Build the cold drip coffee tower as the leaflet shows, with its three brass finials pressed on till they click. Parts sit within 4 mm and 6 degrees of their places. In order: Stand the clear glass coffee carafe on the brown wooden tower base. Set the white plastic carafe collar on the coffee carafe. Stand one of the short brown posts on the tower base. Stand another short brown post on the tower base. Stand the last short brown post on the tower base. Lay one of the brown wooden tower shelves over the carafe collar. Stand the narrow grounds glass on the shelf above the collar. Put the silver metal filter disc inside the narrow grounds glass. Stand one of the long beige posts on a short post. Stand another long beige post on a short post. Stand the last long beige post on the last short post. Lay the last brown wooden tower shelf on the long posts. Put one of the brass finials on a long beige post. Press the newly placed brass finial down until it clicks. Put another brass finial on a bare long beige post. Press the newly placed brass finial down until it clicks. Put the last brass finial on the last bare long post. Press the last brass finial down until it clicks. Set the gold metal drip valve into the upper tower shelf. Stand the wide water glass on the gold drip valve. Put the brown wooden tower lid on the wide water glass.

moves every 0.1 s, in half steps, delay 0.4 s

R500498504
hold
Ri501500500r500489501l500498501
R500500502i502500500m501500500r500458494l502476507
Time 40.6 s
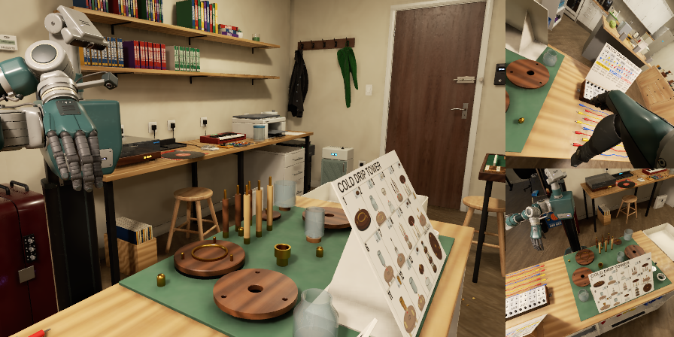C512 R425539411501600500563500422096t515488623i521606624m504606625r487607622l472604602e336521403

Rm502500500r502436467l506446496
Rm502500500r503447447l507438468
Ri501500500r502475452l504460454
Rl502486464
hold
Rr500500498l501500497
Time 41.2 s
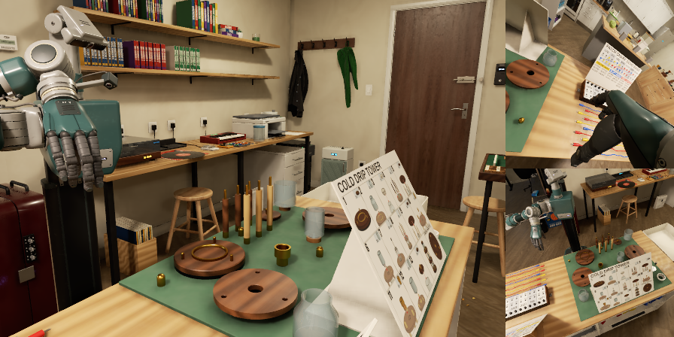C512 R425539410501600500563500422096t515488623i523605624m505606625r488565615l474579609e335521403

R502494504l501500498
R502482504r500500499l501500498e498484500
R500466504e498470500
R500454502l500500498e498460500
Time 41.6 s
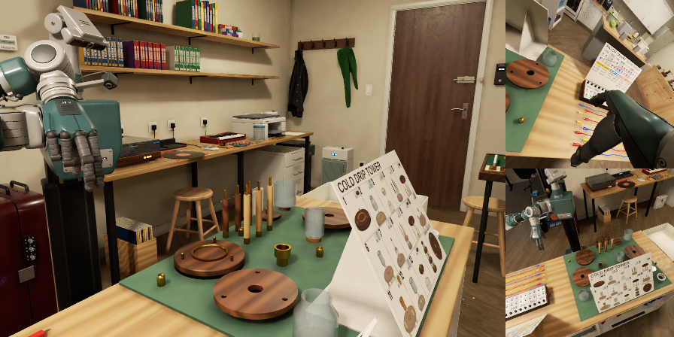C512 R425539410501600500563500422096t515488623i524605624m506606625r490540567l478538564e335521403

R500448502e500456500
R500450502e498454500
R500456504l500501499e498456500
R500456504e498456500
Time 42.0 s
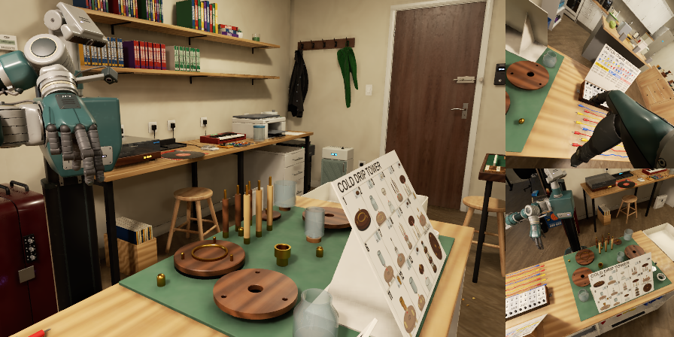C512 R425535411501600500563500422096t515488623i524605624m506606625r490540566l479538562e336517403

R500454504e498458500
R500456502e498460500
R502462502e496462500
R502474504e496468500
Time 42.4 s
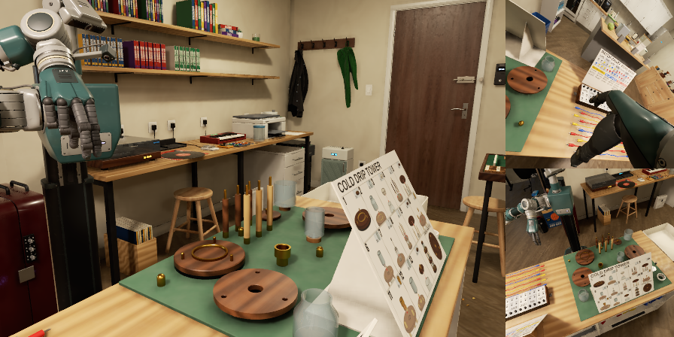C512 R425524410501600500563500422096t515488623i524605624m506606625r490540566l479538560e336507403

hold
hold
hold
hold
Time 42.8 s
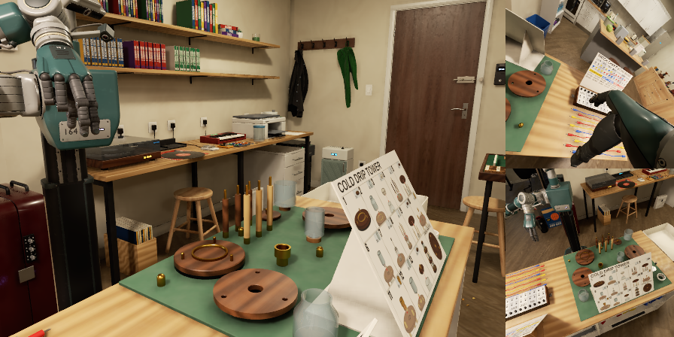C512 R425515410501600500563500422096t515488623i524605624m506606625r490540566l478539560e336498403

hold
B500500501
B503503508
B507509521
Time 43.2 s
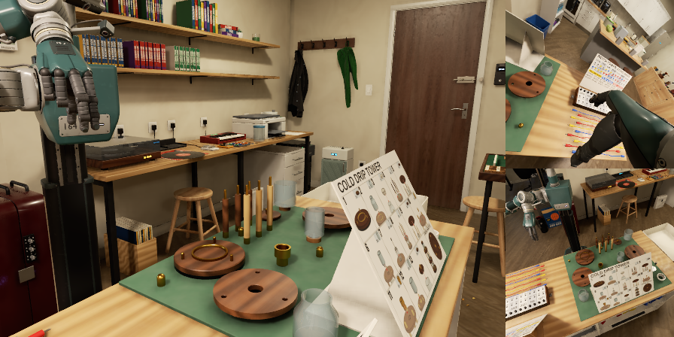C512 R425514410501600500563500422096t515488623i524605624m506606625r490540566l478539560e336496403

B512516535
B516521548
B520526558
B522529566
B523531571
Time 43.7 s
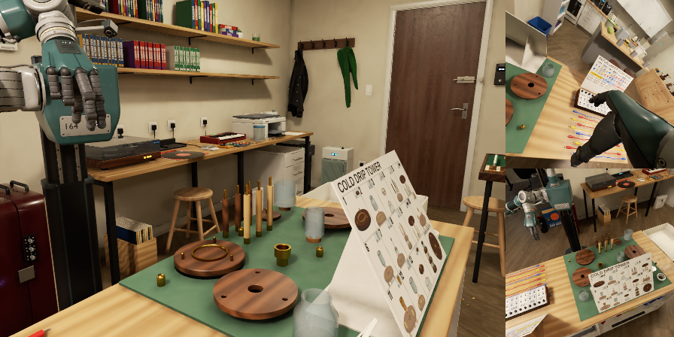C512 R429514412501600500565499424096t515488623i524605624m506606625r490540566l478539560e341496402

B523532574
B523533574
B522532571
B521529565
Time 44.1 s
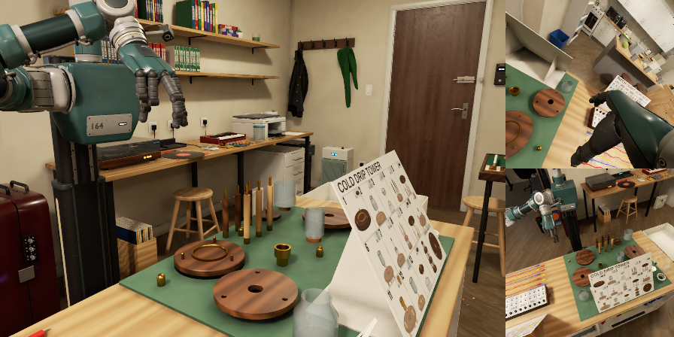C512 R462514426501600500577500436096t515488623i524605624m506606625r490540566l478539560e376496401

R496498502 B518525557
B515520547
B511514535
B507508521
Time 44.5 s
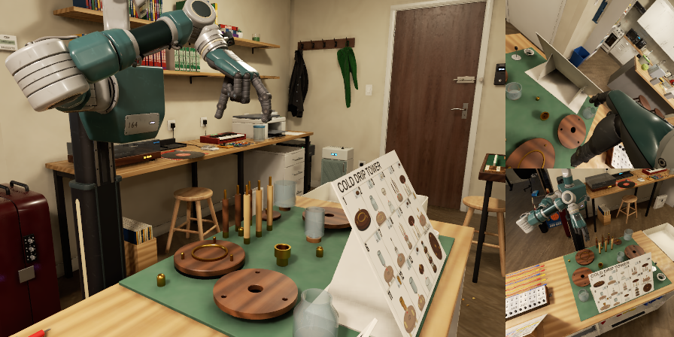C512 R498514452500600500589500455096t515488623i524605624m506606625r490540566l478539560e420495409

hold
hold
hold
hold
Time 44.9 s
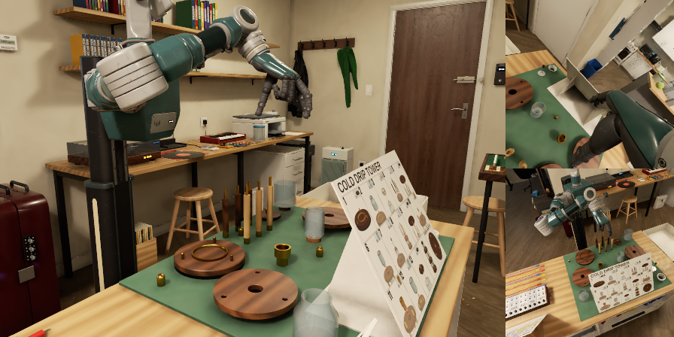C512 R519514474500600500595500468096t515488623i524605624m506606625r490540566l478539560e447495419

hold
hold
hold
hold
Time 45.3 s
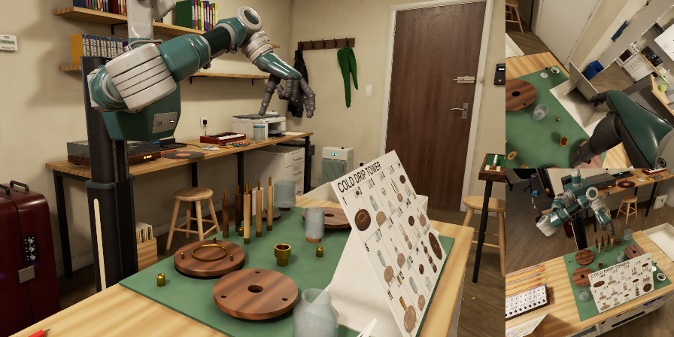C512 R520514475501600500595499469096t515488623i524605624m506606625r490540566l478539560e449496419

R500498500i500498501
R506494488502504502500t500506501i500491501m500494500
R515490473506510502500t500511501i500486501m500488500
R528484453508516502500t500511501i500488500m500488500
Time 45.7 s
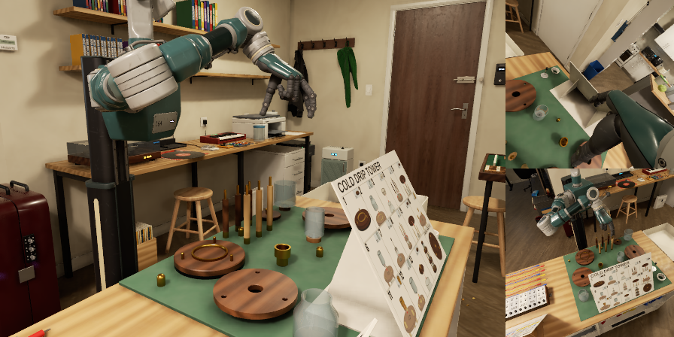C512 R520514475500600500595500470096t515488623i524605624m506606625r490540566l478539560e450496420

R536478435510520504500t500512500i500490499m500488500
R541474423514522505500t500512500i500496500m500488500
R543472420514524505500t500506500i500495500m500495500
R545472418514526505500t500505500i500496500m500495500
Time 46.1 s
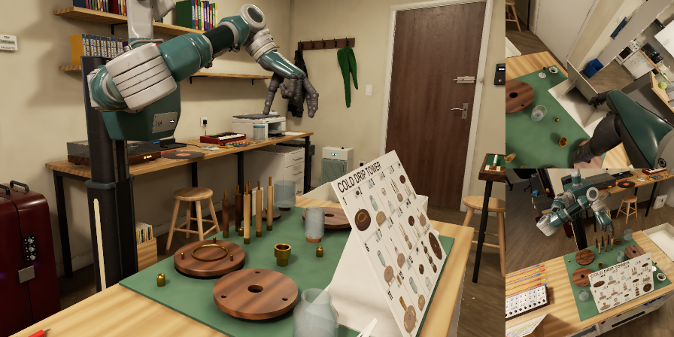C512 R522513472499600503594501466090t515493624i524596626m506601625r490540566l478539560e449495419

R545472418514526503500t500507500i500495500r500500499l501500499
R545474418514528503500t500502500i500499500r501500500l501500500
R545474418514528501500t500506500i500497500m500497500r500500499l500500499
R545476420514526501500t500498500i500501500m500499500r500500501l500500501
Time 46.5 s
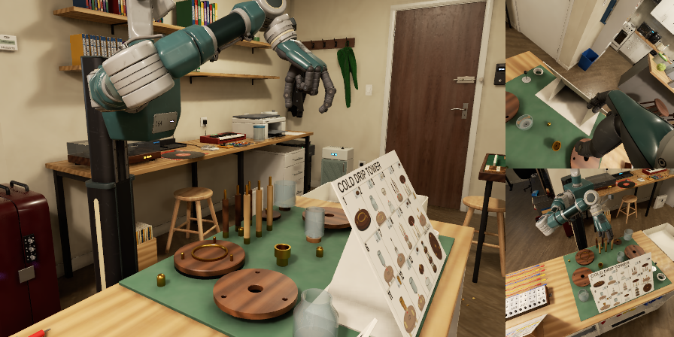C512 R531508456497599513587509452065t515507624i524587625m506587625r490540566l478539560e449494419

R541478421514526501500l500500501
R536484433510524498500l501500500
R530490447508520498500
R519498465506514498500l500500499
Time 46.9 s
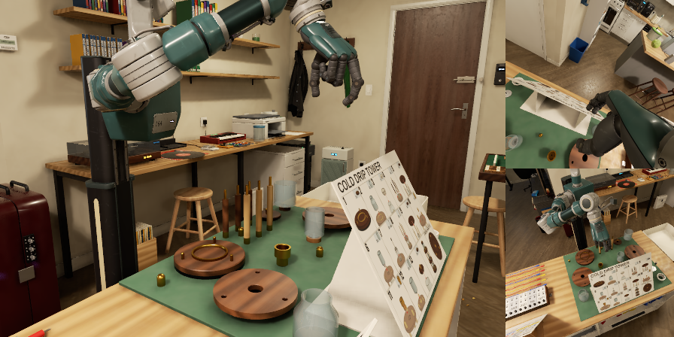C512 R541502438498597525576518437058t515511624i524584625m506584625r490540566l479539559e452491422

R511504480502508498500
R504504492
hold
R498500504500502500500
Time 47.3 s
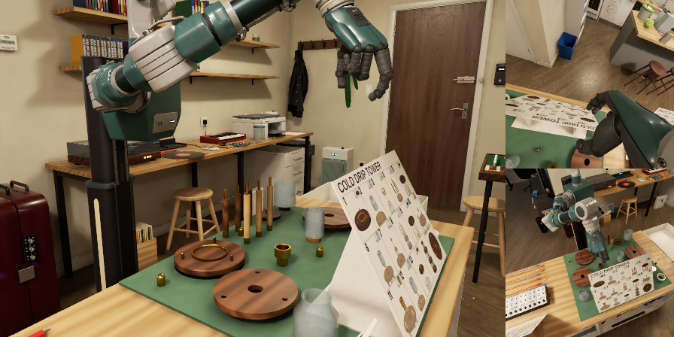C512 R550499422502594535564525427059t515509624i524584625m506584625r490540566l479539560e459487427

hold
hold
hold
hold
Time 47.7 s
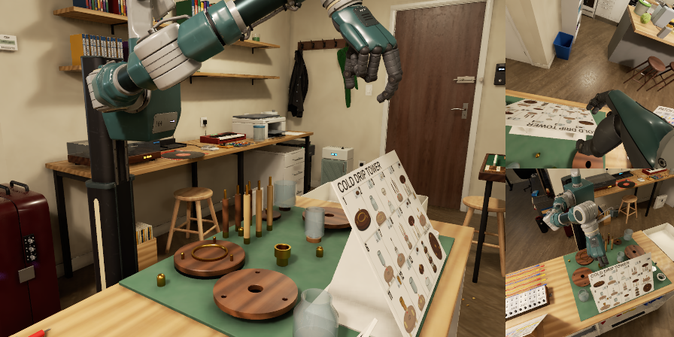C512 R552499419504593536561526425059t515509624i524584625m506584625r490540567l479539559e460486428

hold
hold
R496496506
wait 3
R488508492496496500500t500495500i500505500m500505500
R477520479490494500500t500492500i500508500m500508500
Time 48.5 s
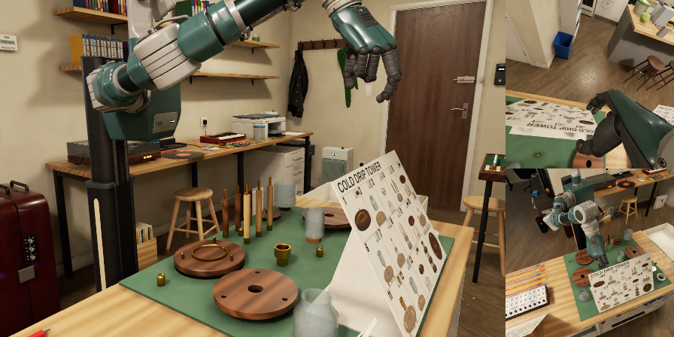C512 R552499419504593536561526425059t515509624i524584625m506584625r490540567l478539559e460486428

R463536461484490501500t500493500i500507500
R454546448482488501500
R448556444480488501500
R448560444478488499500
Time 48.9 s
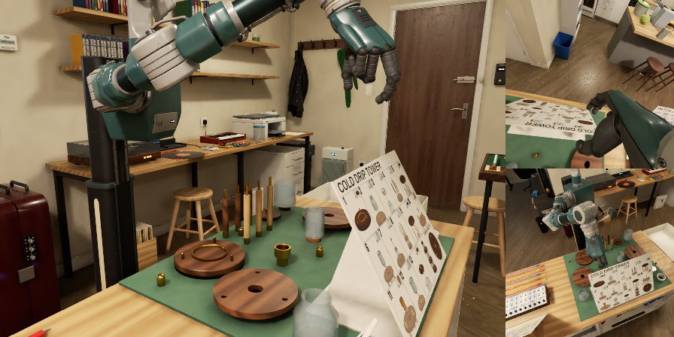C512 R550501418504594534562524425064t515507624i524587625m506586625r490540567l479539559e459487427

R452568446478488499500
R456576450480488501500
R460584456484490501500
R465588465486492499500
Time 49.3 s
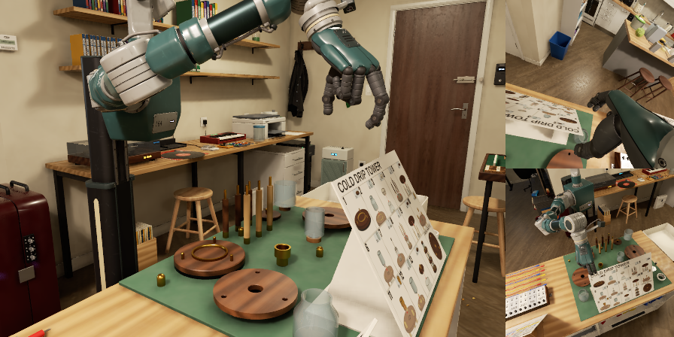C512 R540512405501598520568514428075t515502624i524592625m506592625r490540567l479539559e448493419

R471594471488494498500
R477598479492496500500
R484602487494498500500
R490604494
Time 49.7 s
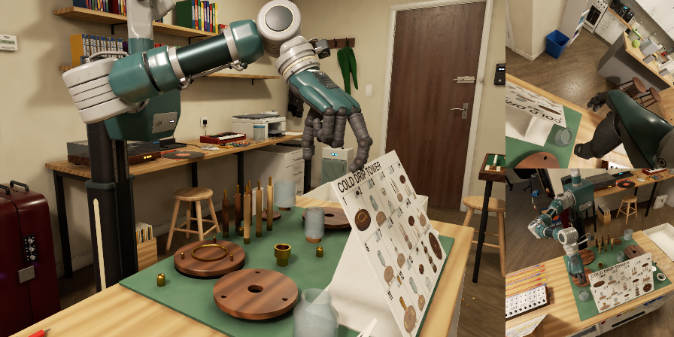C512 R531529394500600506574505432075t515502624i524592625m506592625r490540567l479539559e434501412

R494604498498500500500
R498598500
R498588504
R498572504
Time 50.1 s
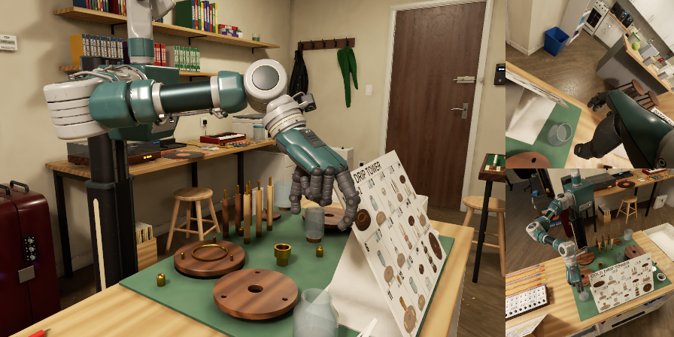C512 R527552389500600501575500434075t515502624i524592625m506592625r490540567l479539559e425509410

R498550502
R498532502
R498514504
R500502504
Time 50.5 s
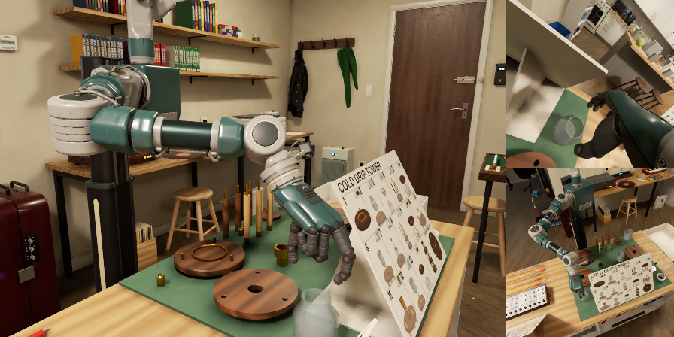C512 R527573389500600500576500434075t515502624i524592625m506592625r490540567l479539559e425515411

hold
hold
hold
hold
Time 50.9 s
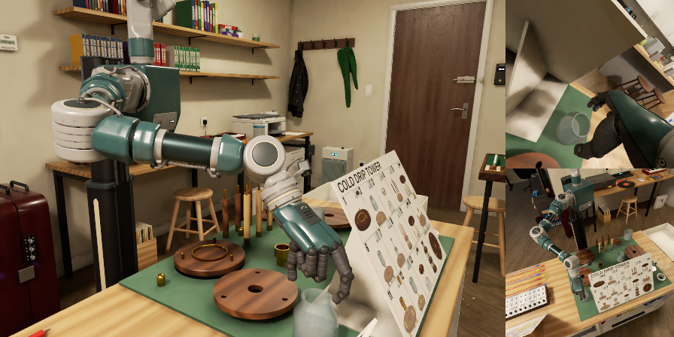C512 R527579389500600500575500434075t515502624i524592625m506592625r490540567l479539559e425518411

hold
R500514502t500505500i500495500m500495500
R502530500
R500532502t500505500i500495500m500495500
R498524502t500505500i500495500m500495500
R498512502t500505500i500495500m500495500
Ri500495500m500495500
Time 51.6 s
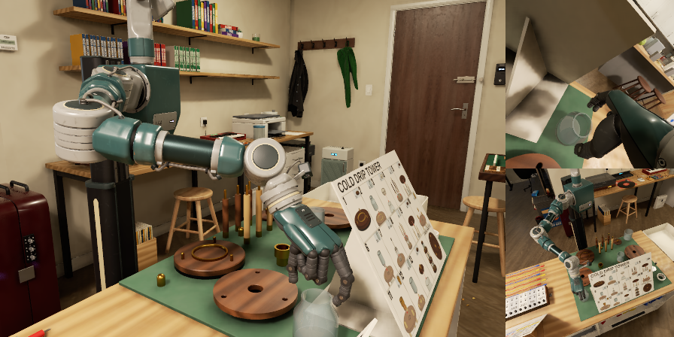C512 R527581389500600500575500434071t515504624i524590625m506589625r490540567l479539559e425519412

Rt500504500i500495500m500495500
Rt500504500i500495500m500495500
Rt500504500i500495500m500495500
Rt500504500i500495500m500495500
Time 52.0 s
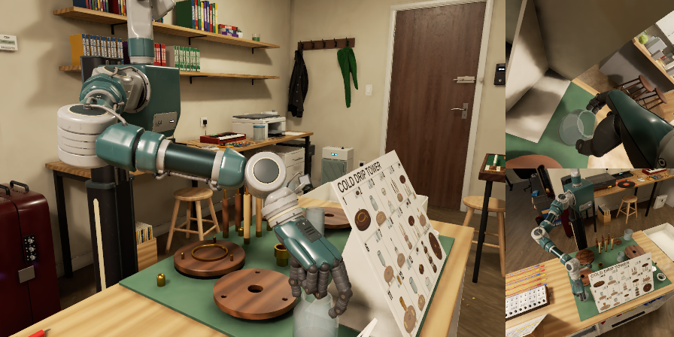C512 R528586388500600500575500434058t515510624i524583625m506583625r490540567l479539559e426521412

Rt500504500i500495500m500495500
Rt500499500i500501500m500495500
Rt500505499i500498499m500498499r500500499
Rt501514498i499494499m500495498r500500497l500500498
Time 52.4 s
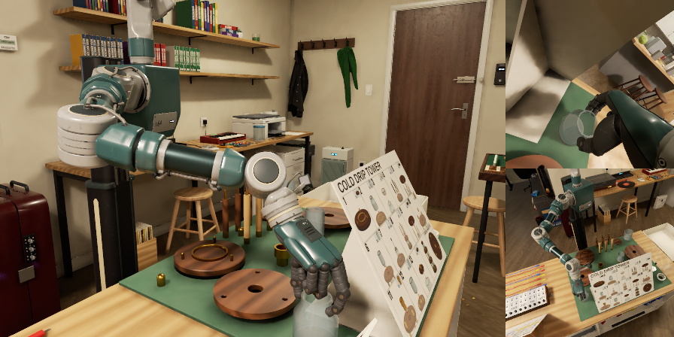C512 R528586388500600500575500434048t515514624i524578625m506577625r490540567l479539559e426521412

Rt501522496i499490498m500492497l501500497
Rt501522496i499490499m500490497r500500497
Rt501522496i499488498m500488497r500500497l501501497
Rr500500497
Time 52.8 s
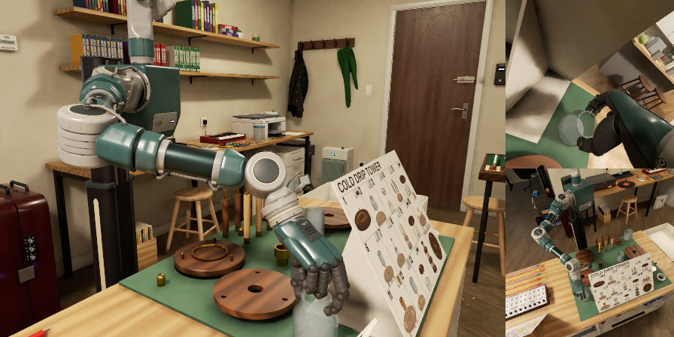C512 R528586388500600500575500434046t515514624i524577625m506575626r490540566l478539559e427521412

Rr500500497l501501498
Rt502522496r500500497l500500498
R500496504
R498480504m500489497r500501497l500500498
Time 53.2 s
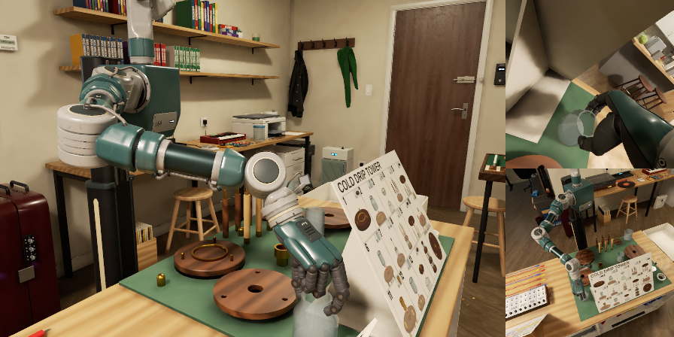C512 R528586388500600500575500434044t515516624i524576625m506575625r490540562l479540556e426521412

R496462508
R487442520500506500500
R475432535500514500500r500501499l500501499
R458446556500524500500
R445470574500530500500
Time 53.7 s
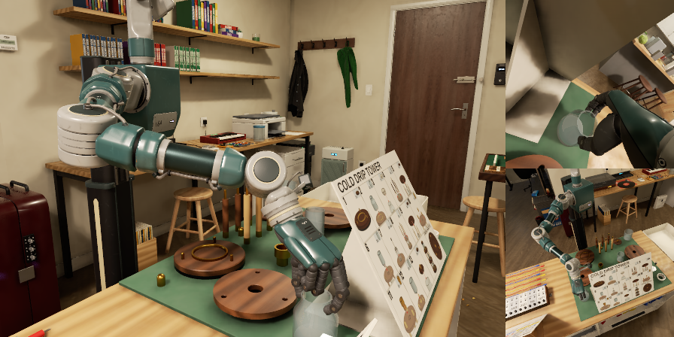C512 R528584388500600500575500434044t515516624i524576625m506575625r490540559l479540553e426520412

R439488584500534500500r499501499l500501499
R437494586500536500500
R439496586500536502500
R439496586500534502500
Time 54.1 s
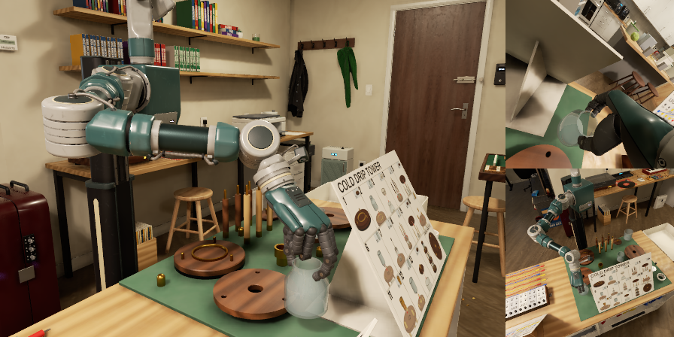C512 R522572396500600500568500427044t515516624i524576625m506575625r490541557l478541552e421516410

R439496588500534502500
R437496588500534502500
R437498586500536502500
R437498586502536502500e530512507
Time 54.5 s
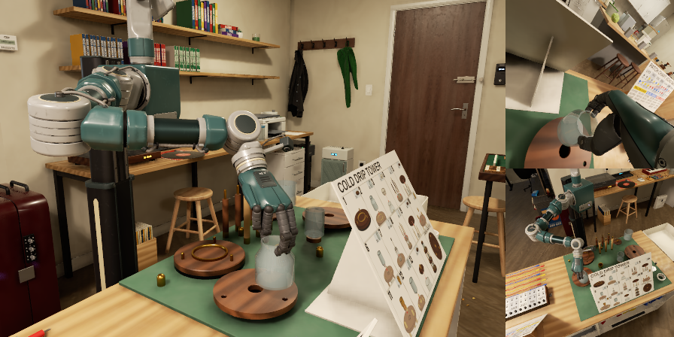C512 R509571413501600500547499412043t515516624i524576625m506575625r490542556l478542551e417516410

R441496584502532502500e538500507
R447496580502530502500e548474506
R447500580502532502500e564438506
R443502582500534502500e576428513
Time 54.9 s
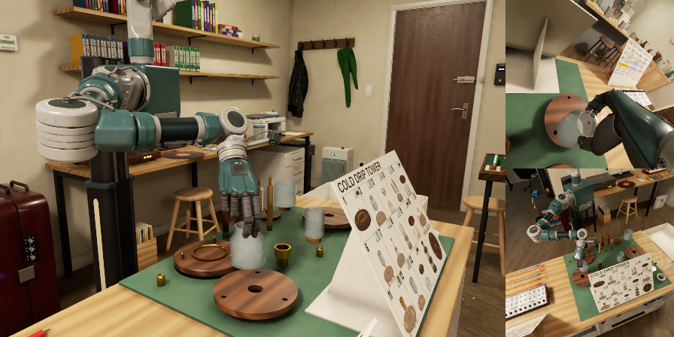C512 R496570431501600499523499403043t515516624i524576625m506575625r490542556l478542551e420519410

R445510570500530502500e565452518
R456522554500522502500e551480520
R473530535500514502500e537492515
R487528518500508502500e522496509
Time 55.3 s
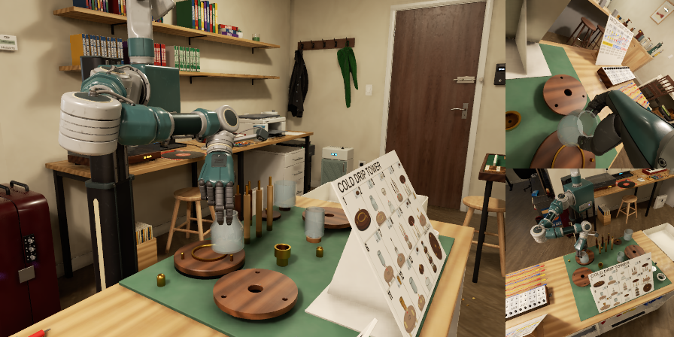C512 R484570449501600501499501400043t515516624i524576625m506575625r490542556l478542551e430513412

R496518508e508502504
hold
hold
hold
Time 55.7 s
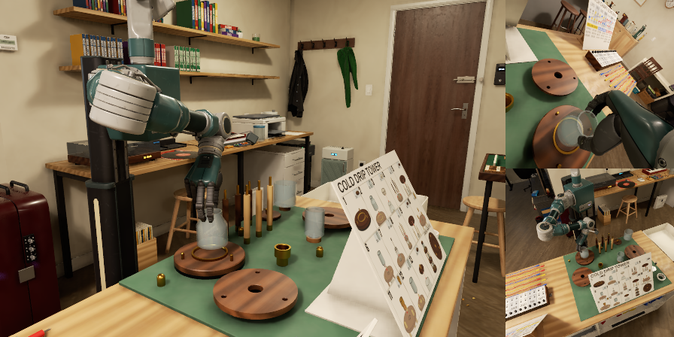C512 R475574460501600499482500402043t515516624i524576625m506575625r490542556l478542551e443507416

hold
hold
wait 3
R498500502
hold
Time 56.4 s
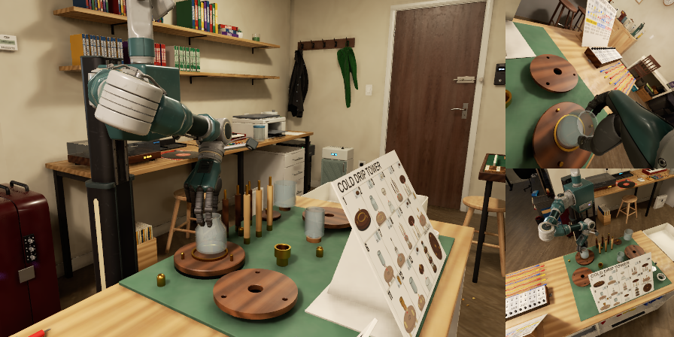C512 R474577460500600500481500402043t515516624i524576625m506575625r490542556l478542551e444507417

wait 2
R498500504
R496504504e500492498
R492508504e502490500
R492508504e498496498
R496508504e500500500
R498510504e504492500
R500510504e506492502
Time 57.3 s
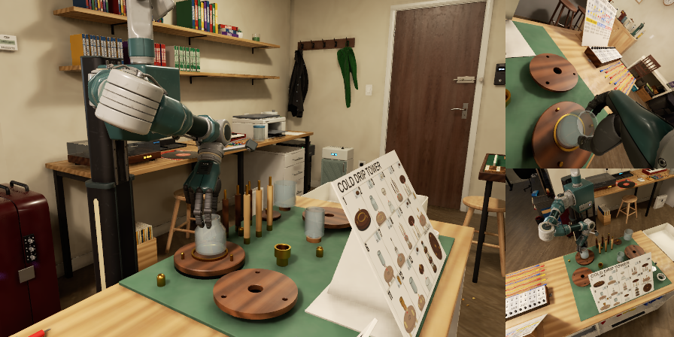C512 R474578461500600500481500402043t515516624i524576625m506575625r490542556l478542551e444507417

R500508502e502494500
R498508502e502494500
R498498502e496498498
Rt503522496r500501499
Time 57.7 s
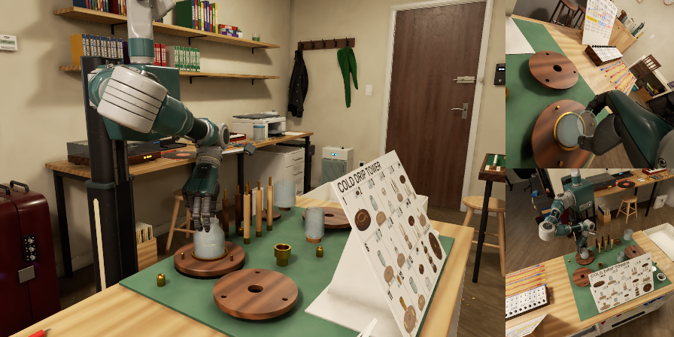C512 R473580461500600500481500402043t515516624i524576625m506575625r490542556l478542551e446506417

hold
hold
hold
hold
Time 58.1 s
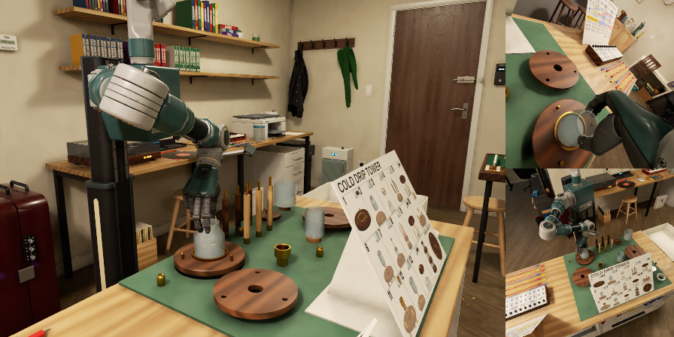C512 R473580461500600500481500402043t515516624i524576625m506575625r490542556l478542551e446505418

Rt502521496i499489498
Rt501510499i499495500m500495499
Rt500499500i500501500m500501500e502488500
R500496504
R498492502500500500500t500498500i500501500m500502500e502482500
R498480502t500498500i500502500m500502500
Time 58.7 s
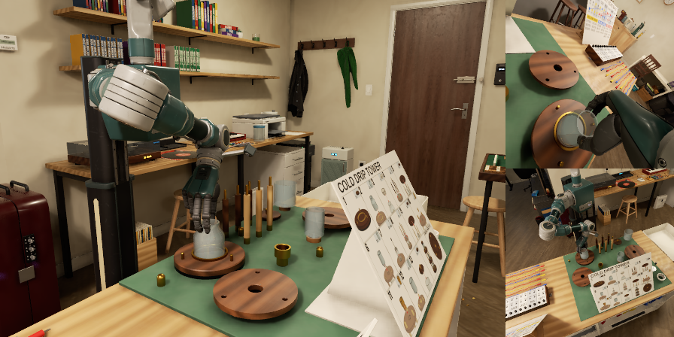C512 R473581461500600500481500402044t516516624i524576625m506575625r490543556l478542551e446505417

R502468498t500497500i500503500m500503500e494464498
R511460478500498500500t500492500i500509500m500510500r500499502l500499501e478446491
R522458455500496500500t500488500i500513500m500514500r500498506l501498505
R530470433500494500500t500488500i500513500m500515500r500499505l500498504
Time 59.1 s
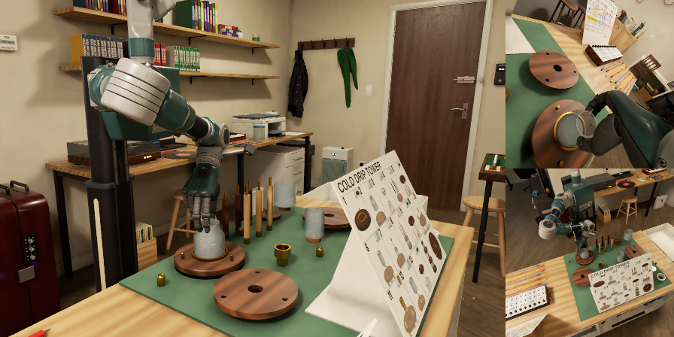C512 R473579461500600500481500402048t516514624i524578625m506576626r490543556l478542551e447502418

R537484421500492500500r500501505l501498506
R539490419500492500500r500499504
R539490423498494500500t499499500r500499505l501500504
R532492435498494500500l500500502
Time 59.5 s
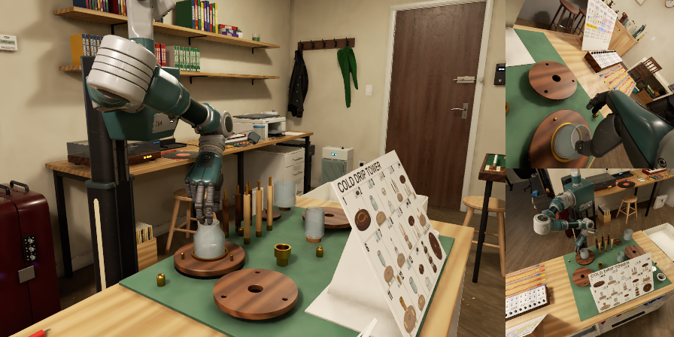C512 R477571454500600500483500401068t516505625i524588626m506588626r490541559l478540553e442493416

R526494449
R517496463498496498500l500500501
R511496476
R504498490
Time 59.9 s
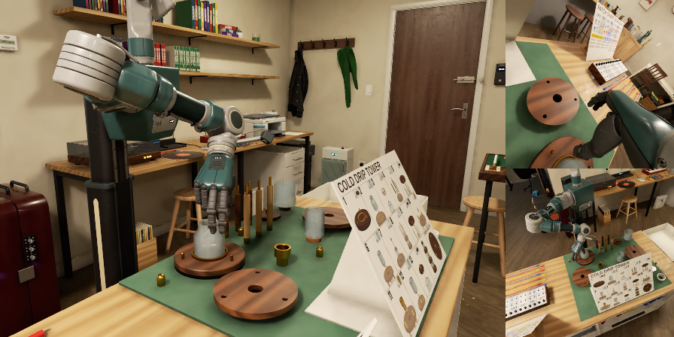C512 R485569436500600500488500401080t515499624i524594625m506595626r490540565l479539558e430492412

R502498500500500500500
hold
hold
hold
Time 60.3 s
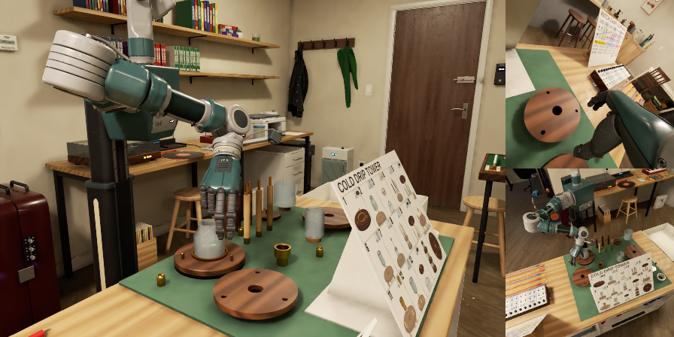C512 R489568428500600500491500400080t515499624i524594625m506595626r490540566l478539560e426492411

B503505504
B507513511
B513524518
B517533526
B521541532
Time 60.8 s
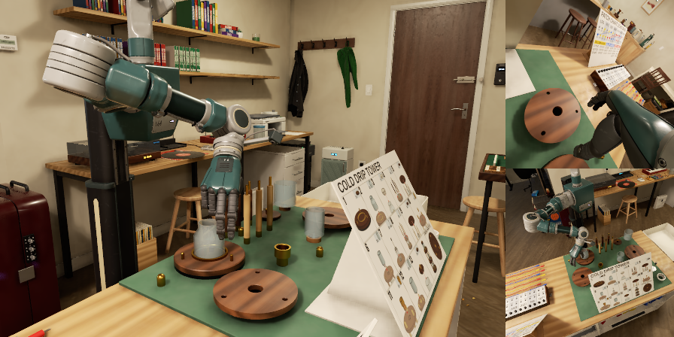C512 R489568428500600500491500400080t515499624i524594625m506595626r490540566l478539560e426492411

B524547537
B527553540
B529557544
B530559546
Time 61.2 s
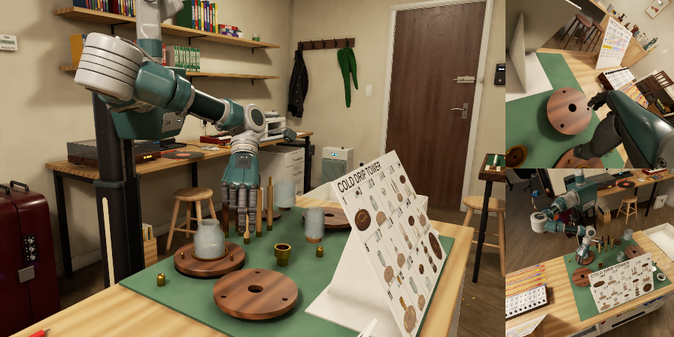C512 R502568440500600500496500400080t515499624i524594625m506595626r490540566l478539560e441492419

B530559547
B529558545
B527555543
B525551540
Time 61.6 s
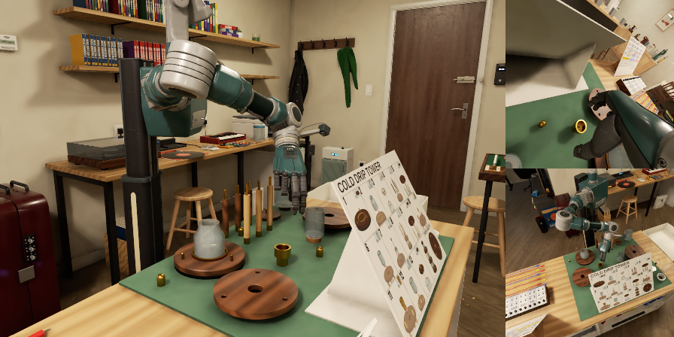C512 R530568470500600500508500400080t515499624i524594625m506595626r490540566l478539560e472492443

B523545536
B520538530
B516530523
B511521516
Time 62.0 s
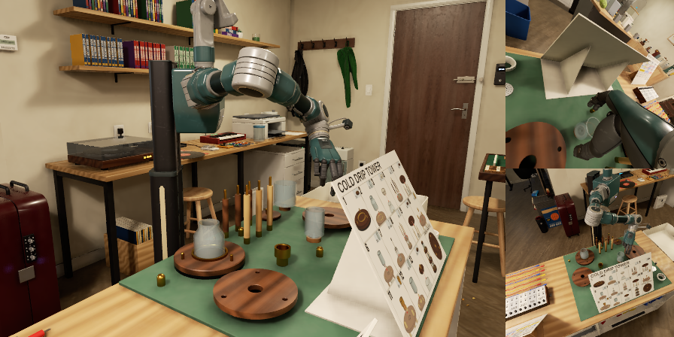C512 R558568509500600500521500402080t515499624i524594625m506595626r490540566l478539560e503492473

B506511509
hold
hold
hold
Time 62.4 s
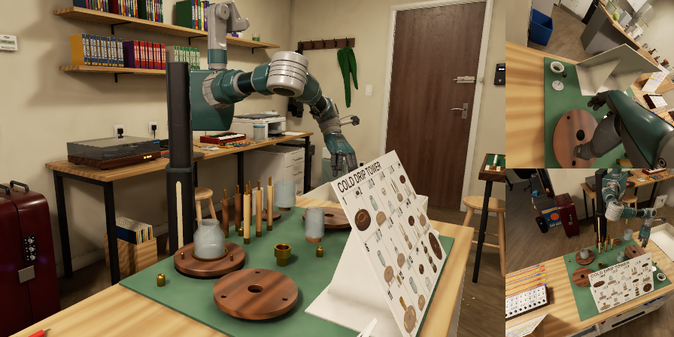C512 R573568538500600500531500405080t515499624i524594625m506595626r490540566l478539560e522492496

hold
hold
hold
hold
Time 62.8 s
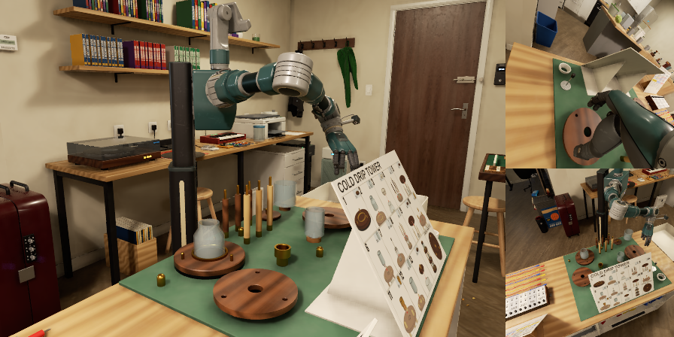C512 R575568542500600500532500405080t515499624i524594625m506595626r490540566l478539560e525492500

hold
R512498488500498500500
R531498475500496500500
R552500458500496500500
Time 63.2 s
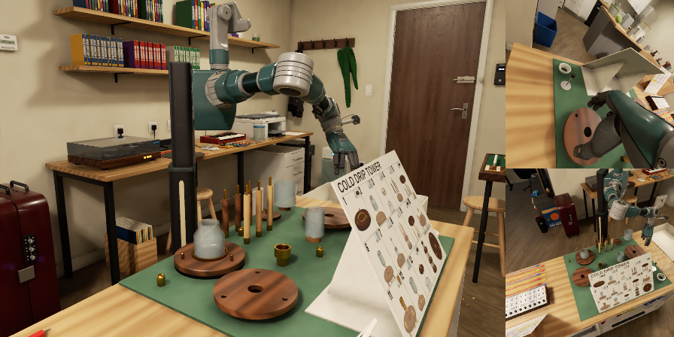C512 R576568542500600500532500405080t515499624i524594625m506595626r490540566l478539560e526492501

R566500444500494500500
R574500435500492500500
R579500431500492498500
R581502431498492498500
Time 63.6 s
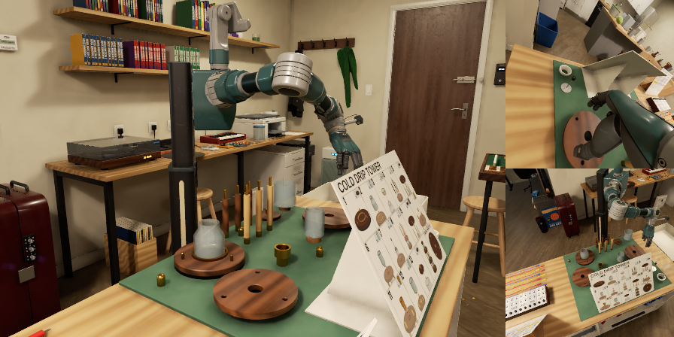C512 R579568539500600500534500406080t515499624i524594625m506595626r490540566l478539560e525492500

R581502431498490498500
R581502431500490498500e519502515
R581504431500492498500e529502523
R581510433498492498500
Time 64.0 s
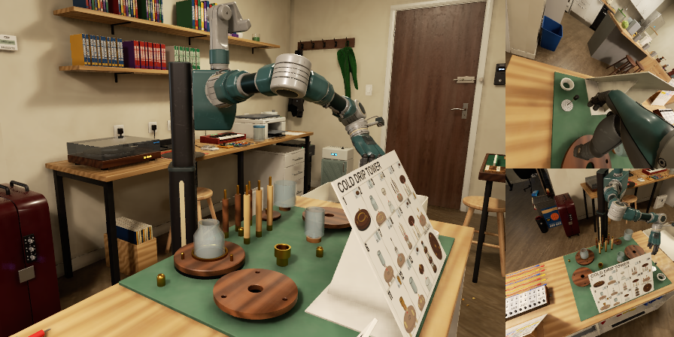C512 R595569526499600501538501408080t515499624i524594625m506595626r490540566l478539560e524493499

R574524439498492498500
R556554454500494498500
R533580471500496498500
R515586487
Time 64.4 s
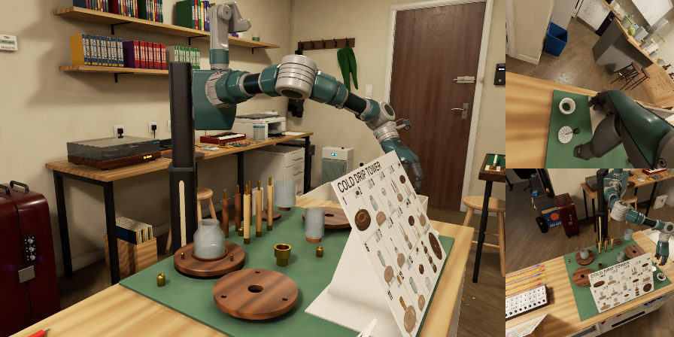C512 R613570510499600501544501410080t515499624i524594625m506595626r490540566l478539560e528493503

R502574498
R496554504
R496534504
R496516502
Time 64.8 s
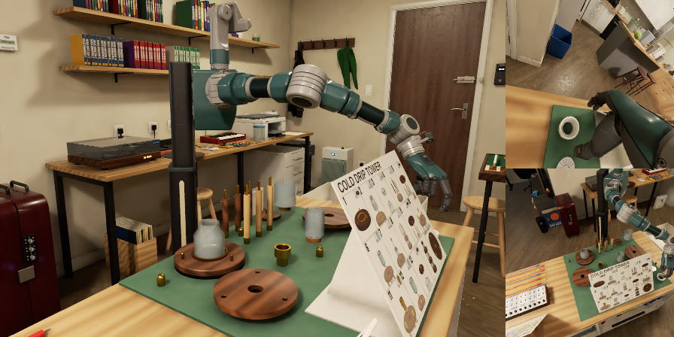C512 R626581499499600501548501413080t515499624i524594625m506595626r490540566l478539560e536501510

R498504502
hold
hold
hold
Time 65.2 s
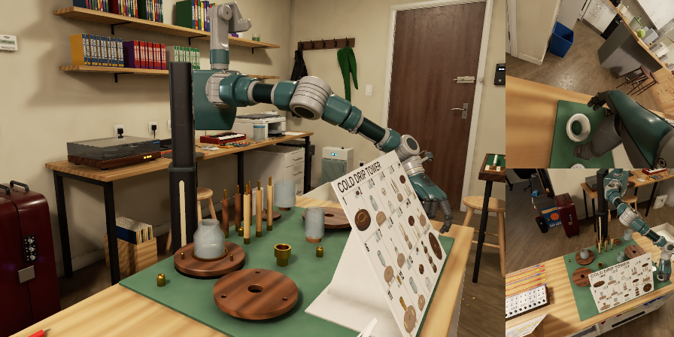C512 R627594499500600500549501413080t515499624i524594625m506595626r490540566l478539560e539507513

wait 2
R496510506t500504500i500495500m500495500
R498522510
R498524508t500504500i500495500
R498516504t500504500i500495500m500495500
R496508502t500504500i500495500m500495500
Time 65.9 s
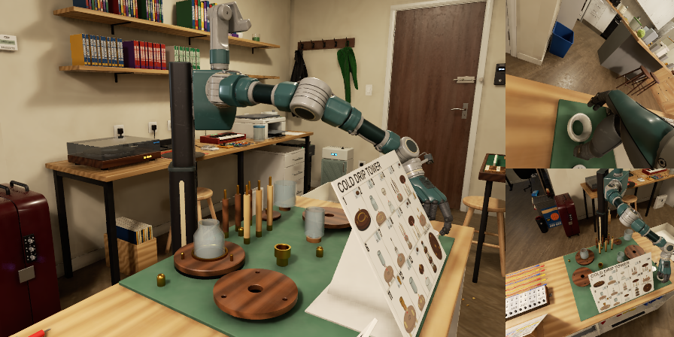C512 R627594499500600500549500413080t515499624i524594625m506595626r490540566l478539560e539508513

Rt500504500i500495500m500495500
Rt500504500i500495500m501495500
Rt500504500i500495500m501495500
Rt500504500i500495500m500495500
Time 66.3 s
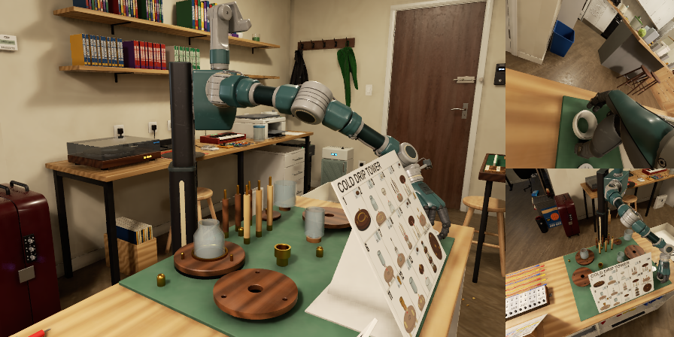C512 R627599500500600500549500413070t515504624i524588625m506589626r490540566l478539560e540511515

Rt500504500i500495500m500495500
Rt500504500i500495500m500494500
Rt500504500i500495500m500494500
Rt500499500i500501500m500498500
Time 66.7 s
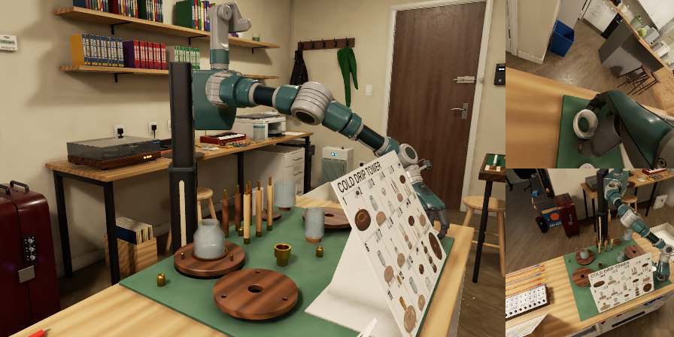C512 R627600500500600500549500413059t515508624i524582625m507583626r490540566l478539560e541511515

Rt501507500i499498500m500498499r500500499l501500499
Rt501514499i499495499m500495498r500500497l501500497
Rt501520498i499491499m500492498
Rr500500497
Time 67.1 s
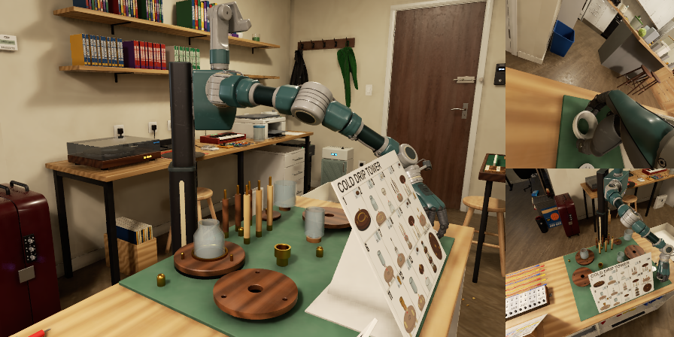C512 R627600500500600500549500413051t515510625i524577626m506577626r490540566l478539560e541511515

Rt501519498i499490499m500490498r500500497l501500497
Rt501518497i499490498
Rr500500497
R498496502r500500497l500500498
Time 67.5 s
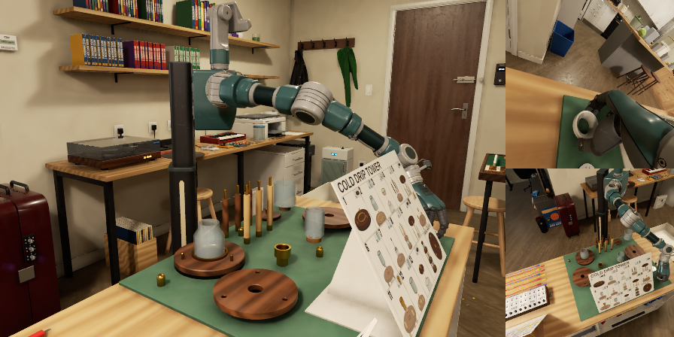C512 R627600500500600500549500413049t515512625i524577625m507577625r490540563l479539557e541511515

R498480502
R496458506
R491434514500502500500t501519498i499491499r500501498l500501498
R489418528500506500500
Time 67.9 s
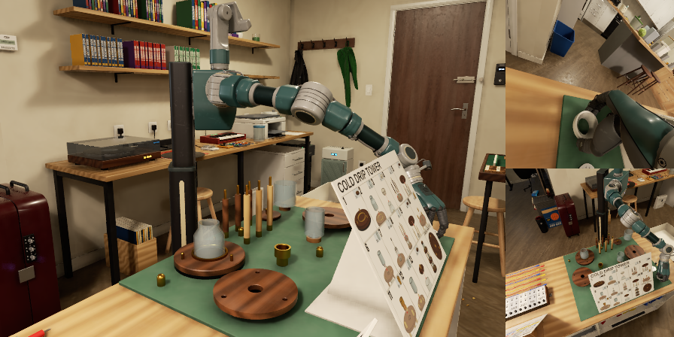C512 R627600500500600500549500413049t515512624i524576625m507576625r490540560l479539555e541511515

R482418551500510500500
R473428571500514500500r500501499l500501499e498454500
R467446585500518500500e506466508
R459462591500520502500e511478514
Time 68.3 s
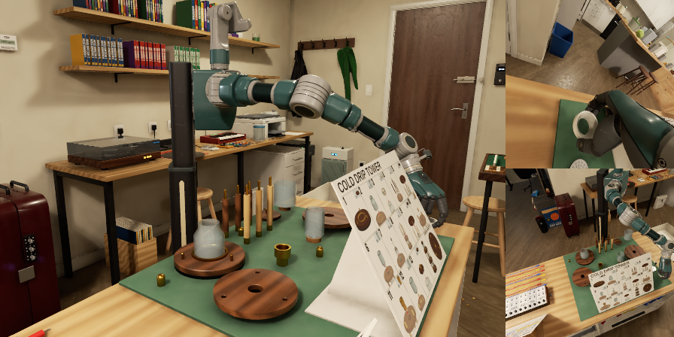C512 R626589502500600500547500412049t515512624i524576625m507576625r490540558l479540552e539506513

R441470582500524502500r499501499l500501500
R421472567500526502500
R406470541500526500500
R399470518500526502500
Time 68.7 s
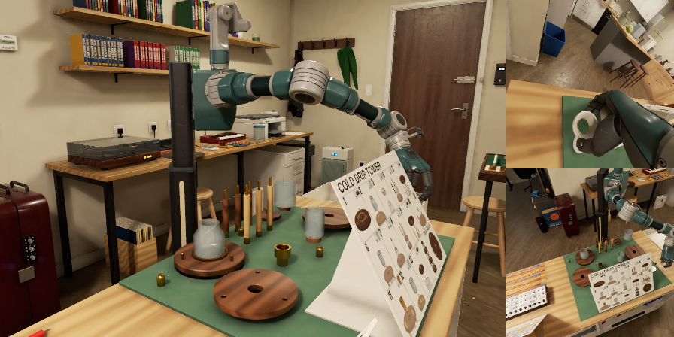C512 R620575517501600500537500407049t515512624i524576625m507576625r490542557l478541551e537497511

R396474500500526502500
R398476490500524502500
R411480483502520502500
R427484481502516502500e455500466
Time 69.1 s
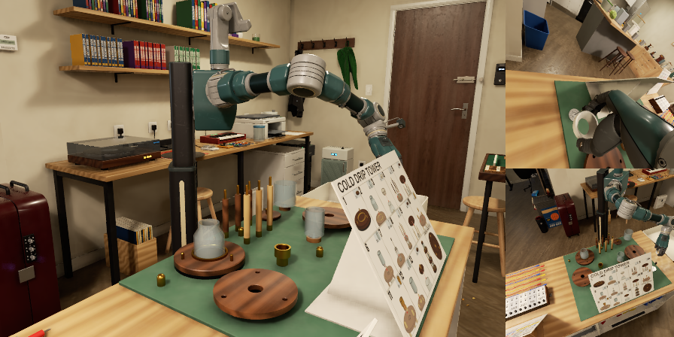C512 R603569529501600500519499402049t515512624i524576625m507576625r490542556l478542551e535492509

R448488486500512502500
R466494493
R482498497500502502500
R492498500
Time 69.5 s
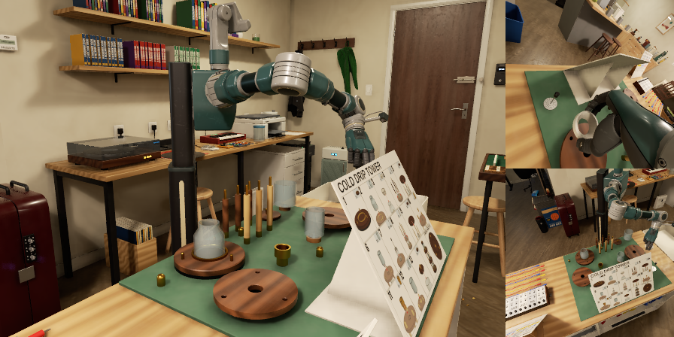C512 R583564526501600500503500400049t515512624i524576625m507576625r490542556l478542551e524492500

hold
hold
B500500498
B500500490
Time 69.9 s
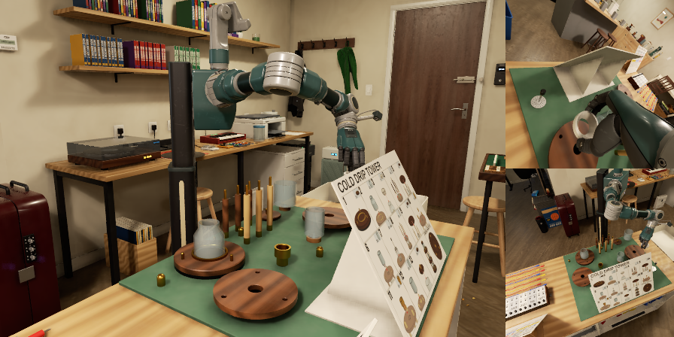C512 R577563524500600500499500400049t515512624i524576625m507576625r490542556l478542551e519492496

B500500479
B500500468
B500500458
B499501449
B499501442
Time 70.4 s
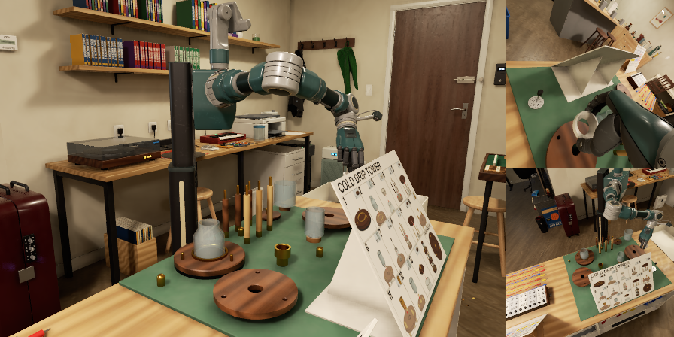C512 R576563522500600500497500400049t515512624i524576625m507576625r490542556l478542551e518492495

B500501435
B500501429
B500501425
B500501422
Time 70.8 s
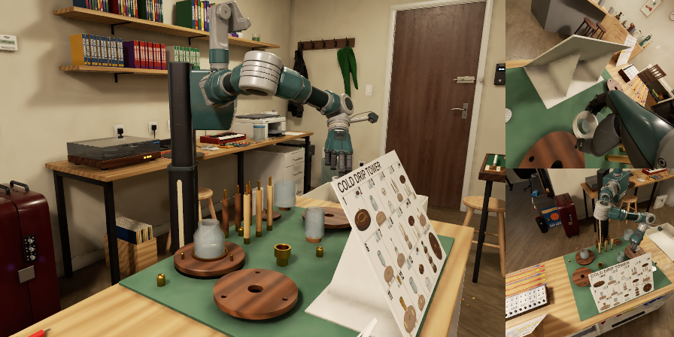C512 R563563506500600500484500401049t515512624i524576625m507576625r490542556l478542551e504492489

B500501421
B499501421
B499501423
B500501426
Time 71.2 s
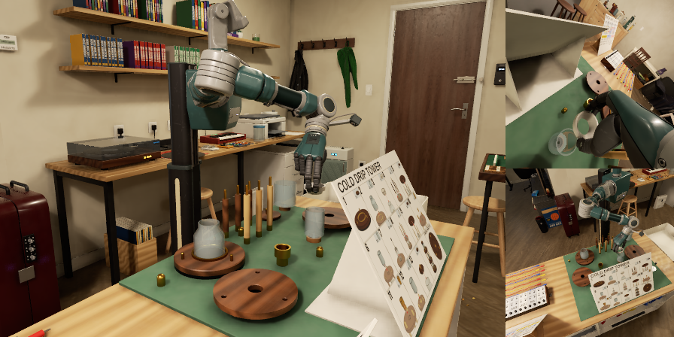C512 R539563486500600500463500407049t515512624i524576625m507576625r490542556l478542551e478492482

B500501432
B500501438
B500501445
B500501453
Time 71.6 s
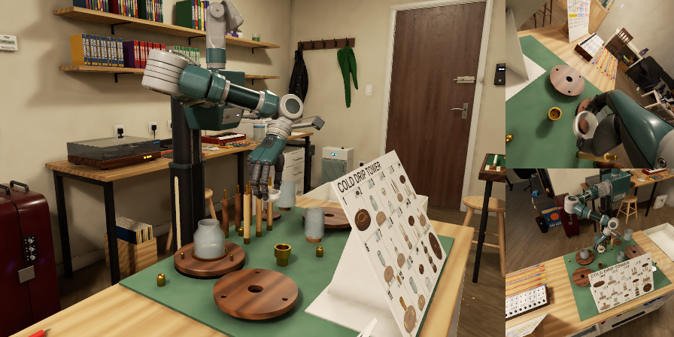C512 R507563470500600500442500419049t515512624i524576625m507576625r490542556l478542551e447492480

B500500463
B500500473
B500500484
hold
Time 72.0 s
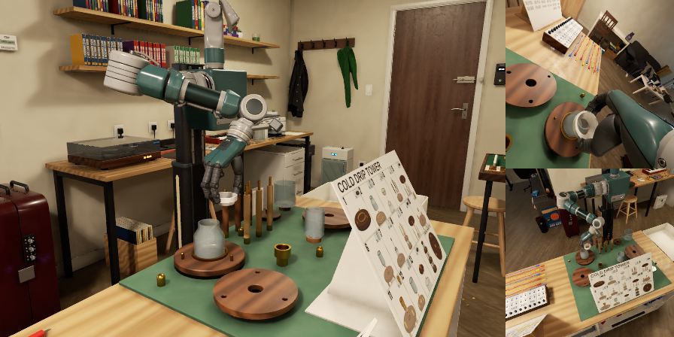C512 R481563463500600500428500431049t515512624i524576625m507576625r490542556l478542551e423492485

hold
hold
hold
hold
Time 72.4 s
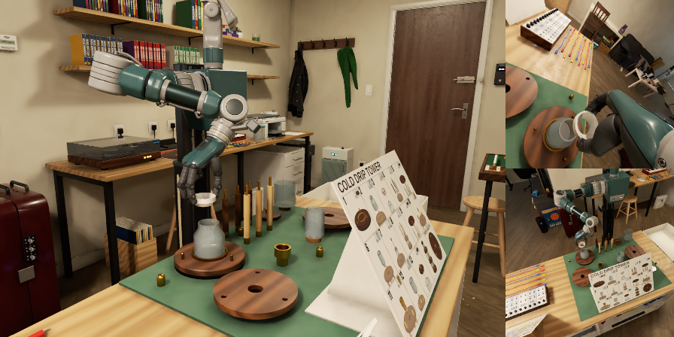C512 R470563461500600500423500436049t515512624i524576625m507576625r490542556l478542551e412492488

R496510502500502500500
R494522502
R494532502498502500500
R498536502
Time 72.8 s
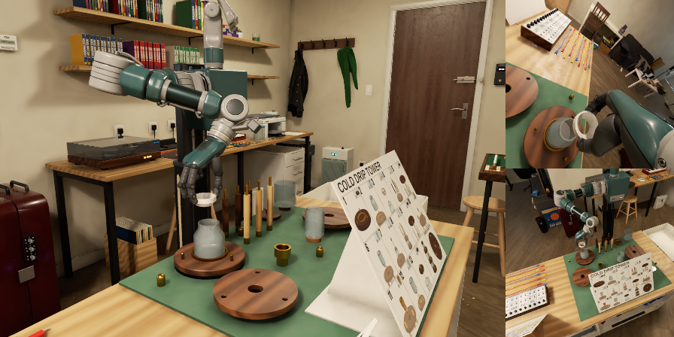C512 R471563461500600500423500436049t515512624i524576625m507576625r490542556l478542551e412492488

R500530502
R500520504
R498508504
hold
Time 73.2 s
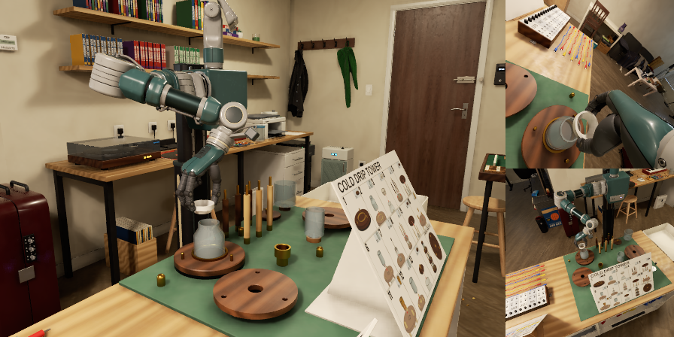C512 R470569461500600500422500437049t515512624i524576625m507576625r490542556l478542551e412493488

hold
hold
hold
hold
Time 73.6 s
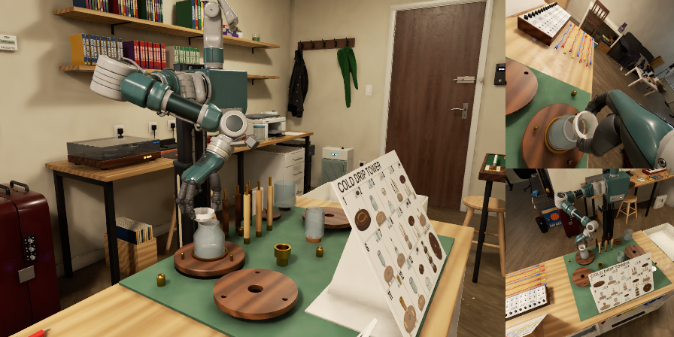C512 R470573461500600500422500437049t515512624i524576625m507576625r490542556l478542551e413495487

hold
R504500502
R508500500
R510500498
R510500498
R512500498
R512500500
R510500500
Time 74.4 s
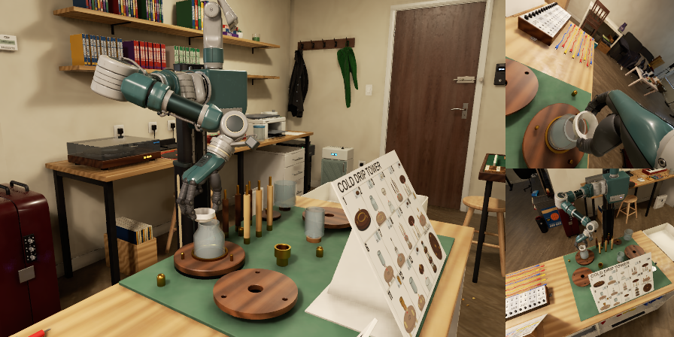C512 R471573461500600500422500437049t515512624i524576625m507576625r490542556l478542551e414495487

R506502500
R502506502
R500510502
R500510502
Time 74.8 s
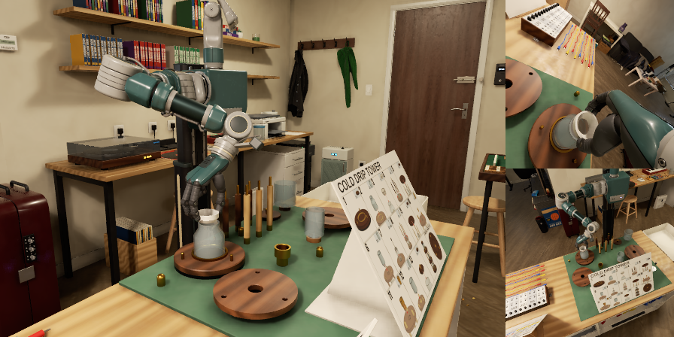C512 R473573460500600500422500437049t515512624i524576625m507576625r490542556l478542551e417494486

R500510504
R500510504
R500510502
hold
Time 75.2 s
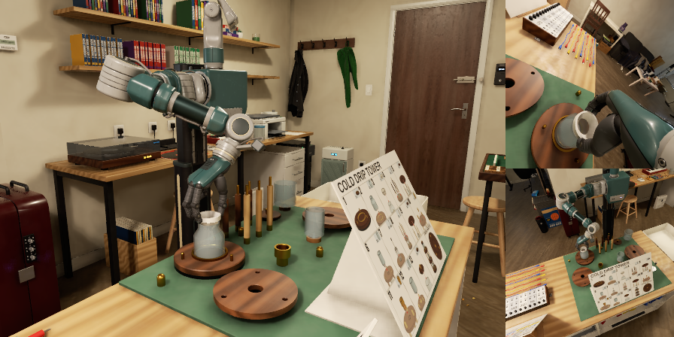C512 R474575460500600500422500437049t515512624i524576625m507576625r490542556l478542551e418495486

R500498502
hold
hold
hold
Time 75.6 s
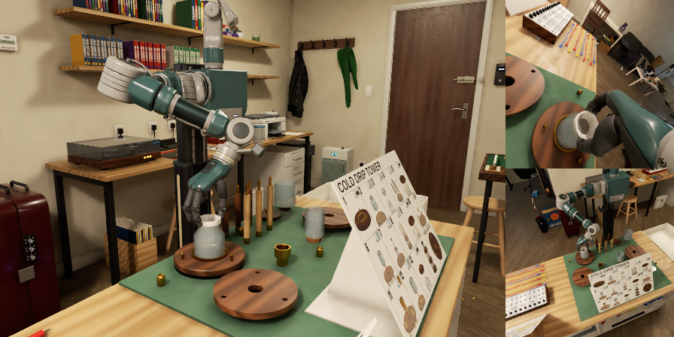C512 R474577460500600499422500437049t515512624i524576625m507576625r490542556l478542551e418496486

hold
hold
R500498504t501513499i500494499m499494499
Rt500503500i500499500m500499500
R500496502t500499500i500501500m500501500
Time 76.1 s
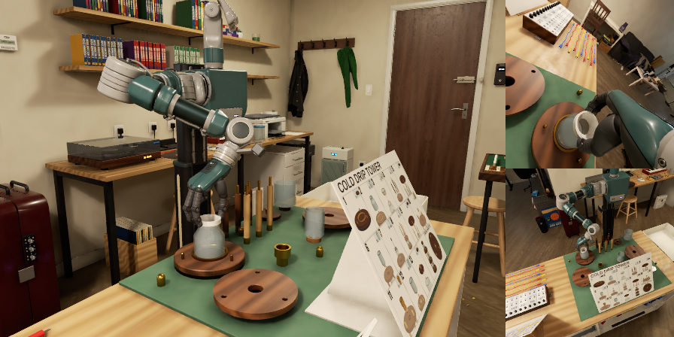C512 R474577460500600500422500437049t515512624i524576625m507576626r490542556l478542551e418496486

R500492502t500499500i500502500m500501500
R500484504t500498500i500502500m500502500
R500476504t500498500i500503500m500502500
R500474502t500494500i500508500m500509500r500499502l500499501
R500478502t500492500i500512500m500512500r501497503l500500503
Rt500495500r500499506l500499503
Rr500499504l501498506
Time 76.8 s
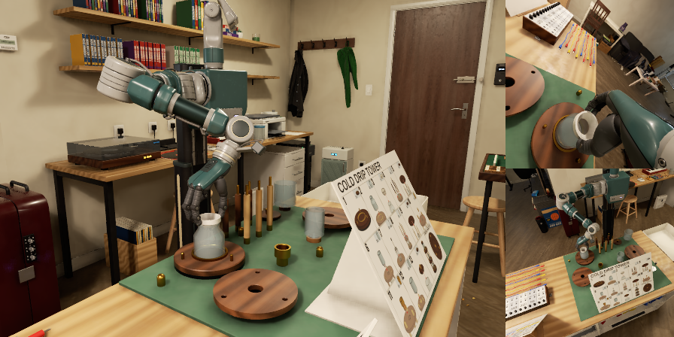C512 R474575460500600500422500437053t514510624i524578626m506578626r490542556l478542551e418495486

Rr500500503
R500498504r500500502l500500503
R500494504t501503500i500498500m500498500r500500504l501500503
R502482506500502500500t501508500i500492500m500492500
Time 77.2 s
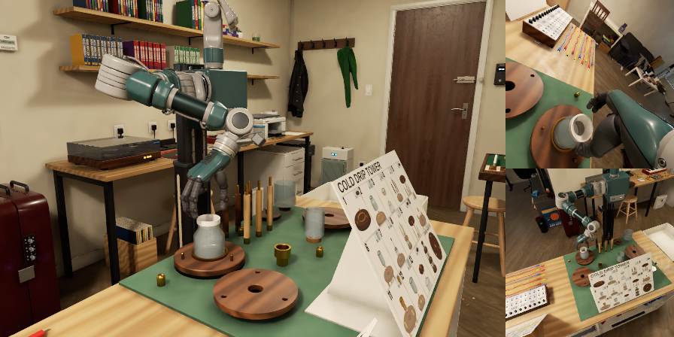C512 R474571460500600500422500437071t514503625i524589626m506589626r490540559l478541553e417494486

R504466512t501511500i500489500m500488500
R511452532500506500500t500501500i499500500m500499499
R518446555500512500500t500507500i499497500m500497499r500500499l500500499
R527454573500518500500t500502500i500496500m500497500r500500501l500499500
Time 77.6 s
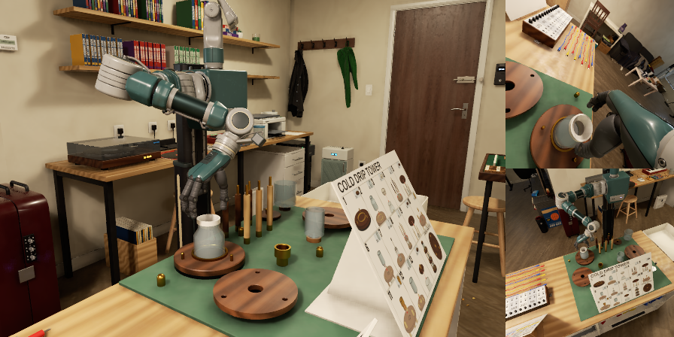C512 R474571460500600500422500437072t514503624i524590626m506591626r490540563l478540558e417494486

R535468587500520500500i500496500m500495500e546478494
R537482593500520500500t500499500i501500500m500499500r500500501e560464496
R537488595502522502500t500507499i500497499m500497499r500500499l500500499e564470496
R534494597502522502500t500501500i500498500m500499500r500501500l500501500e572468501
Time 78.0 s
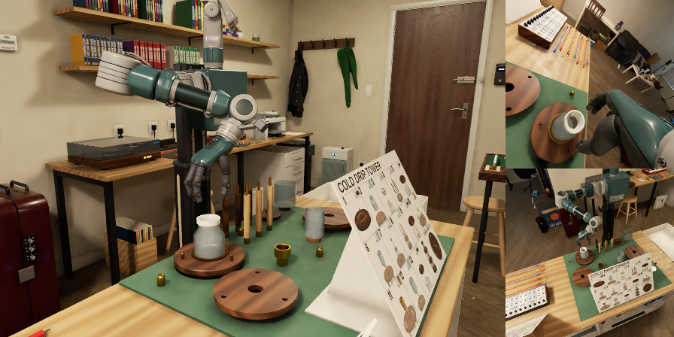C512 R476561466500600500419500441059t515510625i523585626m506584625r490540566l479539560e417491486

R534498597502522500500t500504500i499497500m500497500r500500499l500501499e576472505
R536500599500524500500t500499500i500500501m500500501r500500501l501500500e576486505
R536504597502524500500t500499500e572498505
R535510595502522500500m500501500e576504509
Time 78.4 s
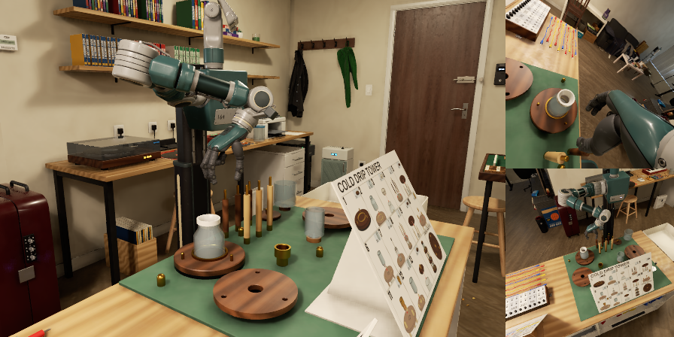C512 R483557485500600499411500454051t515514624i524581626m506580625r490540566l479539560e430485485

R533514591502520500500i500500499e572508511
R529520579502518498500e562512510
R522526563502514498500
R513526538502510500500
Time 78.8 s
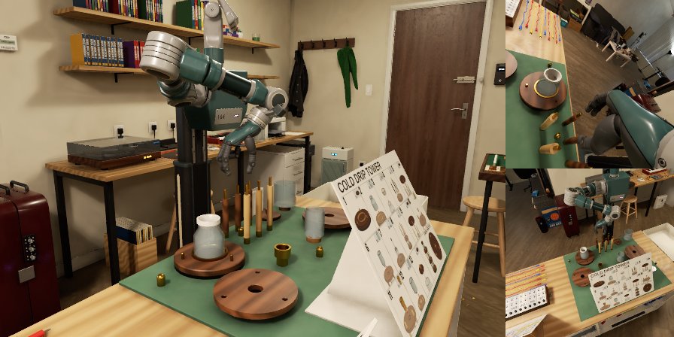C512 R491557506500600499405500470047t515516624i524578626m506578626r490540566l479539559e446481486

R505522520
R502512508
R500504504
hold
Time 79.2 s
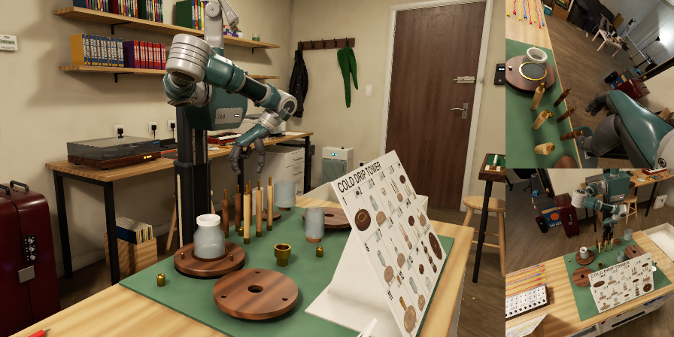C512 R497561522500600499402500482048t515515624i524578625m506579625r490540566l479539560e460483489

hold
hold
hold
hold
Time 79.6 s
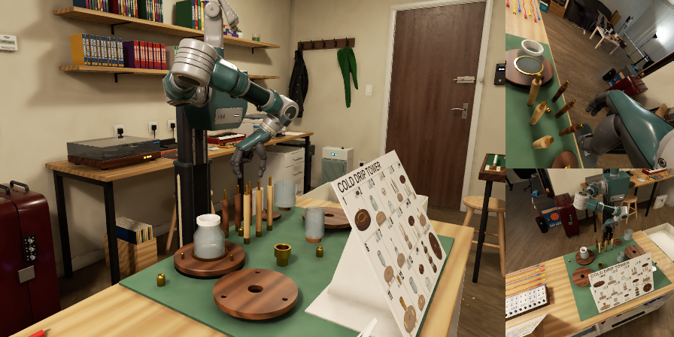C512 R498564524500600500401500485048t515515624i524578625m506579625r490540566l479539560e463485489

R500518504t500506500i500495500m500494500
R500538504t500511500i500489500m500489500
R500554504t500512500i500489500m500488500
R500560504t500511500i500489500m500488500
R500550504t500510500i500489500m500488500
R500532502t500510500i500490500m500495500
R500514502t500503500i500495500m500494500
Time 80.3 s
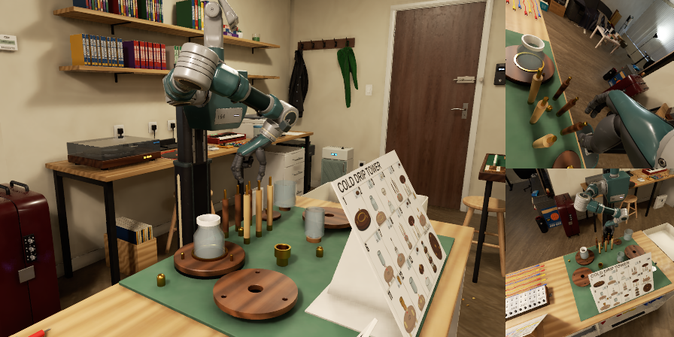C512 R498570524500600500401500485034t515522624i524571625m506571625r490540566l479539560e464488489

R500504504i499500500m500499500
Rt501507497i499497499m500494498r500500498l500500499
Rt502517494i499494497m499492496r500500497l500500497
Rt502521492i499490496m499490495
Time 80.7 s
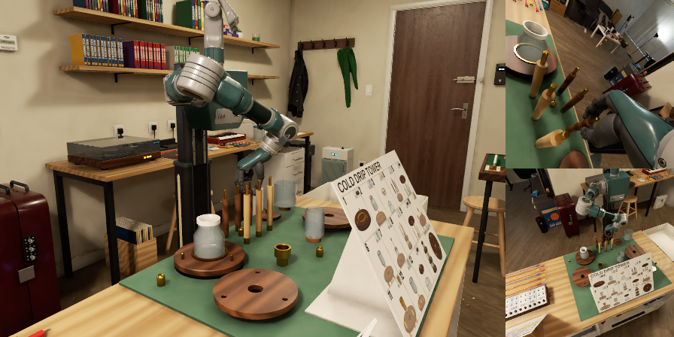C512 R498579524500600500401500485012t515533625i524560626m506560626r490540566l479539560e466494489

Rr500500497
Ri498490497m500489495r500500497l501501497
hold
Rr500500497
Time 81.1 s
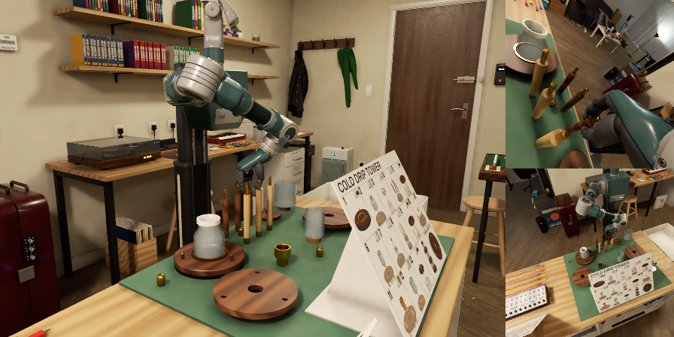C512 R498579525500600500401500485010t516534624i524560625m506559625r490540564l479539558e467495489

Rt500516495i498491497m499491496r500500497l500500498
Rt500513496i498492497m499493497l500500498
Rr500501497l500500498
Rl500501498
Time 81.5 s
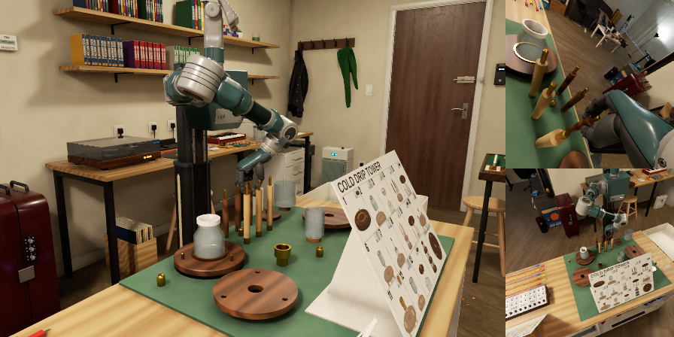C512 R498579525500600500401500485009t516535624i524559625m507558625r490540561l479540555e467495489

Ri498493498
hold
Rr499501499l500501499
R500496502
R500482502
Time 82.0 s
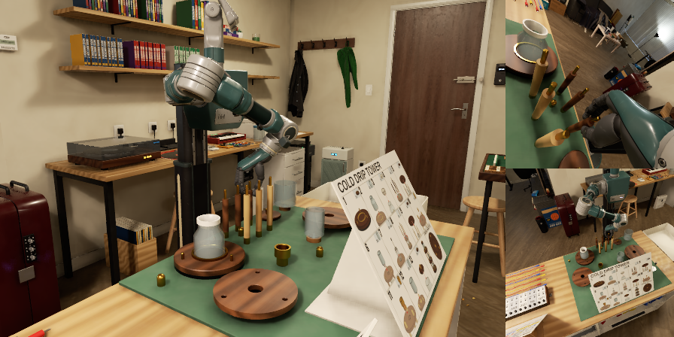C512 R498579525500600500401500485009t516534624i524559625m506558625r490540557l479540552e467495489

R496464500r500502499
R474454491498492500500
R449452478498482500500
R427464467500476500500e417468483
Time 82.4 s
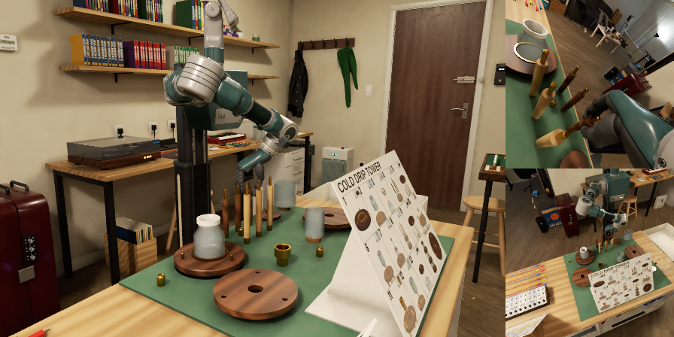C512 R498579525500600500401500485009t516534624i523560625m506558625r490541556l478541551e467494489

R413480461500472500500t500515495i499491497m500493497e404476486
R410490457500470500500t500517494i499490496m500492496
R412492453500468502500t500519493i498489496m500491496
R416494445498468502500t501519493
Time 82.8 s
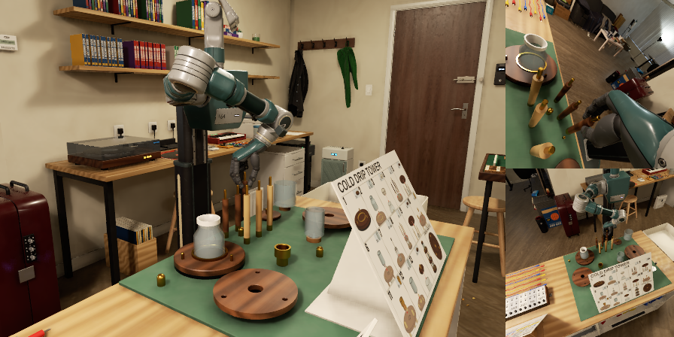C512 R493570522500600500402500478009t516534624i523560625m506558625r490543556l478542551e459489487

R422496439498466500500
R433496429498464500500e361520529
R443494422498464502500e362534539
R459494412498464502500e370558547
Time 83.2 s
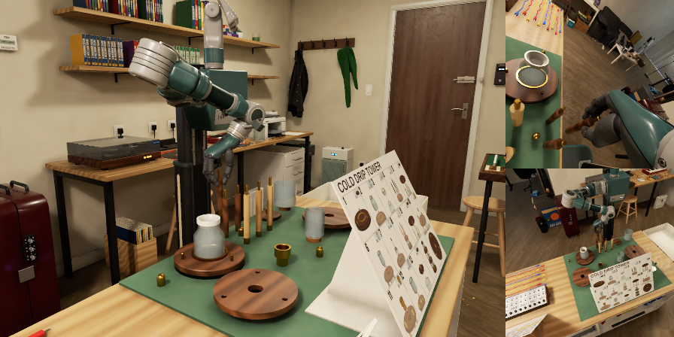C512 R473567512501600501410501457009t515534624i524559625m506558625r490543556l478542551e435486485

R472496403498466502500e390562548
R482496399498468502500
R492496398498468500500
R502496396496468500500
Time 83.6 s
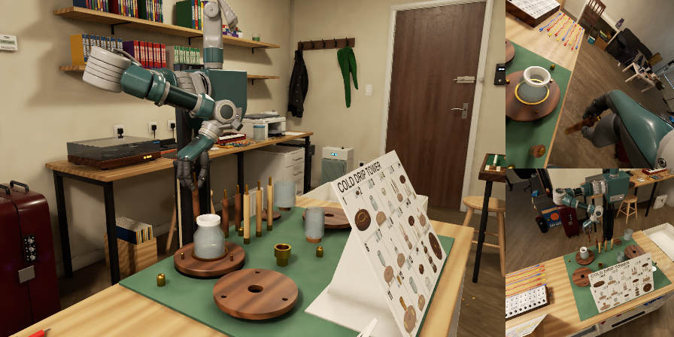C512 R458566496501600501424501435009t514534624i524559625m506558625r490543556l478542551e405491491

R504498400496470500500
R503502414498474500500
R503504430498478500500
R502508452498484500500
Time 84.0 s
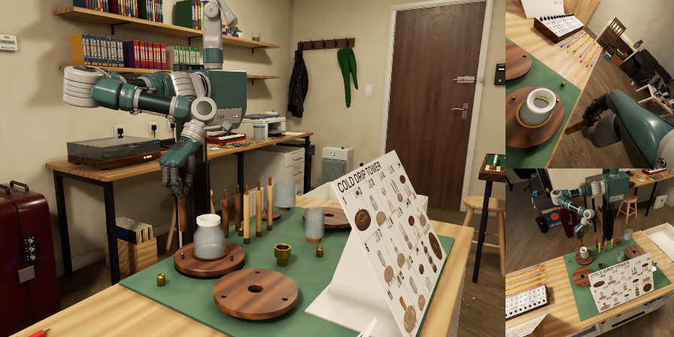C512 R454566475500600501443501418009t514534624i524559625m506558625r490543556l478542551e388500499

R501512472
R502508488498496500500
hold
R500498502498500498500
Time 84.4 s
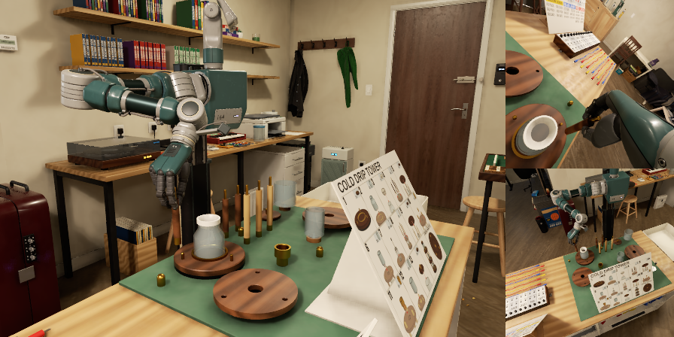C512 R455566456500600501460501408009t514534624i524559625m506558625r490543556l478542551e386501501

hold
hold
hold
hold
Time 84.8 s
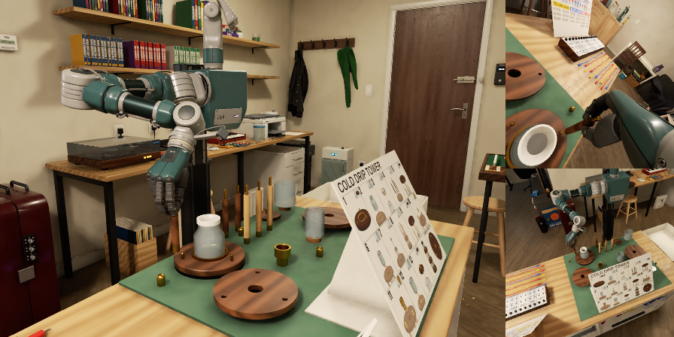C512 R455568452499600500464500407009t514534624i524559625m506558625r490543556l478542551e386501500

R504498504
R508498504t503519493m500490495
R512500504
R512500504
R510500506
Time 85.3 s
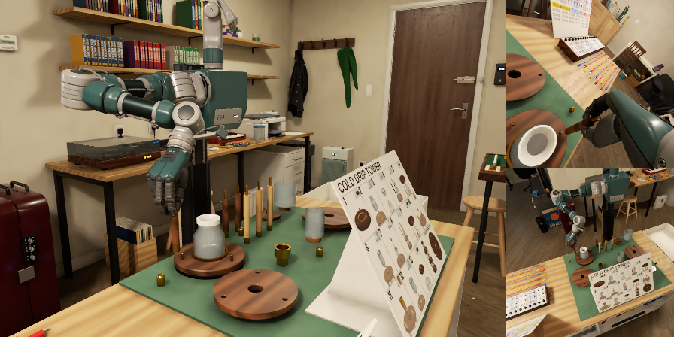C512 R455568452500600500464500407009t514534624i524559625m506558625r490543556l478542551e386501501

R510500506
R508502504
R504506502
R500510504
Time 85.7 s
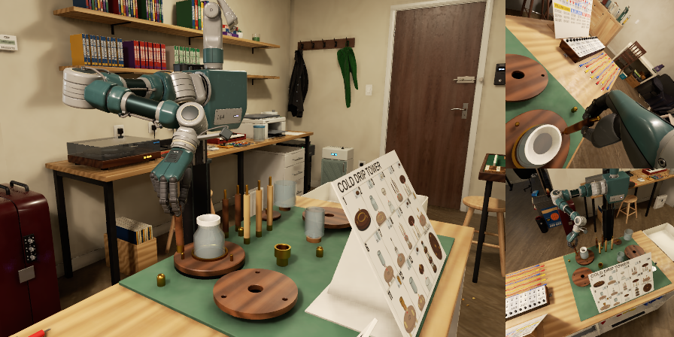C512 R457568452500600500464500407009t515534624i524559625m507558625r490543556l478542551e388500499

R500510504
R500508502
R500508502
R500510502
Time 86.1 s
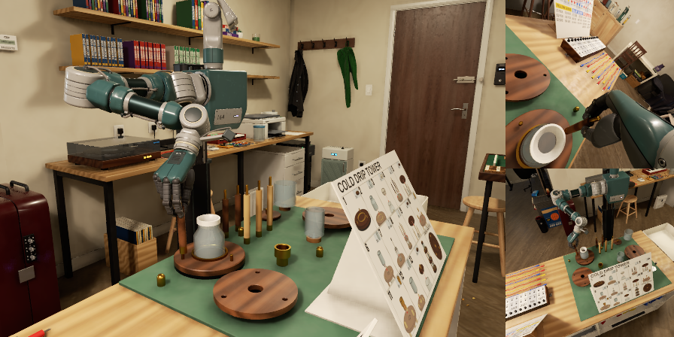C512 R459570452500600500464500407009t515534624i524559625m507558625r490543556l478542551e389500498

R500510502
R500510504
R500508504
R500498502
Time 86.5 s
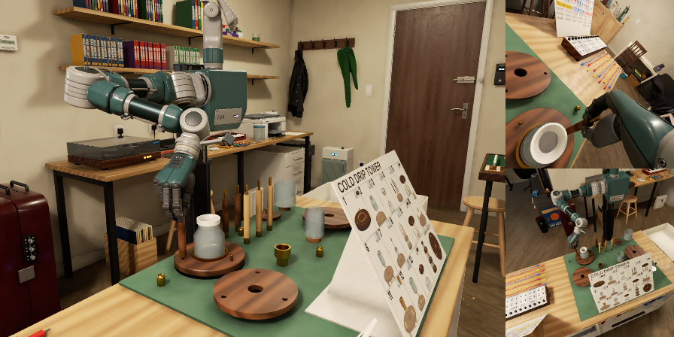C512 R459572452500600500464500407009t515534624i524559625m507558625r490543556l478542551e390500498

R500498502
hold
hold
hold
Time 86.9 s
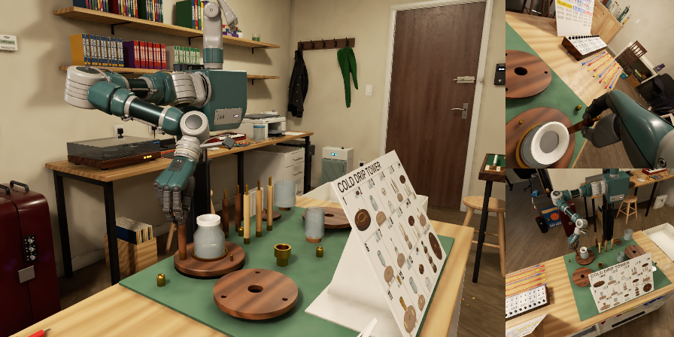C512 R459574453500600500464500407009t515534624i524559625m507558625r490543556l478542551e390500497

hold
Rt502516494i498491496m499491496
R500496504t501507498i499496499m500496499
Rt500499500i500501500m500501500
R500492502t500499500i500501500
R500478502t500498500i500502500m500502500
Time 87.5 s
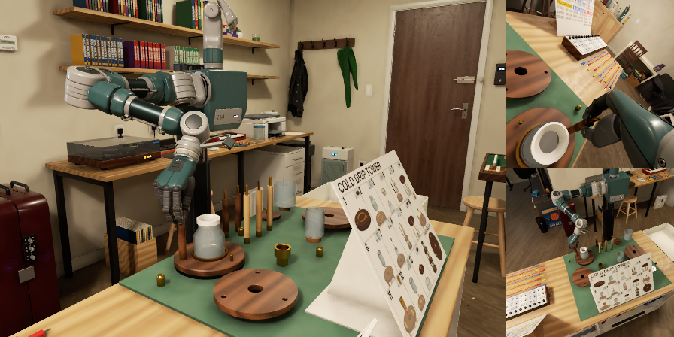C512 R459574452500600500464500407009t515534624i524559625m507558625r490543556l478542551e390500497

R500460502t500498500i500502500m500502500
R502436504t500496500i500504500m500505500
R504422510500504500500t500491500i500510500m500511500r500499502l500499501
R515428533500516500500t500486500i500514500m500516500r500498506l500498505
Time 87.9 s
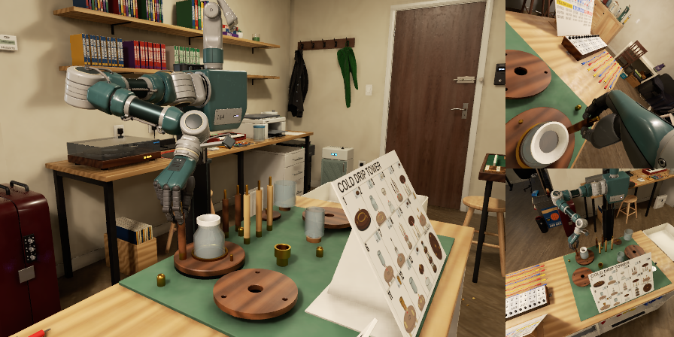C512 R459573452500600500464500407013t516532624i524561625m507559625r490543556l478542551e390500498

R528444555500526502500t500487500i500513500m500514500r500498505l500498504
R538468567500532502500r500497505l501499506
R539488571500534500500r500499505
R537502573502536500500l501500504
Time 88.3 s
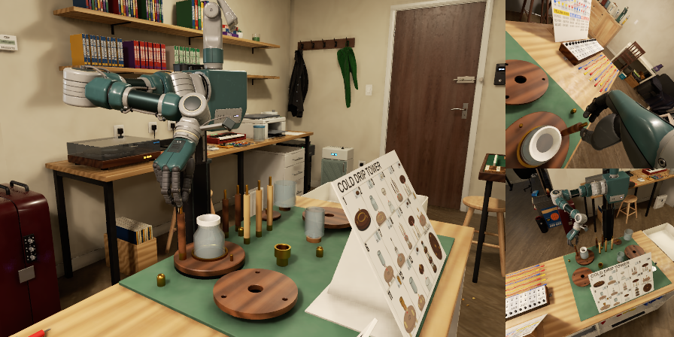C512 R459561453501600500463500407022t515528624i524565625m507564625r490543556l478541551e388500499

R537508573502536502500r500501503l500500502
R537510573500536502500
R537512575500536500500r500500501l500500501e575478477
R537514575502536500500e583470483
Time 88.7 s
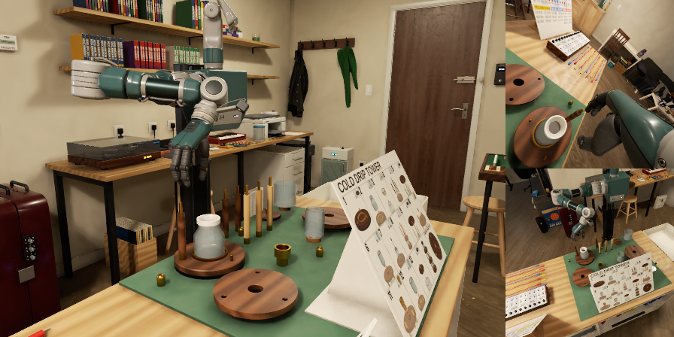C512 R466553466501600499443500418047t515515624i524578625m507578626r490539563l479539557e398495493

R537512573502536500500e581470487
R537514573500536500500e580476491
R537514573500536500500e584472497
R537516573502536500500e580482501
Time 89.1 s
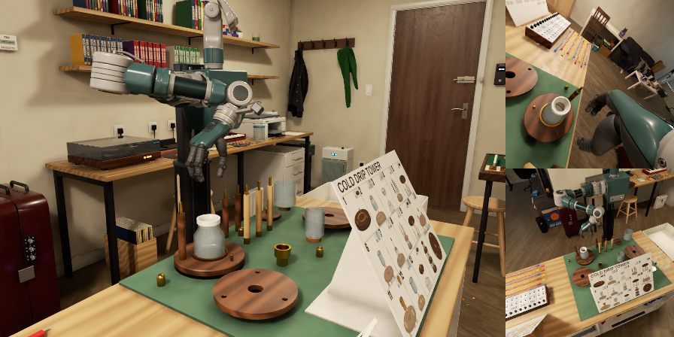C512 R474555481500600499423500436048t515515624i524578625m507578626r490540566l479539559e414491487

R535516569502536500500e570498501
R530520561502532500500e556508500
R524520551500526500500
R517520537500518500500
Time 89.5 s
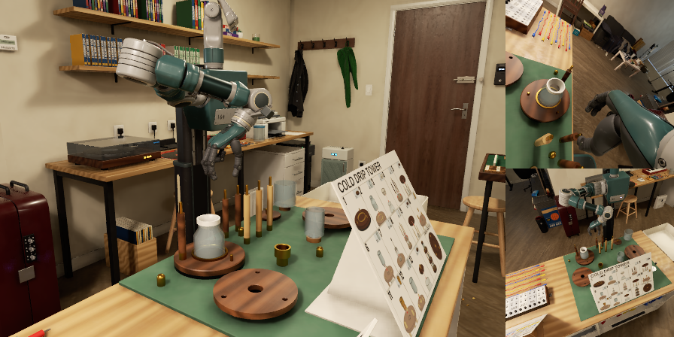C512 R482558496500600499409500458048t515515624i524578625m507578626r490540566l479539560e433484485

R511518524502510500500
hold
R500502506500502498500
hold
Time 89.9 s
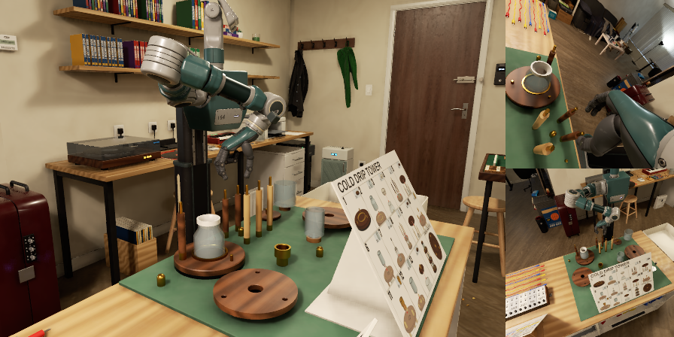C512 R488561509500600499402499480048t515515624i524578625m507578626r490540566l479539560e446484486

hold
hold
hold
hold
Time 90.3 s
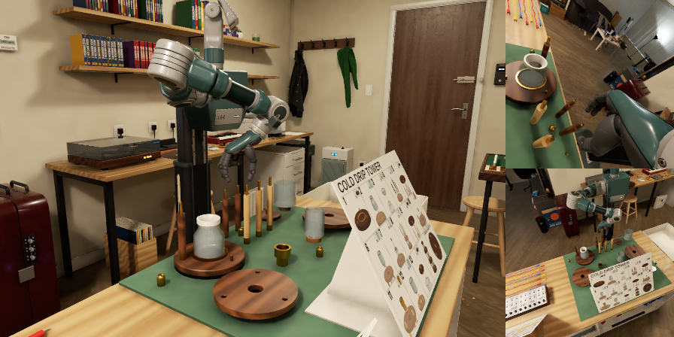C512 R490564512500600500401500485048t515515624i524578625m507578626r490540566l479539560e449486486

R500518504t500506500i500494500m499494500
R498540504t500511500i500489500m499488500
R498554502t500512500i500488500m500488500
R500558502t500511500i500488500m500487500
R500550504t500510500i500488500m500488500
R498534504t500509500i500495500m500494500
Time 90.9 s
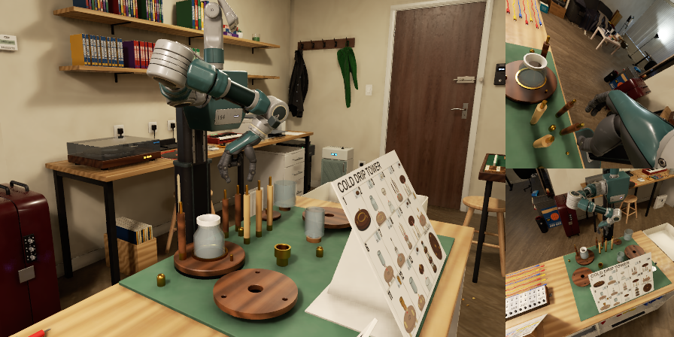C512 R490565512500600500401500485047t515516624i524577625m507577626r490540566l479539560e449487486

R500514502t500505500i500494499m500495499
R500504502t500503499i499497499m500497498
Rt501510496i498493498m500493497r500500497l500500497
Rt502519492i498491496m499490495l501500497
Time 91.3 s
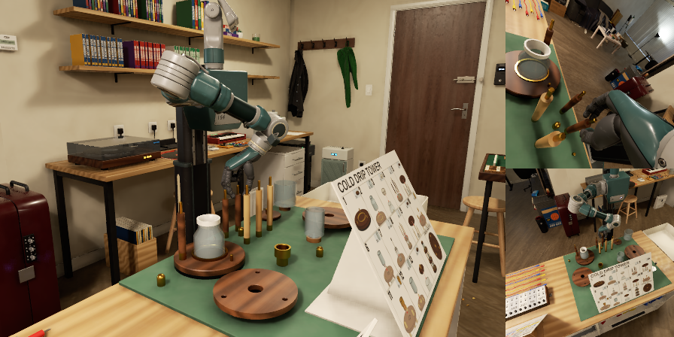C512 R490577512500600500401500485017t515529624i524562626m506562626r490540566l479539560e452493485

Rm499491496r500500497
Rt502520493i498489496m499490496r500500497l501501498
R500498504t501518494r500500497l500500498
Rl500500498
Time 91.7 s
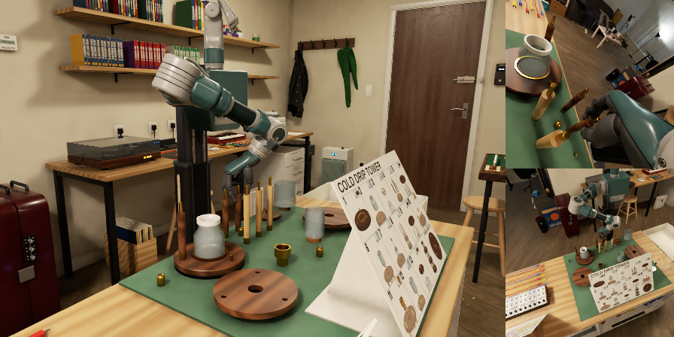C512 R490579512500600500401500485011t515532624i524558625m506558625r490540565l479539559e452494485

Rr500500497l500500498
hold
Rt501519493r500501497l500501498
hold
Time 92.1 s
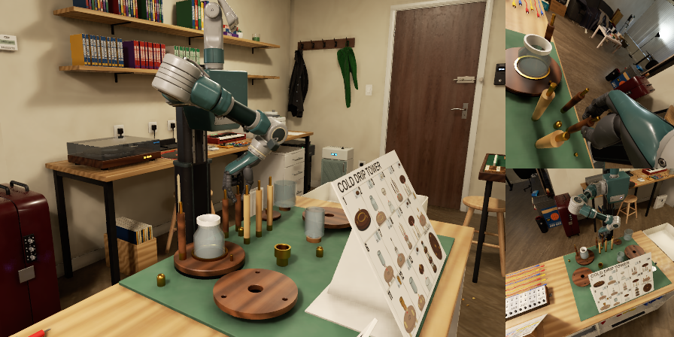C512 R490579512500600500401500485008t516534623i524558625m505556625r490540561l479540556e452495485

hold
R500480502r499501499l500501498
R500456502
R500430500500498500500e484458503
R500412496r500501499
R501400486500496500500
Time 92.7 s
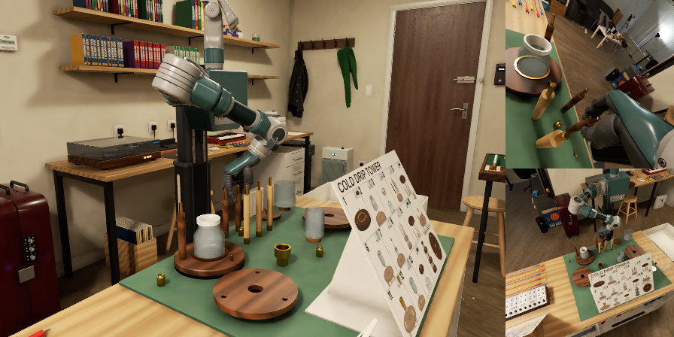C512 R490579512500600500401500485008t515533624i524558625m505556625r490541557l479541553e452494485

R497400474500494500500e464440511
R496408456500488502500e461434515
R496416440500484502500e459440517
R495434424500480500500e457454514
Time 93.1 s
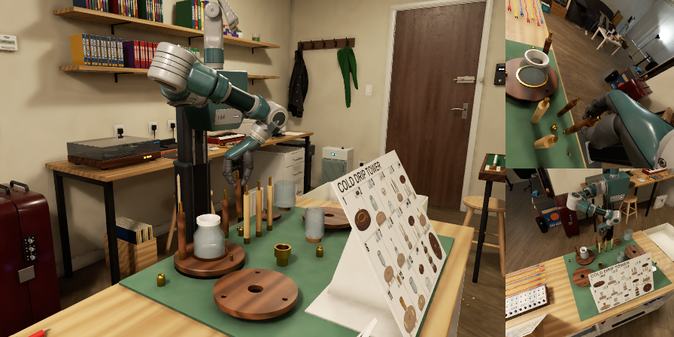C512 R490565511500600500401500484008t515534623i524558625m505556625r490541557l478542551e449486486

R493452410498478500500e458476508
R492470400498476500500e458502500
R492484398498474500500e464510499
R490500396498472502500
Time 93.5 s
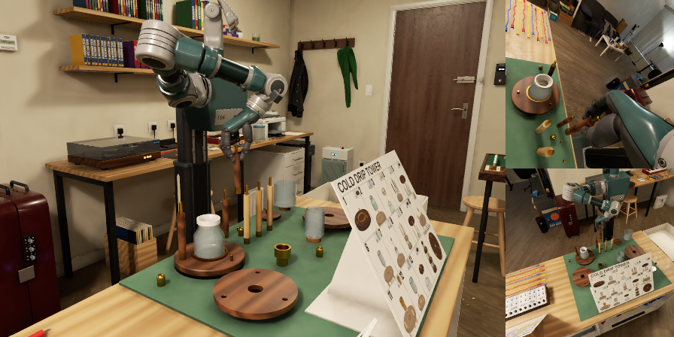C512 R489545502500600500403500476008t515534623i524558625m505556625r490542556l478542551e440473488

R492516398498474502500
R493538406498476500500
R493558416498478500500
R494578434496482500500
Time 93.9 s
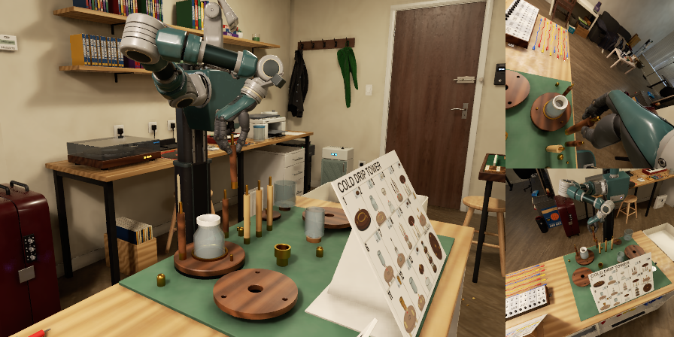C512 R487538480501600501409501459008t515534623i524558625m505556625r490542556l478542551e431471489

R496590454496486498500
R497586474498492498500e504544488
R498576490498496500500e504552488
R500556498e506544490
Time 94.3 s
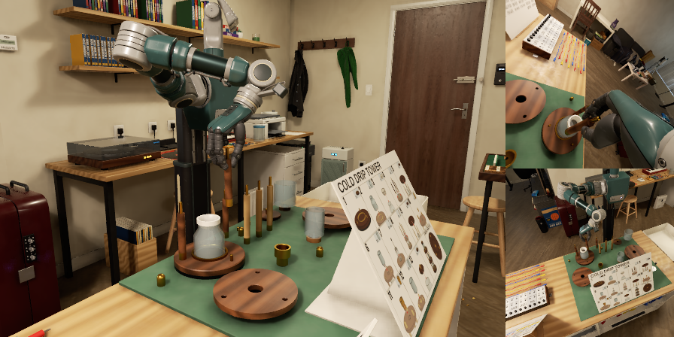C512 R485545459500600501418500443008t515534623i524558625m505556625r490542556l478542551e428476488

R500536502e502522496
R500516504
hold
hold
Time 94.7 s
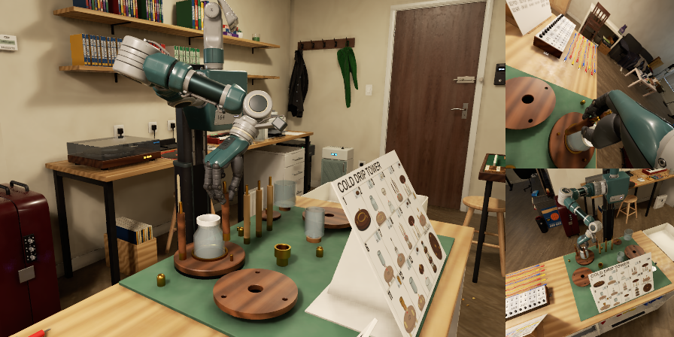C512 R485563451500600500422500437008t515534623i524558625m505556625r490542556l478542551e429486485

hold
R500500502
hold
hold
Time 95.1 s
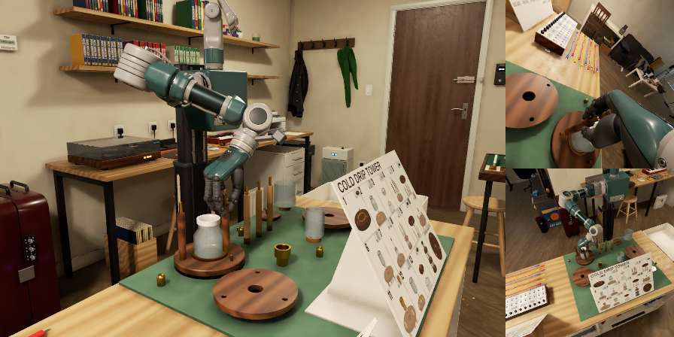C512 R485568451500600500422500437008t515534623i524558625m505556625r490542556l478542551e430488485

hold
R502498502
R508498502
R510500500
R512500500
R510498500
R508500500
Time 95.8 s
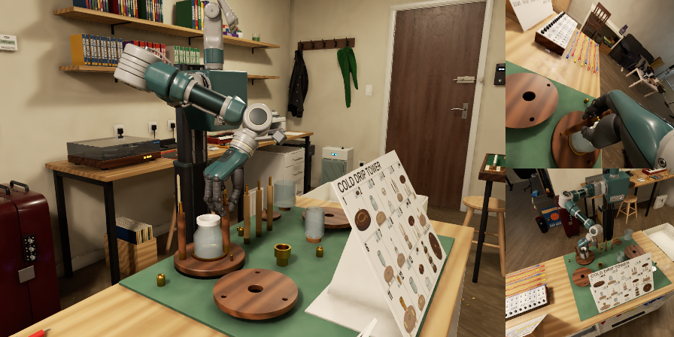C512 R485568451500600500422500437008t515534623i524558625m505556625r490542556l478542551e430489485

R504506502
R502510502
R500510502
R498510504
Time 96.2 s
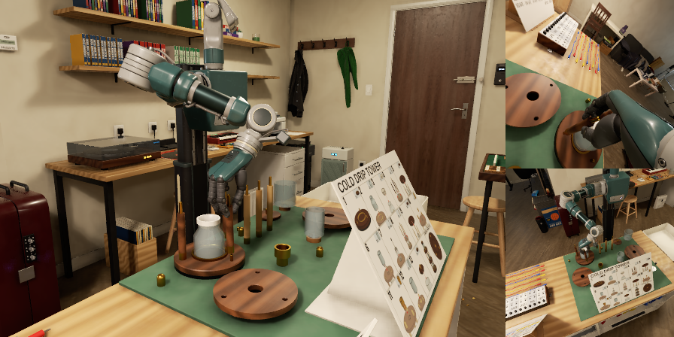C512 R487568450500600500422500437008t515534623i524558625m505556625r490542556l478542551e432489485

R498508504t500518493i497488495m501492496r500501500
R500508502
R500510502
R500510502t501516495i498490497m500493497
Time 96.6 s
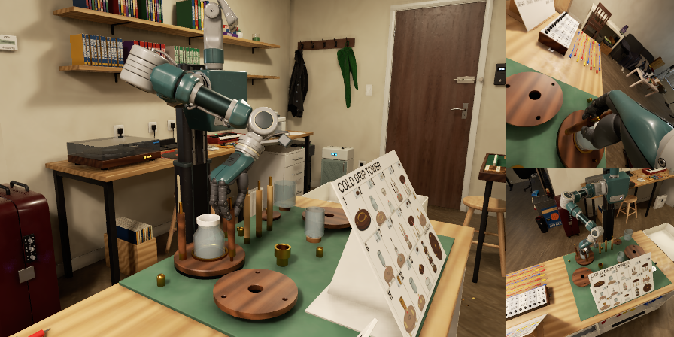C512 R488570450500600500422500437008t515534623i524558625m505556625r490542556l478542551e433490484

R500508504t501515495
R500504504
R500498502t502518494i498489496m499492496
R500498502t502519494m499491496
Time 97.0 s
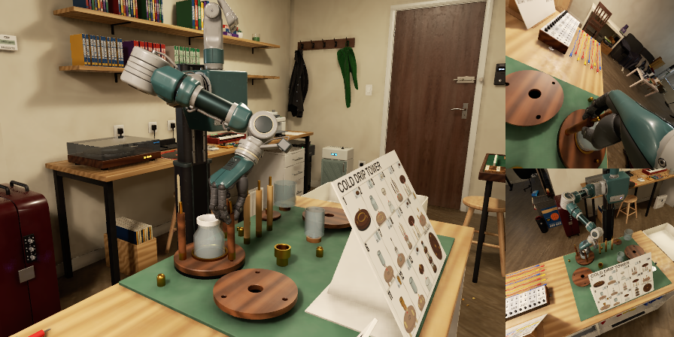C512 R488573450500600500422500437009t514533623i523558625m507557625r490543556l478542551e434491484

hold
hold
hold
hold
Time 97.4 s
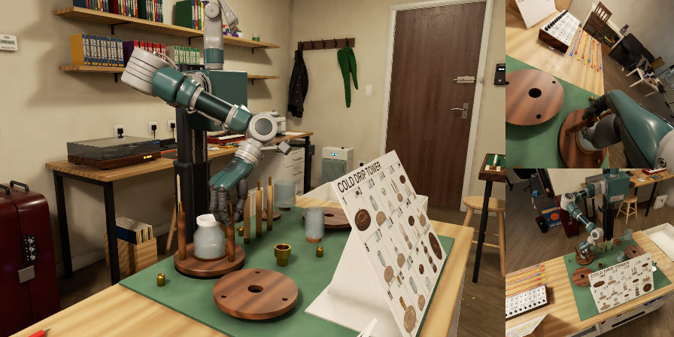C512 R488574450500600500422500437009t514533623i524557625m506557625r490543556l478542551e434491484

Rt503516494i498491496m500492496
R500496504t501507498i499496498m500497498
Rt500499500i500501500m500501500
R500492502i500501500
R500478502t500498500i500502500m500502500
R500462504t500498500i500502500m500502500
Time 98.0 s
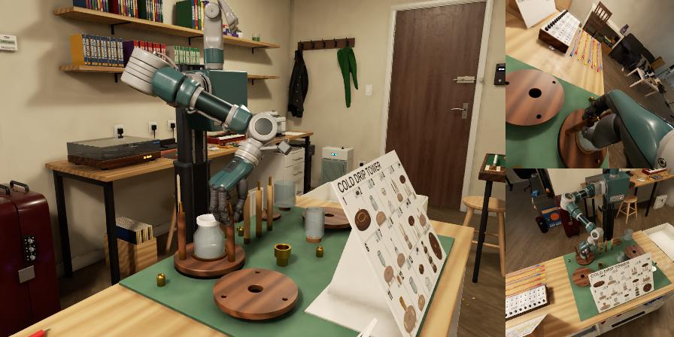C512 R488573450500600500422500437008t514534624i524557625m506557625r490543556l478542551e434491484

R500442506t500496500i500505500m500505500
R499428516500502500500t501490500i499511500m500511500r500498504l500499501
R494440548500504500500t501486500i499515500m500516500r500499504l500498505
R489462580500508500500t501487500i499514500m500515500r500498507l500498504
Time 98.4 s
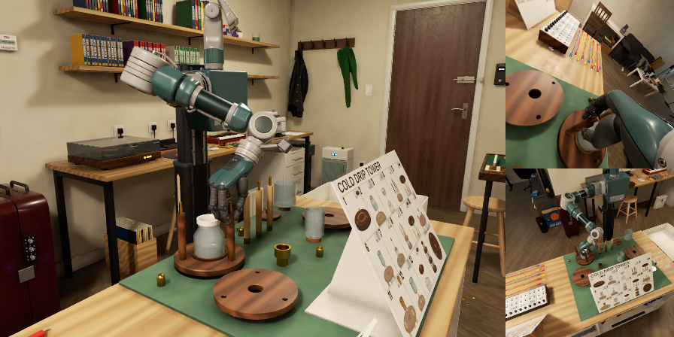C512 R488571450500600500422500437013t514531624i525559625m506559626r490543556l478542551e433490484

R486480596500510500500t500493500m500509500
R488492600500510500500t500497500r500499505l501499503e496494502
R488498602500510502500r500500502l501499503e502496500
R488502602502510502500r500500502e510496500
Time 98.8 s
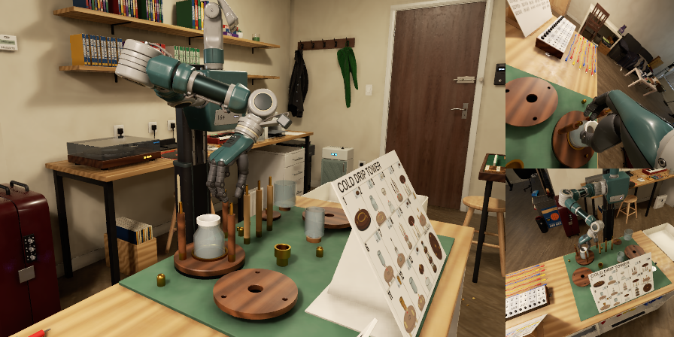C512 R487559455500600500421500438032t514523624i524570625m506569625r490541559l478540552e429485485

R488508600502510500500l500500502
R488514596502510500500
R489522580502508500500
R492528560502506500500l500501501
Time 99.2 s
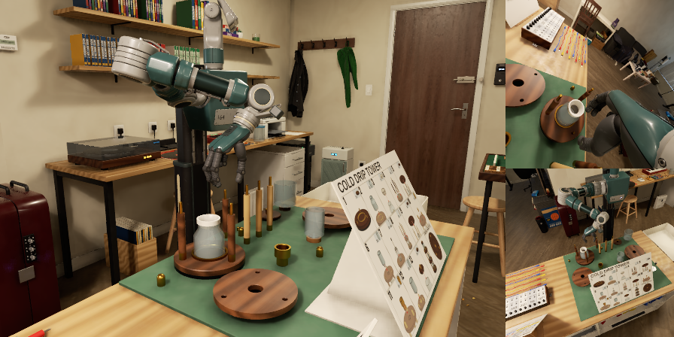C512 R485556475500600499417500444048t515515624i524578625m506578626r490540565l479539557e428484486

R495528538
R497524520500502502500
R500514510
hold
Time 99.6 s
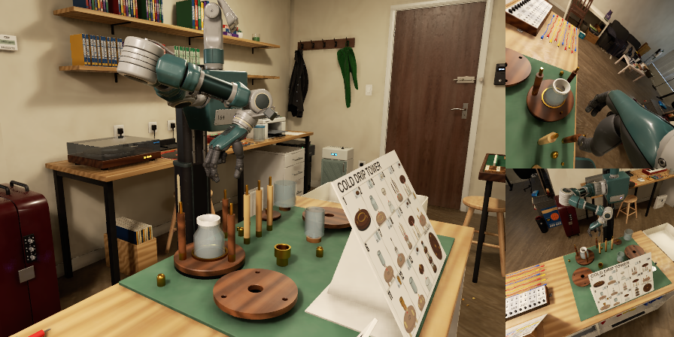C512 R482559495501600499413500450048t515515624i524578625m506578626r490540566l478539559e431484485

hold
hold
hold
hold
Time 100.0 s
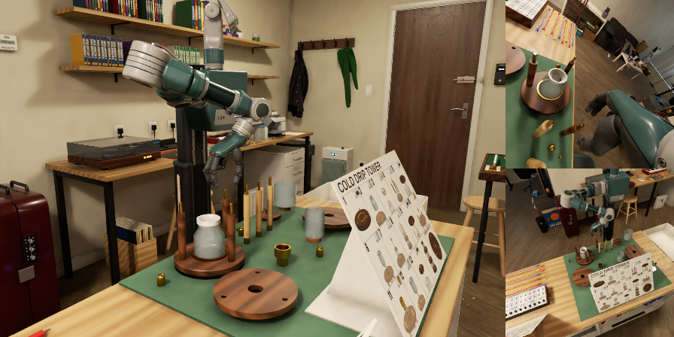C512 R481564499500600499413499452048t515515624i524578625m506578626r490540566l478539559e435487485

hold
R498518502t500506500i500495500m500494500
R498538504t500511500i500489500m500488500
R498554504t500511500i500488500m500488500
R498558502t500510500i500488500m500487500e514524497
R498548502t500509501i500488500m500488500e514520499
R500532504t500509501i500495500m500494500e508516498
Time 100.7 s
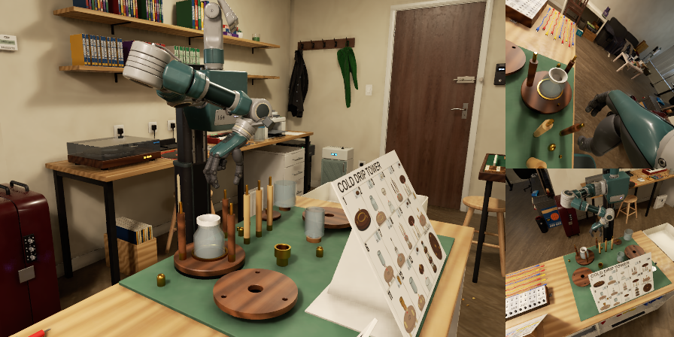C512 R481565499500600500413500452046t515516624i524577625m506577626r490540566l478539560e435488485

R500514504t500508500i500494500m500495499e498508498
Rt501505498i499496499m500496498e498500500
Rt502511495i499491497m500491496r500500498l501500498
Rt502517493i498489496m499489495r500500497
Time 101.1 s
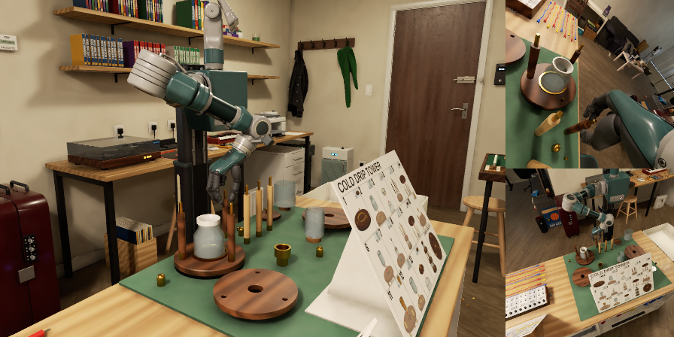C512 R481577499499600500413499452018t515529624i524563626m506562626r490540566l478539560e438493484

R500500502t502519493l501500497
Rt502519493r500500497
Rt502519493i498490496m500493497r500500497l501500498
Rt501515495i498491497m501495498l500500498
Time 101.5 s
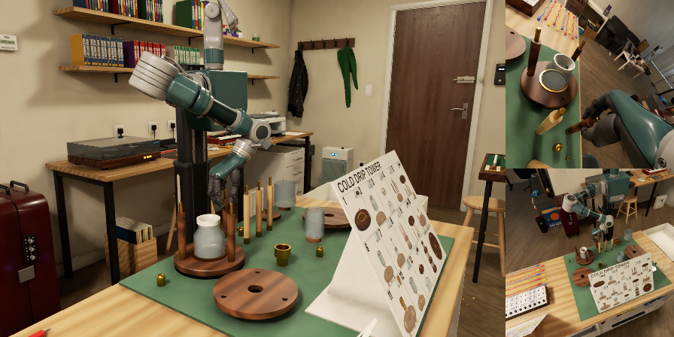C512 R481579500500600500413500452011t515532624i524558626m506557625r490540565l478539559e439493484

Rt501512496i498493497m501496498r500500497l500500498
Rl500500498
Ri498492497m500496498r500501497l500501498
Rt500512496l500501498
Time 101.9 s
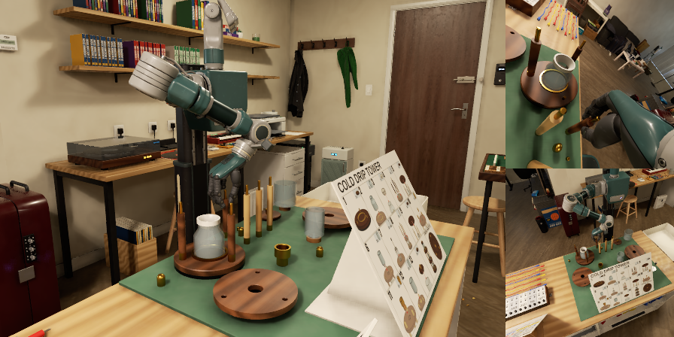C512 R481579499500600500413500452008t515533624i524558625m505555624r490540562l479539556e439493484

hold
Rr499501498l500501498
hold
hold
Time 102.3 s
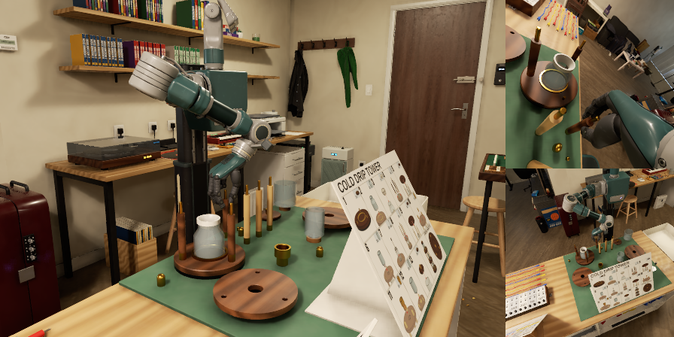C512 R481579499500600500413500452009t516533624i524559625m506556625r490540559l479540554e439493484

R502482504r500502499
R500464500
R493448486500504498500
R485444469500510498500
R476454447500514500500
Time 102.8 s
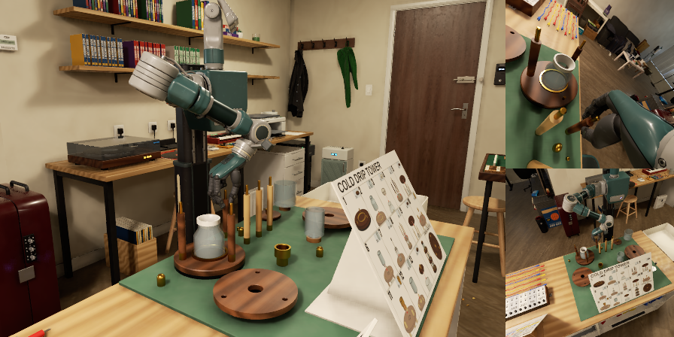C512 R481579499500600500413500452009t515533624i524559625m506556625r490541556l478541551e439493484

R471470431500518502500
R470486433500518502500
R474496445500514500500
R483506465498508500500
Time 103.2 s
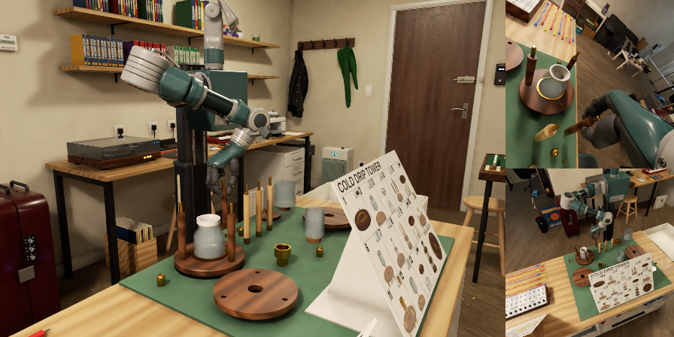C512 R479569496501600500411500455009t515533624i524559625m506556625r490543556l478541551e432489485

R491510484498504500500
R498508496
hold
hold
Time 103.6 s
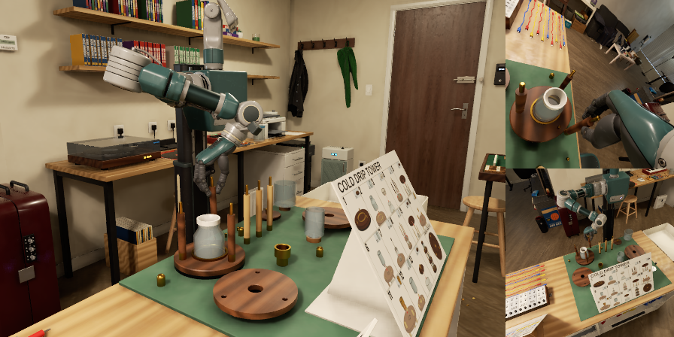C512 R473566482500600501406500466009t515533624i524559625m506556625r490543556l478541551e421490486

hold
hold
hold
hold
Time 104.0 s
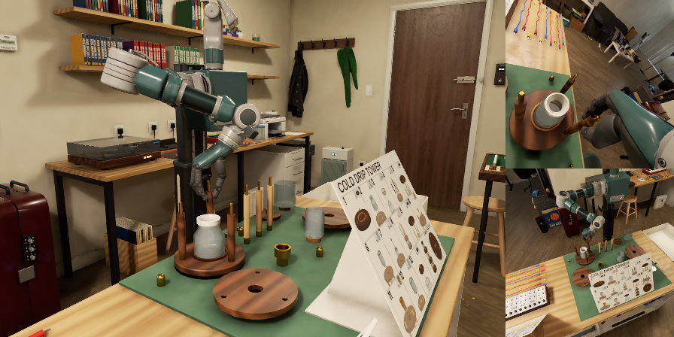C512 R472567479500600500405500467009t515533624i524559625m506556625r490543556l478541551e421490486

R500500502
R504502498e508492500
R508502496e512496498
R510502496e510500498
R506504498
R504506500
R502508502
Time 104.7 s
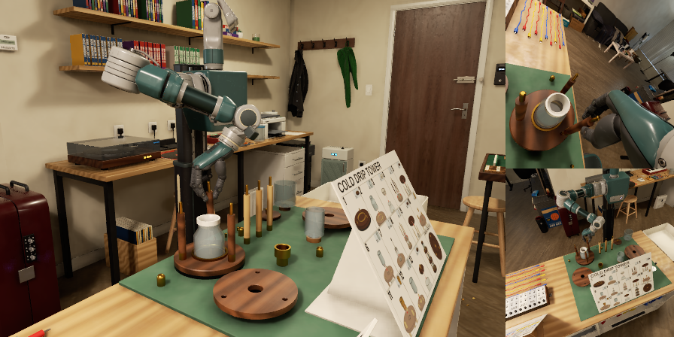C512 R473568478500600500405500467009t515533624i524559625m506556625r490543556l478541551e421490486

R500510502
R498510502t499511497i498491497m500497499
R500510504
R500510504
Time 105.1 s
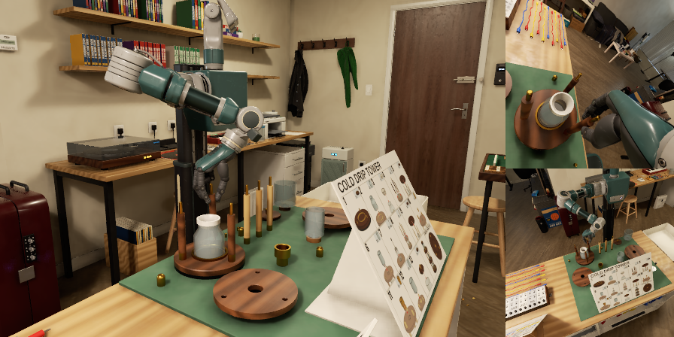C512 R474569477500600500405500467009t515533624i524559625m506556625r490543556l478541551e423490486

R500508502
R500508502t502512496m500496498
R500510502
R500508504
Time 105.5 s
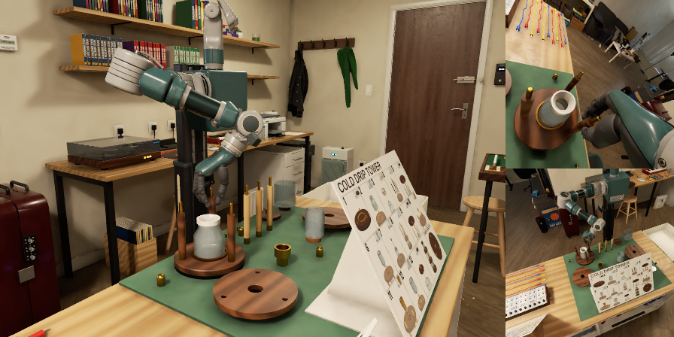C512 R474572477500600500405500467009t514533624i524558625m506556625r490543556l478541551e424491485

R500498502
R500498502t502514495i498491496m500495498
hold
hold
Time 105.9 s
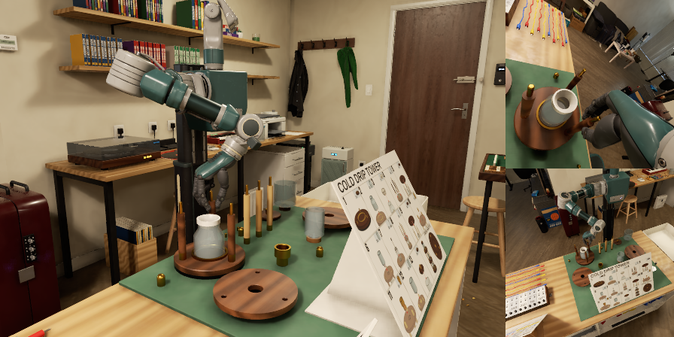C512 R474574477500600500405500467009t514533624i524558625m506556625r490543556l478541551e424492485

Rt502514496
hold
Rt502512496i497491497m500496498
Rt501506499i499496499m500498500
R500496504t500500499i500501500m500501500
Rt500499500
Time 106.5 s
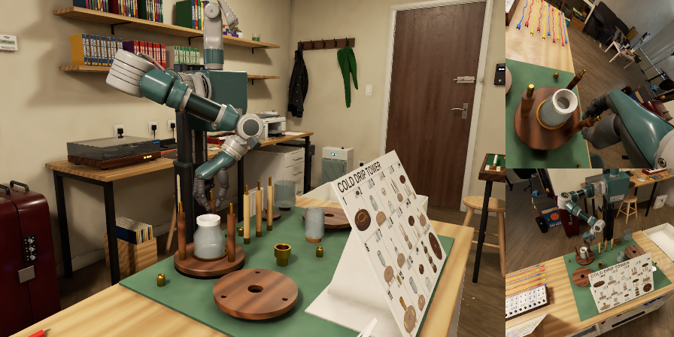C512 R474574477500600500405500467009t514533623i525558625m506556625r490543556l478541551e424492485

R500496502t500498500i500502500m500502500
R500484502t500498500i500502500m500503500
R500466502t500496500i500504500m500504500
R502442504t500491500i500510500m500513500r500498504l500500503
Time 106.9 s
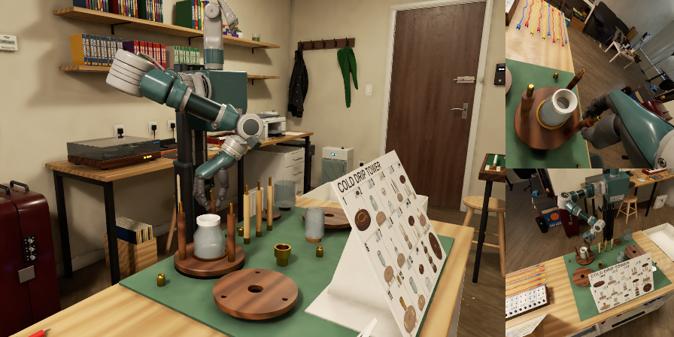C512 R474573477500600500405500467011t514532624i525559625m506557625r490543556l478541551e424492485

R504420506t501486500i500515500m500517500l500499503
R525420517500498500500t501482500i499518500m500520500r500498507l501498506
R553434532500494500500t501481500i499519500m500519500l500499504
R578458545500490502500t500480501i499519500m500518500r500500504l500500503e578464499
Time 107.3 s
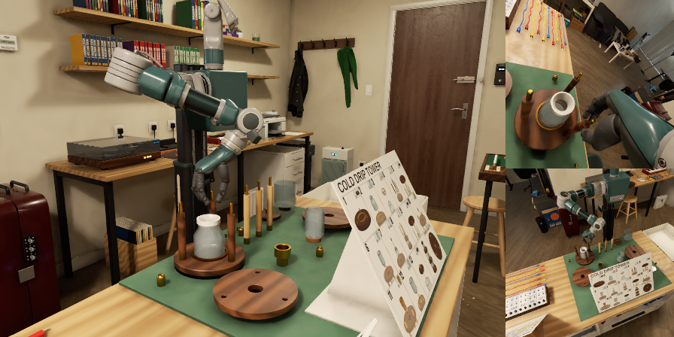C512 R474568477500600500406500467018t514528624i525562625m506561625r490543556l478541551e423490485

R590480551500488502500i500514500m500514500r500500502l500500502e596458504
R590496553500488500500t500493500r500500502e600464510
R588504553500488498500r500500502e600482514
R588508553500488498500l501500501
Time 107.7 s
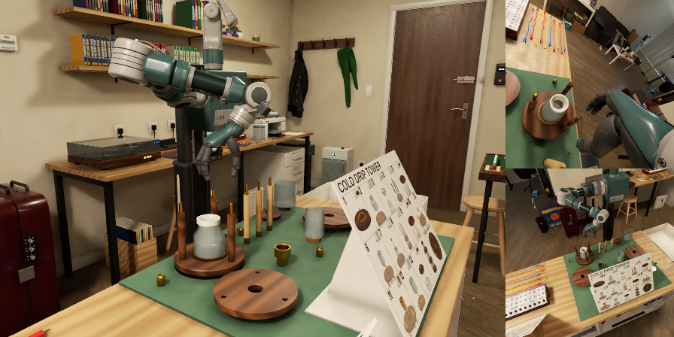C512 R482553482501600500407501464061t515508624i524584625m507584625r490541563l478540557e426485486

R590512553500488500500
R590514553500488500500e599502528
R590514553500488498500l500499501e597488540
R588516553500490498500e592494543
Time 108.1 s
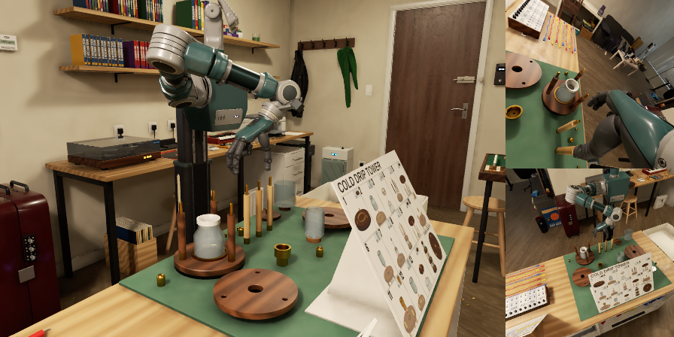C512 R502553493500600500410500456081t515498624i524595625m507595625r490541565l478540558e448477488

R588518553500490498500
R584528551500488500500
R580540547500488500500
R574556543500490498500
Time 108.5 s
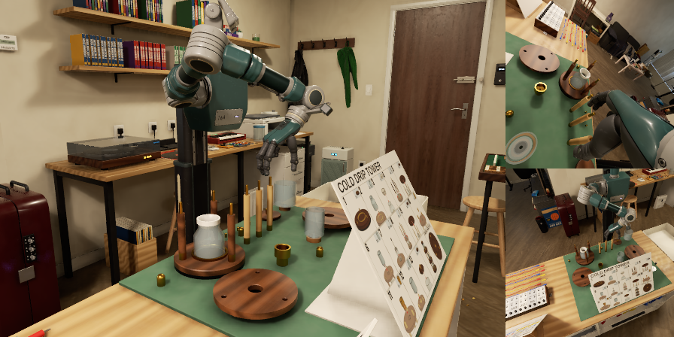C512 R522556504500600500414500448081t515498624i524595625m507595625r490541566l479539559e470477494

R565568538500492498500
R549580532500492498500
R535590525500494498500
R521586515
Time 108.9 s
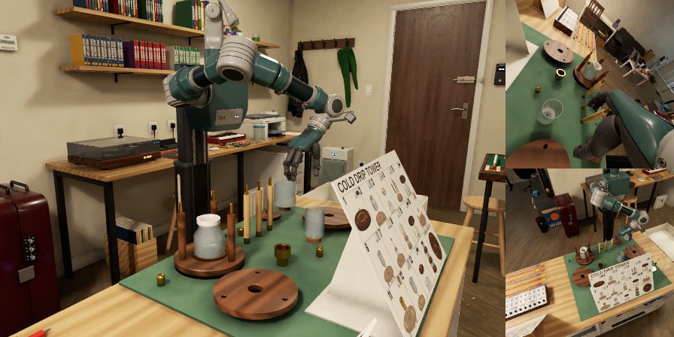C512 R540563514499600500419499442081t515498624i524595625m507595625r490541566l479539560e489482504

R512574508
R504556504
R500538504498498500500e502540504
R500520502e498530500
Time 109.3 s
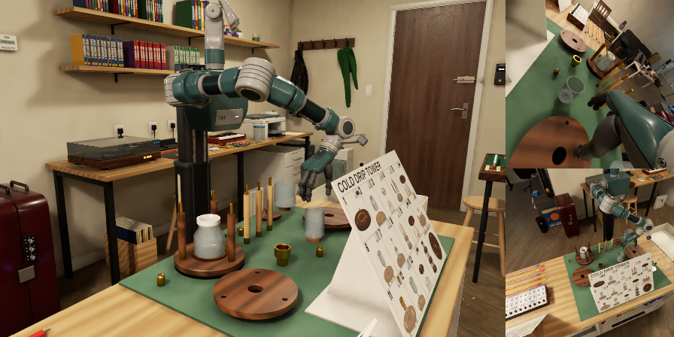C512 R550581520500600500422500438081t515498624i524595625m507595625r490541566l479539560e501495512

hold
hold
hold
hold
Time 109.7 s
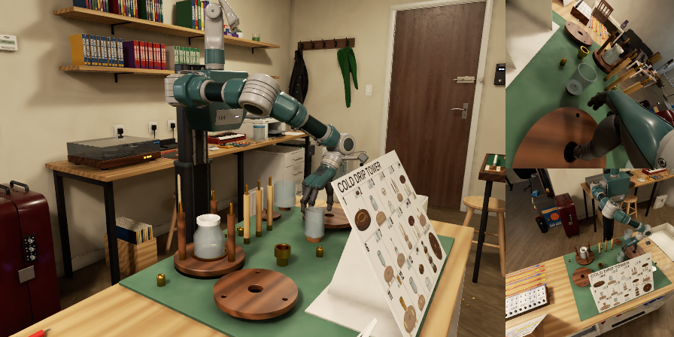C512 R552593521500600500422499437081t515498624i524595625m507595625r490541566l479539560e503505515

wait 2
R500512502
R500524502e498530502
R498526502e496536500
R498520502e496530500
R500512502e498516502
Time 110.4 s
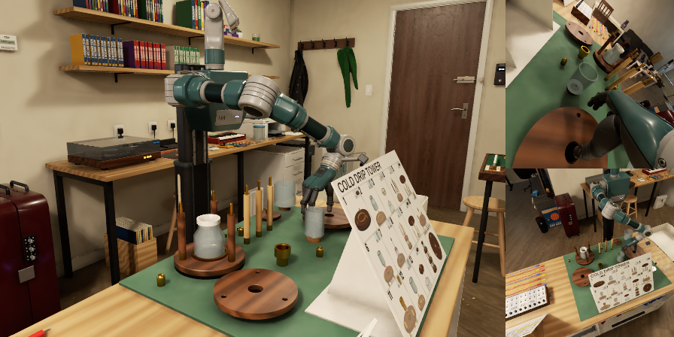C512 R552593521500600500422500437081t515498624i524595625m507595625r490541566l479539560e503506515

hold
hold
hold
Rt500506500i500495500m500495500
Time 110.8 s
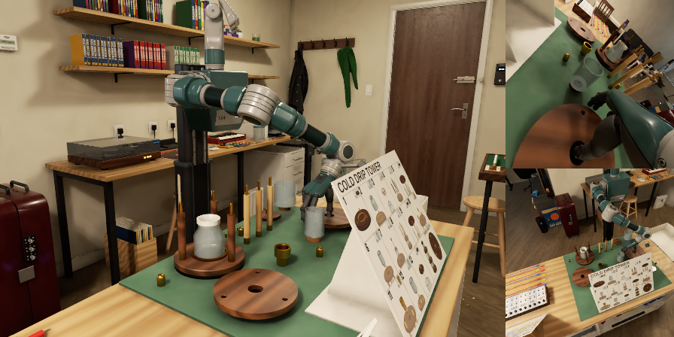C512 R552598521500600500422500437081t515498624i524595625m507595625r490541566l479539560e503512515

hold
Rt500506500i500495500m500495500
R498498502t500506500i500495500m500495500
Rt500505500i500495500m500495500
Rt500505500i500495500m500495500
Rt500501500i500499500m500499500
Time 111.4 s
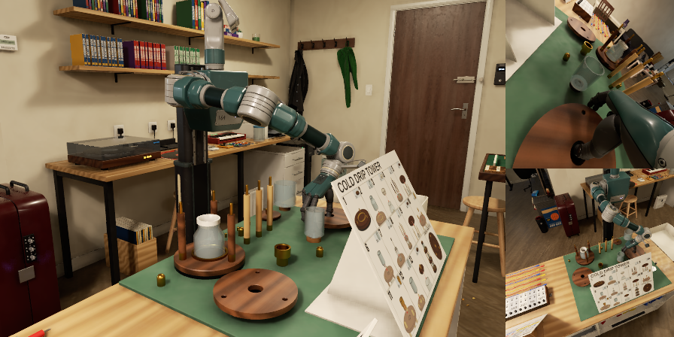C512 R552598520500600500422500437074t515502624i524591625m507592625r490541566l479539560e503513515

Rt500513500i499494500m500495499r500500499l500501499
Rt501526498i499488500m500489499r500500497l501500497
Rt502535495i499484499m499484497
Rt502533495i499484499r500500497l501501497
Rt502534494i499483498m500484497r500500497l501501497
hold
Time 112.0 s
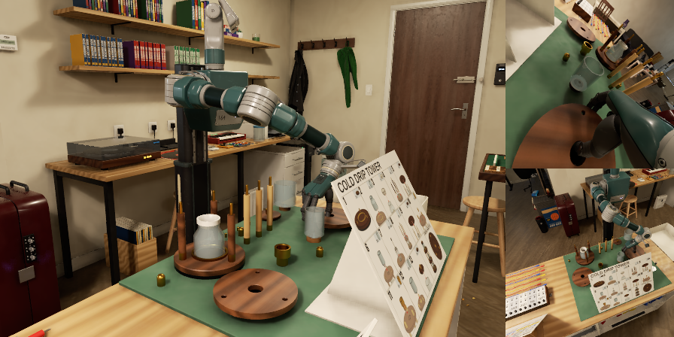C512 R552598520500600500422500437066t515506624i524587625m506587625r490541566l479539560e503513515

Rr500500497l500500498
hold
R500500502500500500500i498483499r500501497l500500498
hold
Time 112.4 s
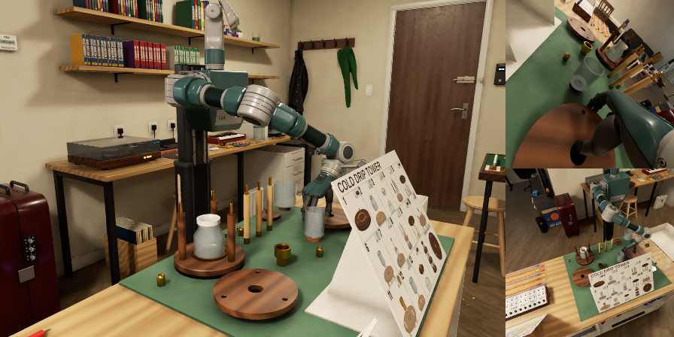C512 R552598521500600500422500437063t515508625i524586625m506586625r490541562l479540556e503513515

hold
Rt503533494r499501498l500501499
hold
hold
Rr500501499l500501499
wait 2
R498480502
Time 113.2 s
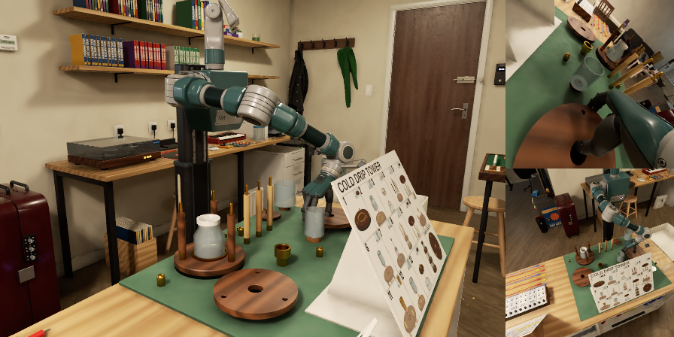C512 R552598520500600500422500437063t515509625i524586625m507587625r490542556l478541552e503513515

R498458502
R498432496500498500500
R495414486500494500500
R485410465500486500500
R476418447500478500500
R467432429500472500500
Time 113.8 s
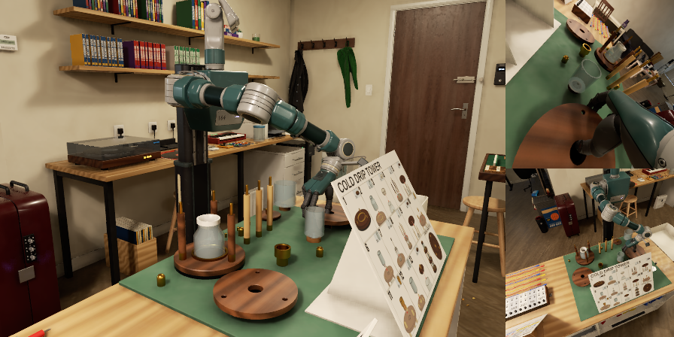C512 R552594520500600500422500437063t515508625i524586625m507586625r490543556l478542551e502510514

R463446419500468500500
R463454415502464500500
R463454415500464500500
R459456416500464500500
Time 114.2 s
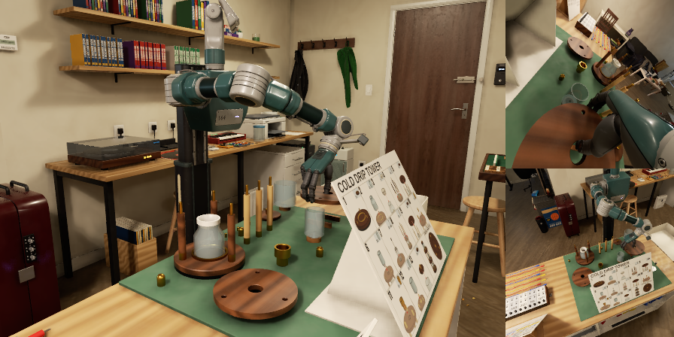C512 R549576513500600499429500429063t515508625i524586625m507586625r490543556l478542551e495497507

R455458420500464500500
R451462424500464498500
R447466430500464498500
R442468436500464500500e399482478
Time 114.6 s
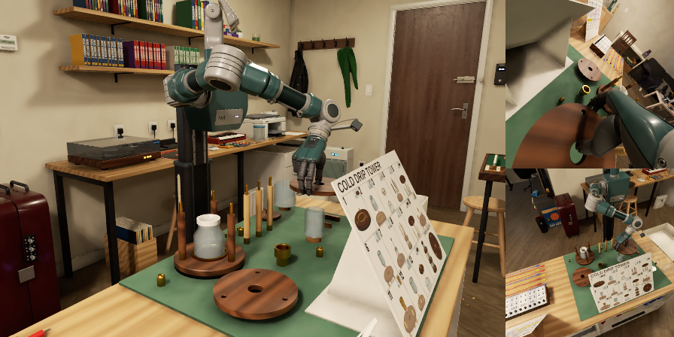C512 R541566494500600500450500414063t515508625i524586625m507586625r490543556l478542551e479487496

R438472440500464500500e395486484
R434476446500464500500e390492490
R428480451500464500500e384508494
R424482457500464500500e374534497
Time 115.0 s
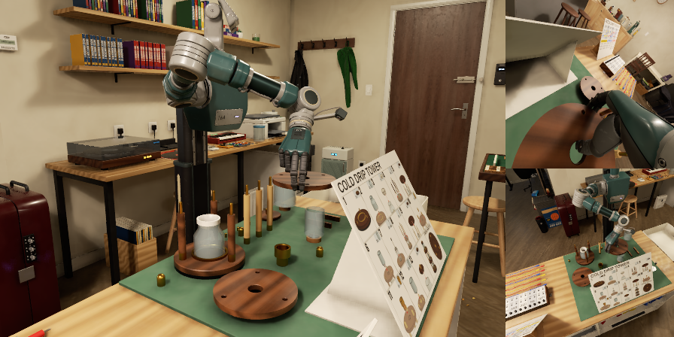C512 R530558477500600500475500403063t515509625i524586625m507586625r490543556l478542551e458481489

R417486459500464500500
R413490465500464500500
R413492471500464500500
R409496475500464500500
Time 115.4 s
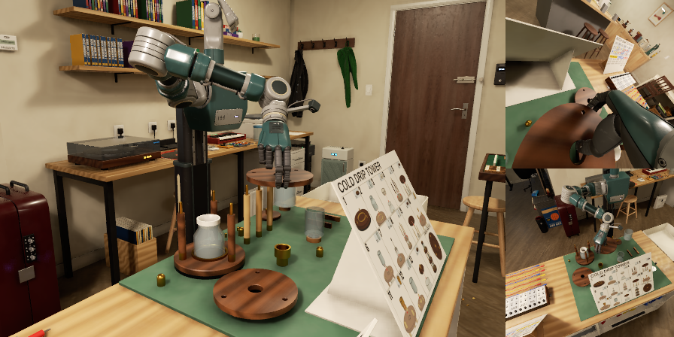C512 R515553464500600500503500400063t515509625i524586625m507586625r490543556l478542551e434479487

R405498476500464500500
R405500478500464500500
R409504481500464500500
R423516483500470500500
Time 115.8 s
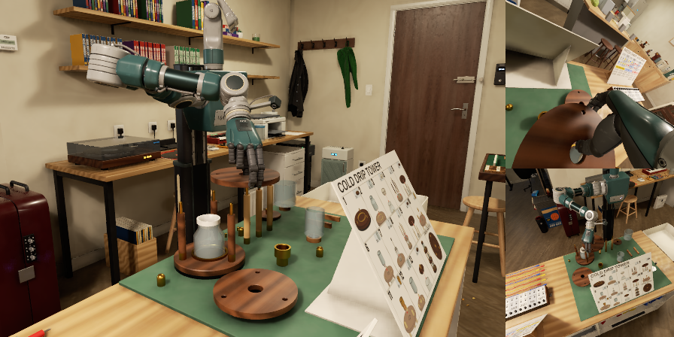C512 R497551456500600500530500405063t515509625i524586625m507586625r490543556l478542551e407488490

R440528488500478500500t501533494
R466530495500486502500
R486526499
R496514502500498500500
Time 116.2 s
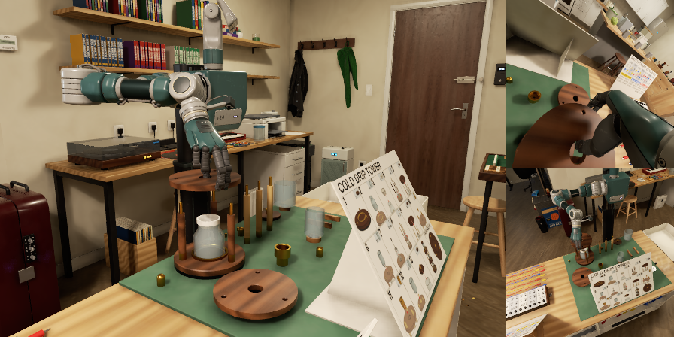C512 R476551450500600500555500416063t515509625i524586625m507586625r490543556l478542551e385501502

hold
hold
hold
hold
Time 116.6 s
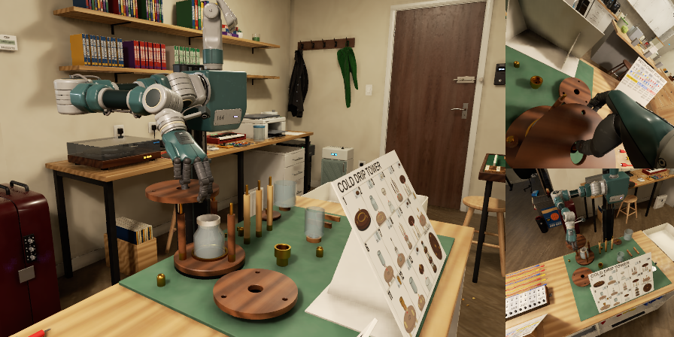C512 R468557448500600500564500423062t515509625i524586625m507587625r490543556l478542551e379506507

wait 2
R520498507
R542500510
R558500514
R562500514500502502500
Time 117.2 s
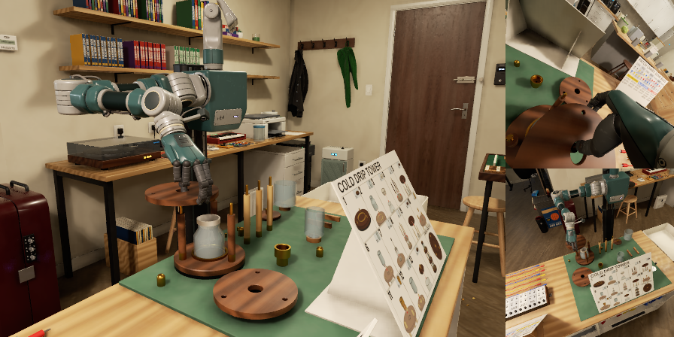C512 R467558448500600500564499423062t515509625i524586625m507587625r490543556l478542551e378506507

R550504514
R530508509
R510506506
R502500504
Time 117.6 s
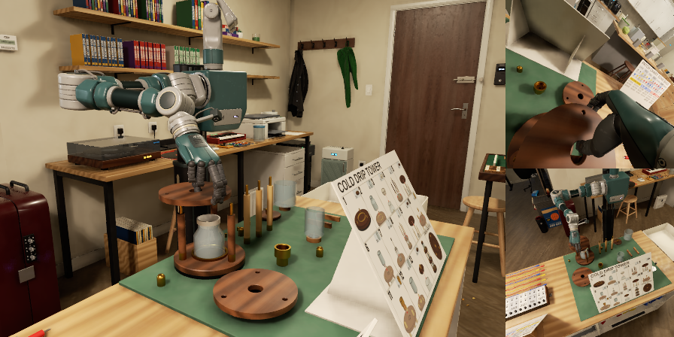C512 R477559450500600500564500423062t514509625i524586625m507587625r490543556l478542551e383502503

hold
hold
R500500504
R500504504
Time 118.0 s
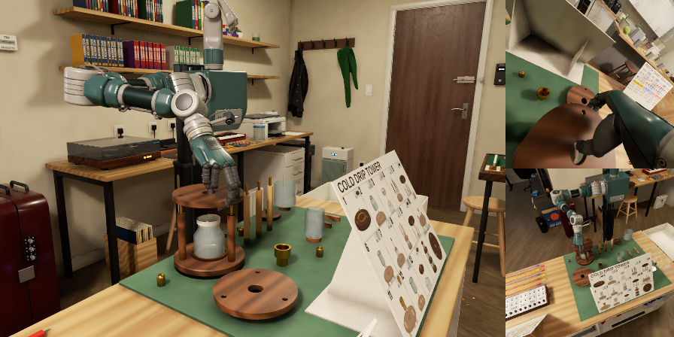C512 R482560451500600500563500423062t514509625i524586625m507587625r490543556l478542551e389499498

R500508504
R500510502
R500510502
R500508502
R500508504t503533494m499484498
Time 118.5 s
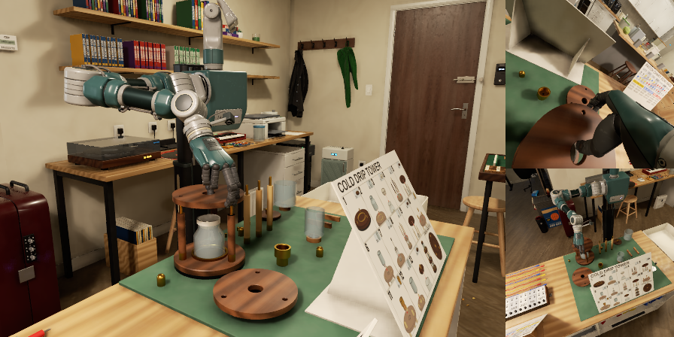C512 R482561451500600500563500423062t514509625i524586625m507587625r490543556l478542551e389499498

R500508504
R500510504
R500510504
R500508504
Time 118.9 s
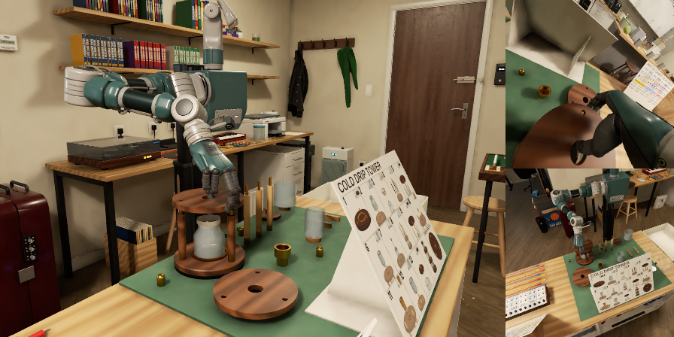C512 R482563451500600500563500423062t514509625i524586625m507587625r490543556l478542551e389500498

R500508502
R500508502
R500508504
R500504504
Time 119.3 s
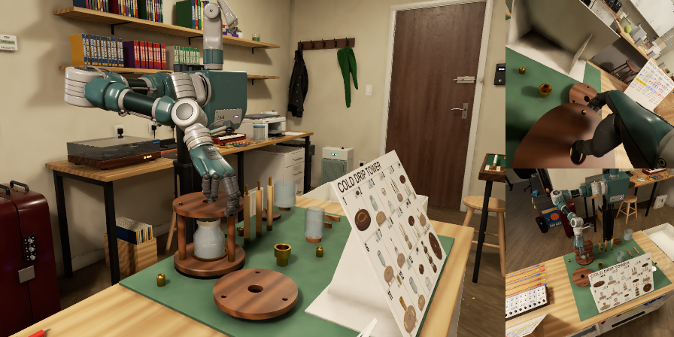C512 R482566451500600500563500423063t515509625i523586625m506586625r490543556l478542551e390500498

R500498502
R500498502
hold
hold
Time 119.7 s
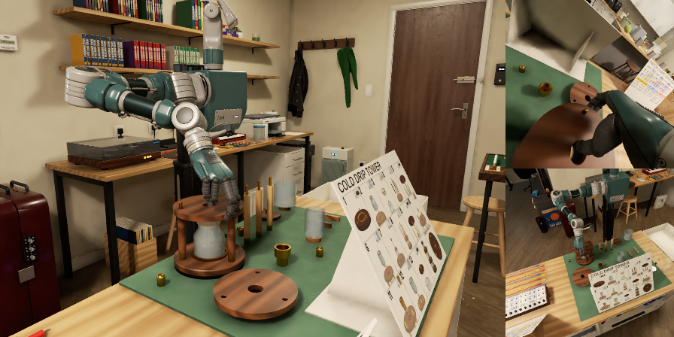C512 R482568451500600500563500423063t515509625i523586625m506586625r490543556l478542551e390500498

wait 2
R500496504t502528496i499485499m500486498
Rt501512499i500494500m500494499
R500496502t500499500i500501500m500501500
R500492502t500499500
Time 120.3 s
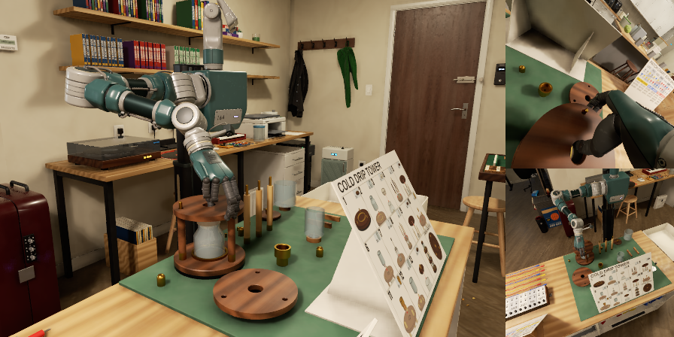C512 R482568451500600500563500423063t515509625i523586625m506587625r490543556l478542551e390500498

R504476504t500499500i500502500m500502500
R510462510t500499500i500502500m500502500
R533462527t500495500i500505500m500505500r500499501l500499501
R560470546t500491500i500509500m500509500r500497503
R580484559500500500500t500493500i500506500m500506500r500498506l501498505
R588496563r500499504l501499504
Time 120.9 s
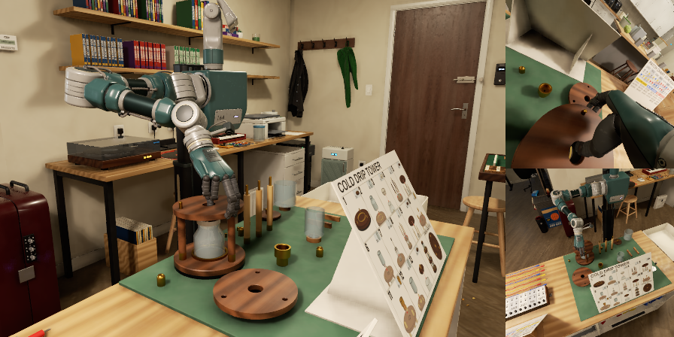C512 R482566451500600500563500423067t515506625i524588625m506588625r490543556l478542551e390500498

R588506565r500500503
R586510563r500500502l501499503
R586514565r500500502
R586518565r500500502l500499503
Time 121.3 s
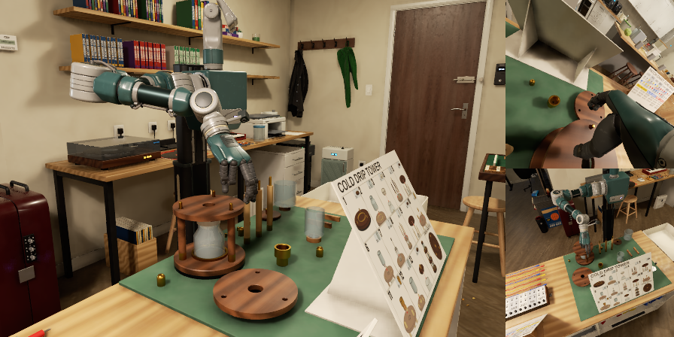C512 R494559459500600500563500423082t515499625i524596625m506596626r490540559l478540553e397496494

R584522563r500500502
R584526563r500500502
R582528561r500500502l500501501
R578532559500502500500
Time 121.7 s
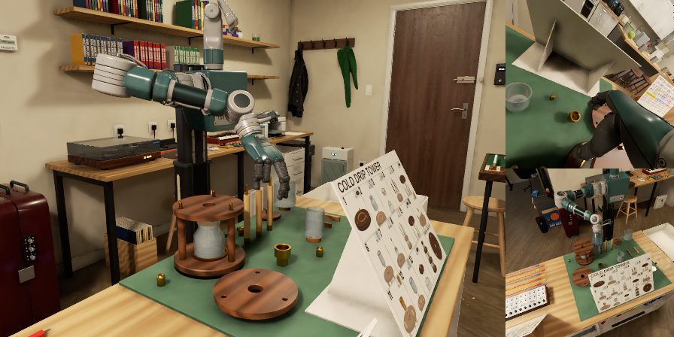C512 R513562472500600500563500423083t515498625i524596625m506596626r490540563l479539557e416493487

R568534551
R554534542e572514509
R533530527
R515522515
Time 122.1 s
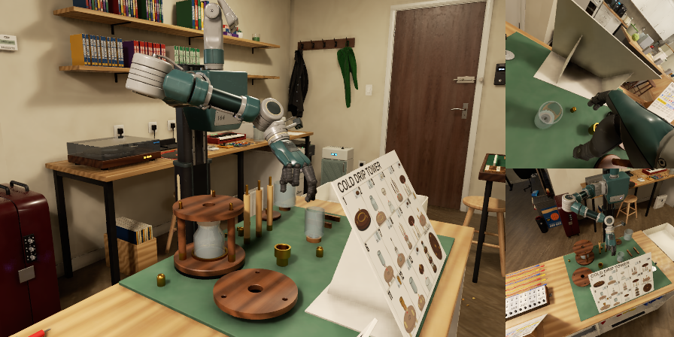C512 R532568486500600500563500423083t515498625i524596625m506596626r490540565l478539559e439494484

R504512506
hold
hold
hold
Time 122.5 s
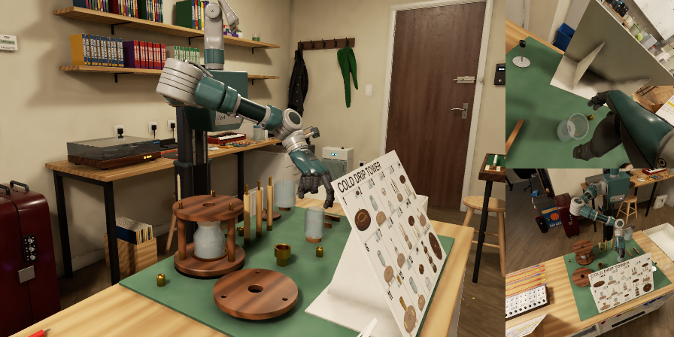C512 R544575494499600500563500422083t515498625i524596625m506596626r490540566l478539559e455497485

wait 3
R500516504t500504500i500495500m500495500
R498532504
R498534504t500504500i500495500
R500526502t500504500i500495500m500495500
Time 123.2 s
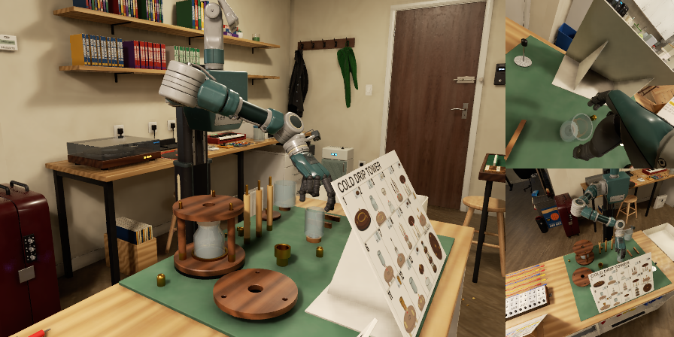C512 R544577495500600500563500422083t515498625i524596625m506596626r490540566l478539559e456498485

R500514502t500504500i500495500m500495500
Rt500504500i500495500m500495500
Rt500504500i500495500m500495500
Rt500504500i500495500m500495500
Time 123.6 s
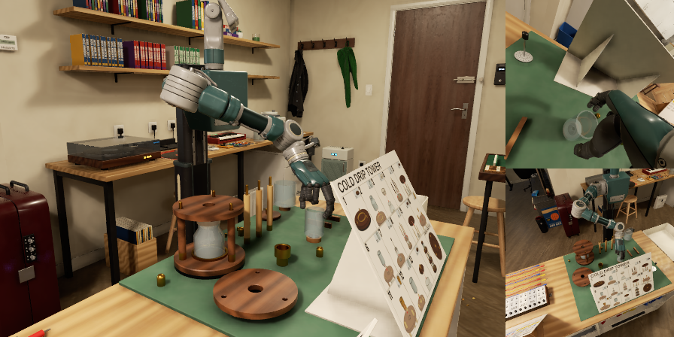C512 R544583495500600500563500422074t515502625i524590625m506591626r490540566l478539559e456501486

Rt500504500i500495500m501495500
Rt500504500i500495500m501495500
Rt500504500i500495500m500495500
Rt500504500i500495500m500495500
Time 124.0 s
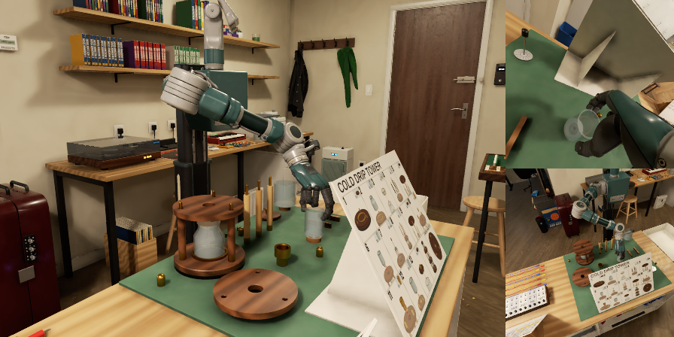C512 R544584495500600500563500422063t515506625i524584625m506585626r490540566l478539559e457502486

Rt500504500i500495500m500494500
Rt500499500i500501500m500498500
Rt500506500i500498500m500498499
Rt501514498i499495499m500495498r500500497l501500497
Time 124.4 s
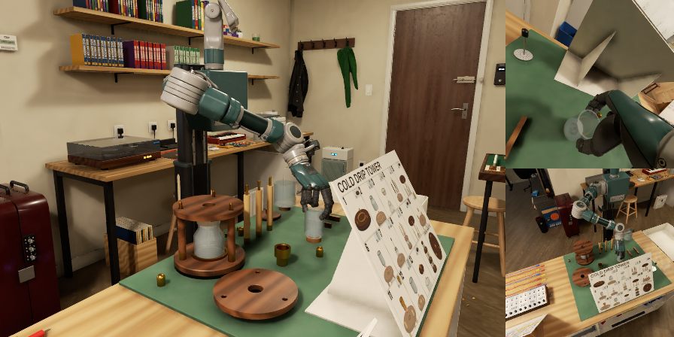C512 R544584495500600500563500422053t515511625i524578625m506579626r490540566l478539559e457502486

Rt501520498i499491499m500492498
Rt501518498r500500497
Rt501518498i499489499m499490498r500500497l501500498
Ri499489498l500500498
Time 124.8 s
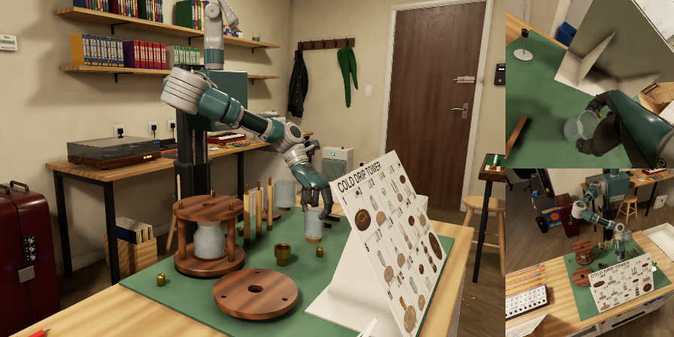C512 R544584495500600500563500422051t515511625i524577626m506577626r490540566l478539559e457502486

Rr500500497l500500498
Rr500500497l500500498
R500496504
R500480504t501519497i499491499r500501497l500501498
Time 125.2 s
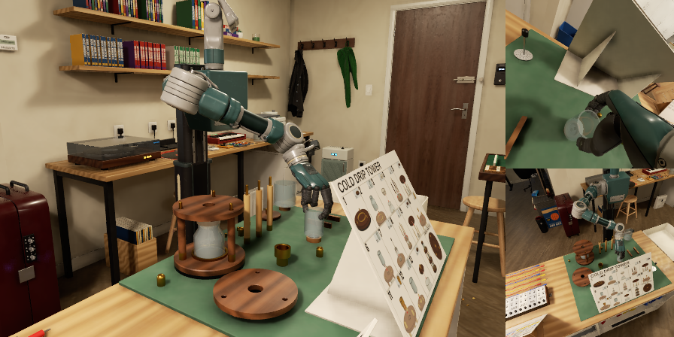C512 R544584495500600500563500422048t515513625i524576626m506577625r490540562l479539556e457502486

R500458502
R498432500
R492412500498502500500r500501499l500501499
R482400495500504500500
R472400489500506500500
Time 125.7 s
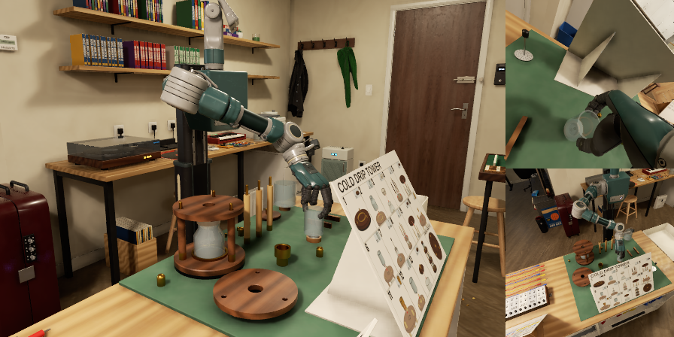C512 R544582495500600500563500422048t515512625i524576625m506576625r490540558l479540553e457501486

R457408480500510500500t500519497r499501499l500501499e444454500
R441418472500512500500e432460501
R427432465500516502500
R419448463500518502500
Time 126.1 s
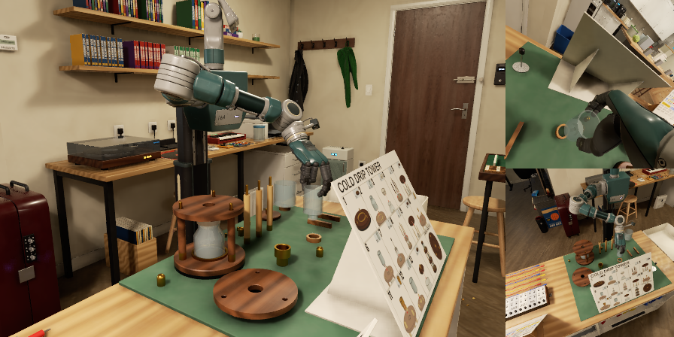C512 R542565494500600500562500421048t515513624i523576626m506576626r490541557l478541552e451493485

R413466459500518500500
R408476457500520500500
R406482456500520502500
R408486457500520502500
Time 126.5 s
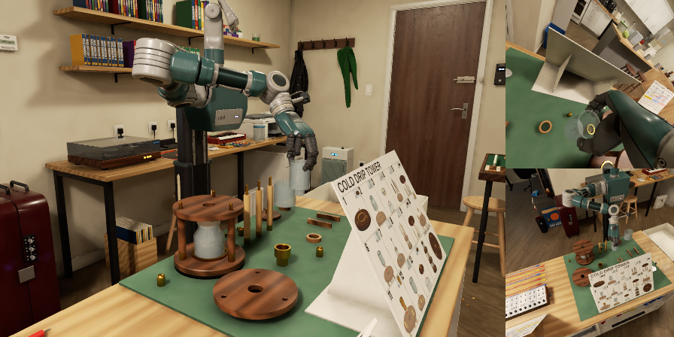C512 R530547488500600500554500416048t515513624i523576626m506576626r490542556l478542551e436484485

R406490456500520502500
R406490456500522502500
R408494457500522500500
R410500457498520500500
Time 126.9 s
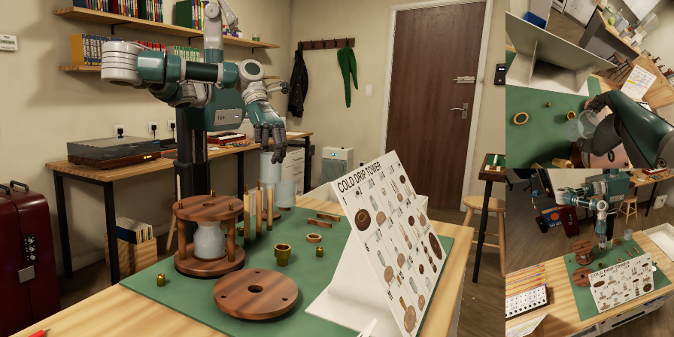C512 R510541478501600500541500409048t515513624i523576626m506576626r490542556l478542551e416487487

R421508463498516502500
R437516472500514502500
R461520483
R482520493500504500500
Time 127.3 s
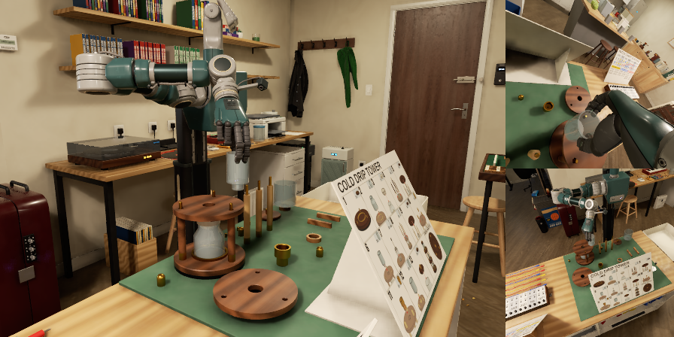C512 R489540468501600500526500403048t515513624i523576626m506576626r490542556l478542551e398493493

R494512502
hold
hold
hold
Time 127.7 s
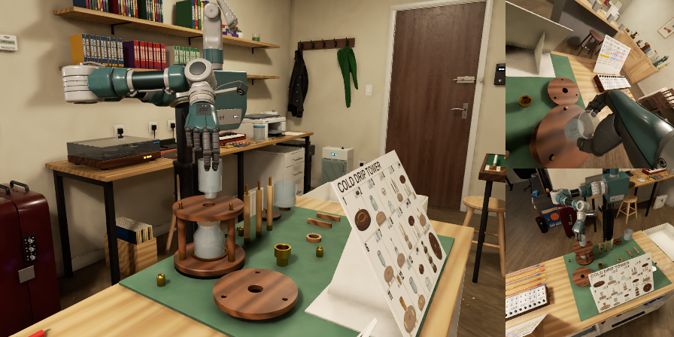C512 R475543460500600500516500401048t514513624i523576626m506576626r490542556l478542551e388499499

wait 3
R502500502
R502502502
R502506502
R500508502
R500508504
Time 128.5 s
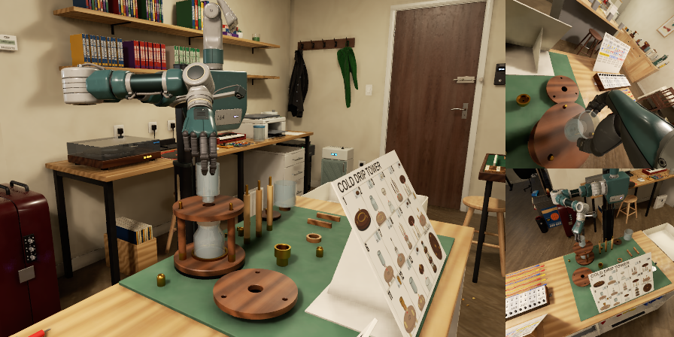C512 R474545460500600500516500401048t514513624i523576626m506576626r490542556l478542551e387499500

R500508504
R500510504
R500510502
R500510502
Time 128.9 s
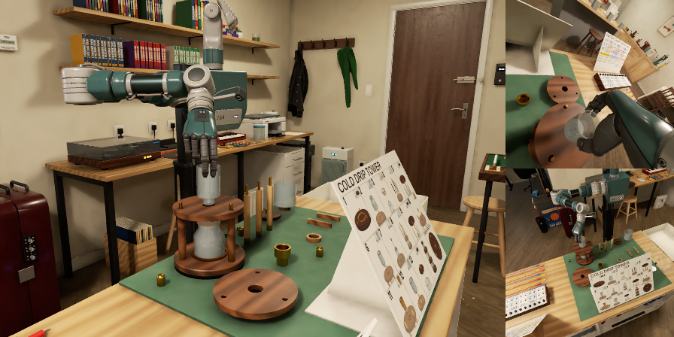C512 R475546460500600500516500401048t514513624i523576626m506576626r490542556l478542551e388499499

R500508504
R500508504
R500510504
R500508502
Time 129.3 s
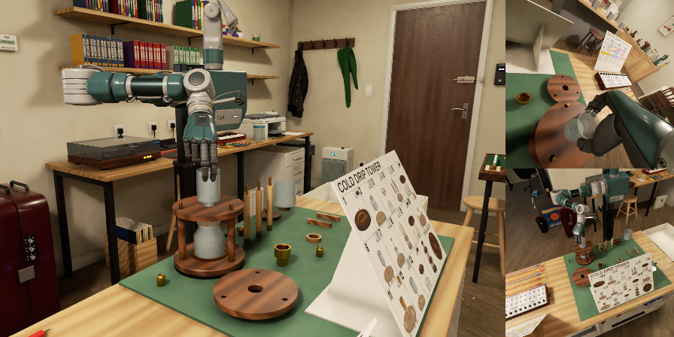C512 R475549460500600500516500401048t514513624i523576626m506576626r490542556l478542551e388500499

hold
hold
Rt502516498i499492498m501492498r500501500
Rt501507499i500496499m500497499
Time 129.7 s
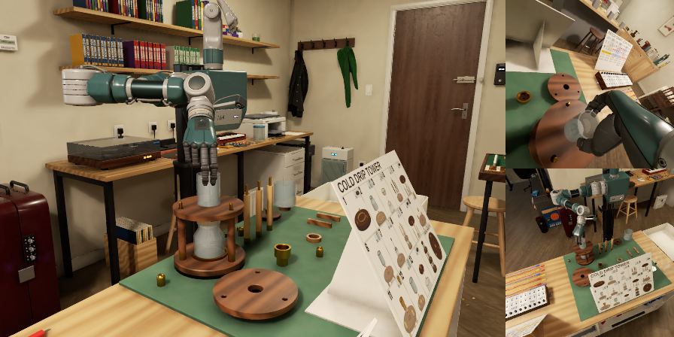C512 R475551460500600500516500401048t514513624i523576626m506576626r490542556l478542551e388500499

R500498504t500499500i500501500m500501500r500499500
R500494504r500499500
R502482504t500499500i500502500m500502500
R502468502t500498500i500502500m500502500
R500466502t500496500i500505500m500505500
R500472504t500491500i500511500m500511500r500498503l500499501
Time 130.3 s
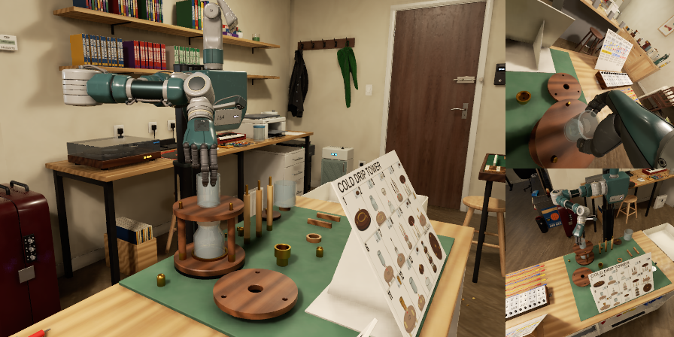C512 R475551460500600500516500401051t514511624i524577625m506577626r490542556l478542551e388500499

R500484504t500493500i500511500r500499506l501498505
Rt501497500i500507500r500499505l501498506
Rr500500503l501498505
Rr500500502l500500503
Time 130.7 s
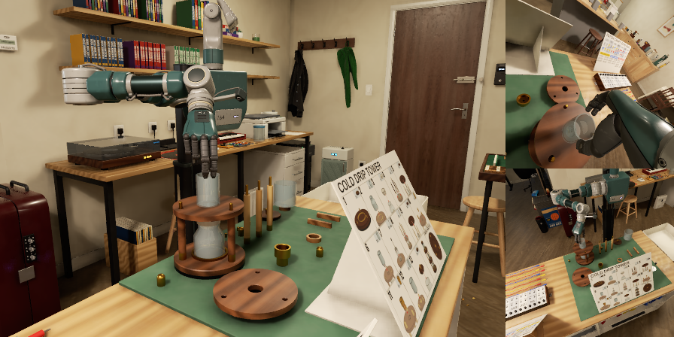C512 R475546460500600500516500401057t514508624i524581626m506581626r490542556l478542551e388500499

R500496504t500504500i500498500m500497500r500500505l500499503
R506480504t500509500i500493500m500492500r500500504
R518462509500498500500t500513500i500489500m500488500
R543452520498492500500t500512500i500489500m500488500e533470483
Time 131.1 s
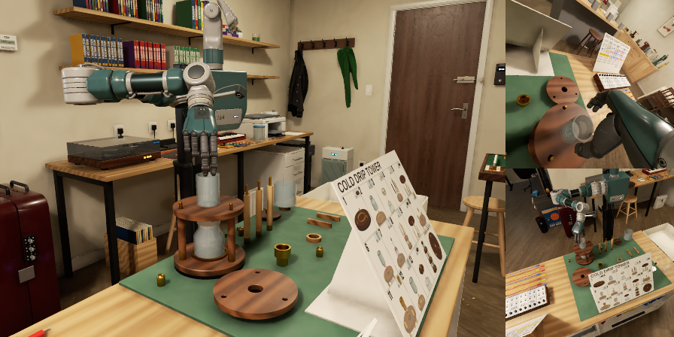C512 R475544460500600500516500401071t515504624i524590626m506590626r490540562l479539557e388499499

R569454531498486500500t500510500i500489500m500495500
R589462537500484500500t500502500i500495500m500494500
R599476540502482500500t500502500i500496500
R601486542500480500500t500499500m500498500
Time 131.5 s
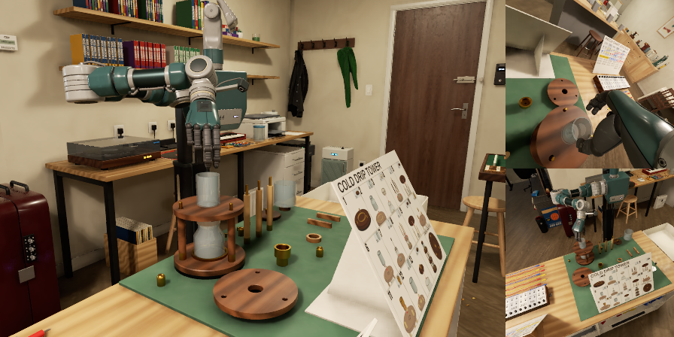C512 R477539461501600500517500401053t515513624i524581626m506581626r490540566l478539559e389498498

R600492544500480500500t500507499i500495499m500497499r500500499l501501499e583460479
R603494542500480500500t500501500i500499500m500499500r500500501l501500500
R603494542500482498500t500501500
R600498544500482498500i500502500r500500501l500500501
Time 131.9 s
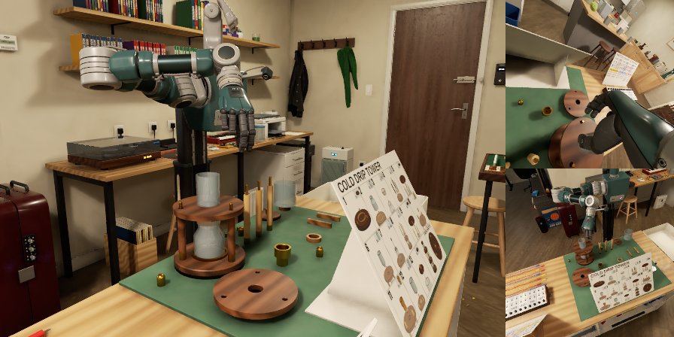C512 R497532469500600500529500404040t515519624i524574626m506573626r490540566l478539559e404489492

R600496544498480498500
R603496542498480500500
R603496542500480500500
R602496544500480498500e590488511
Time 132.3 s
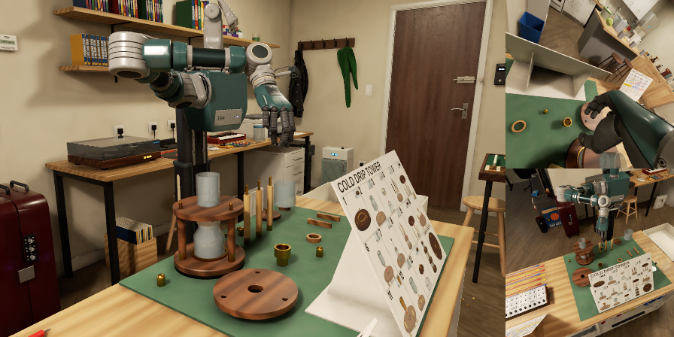C512 R520532477500600500543500410036t515521624i524572626m506572626r490540566l479539559e423481487

R600496544500482498500
R601496542500482498500
R601496542500480498500
R600496544500480498500
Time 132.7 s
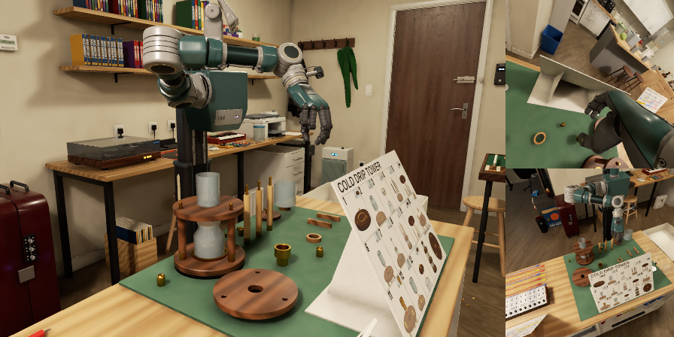C512 R542531486499600500556500417037t515521624i524573625m506572626r490540566l479539560e444478487

R600496544500480498500
R603500542498482498500
R601504542498482498500
R599516542500482500500
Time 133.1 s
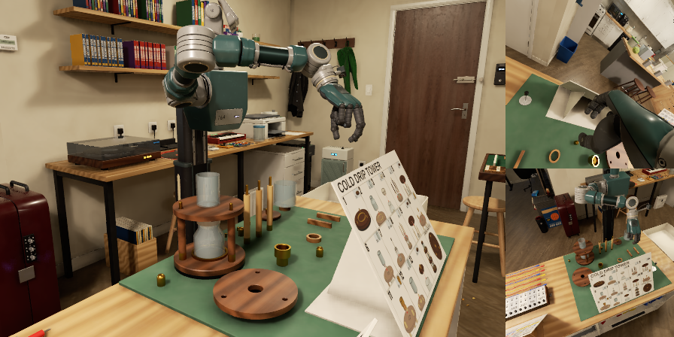C512 R564530495500600500567501426037t515521624i524573625m506572626r490540566l479539560e464477492

R595530540500482500500
R585552535498484498500
R571570529498486498500
R551588522498490498500
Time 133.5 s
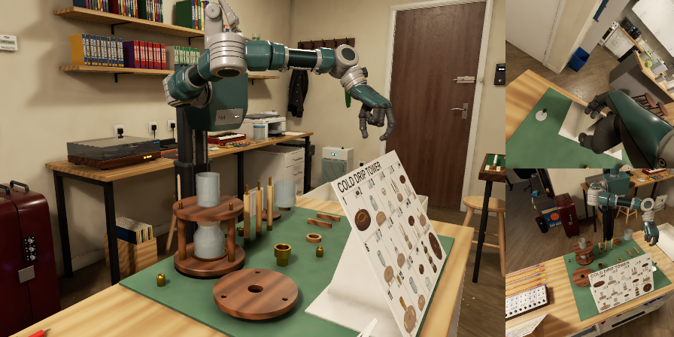C512 R587531504500600500577500437037t515521624i524573625m506572626r490540566l479539560e483480500

R535600515500492498500
R518608507e519580517
R506606502e508592510
R500596502e506588512
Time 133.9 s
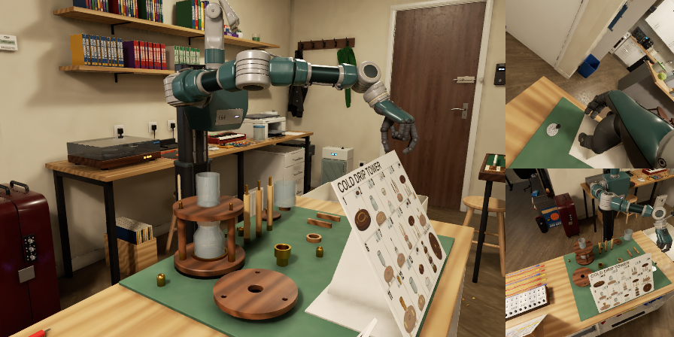C512 R605543510499600500584501446037t515521624i524573625m506572626r490540566l479539560e499489512

R498580502e503570514
R496556502
R496536502
R498516502
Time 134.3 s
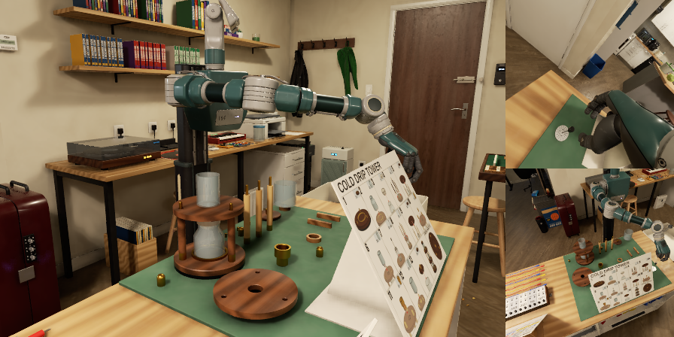C512 R609566512500600501586501448037t515521624i524573625m506572626r490540566l479539560e504505516

R498504502498500500500
hold
hold
hold
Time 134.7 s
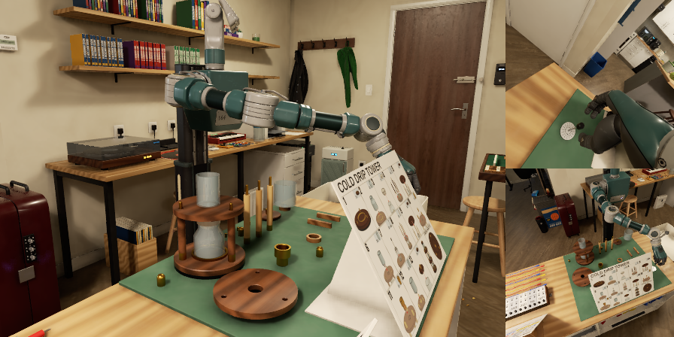C512 R609577512500600500586500448037t515521624i524573625m506572626r490540566l479539560e504515518

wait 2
R498514502t500505500i500496500m500494500
R498528502
R498532502t500505500i500496500
R500522502t500504500i500496500m500494499
R498512502t500504500i500496500m501494500
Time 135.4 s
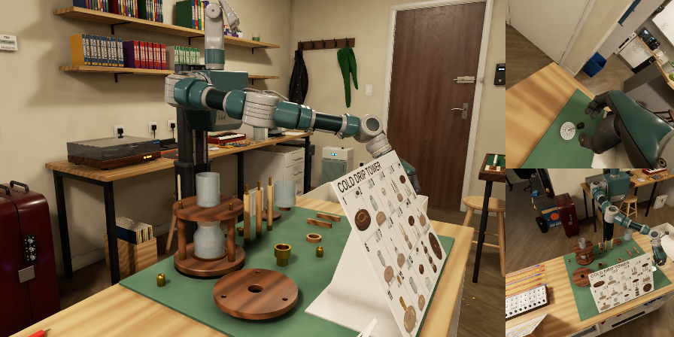C512 R609577512500600500586500448037t515521624i524573625m506572626r490540566l479539560e505516518

Rt500504500i500496500
Rt500504500i500496500m500495500
Rt500504500i500496500m500494500
Rt500504500i500496500
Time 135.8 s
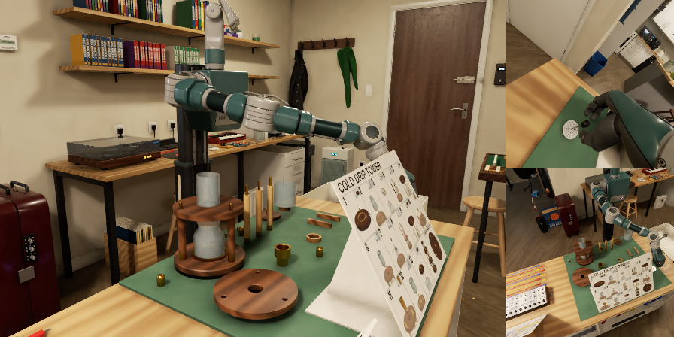C512 R609583511500600500586500448026t515526624i524568625m506566625r490540566l479539560e505519520

Rt500504500i500495500
Rt500504500i500495500
Rt500505500i500495500
Rt500503499i500499500m500497499r500500499
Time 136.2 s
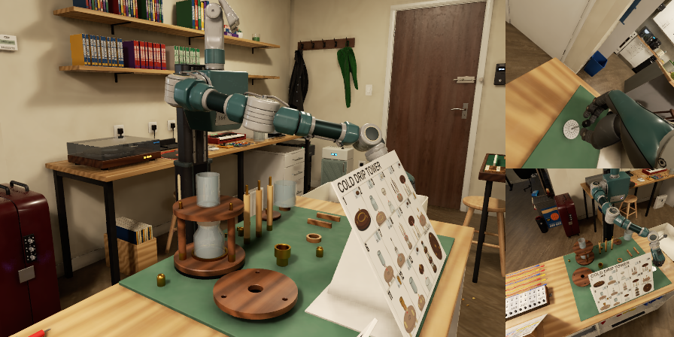C512 R609584511500600500586500448015t515531624i524563625m506559625r490540566l479539560e505519520

Rt500507497i499498498m499495497r500500497l500500498
Rt501510496i499497498m499494497l501500497
Rt501508497r500500497
Rt501508498i499495499r500500497l501501497
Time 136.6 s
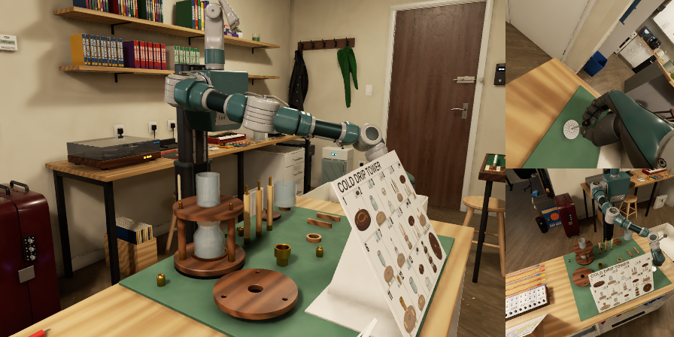C512 R609584511500600500586500448008t515534625i524558626m507556626r490540566l479539560e505519520

Ri499494498m500497499r500500497
Rt500509497r500500497l500500498
Ri499493498m500497499r500500497l500500498
R500496502t500510497l500500498
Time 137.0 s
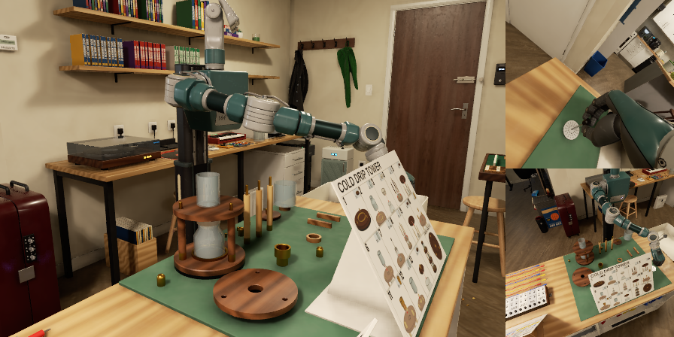C512 R609584511500600500586500448005t516536623i524559625m506553624r490540564l479539557e505519520

R498478502r500501497l500501498
R494458504
R476434503500502500500l500501498
R456422502
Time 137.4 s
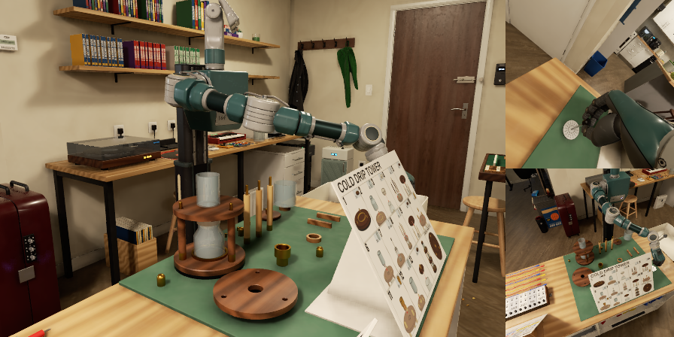C512 R609584511500600500586500448004t515536624i524559625m506553624r490540560l479540555e505519520

R428430499500504500500m500496499r500501499
R408446501500506500500t501511496i498492497l500501499
R396456500502508500500t501512496m500495498
R394462502502508502500i498491497r499501499
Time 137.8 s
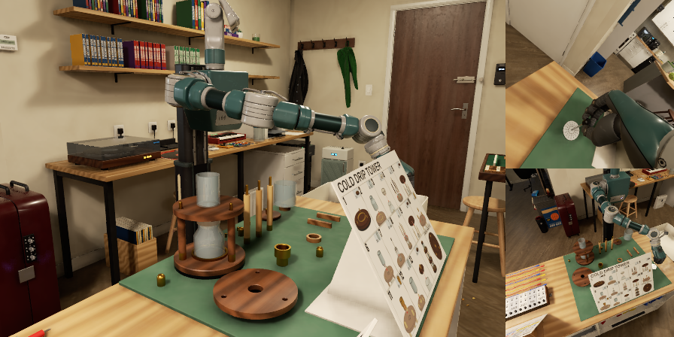C512 R607576512500600500585500448004t515537624i524558625m506553625r490541557l478541552e503514515

R394464502500506502500
R394464502500506502500r499501499
R394464500500508502500m500497499
R394464498502508502500t501511497r500501500
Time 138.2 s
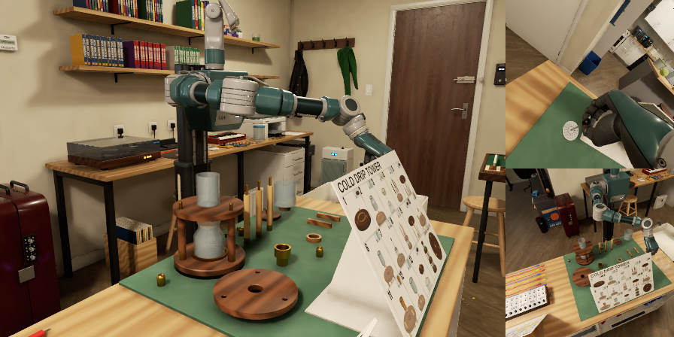C512 R589563512501600500583499444003t515537624i524558625m506552625r490542557l478542551e487506500

R394464494502506502500t501510497
R396462488500506502500
R399462482500508504500t501509497i498493497m500498499
R399462476500508504500t501508498i498494498m500499500
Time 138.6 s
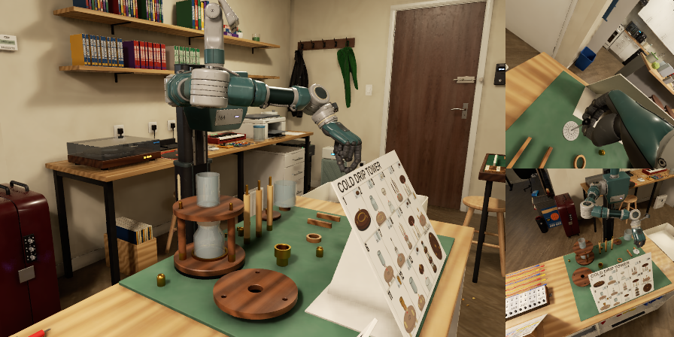C512 R566556511501600499580498440003t515537624i524558625m506552625r490542556l478542551e469500490

R401462468500506502500t501507498
R403462462500506502500
R406462456502508502500t500506498i499494498m500499499
R410462451502508502500t500505498
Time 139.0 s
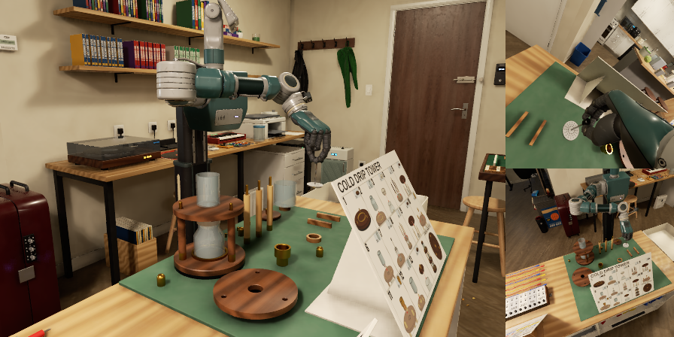C512 R543548508501600500577499436003t515537624i524558625m506552625r490543556l478542551e450496484

R414464445500508502500t500504499i499495499m500501500r500500501l501499501
R416462439500506500500t500503499i499494498
R420464437500506500500t500505499r500499502l501499502
R422464433500508502500
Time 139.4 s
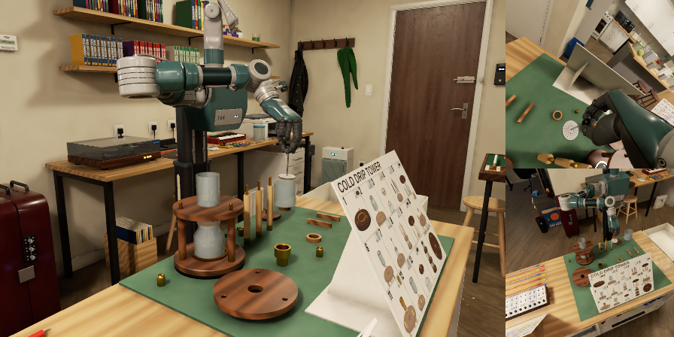C512 R522539500501600500573499432004t515537624i524559626m506552625r490543556l478542551e426494485

R422464433500508502500
R422464433498506500500m500499500
R422464433498506500500
R424468435500506502500i499496499
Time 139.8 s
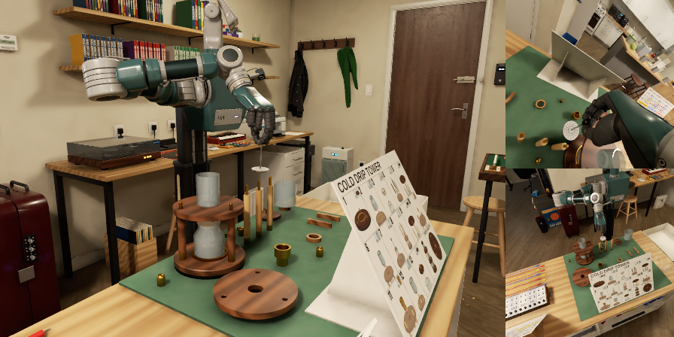C512 R503532486501600500570500428004t515536624i524558625m506553625r490543557l479541552e404496490

R434484444500506502500t501504499
R448504456500506500500r500500501
R469518475l500500501
R486522491t501503499i499497499m501500500
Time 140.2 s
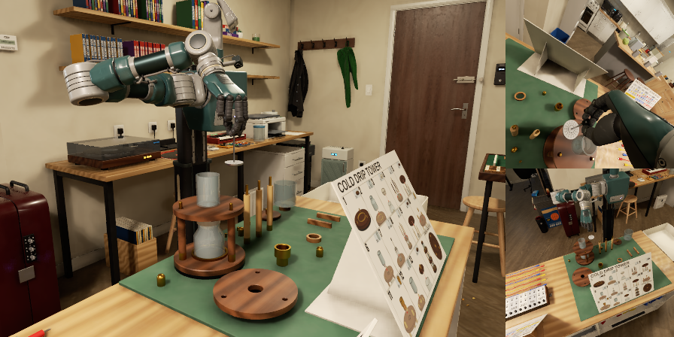C512 R486524471501600500566500425004t515536624i524558625m506553625r490542558l479541553e390498498

R496514500l500499501
Rr500499501
hold
hold
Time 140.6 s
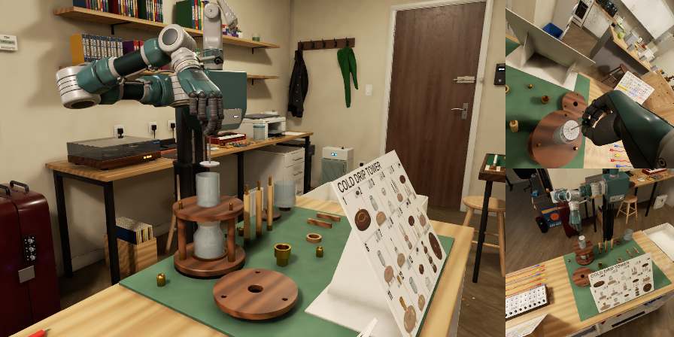C512 R475524461500600501563500422004t515536624i524559626m506553625r490542559l479541553e383501503

hold
Ri499496498m500501500l501500501
hold
hold
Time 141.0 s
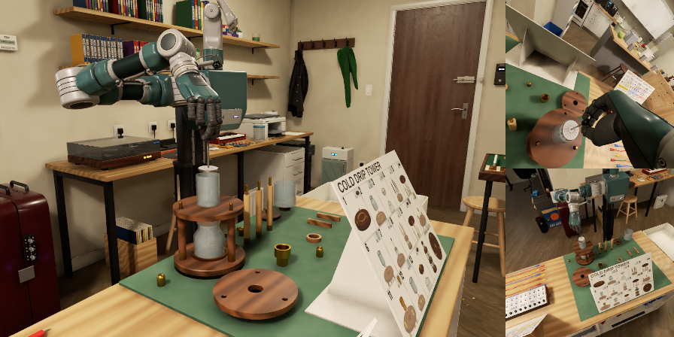C512 R474526460500600500563500422005t516536624i524559626m507553625r490541560l478540554e382501504

R500502502t500505499i499495499m500499500
R500506500t500506498i498494498r500501499l500501499
R500508500t500507498i498493498r500501498l500501498
R500508500t500506498i499494498
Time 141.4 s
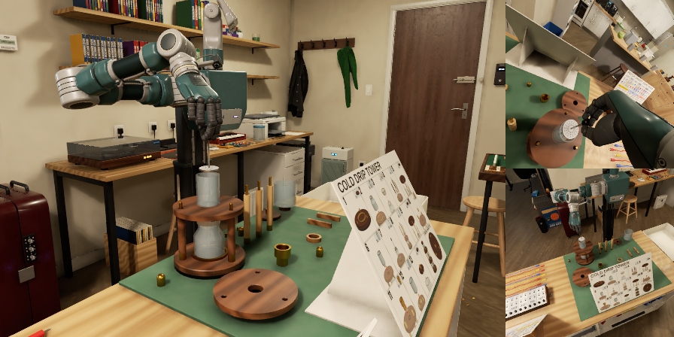C512 R474526460500600500563500422005t516536624i524559625m507553625r490541560l479540555e382501504

R500510502t500505499
R500510502i499495499
R500510502
R500510504t501504499i499496499m500501500
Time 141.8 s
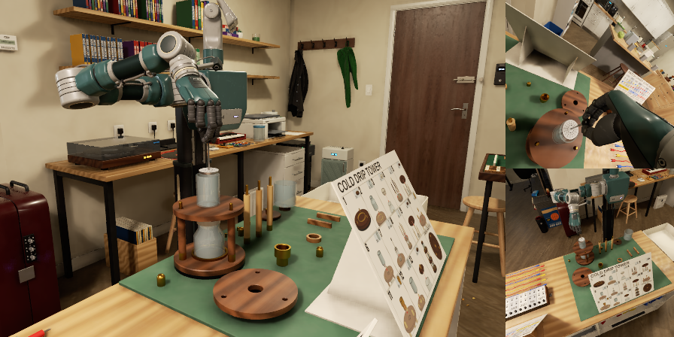C512 R474528460500600500563500422004t515536624i524559625m507552625r490542559l478541554e382501504

R500510504t501503499i499497499r500500501l500500501
R500510504
R500510504t500502499r500499502
R500510504t500503499l501499501
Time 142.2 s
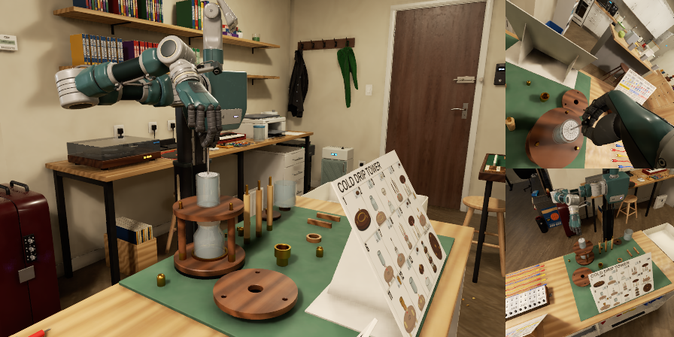C512 R474530459500600500563500422005t515536624i524559626m507553625r490542558l478541553e382501504

R500508502i499495498
R500508502t500504499
R500510502i499495498
R500510504t501505499m500499500r500501499
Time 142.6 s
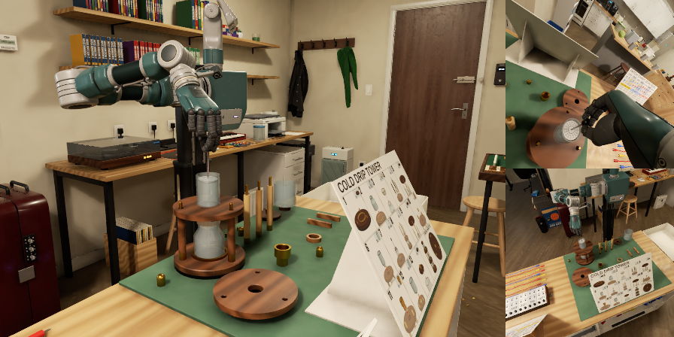C512 R474533459500600500563500422005t516535624i524559626m506553625r490541560l478541554e381501505

R500510504t501506498i499494498r500501498l500501499
R500510504
R500510504l500501498
R500510504
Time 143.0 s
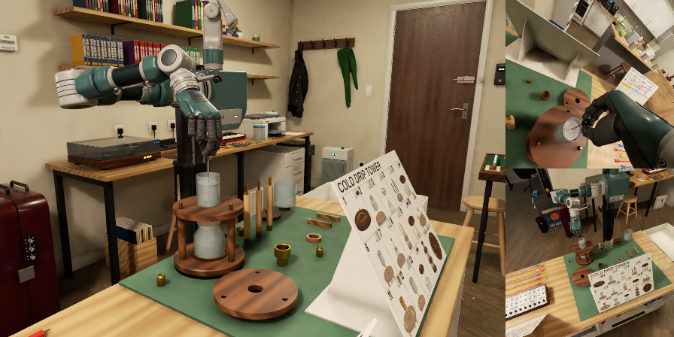C512 R474535459500600500563500422005t515535624i524559625m506553625r490541561l479540555e381502505

R500508502
R500508502i498494498
R500510504r500501499
R500510504
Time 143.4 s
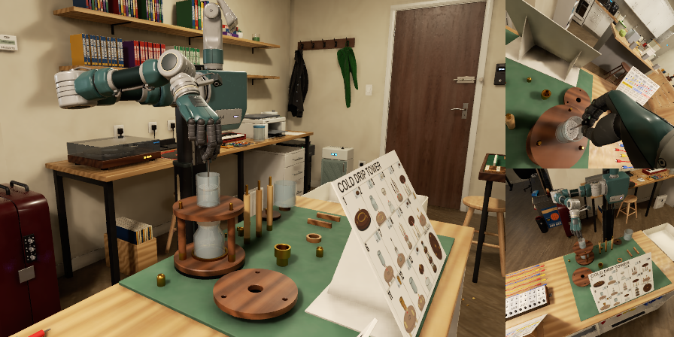C512 R474538459500600500563500422004t516536624i524559625m506552625r490542559l479541553e380502505

R500510504
R502510504
R502510504
R500508502r499500499l500500499
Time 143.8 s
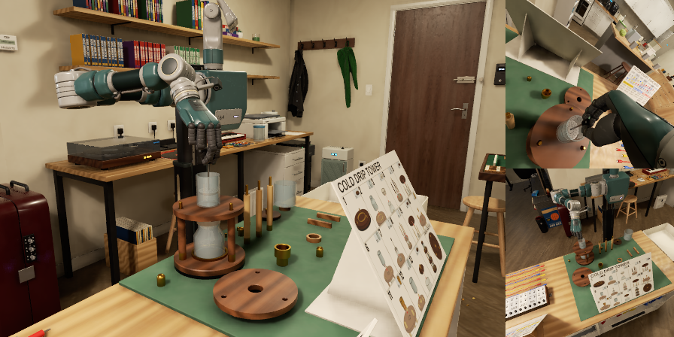C512 R474540459500600500563500422005t516536624i524559625m506552625r490542558l479541553e380502505

R500508502
R500510504
R500510504
R500510504
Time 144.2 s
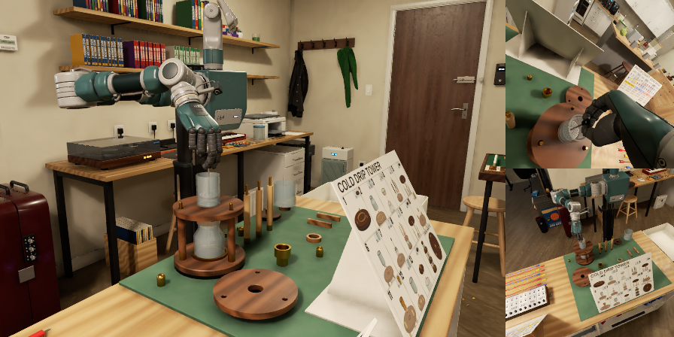C512 R474543459500600500563500422005t516536624i524559625m506552625r490543558l479541552e380502506

R500510502
R500510502
R500510502
R500498502t501508498i499494498
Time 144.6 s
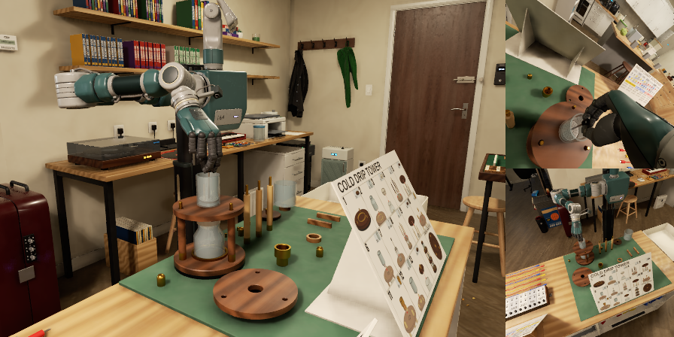C512 R474545459500600500563500422005t516536624i524559625m506552625r490542557l478541552e380502506

Rt501509498i499494498r500501499
Rl500501499
Ri499493498m500498499
hold
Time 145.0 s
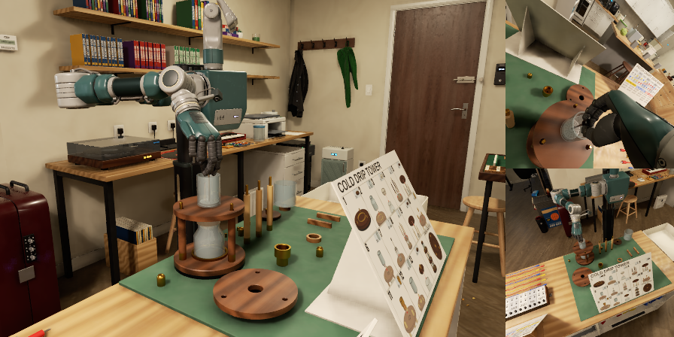C512 R474547459500600500563500422005t515535624i524558625m506552625r490542557l478541552e380502506

R500498504
Rt501507498i498494498m500499499
Rt500503499i499498499
R500496504t500499500i500501500m500501500
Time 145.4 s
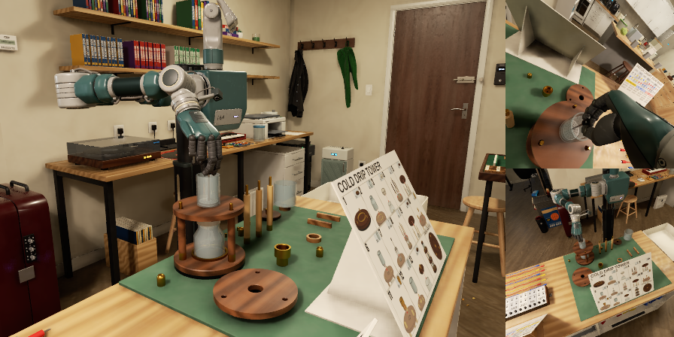C512 R474546459500600500563500422004t515536624i524558625m506552625r490543556l478542551e380502506

R500494504i500501500m500501500
R500492504t500498500i500502500m500502500
R502480506t500498500i500502500m500503500
R508468512498496500500t500495500i500505500m500507500r500499501l500499501
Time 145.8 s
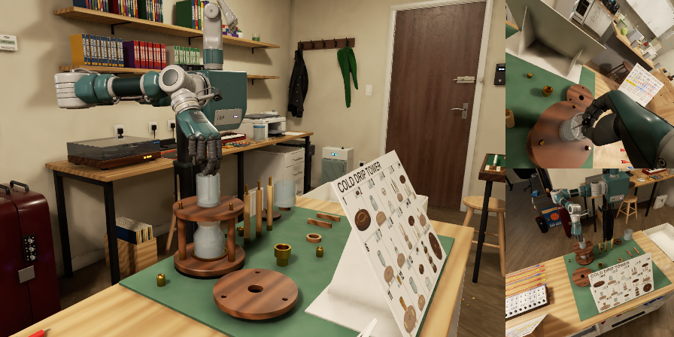C512 R474546459500600500563500422005t515536624i524559626m507553625r490543556l478542551e380502506

R527474539498486500500t500490500i500510500m500514500r500498503l501498503
R546488566500478500500t500485500i500514500m500518500r500497505l501498505
R559504582500472502500t500485500i500515500m500518500r500498506l501499503
R563514588500468500500t500490500i500509500r500500504l501499505
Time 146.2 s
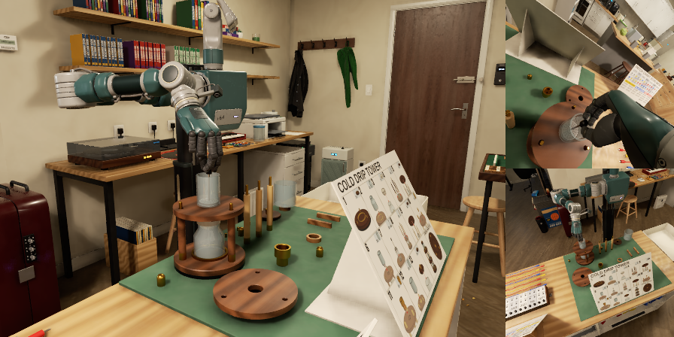C512 R474543460500600500563500422010t515533624i524561626m507555625r490543556l478542551e380502506

R563522590502468500500r500501504
R561524588502468500500r500500502l500499504
R561526588500468500500r500500502l500500502
R561526588500468500500
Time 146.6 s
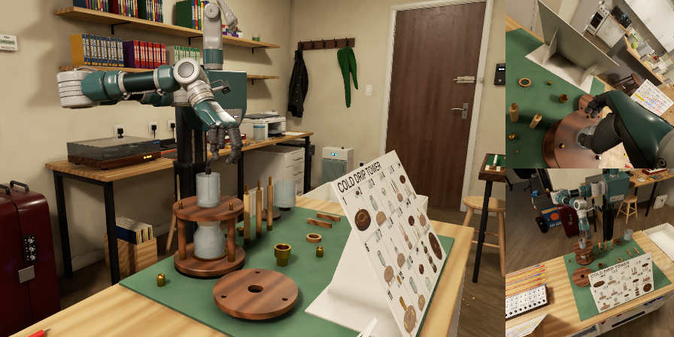C512 R485542474500600499576500435043t515518625i524577626m507575625r490540562l478540555e383502503

R561528588500468498500r500500501e557500468
R559530584500470498500e561500468
R553528576500474500500
R544528562500478500500
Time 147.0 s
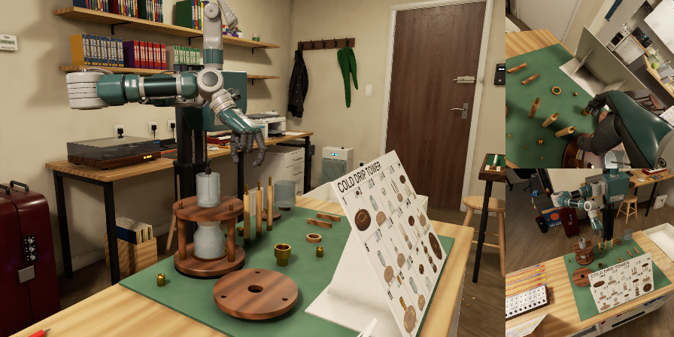C512 R498548493499600500589500455048t515515624i524579626m507578625r490541565l478539559e392502496

R528524543502486498500
R515520527502492498500
R505510514
R502504506500498500500
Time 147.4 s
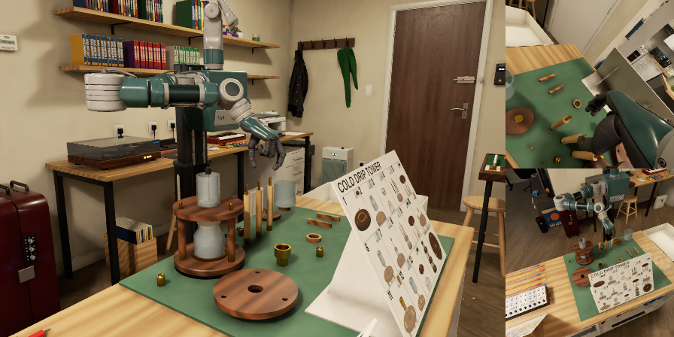C512 R510554509499600499597500475048t515515624i524579626m507578625r490541566l479539559e406503489

R500500504
hold
hold
hold
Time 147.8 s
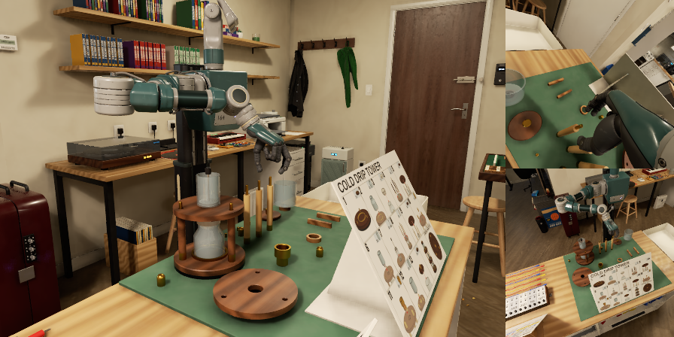C512 R514558514500600500598500480048t515515624i524579626m507578625r490541566l479539559e412505487

hold
R500518502t500505500i499494500m500495500
R500538502t500511500i499488500m500489500
R500554502t500512500i500487500m500488500
R500560502t500511500i500487500m500488500
R500550504t500511500i500488500m500488500
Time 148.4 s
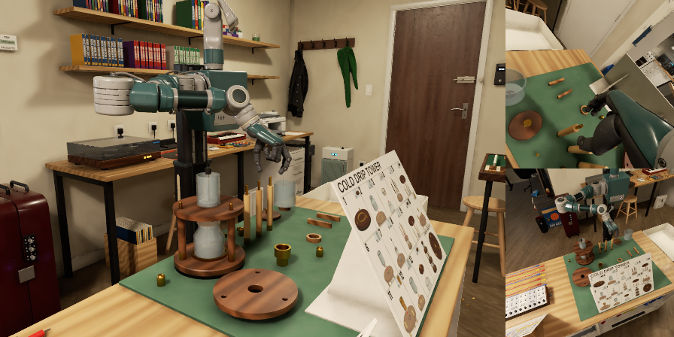C512 R514558514500600500598500481048t515515625i524579626m507578625r490541566l479539559e412505487

R498534504498500500500t500510500i500493500m500495500
R500516502t500504500i500495500m500494500
R500504502t500503499i500496499m500498499
Rt501510496i498492497m499494497r500500498l500500498
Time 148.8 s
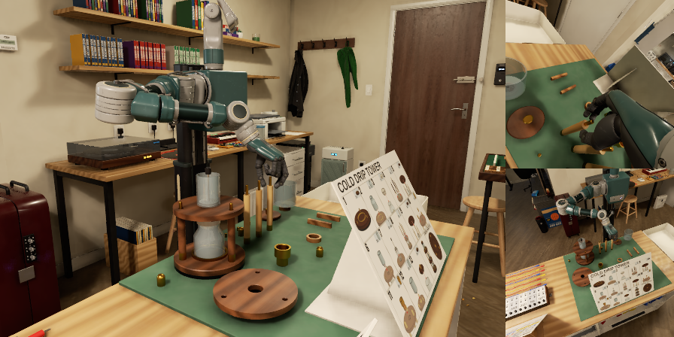C512 R514570514500600500598500481021t515528625i524564626m507564625r490541566l479539559e413509487

Rt502519493i498490496m499492496r500500497l501500497
hold
Rt503520492i498490496m500492496r500500497l501501497
Rr500500497
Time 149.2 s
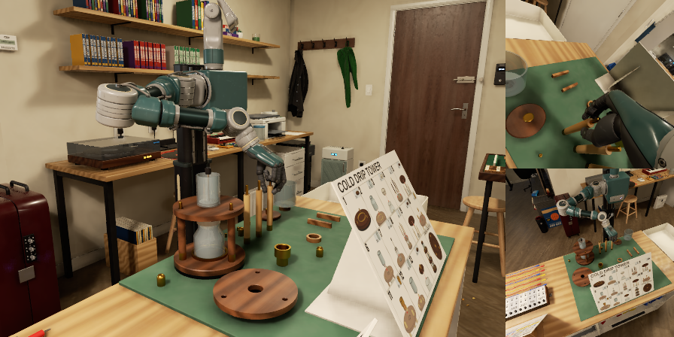C512 R514573514500600500598500481012t515532625i524558626m507559625r490541566l479539559e413511487

Rm500491496l500500498
Rt502519493i498489496r500500497l500500498
hold
Rr500501497l500501498
hold
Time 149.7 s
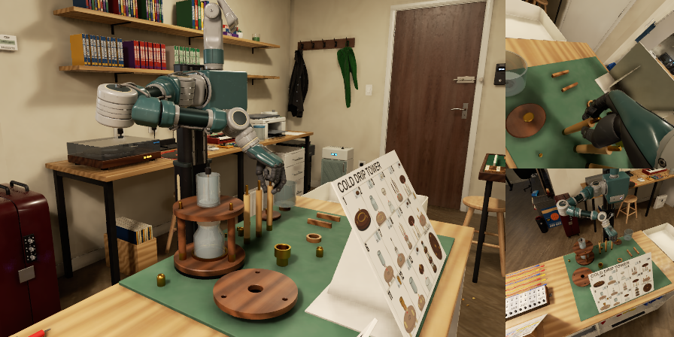C512 R513573514500600500598500481009t515534624i524557625m506558625r490541561l479540555e413511487

hold
R500480504r500501498l500501498
R500456504
R500428502e492466500
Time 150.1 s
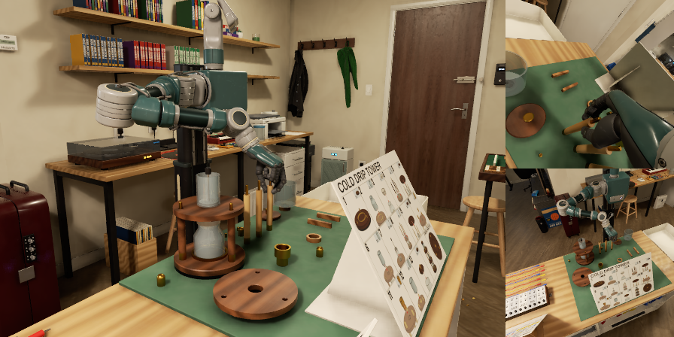C512 R513573514500600500598500481009t515533624i524557625m507558625r490541558l478540553e413511487

R500410502e492458500
R500398500
R496392498500502500500
R488392490500506500500
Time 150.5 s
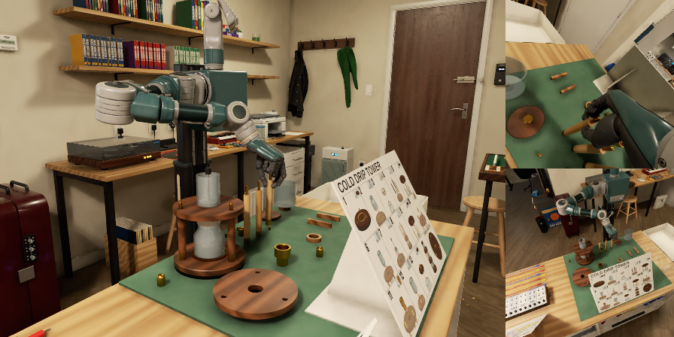C512 R513567514500600500598500481009t515533624i524557625m507558625r490542556l478541551e413510487

R479396479500510500500
R469404467502514502500
R462412457500518502500
R454422446500522500500
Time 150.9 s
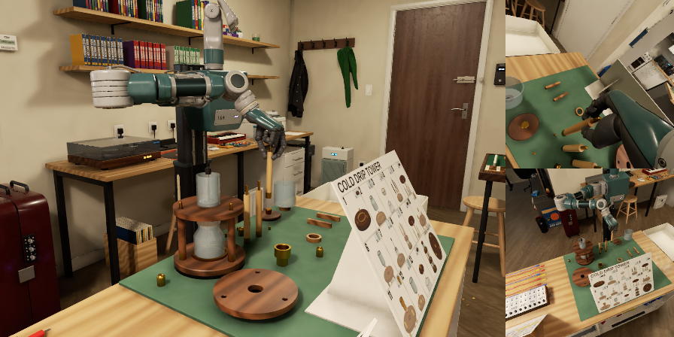C512 R513544513501600499598499480009t515533624i524557625m507558625r490542556l478541551e411501487

R444434438500526500500
R438446432500528500500
R437456428500528502500t504519493r499501500
R435462426500530502500
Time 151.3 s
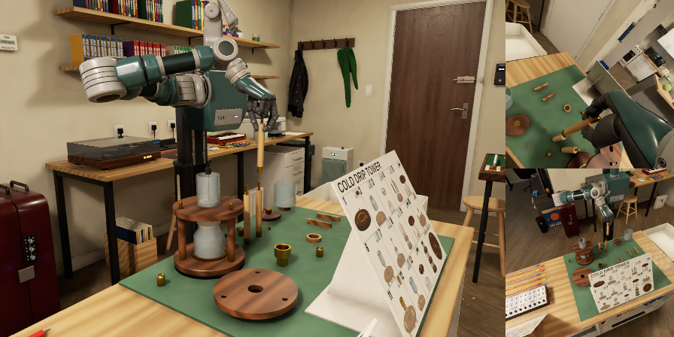C512 R505524504500600500595500468009t515533624i524557625m507558625r490542556l478541551e405496490

R433466425498530502500
R433468425498530500500
R433470423500532500500
R431474423500532502500
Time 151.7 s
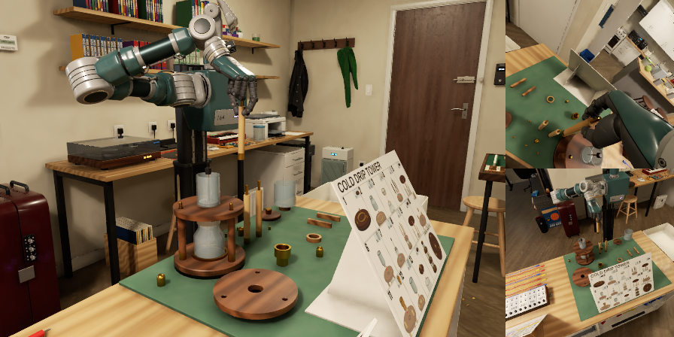C512 R491513488500600501586500449009t515533624i524557625m507558625r490542556l478541551e395496495

R431482423498532502500
R433504425498530502500
R437528430498528500500
R448558442498524500500
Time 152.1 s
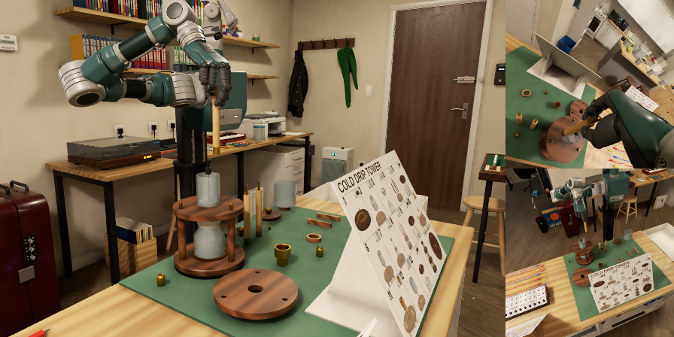C512 R476507471501600501572500430009t516533624i524557625m507558625r489543556l478541551e387498500

R461578459498518502500
R477582477498510502500
R488572492498506500500
R496552500
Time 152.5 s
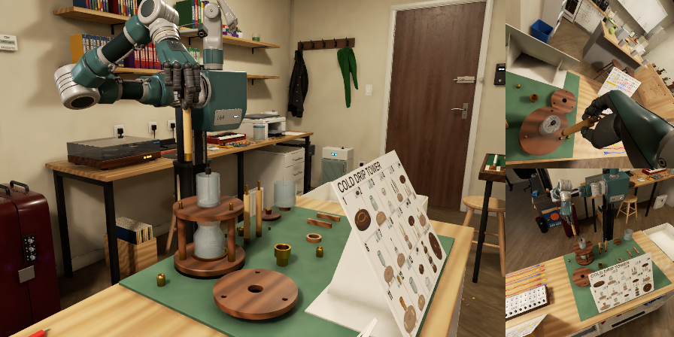C512 R462510454501600500555500416009t516533624i524557625m507558625r489543556l478541551e382500504

R500534502
R500516504
R500504504
hold
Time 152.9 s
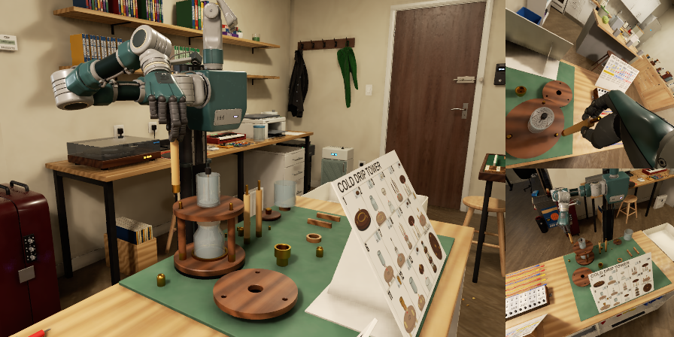C512 R457527449500600500548500412009t516533624i524557625m507558625r489543556l478541551e376502509

hold
hold
hold
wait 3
R504498506
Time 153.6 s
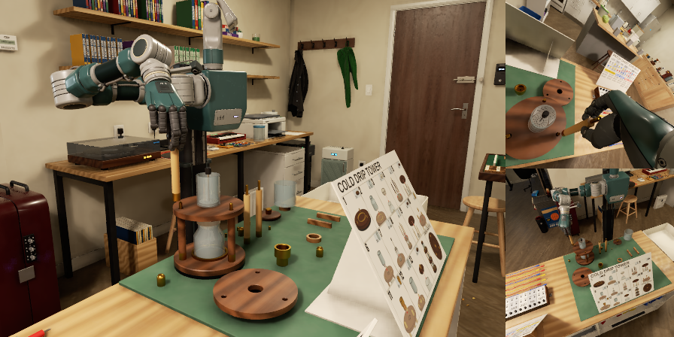C512 R458530449500600500548500412009t516533624i524557625m507558625r489543556l478541551e375502511

R506498510
R505500514
R505500514
R505500514
R504502510
R502508506
R500510504t502519493i497488495m499492496
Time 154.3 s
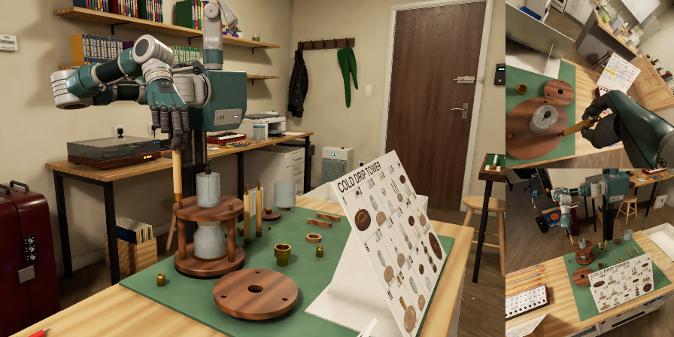C512 R458530450500600500548500412009t516533624i524557625m507558625r489543556l478541551e375502511

R500510504
R500508504
R500508504t502513496i498492497m500495498
R500510502
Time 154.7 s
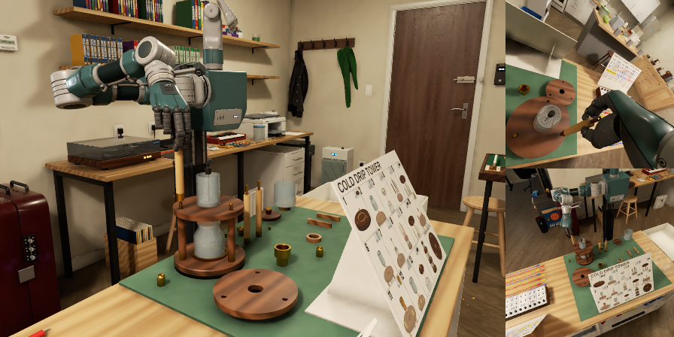C512 R459531452500600500548500412009t516533624i524557625m507558625r489543556l478541551e375502511

R500510502
R500510504
R500508504
hold
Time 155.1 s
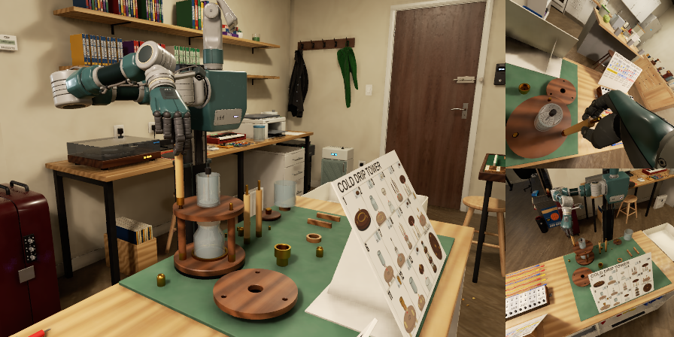C512 R459534452500600500548500412009t515533624i524557625m506558625r489543556l478541551e374502511

Rt502514496i498491497
R500502502t502515495m499494497
Rt502517494i498490496m499493497
Rt502512496i498493497m500495498
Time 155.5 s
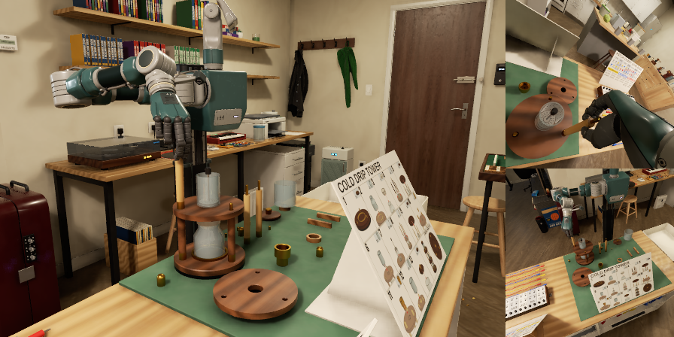C512 R459536452500600500548500412010t515533624i524557625m507558625r489543556l478541551e374502512

R500500502t501503500i500499500m500499500
R500498502t500499500i500501500m501501500
Rt500498500i500502500m500502500
R502492504t500498500i500502500m500502500
R502476504t500498500i500503500m500503500
R502456504t500494500i500509500m500507500r500499502l500499501
R504434506500498500500t500488500i500514500m500513500r501497503l501498505
R515432519500492500500t500485500i500516500m500516500r500498506l500499504
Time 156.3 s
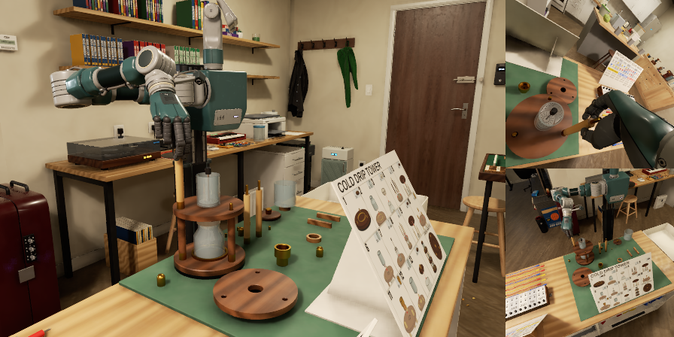C512 R459536452500600500548500412014t515531624i524559625m507560625r489543556l478541551e374502512

R536470543500480500500t500490500r500499504l501498504
R556512562500470500500r500500503l501499505
R561536570500466500500r500500502
R561544570500466500500r500500502l500501503
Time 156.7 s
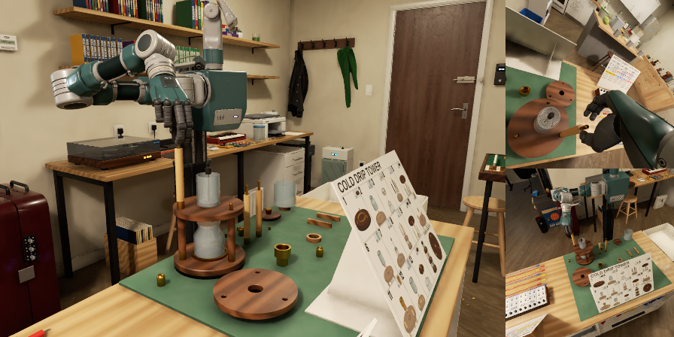C512 R460525453501600500549499413032t515523624i524570626m507569625r490541558l478540553e376501510

R561546570500466500500r500500502l500500501
R561546570502466500500r500500502l500500501
R562548568502466500500r500500502
R562548568500466498500r500500502
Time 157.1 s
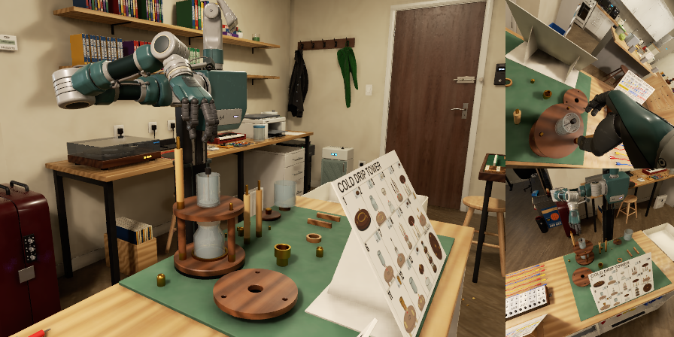C512 R472528465500600499567500426048t515515624i524578626m507578625r490540563l479539559e378501508

R561546570500468498500
R561546570500468500500
R560546568500466500500
R556546562500468500500
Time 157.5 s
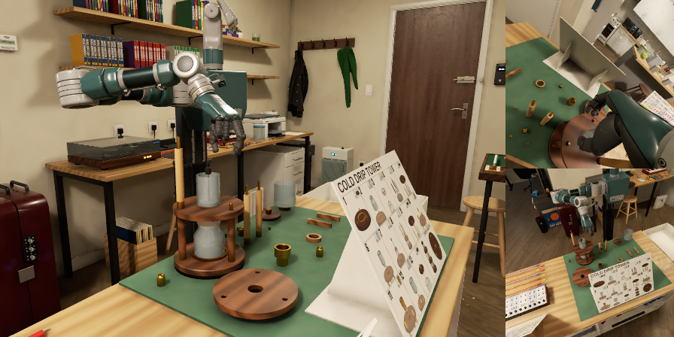C512 R485539480500600500584500446048t515515624i524578626m507579625r490540565l478539560e382501504

R546542554500474498500e541504475
R535538541500482498500e533498483
R521528527500490498500e518502491
R509522516500494500500
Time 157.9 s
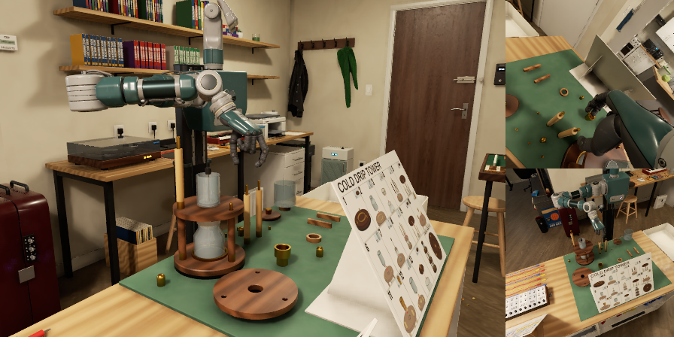C512 R498549494500600500595500468048t515515624i524578626m507579625r490540566l478539560e391504497

hold
hold
R500498502
hold
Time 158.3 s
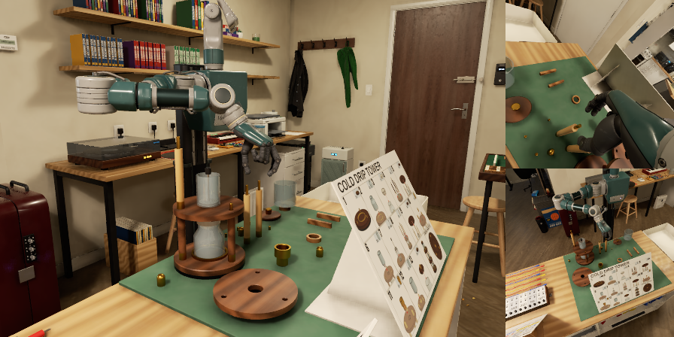C512 R505557501500600500598500480048t515515624i524578626m507579625r490540566l478539560e399505492

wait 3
R500518502t500504500i499496500m500497500
R500540502t500510500i499490500m500491500
R500554502t500512500i500488500m500489500
R500560502t500511500i500487500m500489500
R500550502t500510500i500487500m500489500
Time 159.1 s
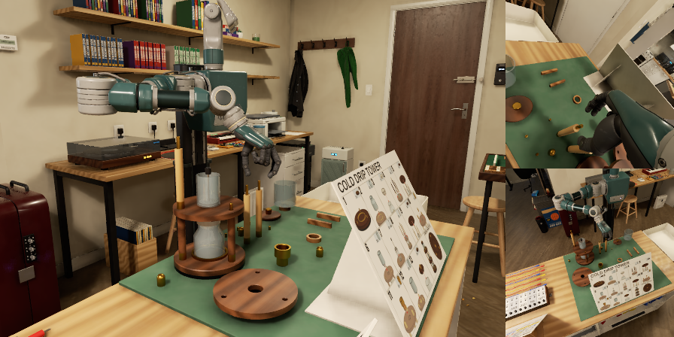C512 R505558502500600500598500481048t515515624i524578626m507579625r490540566l478539560e400505492

R500534504t500510500i500494499m500489500
R498516504t500508500i500494499m500495500
Rt500497500i500498500m500495500
R500500502t501505498i499495499m499498499r500500499l500500499
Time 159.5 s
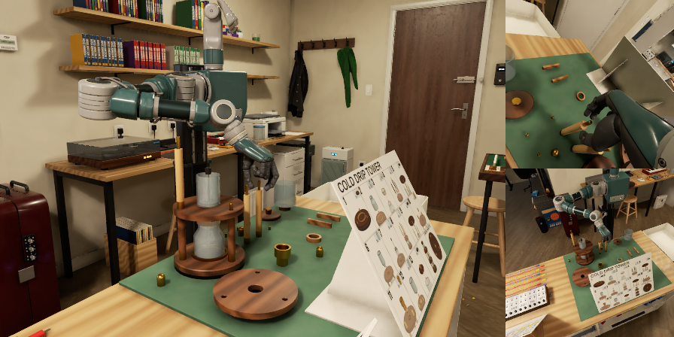C512 R505569501500600500598500481026t515526624i524566626m507568625r490540566l478539560e400508492

Rt502514495i498492497m499494497r500500497l501500497
Rt503523492i498490496m499493496
Rt502521492r500500497l501501497
Rt501514496i499493498m500495498r500500497l501501497
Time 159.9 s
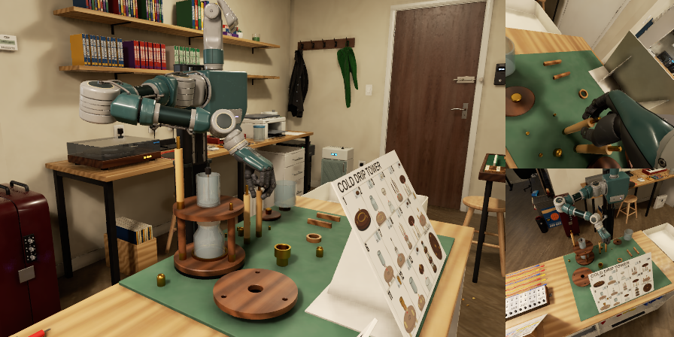C512 R505573501500600500598500481012t515532625i524559626m507560625r490540566l478539560e401509492

hold
Rr500500497l500500498
Rr500501497l500500498
hold
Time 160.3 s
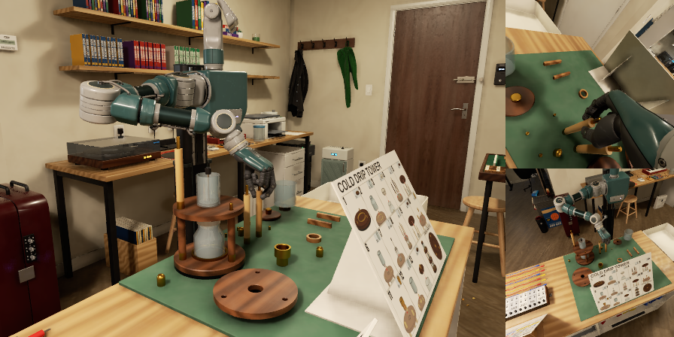C512 R505573501500600500598500481009t515534624i524557625m506559625r490540563l479539557e401509492

Rm500494497r500501497l500501498
hold
hold
R500480504i498492497r499501499l500501499
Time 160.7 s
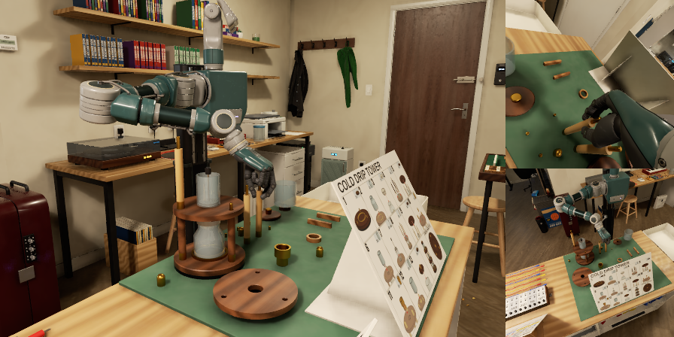C512 R505573501500600500598500481009t515534624i524557625m506559625r490540560l479540554e401509492

R500456504
R500428502
R500408502r500502499
R500398500
R498394496500502500500t502515495m500493497
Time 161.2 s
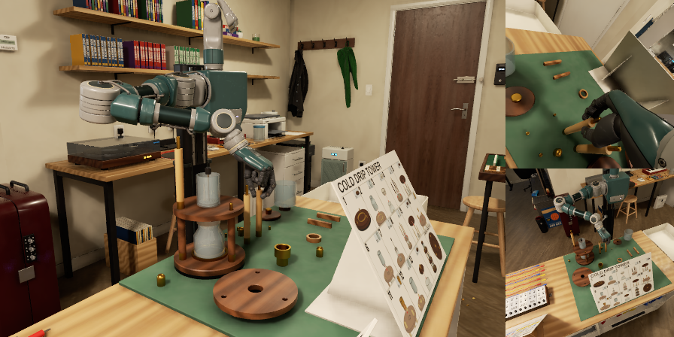C512 R505572501500600500598500481009t515534624i524557625m506559625r490541557l478541552e401509492

R495394484500508500500t502517494i498491497
R491398468500512500500t502519493i498490496m500492496
R486410449502520500500t502516494i498491497m499492497
R478424433500526500500t502514495i498492497m499493497e490480508
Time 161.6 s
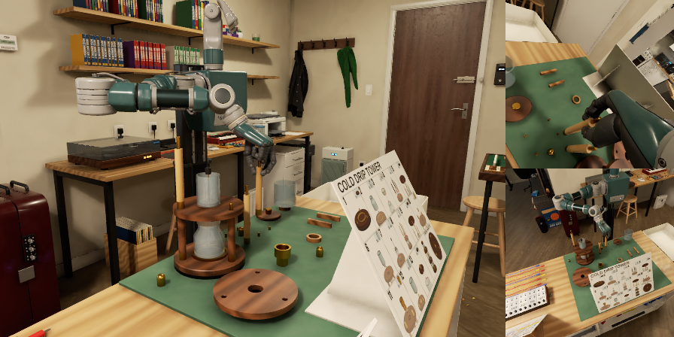C512 R505553501500600500598500480009t514533624i524557625m506559625r490543556l478542551e399505492

R473444419500530502500t502513496m500494498
R469462409500534502500
R470480403500538500500t502514495m500493497
R470492401498538500500t502516494i498491496m499492496
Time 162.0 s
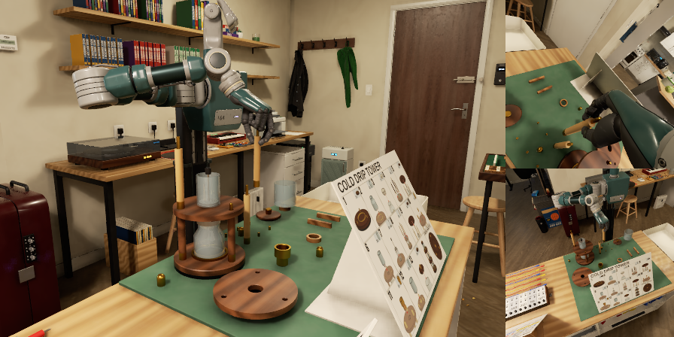C512 R503532494501600500596499471009t514534624i524557625m506559625r490543556l478541551e398501493

R468502401498538500500t502519493i498490496m499491496
R469508405498536500500
R473516417498532502500t503519493
R478522435498526502500
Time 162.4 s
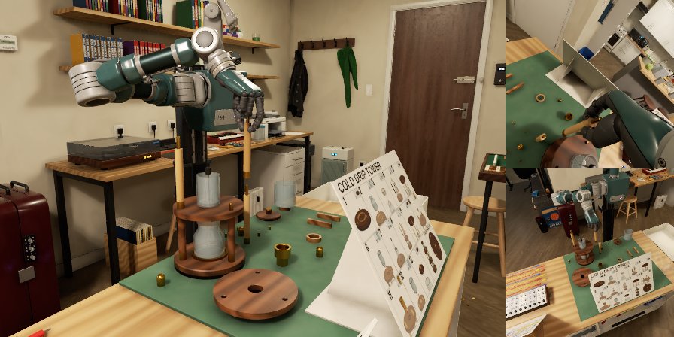C512 R496523474500600501585500448009t514533624i524557625m507559625r490543556l478541551e396499494

R487526462498516500500
R495524484498508500500t502516495i498491497m500492497
R498514496t502514496i498492497m500493497
Rt502513496m500494497
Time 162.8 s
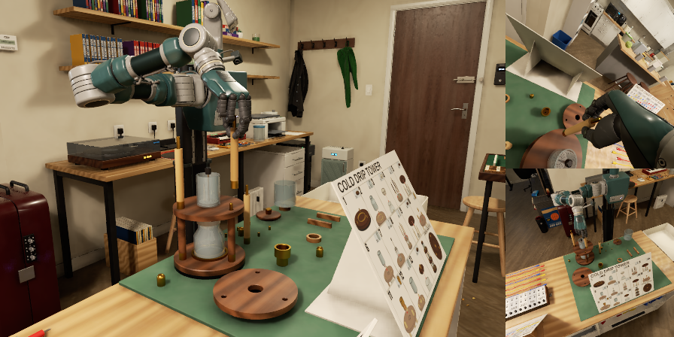C512 R490525452500600501569500427009t514534624i524557625m506559625r490543556l478541551e396499494

R500498504i498493497
hold
hold
hold
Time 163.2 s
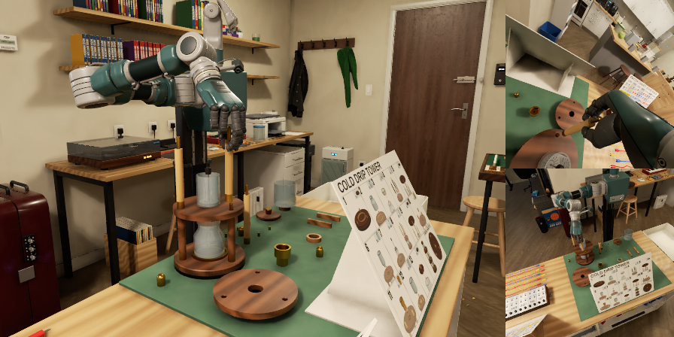C512 R488530446500600500563500422009t514534624i524557625m506559625r490543556l478541551e396500494

hold
R502498506
R502500510
R501500514
R501500514
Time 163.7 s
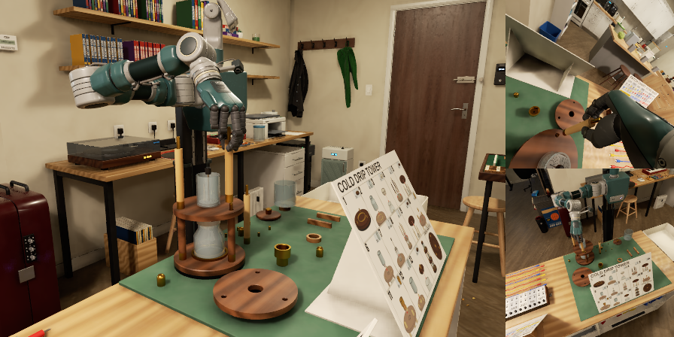C512 R488530446500600500563500422009t514534624i523557625m506559625r490543556l478541551e396500494

R503500514
R503502514
R501502514
R501502514
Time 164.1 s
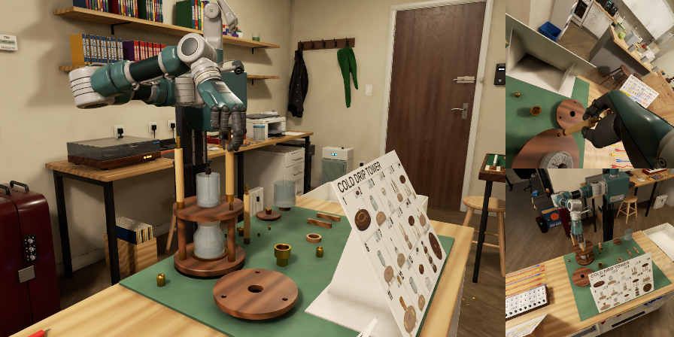C512 R488530448500600500563500422009t514534624i523557625m506559625r490543556l478541551e396500494

R502504510
R500508506
R500510504
R500510504
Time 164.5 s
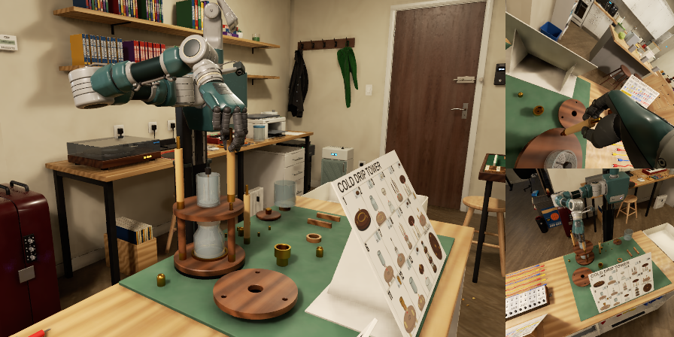C512 R489531450500600500563500422009t514534624i523557625m506559625r490543556l478541551e396501494

R500508504
R500508504
R500510502
R500510502
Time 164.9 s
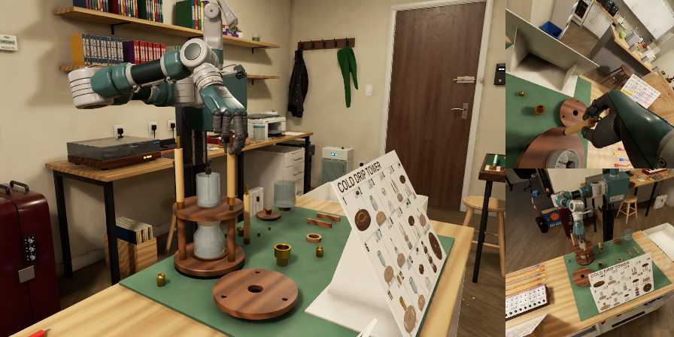C512 R489533451500600500563500422009t514534624i523557625m506559625r490543556l478541551e395501495

R500510504
R500506504
hold
R500498502t501516495i499491497m500492497
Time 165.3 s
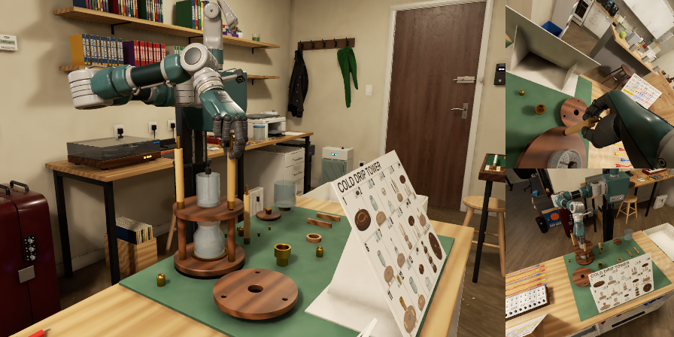C512 R489535451500600500563500422009t514534624i523557625m506559625r490543556l478541551e395501495

hold
hold
hold
hold
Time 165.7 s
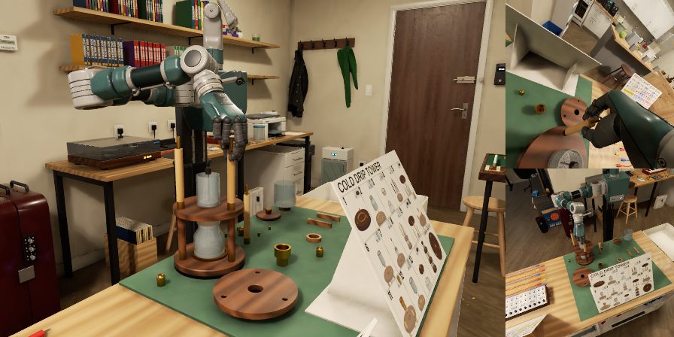C512 R489536451500600500563500422009t514534624i523557625m506559624r490543556l478541551e395502495

hold
Rt501508498i499496499m500496499
R500496504t501500500i500499500m500499500
Rt500499500i500501500m500501500
R500492502t500499500i500502500m500502500
R500478502t500499500i500502500m500503500
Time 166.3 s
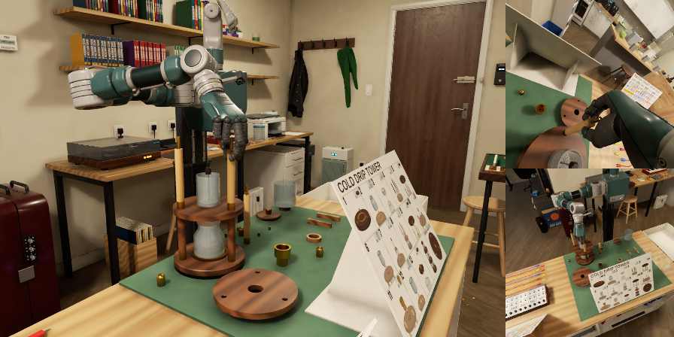C512 R489536451500600500563500422009t514534624i524557625m506559625r490543556l478541551e395502495

R500462504t500498500i500503500m500503500
R500440506t500492500i500510500m500508500r500498504l500499502
R504424510500498500500t500487500i500515500m500513500r500499503l501498505
R509438538500490500500t501486500i499516500m500514500r500498507l500499504
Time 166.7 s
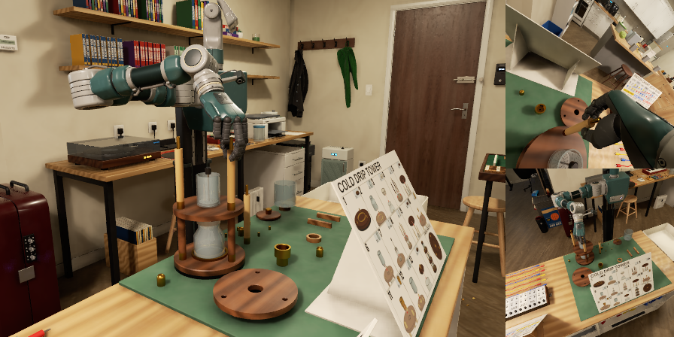C512 R489535451500600500563500422013t514531624i524558625m506561625r490543556l478541551e395501495

R513466571500482500500r500500504
R517500587500478500500r500500504l500500502
R519528591500478500500i500502500r500500502
R517548587500478500500r500500502
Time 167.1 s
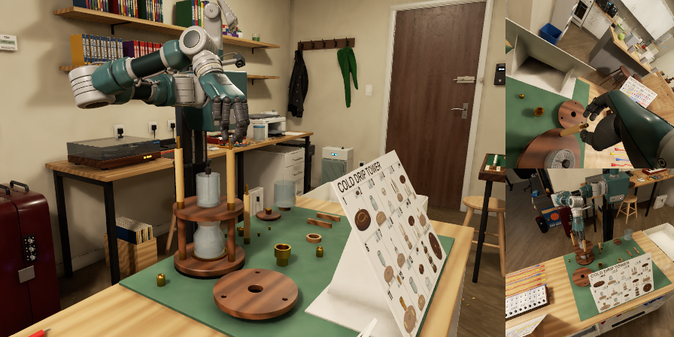C512 R489523451500600500563500422028t514525624i524567625m506569625r490542558l478540553e397500494

R517556581500478500500l500500502
R515566573502482500500r500500502
R512576564502484500500r500499501
R508584550500488500500r500499501l501500501
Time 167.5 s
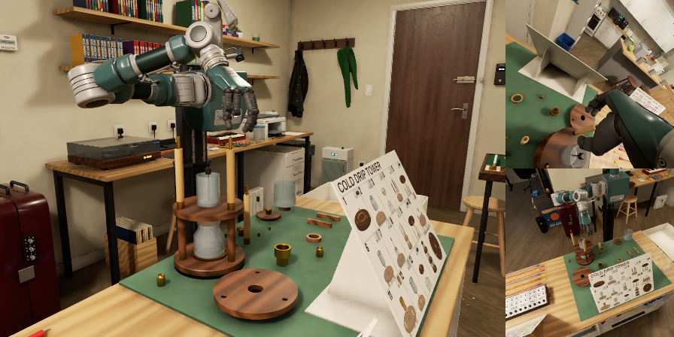C512 R493522468500600499574499433047t515515624i523578625m506578625r490542563l478540557e395500494

R507586536500490500500r500499501
R505576524
R501564514500498500500l500499501
R500546508
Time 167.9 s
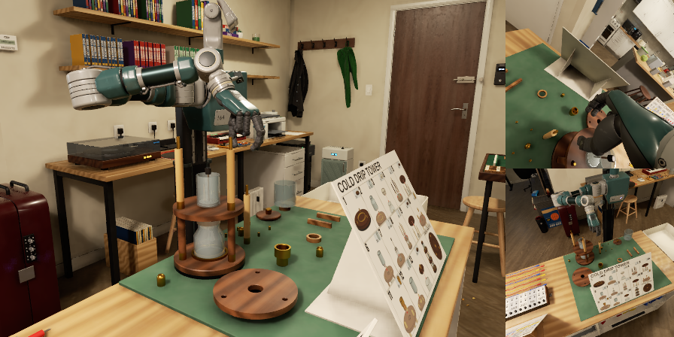C512 R496537484500600500583500444048t515515624i524578625m506578625r490541565l478540558e393502496

R500530506
R500514504
hold
hold
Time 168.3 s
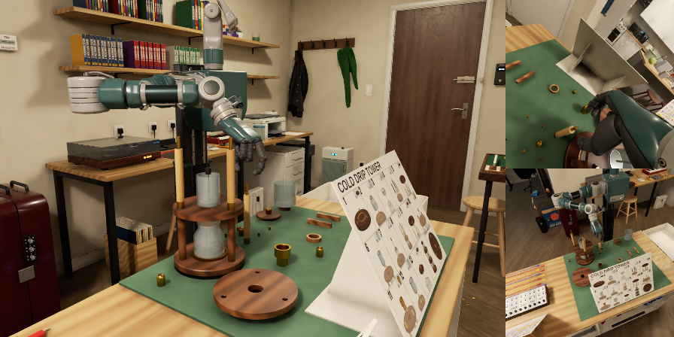C512 R497554489500600500585500448048t515515624i524578625m506578625r490540566l479540559e393505496

hold
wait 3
R500518504t500506500i500494500m500494500
R498538504t500511500i500489500m500489500
R498552504t500512500i500488500m500488500
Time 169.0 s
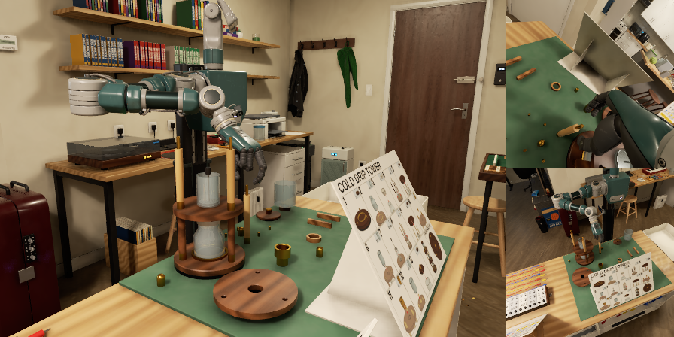C512 R497558489500600500585500448048t515515624i524578625m506578625r490540566l478539560e393506496

R500556504t500511500i500487500m500488500e500506498
R500548502t500510500i500488500m500488500e502504498
R500532502t500510500i500494500m500495500e502500498
R498516504t500503500i500495500m500495500
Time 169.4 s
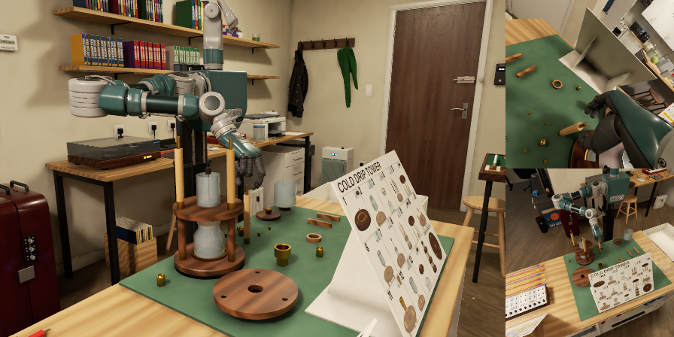C512 R497563489500600500585500448034t515522624i524571626m506571625r490540566l478539560e393507496

Rt500502499i499497499m500498499
R500500504t501509496i499492497m500493497r500500498l501501498
Rt502518493i498490496m499491496r500500497
Rt503521492i498490496m499491496l501501497
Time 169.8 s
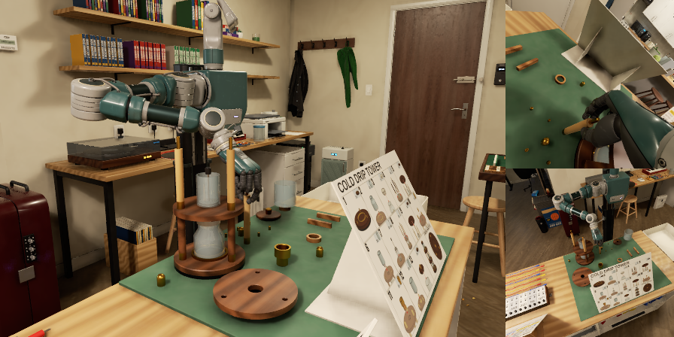C512 R497573489500600500585500448012t515532625i524560626m506560626r490540566l478539560e394508495

Ri498490496r500500497l501500497
Ri498489496r500500497
Rr500500497l500500498
Rr500500497l500500498
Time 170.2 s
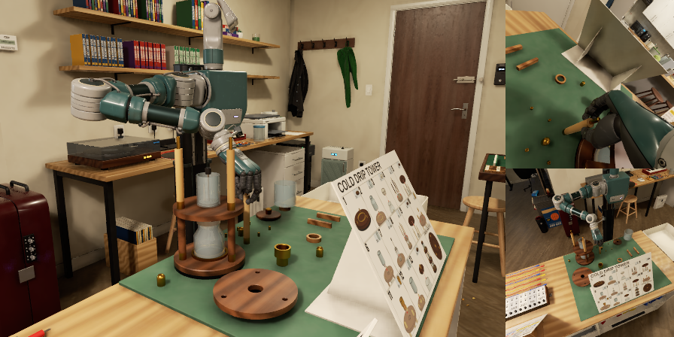C512 R497573489500600500585500448009t515533624i524558625m506557625r490540564l479540558e394508495

hold
Ri497488496r500501497l500501498
hold
hold
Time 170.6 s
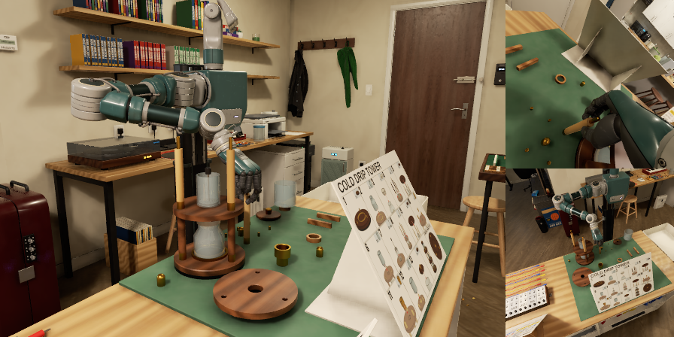C512 R497573489500600500585500448009t515534623i524558625m506557625r490540561l479540555e394508495

R500480502r500501498l500501498
R500456502
R500430502
R500410502t502519493r499501499
R496398498
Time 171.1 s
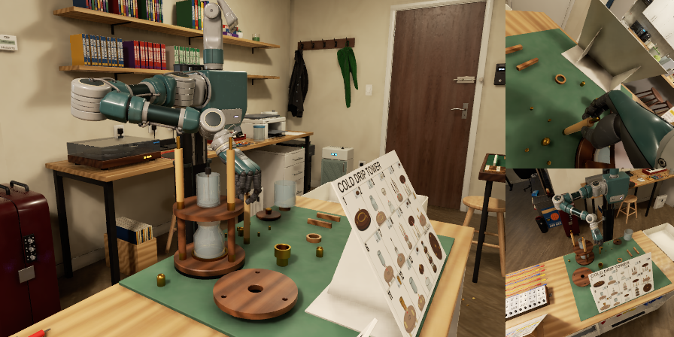C512 R497573489500600500585500448009t515534623i524558626m506557625r490541558l479541553e394508495

R490394494500502500500
R480396487500504500500
R471402481502508500500
R453418466502512500500
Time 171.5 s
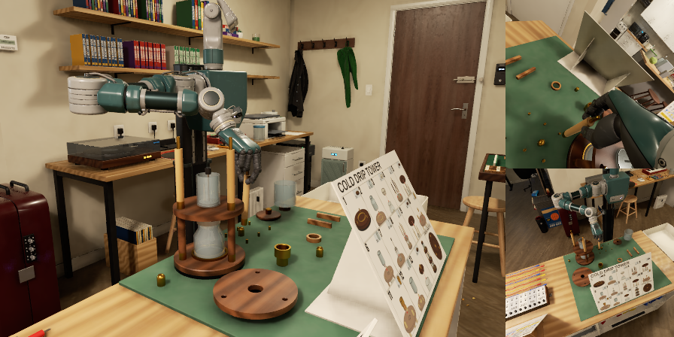C512 R496556489500600500585500448008t515534623i524558626m506557625r490542556l478542551e392505496

R438440456500514502500
R436464454500516502500
R444482458500514500500
R461498471500510500500
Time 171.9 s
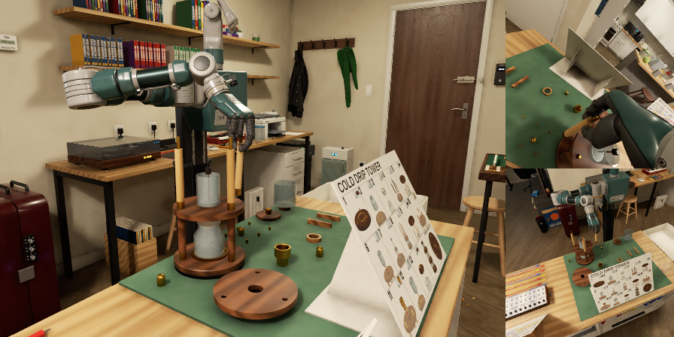C512 R491535485501600500583500444008t515534623i524558626m506557625r490542556l478542551e389502498

R477508485498506500500t501518494i497487495r500501500
R490508496
hold
hold
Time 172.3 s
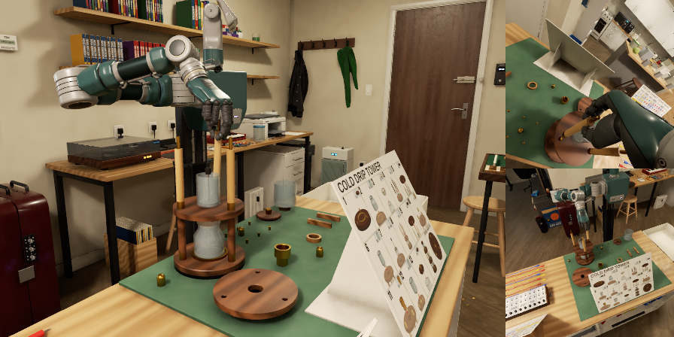C512 R478528475501600500577500436008t515534623i524558626m506557625r490542556l478542551e381501505

hold
hold
hold
hold
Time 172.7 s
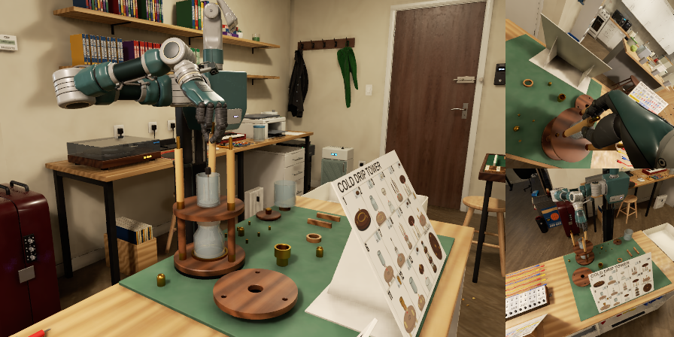C512 R476529473500600500575499434009t515533624i523558626m506557625r490543556l478542551e378501507

R502498506
R502500510
R503500514
R503500514
R503500514
R501502514
R501502514
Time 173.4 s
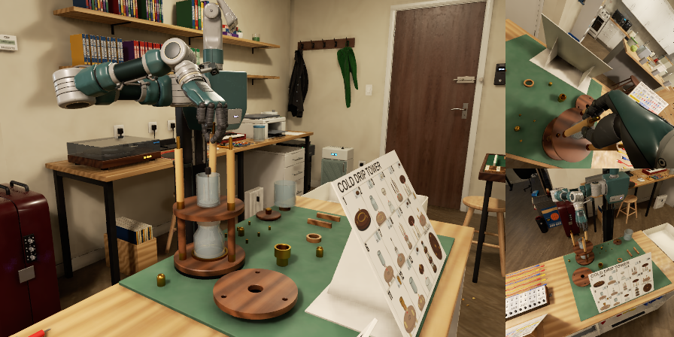C512 R476530474500600500575499434009t515533624i523558626m506557625r490543556l478542551e378501507

R502502512
R502504508
R502508506
R500510504
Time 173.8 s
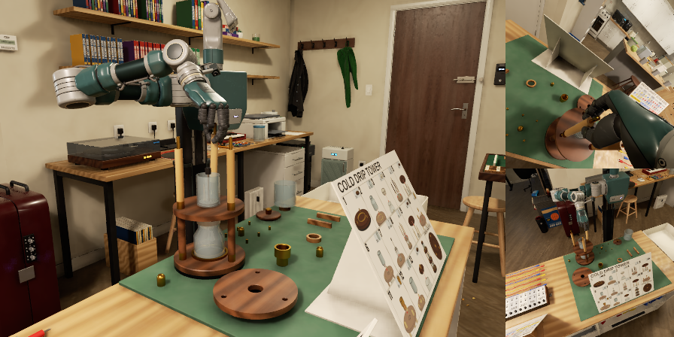C512 R477530477500600500575499434009t515533624i523558626m506557625r490543556l478542551e378501507

R500510504
R500510504
R500510502
R500510502
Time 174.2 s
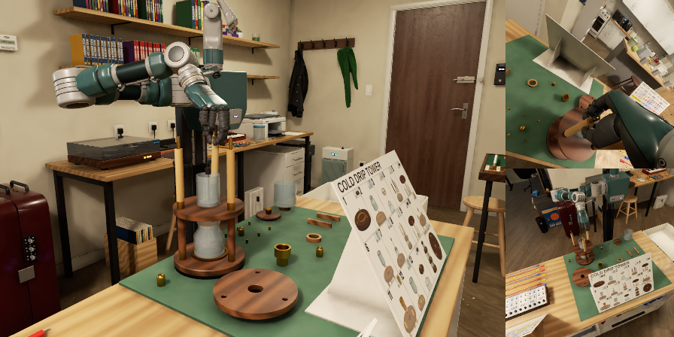C512 R477532478500600500575499434009t515534624i523558626m506557625r490543556l478542551e378501507

R500510504
R500510504
Ri498486494m500493497
R500498504
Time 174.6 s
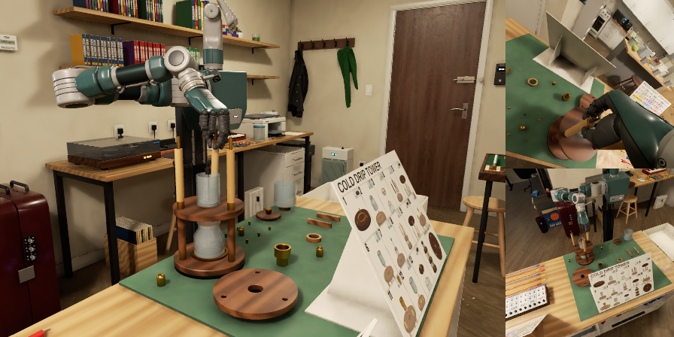C512 R477534477500600500575499434009t514534624i523558626m506557625r490543556l478542551e378501508

hold
hold
hold
hold
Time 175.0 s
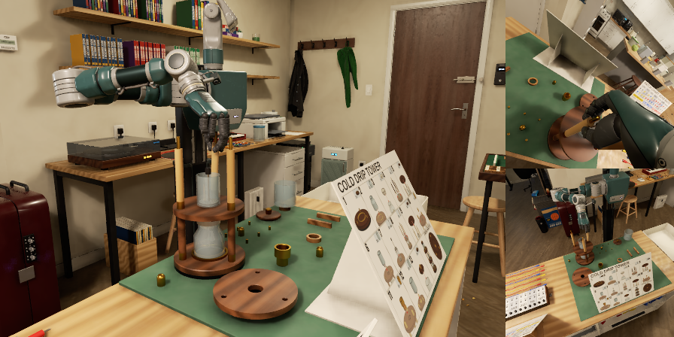C512 R477536478501600500575499434008t514533624i524557625m506557625r490543556l478542551e377501508

Rt504519493
Rt504518494i497488495
Rt502509498i498494498m500497499
Rt499500500i499500500m500501500
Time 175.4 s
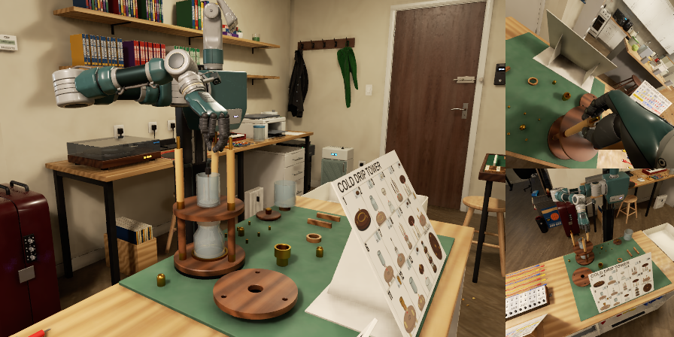C512 R477536478500600500575500434008t513533624i525557625m506557625r490543556l478542551e377501508

R500496502t500499500i500501500
R500494502t500499500i500502500m500502500
R500488502t500498500i500502500m500502500
R502476504t500497500i500503500m500503500
R500460504t501491500i500510500m500510500r500500503l500499503
R500444504t501487500i500515500m500515500r500499504
R500440504t502483500i499518500m500519500r500498507l501498506
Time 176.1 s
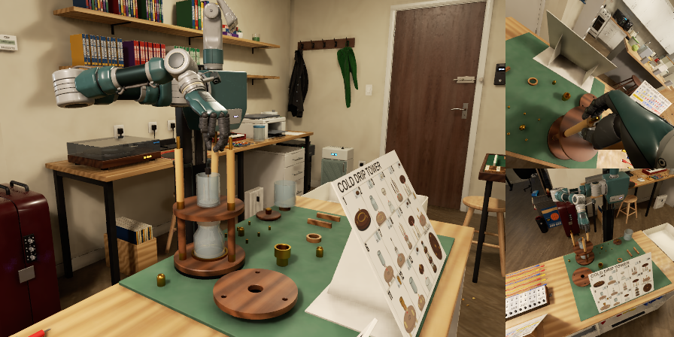C512 R477535477500600500575499434012t513531624i525559626m506559625r490543556l478542551e377501508

R502444502t501486500i499515500m500516500
R502456502t501492500r500500503l500500503
R500470504r500500502l500500502
R500484504r500500502l500500502
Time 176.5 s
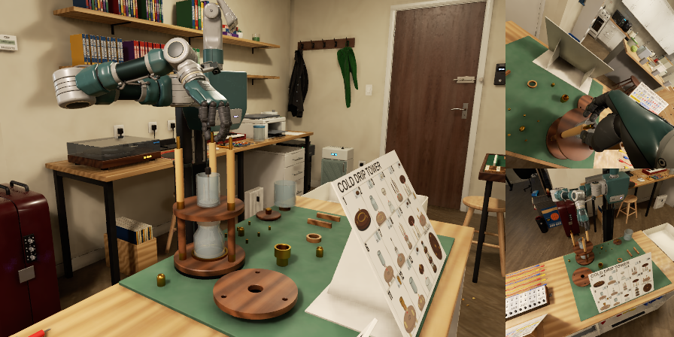C512 R477527478501600500575499434029t514524624i525568626m506568625r490542558l478541553e379501507

R500492504r500499503
Rr500499501
Rr500499501
hold
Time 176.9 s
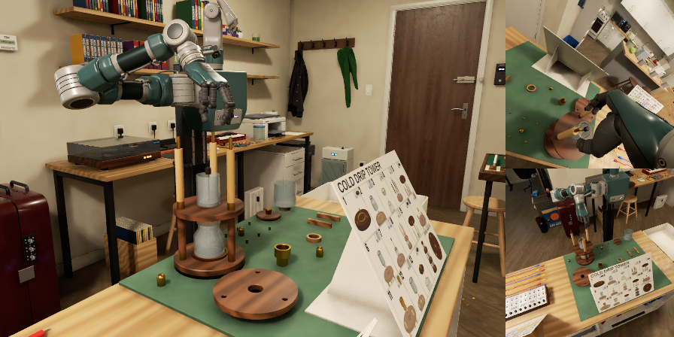C512 R477518478500600500575499434057t515511624i524583626m506583625r490541563l478540558e382500504

hold
hold
hold
R500498502 B501497500
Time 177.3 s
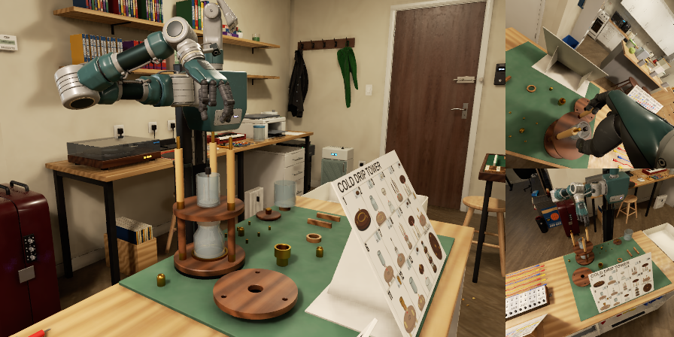C512 R477517478500600500575499434057t515511624i524583626m506584625r490540566l478539559e382500504

B501492500
B502486500
B503480499
B505474499
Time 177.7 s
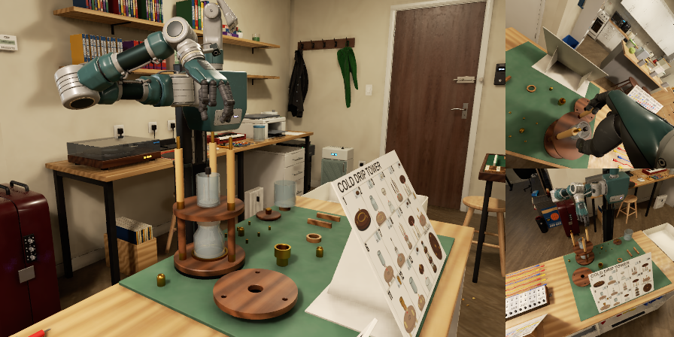C512 R477517478500600500575499434057t515511624i524583626m506584625r490540566l478539559e382500504

B506469499
B506465499
B506462499
B507458499
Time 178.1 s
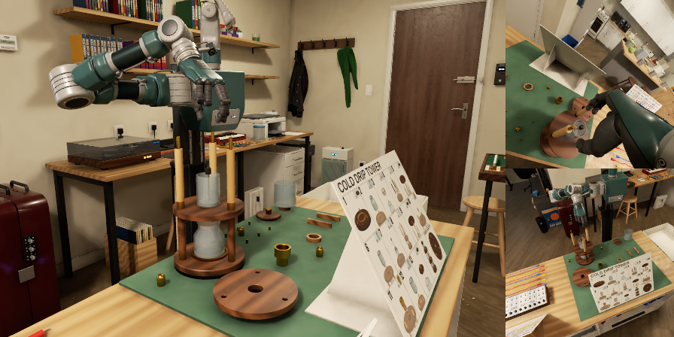C512 R474517473500600500575499434057t515511624i524583626m506584625r490540566l478539559e379500500

B508456499
B508454499
B508452499
B508451499
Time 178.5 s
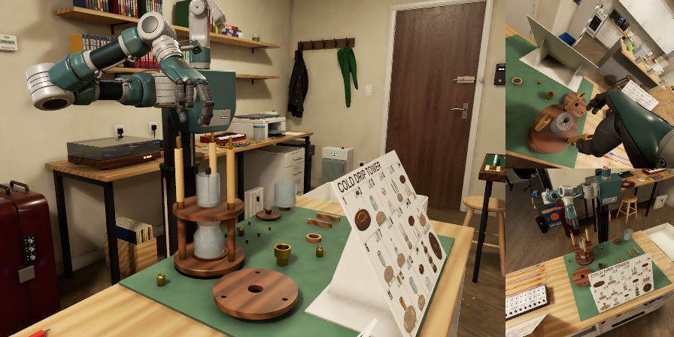C512 R465517460500600500575500434057t515511624i524583626m506584625r490540566l478539559e370500487

B508452499
B508453499
B508455499
B507457499
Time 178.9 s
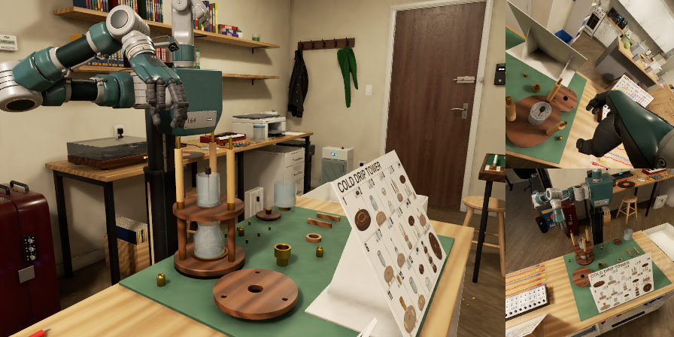C512 R453517443500600500575499434057t515511624i524583626m506584625r490540566l478539559e358500470

B507460499
B506463499
B506468499
B505472500
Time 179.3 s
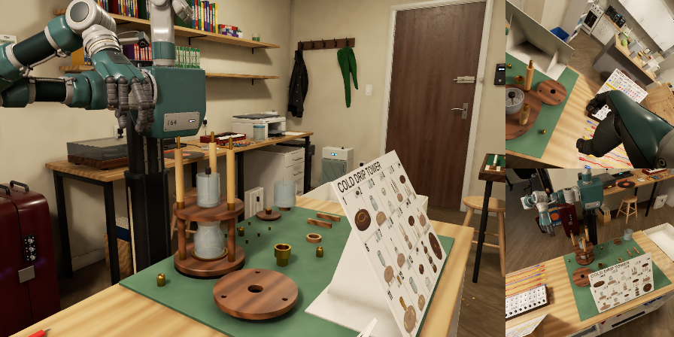C512 R441517426500600500575499434057t515511624i524583626m506584625r490540566l478539559e346500453

B504477500
B503483500
B502489499
B501494499
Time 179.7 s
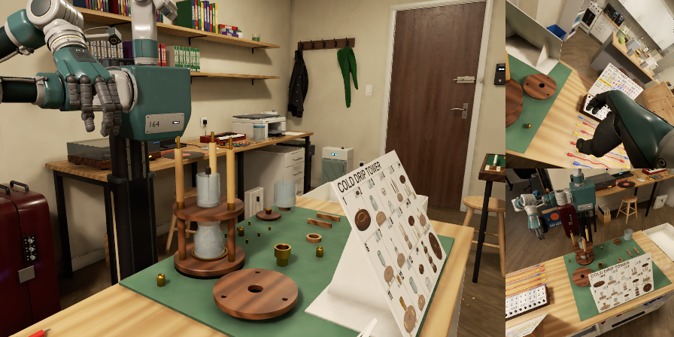C512 R431517412501600500575499433057t515511624i524583626m506584625r490540566l478539559e337500440

hold
hold
hold
hold
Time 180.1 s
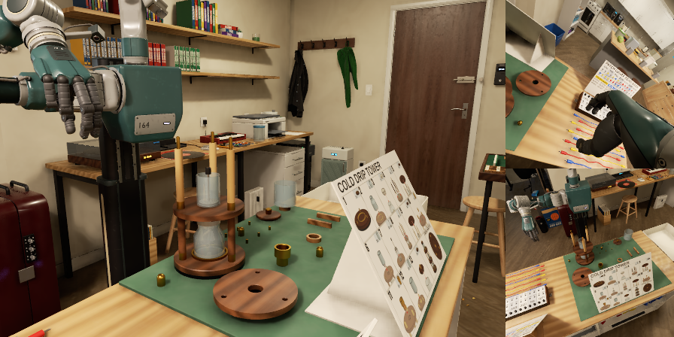C512 R426517405500600500574499433057t515511624i524583626m506584625r490540566l478539559e332500433

R502500502i500501500
R516508503t500494500i500506500m500506500
R536516505500502500500t500488500i500512500m500511500
R560528504500504500500m500511500
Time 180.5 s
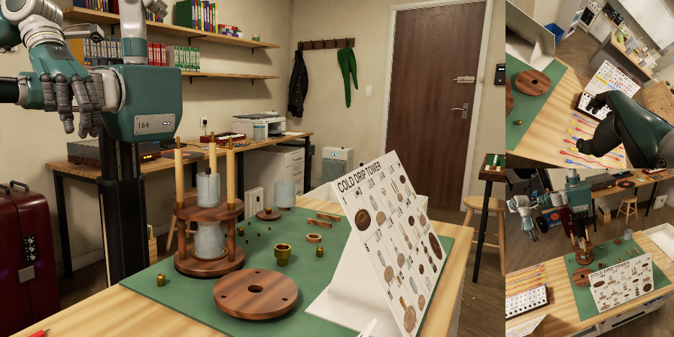C512 R426517405500600500574499433057t515511624i524583626m506584625r490540566l478539559e332500433

R578538505500504500500
R590546505500504500500
R594548505498506500500
R594548505498506500500
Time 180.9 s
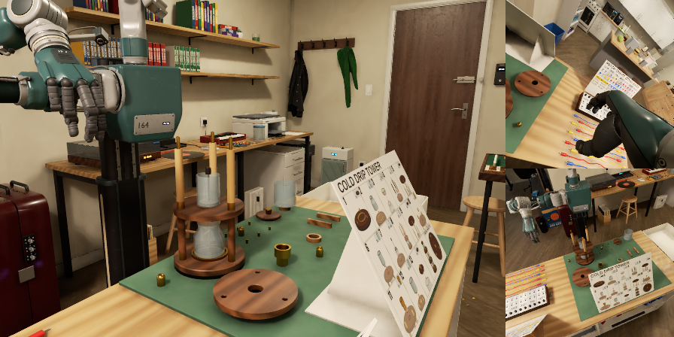C512 R430519405500600500574500433068t515506624i524588626m506589625r490540566l478539559e334500430

R594546507500506500500
R594546507500506500500
R594546505498504498500e585512477
R594548505498504498500e587516485
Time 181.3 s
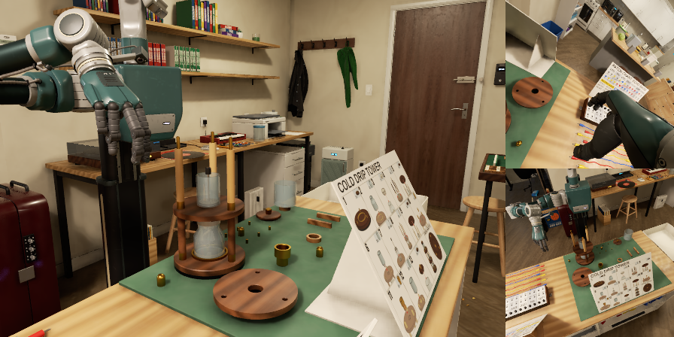C512 R449528405500600500572500430081t515499624i524595626m506595625r490540566l478539559e350502420

R592546503498506500500e592524489
R592552505500506500500e590526495
R588560505500504500500e586528501
R582564505498504498500e574526505
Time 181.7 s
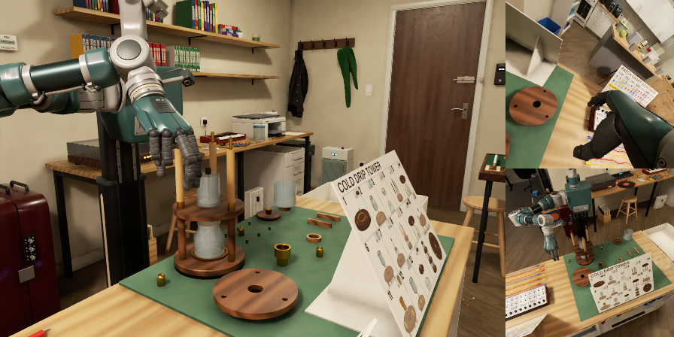C512 R469539406500600500569500427081t515498624i524595626m506595625r490540566l478539559e370505413

R574572505498504498500e572536511
R564580504498504498500e564542514
R554588504500504498500
R542594504
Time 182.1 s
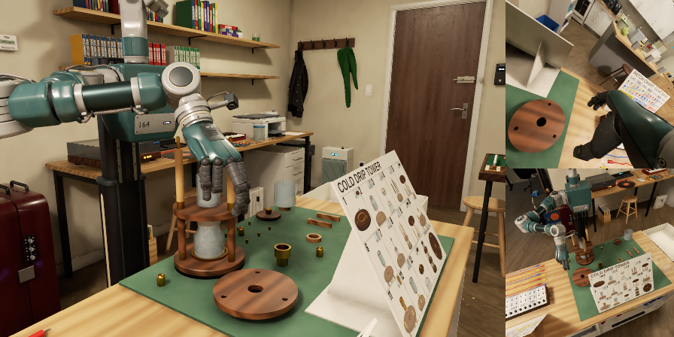C512 R490550406499600501566501425081t515498624i524595626m506595625r490540566l478539559e391510412

R530596501498502500500
R516588503498502500500
R508572502
R502552502
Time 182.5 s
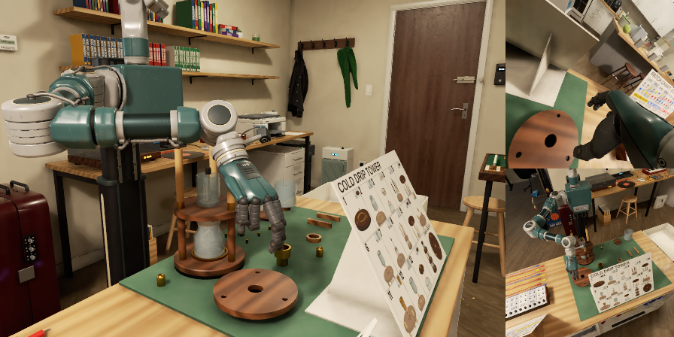C512 R504568407500600501564501423081t515498624i524595626m506595625r490540566l478539559e405518415

R500534502
R500516502
hold
hold
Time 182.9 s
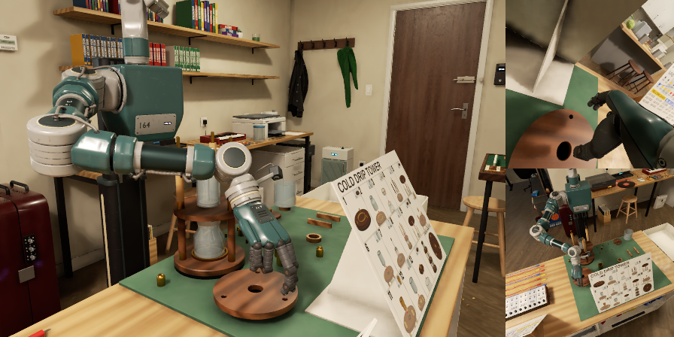C512 R509587407499600500563501422081t515498624i524595626m506595625r490540566l478539559e410527418

hold
hold
hold
hold
R502514506
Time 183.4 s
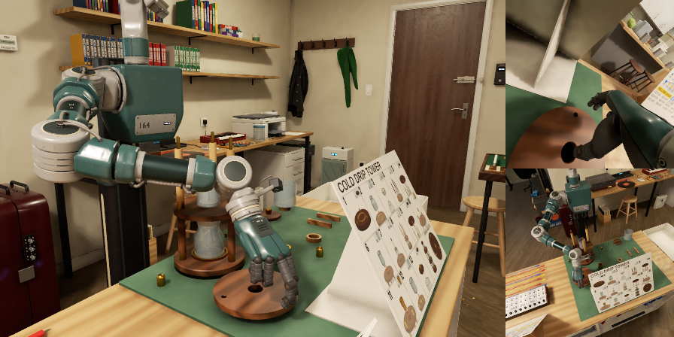C512 R510592407500600500563500422081t515498624i524595626m506595625r490540566l478539559e411529419

R504528510
R504532508
R502524506
R500512504
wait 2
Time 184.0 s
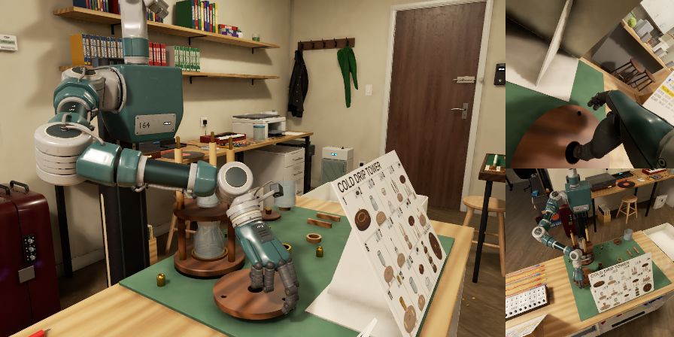C512 R510596408500600500563500422081t515498624i524595626m506595625r490540566l478539559e412530420

Rt500504500i500498500m500497500
Rt500506500i500496500m500495500
Rt500506500
Rt500506500i500496500m500495500
Rt500506500i500496500m500495500
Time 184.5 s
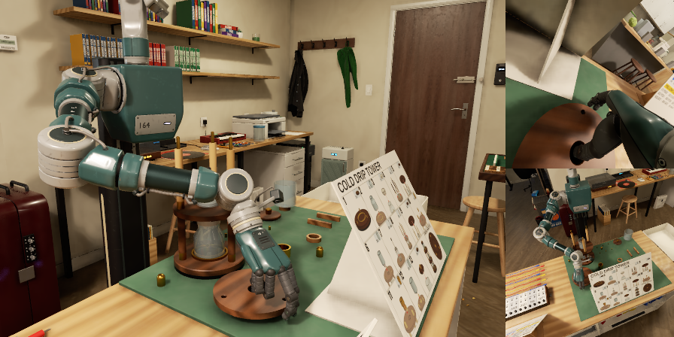C512 R510598408500600500563500422081t515499624i524595626m506595625r490540566l478539559e412532421

Rt500506500i500496500m500495500
Rt500500501i500496500m500495500
Ri500496500m501500500
Rt500508500i500498500m500497500
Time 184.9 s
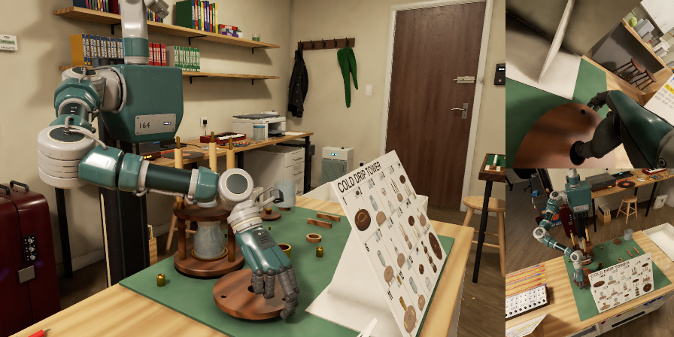C512 R510598408500600500563500422069t515505624i524590626m506589625r490540566l478539559e412532421

Rt501522498i499494500m500492499r500501498l501500498
Rt502533495i499488500m500486498r500500497
Rt502534494i499485499m500484497l501500497
Ri499483499m500483497r500500497
Rm500482497r500500497l500500498
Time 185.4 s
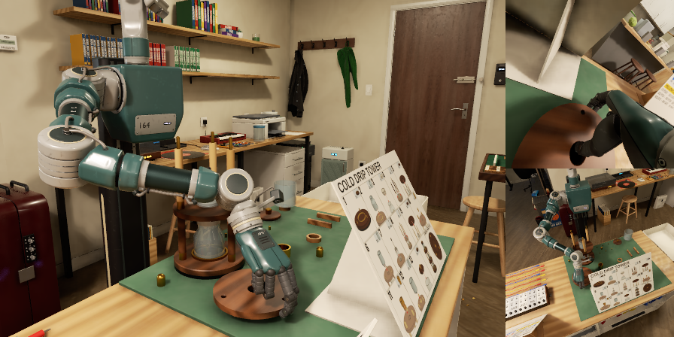C512 R510598408500600500563500422065t515506625i524587626m506587625r490540566l478539559e412532420

Rl500500498
Rr500500497l500500498
hold
Rr500501497l500501498
hold
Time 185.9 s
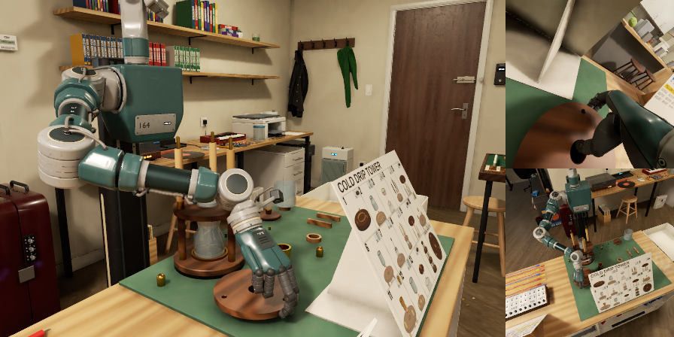C512 R510598408500600500563500422062t515509625i524587626m506587625r490540562l479540556e412532421

hold
Rr500501498l500501498
hold
hold
Rr499501499
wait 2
R500480502
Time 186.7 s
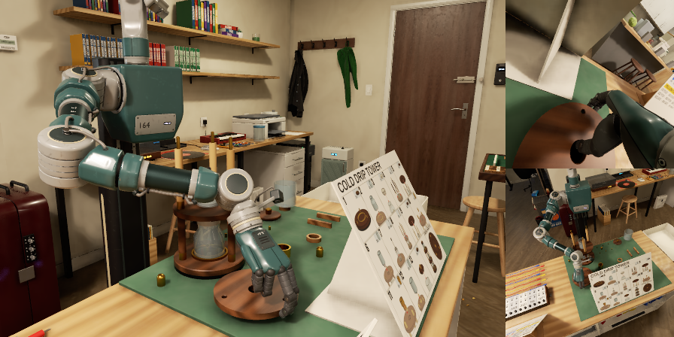C512 R510598408500600500563500422062t515509625i524587626m506587625r490541557l478541551e412532421

R500456502
R500428502
R500408502
R502396502
R502390502
R500390504
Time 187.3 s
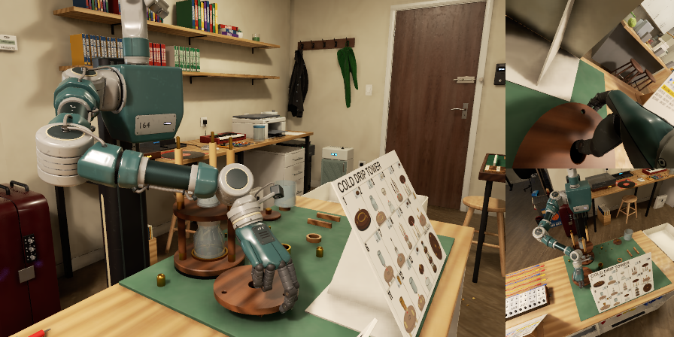C512 R510594408500600500563500422062t515509625i524587626m506587625r490542556l478541551e412530420

R500390504
R500390502
R500390502
R500390504
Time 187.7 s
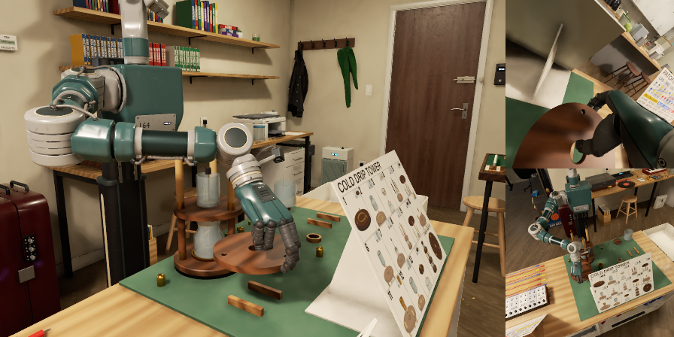C512 R510573408500600500563500422062t515509625i524587626m506587625r490542556l478541551e411520417

R496390508
R487392516
R477398525
R461410539
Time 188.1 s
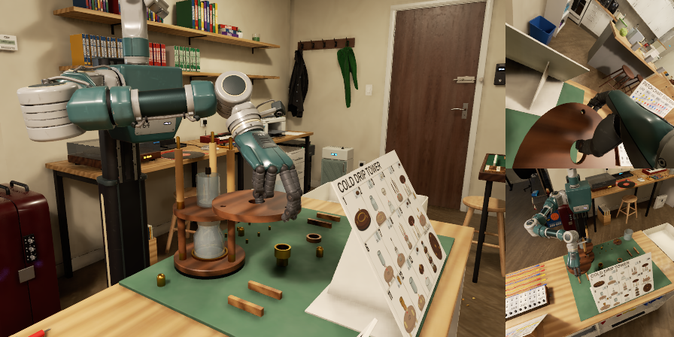C512 R510549408500600500563500422062t515509625i524587626m506587625r490542556l478541551e411509415

R446424552
R436446564e466486493
R427468571
R423490573
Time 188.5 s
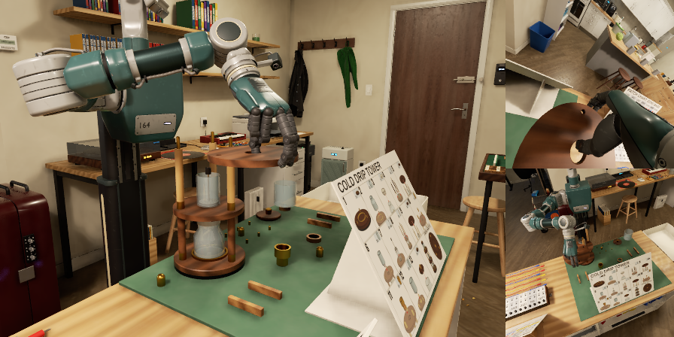C512 R507526411500600500563500422062t515509625i524587626m506587625r490542556l478541551e411498415

R423500575
R423506577e452482494
R425510575e450466498
R434514566e456468500
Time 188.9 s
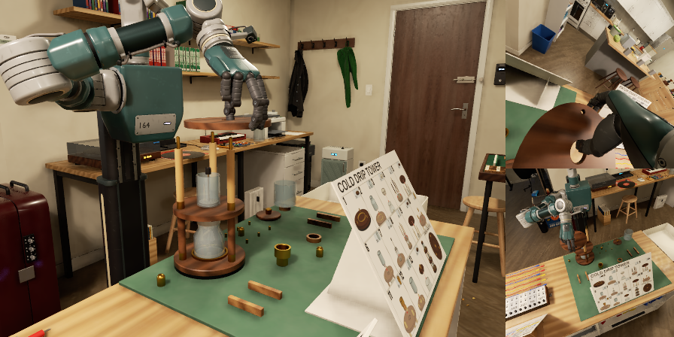C512 R493514423501600499563499422062t515509625i524587626m506587625r490542556l478541551e404494413

R446516554e468484499
R465516539
R479516523
R492510512
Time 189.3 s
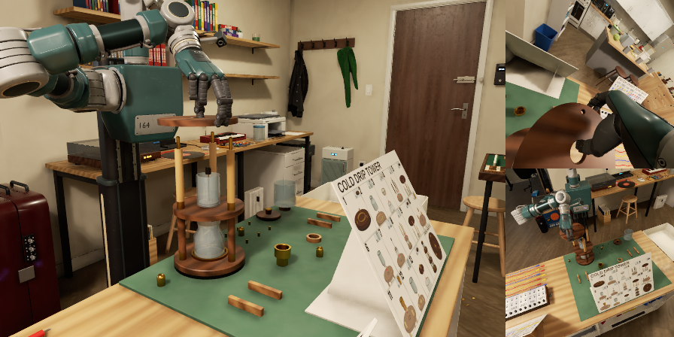C512 R477515439501600499563499422062t515509625i524587626m506587625r490542556l478541551e394489413

hold
hold
hold
hold
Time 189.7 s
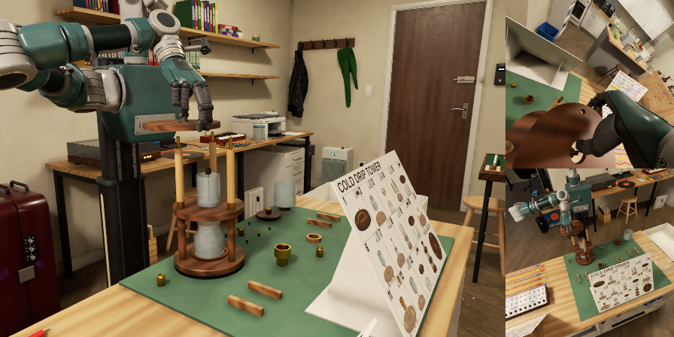C512 R468519447500600499563499422062t515509625i524587626m506587625r490542556l478541551e391487413

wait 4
R500500506t503533494m499483497r500501500
hold
R502498504
hold
hold
R518500509
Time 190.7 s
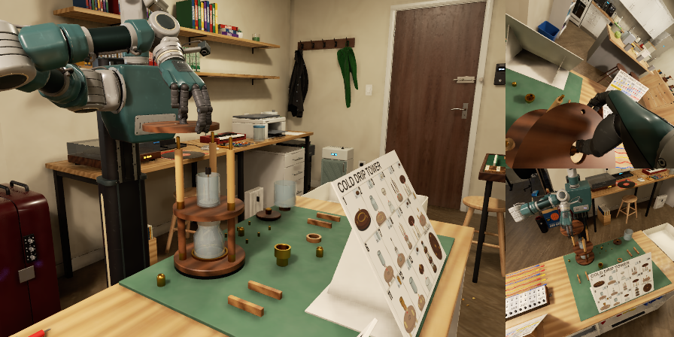C512 R468520447500600500563500422062t515509625i524587626m506587625r490542556l478541551e391488413

R536502513
R553504518502498500500e542482508
R559506520e544472512
R543508518
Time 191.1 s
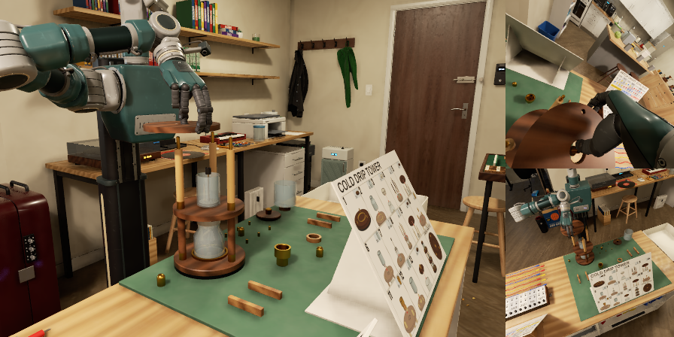C512 R468520447500600500563500422062t516509625i524587626m506587625r490543556l478541551e391488413

R524510511
R510508506
R502502504
Rt501533493
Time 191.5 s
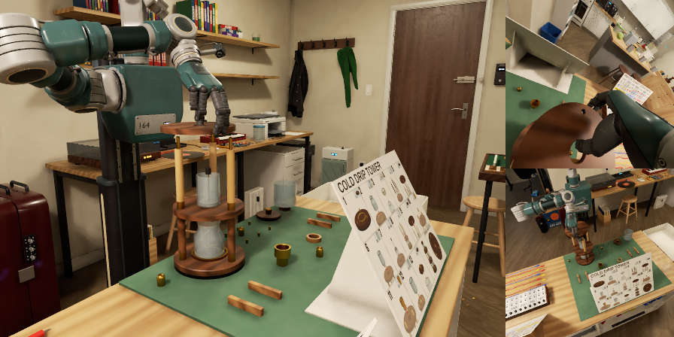C512 R478521450500600501563501423062t516509625i524587626m506587625r490543556l478541551e401484414

hold
hold
R500502504
R500508504
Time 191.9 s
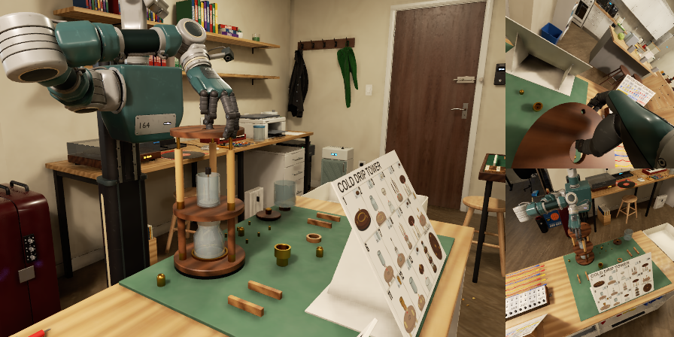C512 R481523451500600501563501423062t516509625i524587626m506587625r490543556l478541551e404484415

R500510502
R500510502
R500510504
R500510504
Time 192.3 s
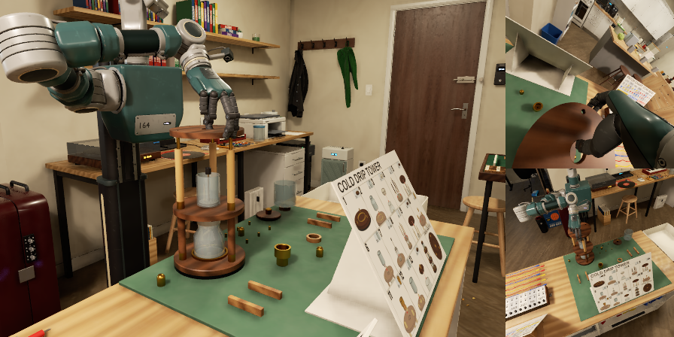C512 R481523451500600501563500423062t516509624i524587626m506587625r490543556l478541551e404484415

R500510504
R500510504
R500510502
R500510502
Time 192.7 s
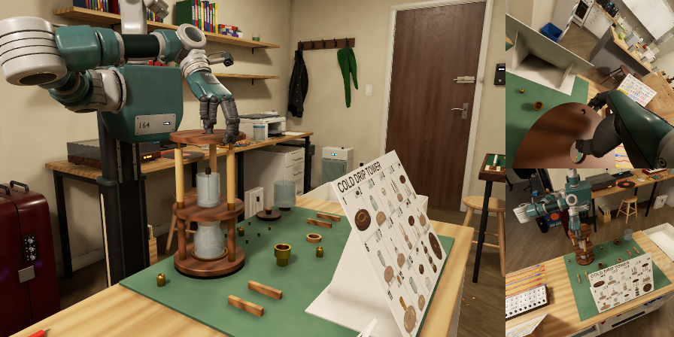C512 R482526451500600501564500423062t516509624i524587626m506587625r490543556l478541551e404486415

R500508504
R500508504
R500510504
R500508504
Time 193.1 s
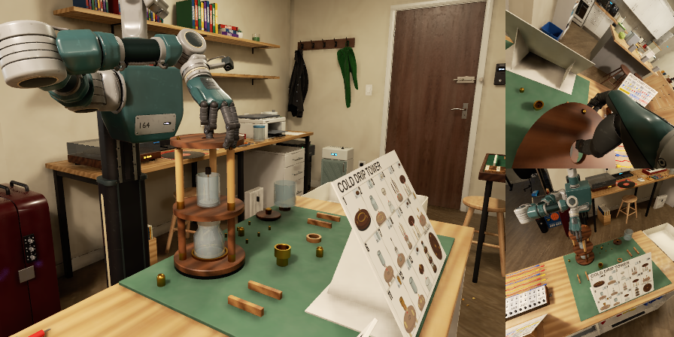C512 R481528451500600501563501423062t516509624i524587626m506587625r490543556l478541551e404487414

Rt500532494m500483497
R500498504
hold
hold
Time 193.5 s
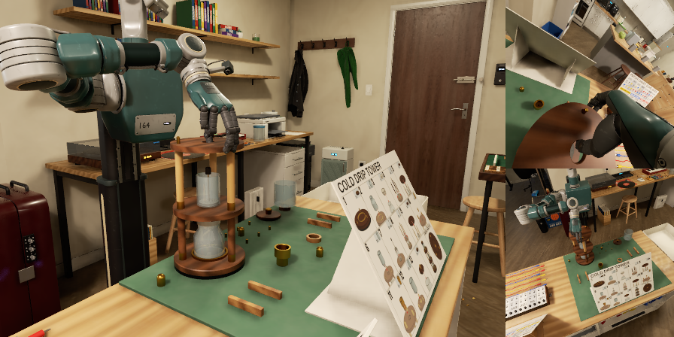C512 R482530451500600501563500423062t515509624i524587626m506587625r490543556l478541551e404488414

hold
hold
hold
R500498502498500500500t501520498i499490500m500489499
Rt500503500i500498500m500498500
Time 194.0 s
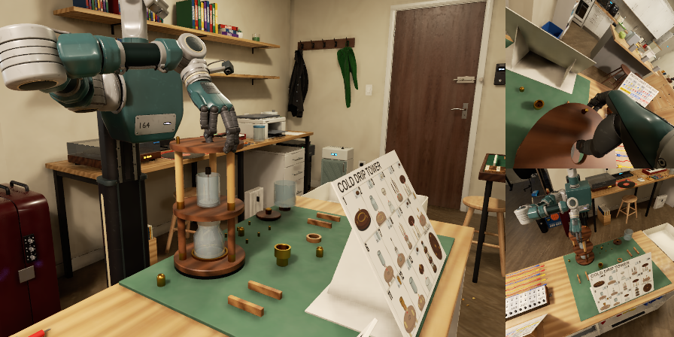C512 R482530451500600501563501423062t514509624i524587626m506587625r490543556l478541551e404488414

R500496504t500499500i500501500m500501500
R500492504t500499500i500502500m500502500
R500476504t500499500i500502500m500502500
R500458502t500499500i500503500m500502500
R500440502t500492500i500507500m500507500r500499502l500499501
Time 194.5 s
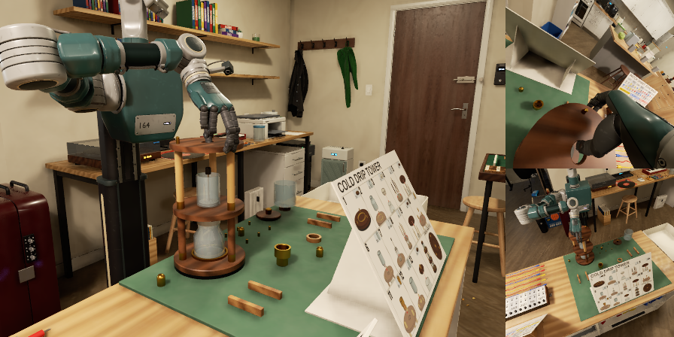C512 R481530451500600500563500423064t514508624i524587626m506587625r490543556l478541551e404488414

R500434504t500490500i500509500m500509500r501497504l500499503
R500444504t501493500i500505500m500506500r500498506l501497504
R500464502i500501500m500501500r500499504l501499505
R500482502i500498500m500498500r500500502
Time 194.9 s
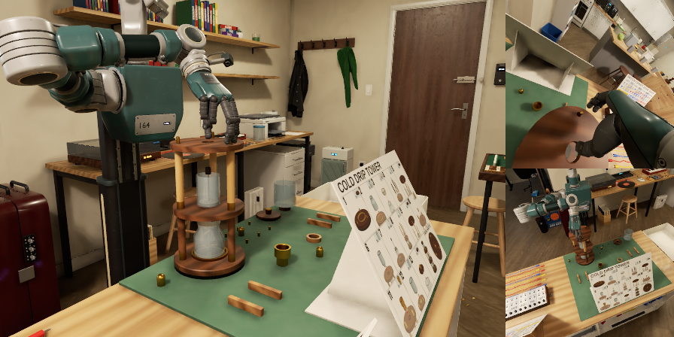C512 R481524451500600500563500423069t514506624i524590626m506590625r490543556l478541551e404486415

Rr500500502l500500503
Rr500500502
Rr500500502l500500502
Rr500500502
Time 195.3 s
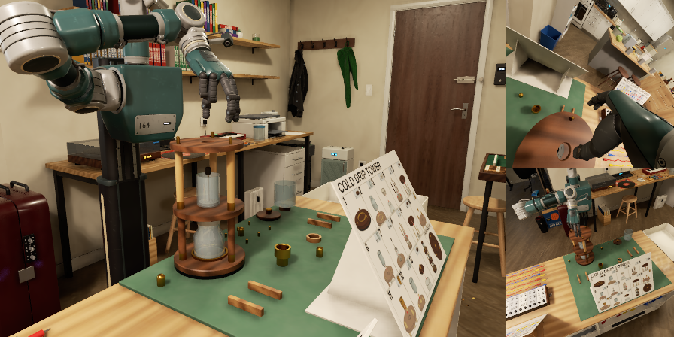C512 R481514451500600500563500423084t515498624i524597626m506597626r490540562l479539556e404480416

Rr500500502l501500501 B497505500
Rr500500502 B492515500
R502498508500500500500 B487526500
B482536500
B477544501
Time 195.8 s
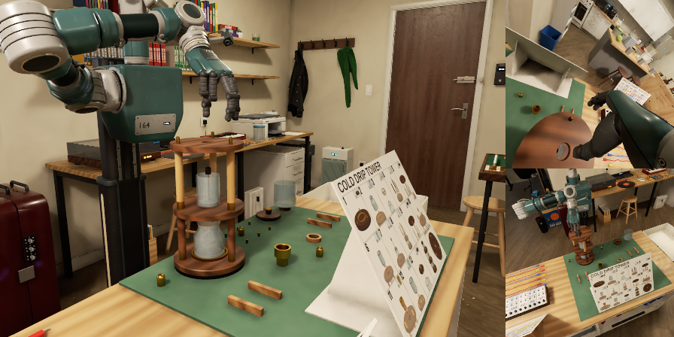C512 R481513451500600500563500423082t515498624i524595626m506595626r490540565l478539559e404480416

B474551501
B472555500
B471557500
B470557501
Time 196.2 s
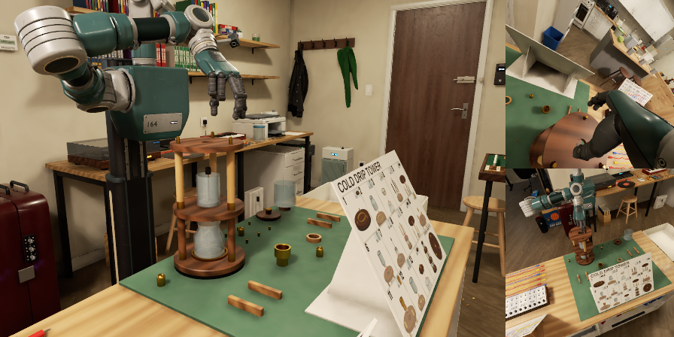C512 R486513465500600500563500423082t515498624i524595626m506595626r490540566l479539559e408480427

B471556501
B473552500
B476547500
B480539500
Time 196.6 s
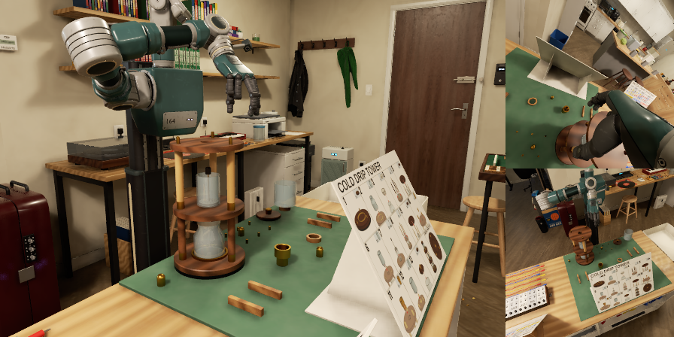C512 R494513491500600500564500423082t515498624i524595626m506595626r490540566l479539559e415480452

B485531500
B489521500
B494510500
hold
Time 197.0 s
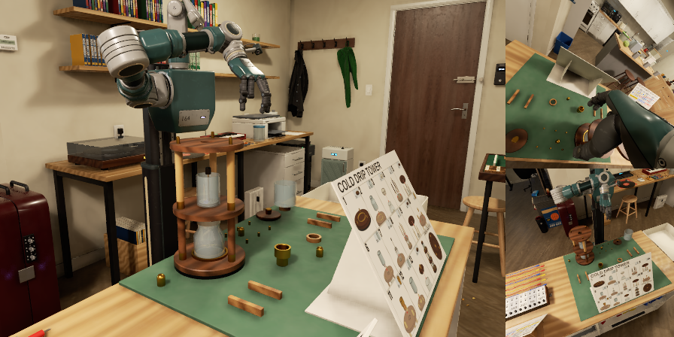C512 R501513515500600500564500423082t515498624i524595626m506595626r490540566l479539559e423480477

hold
hold
hold
hold
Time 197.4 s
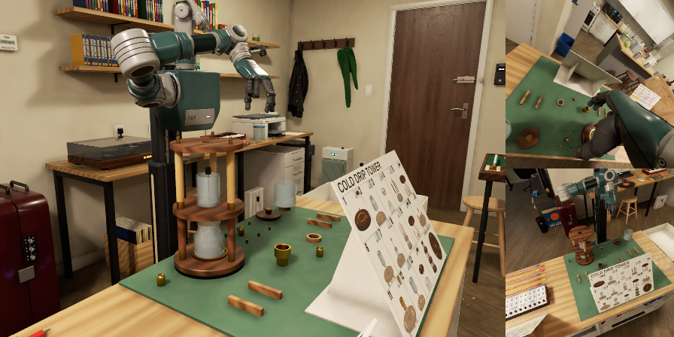C512 R504513524500600500564500423082t515498624i524595626m506595626r490540566l479539559e426480488

hold
hold
hold
R494516496500502500500t500503500i500498500m500497500
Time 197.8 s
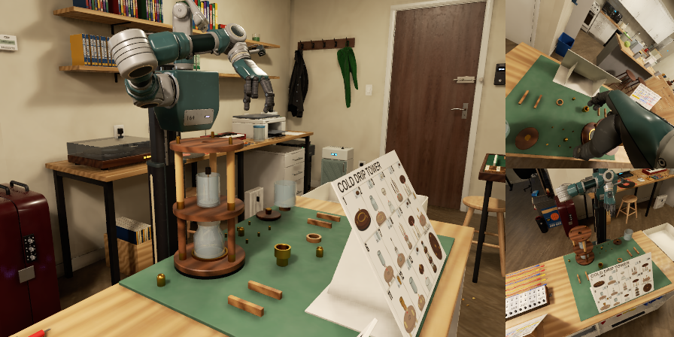C512 R503513522500600500564500423082t515498624i524595626m506595626r490540566l479539559e426480487

R488536488500504500500t500509500i500492500m500491500
R483560477500506500500t500512500i500489500m500488500
R477576469500508500500t500511500i500489500m501488500
R473588463500510500500t500511500i500489500m501488500
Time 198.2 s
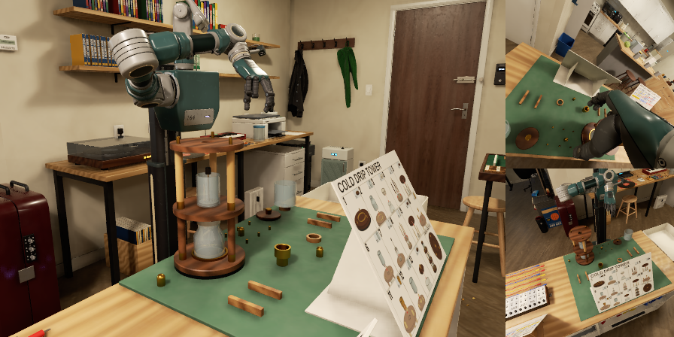C512 R503514523500600500564500423082t515498624i524595626m506595626r490540566l479539559e426480487

R473592463498510500500t500510500i500489500m500489500
R475596465498510500500t500510500i500494500m500494500
R477598469500510500500t500502500i500494500m500496500
R479600473500508500500t500502500
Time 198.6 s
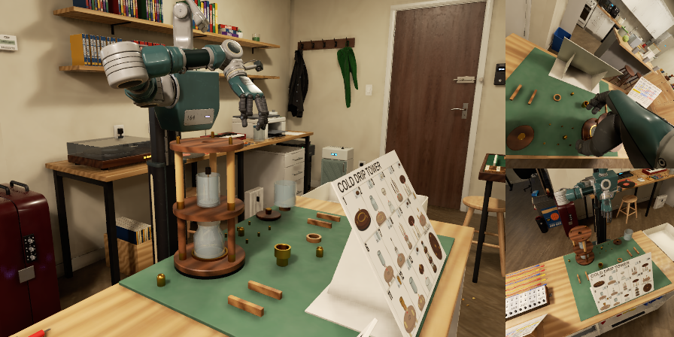C512 R499528516500600501559500420058t515510625i524584626m506582626r490540566l479539559e420487485

R481600475498508500500t500501499m500497499
R483602479498506500500t500509499i499495499m500495499r500500498l500500499
R487602481500506500500t500501500i500499500m500499500r499500500l500500501
R489602486t500500501i500501500m500501501r500500501e486540503
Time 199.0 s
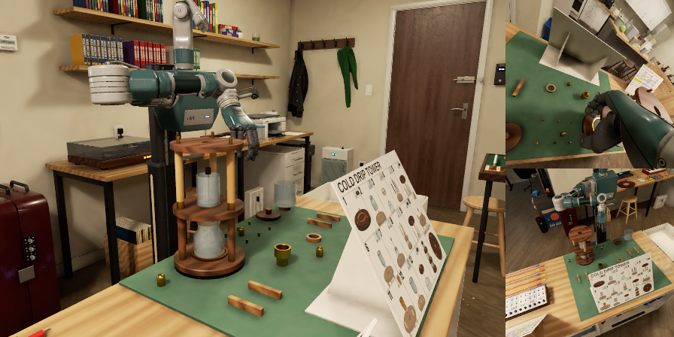C512 R494549508500600501553500415040t515519625i524574626m506574626r490540566l479539559e412499483

R492600492m500503500r500500501l500500501
R494590496498502498500t500499500
R496574498m500501500
R498552500
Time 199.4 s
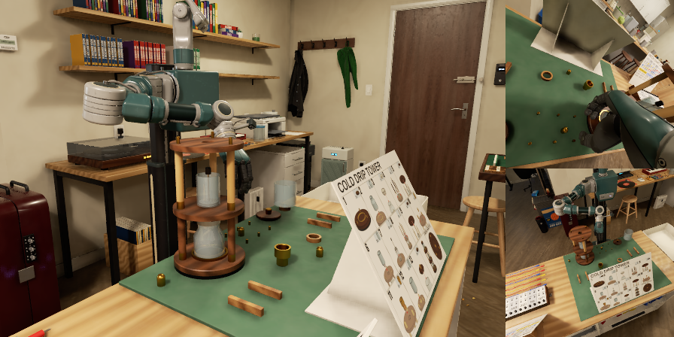C512 R491572503500600501550501413032t515523624i524571625m507571625r490540565l479539559e407510483

R500532504
R500516502
hold
hold
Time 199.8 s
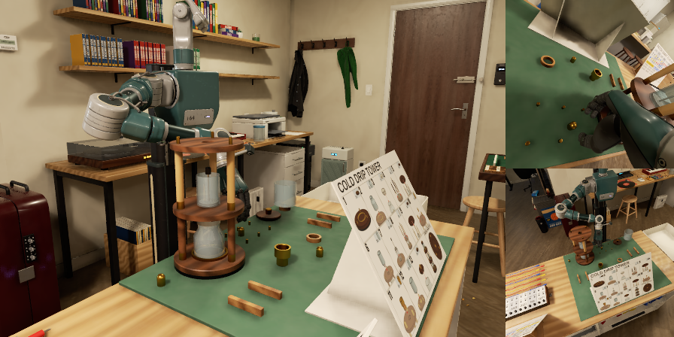C512 R490590501500600500549500413037t515521624i524573626m507573625r490540566l479539560e407518484

hold
hold
hold
hold
hold
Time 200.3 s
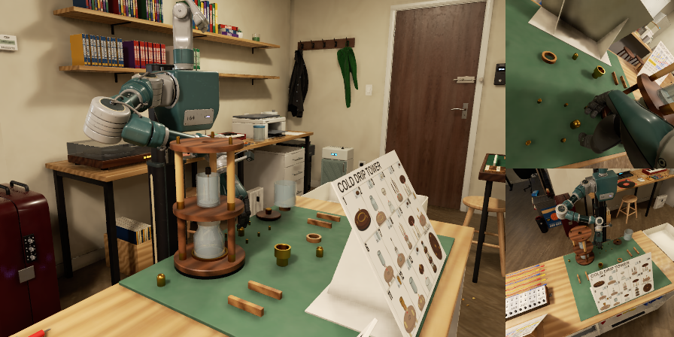C512 R490593501501600500549500413037t515521624i524573626m507573625r490540566l479539560e407520485

hold
R500498502
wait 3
R506506506t500506500i500494500m500494500
R512516510t500511500i500488500m500488500
R512526510t500512500i500487500m500487500
R508530506i500494500m500492500
R504526504t500504499i499497499m500498499r500500499l500500499
R502518502t500499500i500497500m500497500r500500499
Rt500503499i500496499m500497499
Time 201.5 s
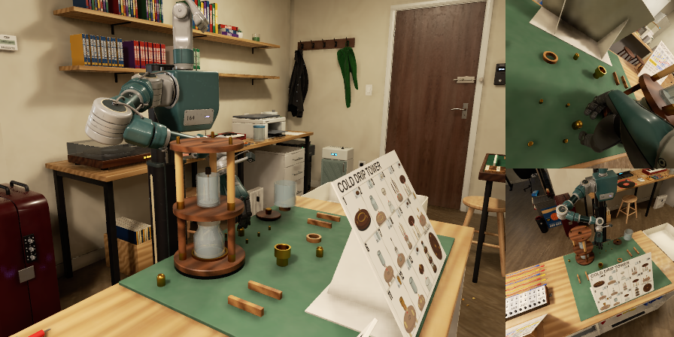C512 R491595502501600500549500413027t515526624i524568626m507568626r490540566l479539560e409522485

Rt501508497i499494498m499495498r500500498l500500498
R498500504t501510497r500500497l501500497
hold
Ri499495499m500497499r500500497l501501497
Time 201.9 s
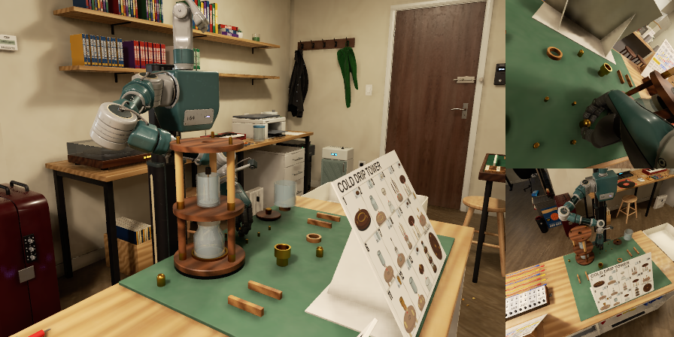C512 R492601503501600500549500413013t515532624i523561625m507560625r490540566l478539559e411525486

Rr500500497
Rl501501498
Rt501509498i499494498r500500497l500500498
Rm500496499l500500498
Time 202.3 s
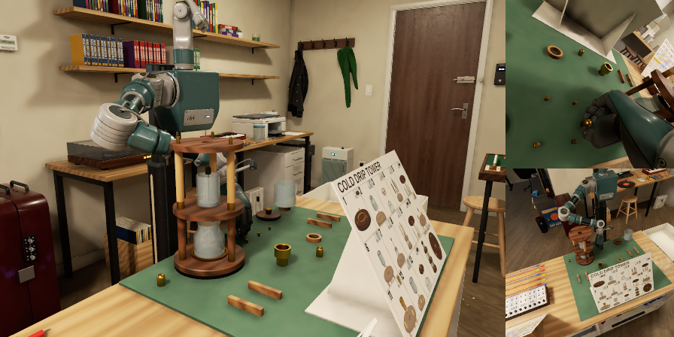C512 R492601503501600500549500413009t515534624i523559625m506558624r490540563l479539557e411525486

Ri499493498r500501497l500500498
Rt501510497l500501498
Rt501511497
R502496502r500501499
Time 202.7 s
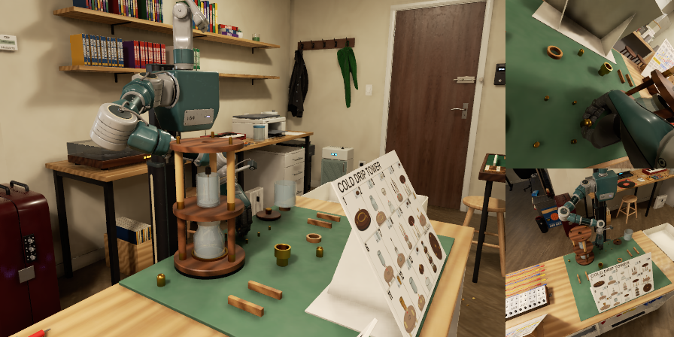C512 R492601503501600500549500413009t515534624i523559625m506558625r490540560l479540554e411525486

R502482502m500496498l500501499
R500460502r499501499
R500434502
R500414502
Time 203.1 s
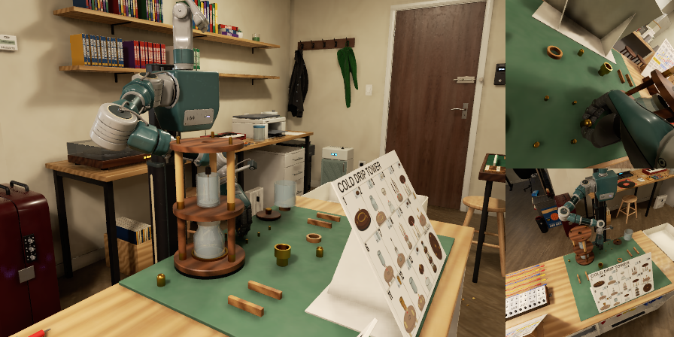C512 R492601503501600500549500413009t515534624i524559626m506557625r490541557l479541552e411525486

R500402502r500501500
R500396504e490446492
R502394504t501512496i499492497m500495498e494446494
R502394502e492450496
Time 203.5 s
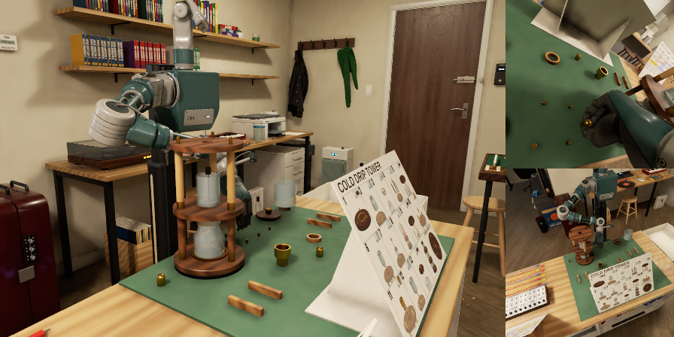C512 R492593503501600500549500413009t515534624i524559626m506557625r490542556l478542551e410521485

R502394502e494450498
R500394502
R500394502
R498396500
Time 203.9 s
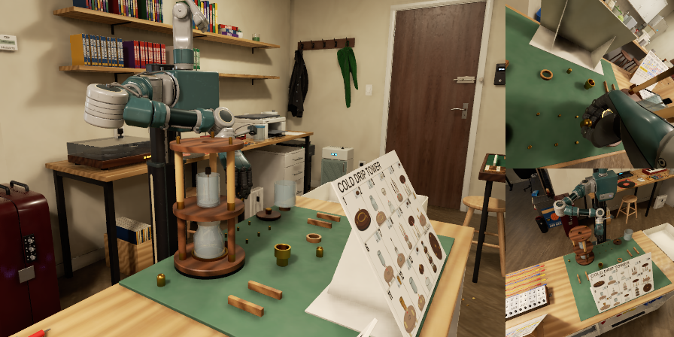C512 R492571503501600500549499413009t515534624i524559626m506557625r490542556l478542551e408510483

R494396494
R489398484
R479404469
R470416455
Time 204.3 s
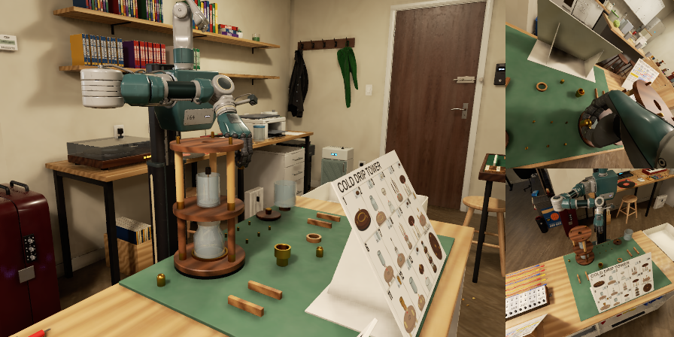C512 R492548503501600500549499413008t515534624i524558625m506557625r490543556l478542551e407499483

R458434438
R451452428
R447472420
R445488418
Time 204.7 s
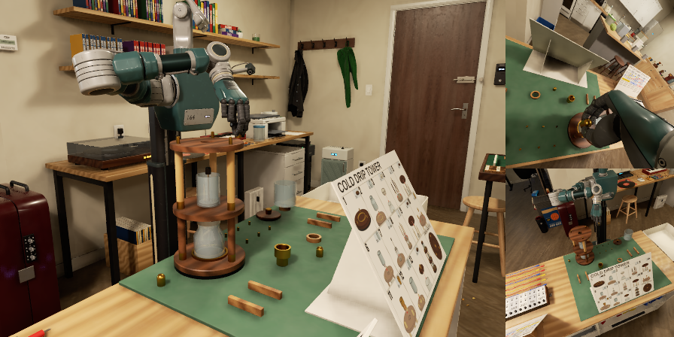C512 R489526498501600500549499413008t514534624i524558625m506557625r490543556l478542551e402491484

R443500416
R443504416500502500500t503512496
R445508418
R447510422
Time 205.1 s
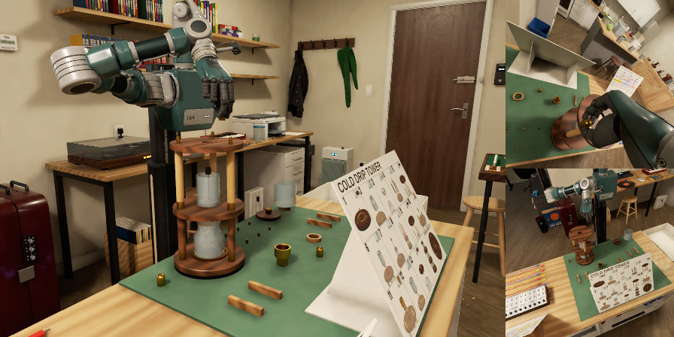C512 R479515483501600500549500413008t514534624i524558625m506557625r490543556l478542551e388491486

R453512430
R462514445
R473514463
R485512481
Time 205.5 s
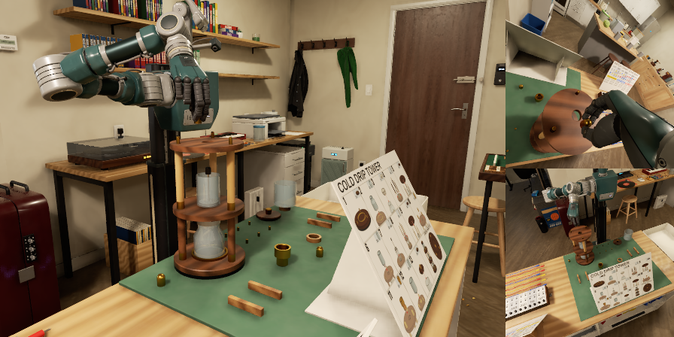C512 R467516464500600501548500412008t515534624i524558625m506557625r490543556l478542551e375495490

R494508494
hold
hold
R500498504
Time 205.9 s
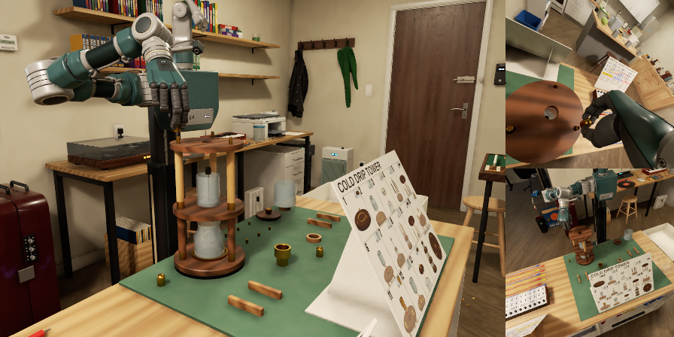C512 R458519450501600501548500412008t515534624i524558625m506557625r490543556l478542551e369497493

hold
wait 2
R502498506
R502498510
R503498514
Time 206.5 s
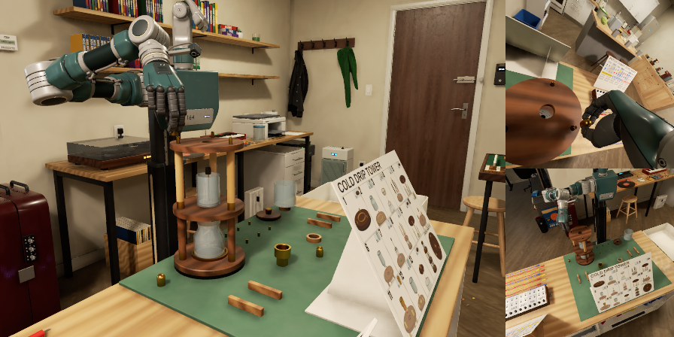C512 R457520449501600500548500412008t515534624i524558625m506557625r490543556l478542551e369498493

R503498514
R503498514
R503500514
R503500514
R504502512
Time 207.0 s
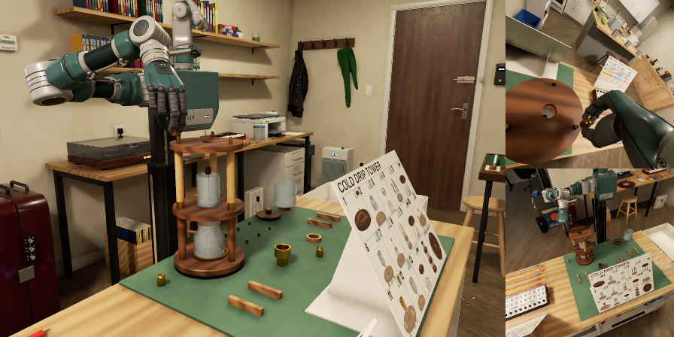C512 R458520450501600500548500412008t515534624i524558625m506557625r490543556l478542551e369498493

R502506508
R500510504
R500510502
R500510504
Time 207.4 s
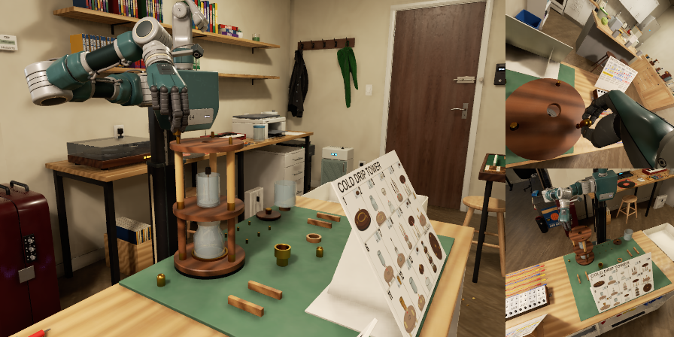C512 R458520453501600500548500412008t515534624i524558625m506557625r490543556l478542551e369498493

R500510504
R500510504
R500508504
R500504502
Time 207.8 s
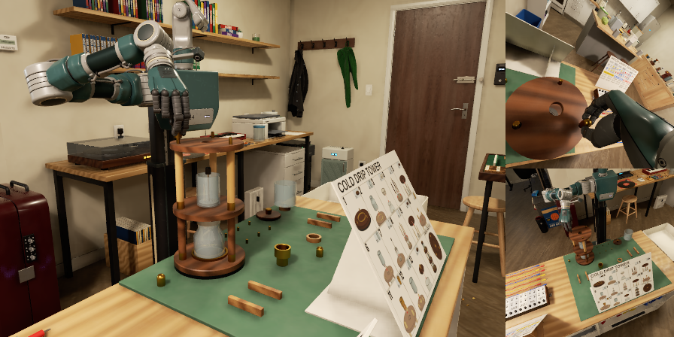C512 R459522453501600500548500412008t515534624i524558625m506557625r490543556l478542551e368498494

hold
hold
Rt501510497i498493498m500497499
R500496504t501504499i499498499m500499499
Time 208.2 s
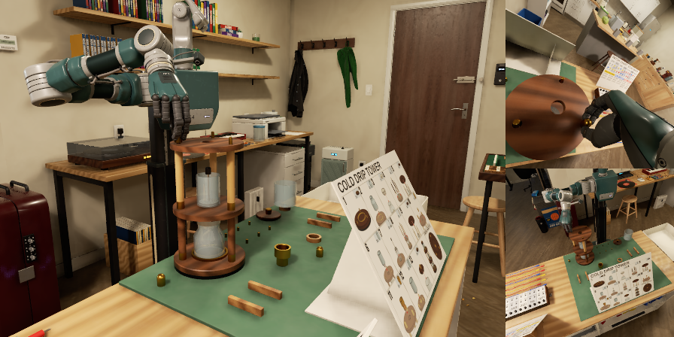C512 R459525453501600500548500412008t515534624i524558625m506557625r490543556l478542551e368499494

R500494504t500499500i500501500m500501500e500494502
R500490504t500499500i500501500m500501500e498492502
R500482504t500498500i500501500m500502500
R498476508t500498500i500502500m500502500
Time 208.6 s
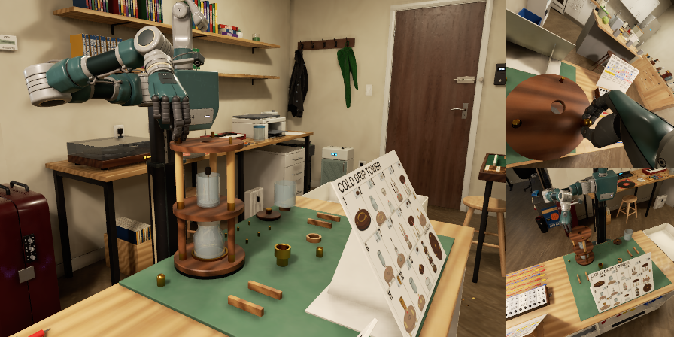C512 R459525453501600500548500412009t515534624i524558625m506557625r490543556l478542551e368499494

R491472514t500495500i500506500m500507500r500500501l500500501
R485472519t500490500i500512500m500512500r500499502l500498504
R481482523t500490500m500512500r500498506l500499503
R481496525t500493500r500499504l501498505
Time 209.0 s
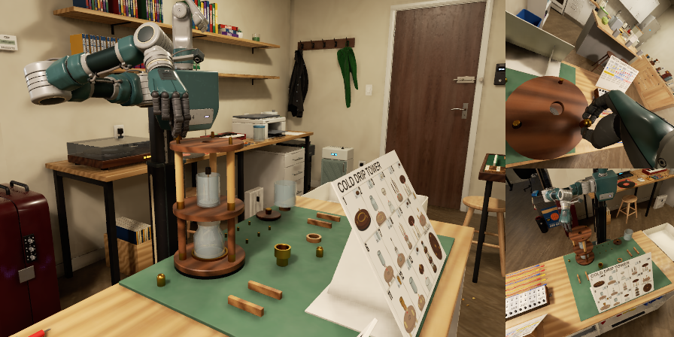C512 R458522453501600500548500412013t515532624i524560626m506559625r490543556l478542551e368498494

R487506518i499502500l501500503
R496514510r500500502l500500503
R500518504r500500502l500500503
R500516504l500500502
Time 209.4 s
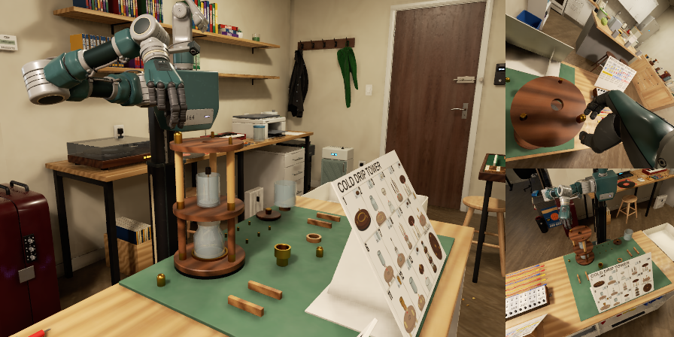C512 R455518457501600500548500412034t515522624i524571626m507571625r490541560l478540554e366497495

R500520504i500502500r500500502
R500524502r500500502l501500501
Ri501503501r500500502
Ri501504501
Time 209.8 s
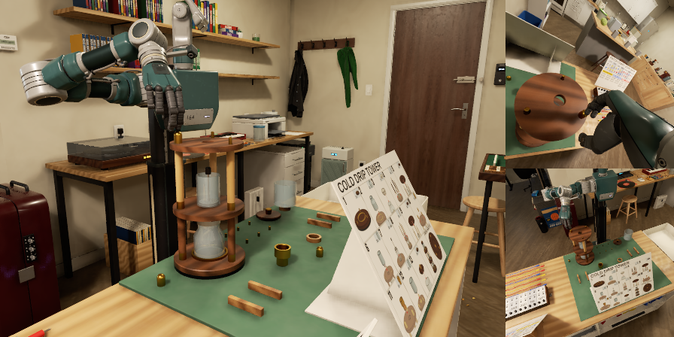C512 R454520458501600499548499412036t515521624i523571625m507573625r490541563l478540558e364498496

Rr500499501l500499501
Ri501505502
hold
R500518502i501505502
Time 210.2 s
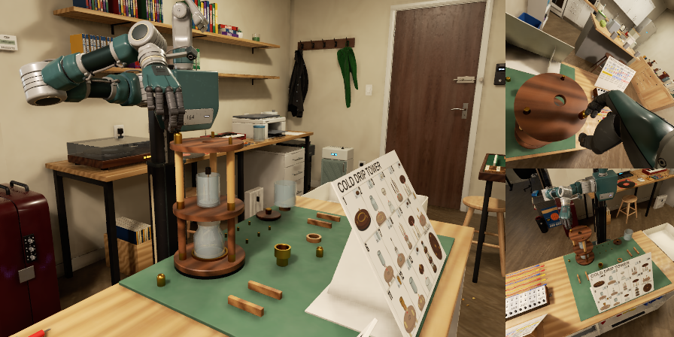C512 R454521459503600498548497412036t515521624i523570624m507573625r490541565l479540559e363498497

R500504502i501505502
R506484502i501505502
R534468505504502504500
R566458512502506502500i500499499
R589472515500510502500i499497499
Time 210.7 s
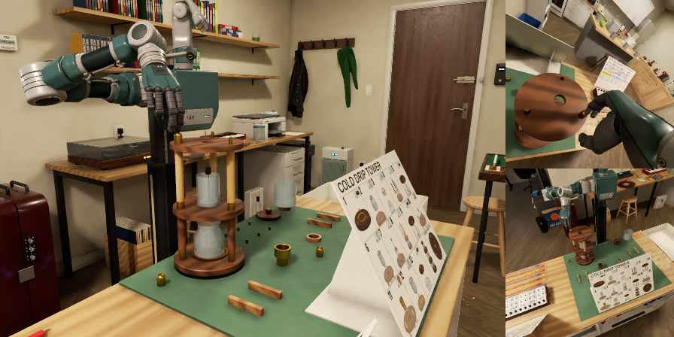C512 R454520459502600498548497412037t515521624i524572625m507573625r490540566l479539560e363498497

R601490516498512502500i499497499e591472465
R603508516498512500500
R601516516500512500500
R600528514500512500500i500499500
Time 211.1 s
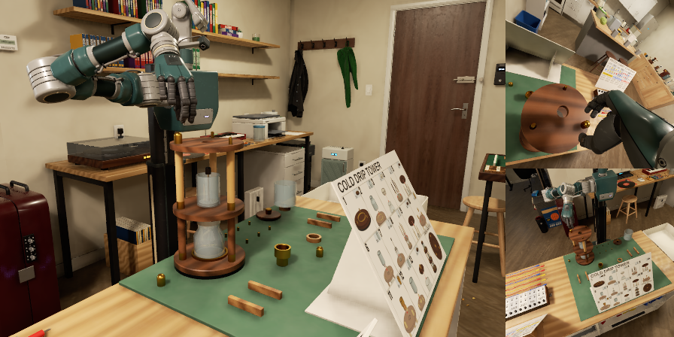C512 R463514459501600500545500411038t515521624i524575626m507573625r490540566l479539560e372496492

R598534514498512498500
R593544515498512498500
R591550515500510500500
R588558513500510500500
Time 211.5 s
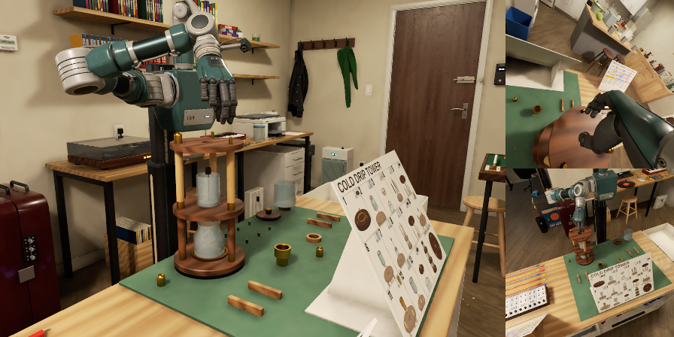C512 R486517462500600501537501407037t515521624i523573626m507573625r490540566l479539560e393491485

R584562513498510500500
R578568513498508498500
R574572513498508498500
R572574511498508500500
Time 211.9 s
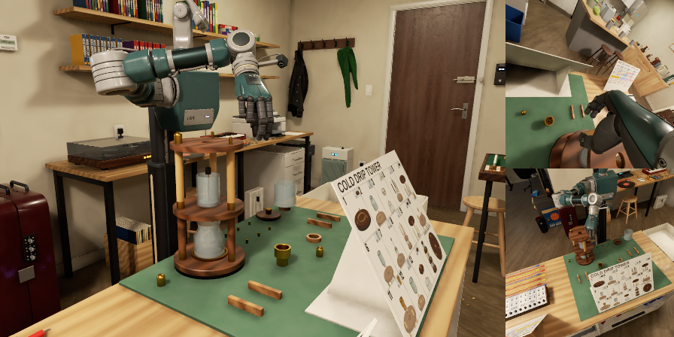C512 R507527464500600501529501404037t515521624i523573626m507573625r490540566l479539560e414492483

R572578511500508500500
R566582510500508498500
R558586510498508498500
R544592510498506500500
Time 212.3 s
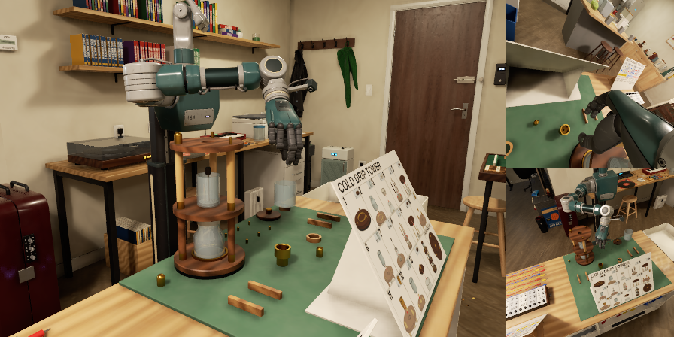C512 R524542466500600500522500403037t515521624i523573626m507573625r490540566l479539560e432497486

R530598507
R516600505
R506598504
R500588502
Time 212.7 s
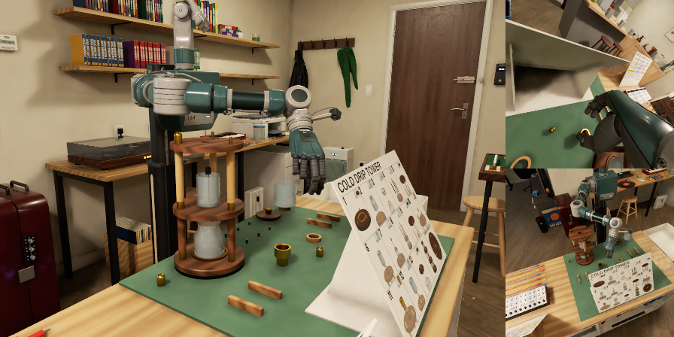C512 R538561468500600500517500401037t515521624i523573626m507573625r490540566l479539560e448505492

R498574502
R498552504
R500532504
R500514502
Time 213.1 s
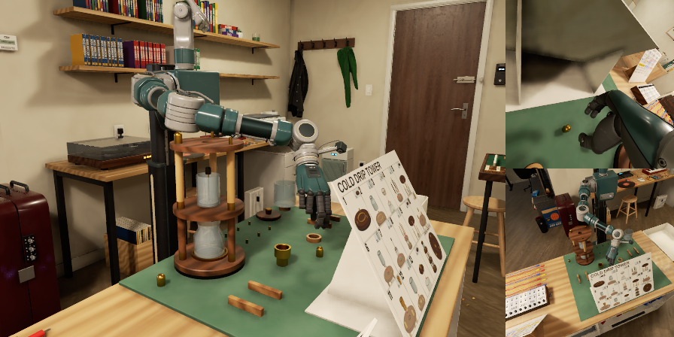C512 R541583468499600500516500401037t515521624i523573626m507573625r490540566l479539560e454516496

hold
hold
R498498502500502500500
hold
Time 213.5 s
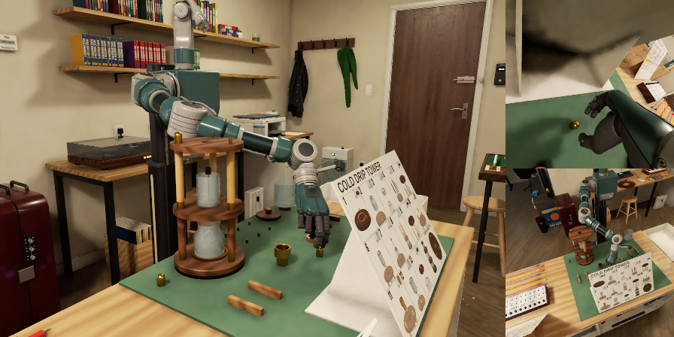C512 R541593468500600500516500401037t515521624i523573626m507573625r490540566l479539560e455522499

hold
R500498504
hold
hold
hold
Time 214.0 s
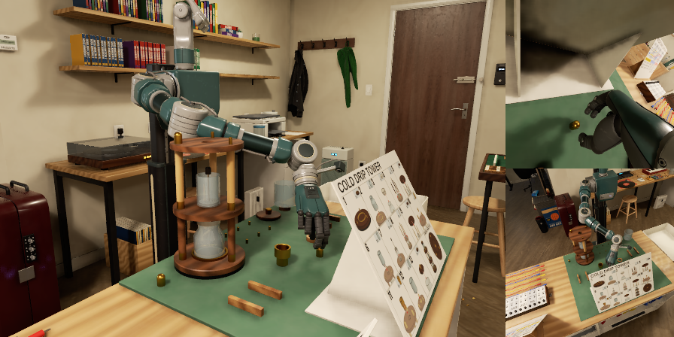C512 R541593468500600500515500401037t515521624i523573626m507573625r490540566l479539560e456523499

R508506506t500505500i500494500m500495500
R514516509t500510500i500488500m500489500
R514526511t500511500i500487500m500488500
R508530506t500510500i500493499m500489500
R504526504t500503500i500495499m500495500
R500518502t500499500i500497500m500496500
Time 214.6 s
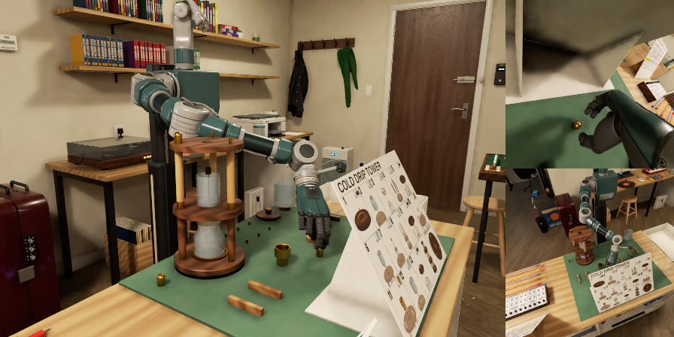C512 R542594469500600500515500401033t515523624i524570626m506571625r490540566l479539560e456523500

R498510504t500503499i500497500m500499499l500500499
Rt501509497i499495499m500497498r500500497l501500497
Rt501512497i499495498
Rt501508498i499496498r500500497
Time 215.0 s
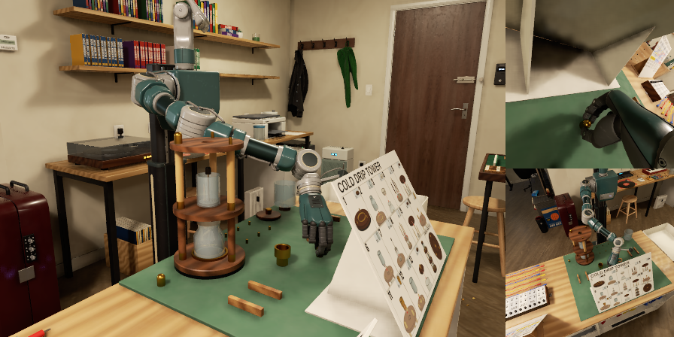C512 R544600469500600500515500401013t515531624i524559625m507559625r490540566l479539560e460526503

Rt501508498i499494498m499496499r500500497l501501497
hold
Rr500500497
Rt501508498r500500497l500500498
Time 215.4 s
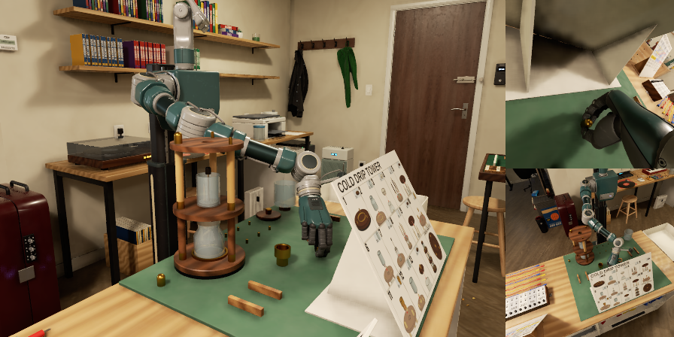C512 R544601469500600500515500401011t515533624i524559626m507559625r490540563l479539557e460527504

hold
Rt501509498i499493498r500501497l500500498
Rl500501498
Rt501510497
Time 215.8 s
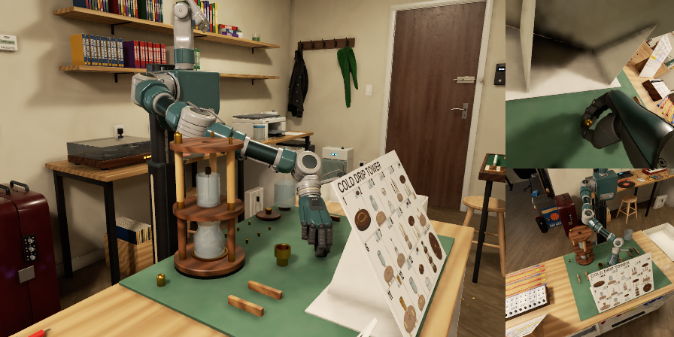C512 R544601469500600500515500401010t515533624i524558625m506558625r490540560l479540555e460527504

R500496502r499501499
R500480502r499501499l500501499
R500458504
R500428506
R502408510t502509497i498493497r500502499
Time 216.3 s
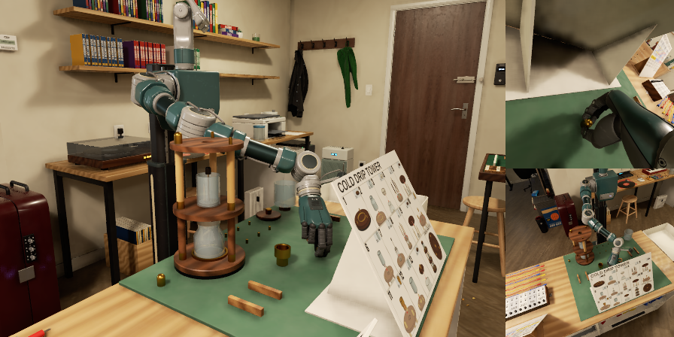C512 R544601469500600500515500401010t515533624i524558626m506558625r490541557l479540552e460527504

R505398526t502510497i498492497
R508400542502500500500t503511497m500496498
R512408560504502500500t503512496i498492497m500495498
R515420575
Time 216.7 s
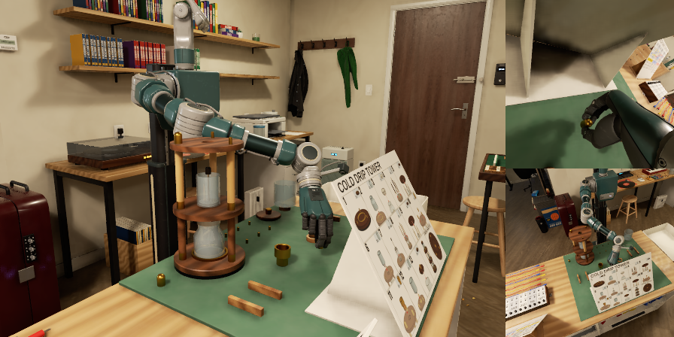C512 R544592470500600500515500401010t514533624i524558626m506558625r490541556l478541551e458522501

R519434587504502502500m500496498
R519444595506502502500
R519444595
R517436589504498500500e533476525
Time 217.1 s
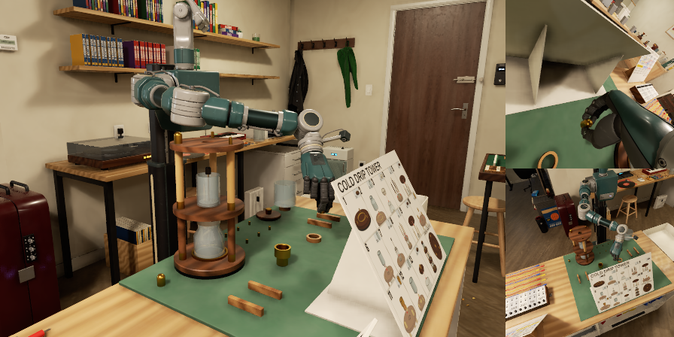C512 R546571478501600501515501401010t515533624i524558625m506558625r490543556l478541551e458512498

R512422566502492500500e517470517
R503410538498484500500e504460504
R492408494494478500500
R484416451492476498500
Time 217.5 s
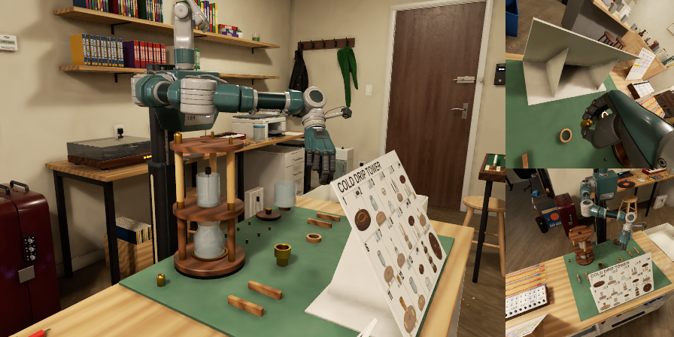C512 R550558497500600504513504401010t515533624i524558625m506557625r490543556l478541551e464505502

R479428425492476498500
R477440415492476498500
R473446411492476496500
R469448411492476496500
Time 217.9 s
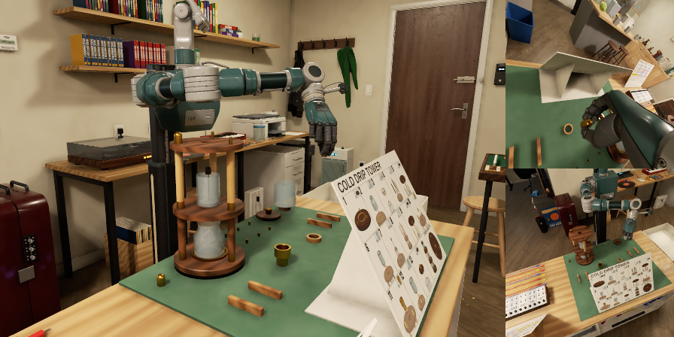C512 R550540505500600502524502403010t515533624i524558625m506557625r490543556l478541551e464497503

R461446417492478496500
R451448422492478496500
R438446434494480496500t502512497i498490497m500497499
R424448445496482498500
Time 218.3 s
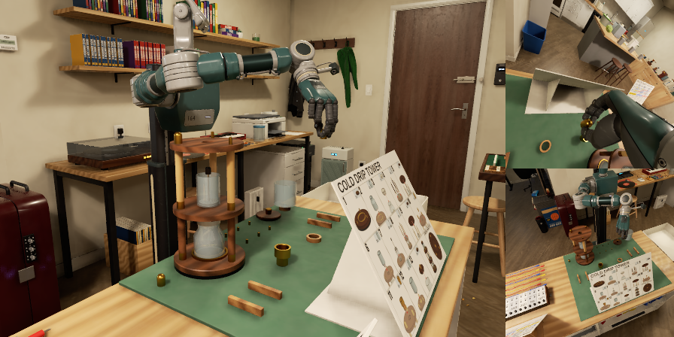C512 R545526486502600497541496409010t515533624i524558625m506557625r490543556l478541551e452490495

R413450463498486498500
R407454481502490500500t501510497i499492497m500497499
R400460498504492502500t501508498i499493497m500498500
R400464510504494504500
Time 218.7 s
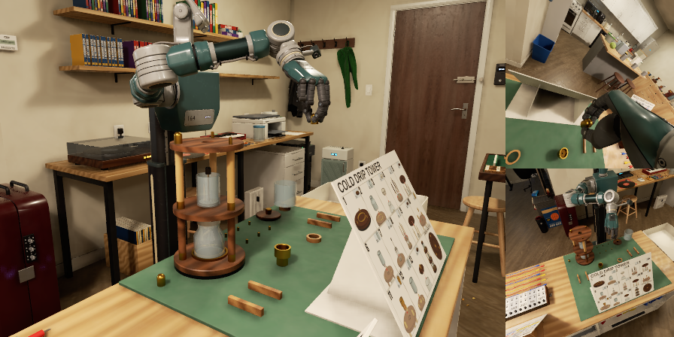C512 R535515469506600492555490417010t515533624i524558625m506558625r490543556l478541551e436487488

R397470522504498504500t503510497i498492497m500497499
R399476530506500504500t503512497m500496498
R399486534508502506500t503513496i498491497
R401500536508502506500
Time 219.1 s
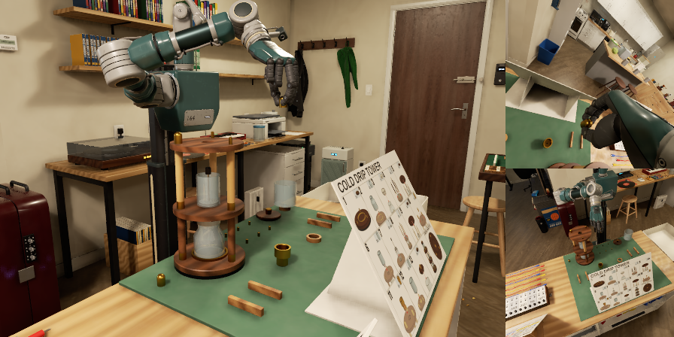C512 R515505463507600493563490423010t514533624i524557625m506558625r490543556l478541551e416486485

R413528533506502506500t503512496
R427556527504502506500m500496498
R453572518504500504500
R478570511t503510498i498492497m500497499
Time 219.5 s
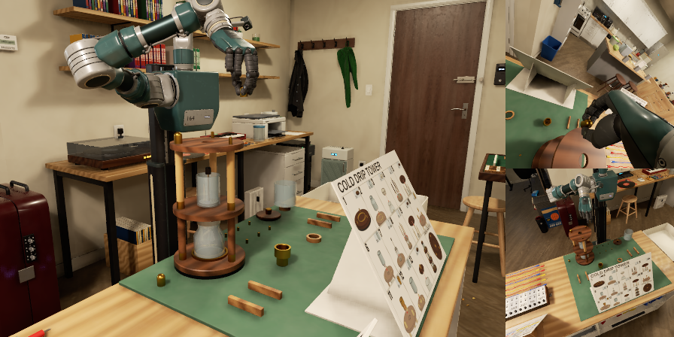C512 R492500468504600496563495423009t514533624i524557625m506558625r490543556l478541551e398486485

R494554508t503508498i498493497m500498499
R500536506
R500516504i499494498
hold
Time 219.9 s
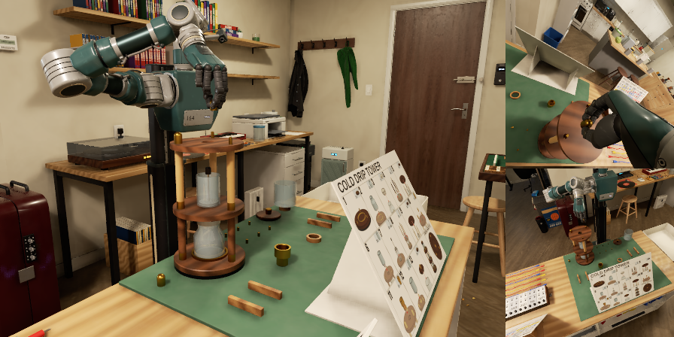C512 R476511473501600499563499422009t514533624i524557625m506558625r490543556l478541551e382493488

hold
hold
hold
hold
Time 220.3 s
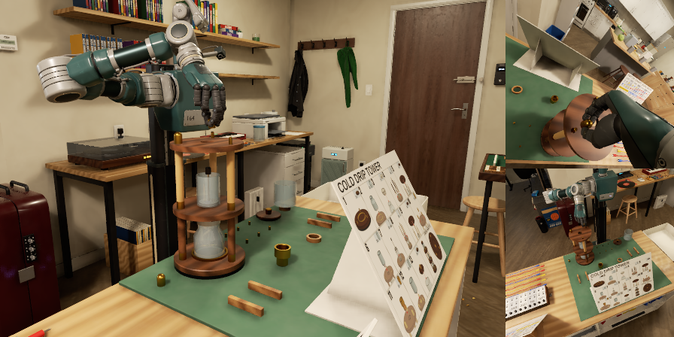C512 R475519474501600500563500422010t514532624i524557625m506558625r490543556l478541551e379496489

hold
R500500506
R500500510
R499502514
R499502514
R499500514
R501500516
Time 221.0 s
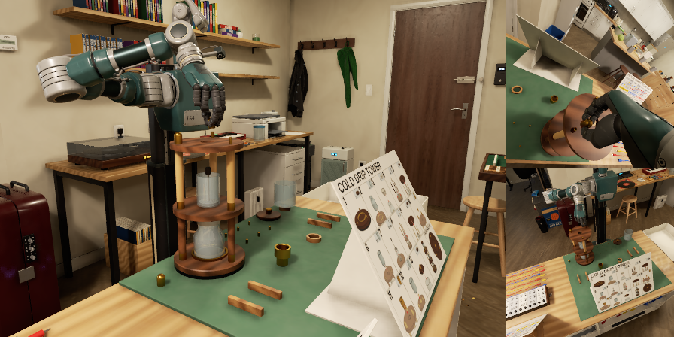C512 R475519474501600500563500422010t515533624i524558625m506558625r490543556l478541551e379496489

R501500516
R502504512
R500508506
R500510504
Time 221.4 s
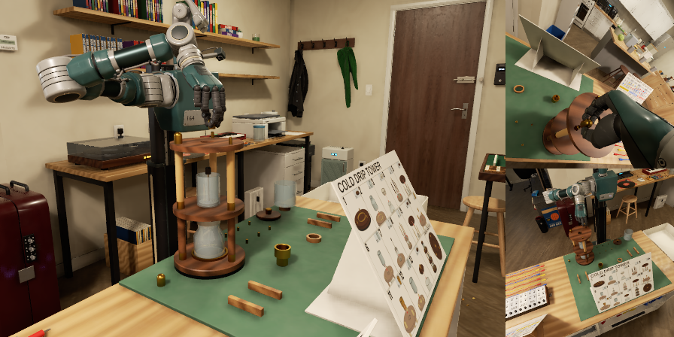C512 R475520476500600500563500422010t515533624i524558625m506558625r490543556l478541551e379496489

R500510504
R500510504
R500510504
R500510504
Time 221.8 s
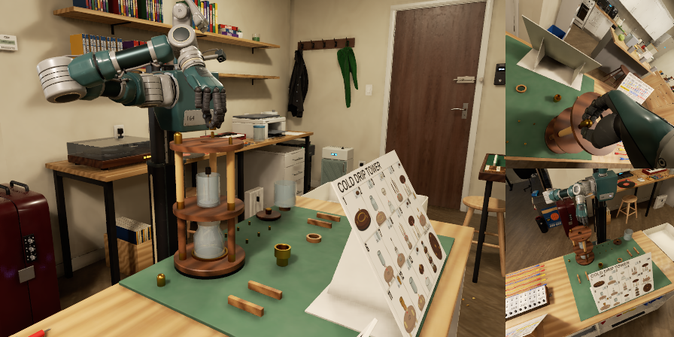C512 R475521478500600500563500422010t515533624i524558625m506558625r490543556l478541551e379496489

R500510502
R500506502
hold
hold
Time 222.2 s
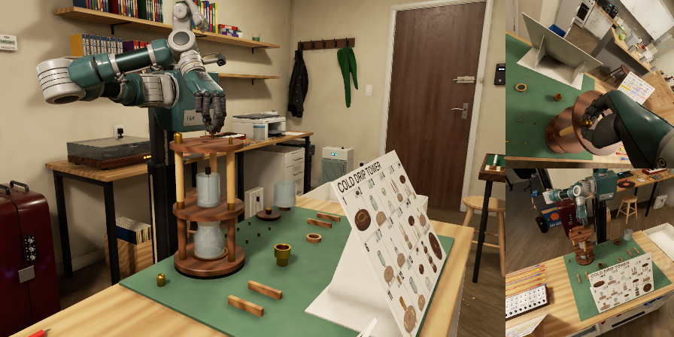C512 R475524478501600500563500422010t515533624i524558625m506558625r490543556l478541551e379497489

Rt502505499i499496499m500499500
R500496504t500501500i500499500m500499500
R500492504t500499500i500501500m500501500
R500490504t500498500i500501500m500502500
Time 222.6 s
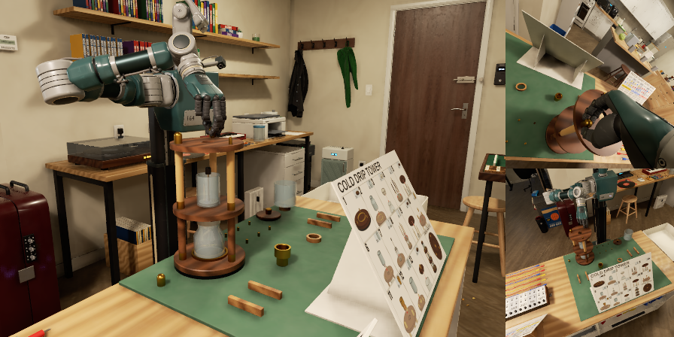C512 R475525478501600500563500422010t515533624i524558625m506558625r490543556l478541551e378497489

R500484504t500498500i500502500m500503500
R498476506t500497500i500503500m500503500
R490470512t500493500i500509500m500508500r500498502l500499501
R481472517t500490500i499513500m500512500r500499504l500499503
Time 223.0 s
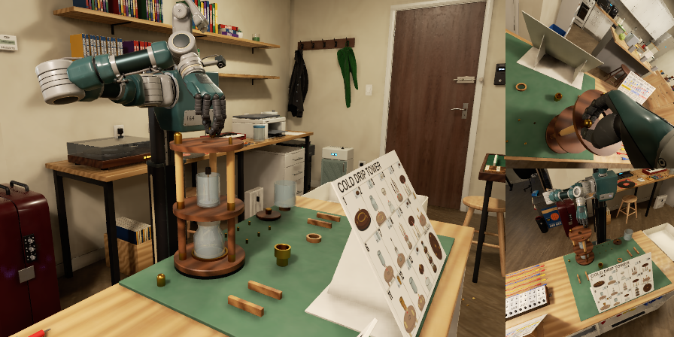C512 R475524478500600500563500422013t515531624i524559626m506559625r490543556l478541551e379497489

R477482519t500493500m500510500r500498507l501497504
R477496521r500499506l501499506
R485508515r500499503l500500504
R494516508r500500502l500500503
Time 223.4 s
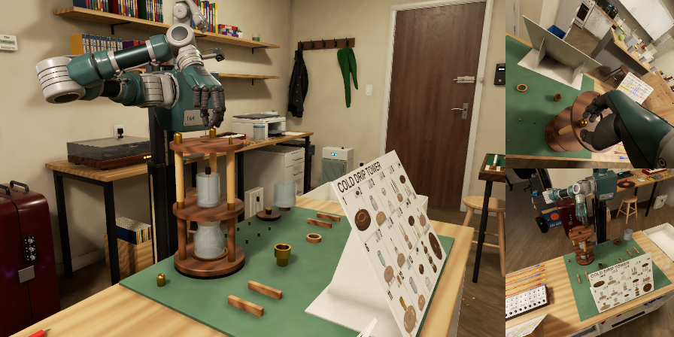C512 R474519479501600500563500422023t515526624i524565626m506565625r490542557l478541551e379496489

R498518504r500500502l500500502
R500516504
R500520504r500500502
R500524502i501501500l501500501
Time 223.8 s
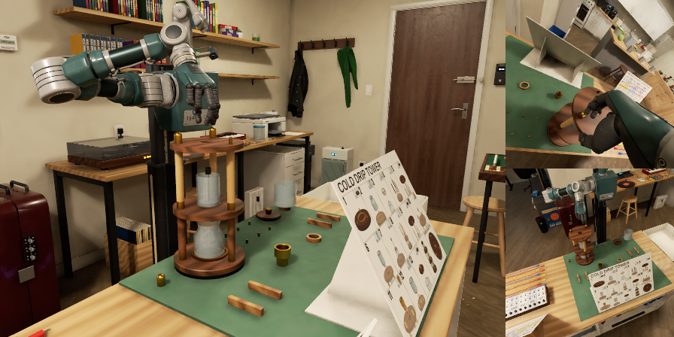C512 R470519482501600500563499422037t514521624i523573626m506573625r490541563l478540557e375496490

hold
R498522504
R498522504504500506500
hold
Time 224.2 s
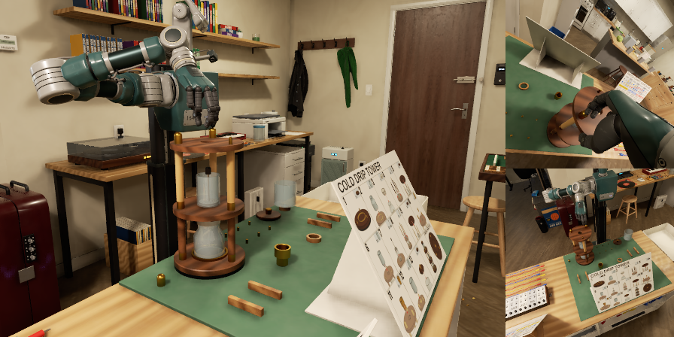C512 R470521482502600499563497422036t514521624i523572625m506573625r490541565l478539559e374497491

R500518504i500503502
R500502504e500490500
R498484504
R484456501i500502501
R464438501i500499500
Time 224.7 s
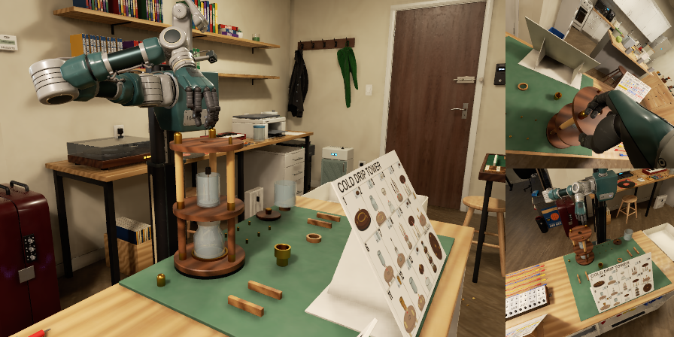C512 R470521482503600498563497422036t514521624i524571624m506573625r490541566l479539560e373497491

R434466498i500498499
R412510493
R406540491
R412554493
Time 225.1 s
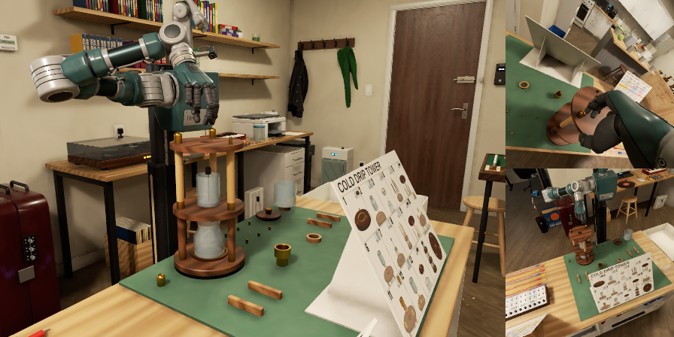C512 R468517482500600500563500422038t514521624i524575626m506573625r490541566l479539560e374495491

R420560493
R424564491
R428570485
R435574480e445518576
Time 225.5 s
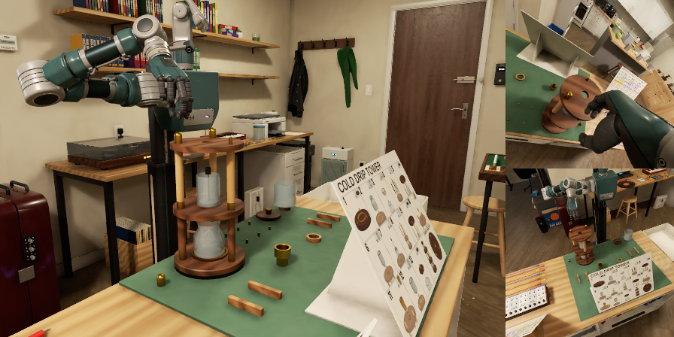C512 R451516480500600500563500422037t514521624i524572625m506573625r490541566l479539560e358499500

R447580470e462512559
R461584461e479504539
R482586455e492496512
R498586448e509494486
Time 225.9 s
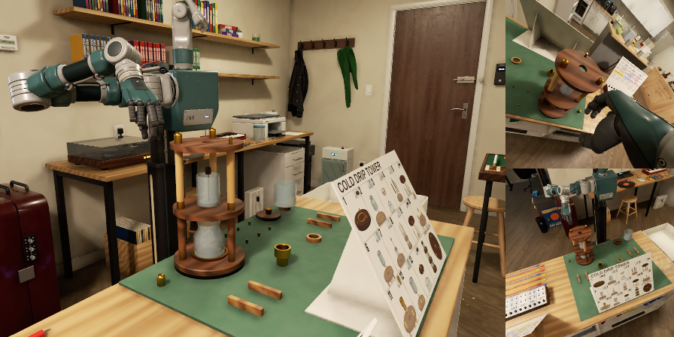C512 R434531477500600500563500422037t514521624i524573625m506573625r490541566l479539560e341503518

R516584443
R530576441
R544572440
R552566440
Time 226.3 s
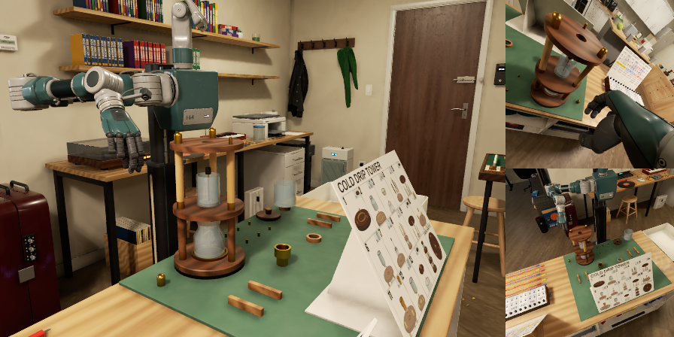C512 R425549469501600500563500422037t514521624i524573625m506573625r490541566l479539560e336504525

R554564440
R556562442
R556562444
R554562446
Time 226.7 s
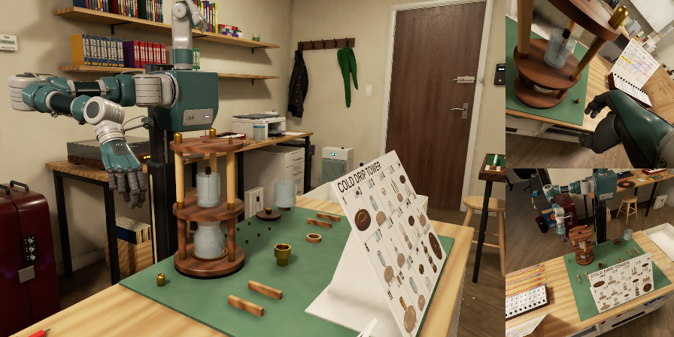C512 R431566455500600501563500422037t514521624i524573625m506573625r490541566l479539560e344503514

R546556454
R537546465e559508464
R527534479e545506476
R516522489
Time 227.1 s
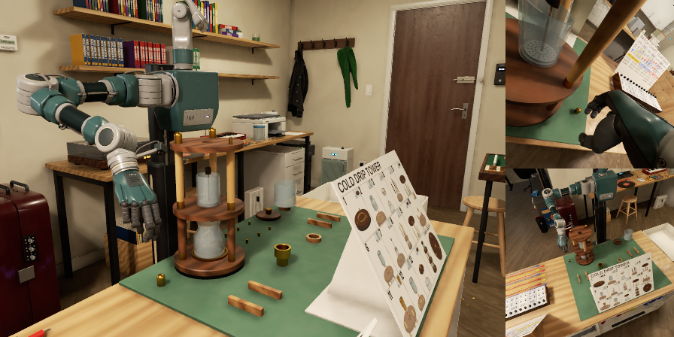C512 R442581442500600501563501422037t514521624i524573625m506573625r490541566l479539560e358505500

R506512496
hold
hold
hold
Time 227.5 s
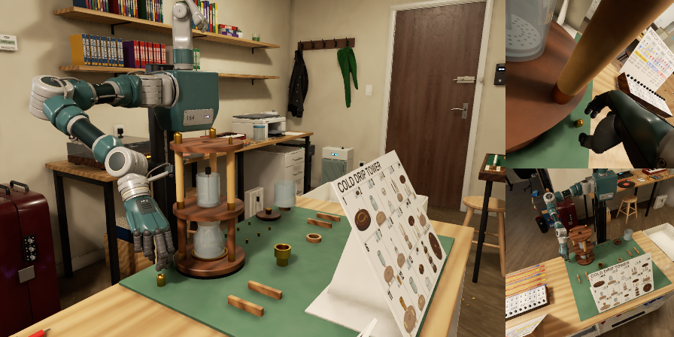C512 R450592433500600501563500422037t514521624i524573625m506573625r490541566l479539560e370507492

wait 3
R502516504t501506500i500494500m500494500
R504534502t501511500i500489500m500489500
R504538502t500512500i500488500m500488500
R502530502
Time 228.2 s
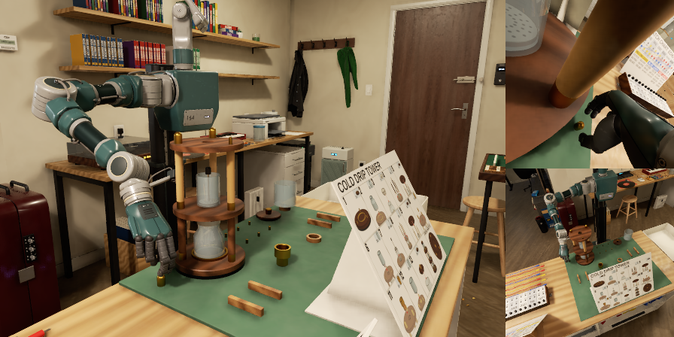C512 R451593432500600500563500422037t514521624i524573625m506573625r490541566l479539560e372508492

R500514504t500504499i499498499m500498499l500500499
R498502504t501509497i499496498m500496498r500500498l500500498
Rt502513496i499493498m500494497r500500497l500500497
Rt501511496
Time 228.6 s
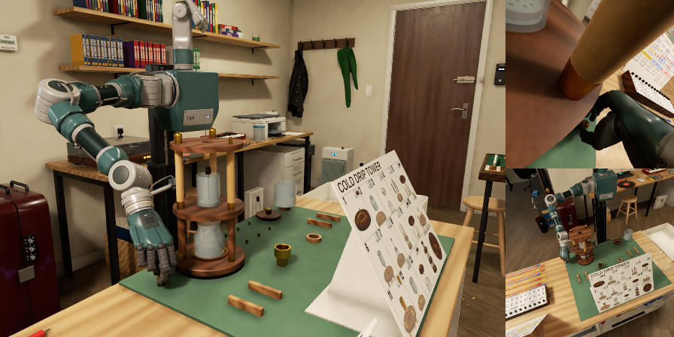C512 R451599432500600500563500422019t515530624i524563626m506563626r490541566l479539560e375510491

Rt501510497i499492498r500500497l501501497
Rt501511496m500495498r500500497
Rt501511497l501501498
Rr500500497l500500498
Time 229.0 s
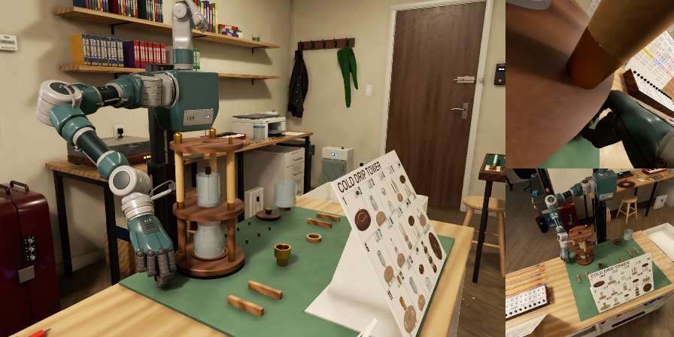C512 R451601432500600500563500422010t515535623i524561625m506559624r490541564l479539558e375510490

hold
Rr500501497l500500498
hold
hold
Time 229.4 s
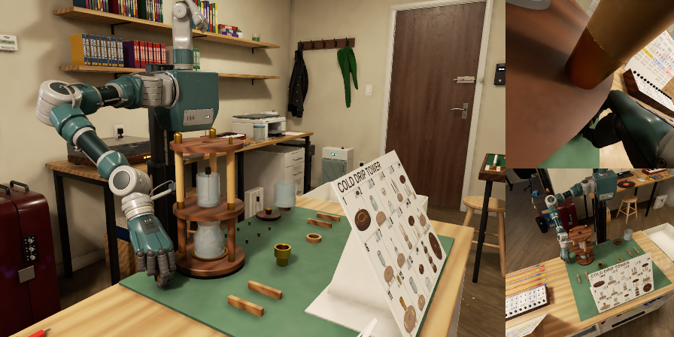C512 R451601432500600500563500422009t515535623i524560625m506559624r490541561l479540555e375510490

R500480504r499501498l500501499
R500456504
R496430504
R488412506
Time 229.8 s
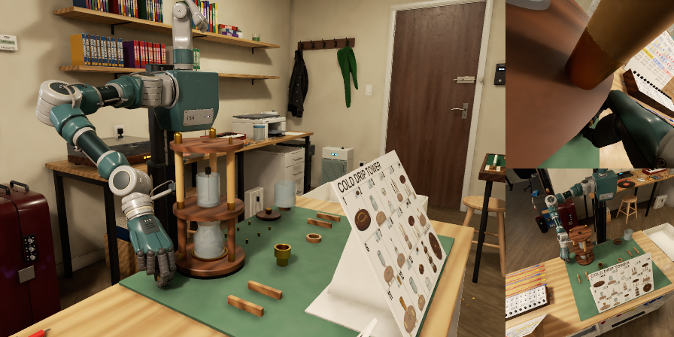C512 R451601432500600500563500422009t515535624i524560625m506559624r490541558l479540553e375510490

R476402505502502502500
R466402507
R454404506502502502500
R442410508502502502500
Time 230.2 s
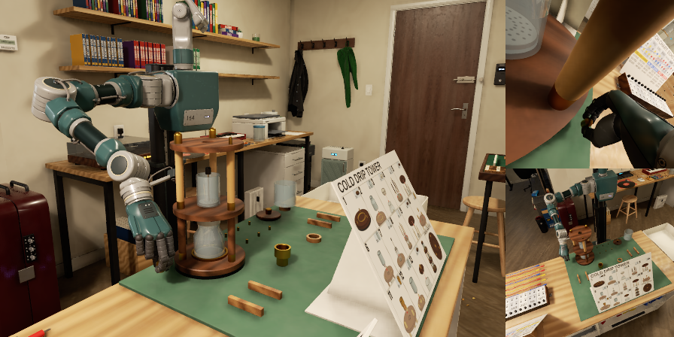C512 R450590432500600500563500422009t515535624i524560625m506559624r490542556l478541552e372508492

R430418509504504502500
R424424509504504502500
R426424509504504502500
R430420507504506502500
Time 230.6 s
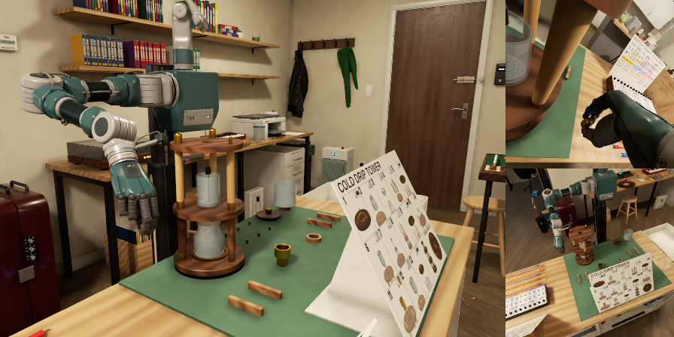C512 R441569433499600501561501421009t515535624i524560625m506559624r490542556l478541552e361504498

R440412506504506502500
R456406506504508504500
R482400503504510504500
R510396500504510504500
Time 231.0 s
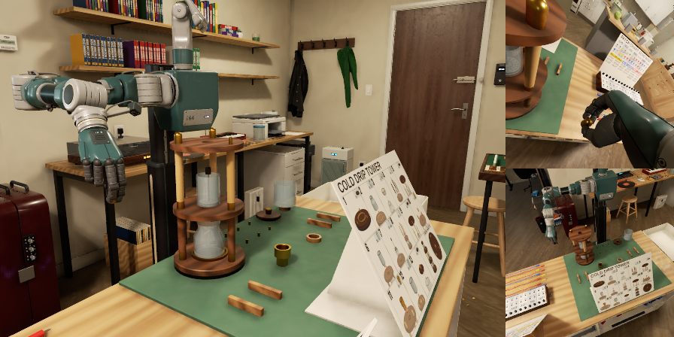C512 R425553435498600503559504419009t515535624i524560625m506559624r490542556l478541552e350503507

R542402498504512502500
R566414496504512502500
R580426497504510502500e570468447
R586434495502510502500e574464451
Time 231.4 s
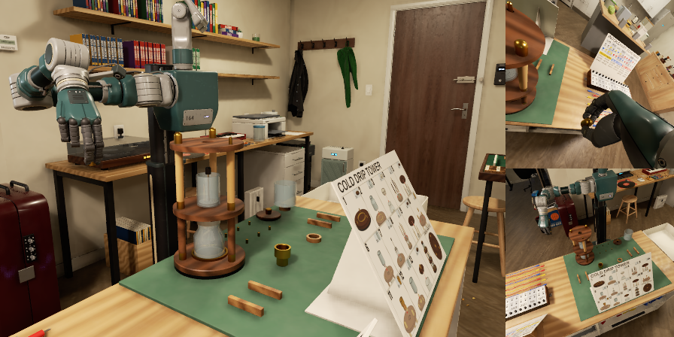C512 R417532436497600506554507416009t515535624i524560625m506559624r490542556l478541552e347503510

R592440497500510502500e576462457
R594446499500510502500e581462461
R596450504500510500500
R598456508498508500500
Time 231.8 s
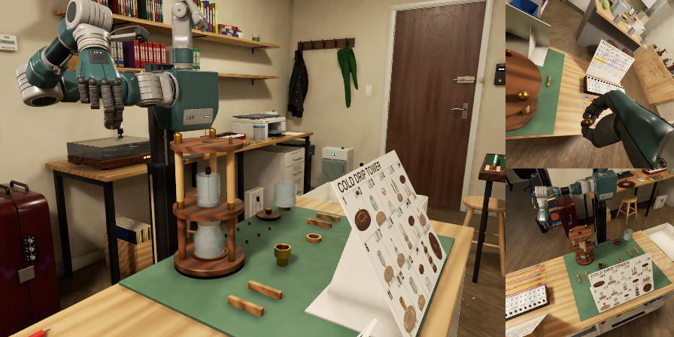C512 R432514434496599509547510412009t515535624i524560625m506559624r490542556l478541552e360498499

R600464514496508500500
R601474520496508498500
R599494532494508498500
R593516541492506498500
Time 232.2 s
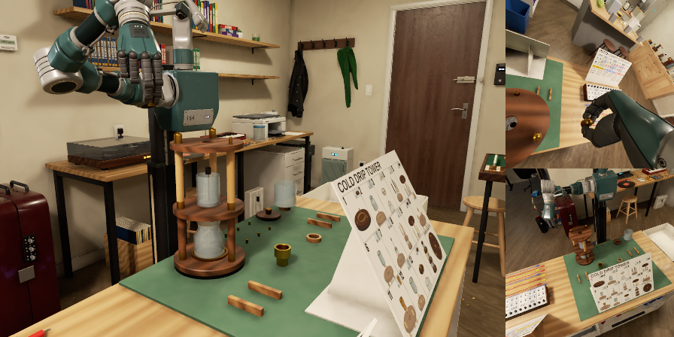C512 R452503434496599510540511409009t515535624i524560625m506559624r490542556l478541552e377490490

R576542549490504496500
R558562550490504496500
R537570539492502496500
R521564525494500498500e492518498
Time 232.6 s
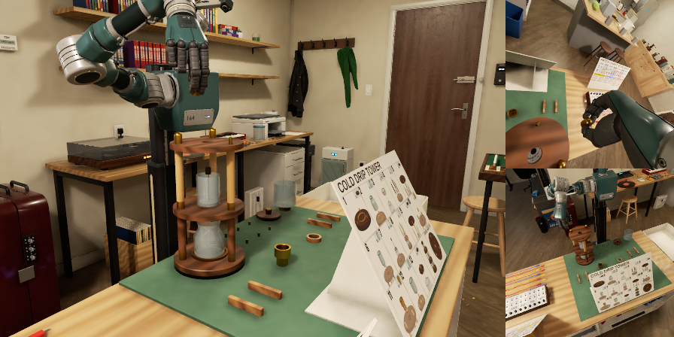C512 R474500439497600507534507406009t515535624i524560625m506559624r490542556l478541552e394484486

R510550512
R504532508
R500516504
hold
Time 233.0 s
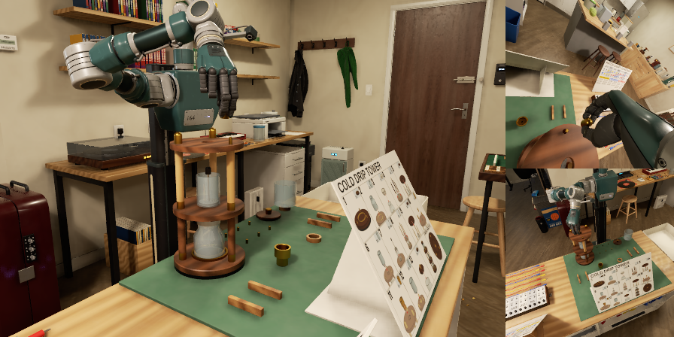C512 R486513447500600501533501405009t515535624i524560625m506559624r490542556l478541552e398487485

R500498504
hold
hold
hold
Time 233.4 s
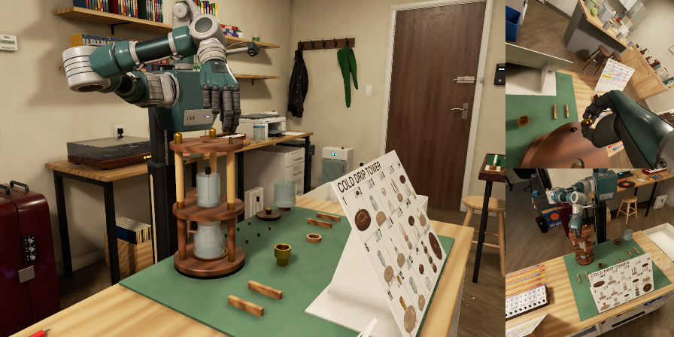C512 R487520447500600500533500405009t515535624i524560625m506559624r490542556l478541552e397489485

hold
R500500506
R502500510
R504502512
R503502514
R503502514
R503502514t501510497i498492497r500501499l500501499
R503502514
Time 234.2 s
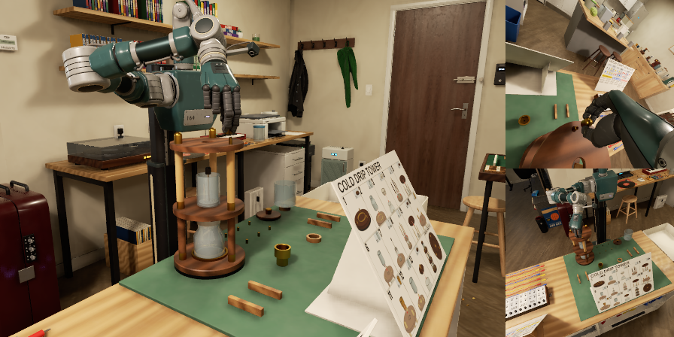C512 R487520448500600500533500405009t515535624i524560625m506559624r490542556l478541552e397489485

R502502512
R502506506
R500510504
R500510504
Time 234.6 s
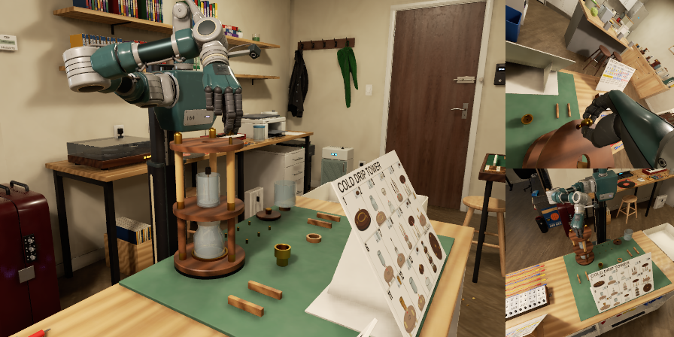C512 R488521451500600500533500405009t515535624i524560625m506558624r490542556l478542551e398490485

R500508504
R500508504
R500510504
R500510504
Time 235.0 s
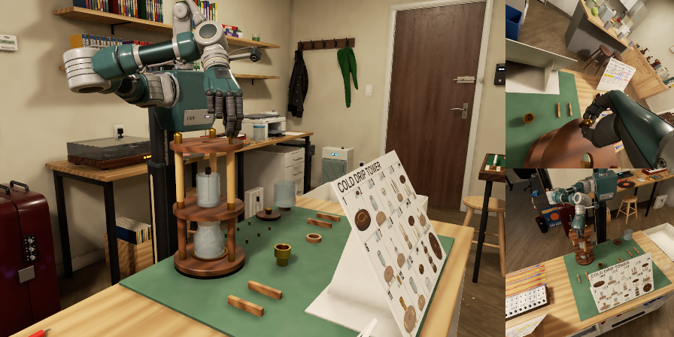C512 R488523452500600500533500405009t515534624i523560625m506558624r490543555l478542551e398490484

R500508502
hold
hold
R500498504t500510497i499493498
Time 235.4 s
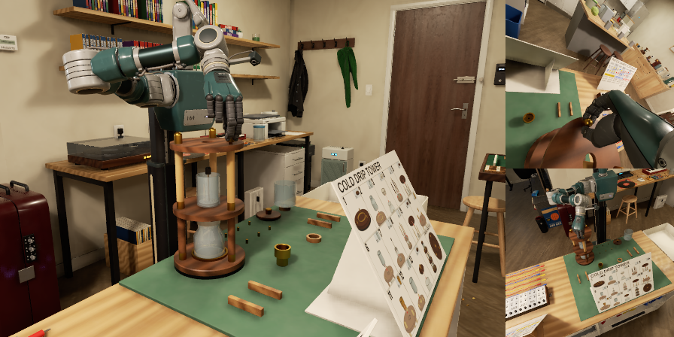C512 R488525452500600500533500405009t515534624i523560625m506558624r490543555l478542551e397491484

Rt500505499i500497499m500498499
R500496504t500499500i500501500m500501500
R500494504
R500490504t500499500i500502500m500502500
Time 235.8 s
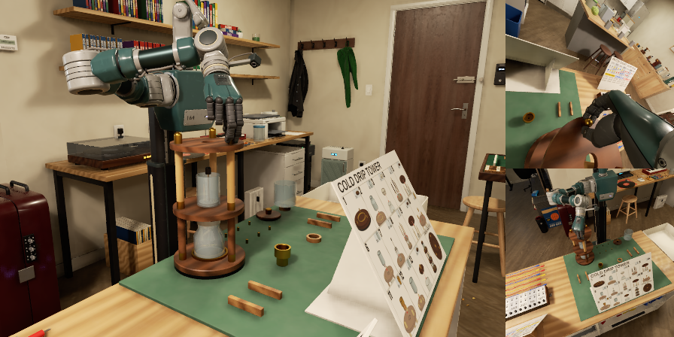C512 R488526452500600500533500405009t515534624i523560625m506558624r490543555l478542551e397492484

R500480504t500498500i500502500m500502500
R498472508t500497500i500503500m500504500
R493468514t500491500i500509500m500510500r500499502l500499501
R489470522t500490500i500509500m500511501r500498506l501497503
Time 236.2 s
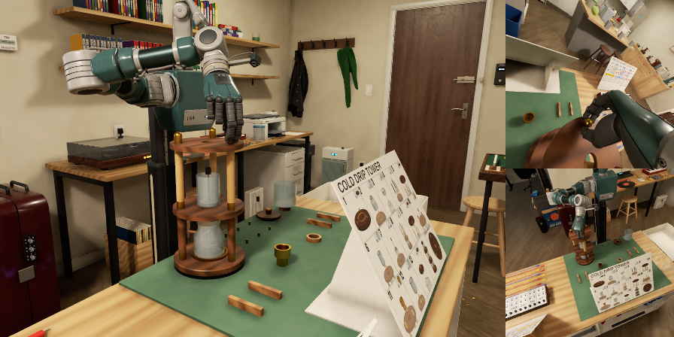C512 R488525452500600500533500405013t515532624i524561625m506559624r490543555l478542551e397491484

R485482525i500508500r500499505l501498506
R485496525r500499507l501499504
R489508520l500500502
R496514512m500501500r500499504l500500502
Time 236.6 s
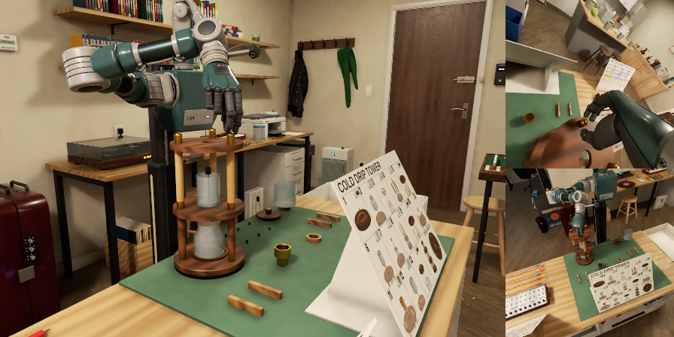C512 R487519453500600500533500406024t515527624i524567625m507566624r490542556l478542551e397490485

R500516504r500500502
R500516504r500500502
R500522504l500500502
R500524502
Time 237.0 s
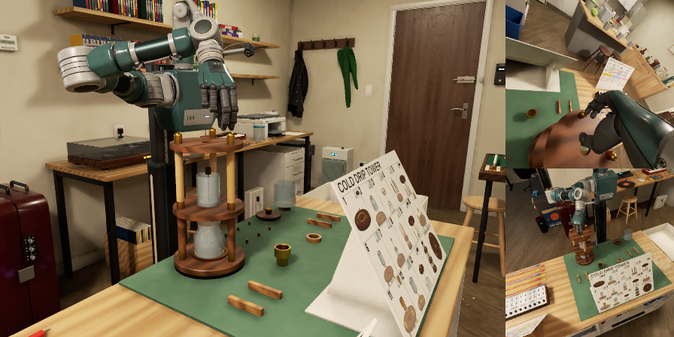C512 R484519457500600500533500405036t514521624i524573625m507572625r490540564l478540556e394490485

R498524502i500502501
Ri501503502l501500501
hold
Ri501504502
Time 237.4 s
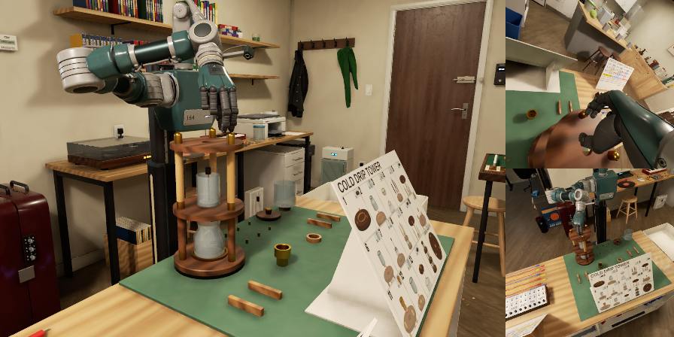C512 R485520457502600498533498405036t514521624i523571624m507573625r490540566l478540558e394490485

hold
R500522502t501497500i501507502m500503500
R500510502t501491500i501514501m500508500
R500496504t500488500i500520500m500512500
R502478504t500490500i500520499
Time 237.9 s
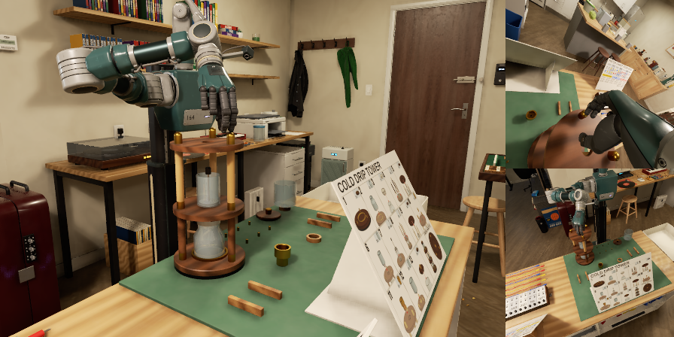C512 R484520457502600498533497405036t514521624i524571625m507573625r490540566l479540559e393491485

R502460504i500514499
R500458506i500499500
R498472506i500493500
R498486504i500492500
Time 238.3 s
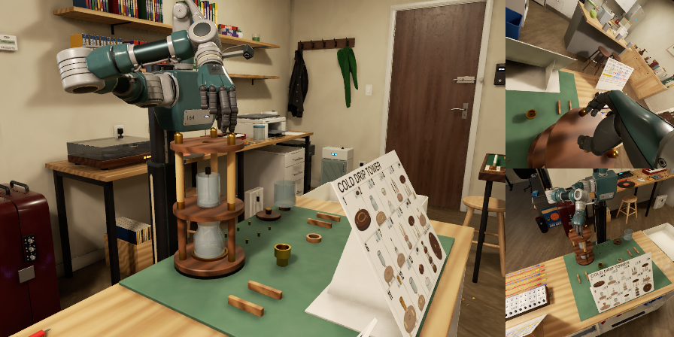C512 R484520457501600499533499405051t515514624i524582626m507580625r490540566l479540559e394490485

Ri500495500
hold
hold
hold
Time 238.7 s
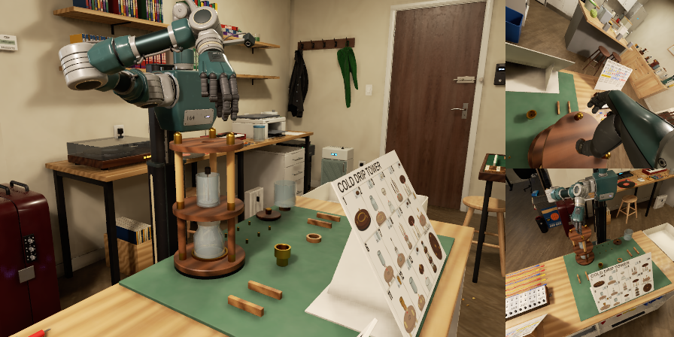C512 R484513457500600500533500405064t515508624i524590625m507585625r490540566l479540559e395488485

hold
hold
B499505500
B496518500
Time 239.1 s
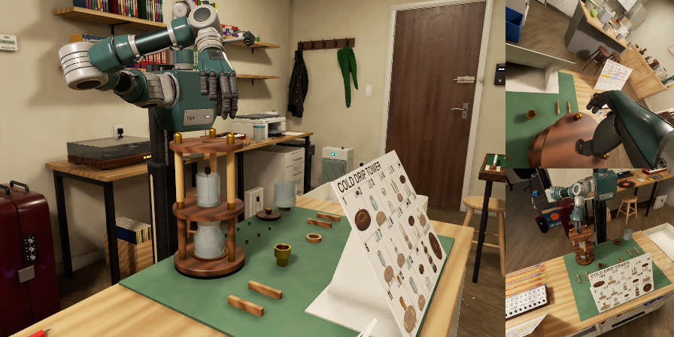C512 R484512457500600500533500405062t515508624i524585625m507585625r490540566l479540559e395488485

B492534500
B488547500
B487552500
B487551499
B489543499
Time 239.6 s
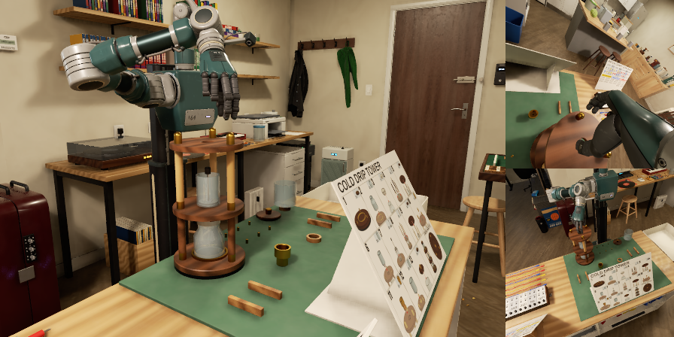C512 R486513460500600501532500405062t515508624i524585625m507585625r490540566l479540559e397487488

B493530500
R496502496 B497513500
hold
hold
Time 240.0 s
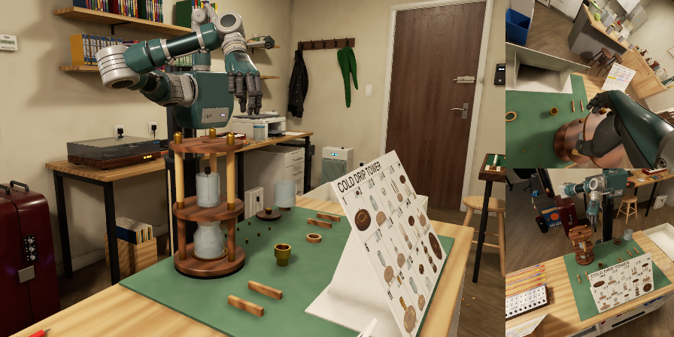C512 R499512482500600500533500405062t515508624i524585625m507585625r490540566l479540559e408487507

hold
hold
hold
hold
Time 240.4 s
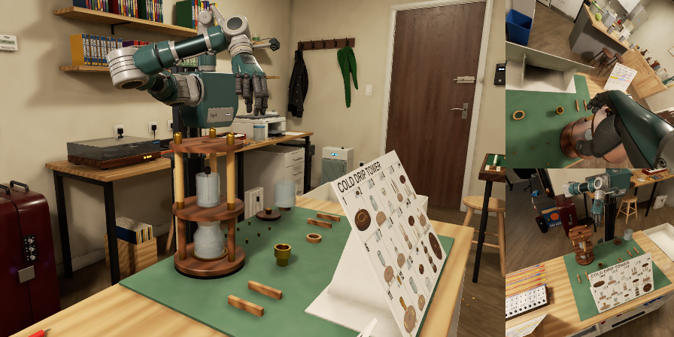C512 R501513486500600500532500405062t515508624i524585625m507585625r490540566l479540559e412488514

hold
hold
hold
R504492496500506500500i500501500m500501500
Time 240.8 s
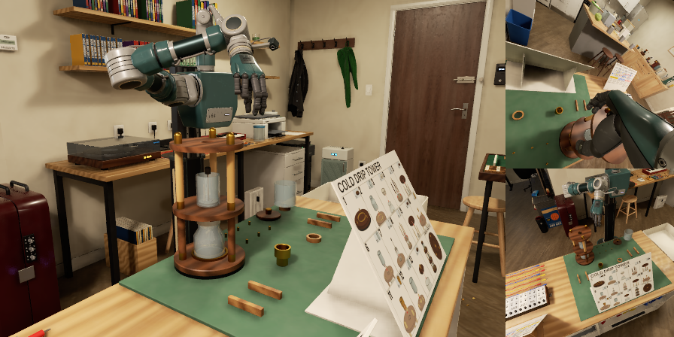C512 R501512486500600500533500405062t515508624i524585625m507585625r490540566l479540559e412487514

R510490488500512500500
R521508475500520500500
R527534461498528500500
R532556453498534500500
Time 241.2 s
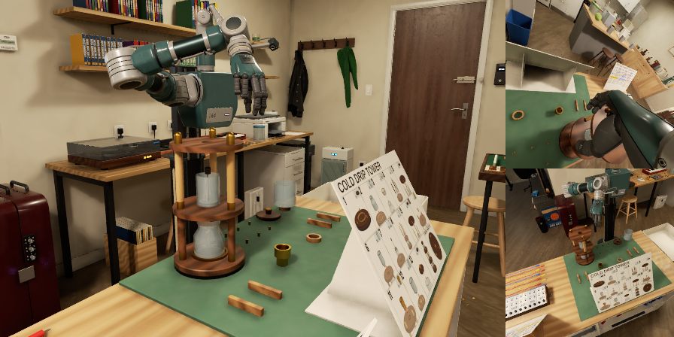C512 R501512486500600500532500405062t515508624i524585625m507585625r490540566l479540559e412488514

R534566451500538500500
R532574451500538500500
R532580453498536500500
R530586457498534500500
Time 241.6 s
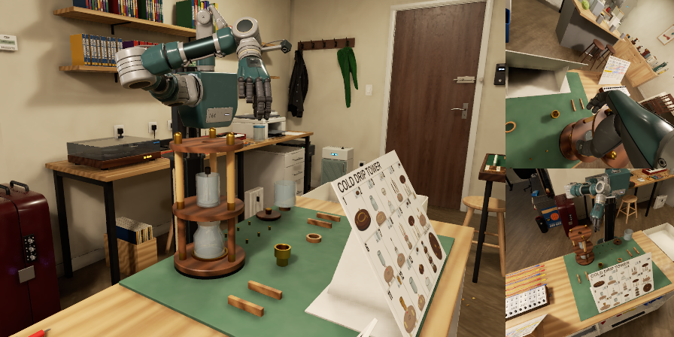C512 R506517478500600500515500401062t515508624i524586625m507586625r490540566l479540559e419487513

R525592461498530500500
R521596467498524500500
R517600475498520500500
R513602480498516500500
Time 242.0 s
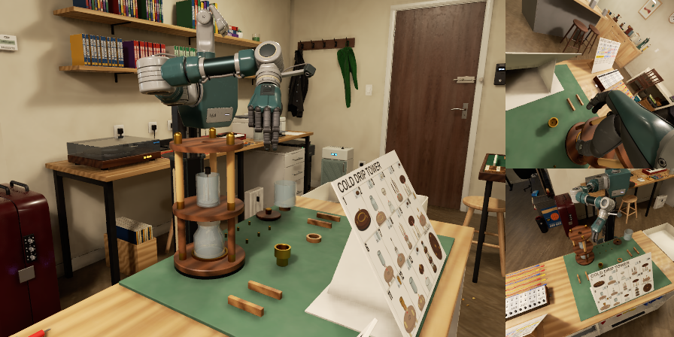C512 R513533467500600501487501401062t515508624i524586625m507586625r490540566l479540559e433492512

R511604486498514500500
R506602492
R504600498498504500500
R500588500
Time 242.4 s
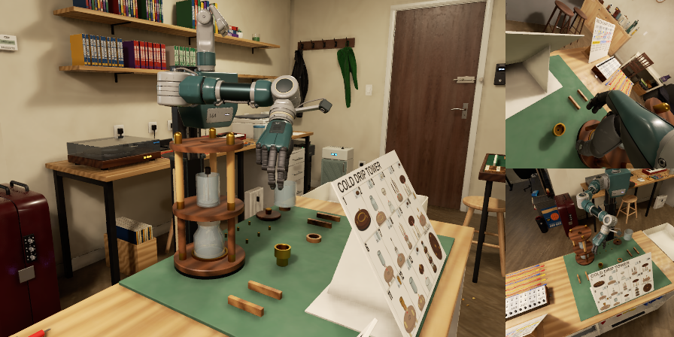C512 R518555459500600501470501405062t515508624i524586625m507586625r490540566l479540559e445501513

R500574502
R500552504
R498532504
R498514504
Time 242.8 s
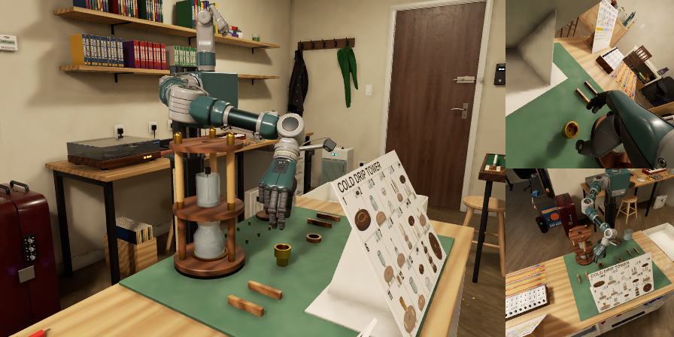C512 R519578457500600500464500407062t515508624i524586625m507586625r490540566l479540559e452512516

hold
hold
hold
hold
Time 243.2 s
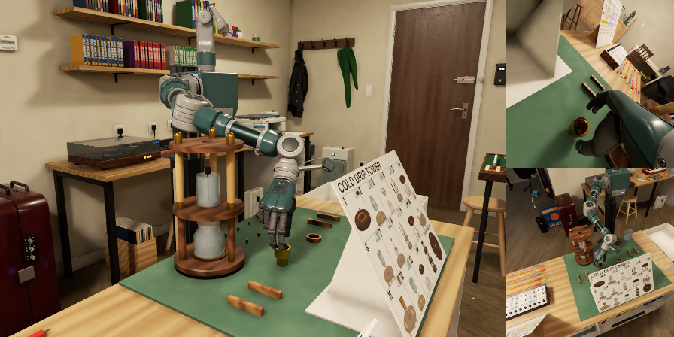C512 R519588457500600500464500407062t515508624i524586625m507586625r490540566l479540559e455518518

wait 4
R500496504
hold
hold
hold
R500512506t500506500i500495500m500495500
R502526508
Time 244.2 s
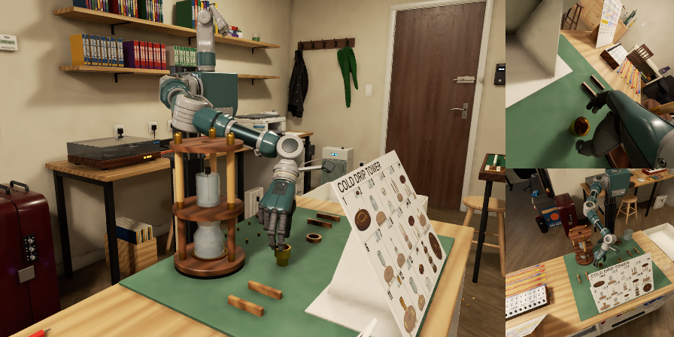C512 R519588457500600500464500407062t515508624i524586625m507586625r490540566l479540559e455518518

R502530506i500495500m500495500
R500524504t500504500i500495500m500495500
R498512504t500504500i500495500m500495500
Rt500504500i500495500m500495500
Rt500504500i500495500m500495500
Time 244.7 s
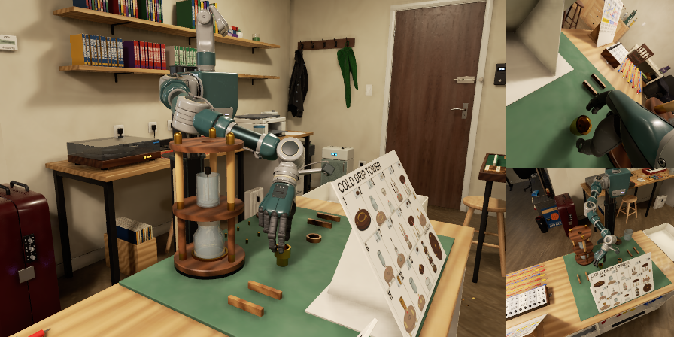C512 R519591458500600500464500407055t515512624i524582625m507583625r490540566l479540559e455520518

R500498502t500504500i500495500m500495500
Ri500495500m500495500
Rt500504500i500495500m500495500
Rt500504500i500495500m500495500
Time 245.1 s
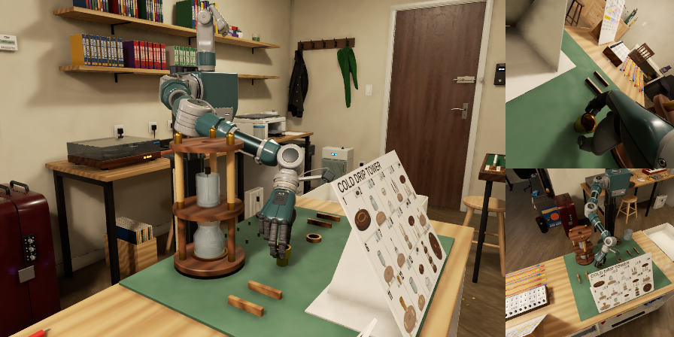C512 R519595458500600500464500407045t515517624i524577625m507577625r490540566l479540559e456521519

Rt499500500i500499500m500499500
Rt500506499i499497499m500497499r500500499l500500499
Rt501513497i499495498m499495497r500500497l500500497
Rt502518496i499492498m499492497
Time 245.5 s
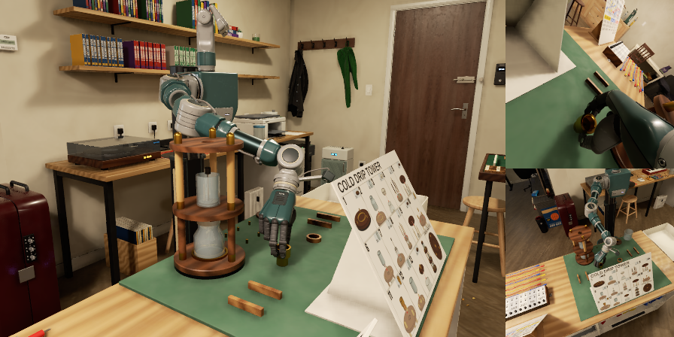C512 R519595458500600500464500407036t515520624i524571625m507572625r490540566l479540559e457521519

Rr500500497
Ri499491499m500491498r500500497l501501498
Rl501501498
Rt500511498i499494499m500494499r500500497l501501498
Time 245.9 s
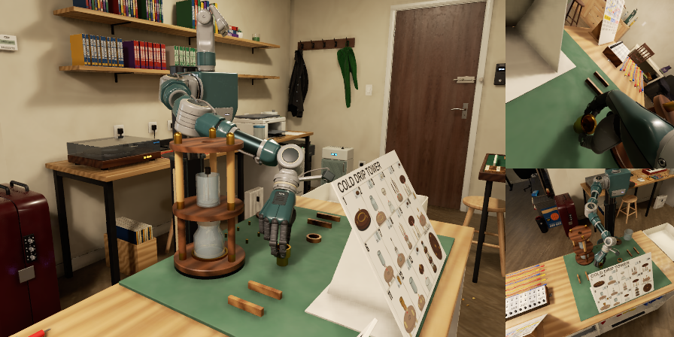C512 R519595458500600500464500407034t515521624i524570625m506570625r490540565l479540558e457521519

Rm500494498r500500497l500500498
R500494504l500500498
R500478504r500501497l500500498
R498456502
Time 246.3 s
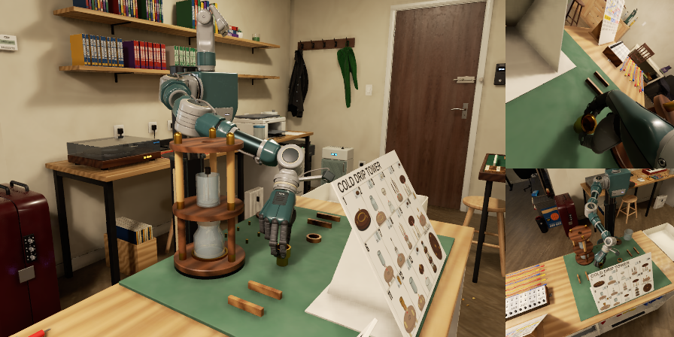C512 R519595458500600500464500407033t515522624i524570626m506570625r490540561l479541555e457521519

R498430502t501512498r500501498l500501498
R500410504r500501498
R502394504t501515497i499493498m500493498
R500390502t501517496i499492498m500492497r500501499
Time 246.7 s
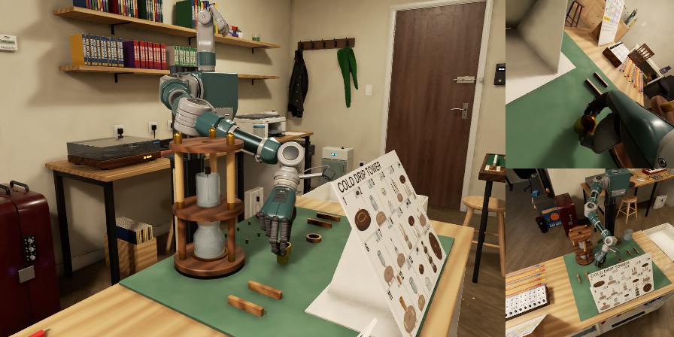C512 R520592458500600500464500407033t515522624i524570625m506570625r490541558l479541553e456521519

R500390502r499502499
R500390504
R498390504
R494390504500498500500
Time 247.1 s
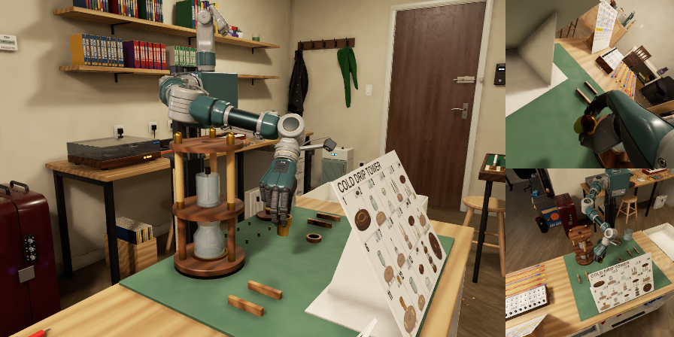C512 R520572458500600499464500407033t515522624i524569625m506570625r490542556l478542551e452511516

R484392503500494500500
R474394505500488500500
R460400507502482500500
R448406508502478500500
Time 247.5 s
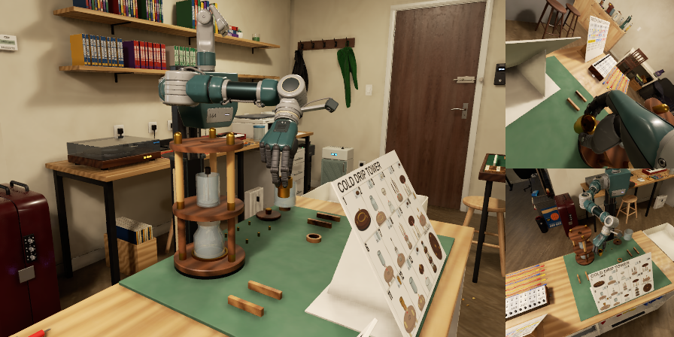C512 R519548458500600499465499406033t515522624i524569625m506570625r490543555l478542551e450500515

R440410508500474500500
R434414510500470500500
R426422509500466500500
R422430509500464500500
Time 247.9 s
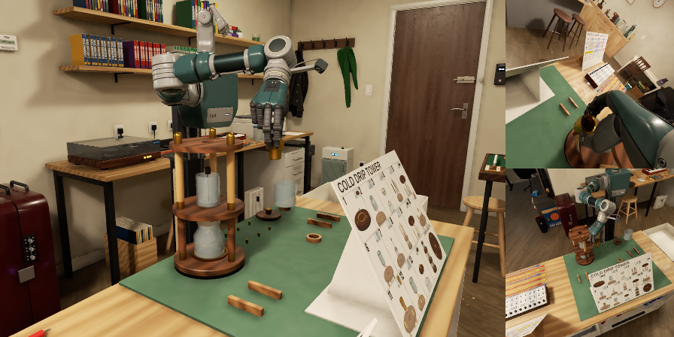C512 R512526458500600500475500403032t515522624i524569625m506570625r490543555l478542551e442490514

R420446509500464500500
R420464509502464500500
R420496509502464500500
R428522509500468500500
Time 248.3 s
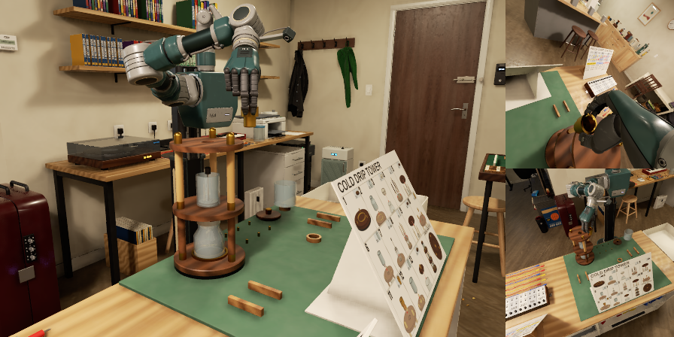C512 R497509460500600500498500400032t515522624i524569625m506570625r490543555l478542551e424485513

R452548506500478500500
R478560505500490500500
R494552504
R498532504500500500500
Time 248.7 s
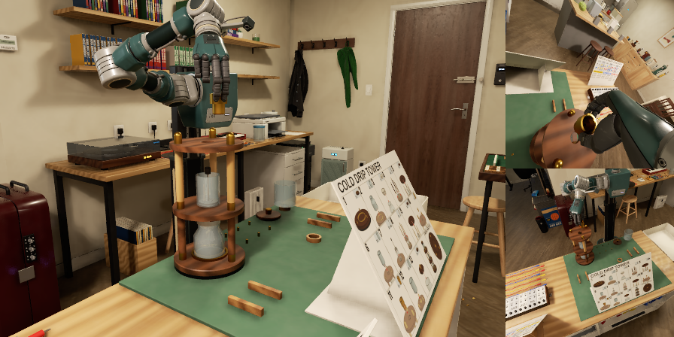C512 R479505461500600500525500403032t515522624i524569625m506570625r490543555l478542551e404487516

R500514506
hold
hold
hold
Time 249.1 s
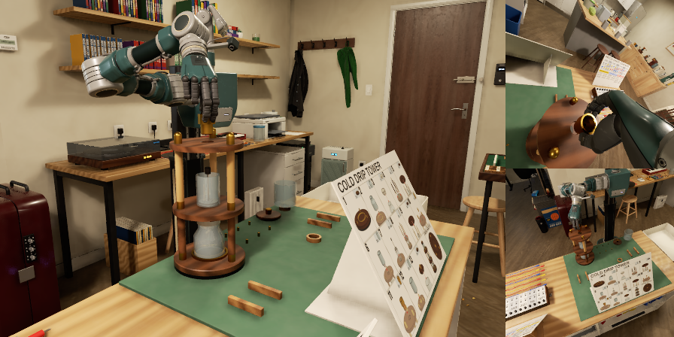C512 R474516461500600500532500405032t515522624i524569625m506570625r490543555l478542551e394493518

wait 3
R500500502
R500504500
R498508498t502517496
R498508500
R500508504
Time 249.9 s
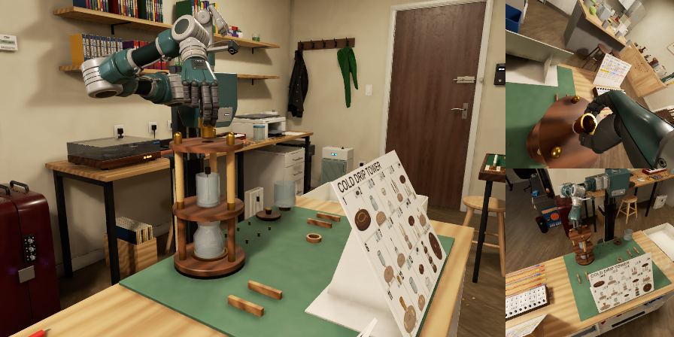C512 R474517461500600500532500405032t515522624i524569625m506570625r490543555l478542551e393494518

R500508506
R500510504
R500510502
R502508504
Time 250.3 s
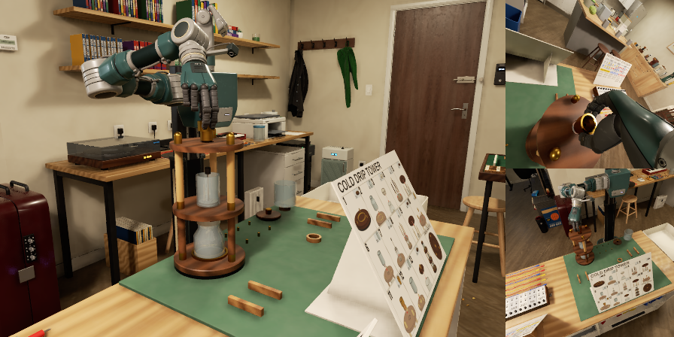C512 R474519460500600500532500405032t515522624i524569625m506570625r490543555l478542551e393494518

R500508504
R500508504
R500508504
R500508504
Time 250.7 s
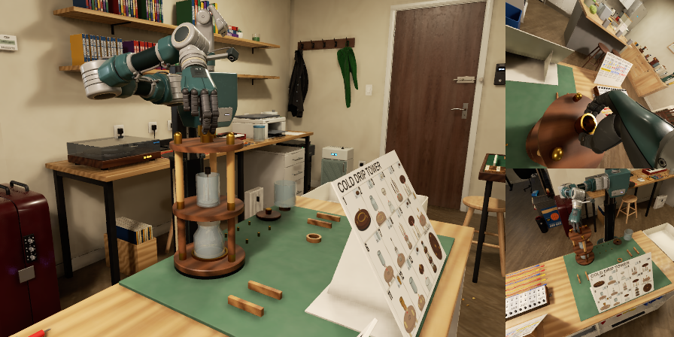C512 R474522461500600500532500405032t515522624i524569625m506570625r490543555l478542551e393495519

R500510504
R500510504
hold
hold
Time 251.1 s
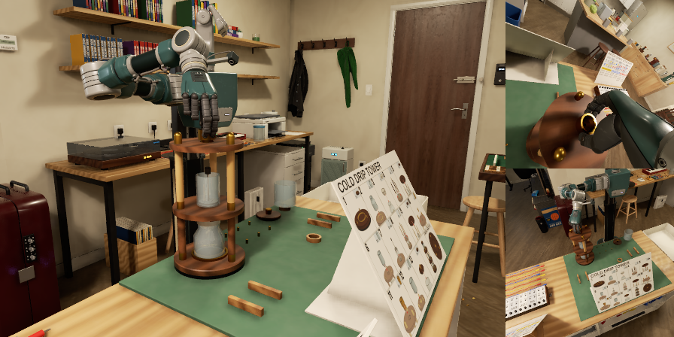C512 R474524461500600500532500405032t515522624i524569625m506570625r490543555l478542551e392496519

hold
Rt501509498i499496499m500496499
R500500502t500501500i500499500m500499500
R500498502t500499500i500501500m500501500
R500494504t500499500i500502500m500502500
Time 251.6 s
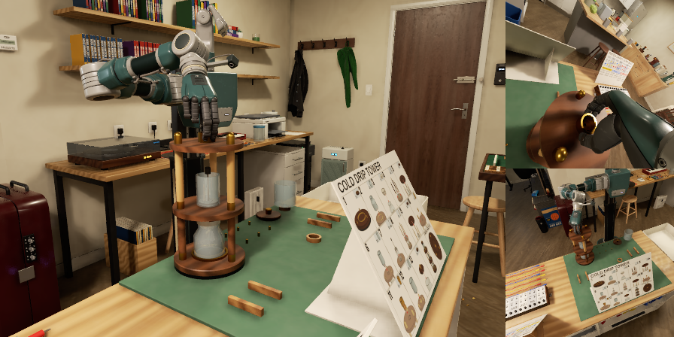C512 R474526461500600500532500405032t515522624i524569625m506570625r490543555l478542551e392496519

R500478504t500499500i500503500m500503500
R504460510t500498500i500503500m500503500
R519454535500498500500t500492500i500508500m500508500r500499502l500499501
R534460563500496500500t500487500i500513500m500513500r500498506l501498505
R543482584500496500500t500484500i500517500m500517500r500498504l500499504
R547506594500496500500t500483500i500518500m500518500r501497504l501498504e512492496
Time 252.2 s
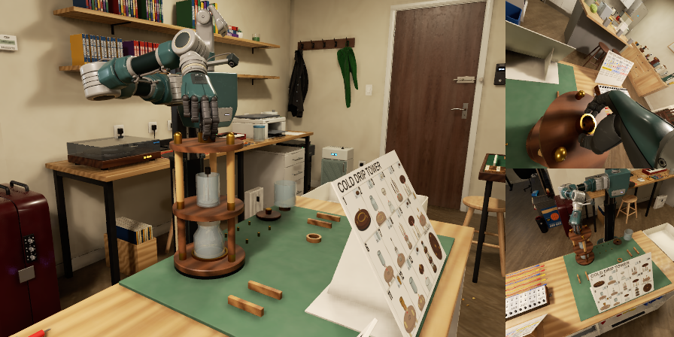C512 R474524461500600500532500405037t515520624i524572625m506572625r490543555l478542551e392496519

R549524596500494500500t500483500i500518500m500518500r501498504l501498503e516496495
R551528594t500485499m500515500e520496493
R549534594500496500500r500500502l500500502
R549534594500494500500i500503499r500500502
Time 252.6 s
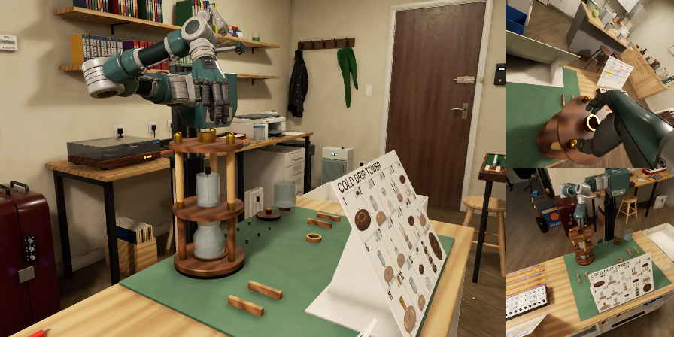C512 R480517472500600500534500406061t515508624i524585626m506585625r490541560l478540554e395493518

R549536594l500500501
R547536594502496500500l500500501
R549534594502494500500i500502499r499501501l500500501
R549534592l500501501
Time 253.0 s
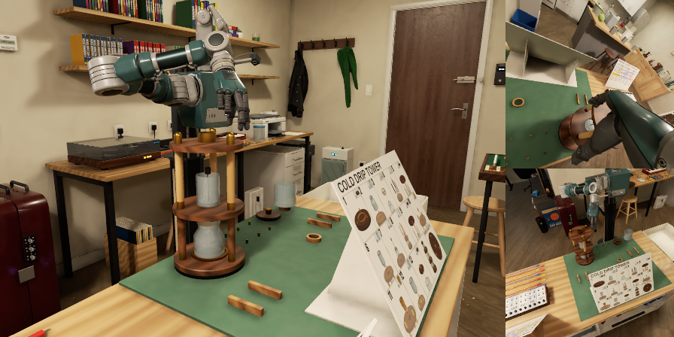C512 R491523492500600499537499407096t515489623i524603625m507604625r491539564l479538558e399492516

R549534592500496500500
R549536594500494500500e580500495
R547536594e586500499
R547536594500496500500e590502503
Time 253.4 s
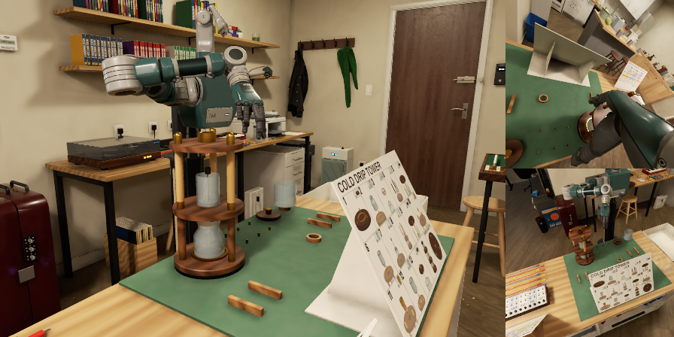C512 R502531512500600500541500409096t515488623i524603625m507605625r490539565l479538559e411493513

R547540592500496500500e596510510
R547544590500496500500
R543554584500496500500
R539564577500496500500
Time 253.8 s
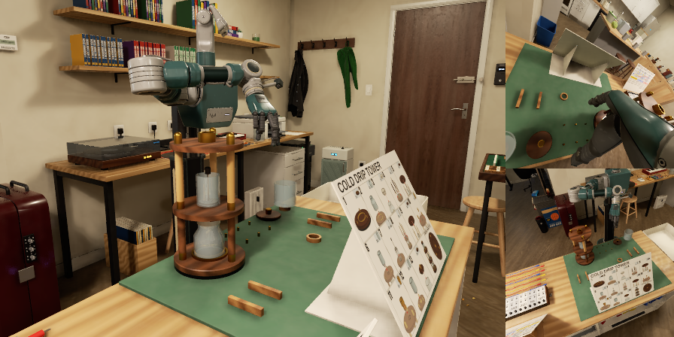C512 R512539532500600500543500410096t515488623i524601626m507605625r490540566l478539559e429492512

R534576567500496500500
R528582555
R519580539502498500500
R509572522
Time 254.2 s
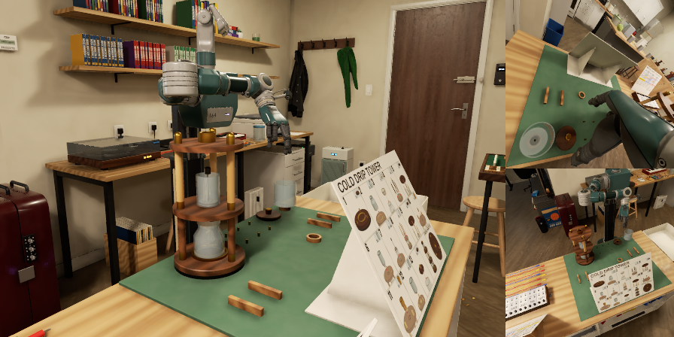C512 R522549551500600499546499411096t515488623i524601626m507605625r490540566l478539559e451496515

R502554512
R500534506
R502516504
hold
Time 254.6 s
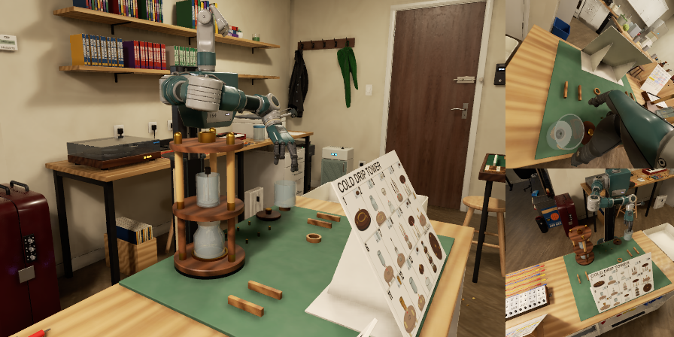C512 R529566562500600500548500412096t515488623i524601626m507605625r490540566l478539559e465506521

R500500502
hold
hold
hold
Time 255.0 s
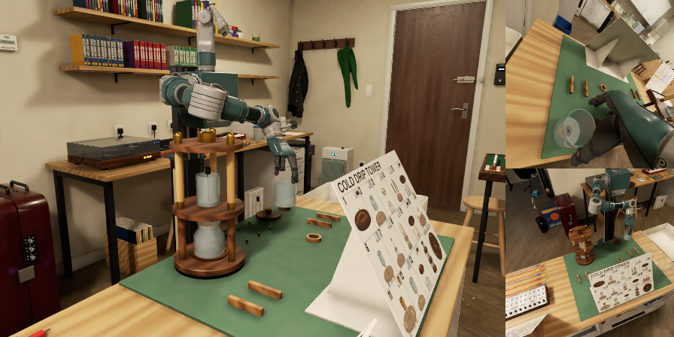C512 R529575564500600500548500412096t515488623i524601626m507605625r490540566l478539559e466511522

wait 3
R500500502
hold
hold
R500518504t500510502i500498500m500495500
R498536506i500498500
R498540504i500499499
R500530502t500504500i500503498m500495500
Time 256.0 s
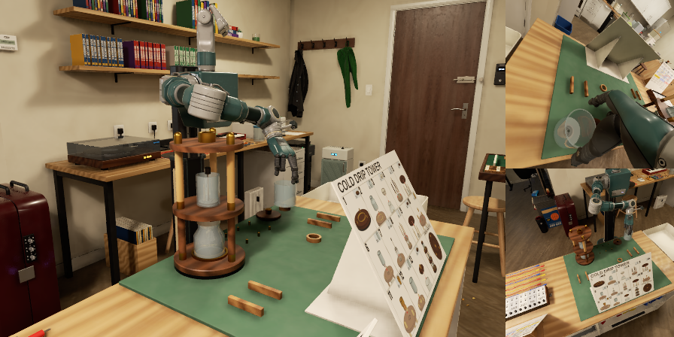C512 R529575563500600500548500412096t515488623i524601626m507605625r490540566l478539559e466511522

R500516504t500503500m500495500
R500506504t500497500i501508498m500495500
Rt500497500m500495500
Rm500495500
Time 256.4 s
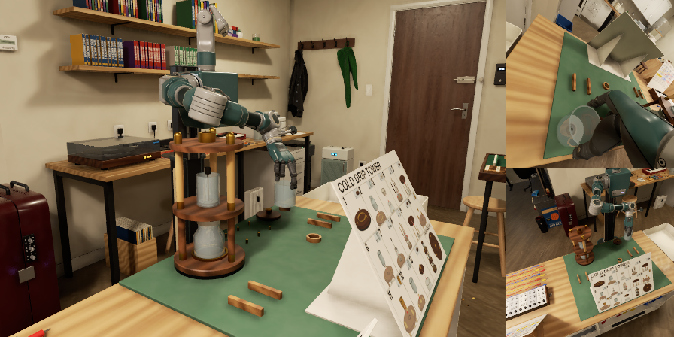C512 R529581564500600500548500412086t515497625i523595627m506601625r490540566l478539559e466514522

Rt500498500i500503499m500495500
Rm500495500
Rm500495500
Rt500499500m500495500
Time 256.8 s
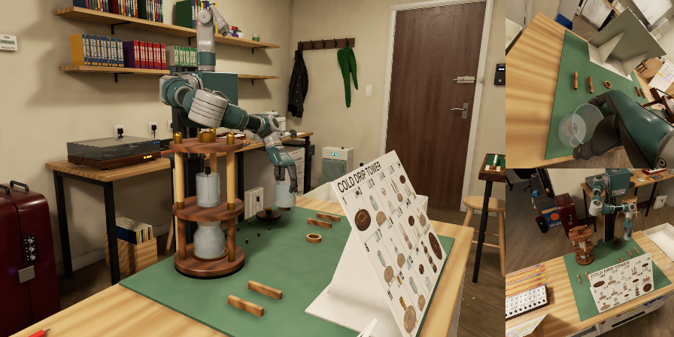C512 R529584564500600500548500412087t515496625i524601626m506595625r490540566l478539559e467515523

Rt501498500m500495500
Rt501504501i500499501m500498500
Rt500514502i500495501m500495499r500501498l501500498
Rt500523503i499490502m500492498r500500497
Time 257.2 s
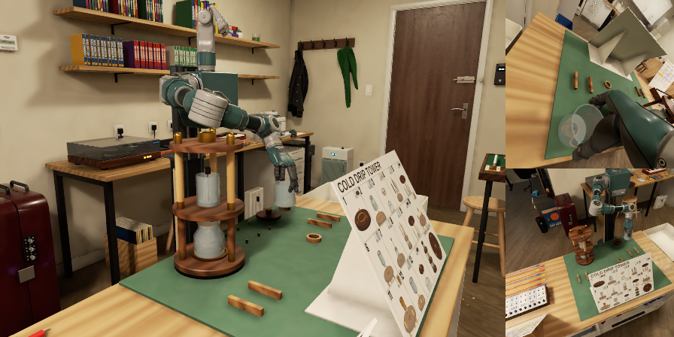C512 R529584564500600500548500412087t515494625i524603625m506589625r490540566l478539559e467515523

Rt499520502m500489498l501500497
Ri500493502m500485498r500500497
R500496502i500496501m500483498r500500497l501500498
R500480502i500496501l500500498
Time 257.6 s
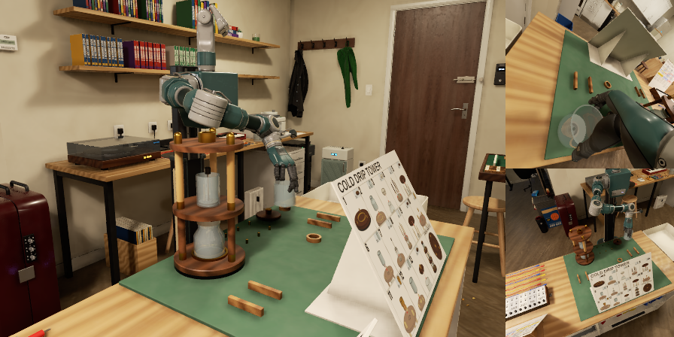C512 R529583564500600500548500412083t515496625i524601626m506588625r490540565l479539559e467515523

R500456502r500500497l500500498
R500428504t499515501l500500498
R500408502
R498396498t499516501r500501497l500501498
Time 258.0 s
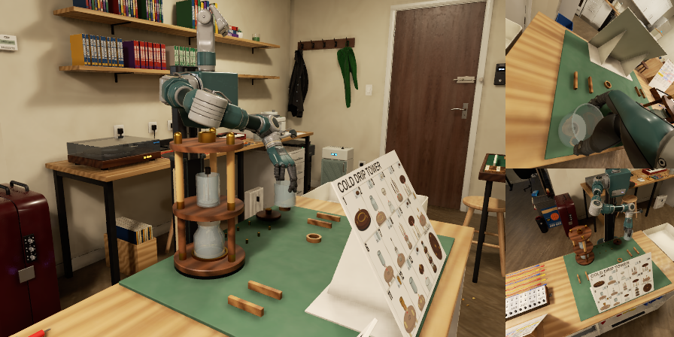C512 R529583564500600500548501412075t515501626i523594628m506589625r490540562l479539556e467515523

R496392494
R491392484e472412491
R485394473m500485498r500501499l500501499
R477400461
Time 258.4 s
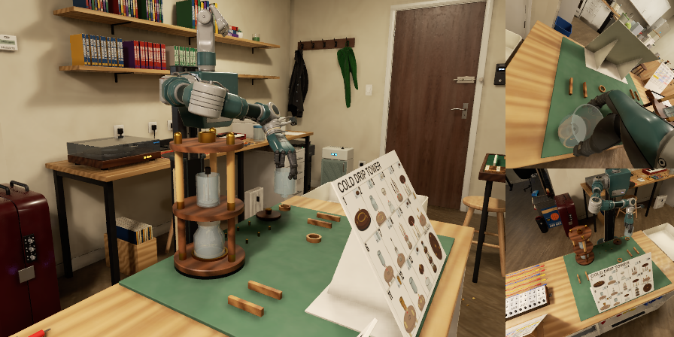C512 R529569564500600500548500412075t515500626i523593628m506588626r490540559l479539554e466507521

R472410449
R466420439r500502499l500501499
R463428431
R459438424
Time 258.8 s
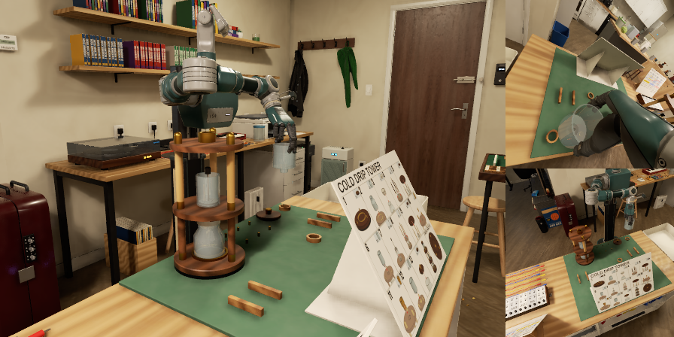C512 R527546560500600500548500412075t515500626i523593628m506588626r490541557l478541552e460491519

R457446418
R455452416
R453454414
R453456414
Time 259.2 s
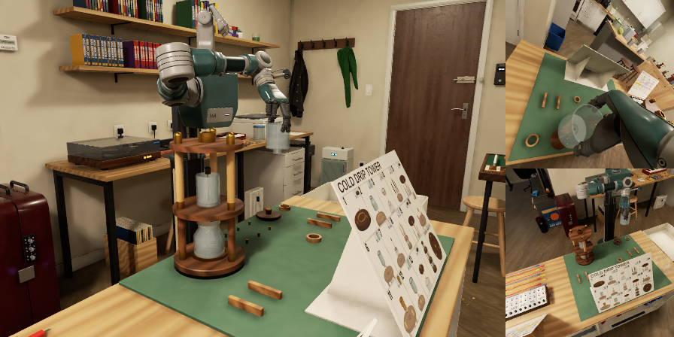C512 R519528546500600500548500412075t515501626i523593628m507588626r490543556l478542551e443483515

R453456414
R453456414
R453456414e438504510
R453456414e446504510
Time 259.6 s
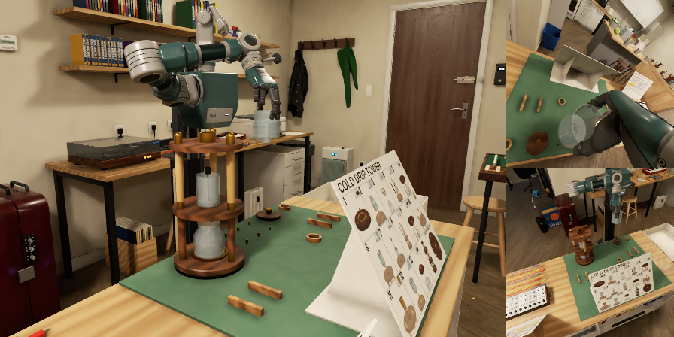C512 R509518527500600500548501412075t515501626i523593628m507588626r490543556l478542551e423483514

R453456416e456502510
R453456416
R453454414
R453458414
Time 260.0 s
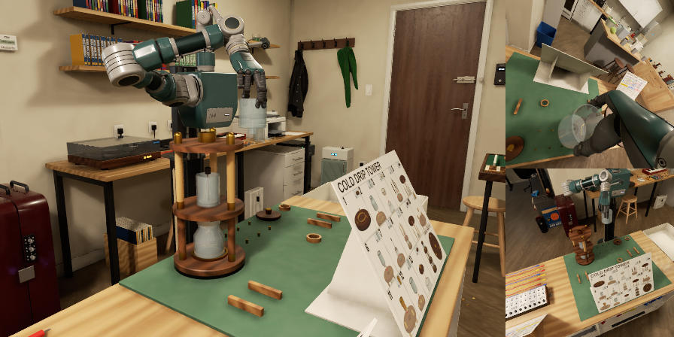C512 R499508508500600501548501412075t515501626i523593628m507588626r490543556l478542551e409485515

R453462412
R451472412
R453484414
R461508431
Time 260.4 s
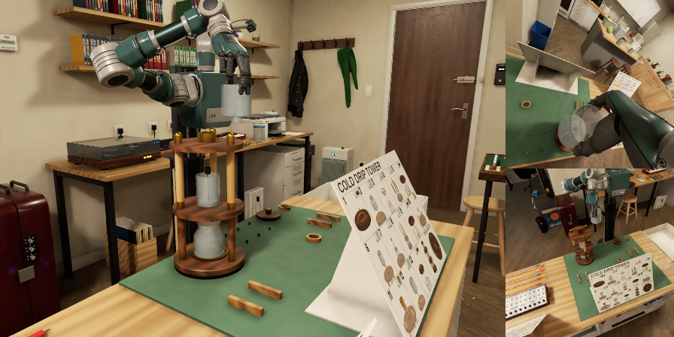C512 R489499488500600501548501412075t515501626i523593628m507588626r490543556l478542551e401485517

R470530451
R483536473
R494528492
R500514504
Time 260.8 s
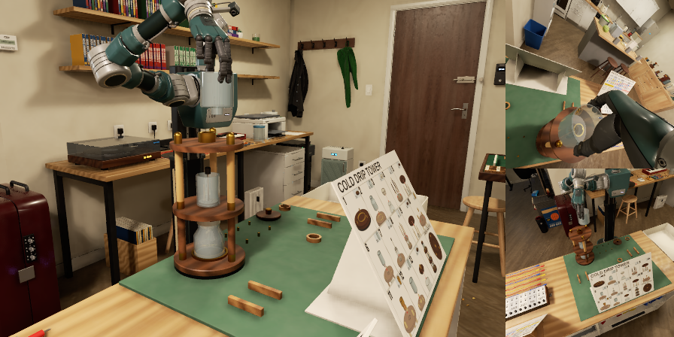C512 R478493468500600501548501412075t515501626i523593628m507588626r490543556l478542551e400486517

hold
hold
hold
hold
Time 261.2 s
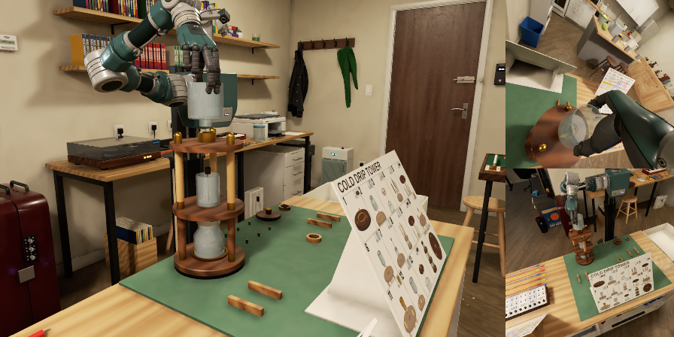C512 R474500460500600500548500412075t515501626i523593628m507588626r490543556l478542551e397489518

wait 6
R502498504
R504500506
R504504504
R502508504
R500510504
R498510504
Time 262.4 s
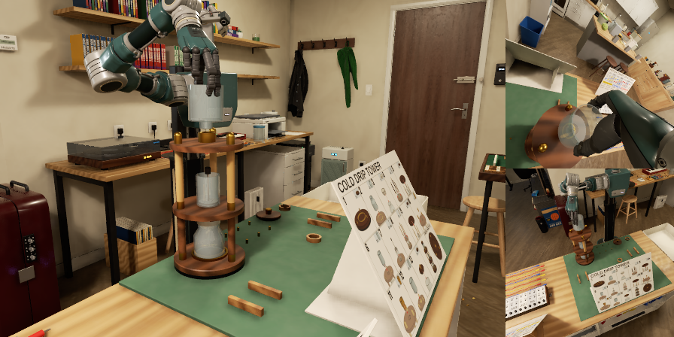C512 R474500460500600500548500412075t515501626i523593628m507588626r490543556l478542551e397489518

R498508504
R500508504
R500510504
R500510504
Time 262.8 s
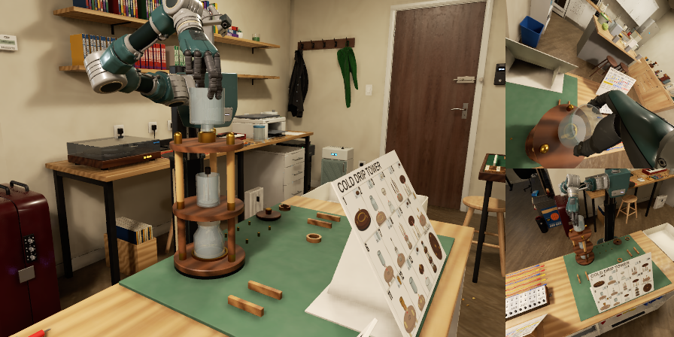C512 R475502461500600500548500412075t515501626i523593628m507588626r490543556l478542551e396490518

R500508504
R500508504t499515501
R500508504
hold
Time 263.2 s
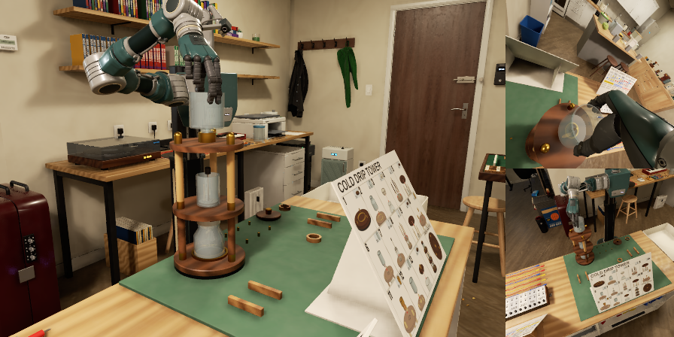C512 R475505461500600500548500412075t515501626i523593628m507588626r490543556l478542551e395491518

hold
hold
Rt500509501i500499500m500491499
R500498502t500502500m500498500
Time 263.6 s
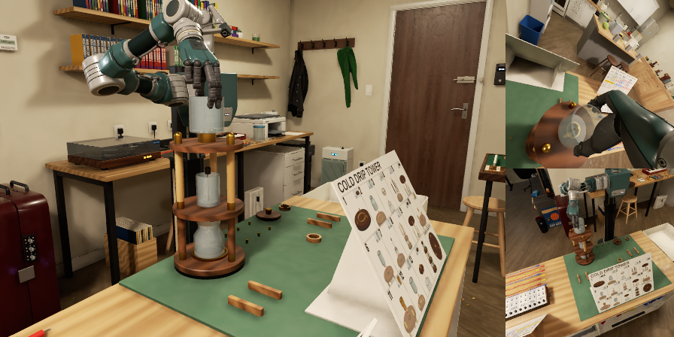C512 R474507461500600500548500412075t514500626i523593628m507588626r490543556l478542551e395491518

R500496502t500499500i500501500m500501500
R500492504t500499500i500502500m500502500
R500480506t500498500i500503500m500502500
R500466504t500498500m500502500
R500464504m500502500
R502470504t500498500i500504499m500505500r500499502l500499501
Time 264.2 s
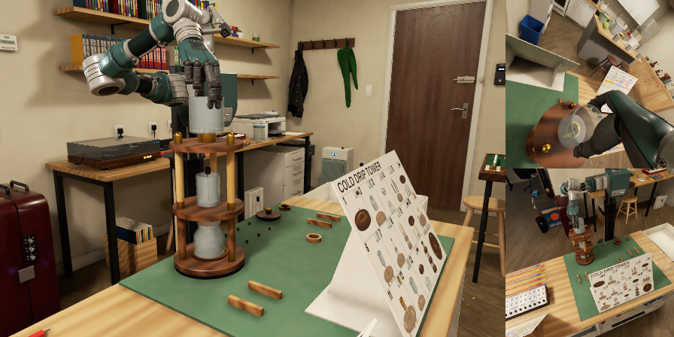C512 R474507460500600500548500412078t514498625i523594628m507589626r490543556l478542551e395491518

R500482504t501498499i500507498m500510499r500498506l501497503
Rt501497499r500498504l501497504
Rr500497505l501498506
Rt500497500r500498504
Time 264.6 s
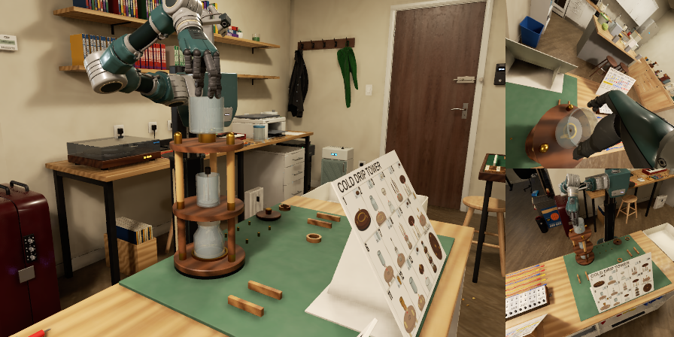C512 R474501461500600500548500412082t514496625i523594628m507592626r490543556l478542551e397490518

R500496504t500503500m500496500r500500505l500500505
R502480506t500509500i501499498m500490500e504490500
R506464512t500511500i501495499m500487501e506480502
R517460537t500510499m500487500e510482500
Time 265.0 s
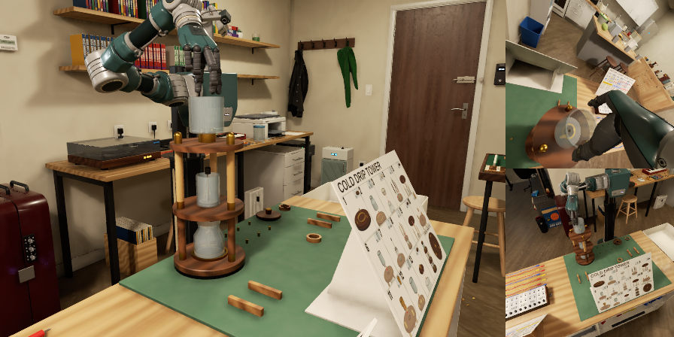C512 R474499461500600500548500412090t515493624i523597627m507601625r490540562l479539556e397489518

R530470561500504500500t500510500i500492499m500488500
R537500577t500512500i500490500m500488500
R539532585500504500500t500512500i500490499m500495500
R537550583500506500500t500503500i500489500m500495500
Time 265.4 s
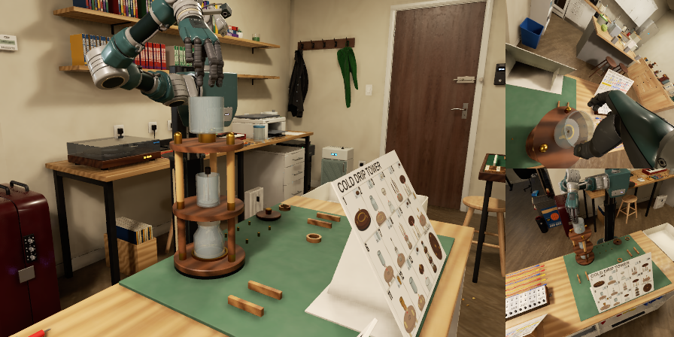C512 R475495462500600500548500412075t515502625i524594626m507590625r490541566l478539560e398486518

R537556581500506500500t500502500i500496500
R537562579502504500500t500502500i500495500
R537562579502504500500i500499500
R537562577500504500500t501510499i500495500m500495499r500500498l501501498e516504495
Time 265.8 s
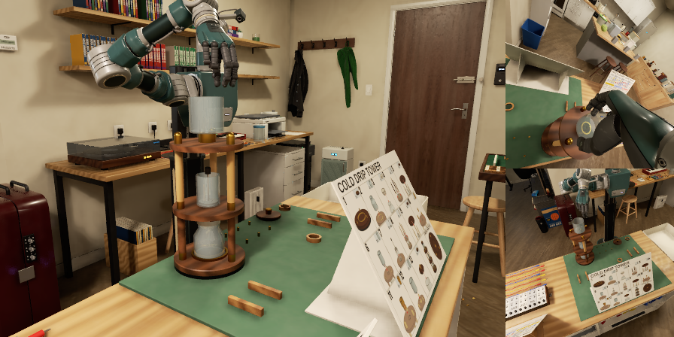C512 R483497479500600499545499411050t515515624i524583625m507579625r490541566l478539560e399486517

R537562579500504500500t500501500i500499500m500499500r500500501l501500500
R537562579500504500500t500507499i500495499m500496499r500500499l500500499
R537562577502506500500t499496501i500501500m500502501r500500501l500500501
R537562577t500497500i500501500
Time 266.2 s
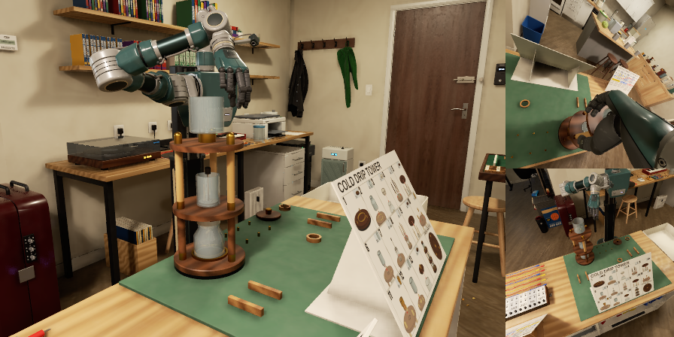C512 R491511495500600500542500409045t515517624i524577625m507576625r490541566l478539560e401489516

R535562577500504500500
R533566575500504500500
R533570573500504500500
R532576567500504500500
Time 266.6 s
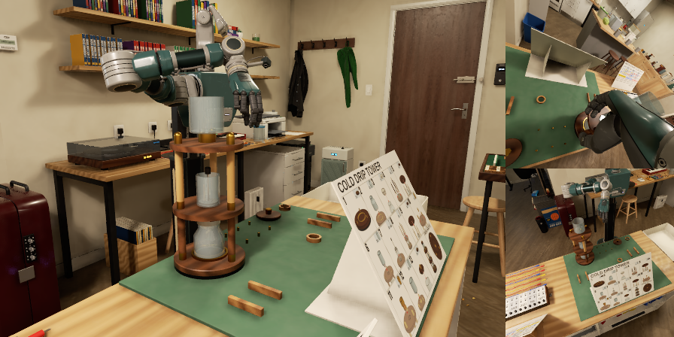C512 R500525512500600500538500408038t515521624i524574625m507574625r490541565l479539559e408489514

R528582561500504500500e566526498
R522588553
R520592547500502500500
R517596537500502500500
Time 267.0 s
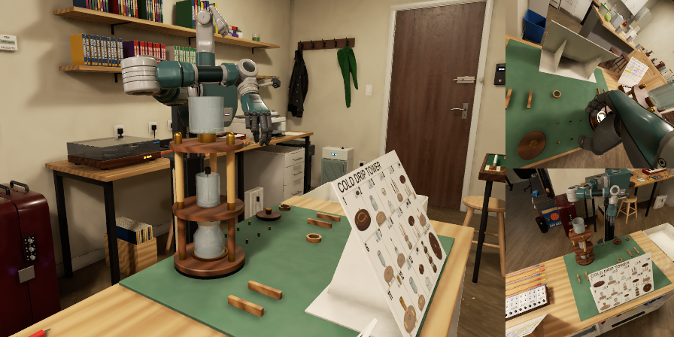C512 R507540527500600500535500406043t515518624i524576625m507575626r490541566l479539560e422492512

R511600528500502500500
R507600520
R503598514
R500586506
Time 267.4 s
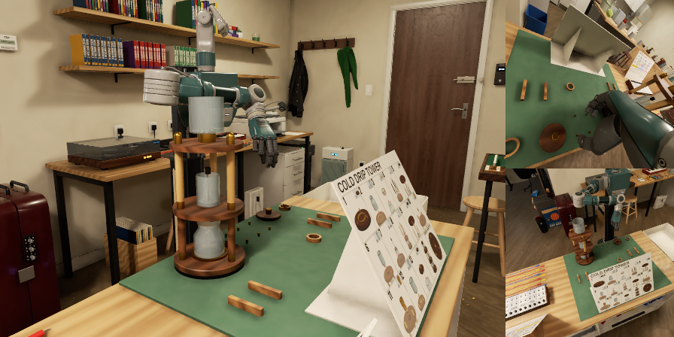C512 R512560538500600500533500406043t515518624i524576625m507575626r490541566l479539560e436500512

R500572504
R500550502
R500532502
R500516502
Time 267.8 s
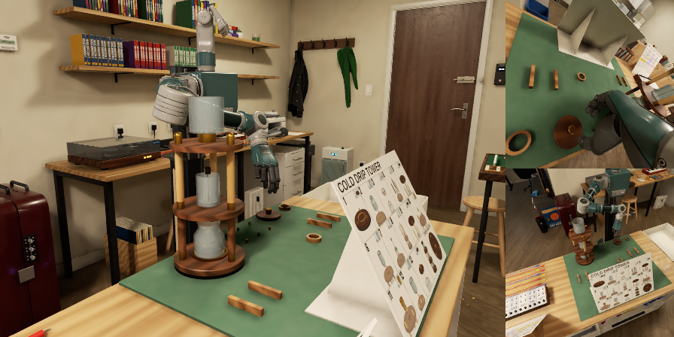C512 R514581541500600500533500405043t515518624i524576625m507575626r490541566l479539560e443512513

hold
hold
hold
hold
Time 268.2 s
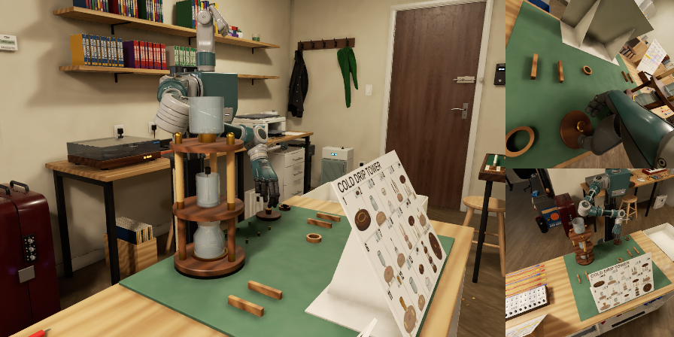C512 R514592541500600500533500405043t515518624i524576625m507575626r490541566l479539560e444518515

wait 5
R500500502
hold
hold
hold
R500514502t500506500i500495500m500494500
R498528504t500511500i500489500m500488500
R500530504t500512500i500488500m500487499
R500524504t500511500i500488500m500488499
R500514504t500509500i500495500m500494500
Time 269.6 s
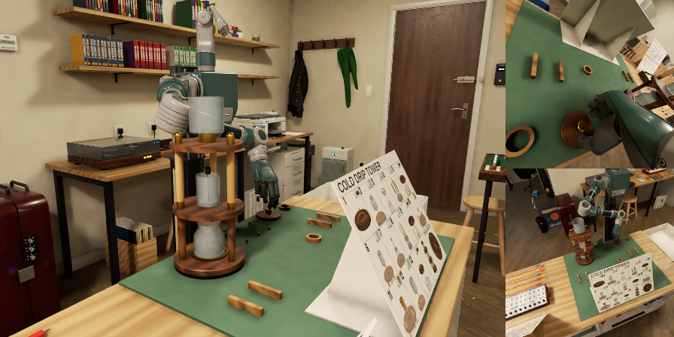C512 R514592541500600500533500405043t515518624i524576625m507575626r490541566l479539560e444519515

Rt500498500i500495500m500496500
Rt500503498i499498499m499498499l500500499
Rt501510496i499495498m499495497r500500497l500500497
Rt502518494i499494497m499494496
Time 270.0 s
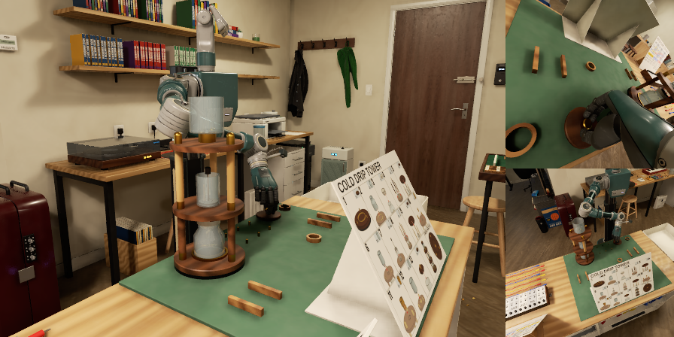C512 R514598541500600500533500405016t515530624i524562625m507561625r490541566l479539560e444522515

Rt501511497i499497499m500497498l501500497
R500498502i499495499m500496499r500500497l501501498
Rl501501498
Ri499493498m500495498r500500497l500500498
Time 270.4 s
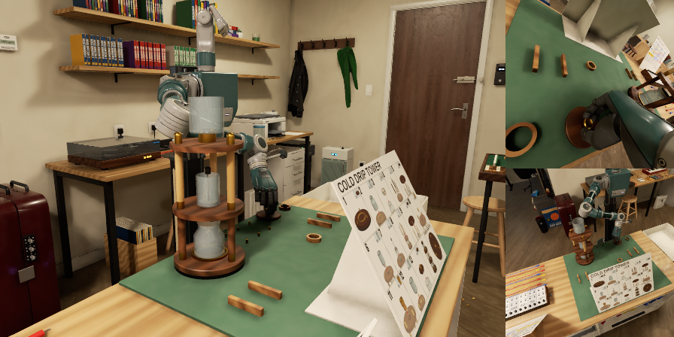C512 R514599541500600500533500405013t515531623i523560625m506559625r490541564l479539558e444522516

Ri499494498r500500497l500500498
hold
Rr499501497l500501498
hold
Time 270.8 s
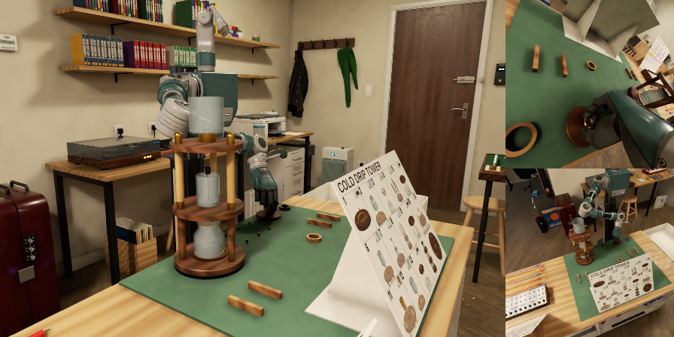C512 R514598541500600500533500405013t515532623i523561625m506559625r490541561l479540555e444522516

hold
R500478502t500510497r500501499l500501499
R500456502
R500430502
R500408502r500501499l500500499
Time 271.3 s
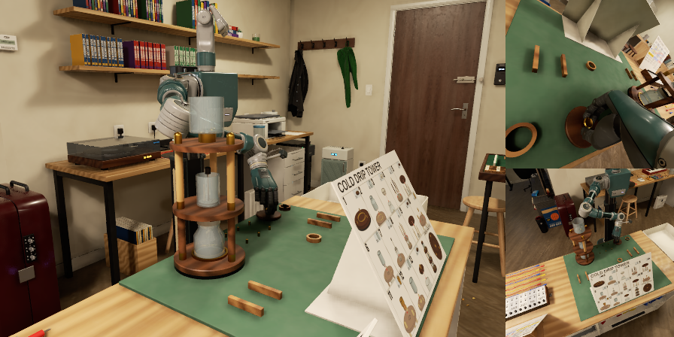C512 R514598541500600500533500405012t515532623i523561625m506559624r490541557l478541552e444522516

R500394498i499494498m500495498
R496392494t500512497i499493498m500494498
R493392486t501514496i499492497m500493497
R489392478t501515495
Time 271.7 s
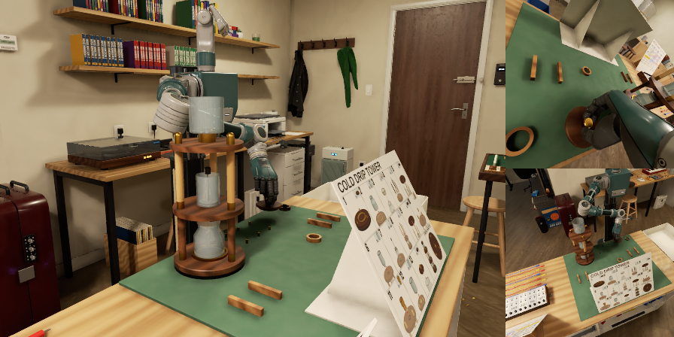C512 R514587541500600500533500405012t515532623i523561625m506559624r490542557l478542551e443518514

R485396469500498500500t501516495i499491497m500492497
R481400463500496500500
R476406453500496502500
R474410445e432460501
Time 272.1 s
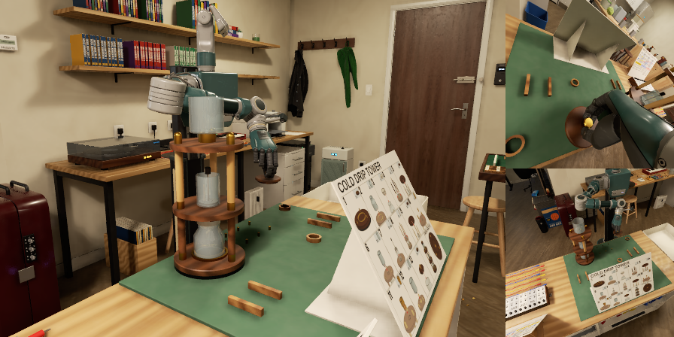C512 R512564538500600500533500405012t515532624i524560625m506559625r490543556l478542551e439506512

R470416439500496500500e430466507
R468420435
R466424433500496500500
R467426431500496500500
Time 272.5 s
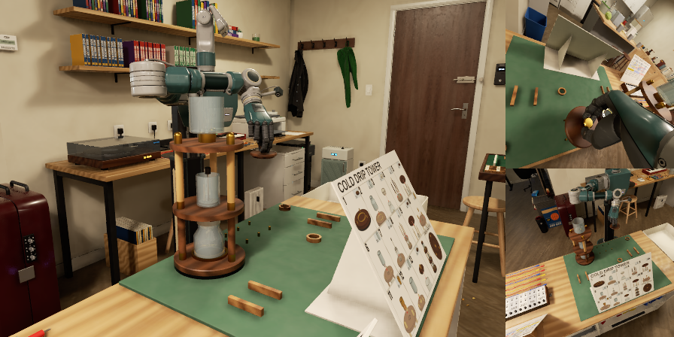C512 R507543528500600500535500406012t515532624i524560625m507559625r490543556l478542551e427495512

R465428429498496500500
R465426429498496500500
R465426429500496500500
R465428429500496500500
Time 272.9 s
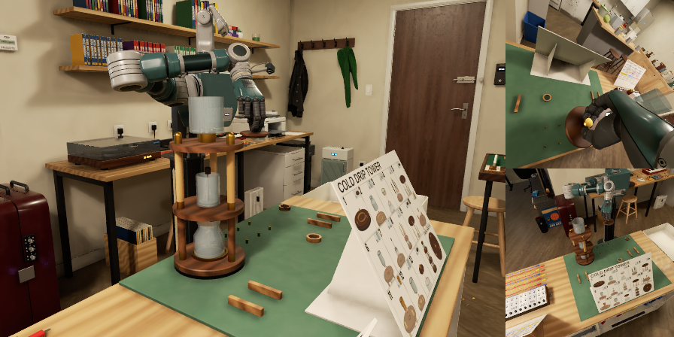C512 R500525514500600500538500407012t515532624i524560625m507559625r490543556l478542551e413489513

R465426429498496500500
R465426429498496500500
R465426431500496500500
R465428429498496500500e502478504
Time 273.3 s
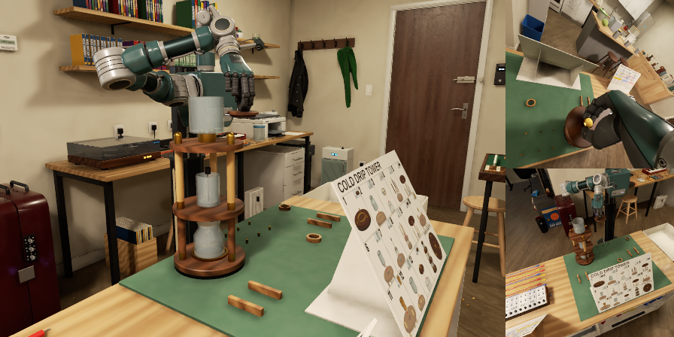C512 R493509497500600501541500409012t515532624i524560625m507559625r490543556l478542551e404488516

R465432427498494500500t502516495m499492496e504476504
R463438425498494500500
R461464421498496500500
R461496423498496500500
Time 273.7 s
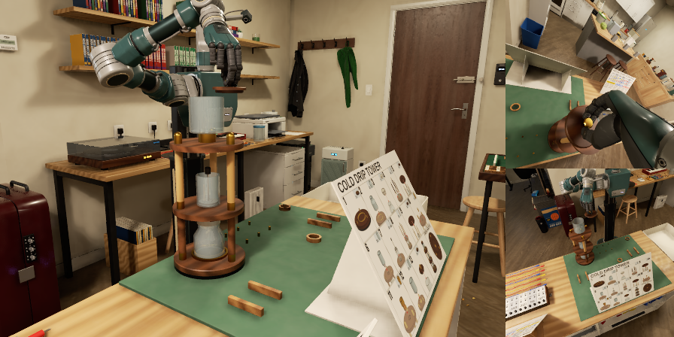C512 R485493481500600501544501410012t515532624i524560625m507559625r490543556l478542551e401485517

R470532445
R483554473
R494552494
R500534502
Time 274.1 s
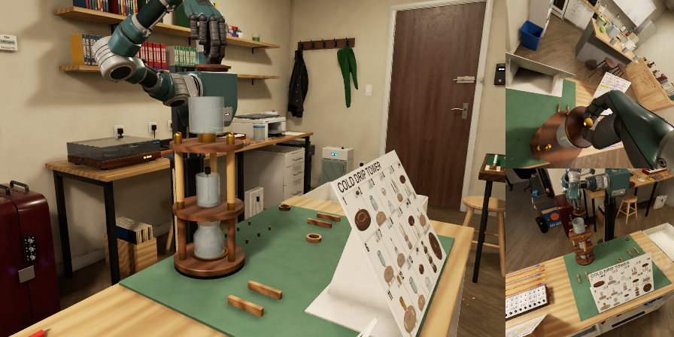C512 R476483463500600500547500412011t515532624i524560625m506558624r490543556l478542551e403481517

R502514504
R500504504500498500500
hold
R500498504500500500500
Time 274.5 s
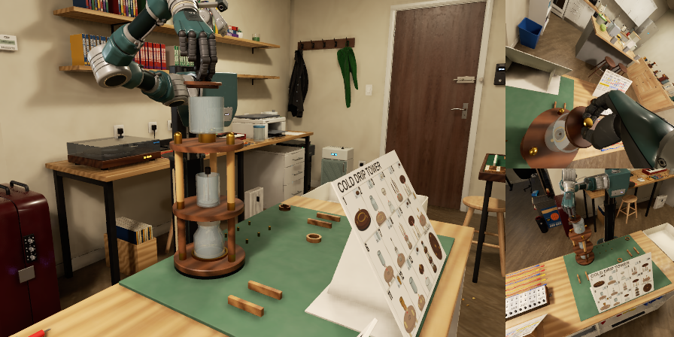C512 R473494456500600500548500412011t515532624i524560625m506558624r490543556l478542551e400485517

R500498504
hold
hold
hold
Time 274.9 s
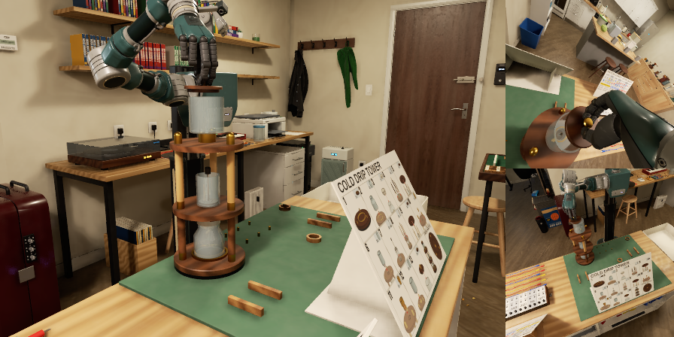C512 R473495457500600500549500413011t515532624i524560625m506558624r490543556l478542551e399486517

hold
hold
R500496506
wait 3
R500500506t503516495i497491497
R502502510
R502502512
R501502514
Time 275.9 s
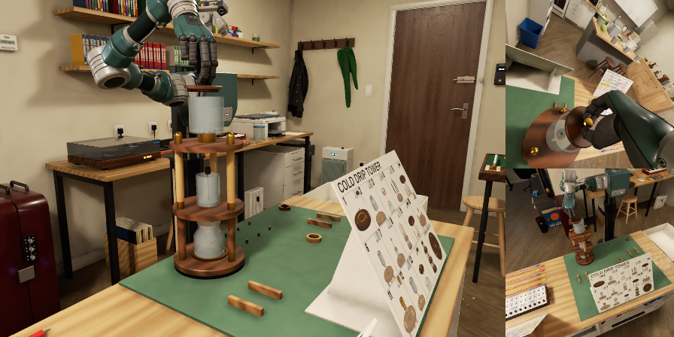C512 R473495457500600500548500412011t515532624i524560625m506558624r490543556l478542551e399486517

R501502514
R503502514
R503502514
R501504514
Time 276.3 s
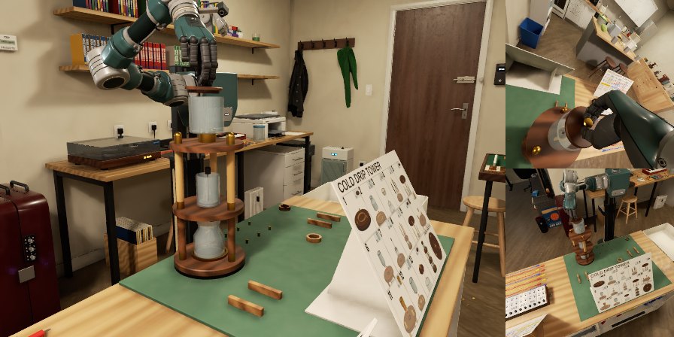C512 R473495458500600500548500413012t516532624i523560625m506558624r490543556l478542551e399487517

R500506510
R500508504
R500510502t501516495i499490497
R500510504
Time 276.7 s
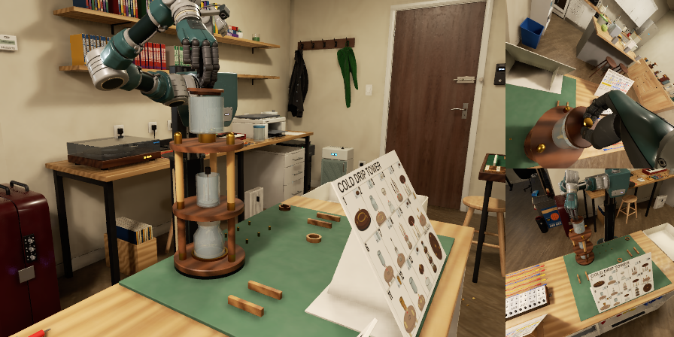C512 R474497460500600500548500413012t516532624i523560625m506558624r490543556l478542551e398487518

R500508504
R500506504
hold
R500498502
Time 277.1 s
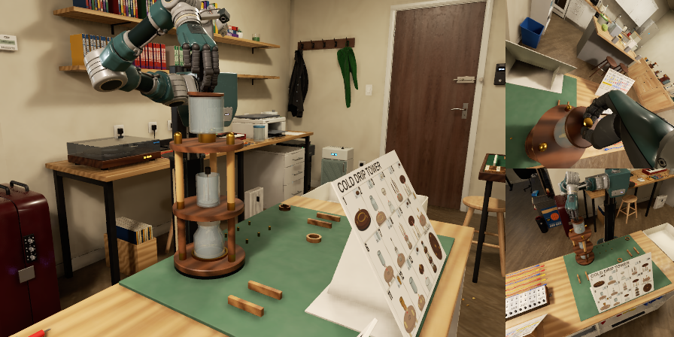C512 R474499461500600500548500412012t516532624i523560625m506558624r490543556l478542551e397488518

hold
hold
Rt500516495m500493497
hold
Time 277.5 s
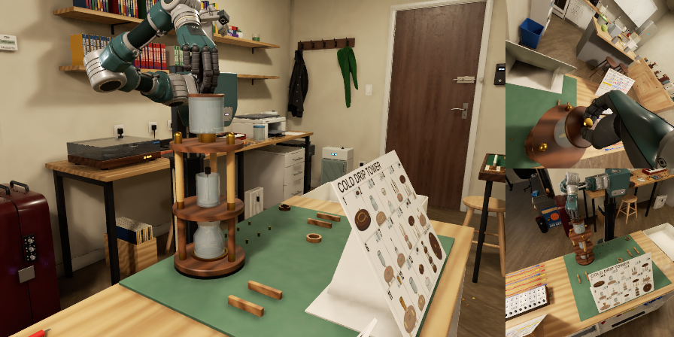C512 R474499461501600499548499412012t516532624i524560625m506558624r490543556l478542551e396489518

hold
hold
R502498504t500512497i499493498m500495498
R502496504t500504499i500498499m500498499
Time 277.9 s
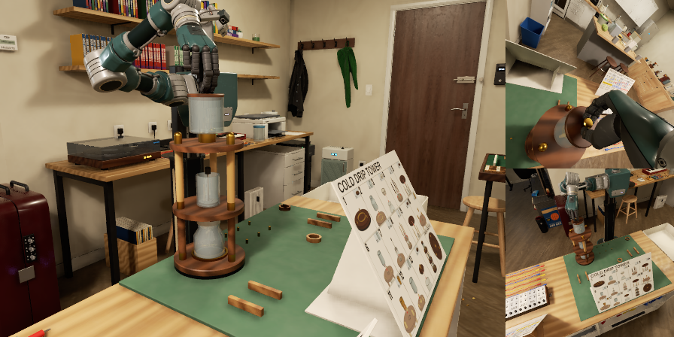C512 R474499461500600500548500412012t515532624i524560625m506558624r490543556l478542551e396489518

Rt500499500i500501500m500501500
R500492504t500499500i500502500m500501500
R500478504t500498500i500502500m500502500
R500462508t500498500i500502500m500502500
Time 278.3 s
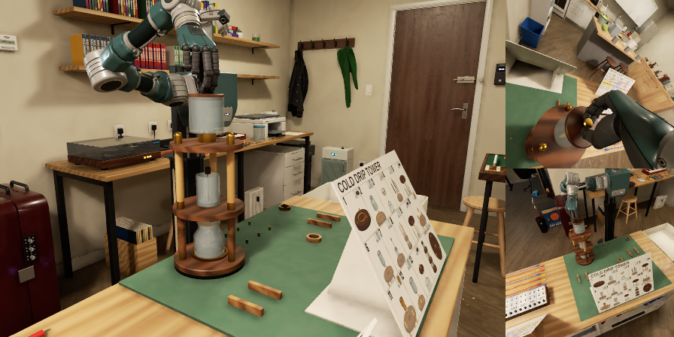C512 R474499461500600500548500412012t515532624i524560625m506558625r490543556l478542551e396489518

R495446520t500495500i500506500m500507500r500499502l500499501
R489438538t501489500i499512500m500513500r500497503
R478454565t500485500i500516500m500517500r500498506l501498505
R469478589t500483500i500517500m500518500r500499504l501499504
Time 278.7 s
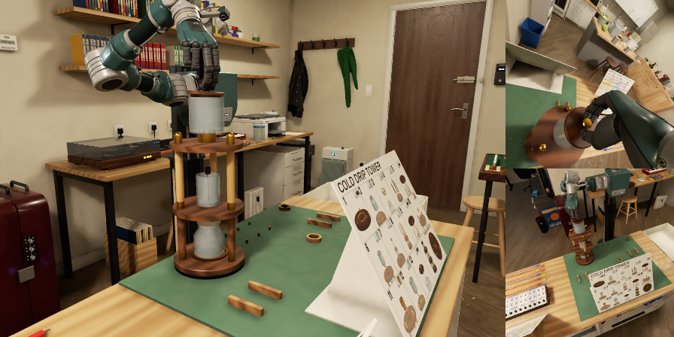C512 R474496461500600500548500413017t515529624i524562625m506560625r490543556l478542551e397488518

R464490599t500489500r500500503l501498504
R464492601r500500502l501498503
R466490599r500500502l501499503
R468492595r500500502
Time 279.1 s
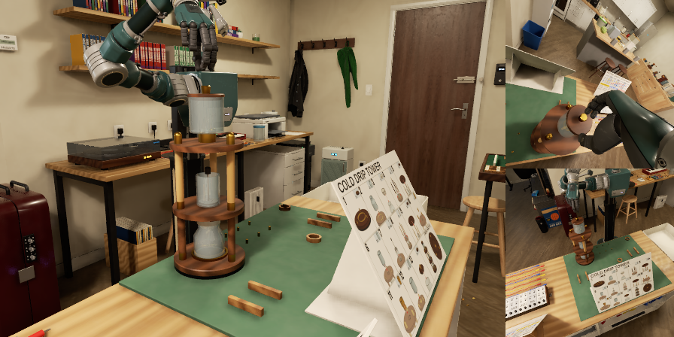C512 R471486471500600499548499413043t515517624i524576625m506575625r490540560l478540554e396485519

R473494583r500500502
R477494569r500500502l500500501
R484496549r500500502
R491496534l500501501
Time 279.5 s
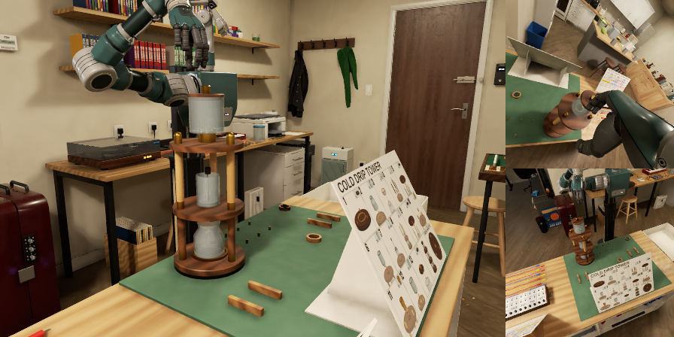C512 R463484492500600499548499412060t515509624i524584625m506584625r490540563l479538558e387488522

R495498518
hold
hold
hold
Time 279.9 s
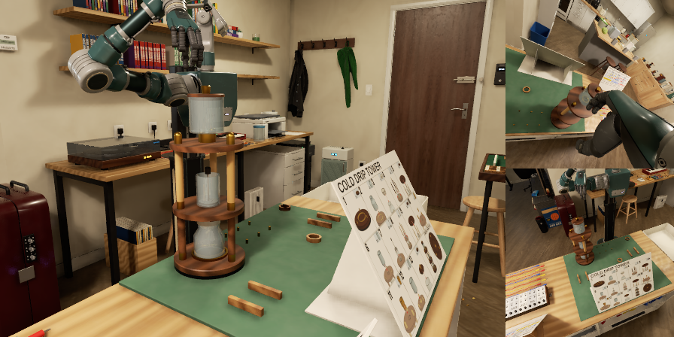C512 R458484504500600499548499412060t515509624i524584625m506584625r490540565l479538559e383489524

hold
hold
hold
hold
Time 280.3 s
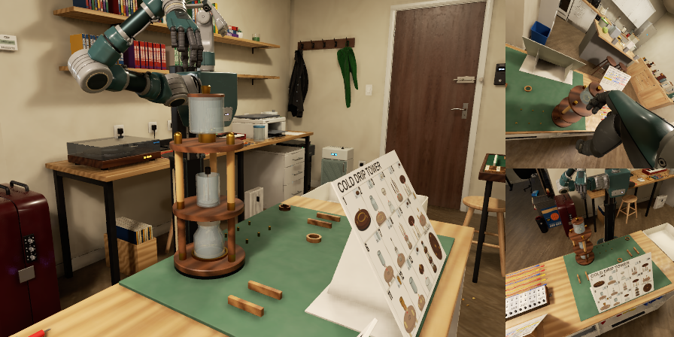C512 R458484505500600500548500412060t515509624i524584625m506584625r490540566l479539559e383489525

hold
hold
hold
hold
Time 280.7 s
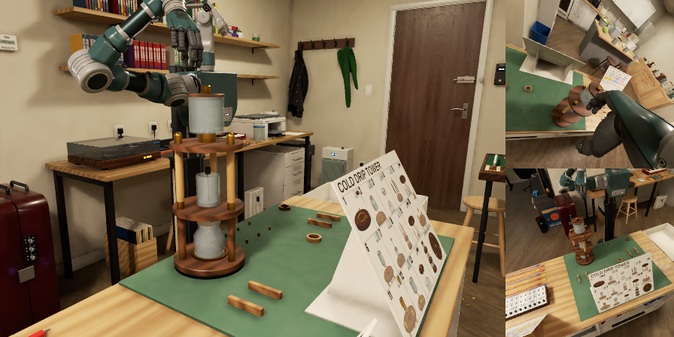C512 R458484506500600500548500412060t515509624i524584625m506584625r490540566l479539559e383489525

done
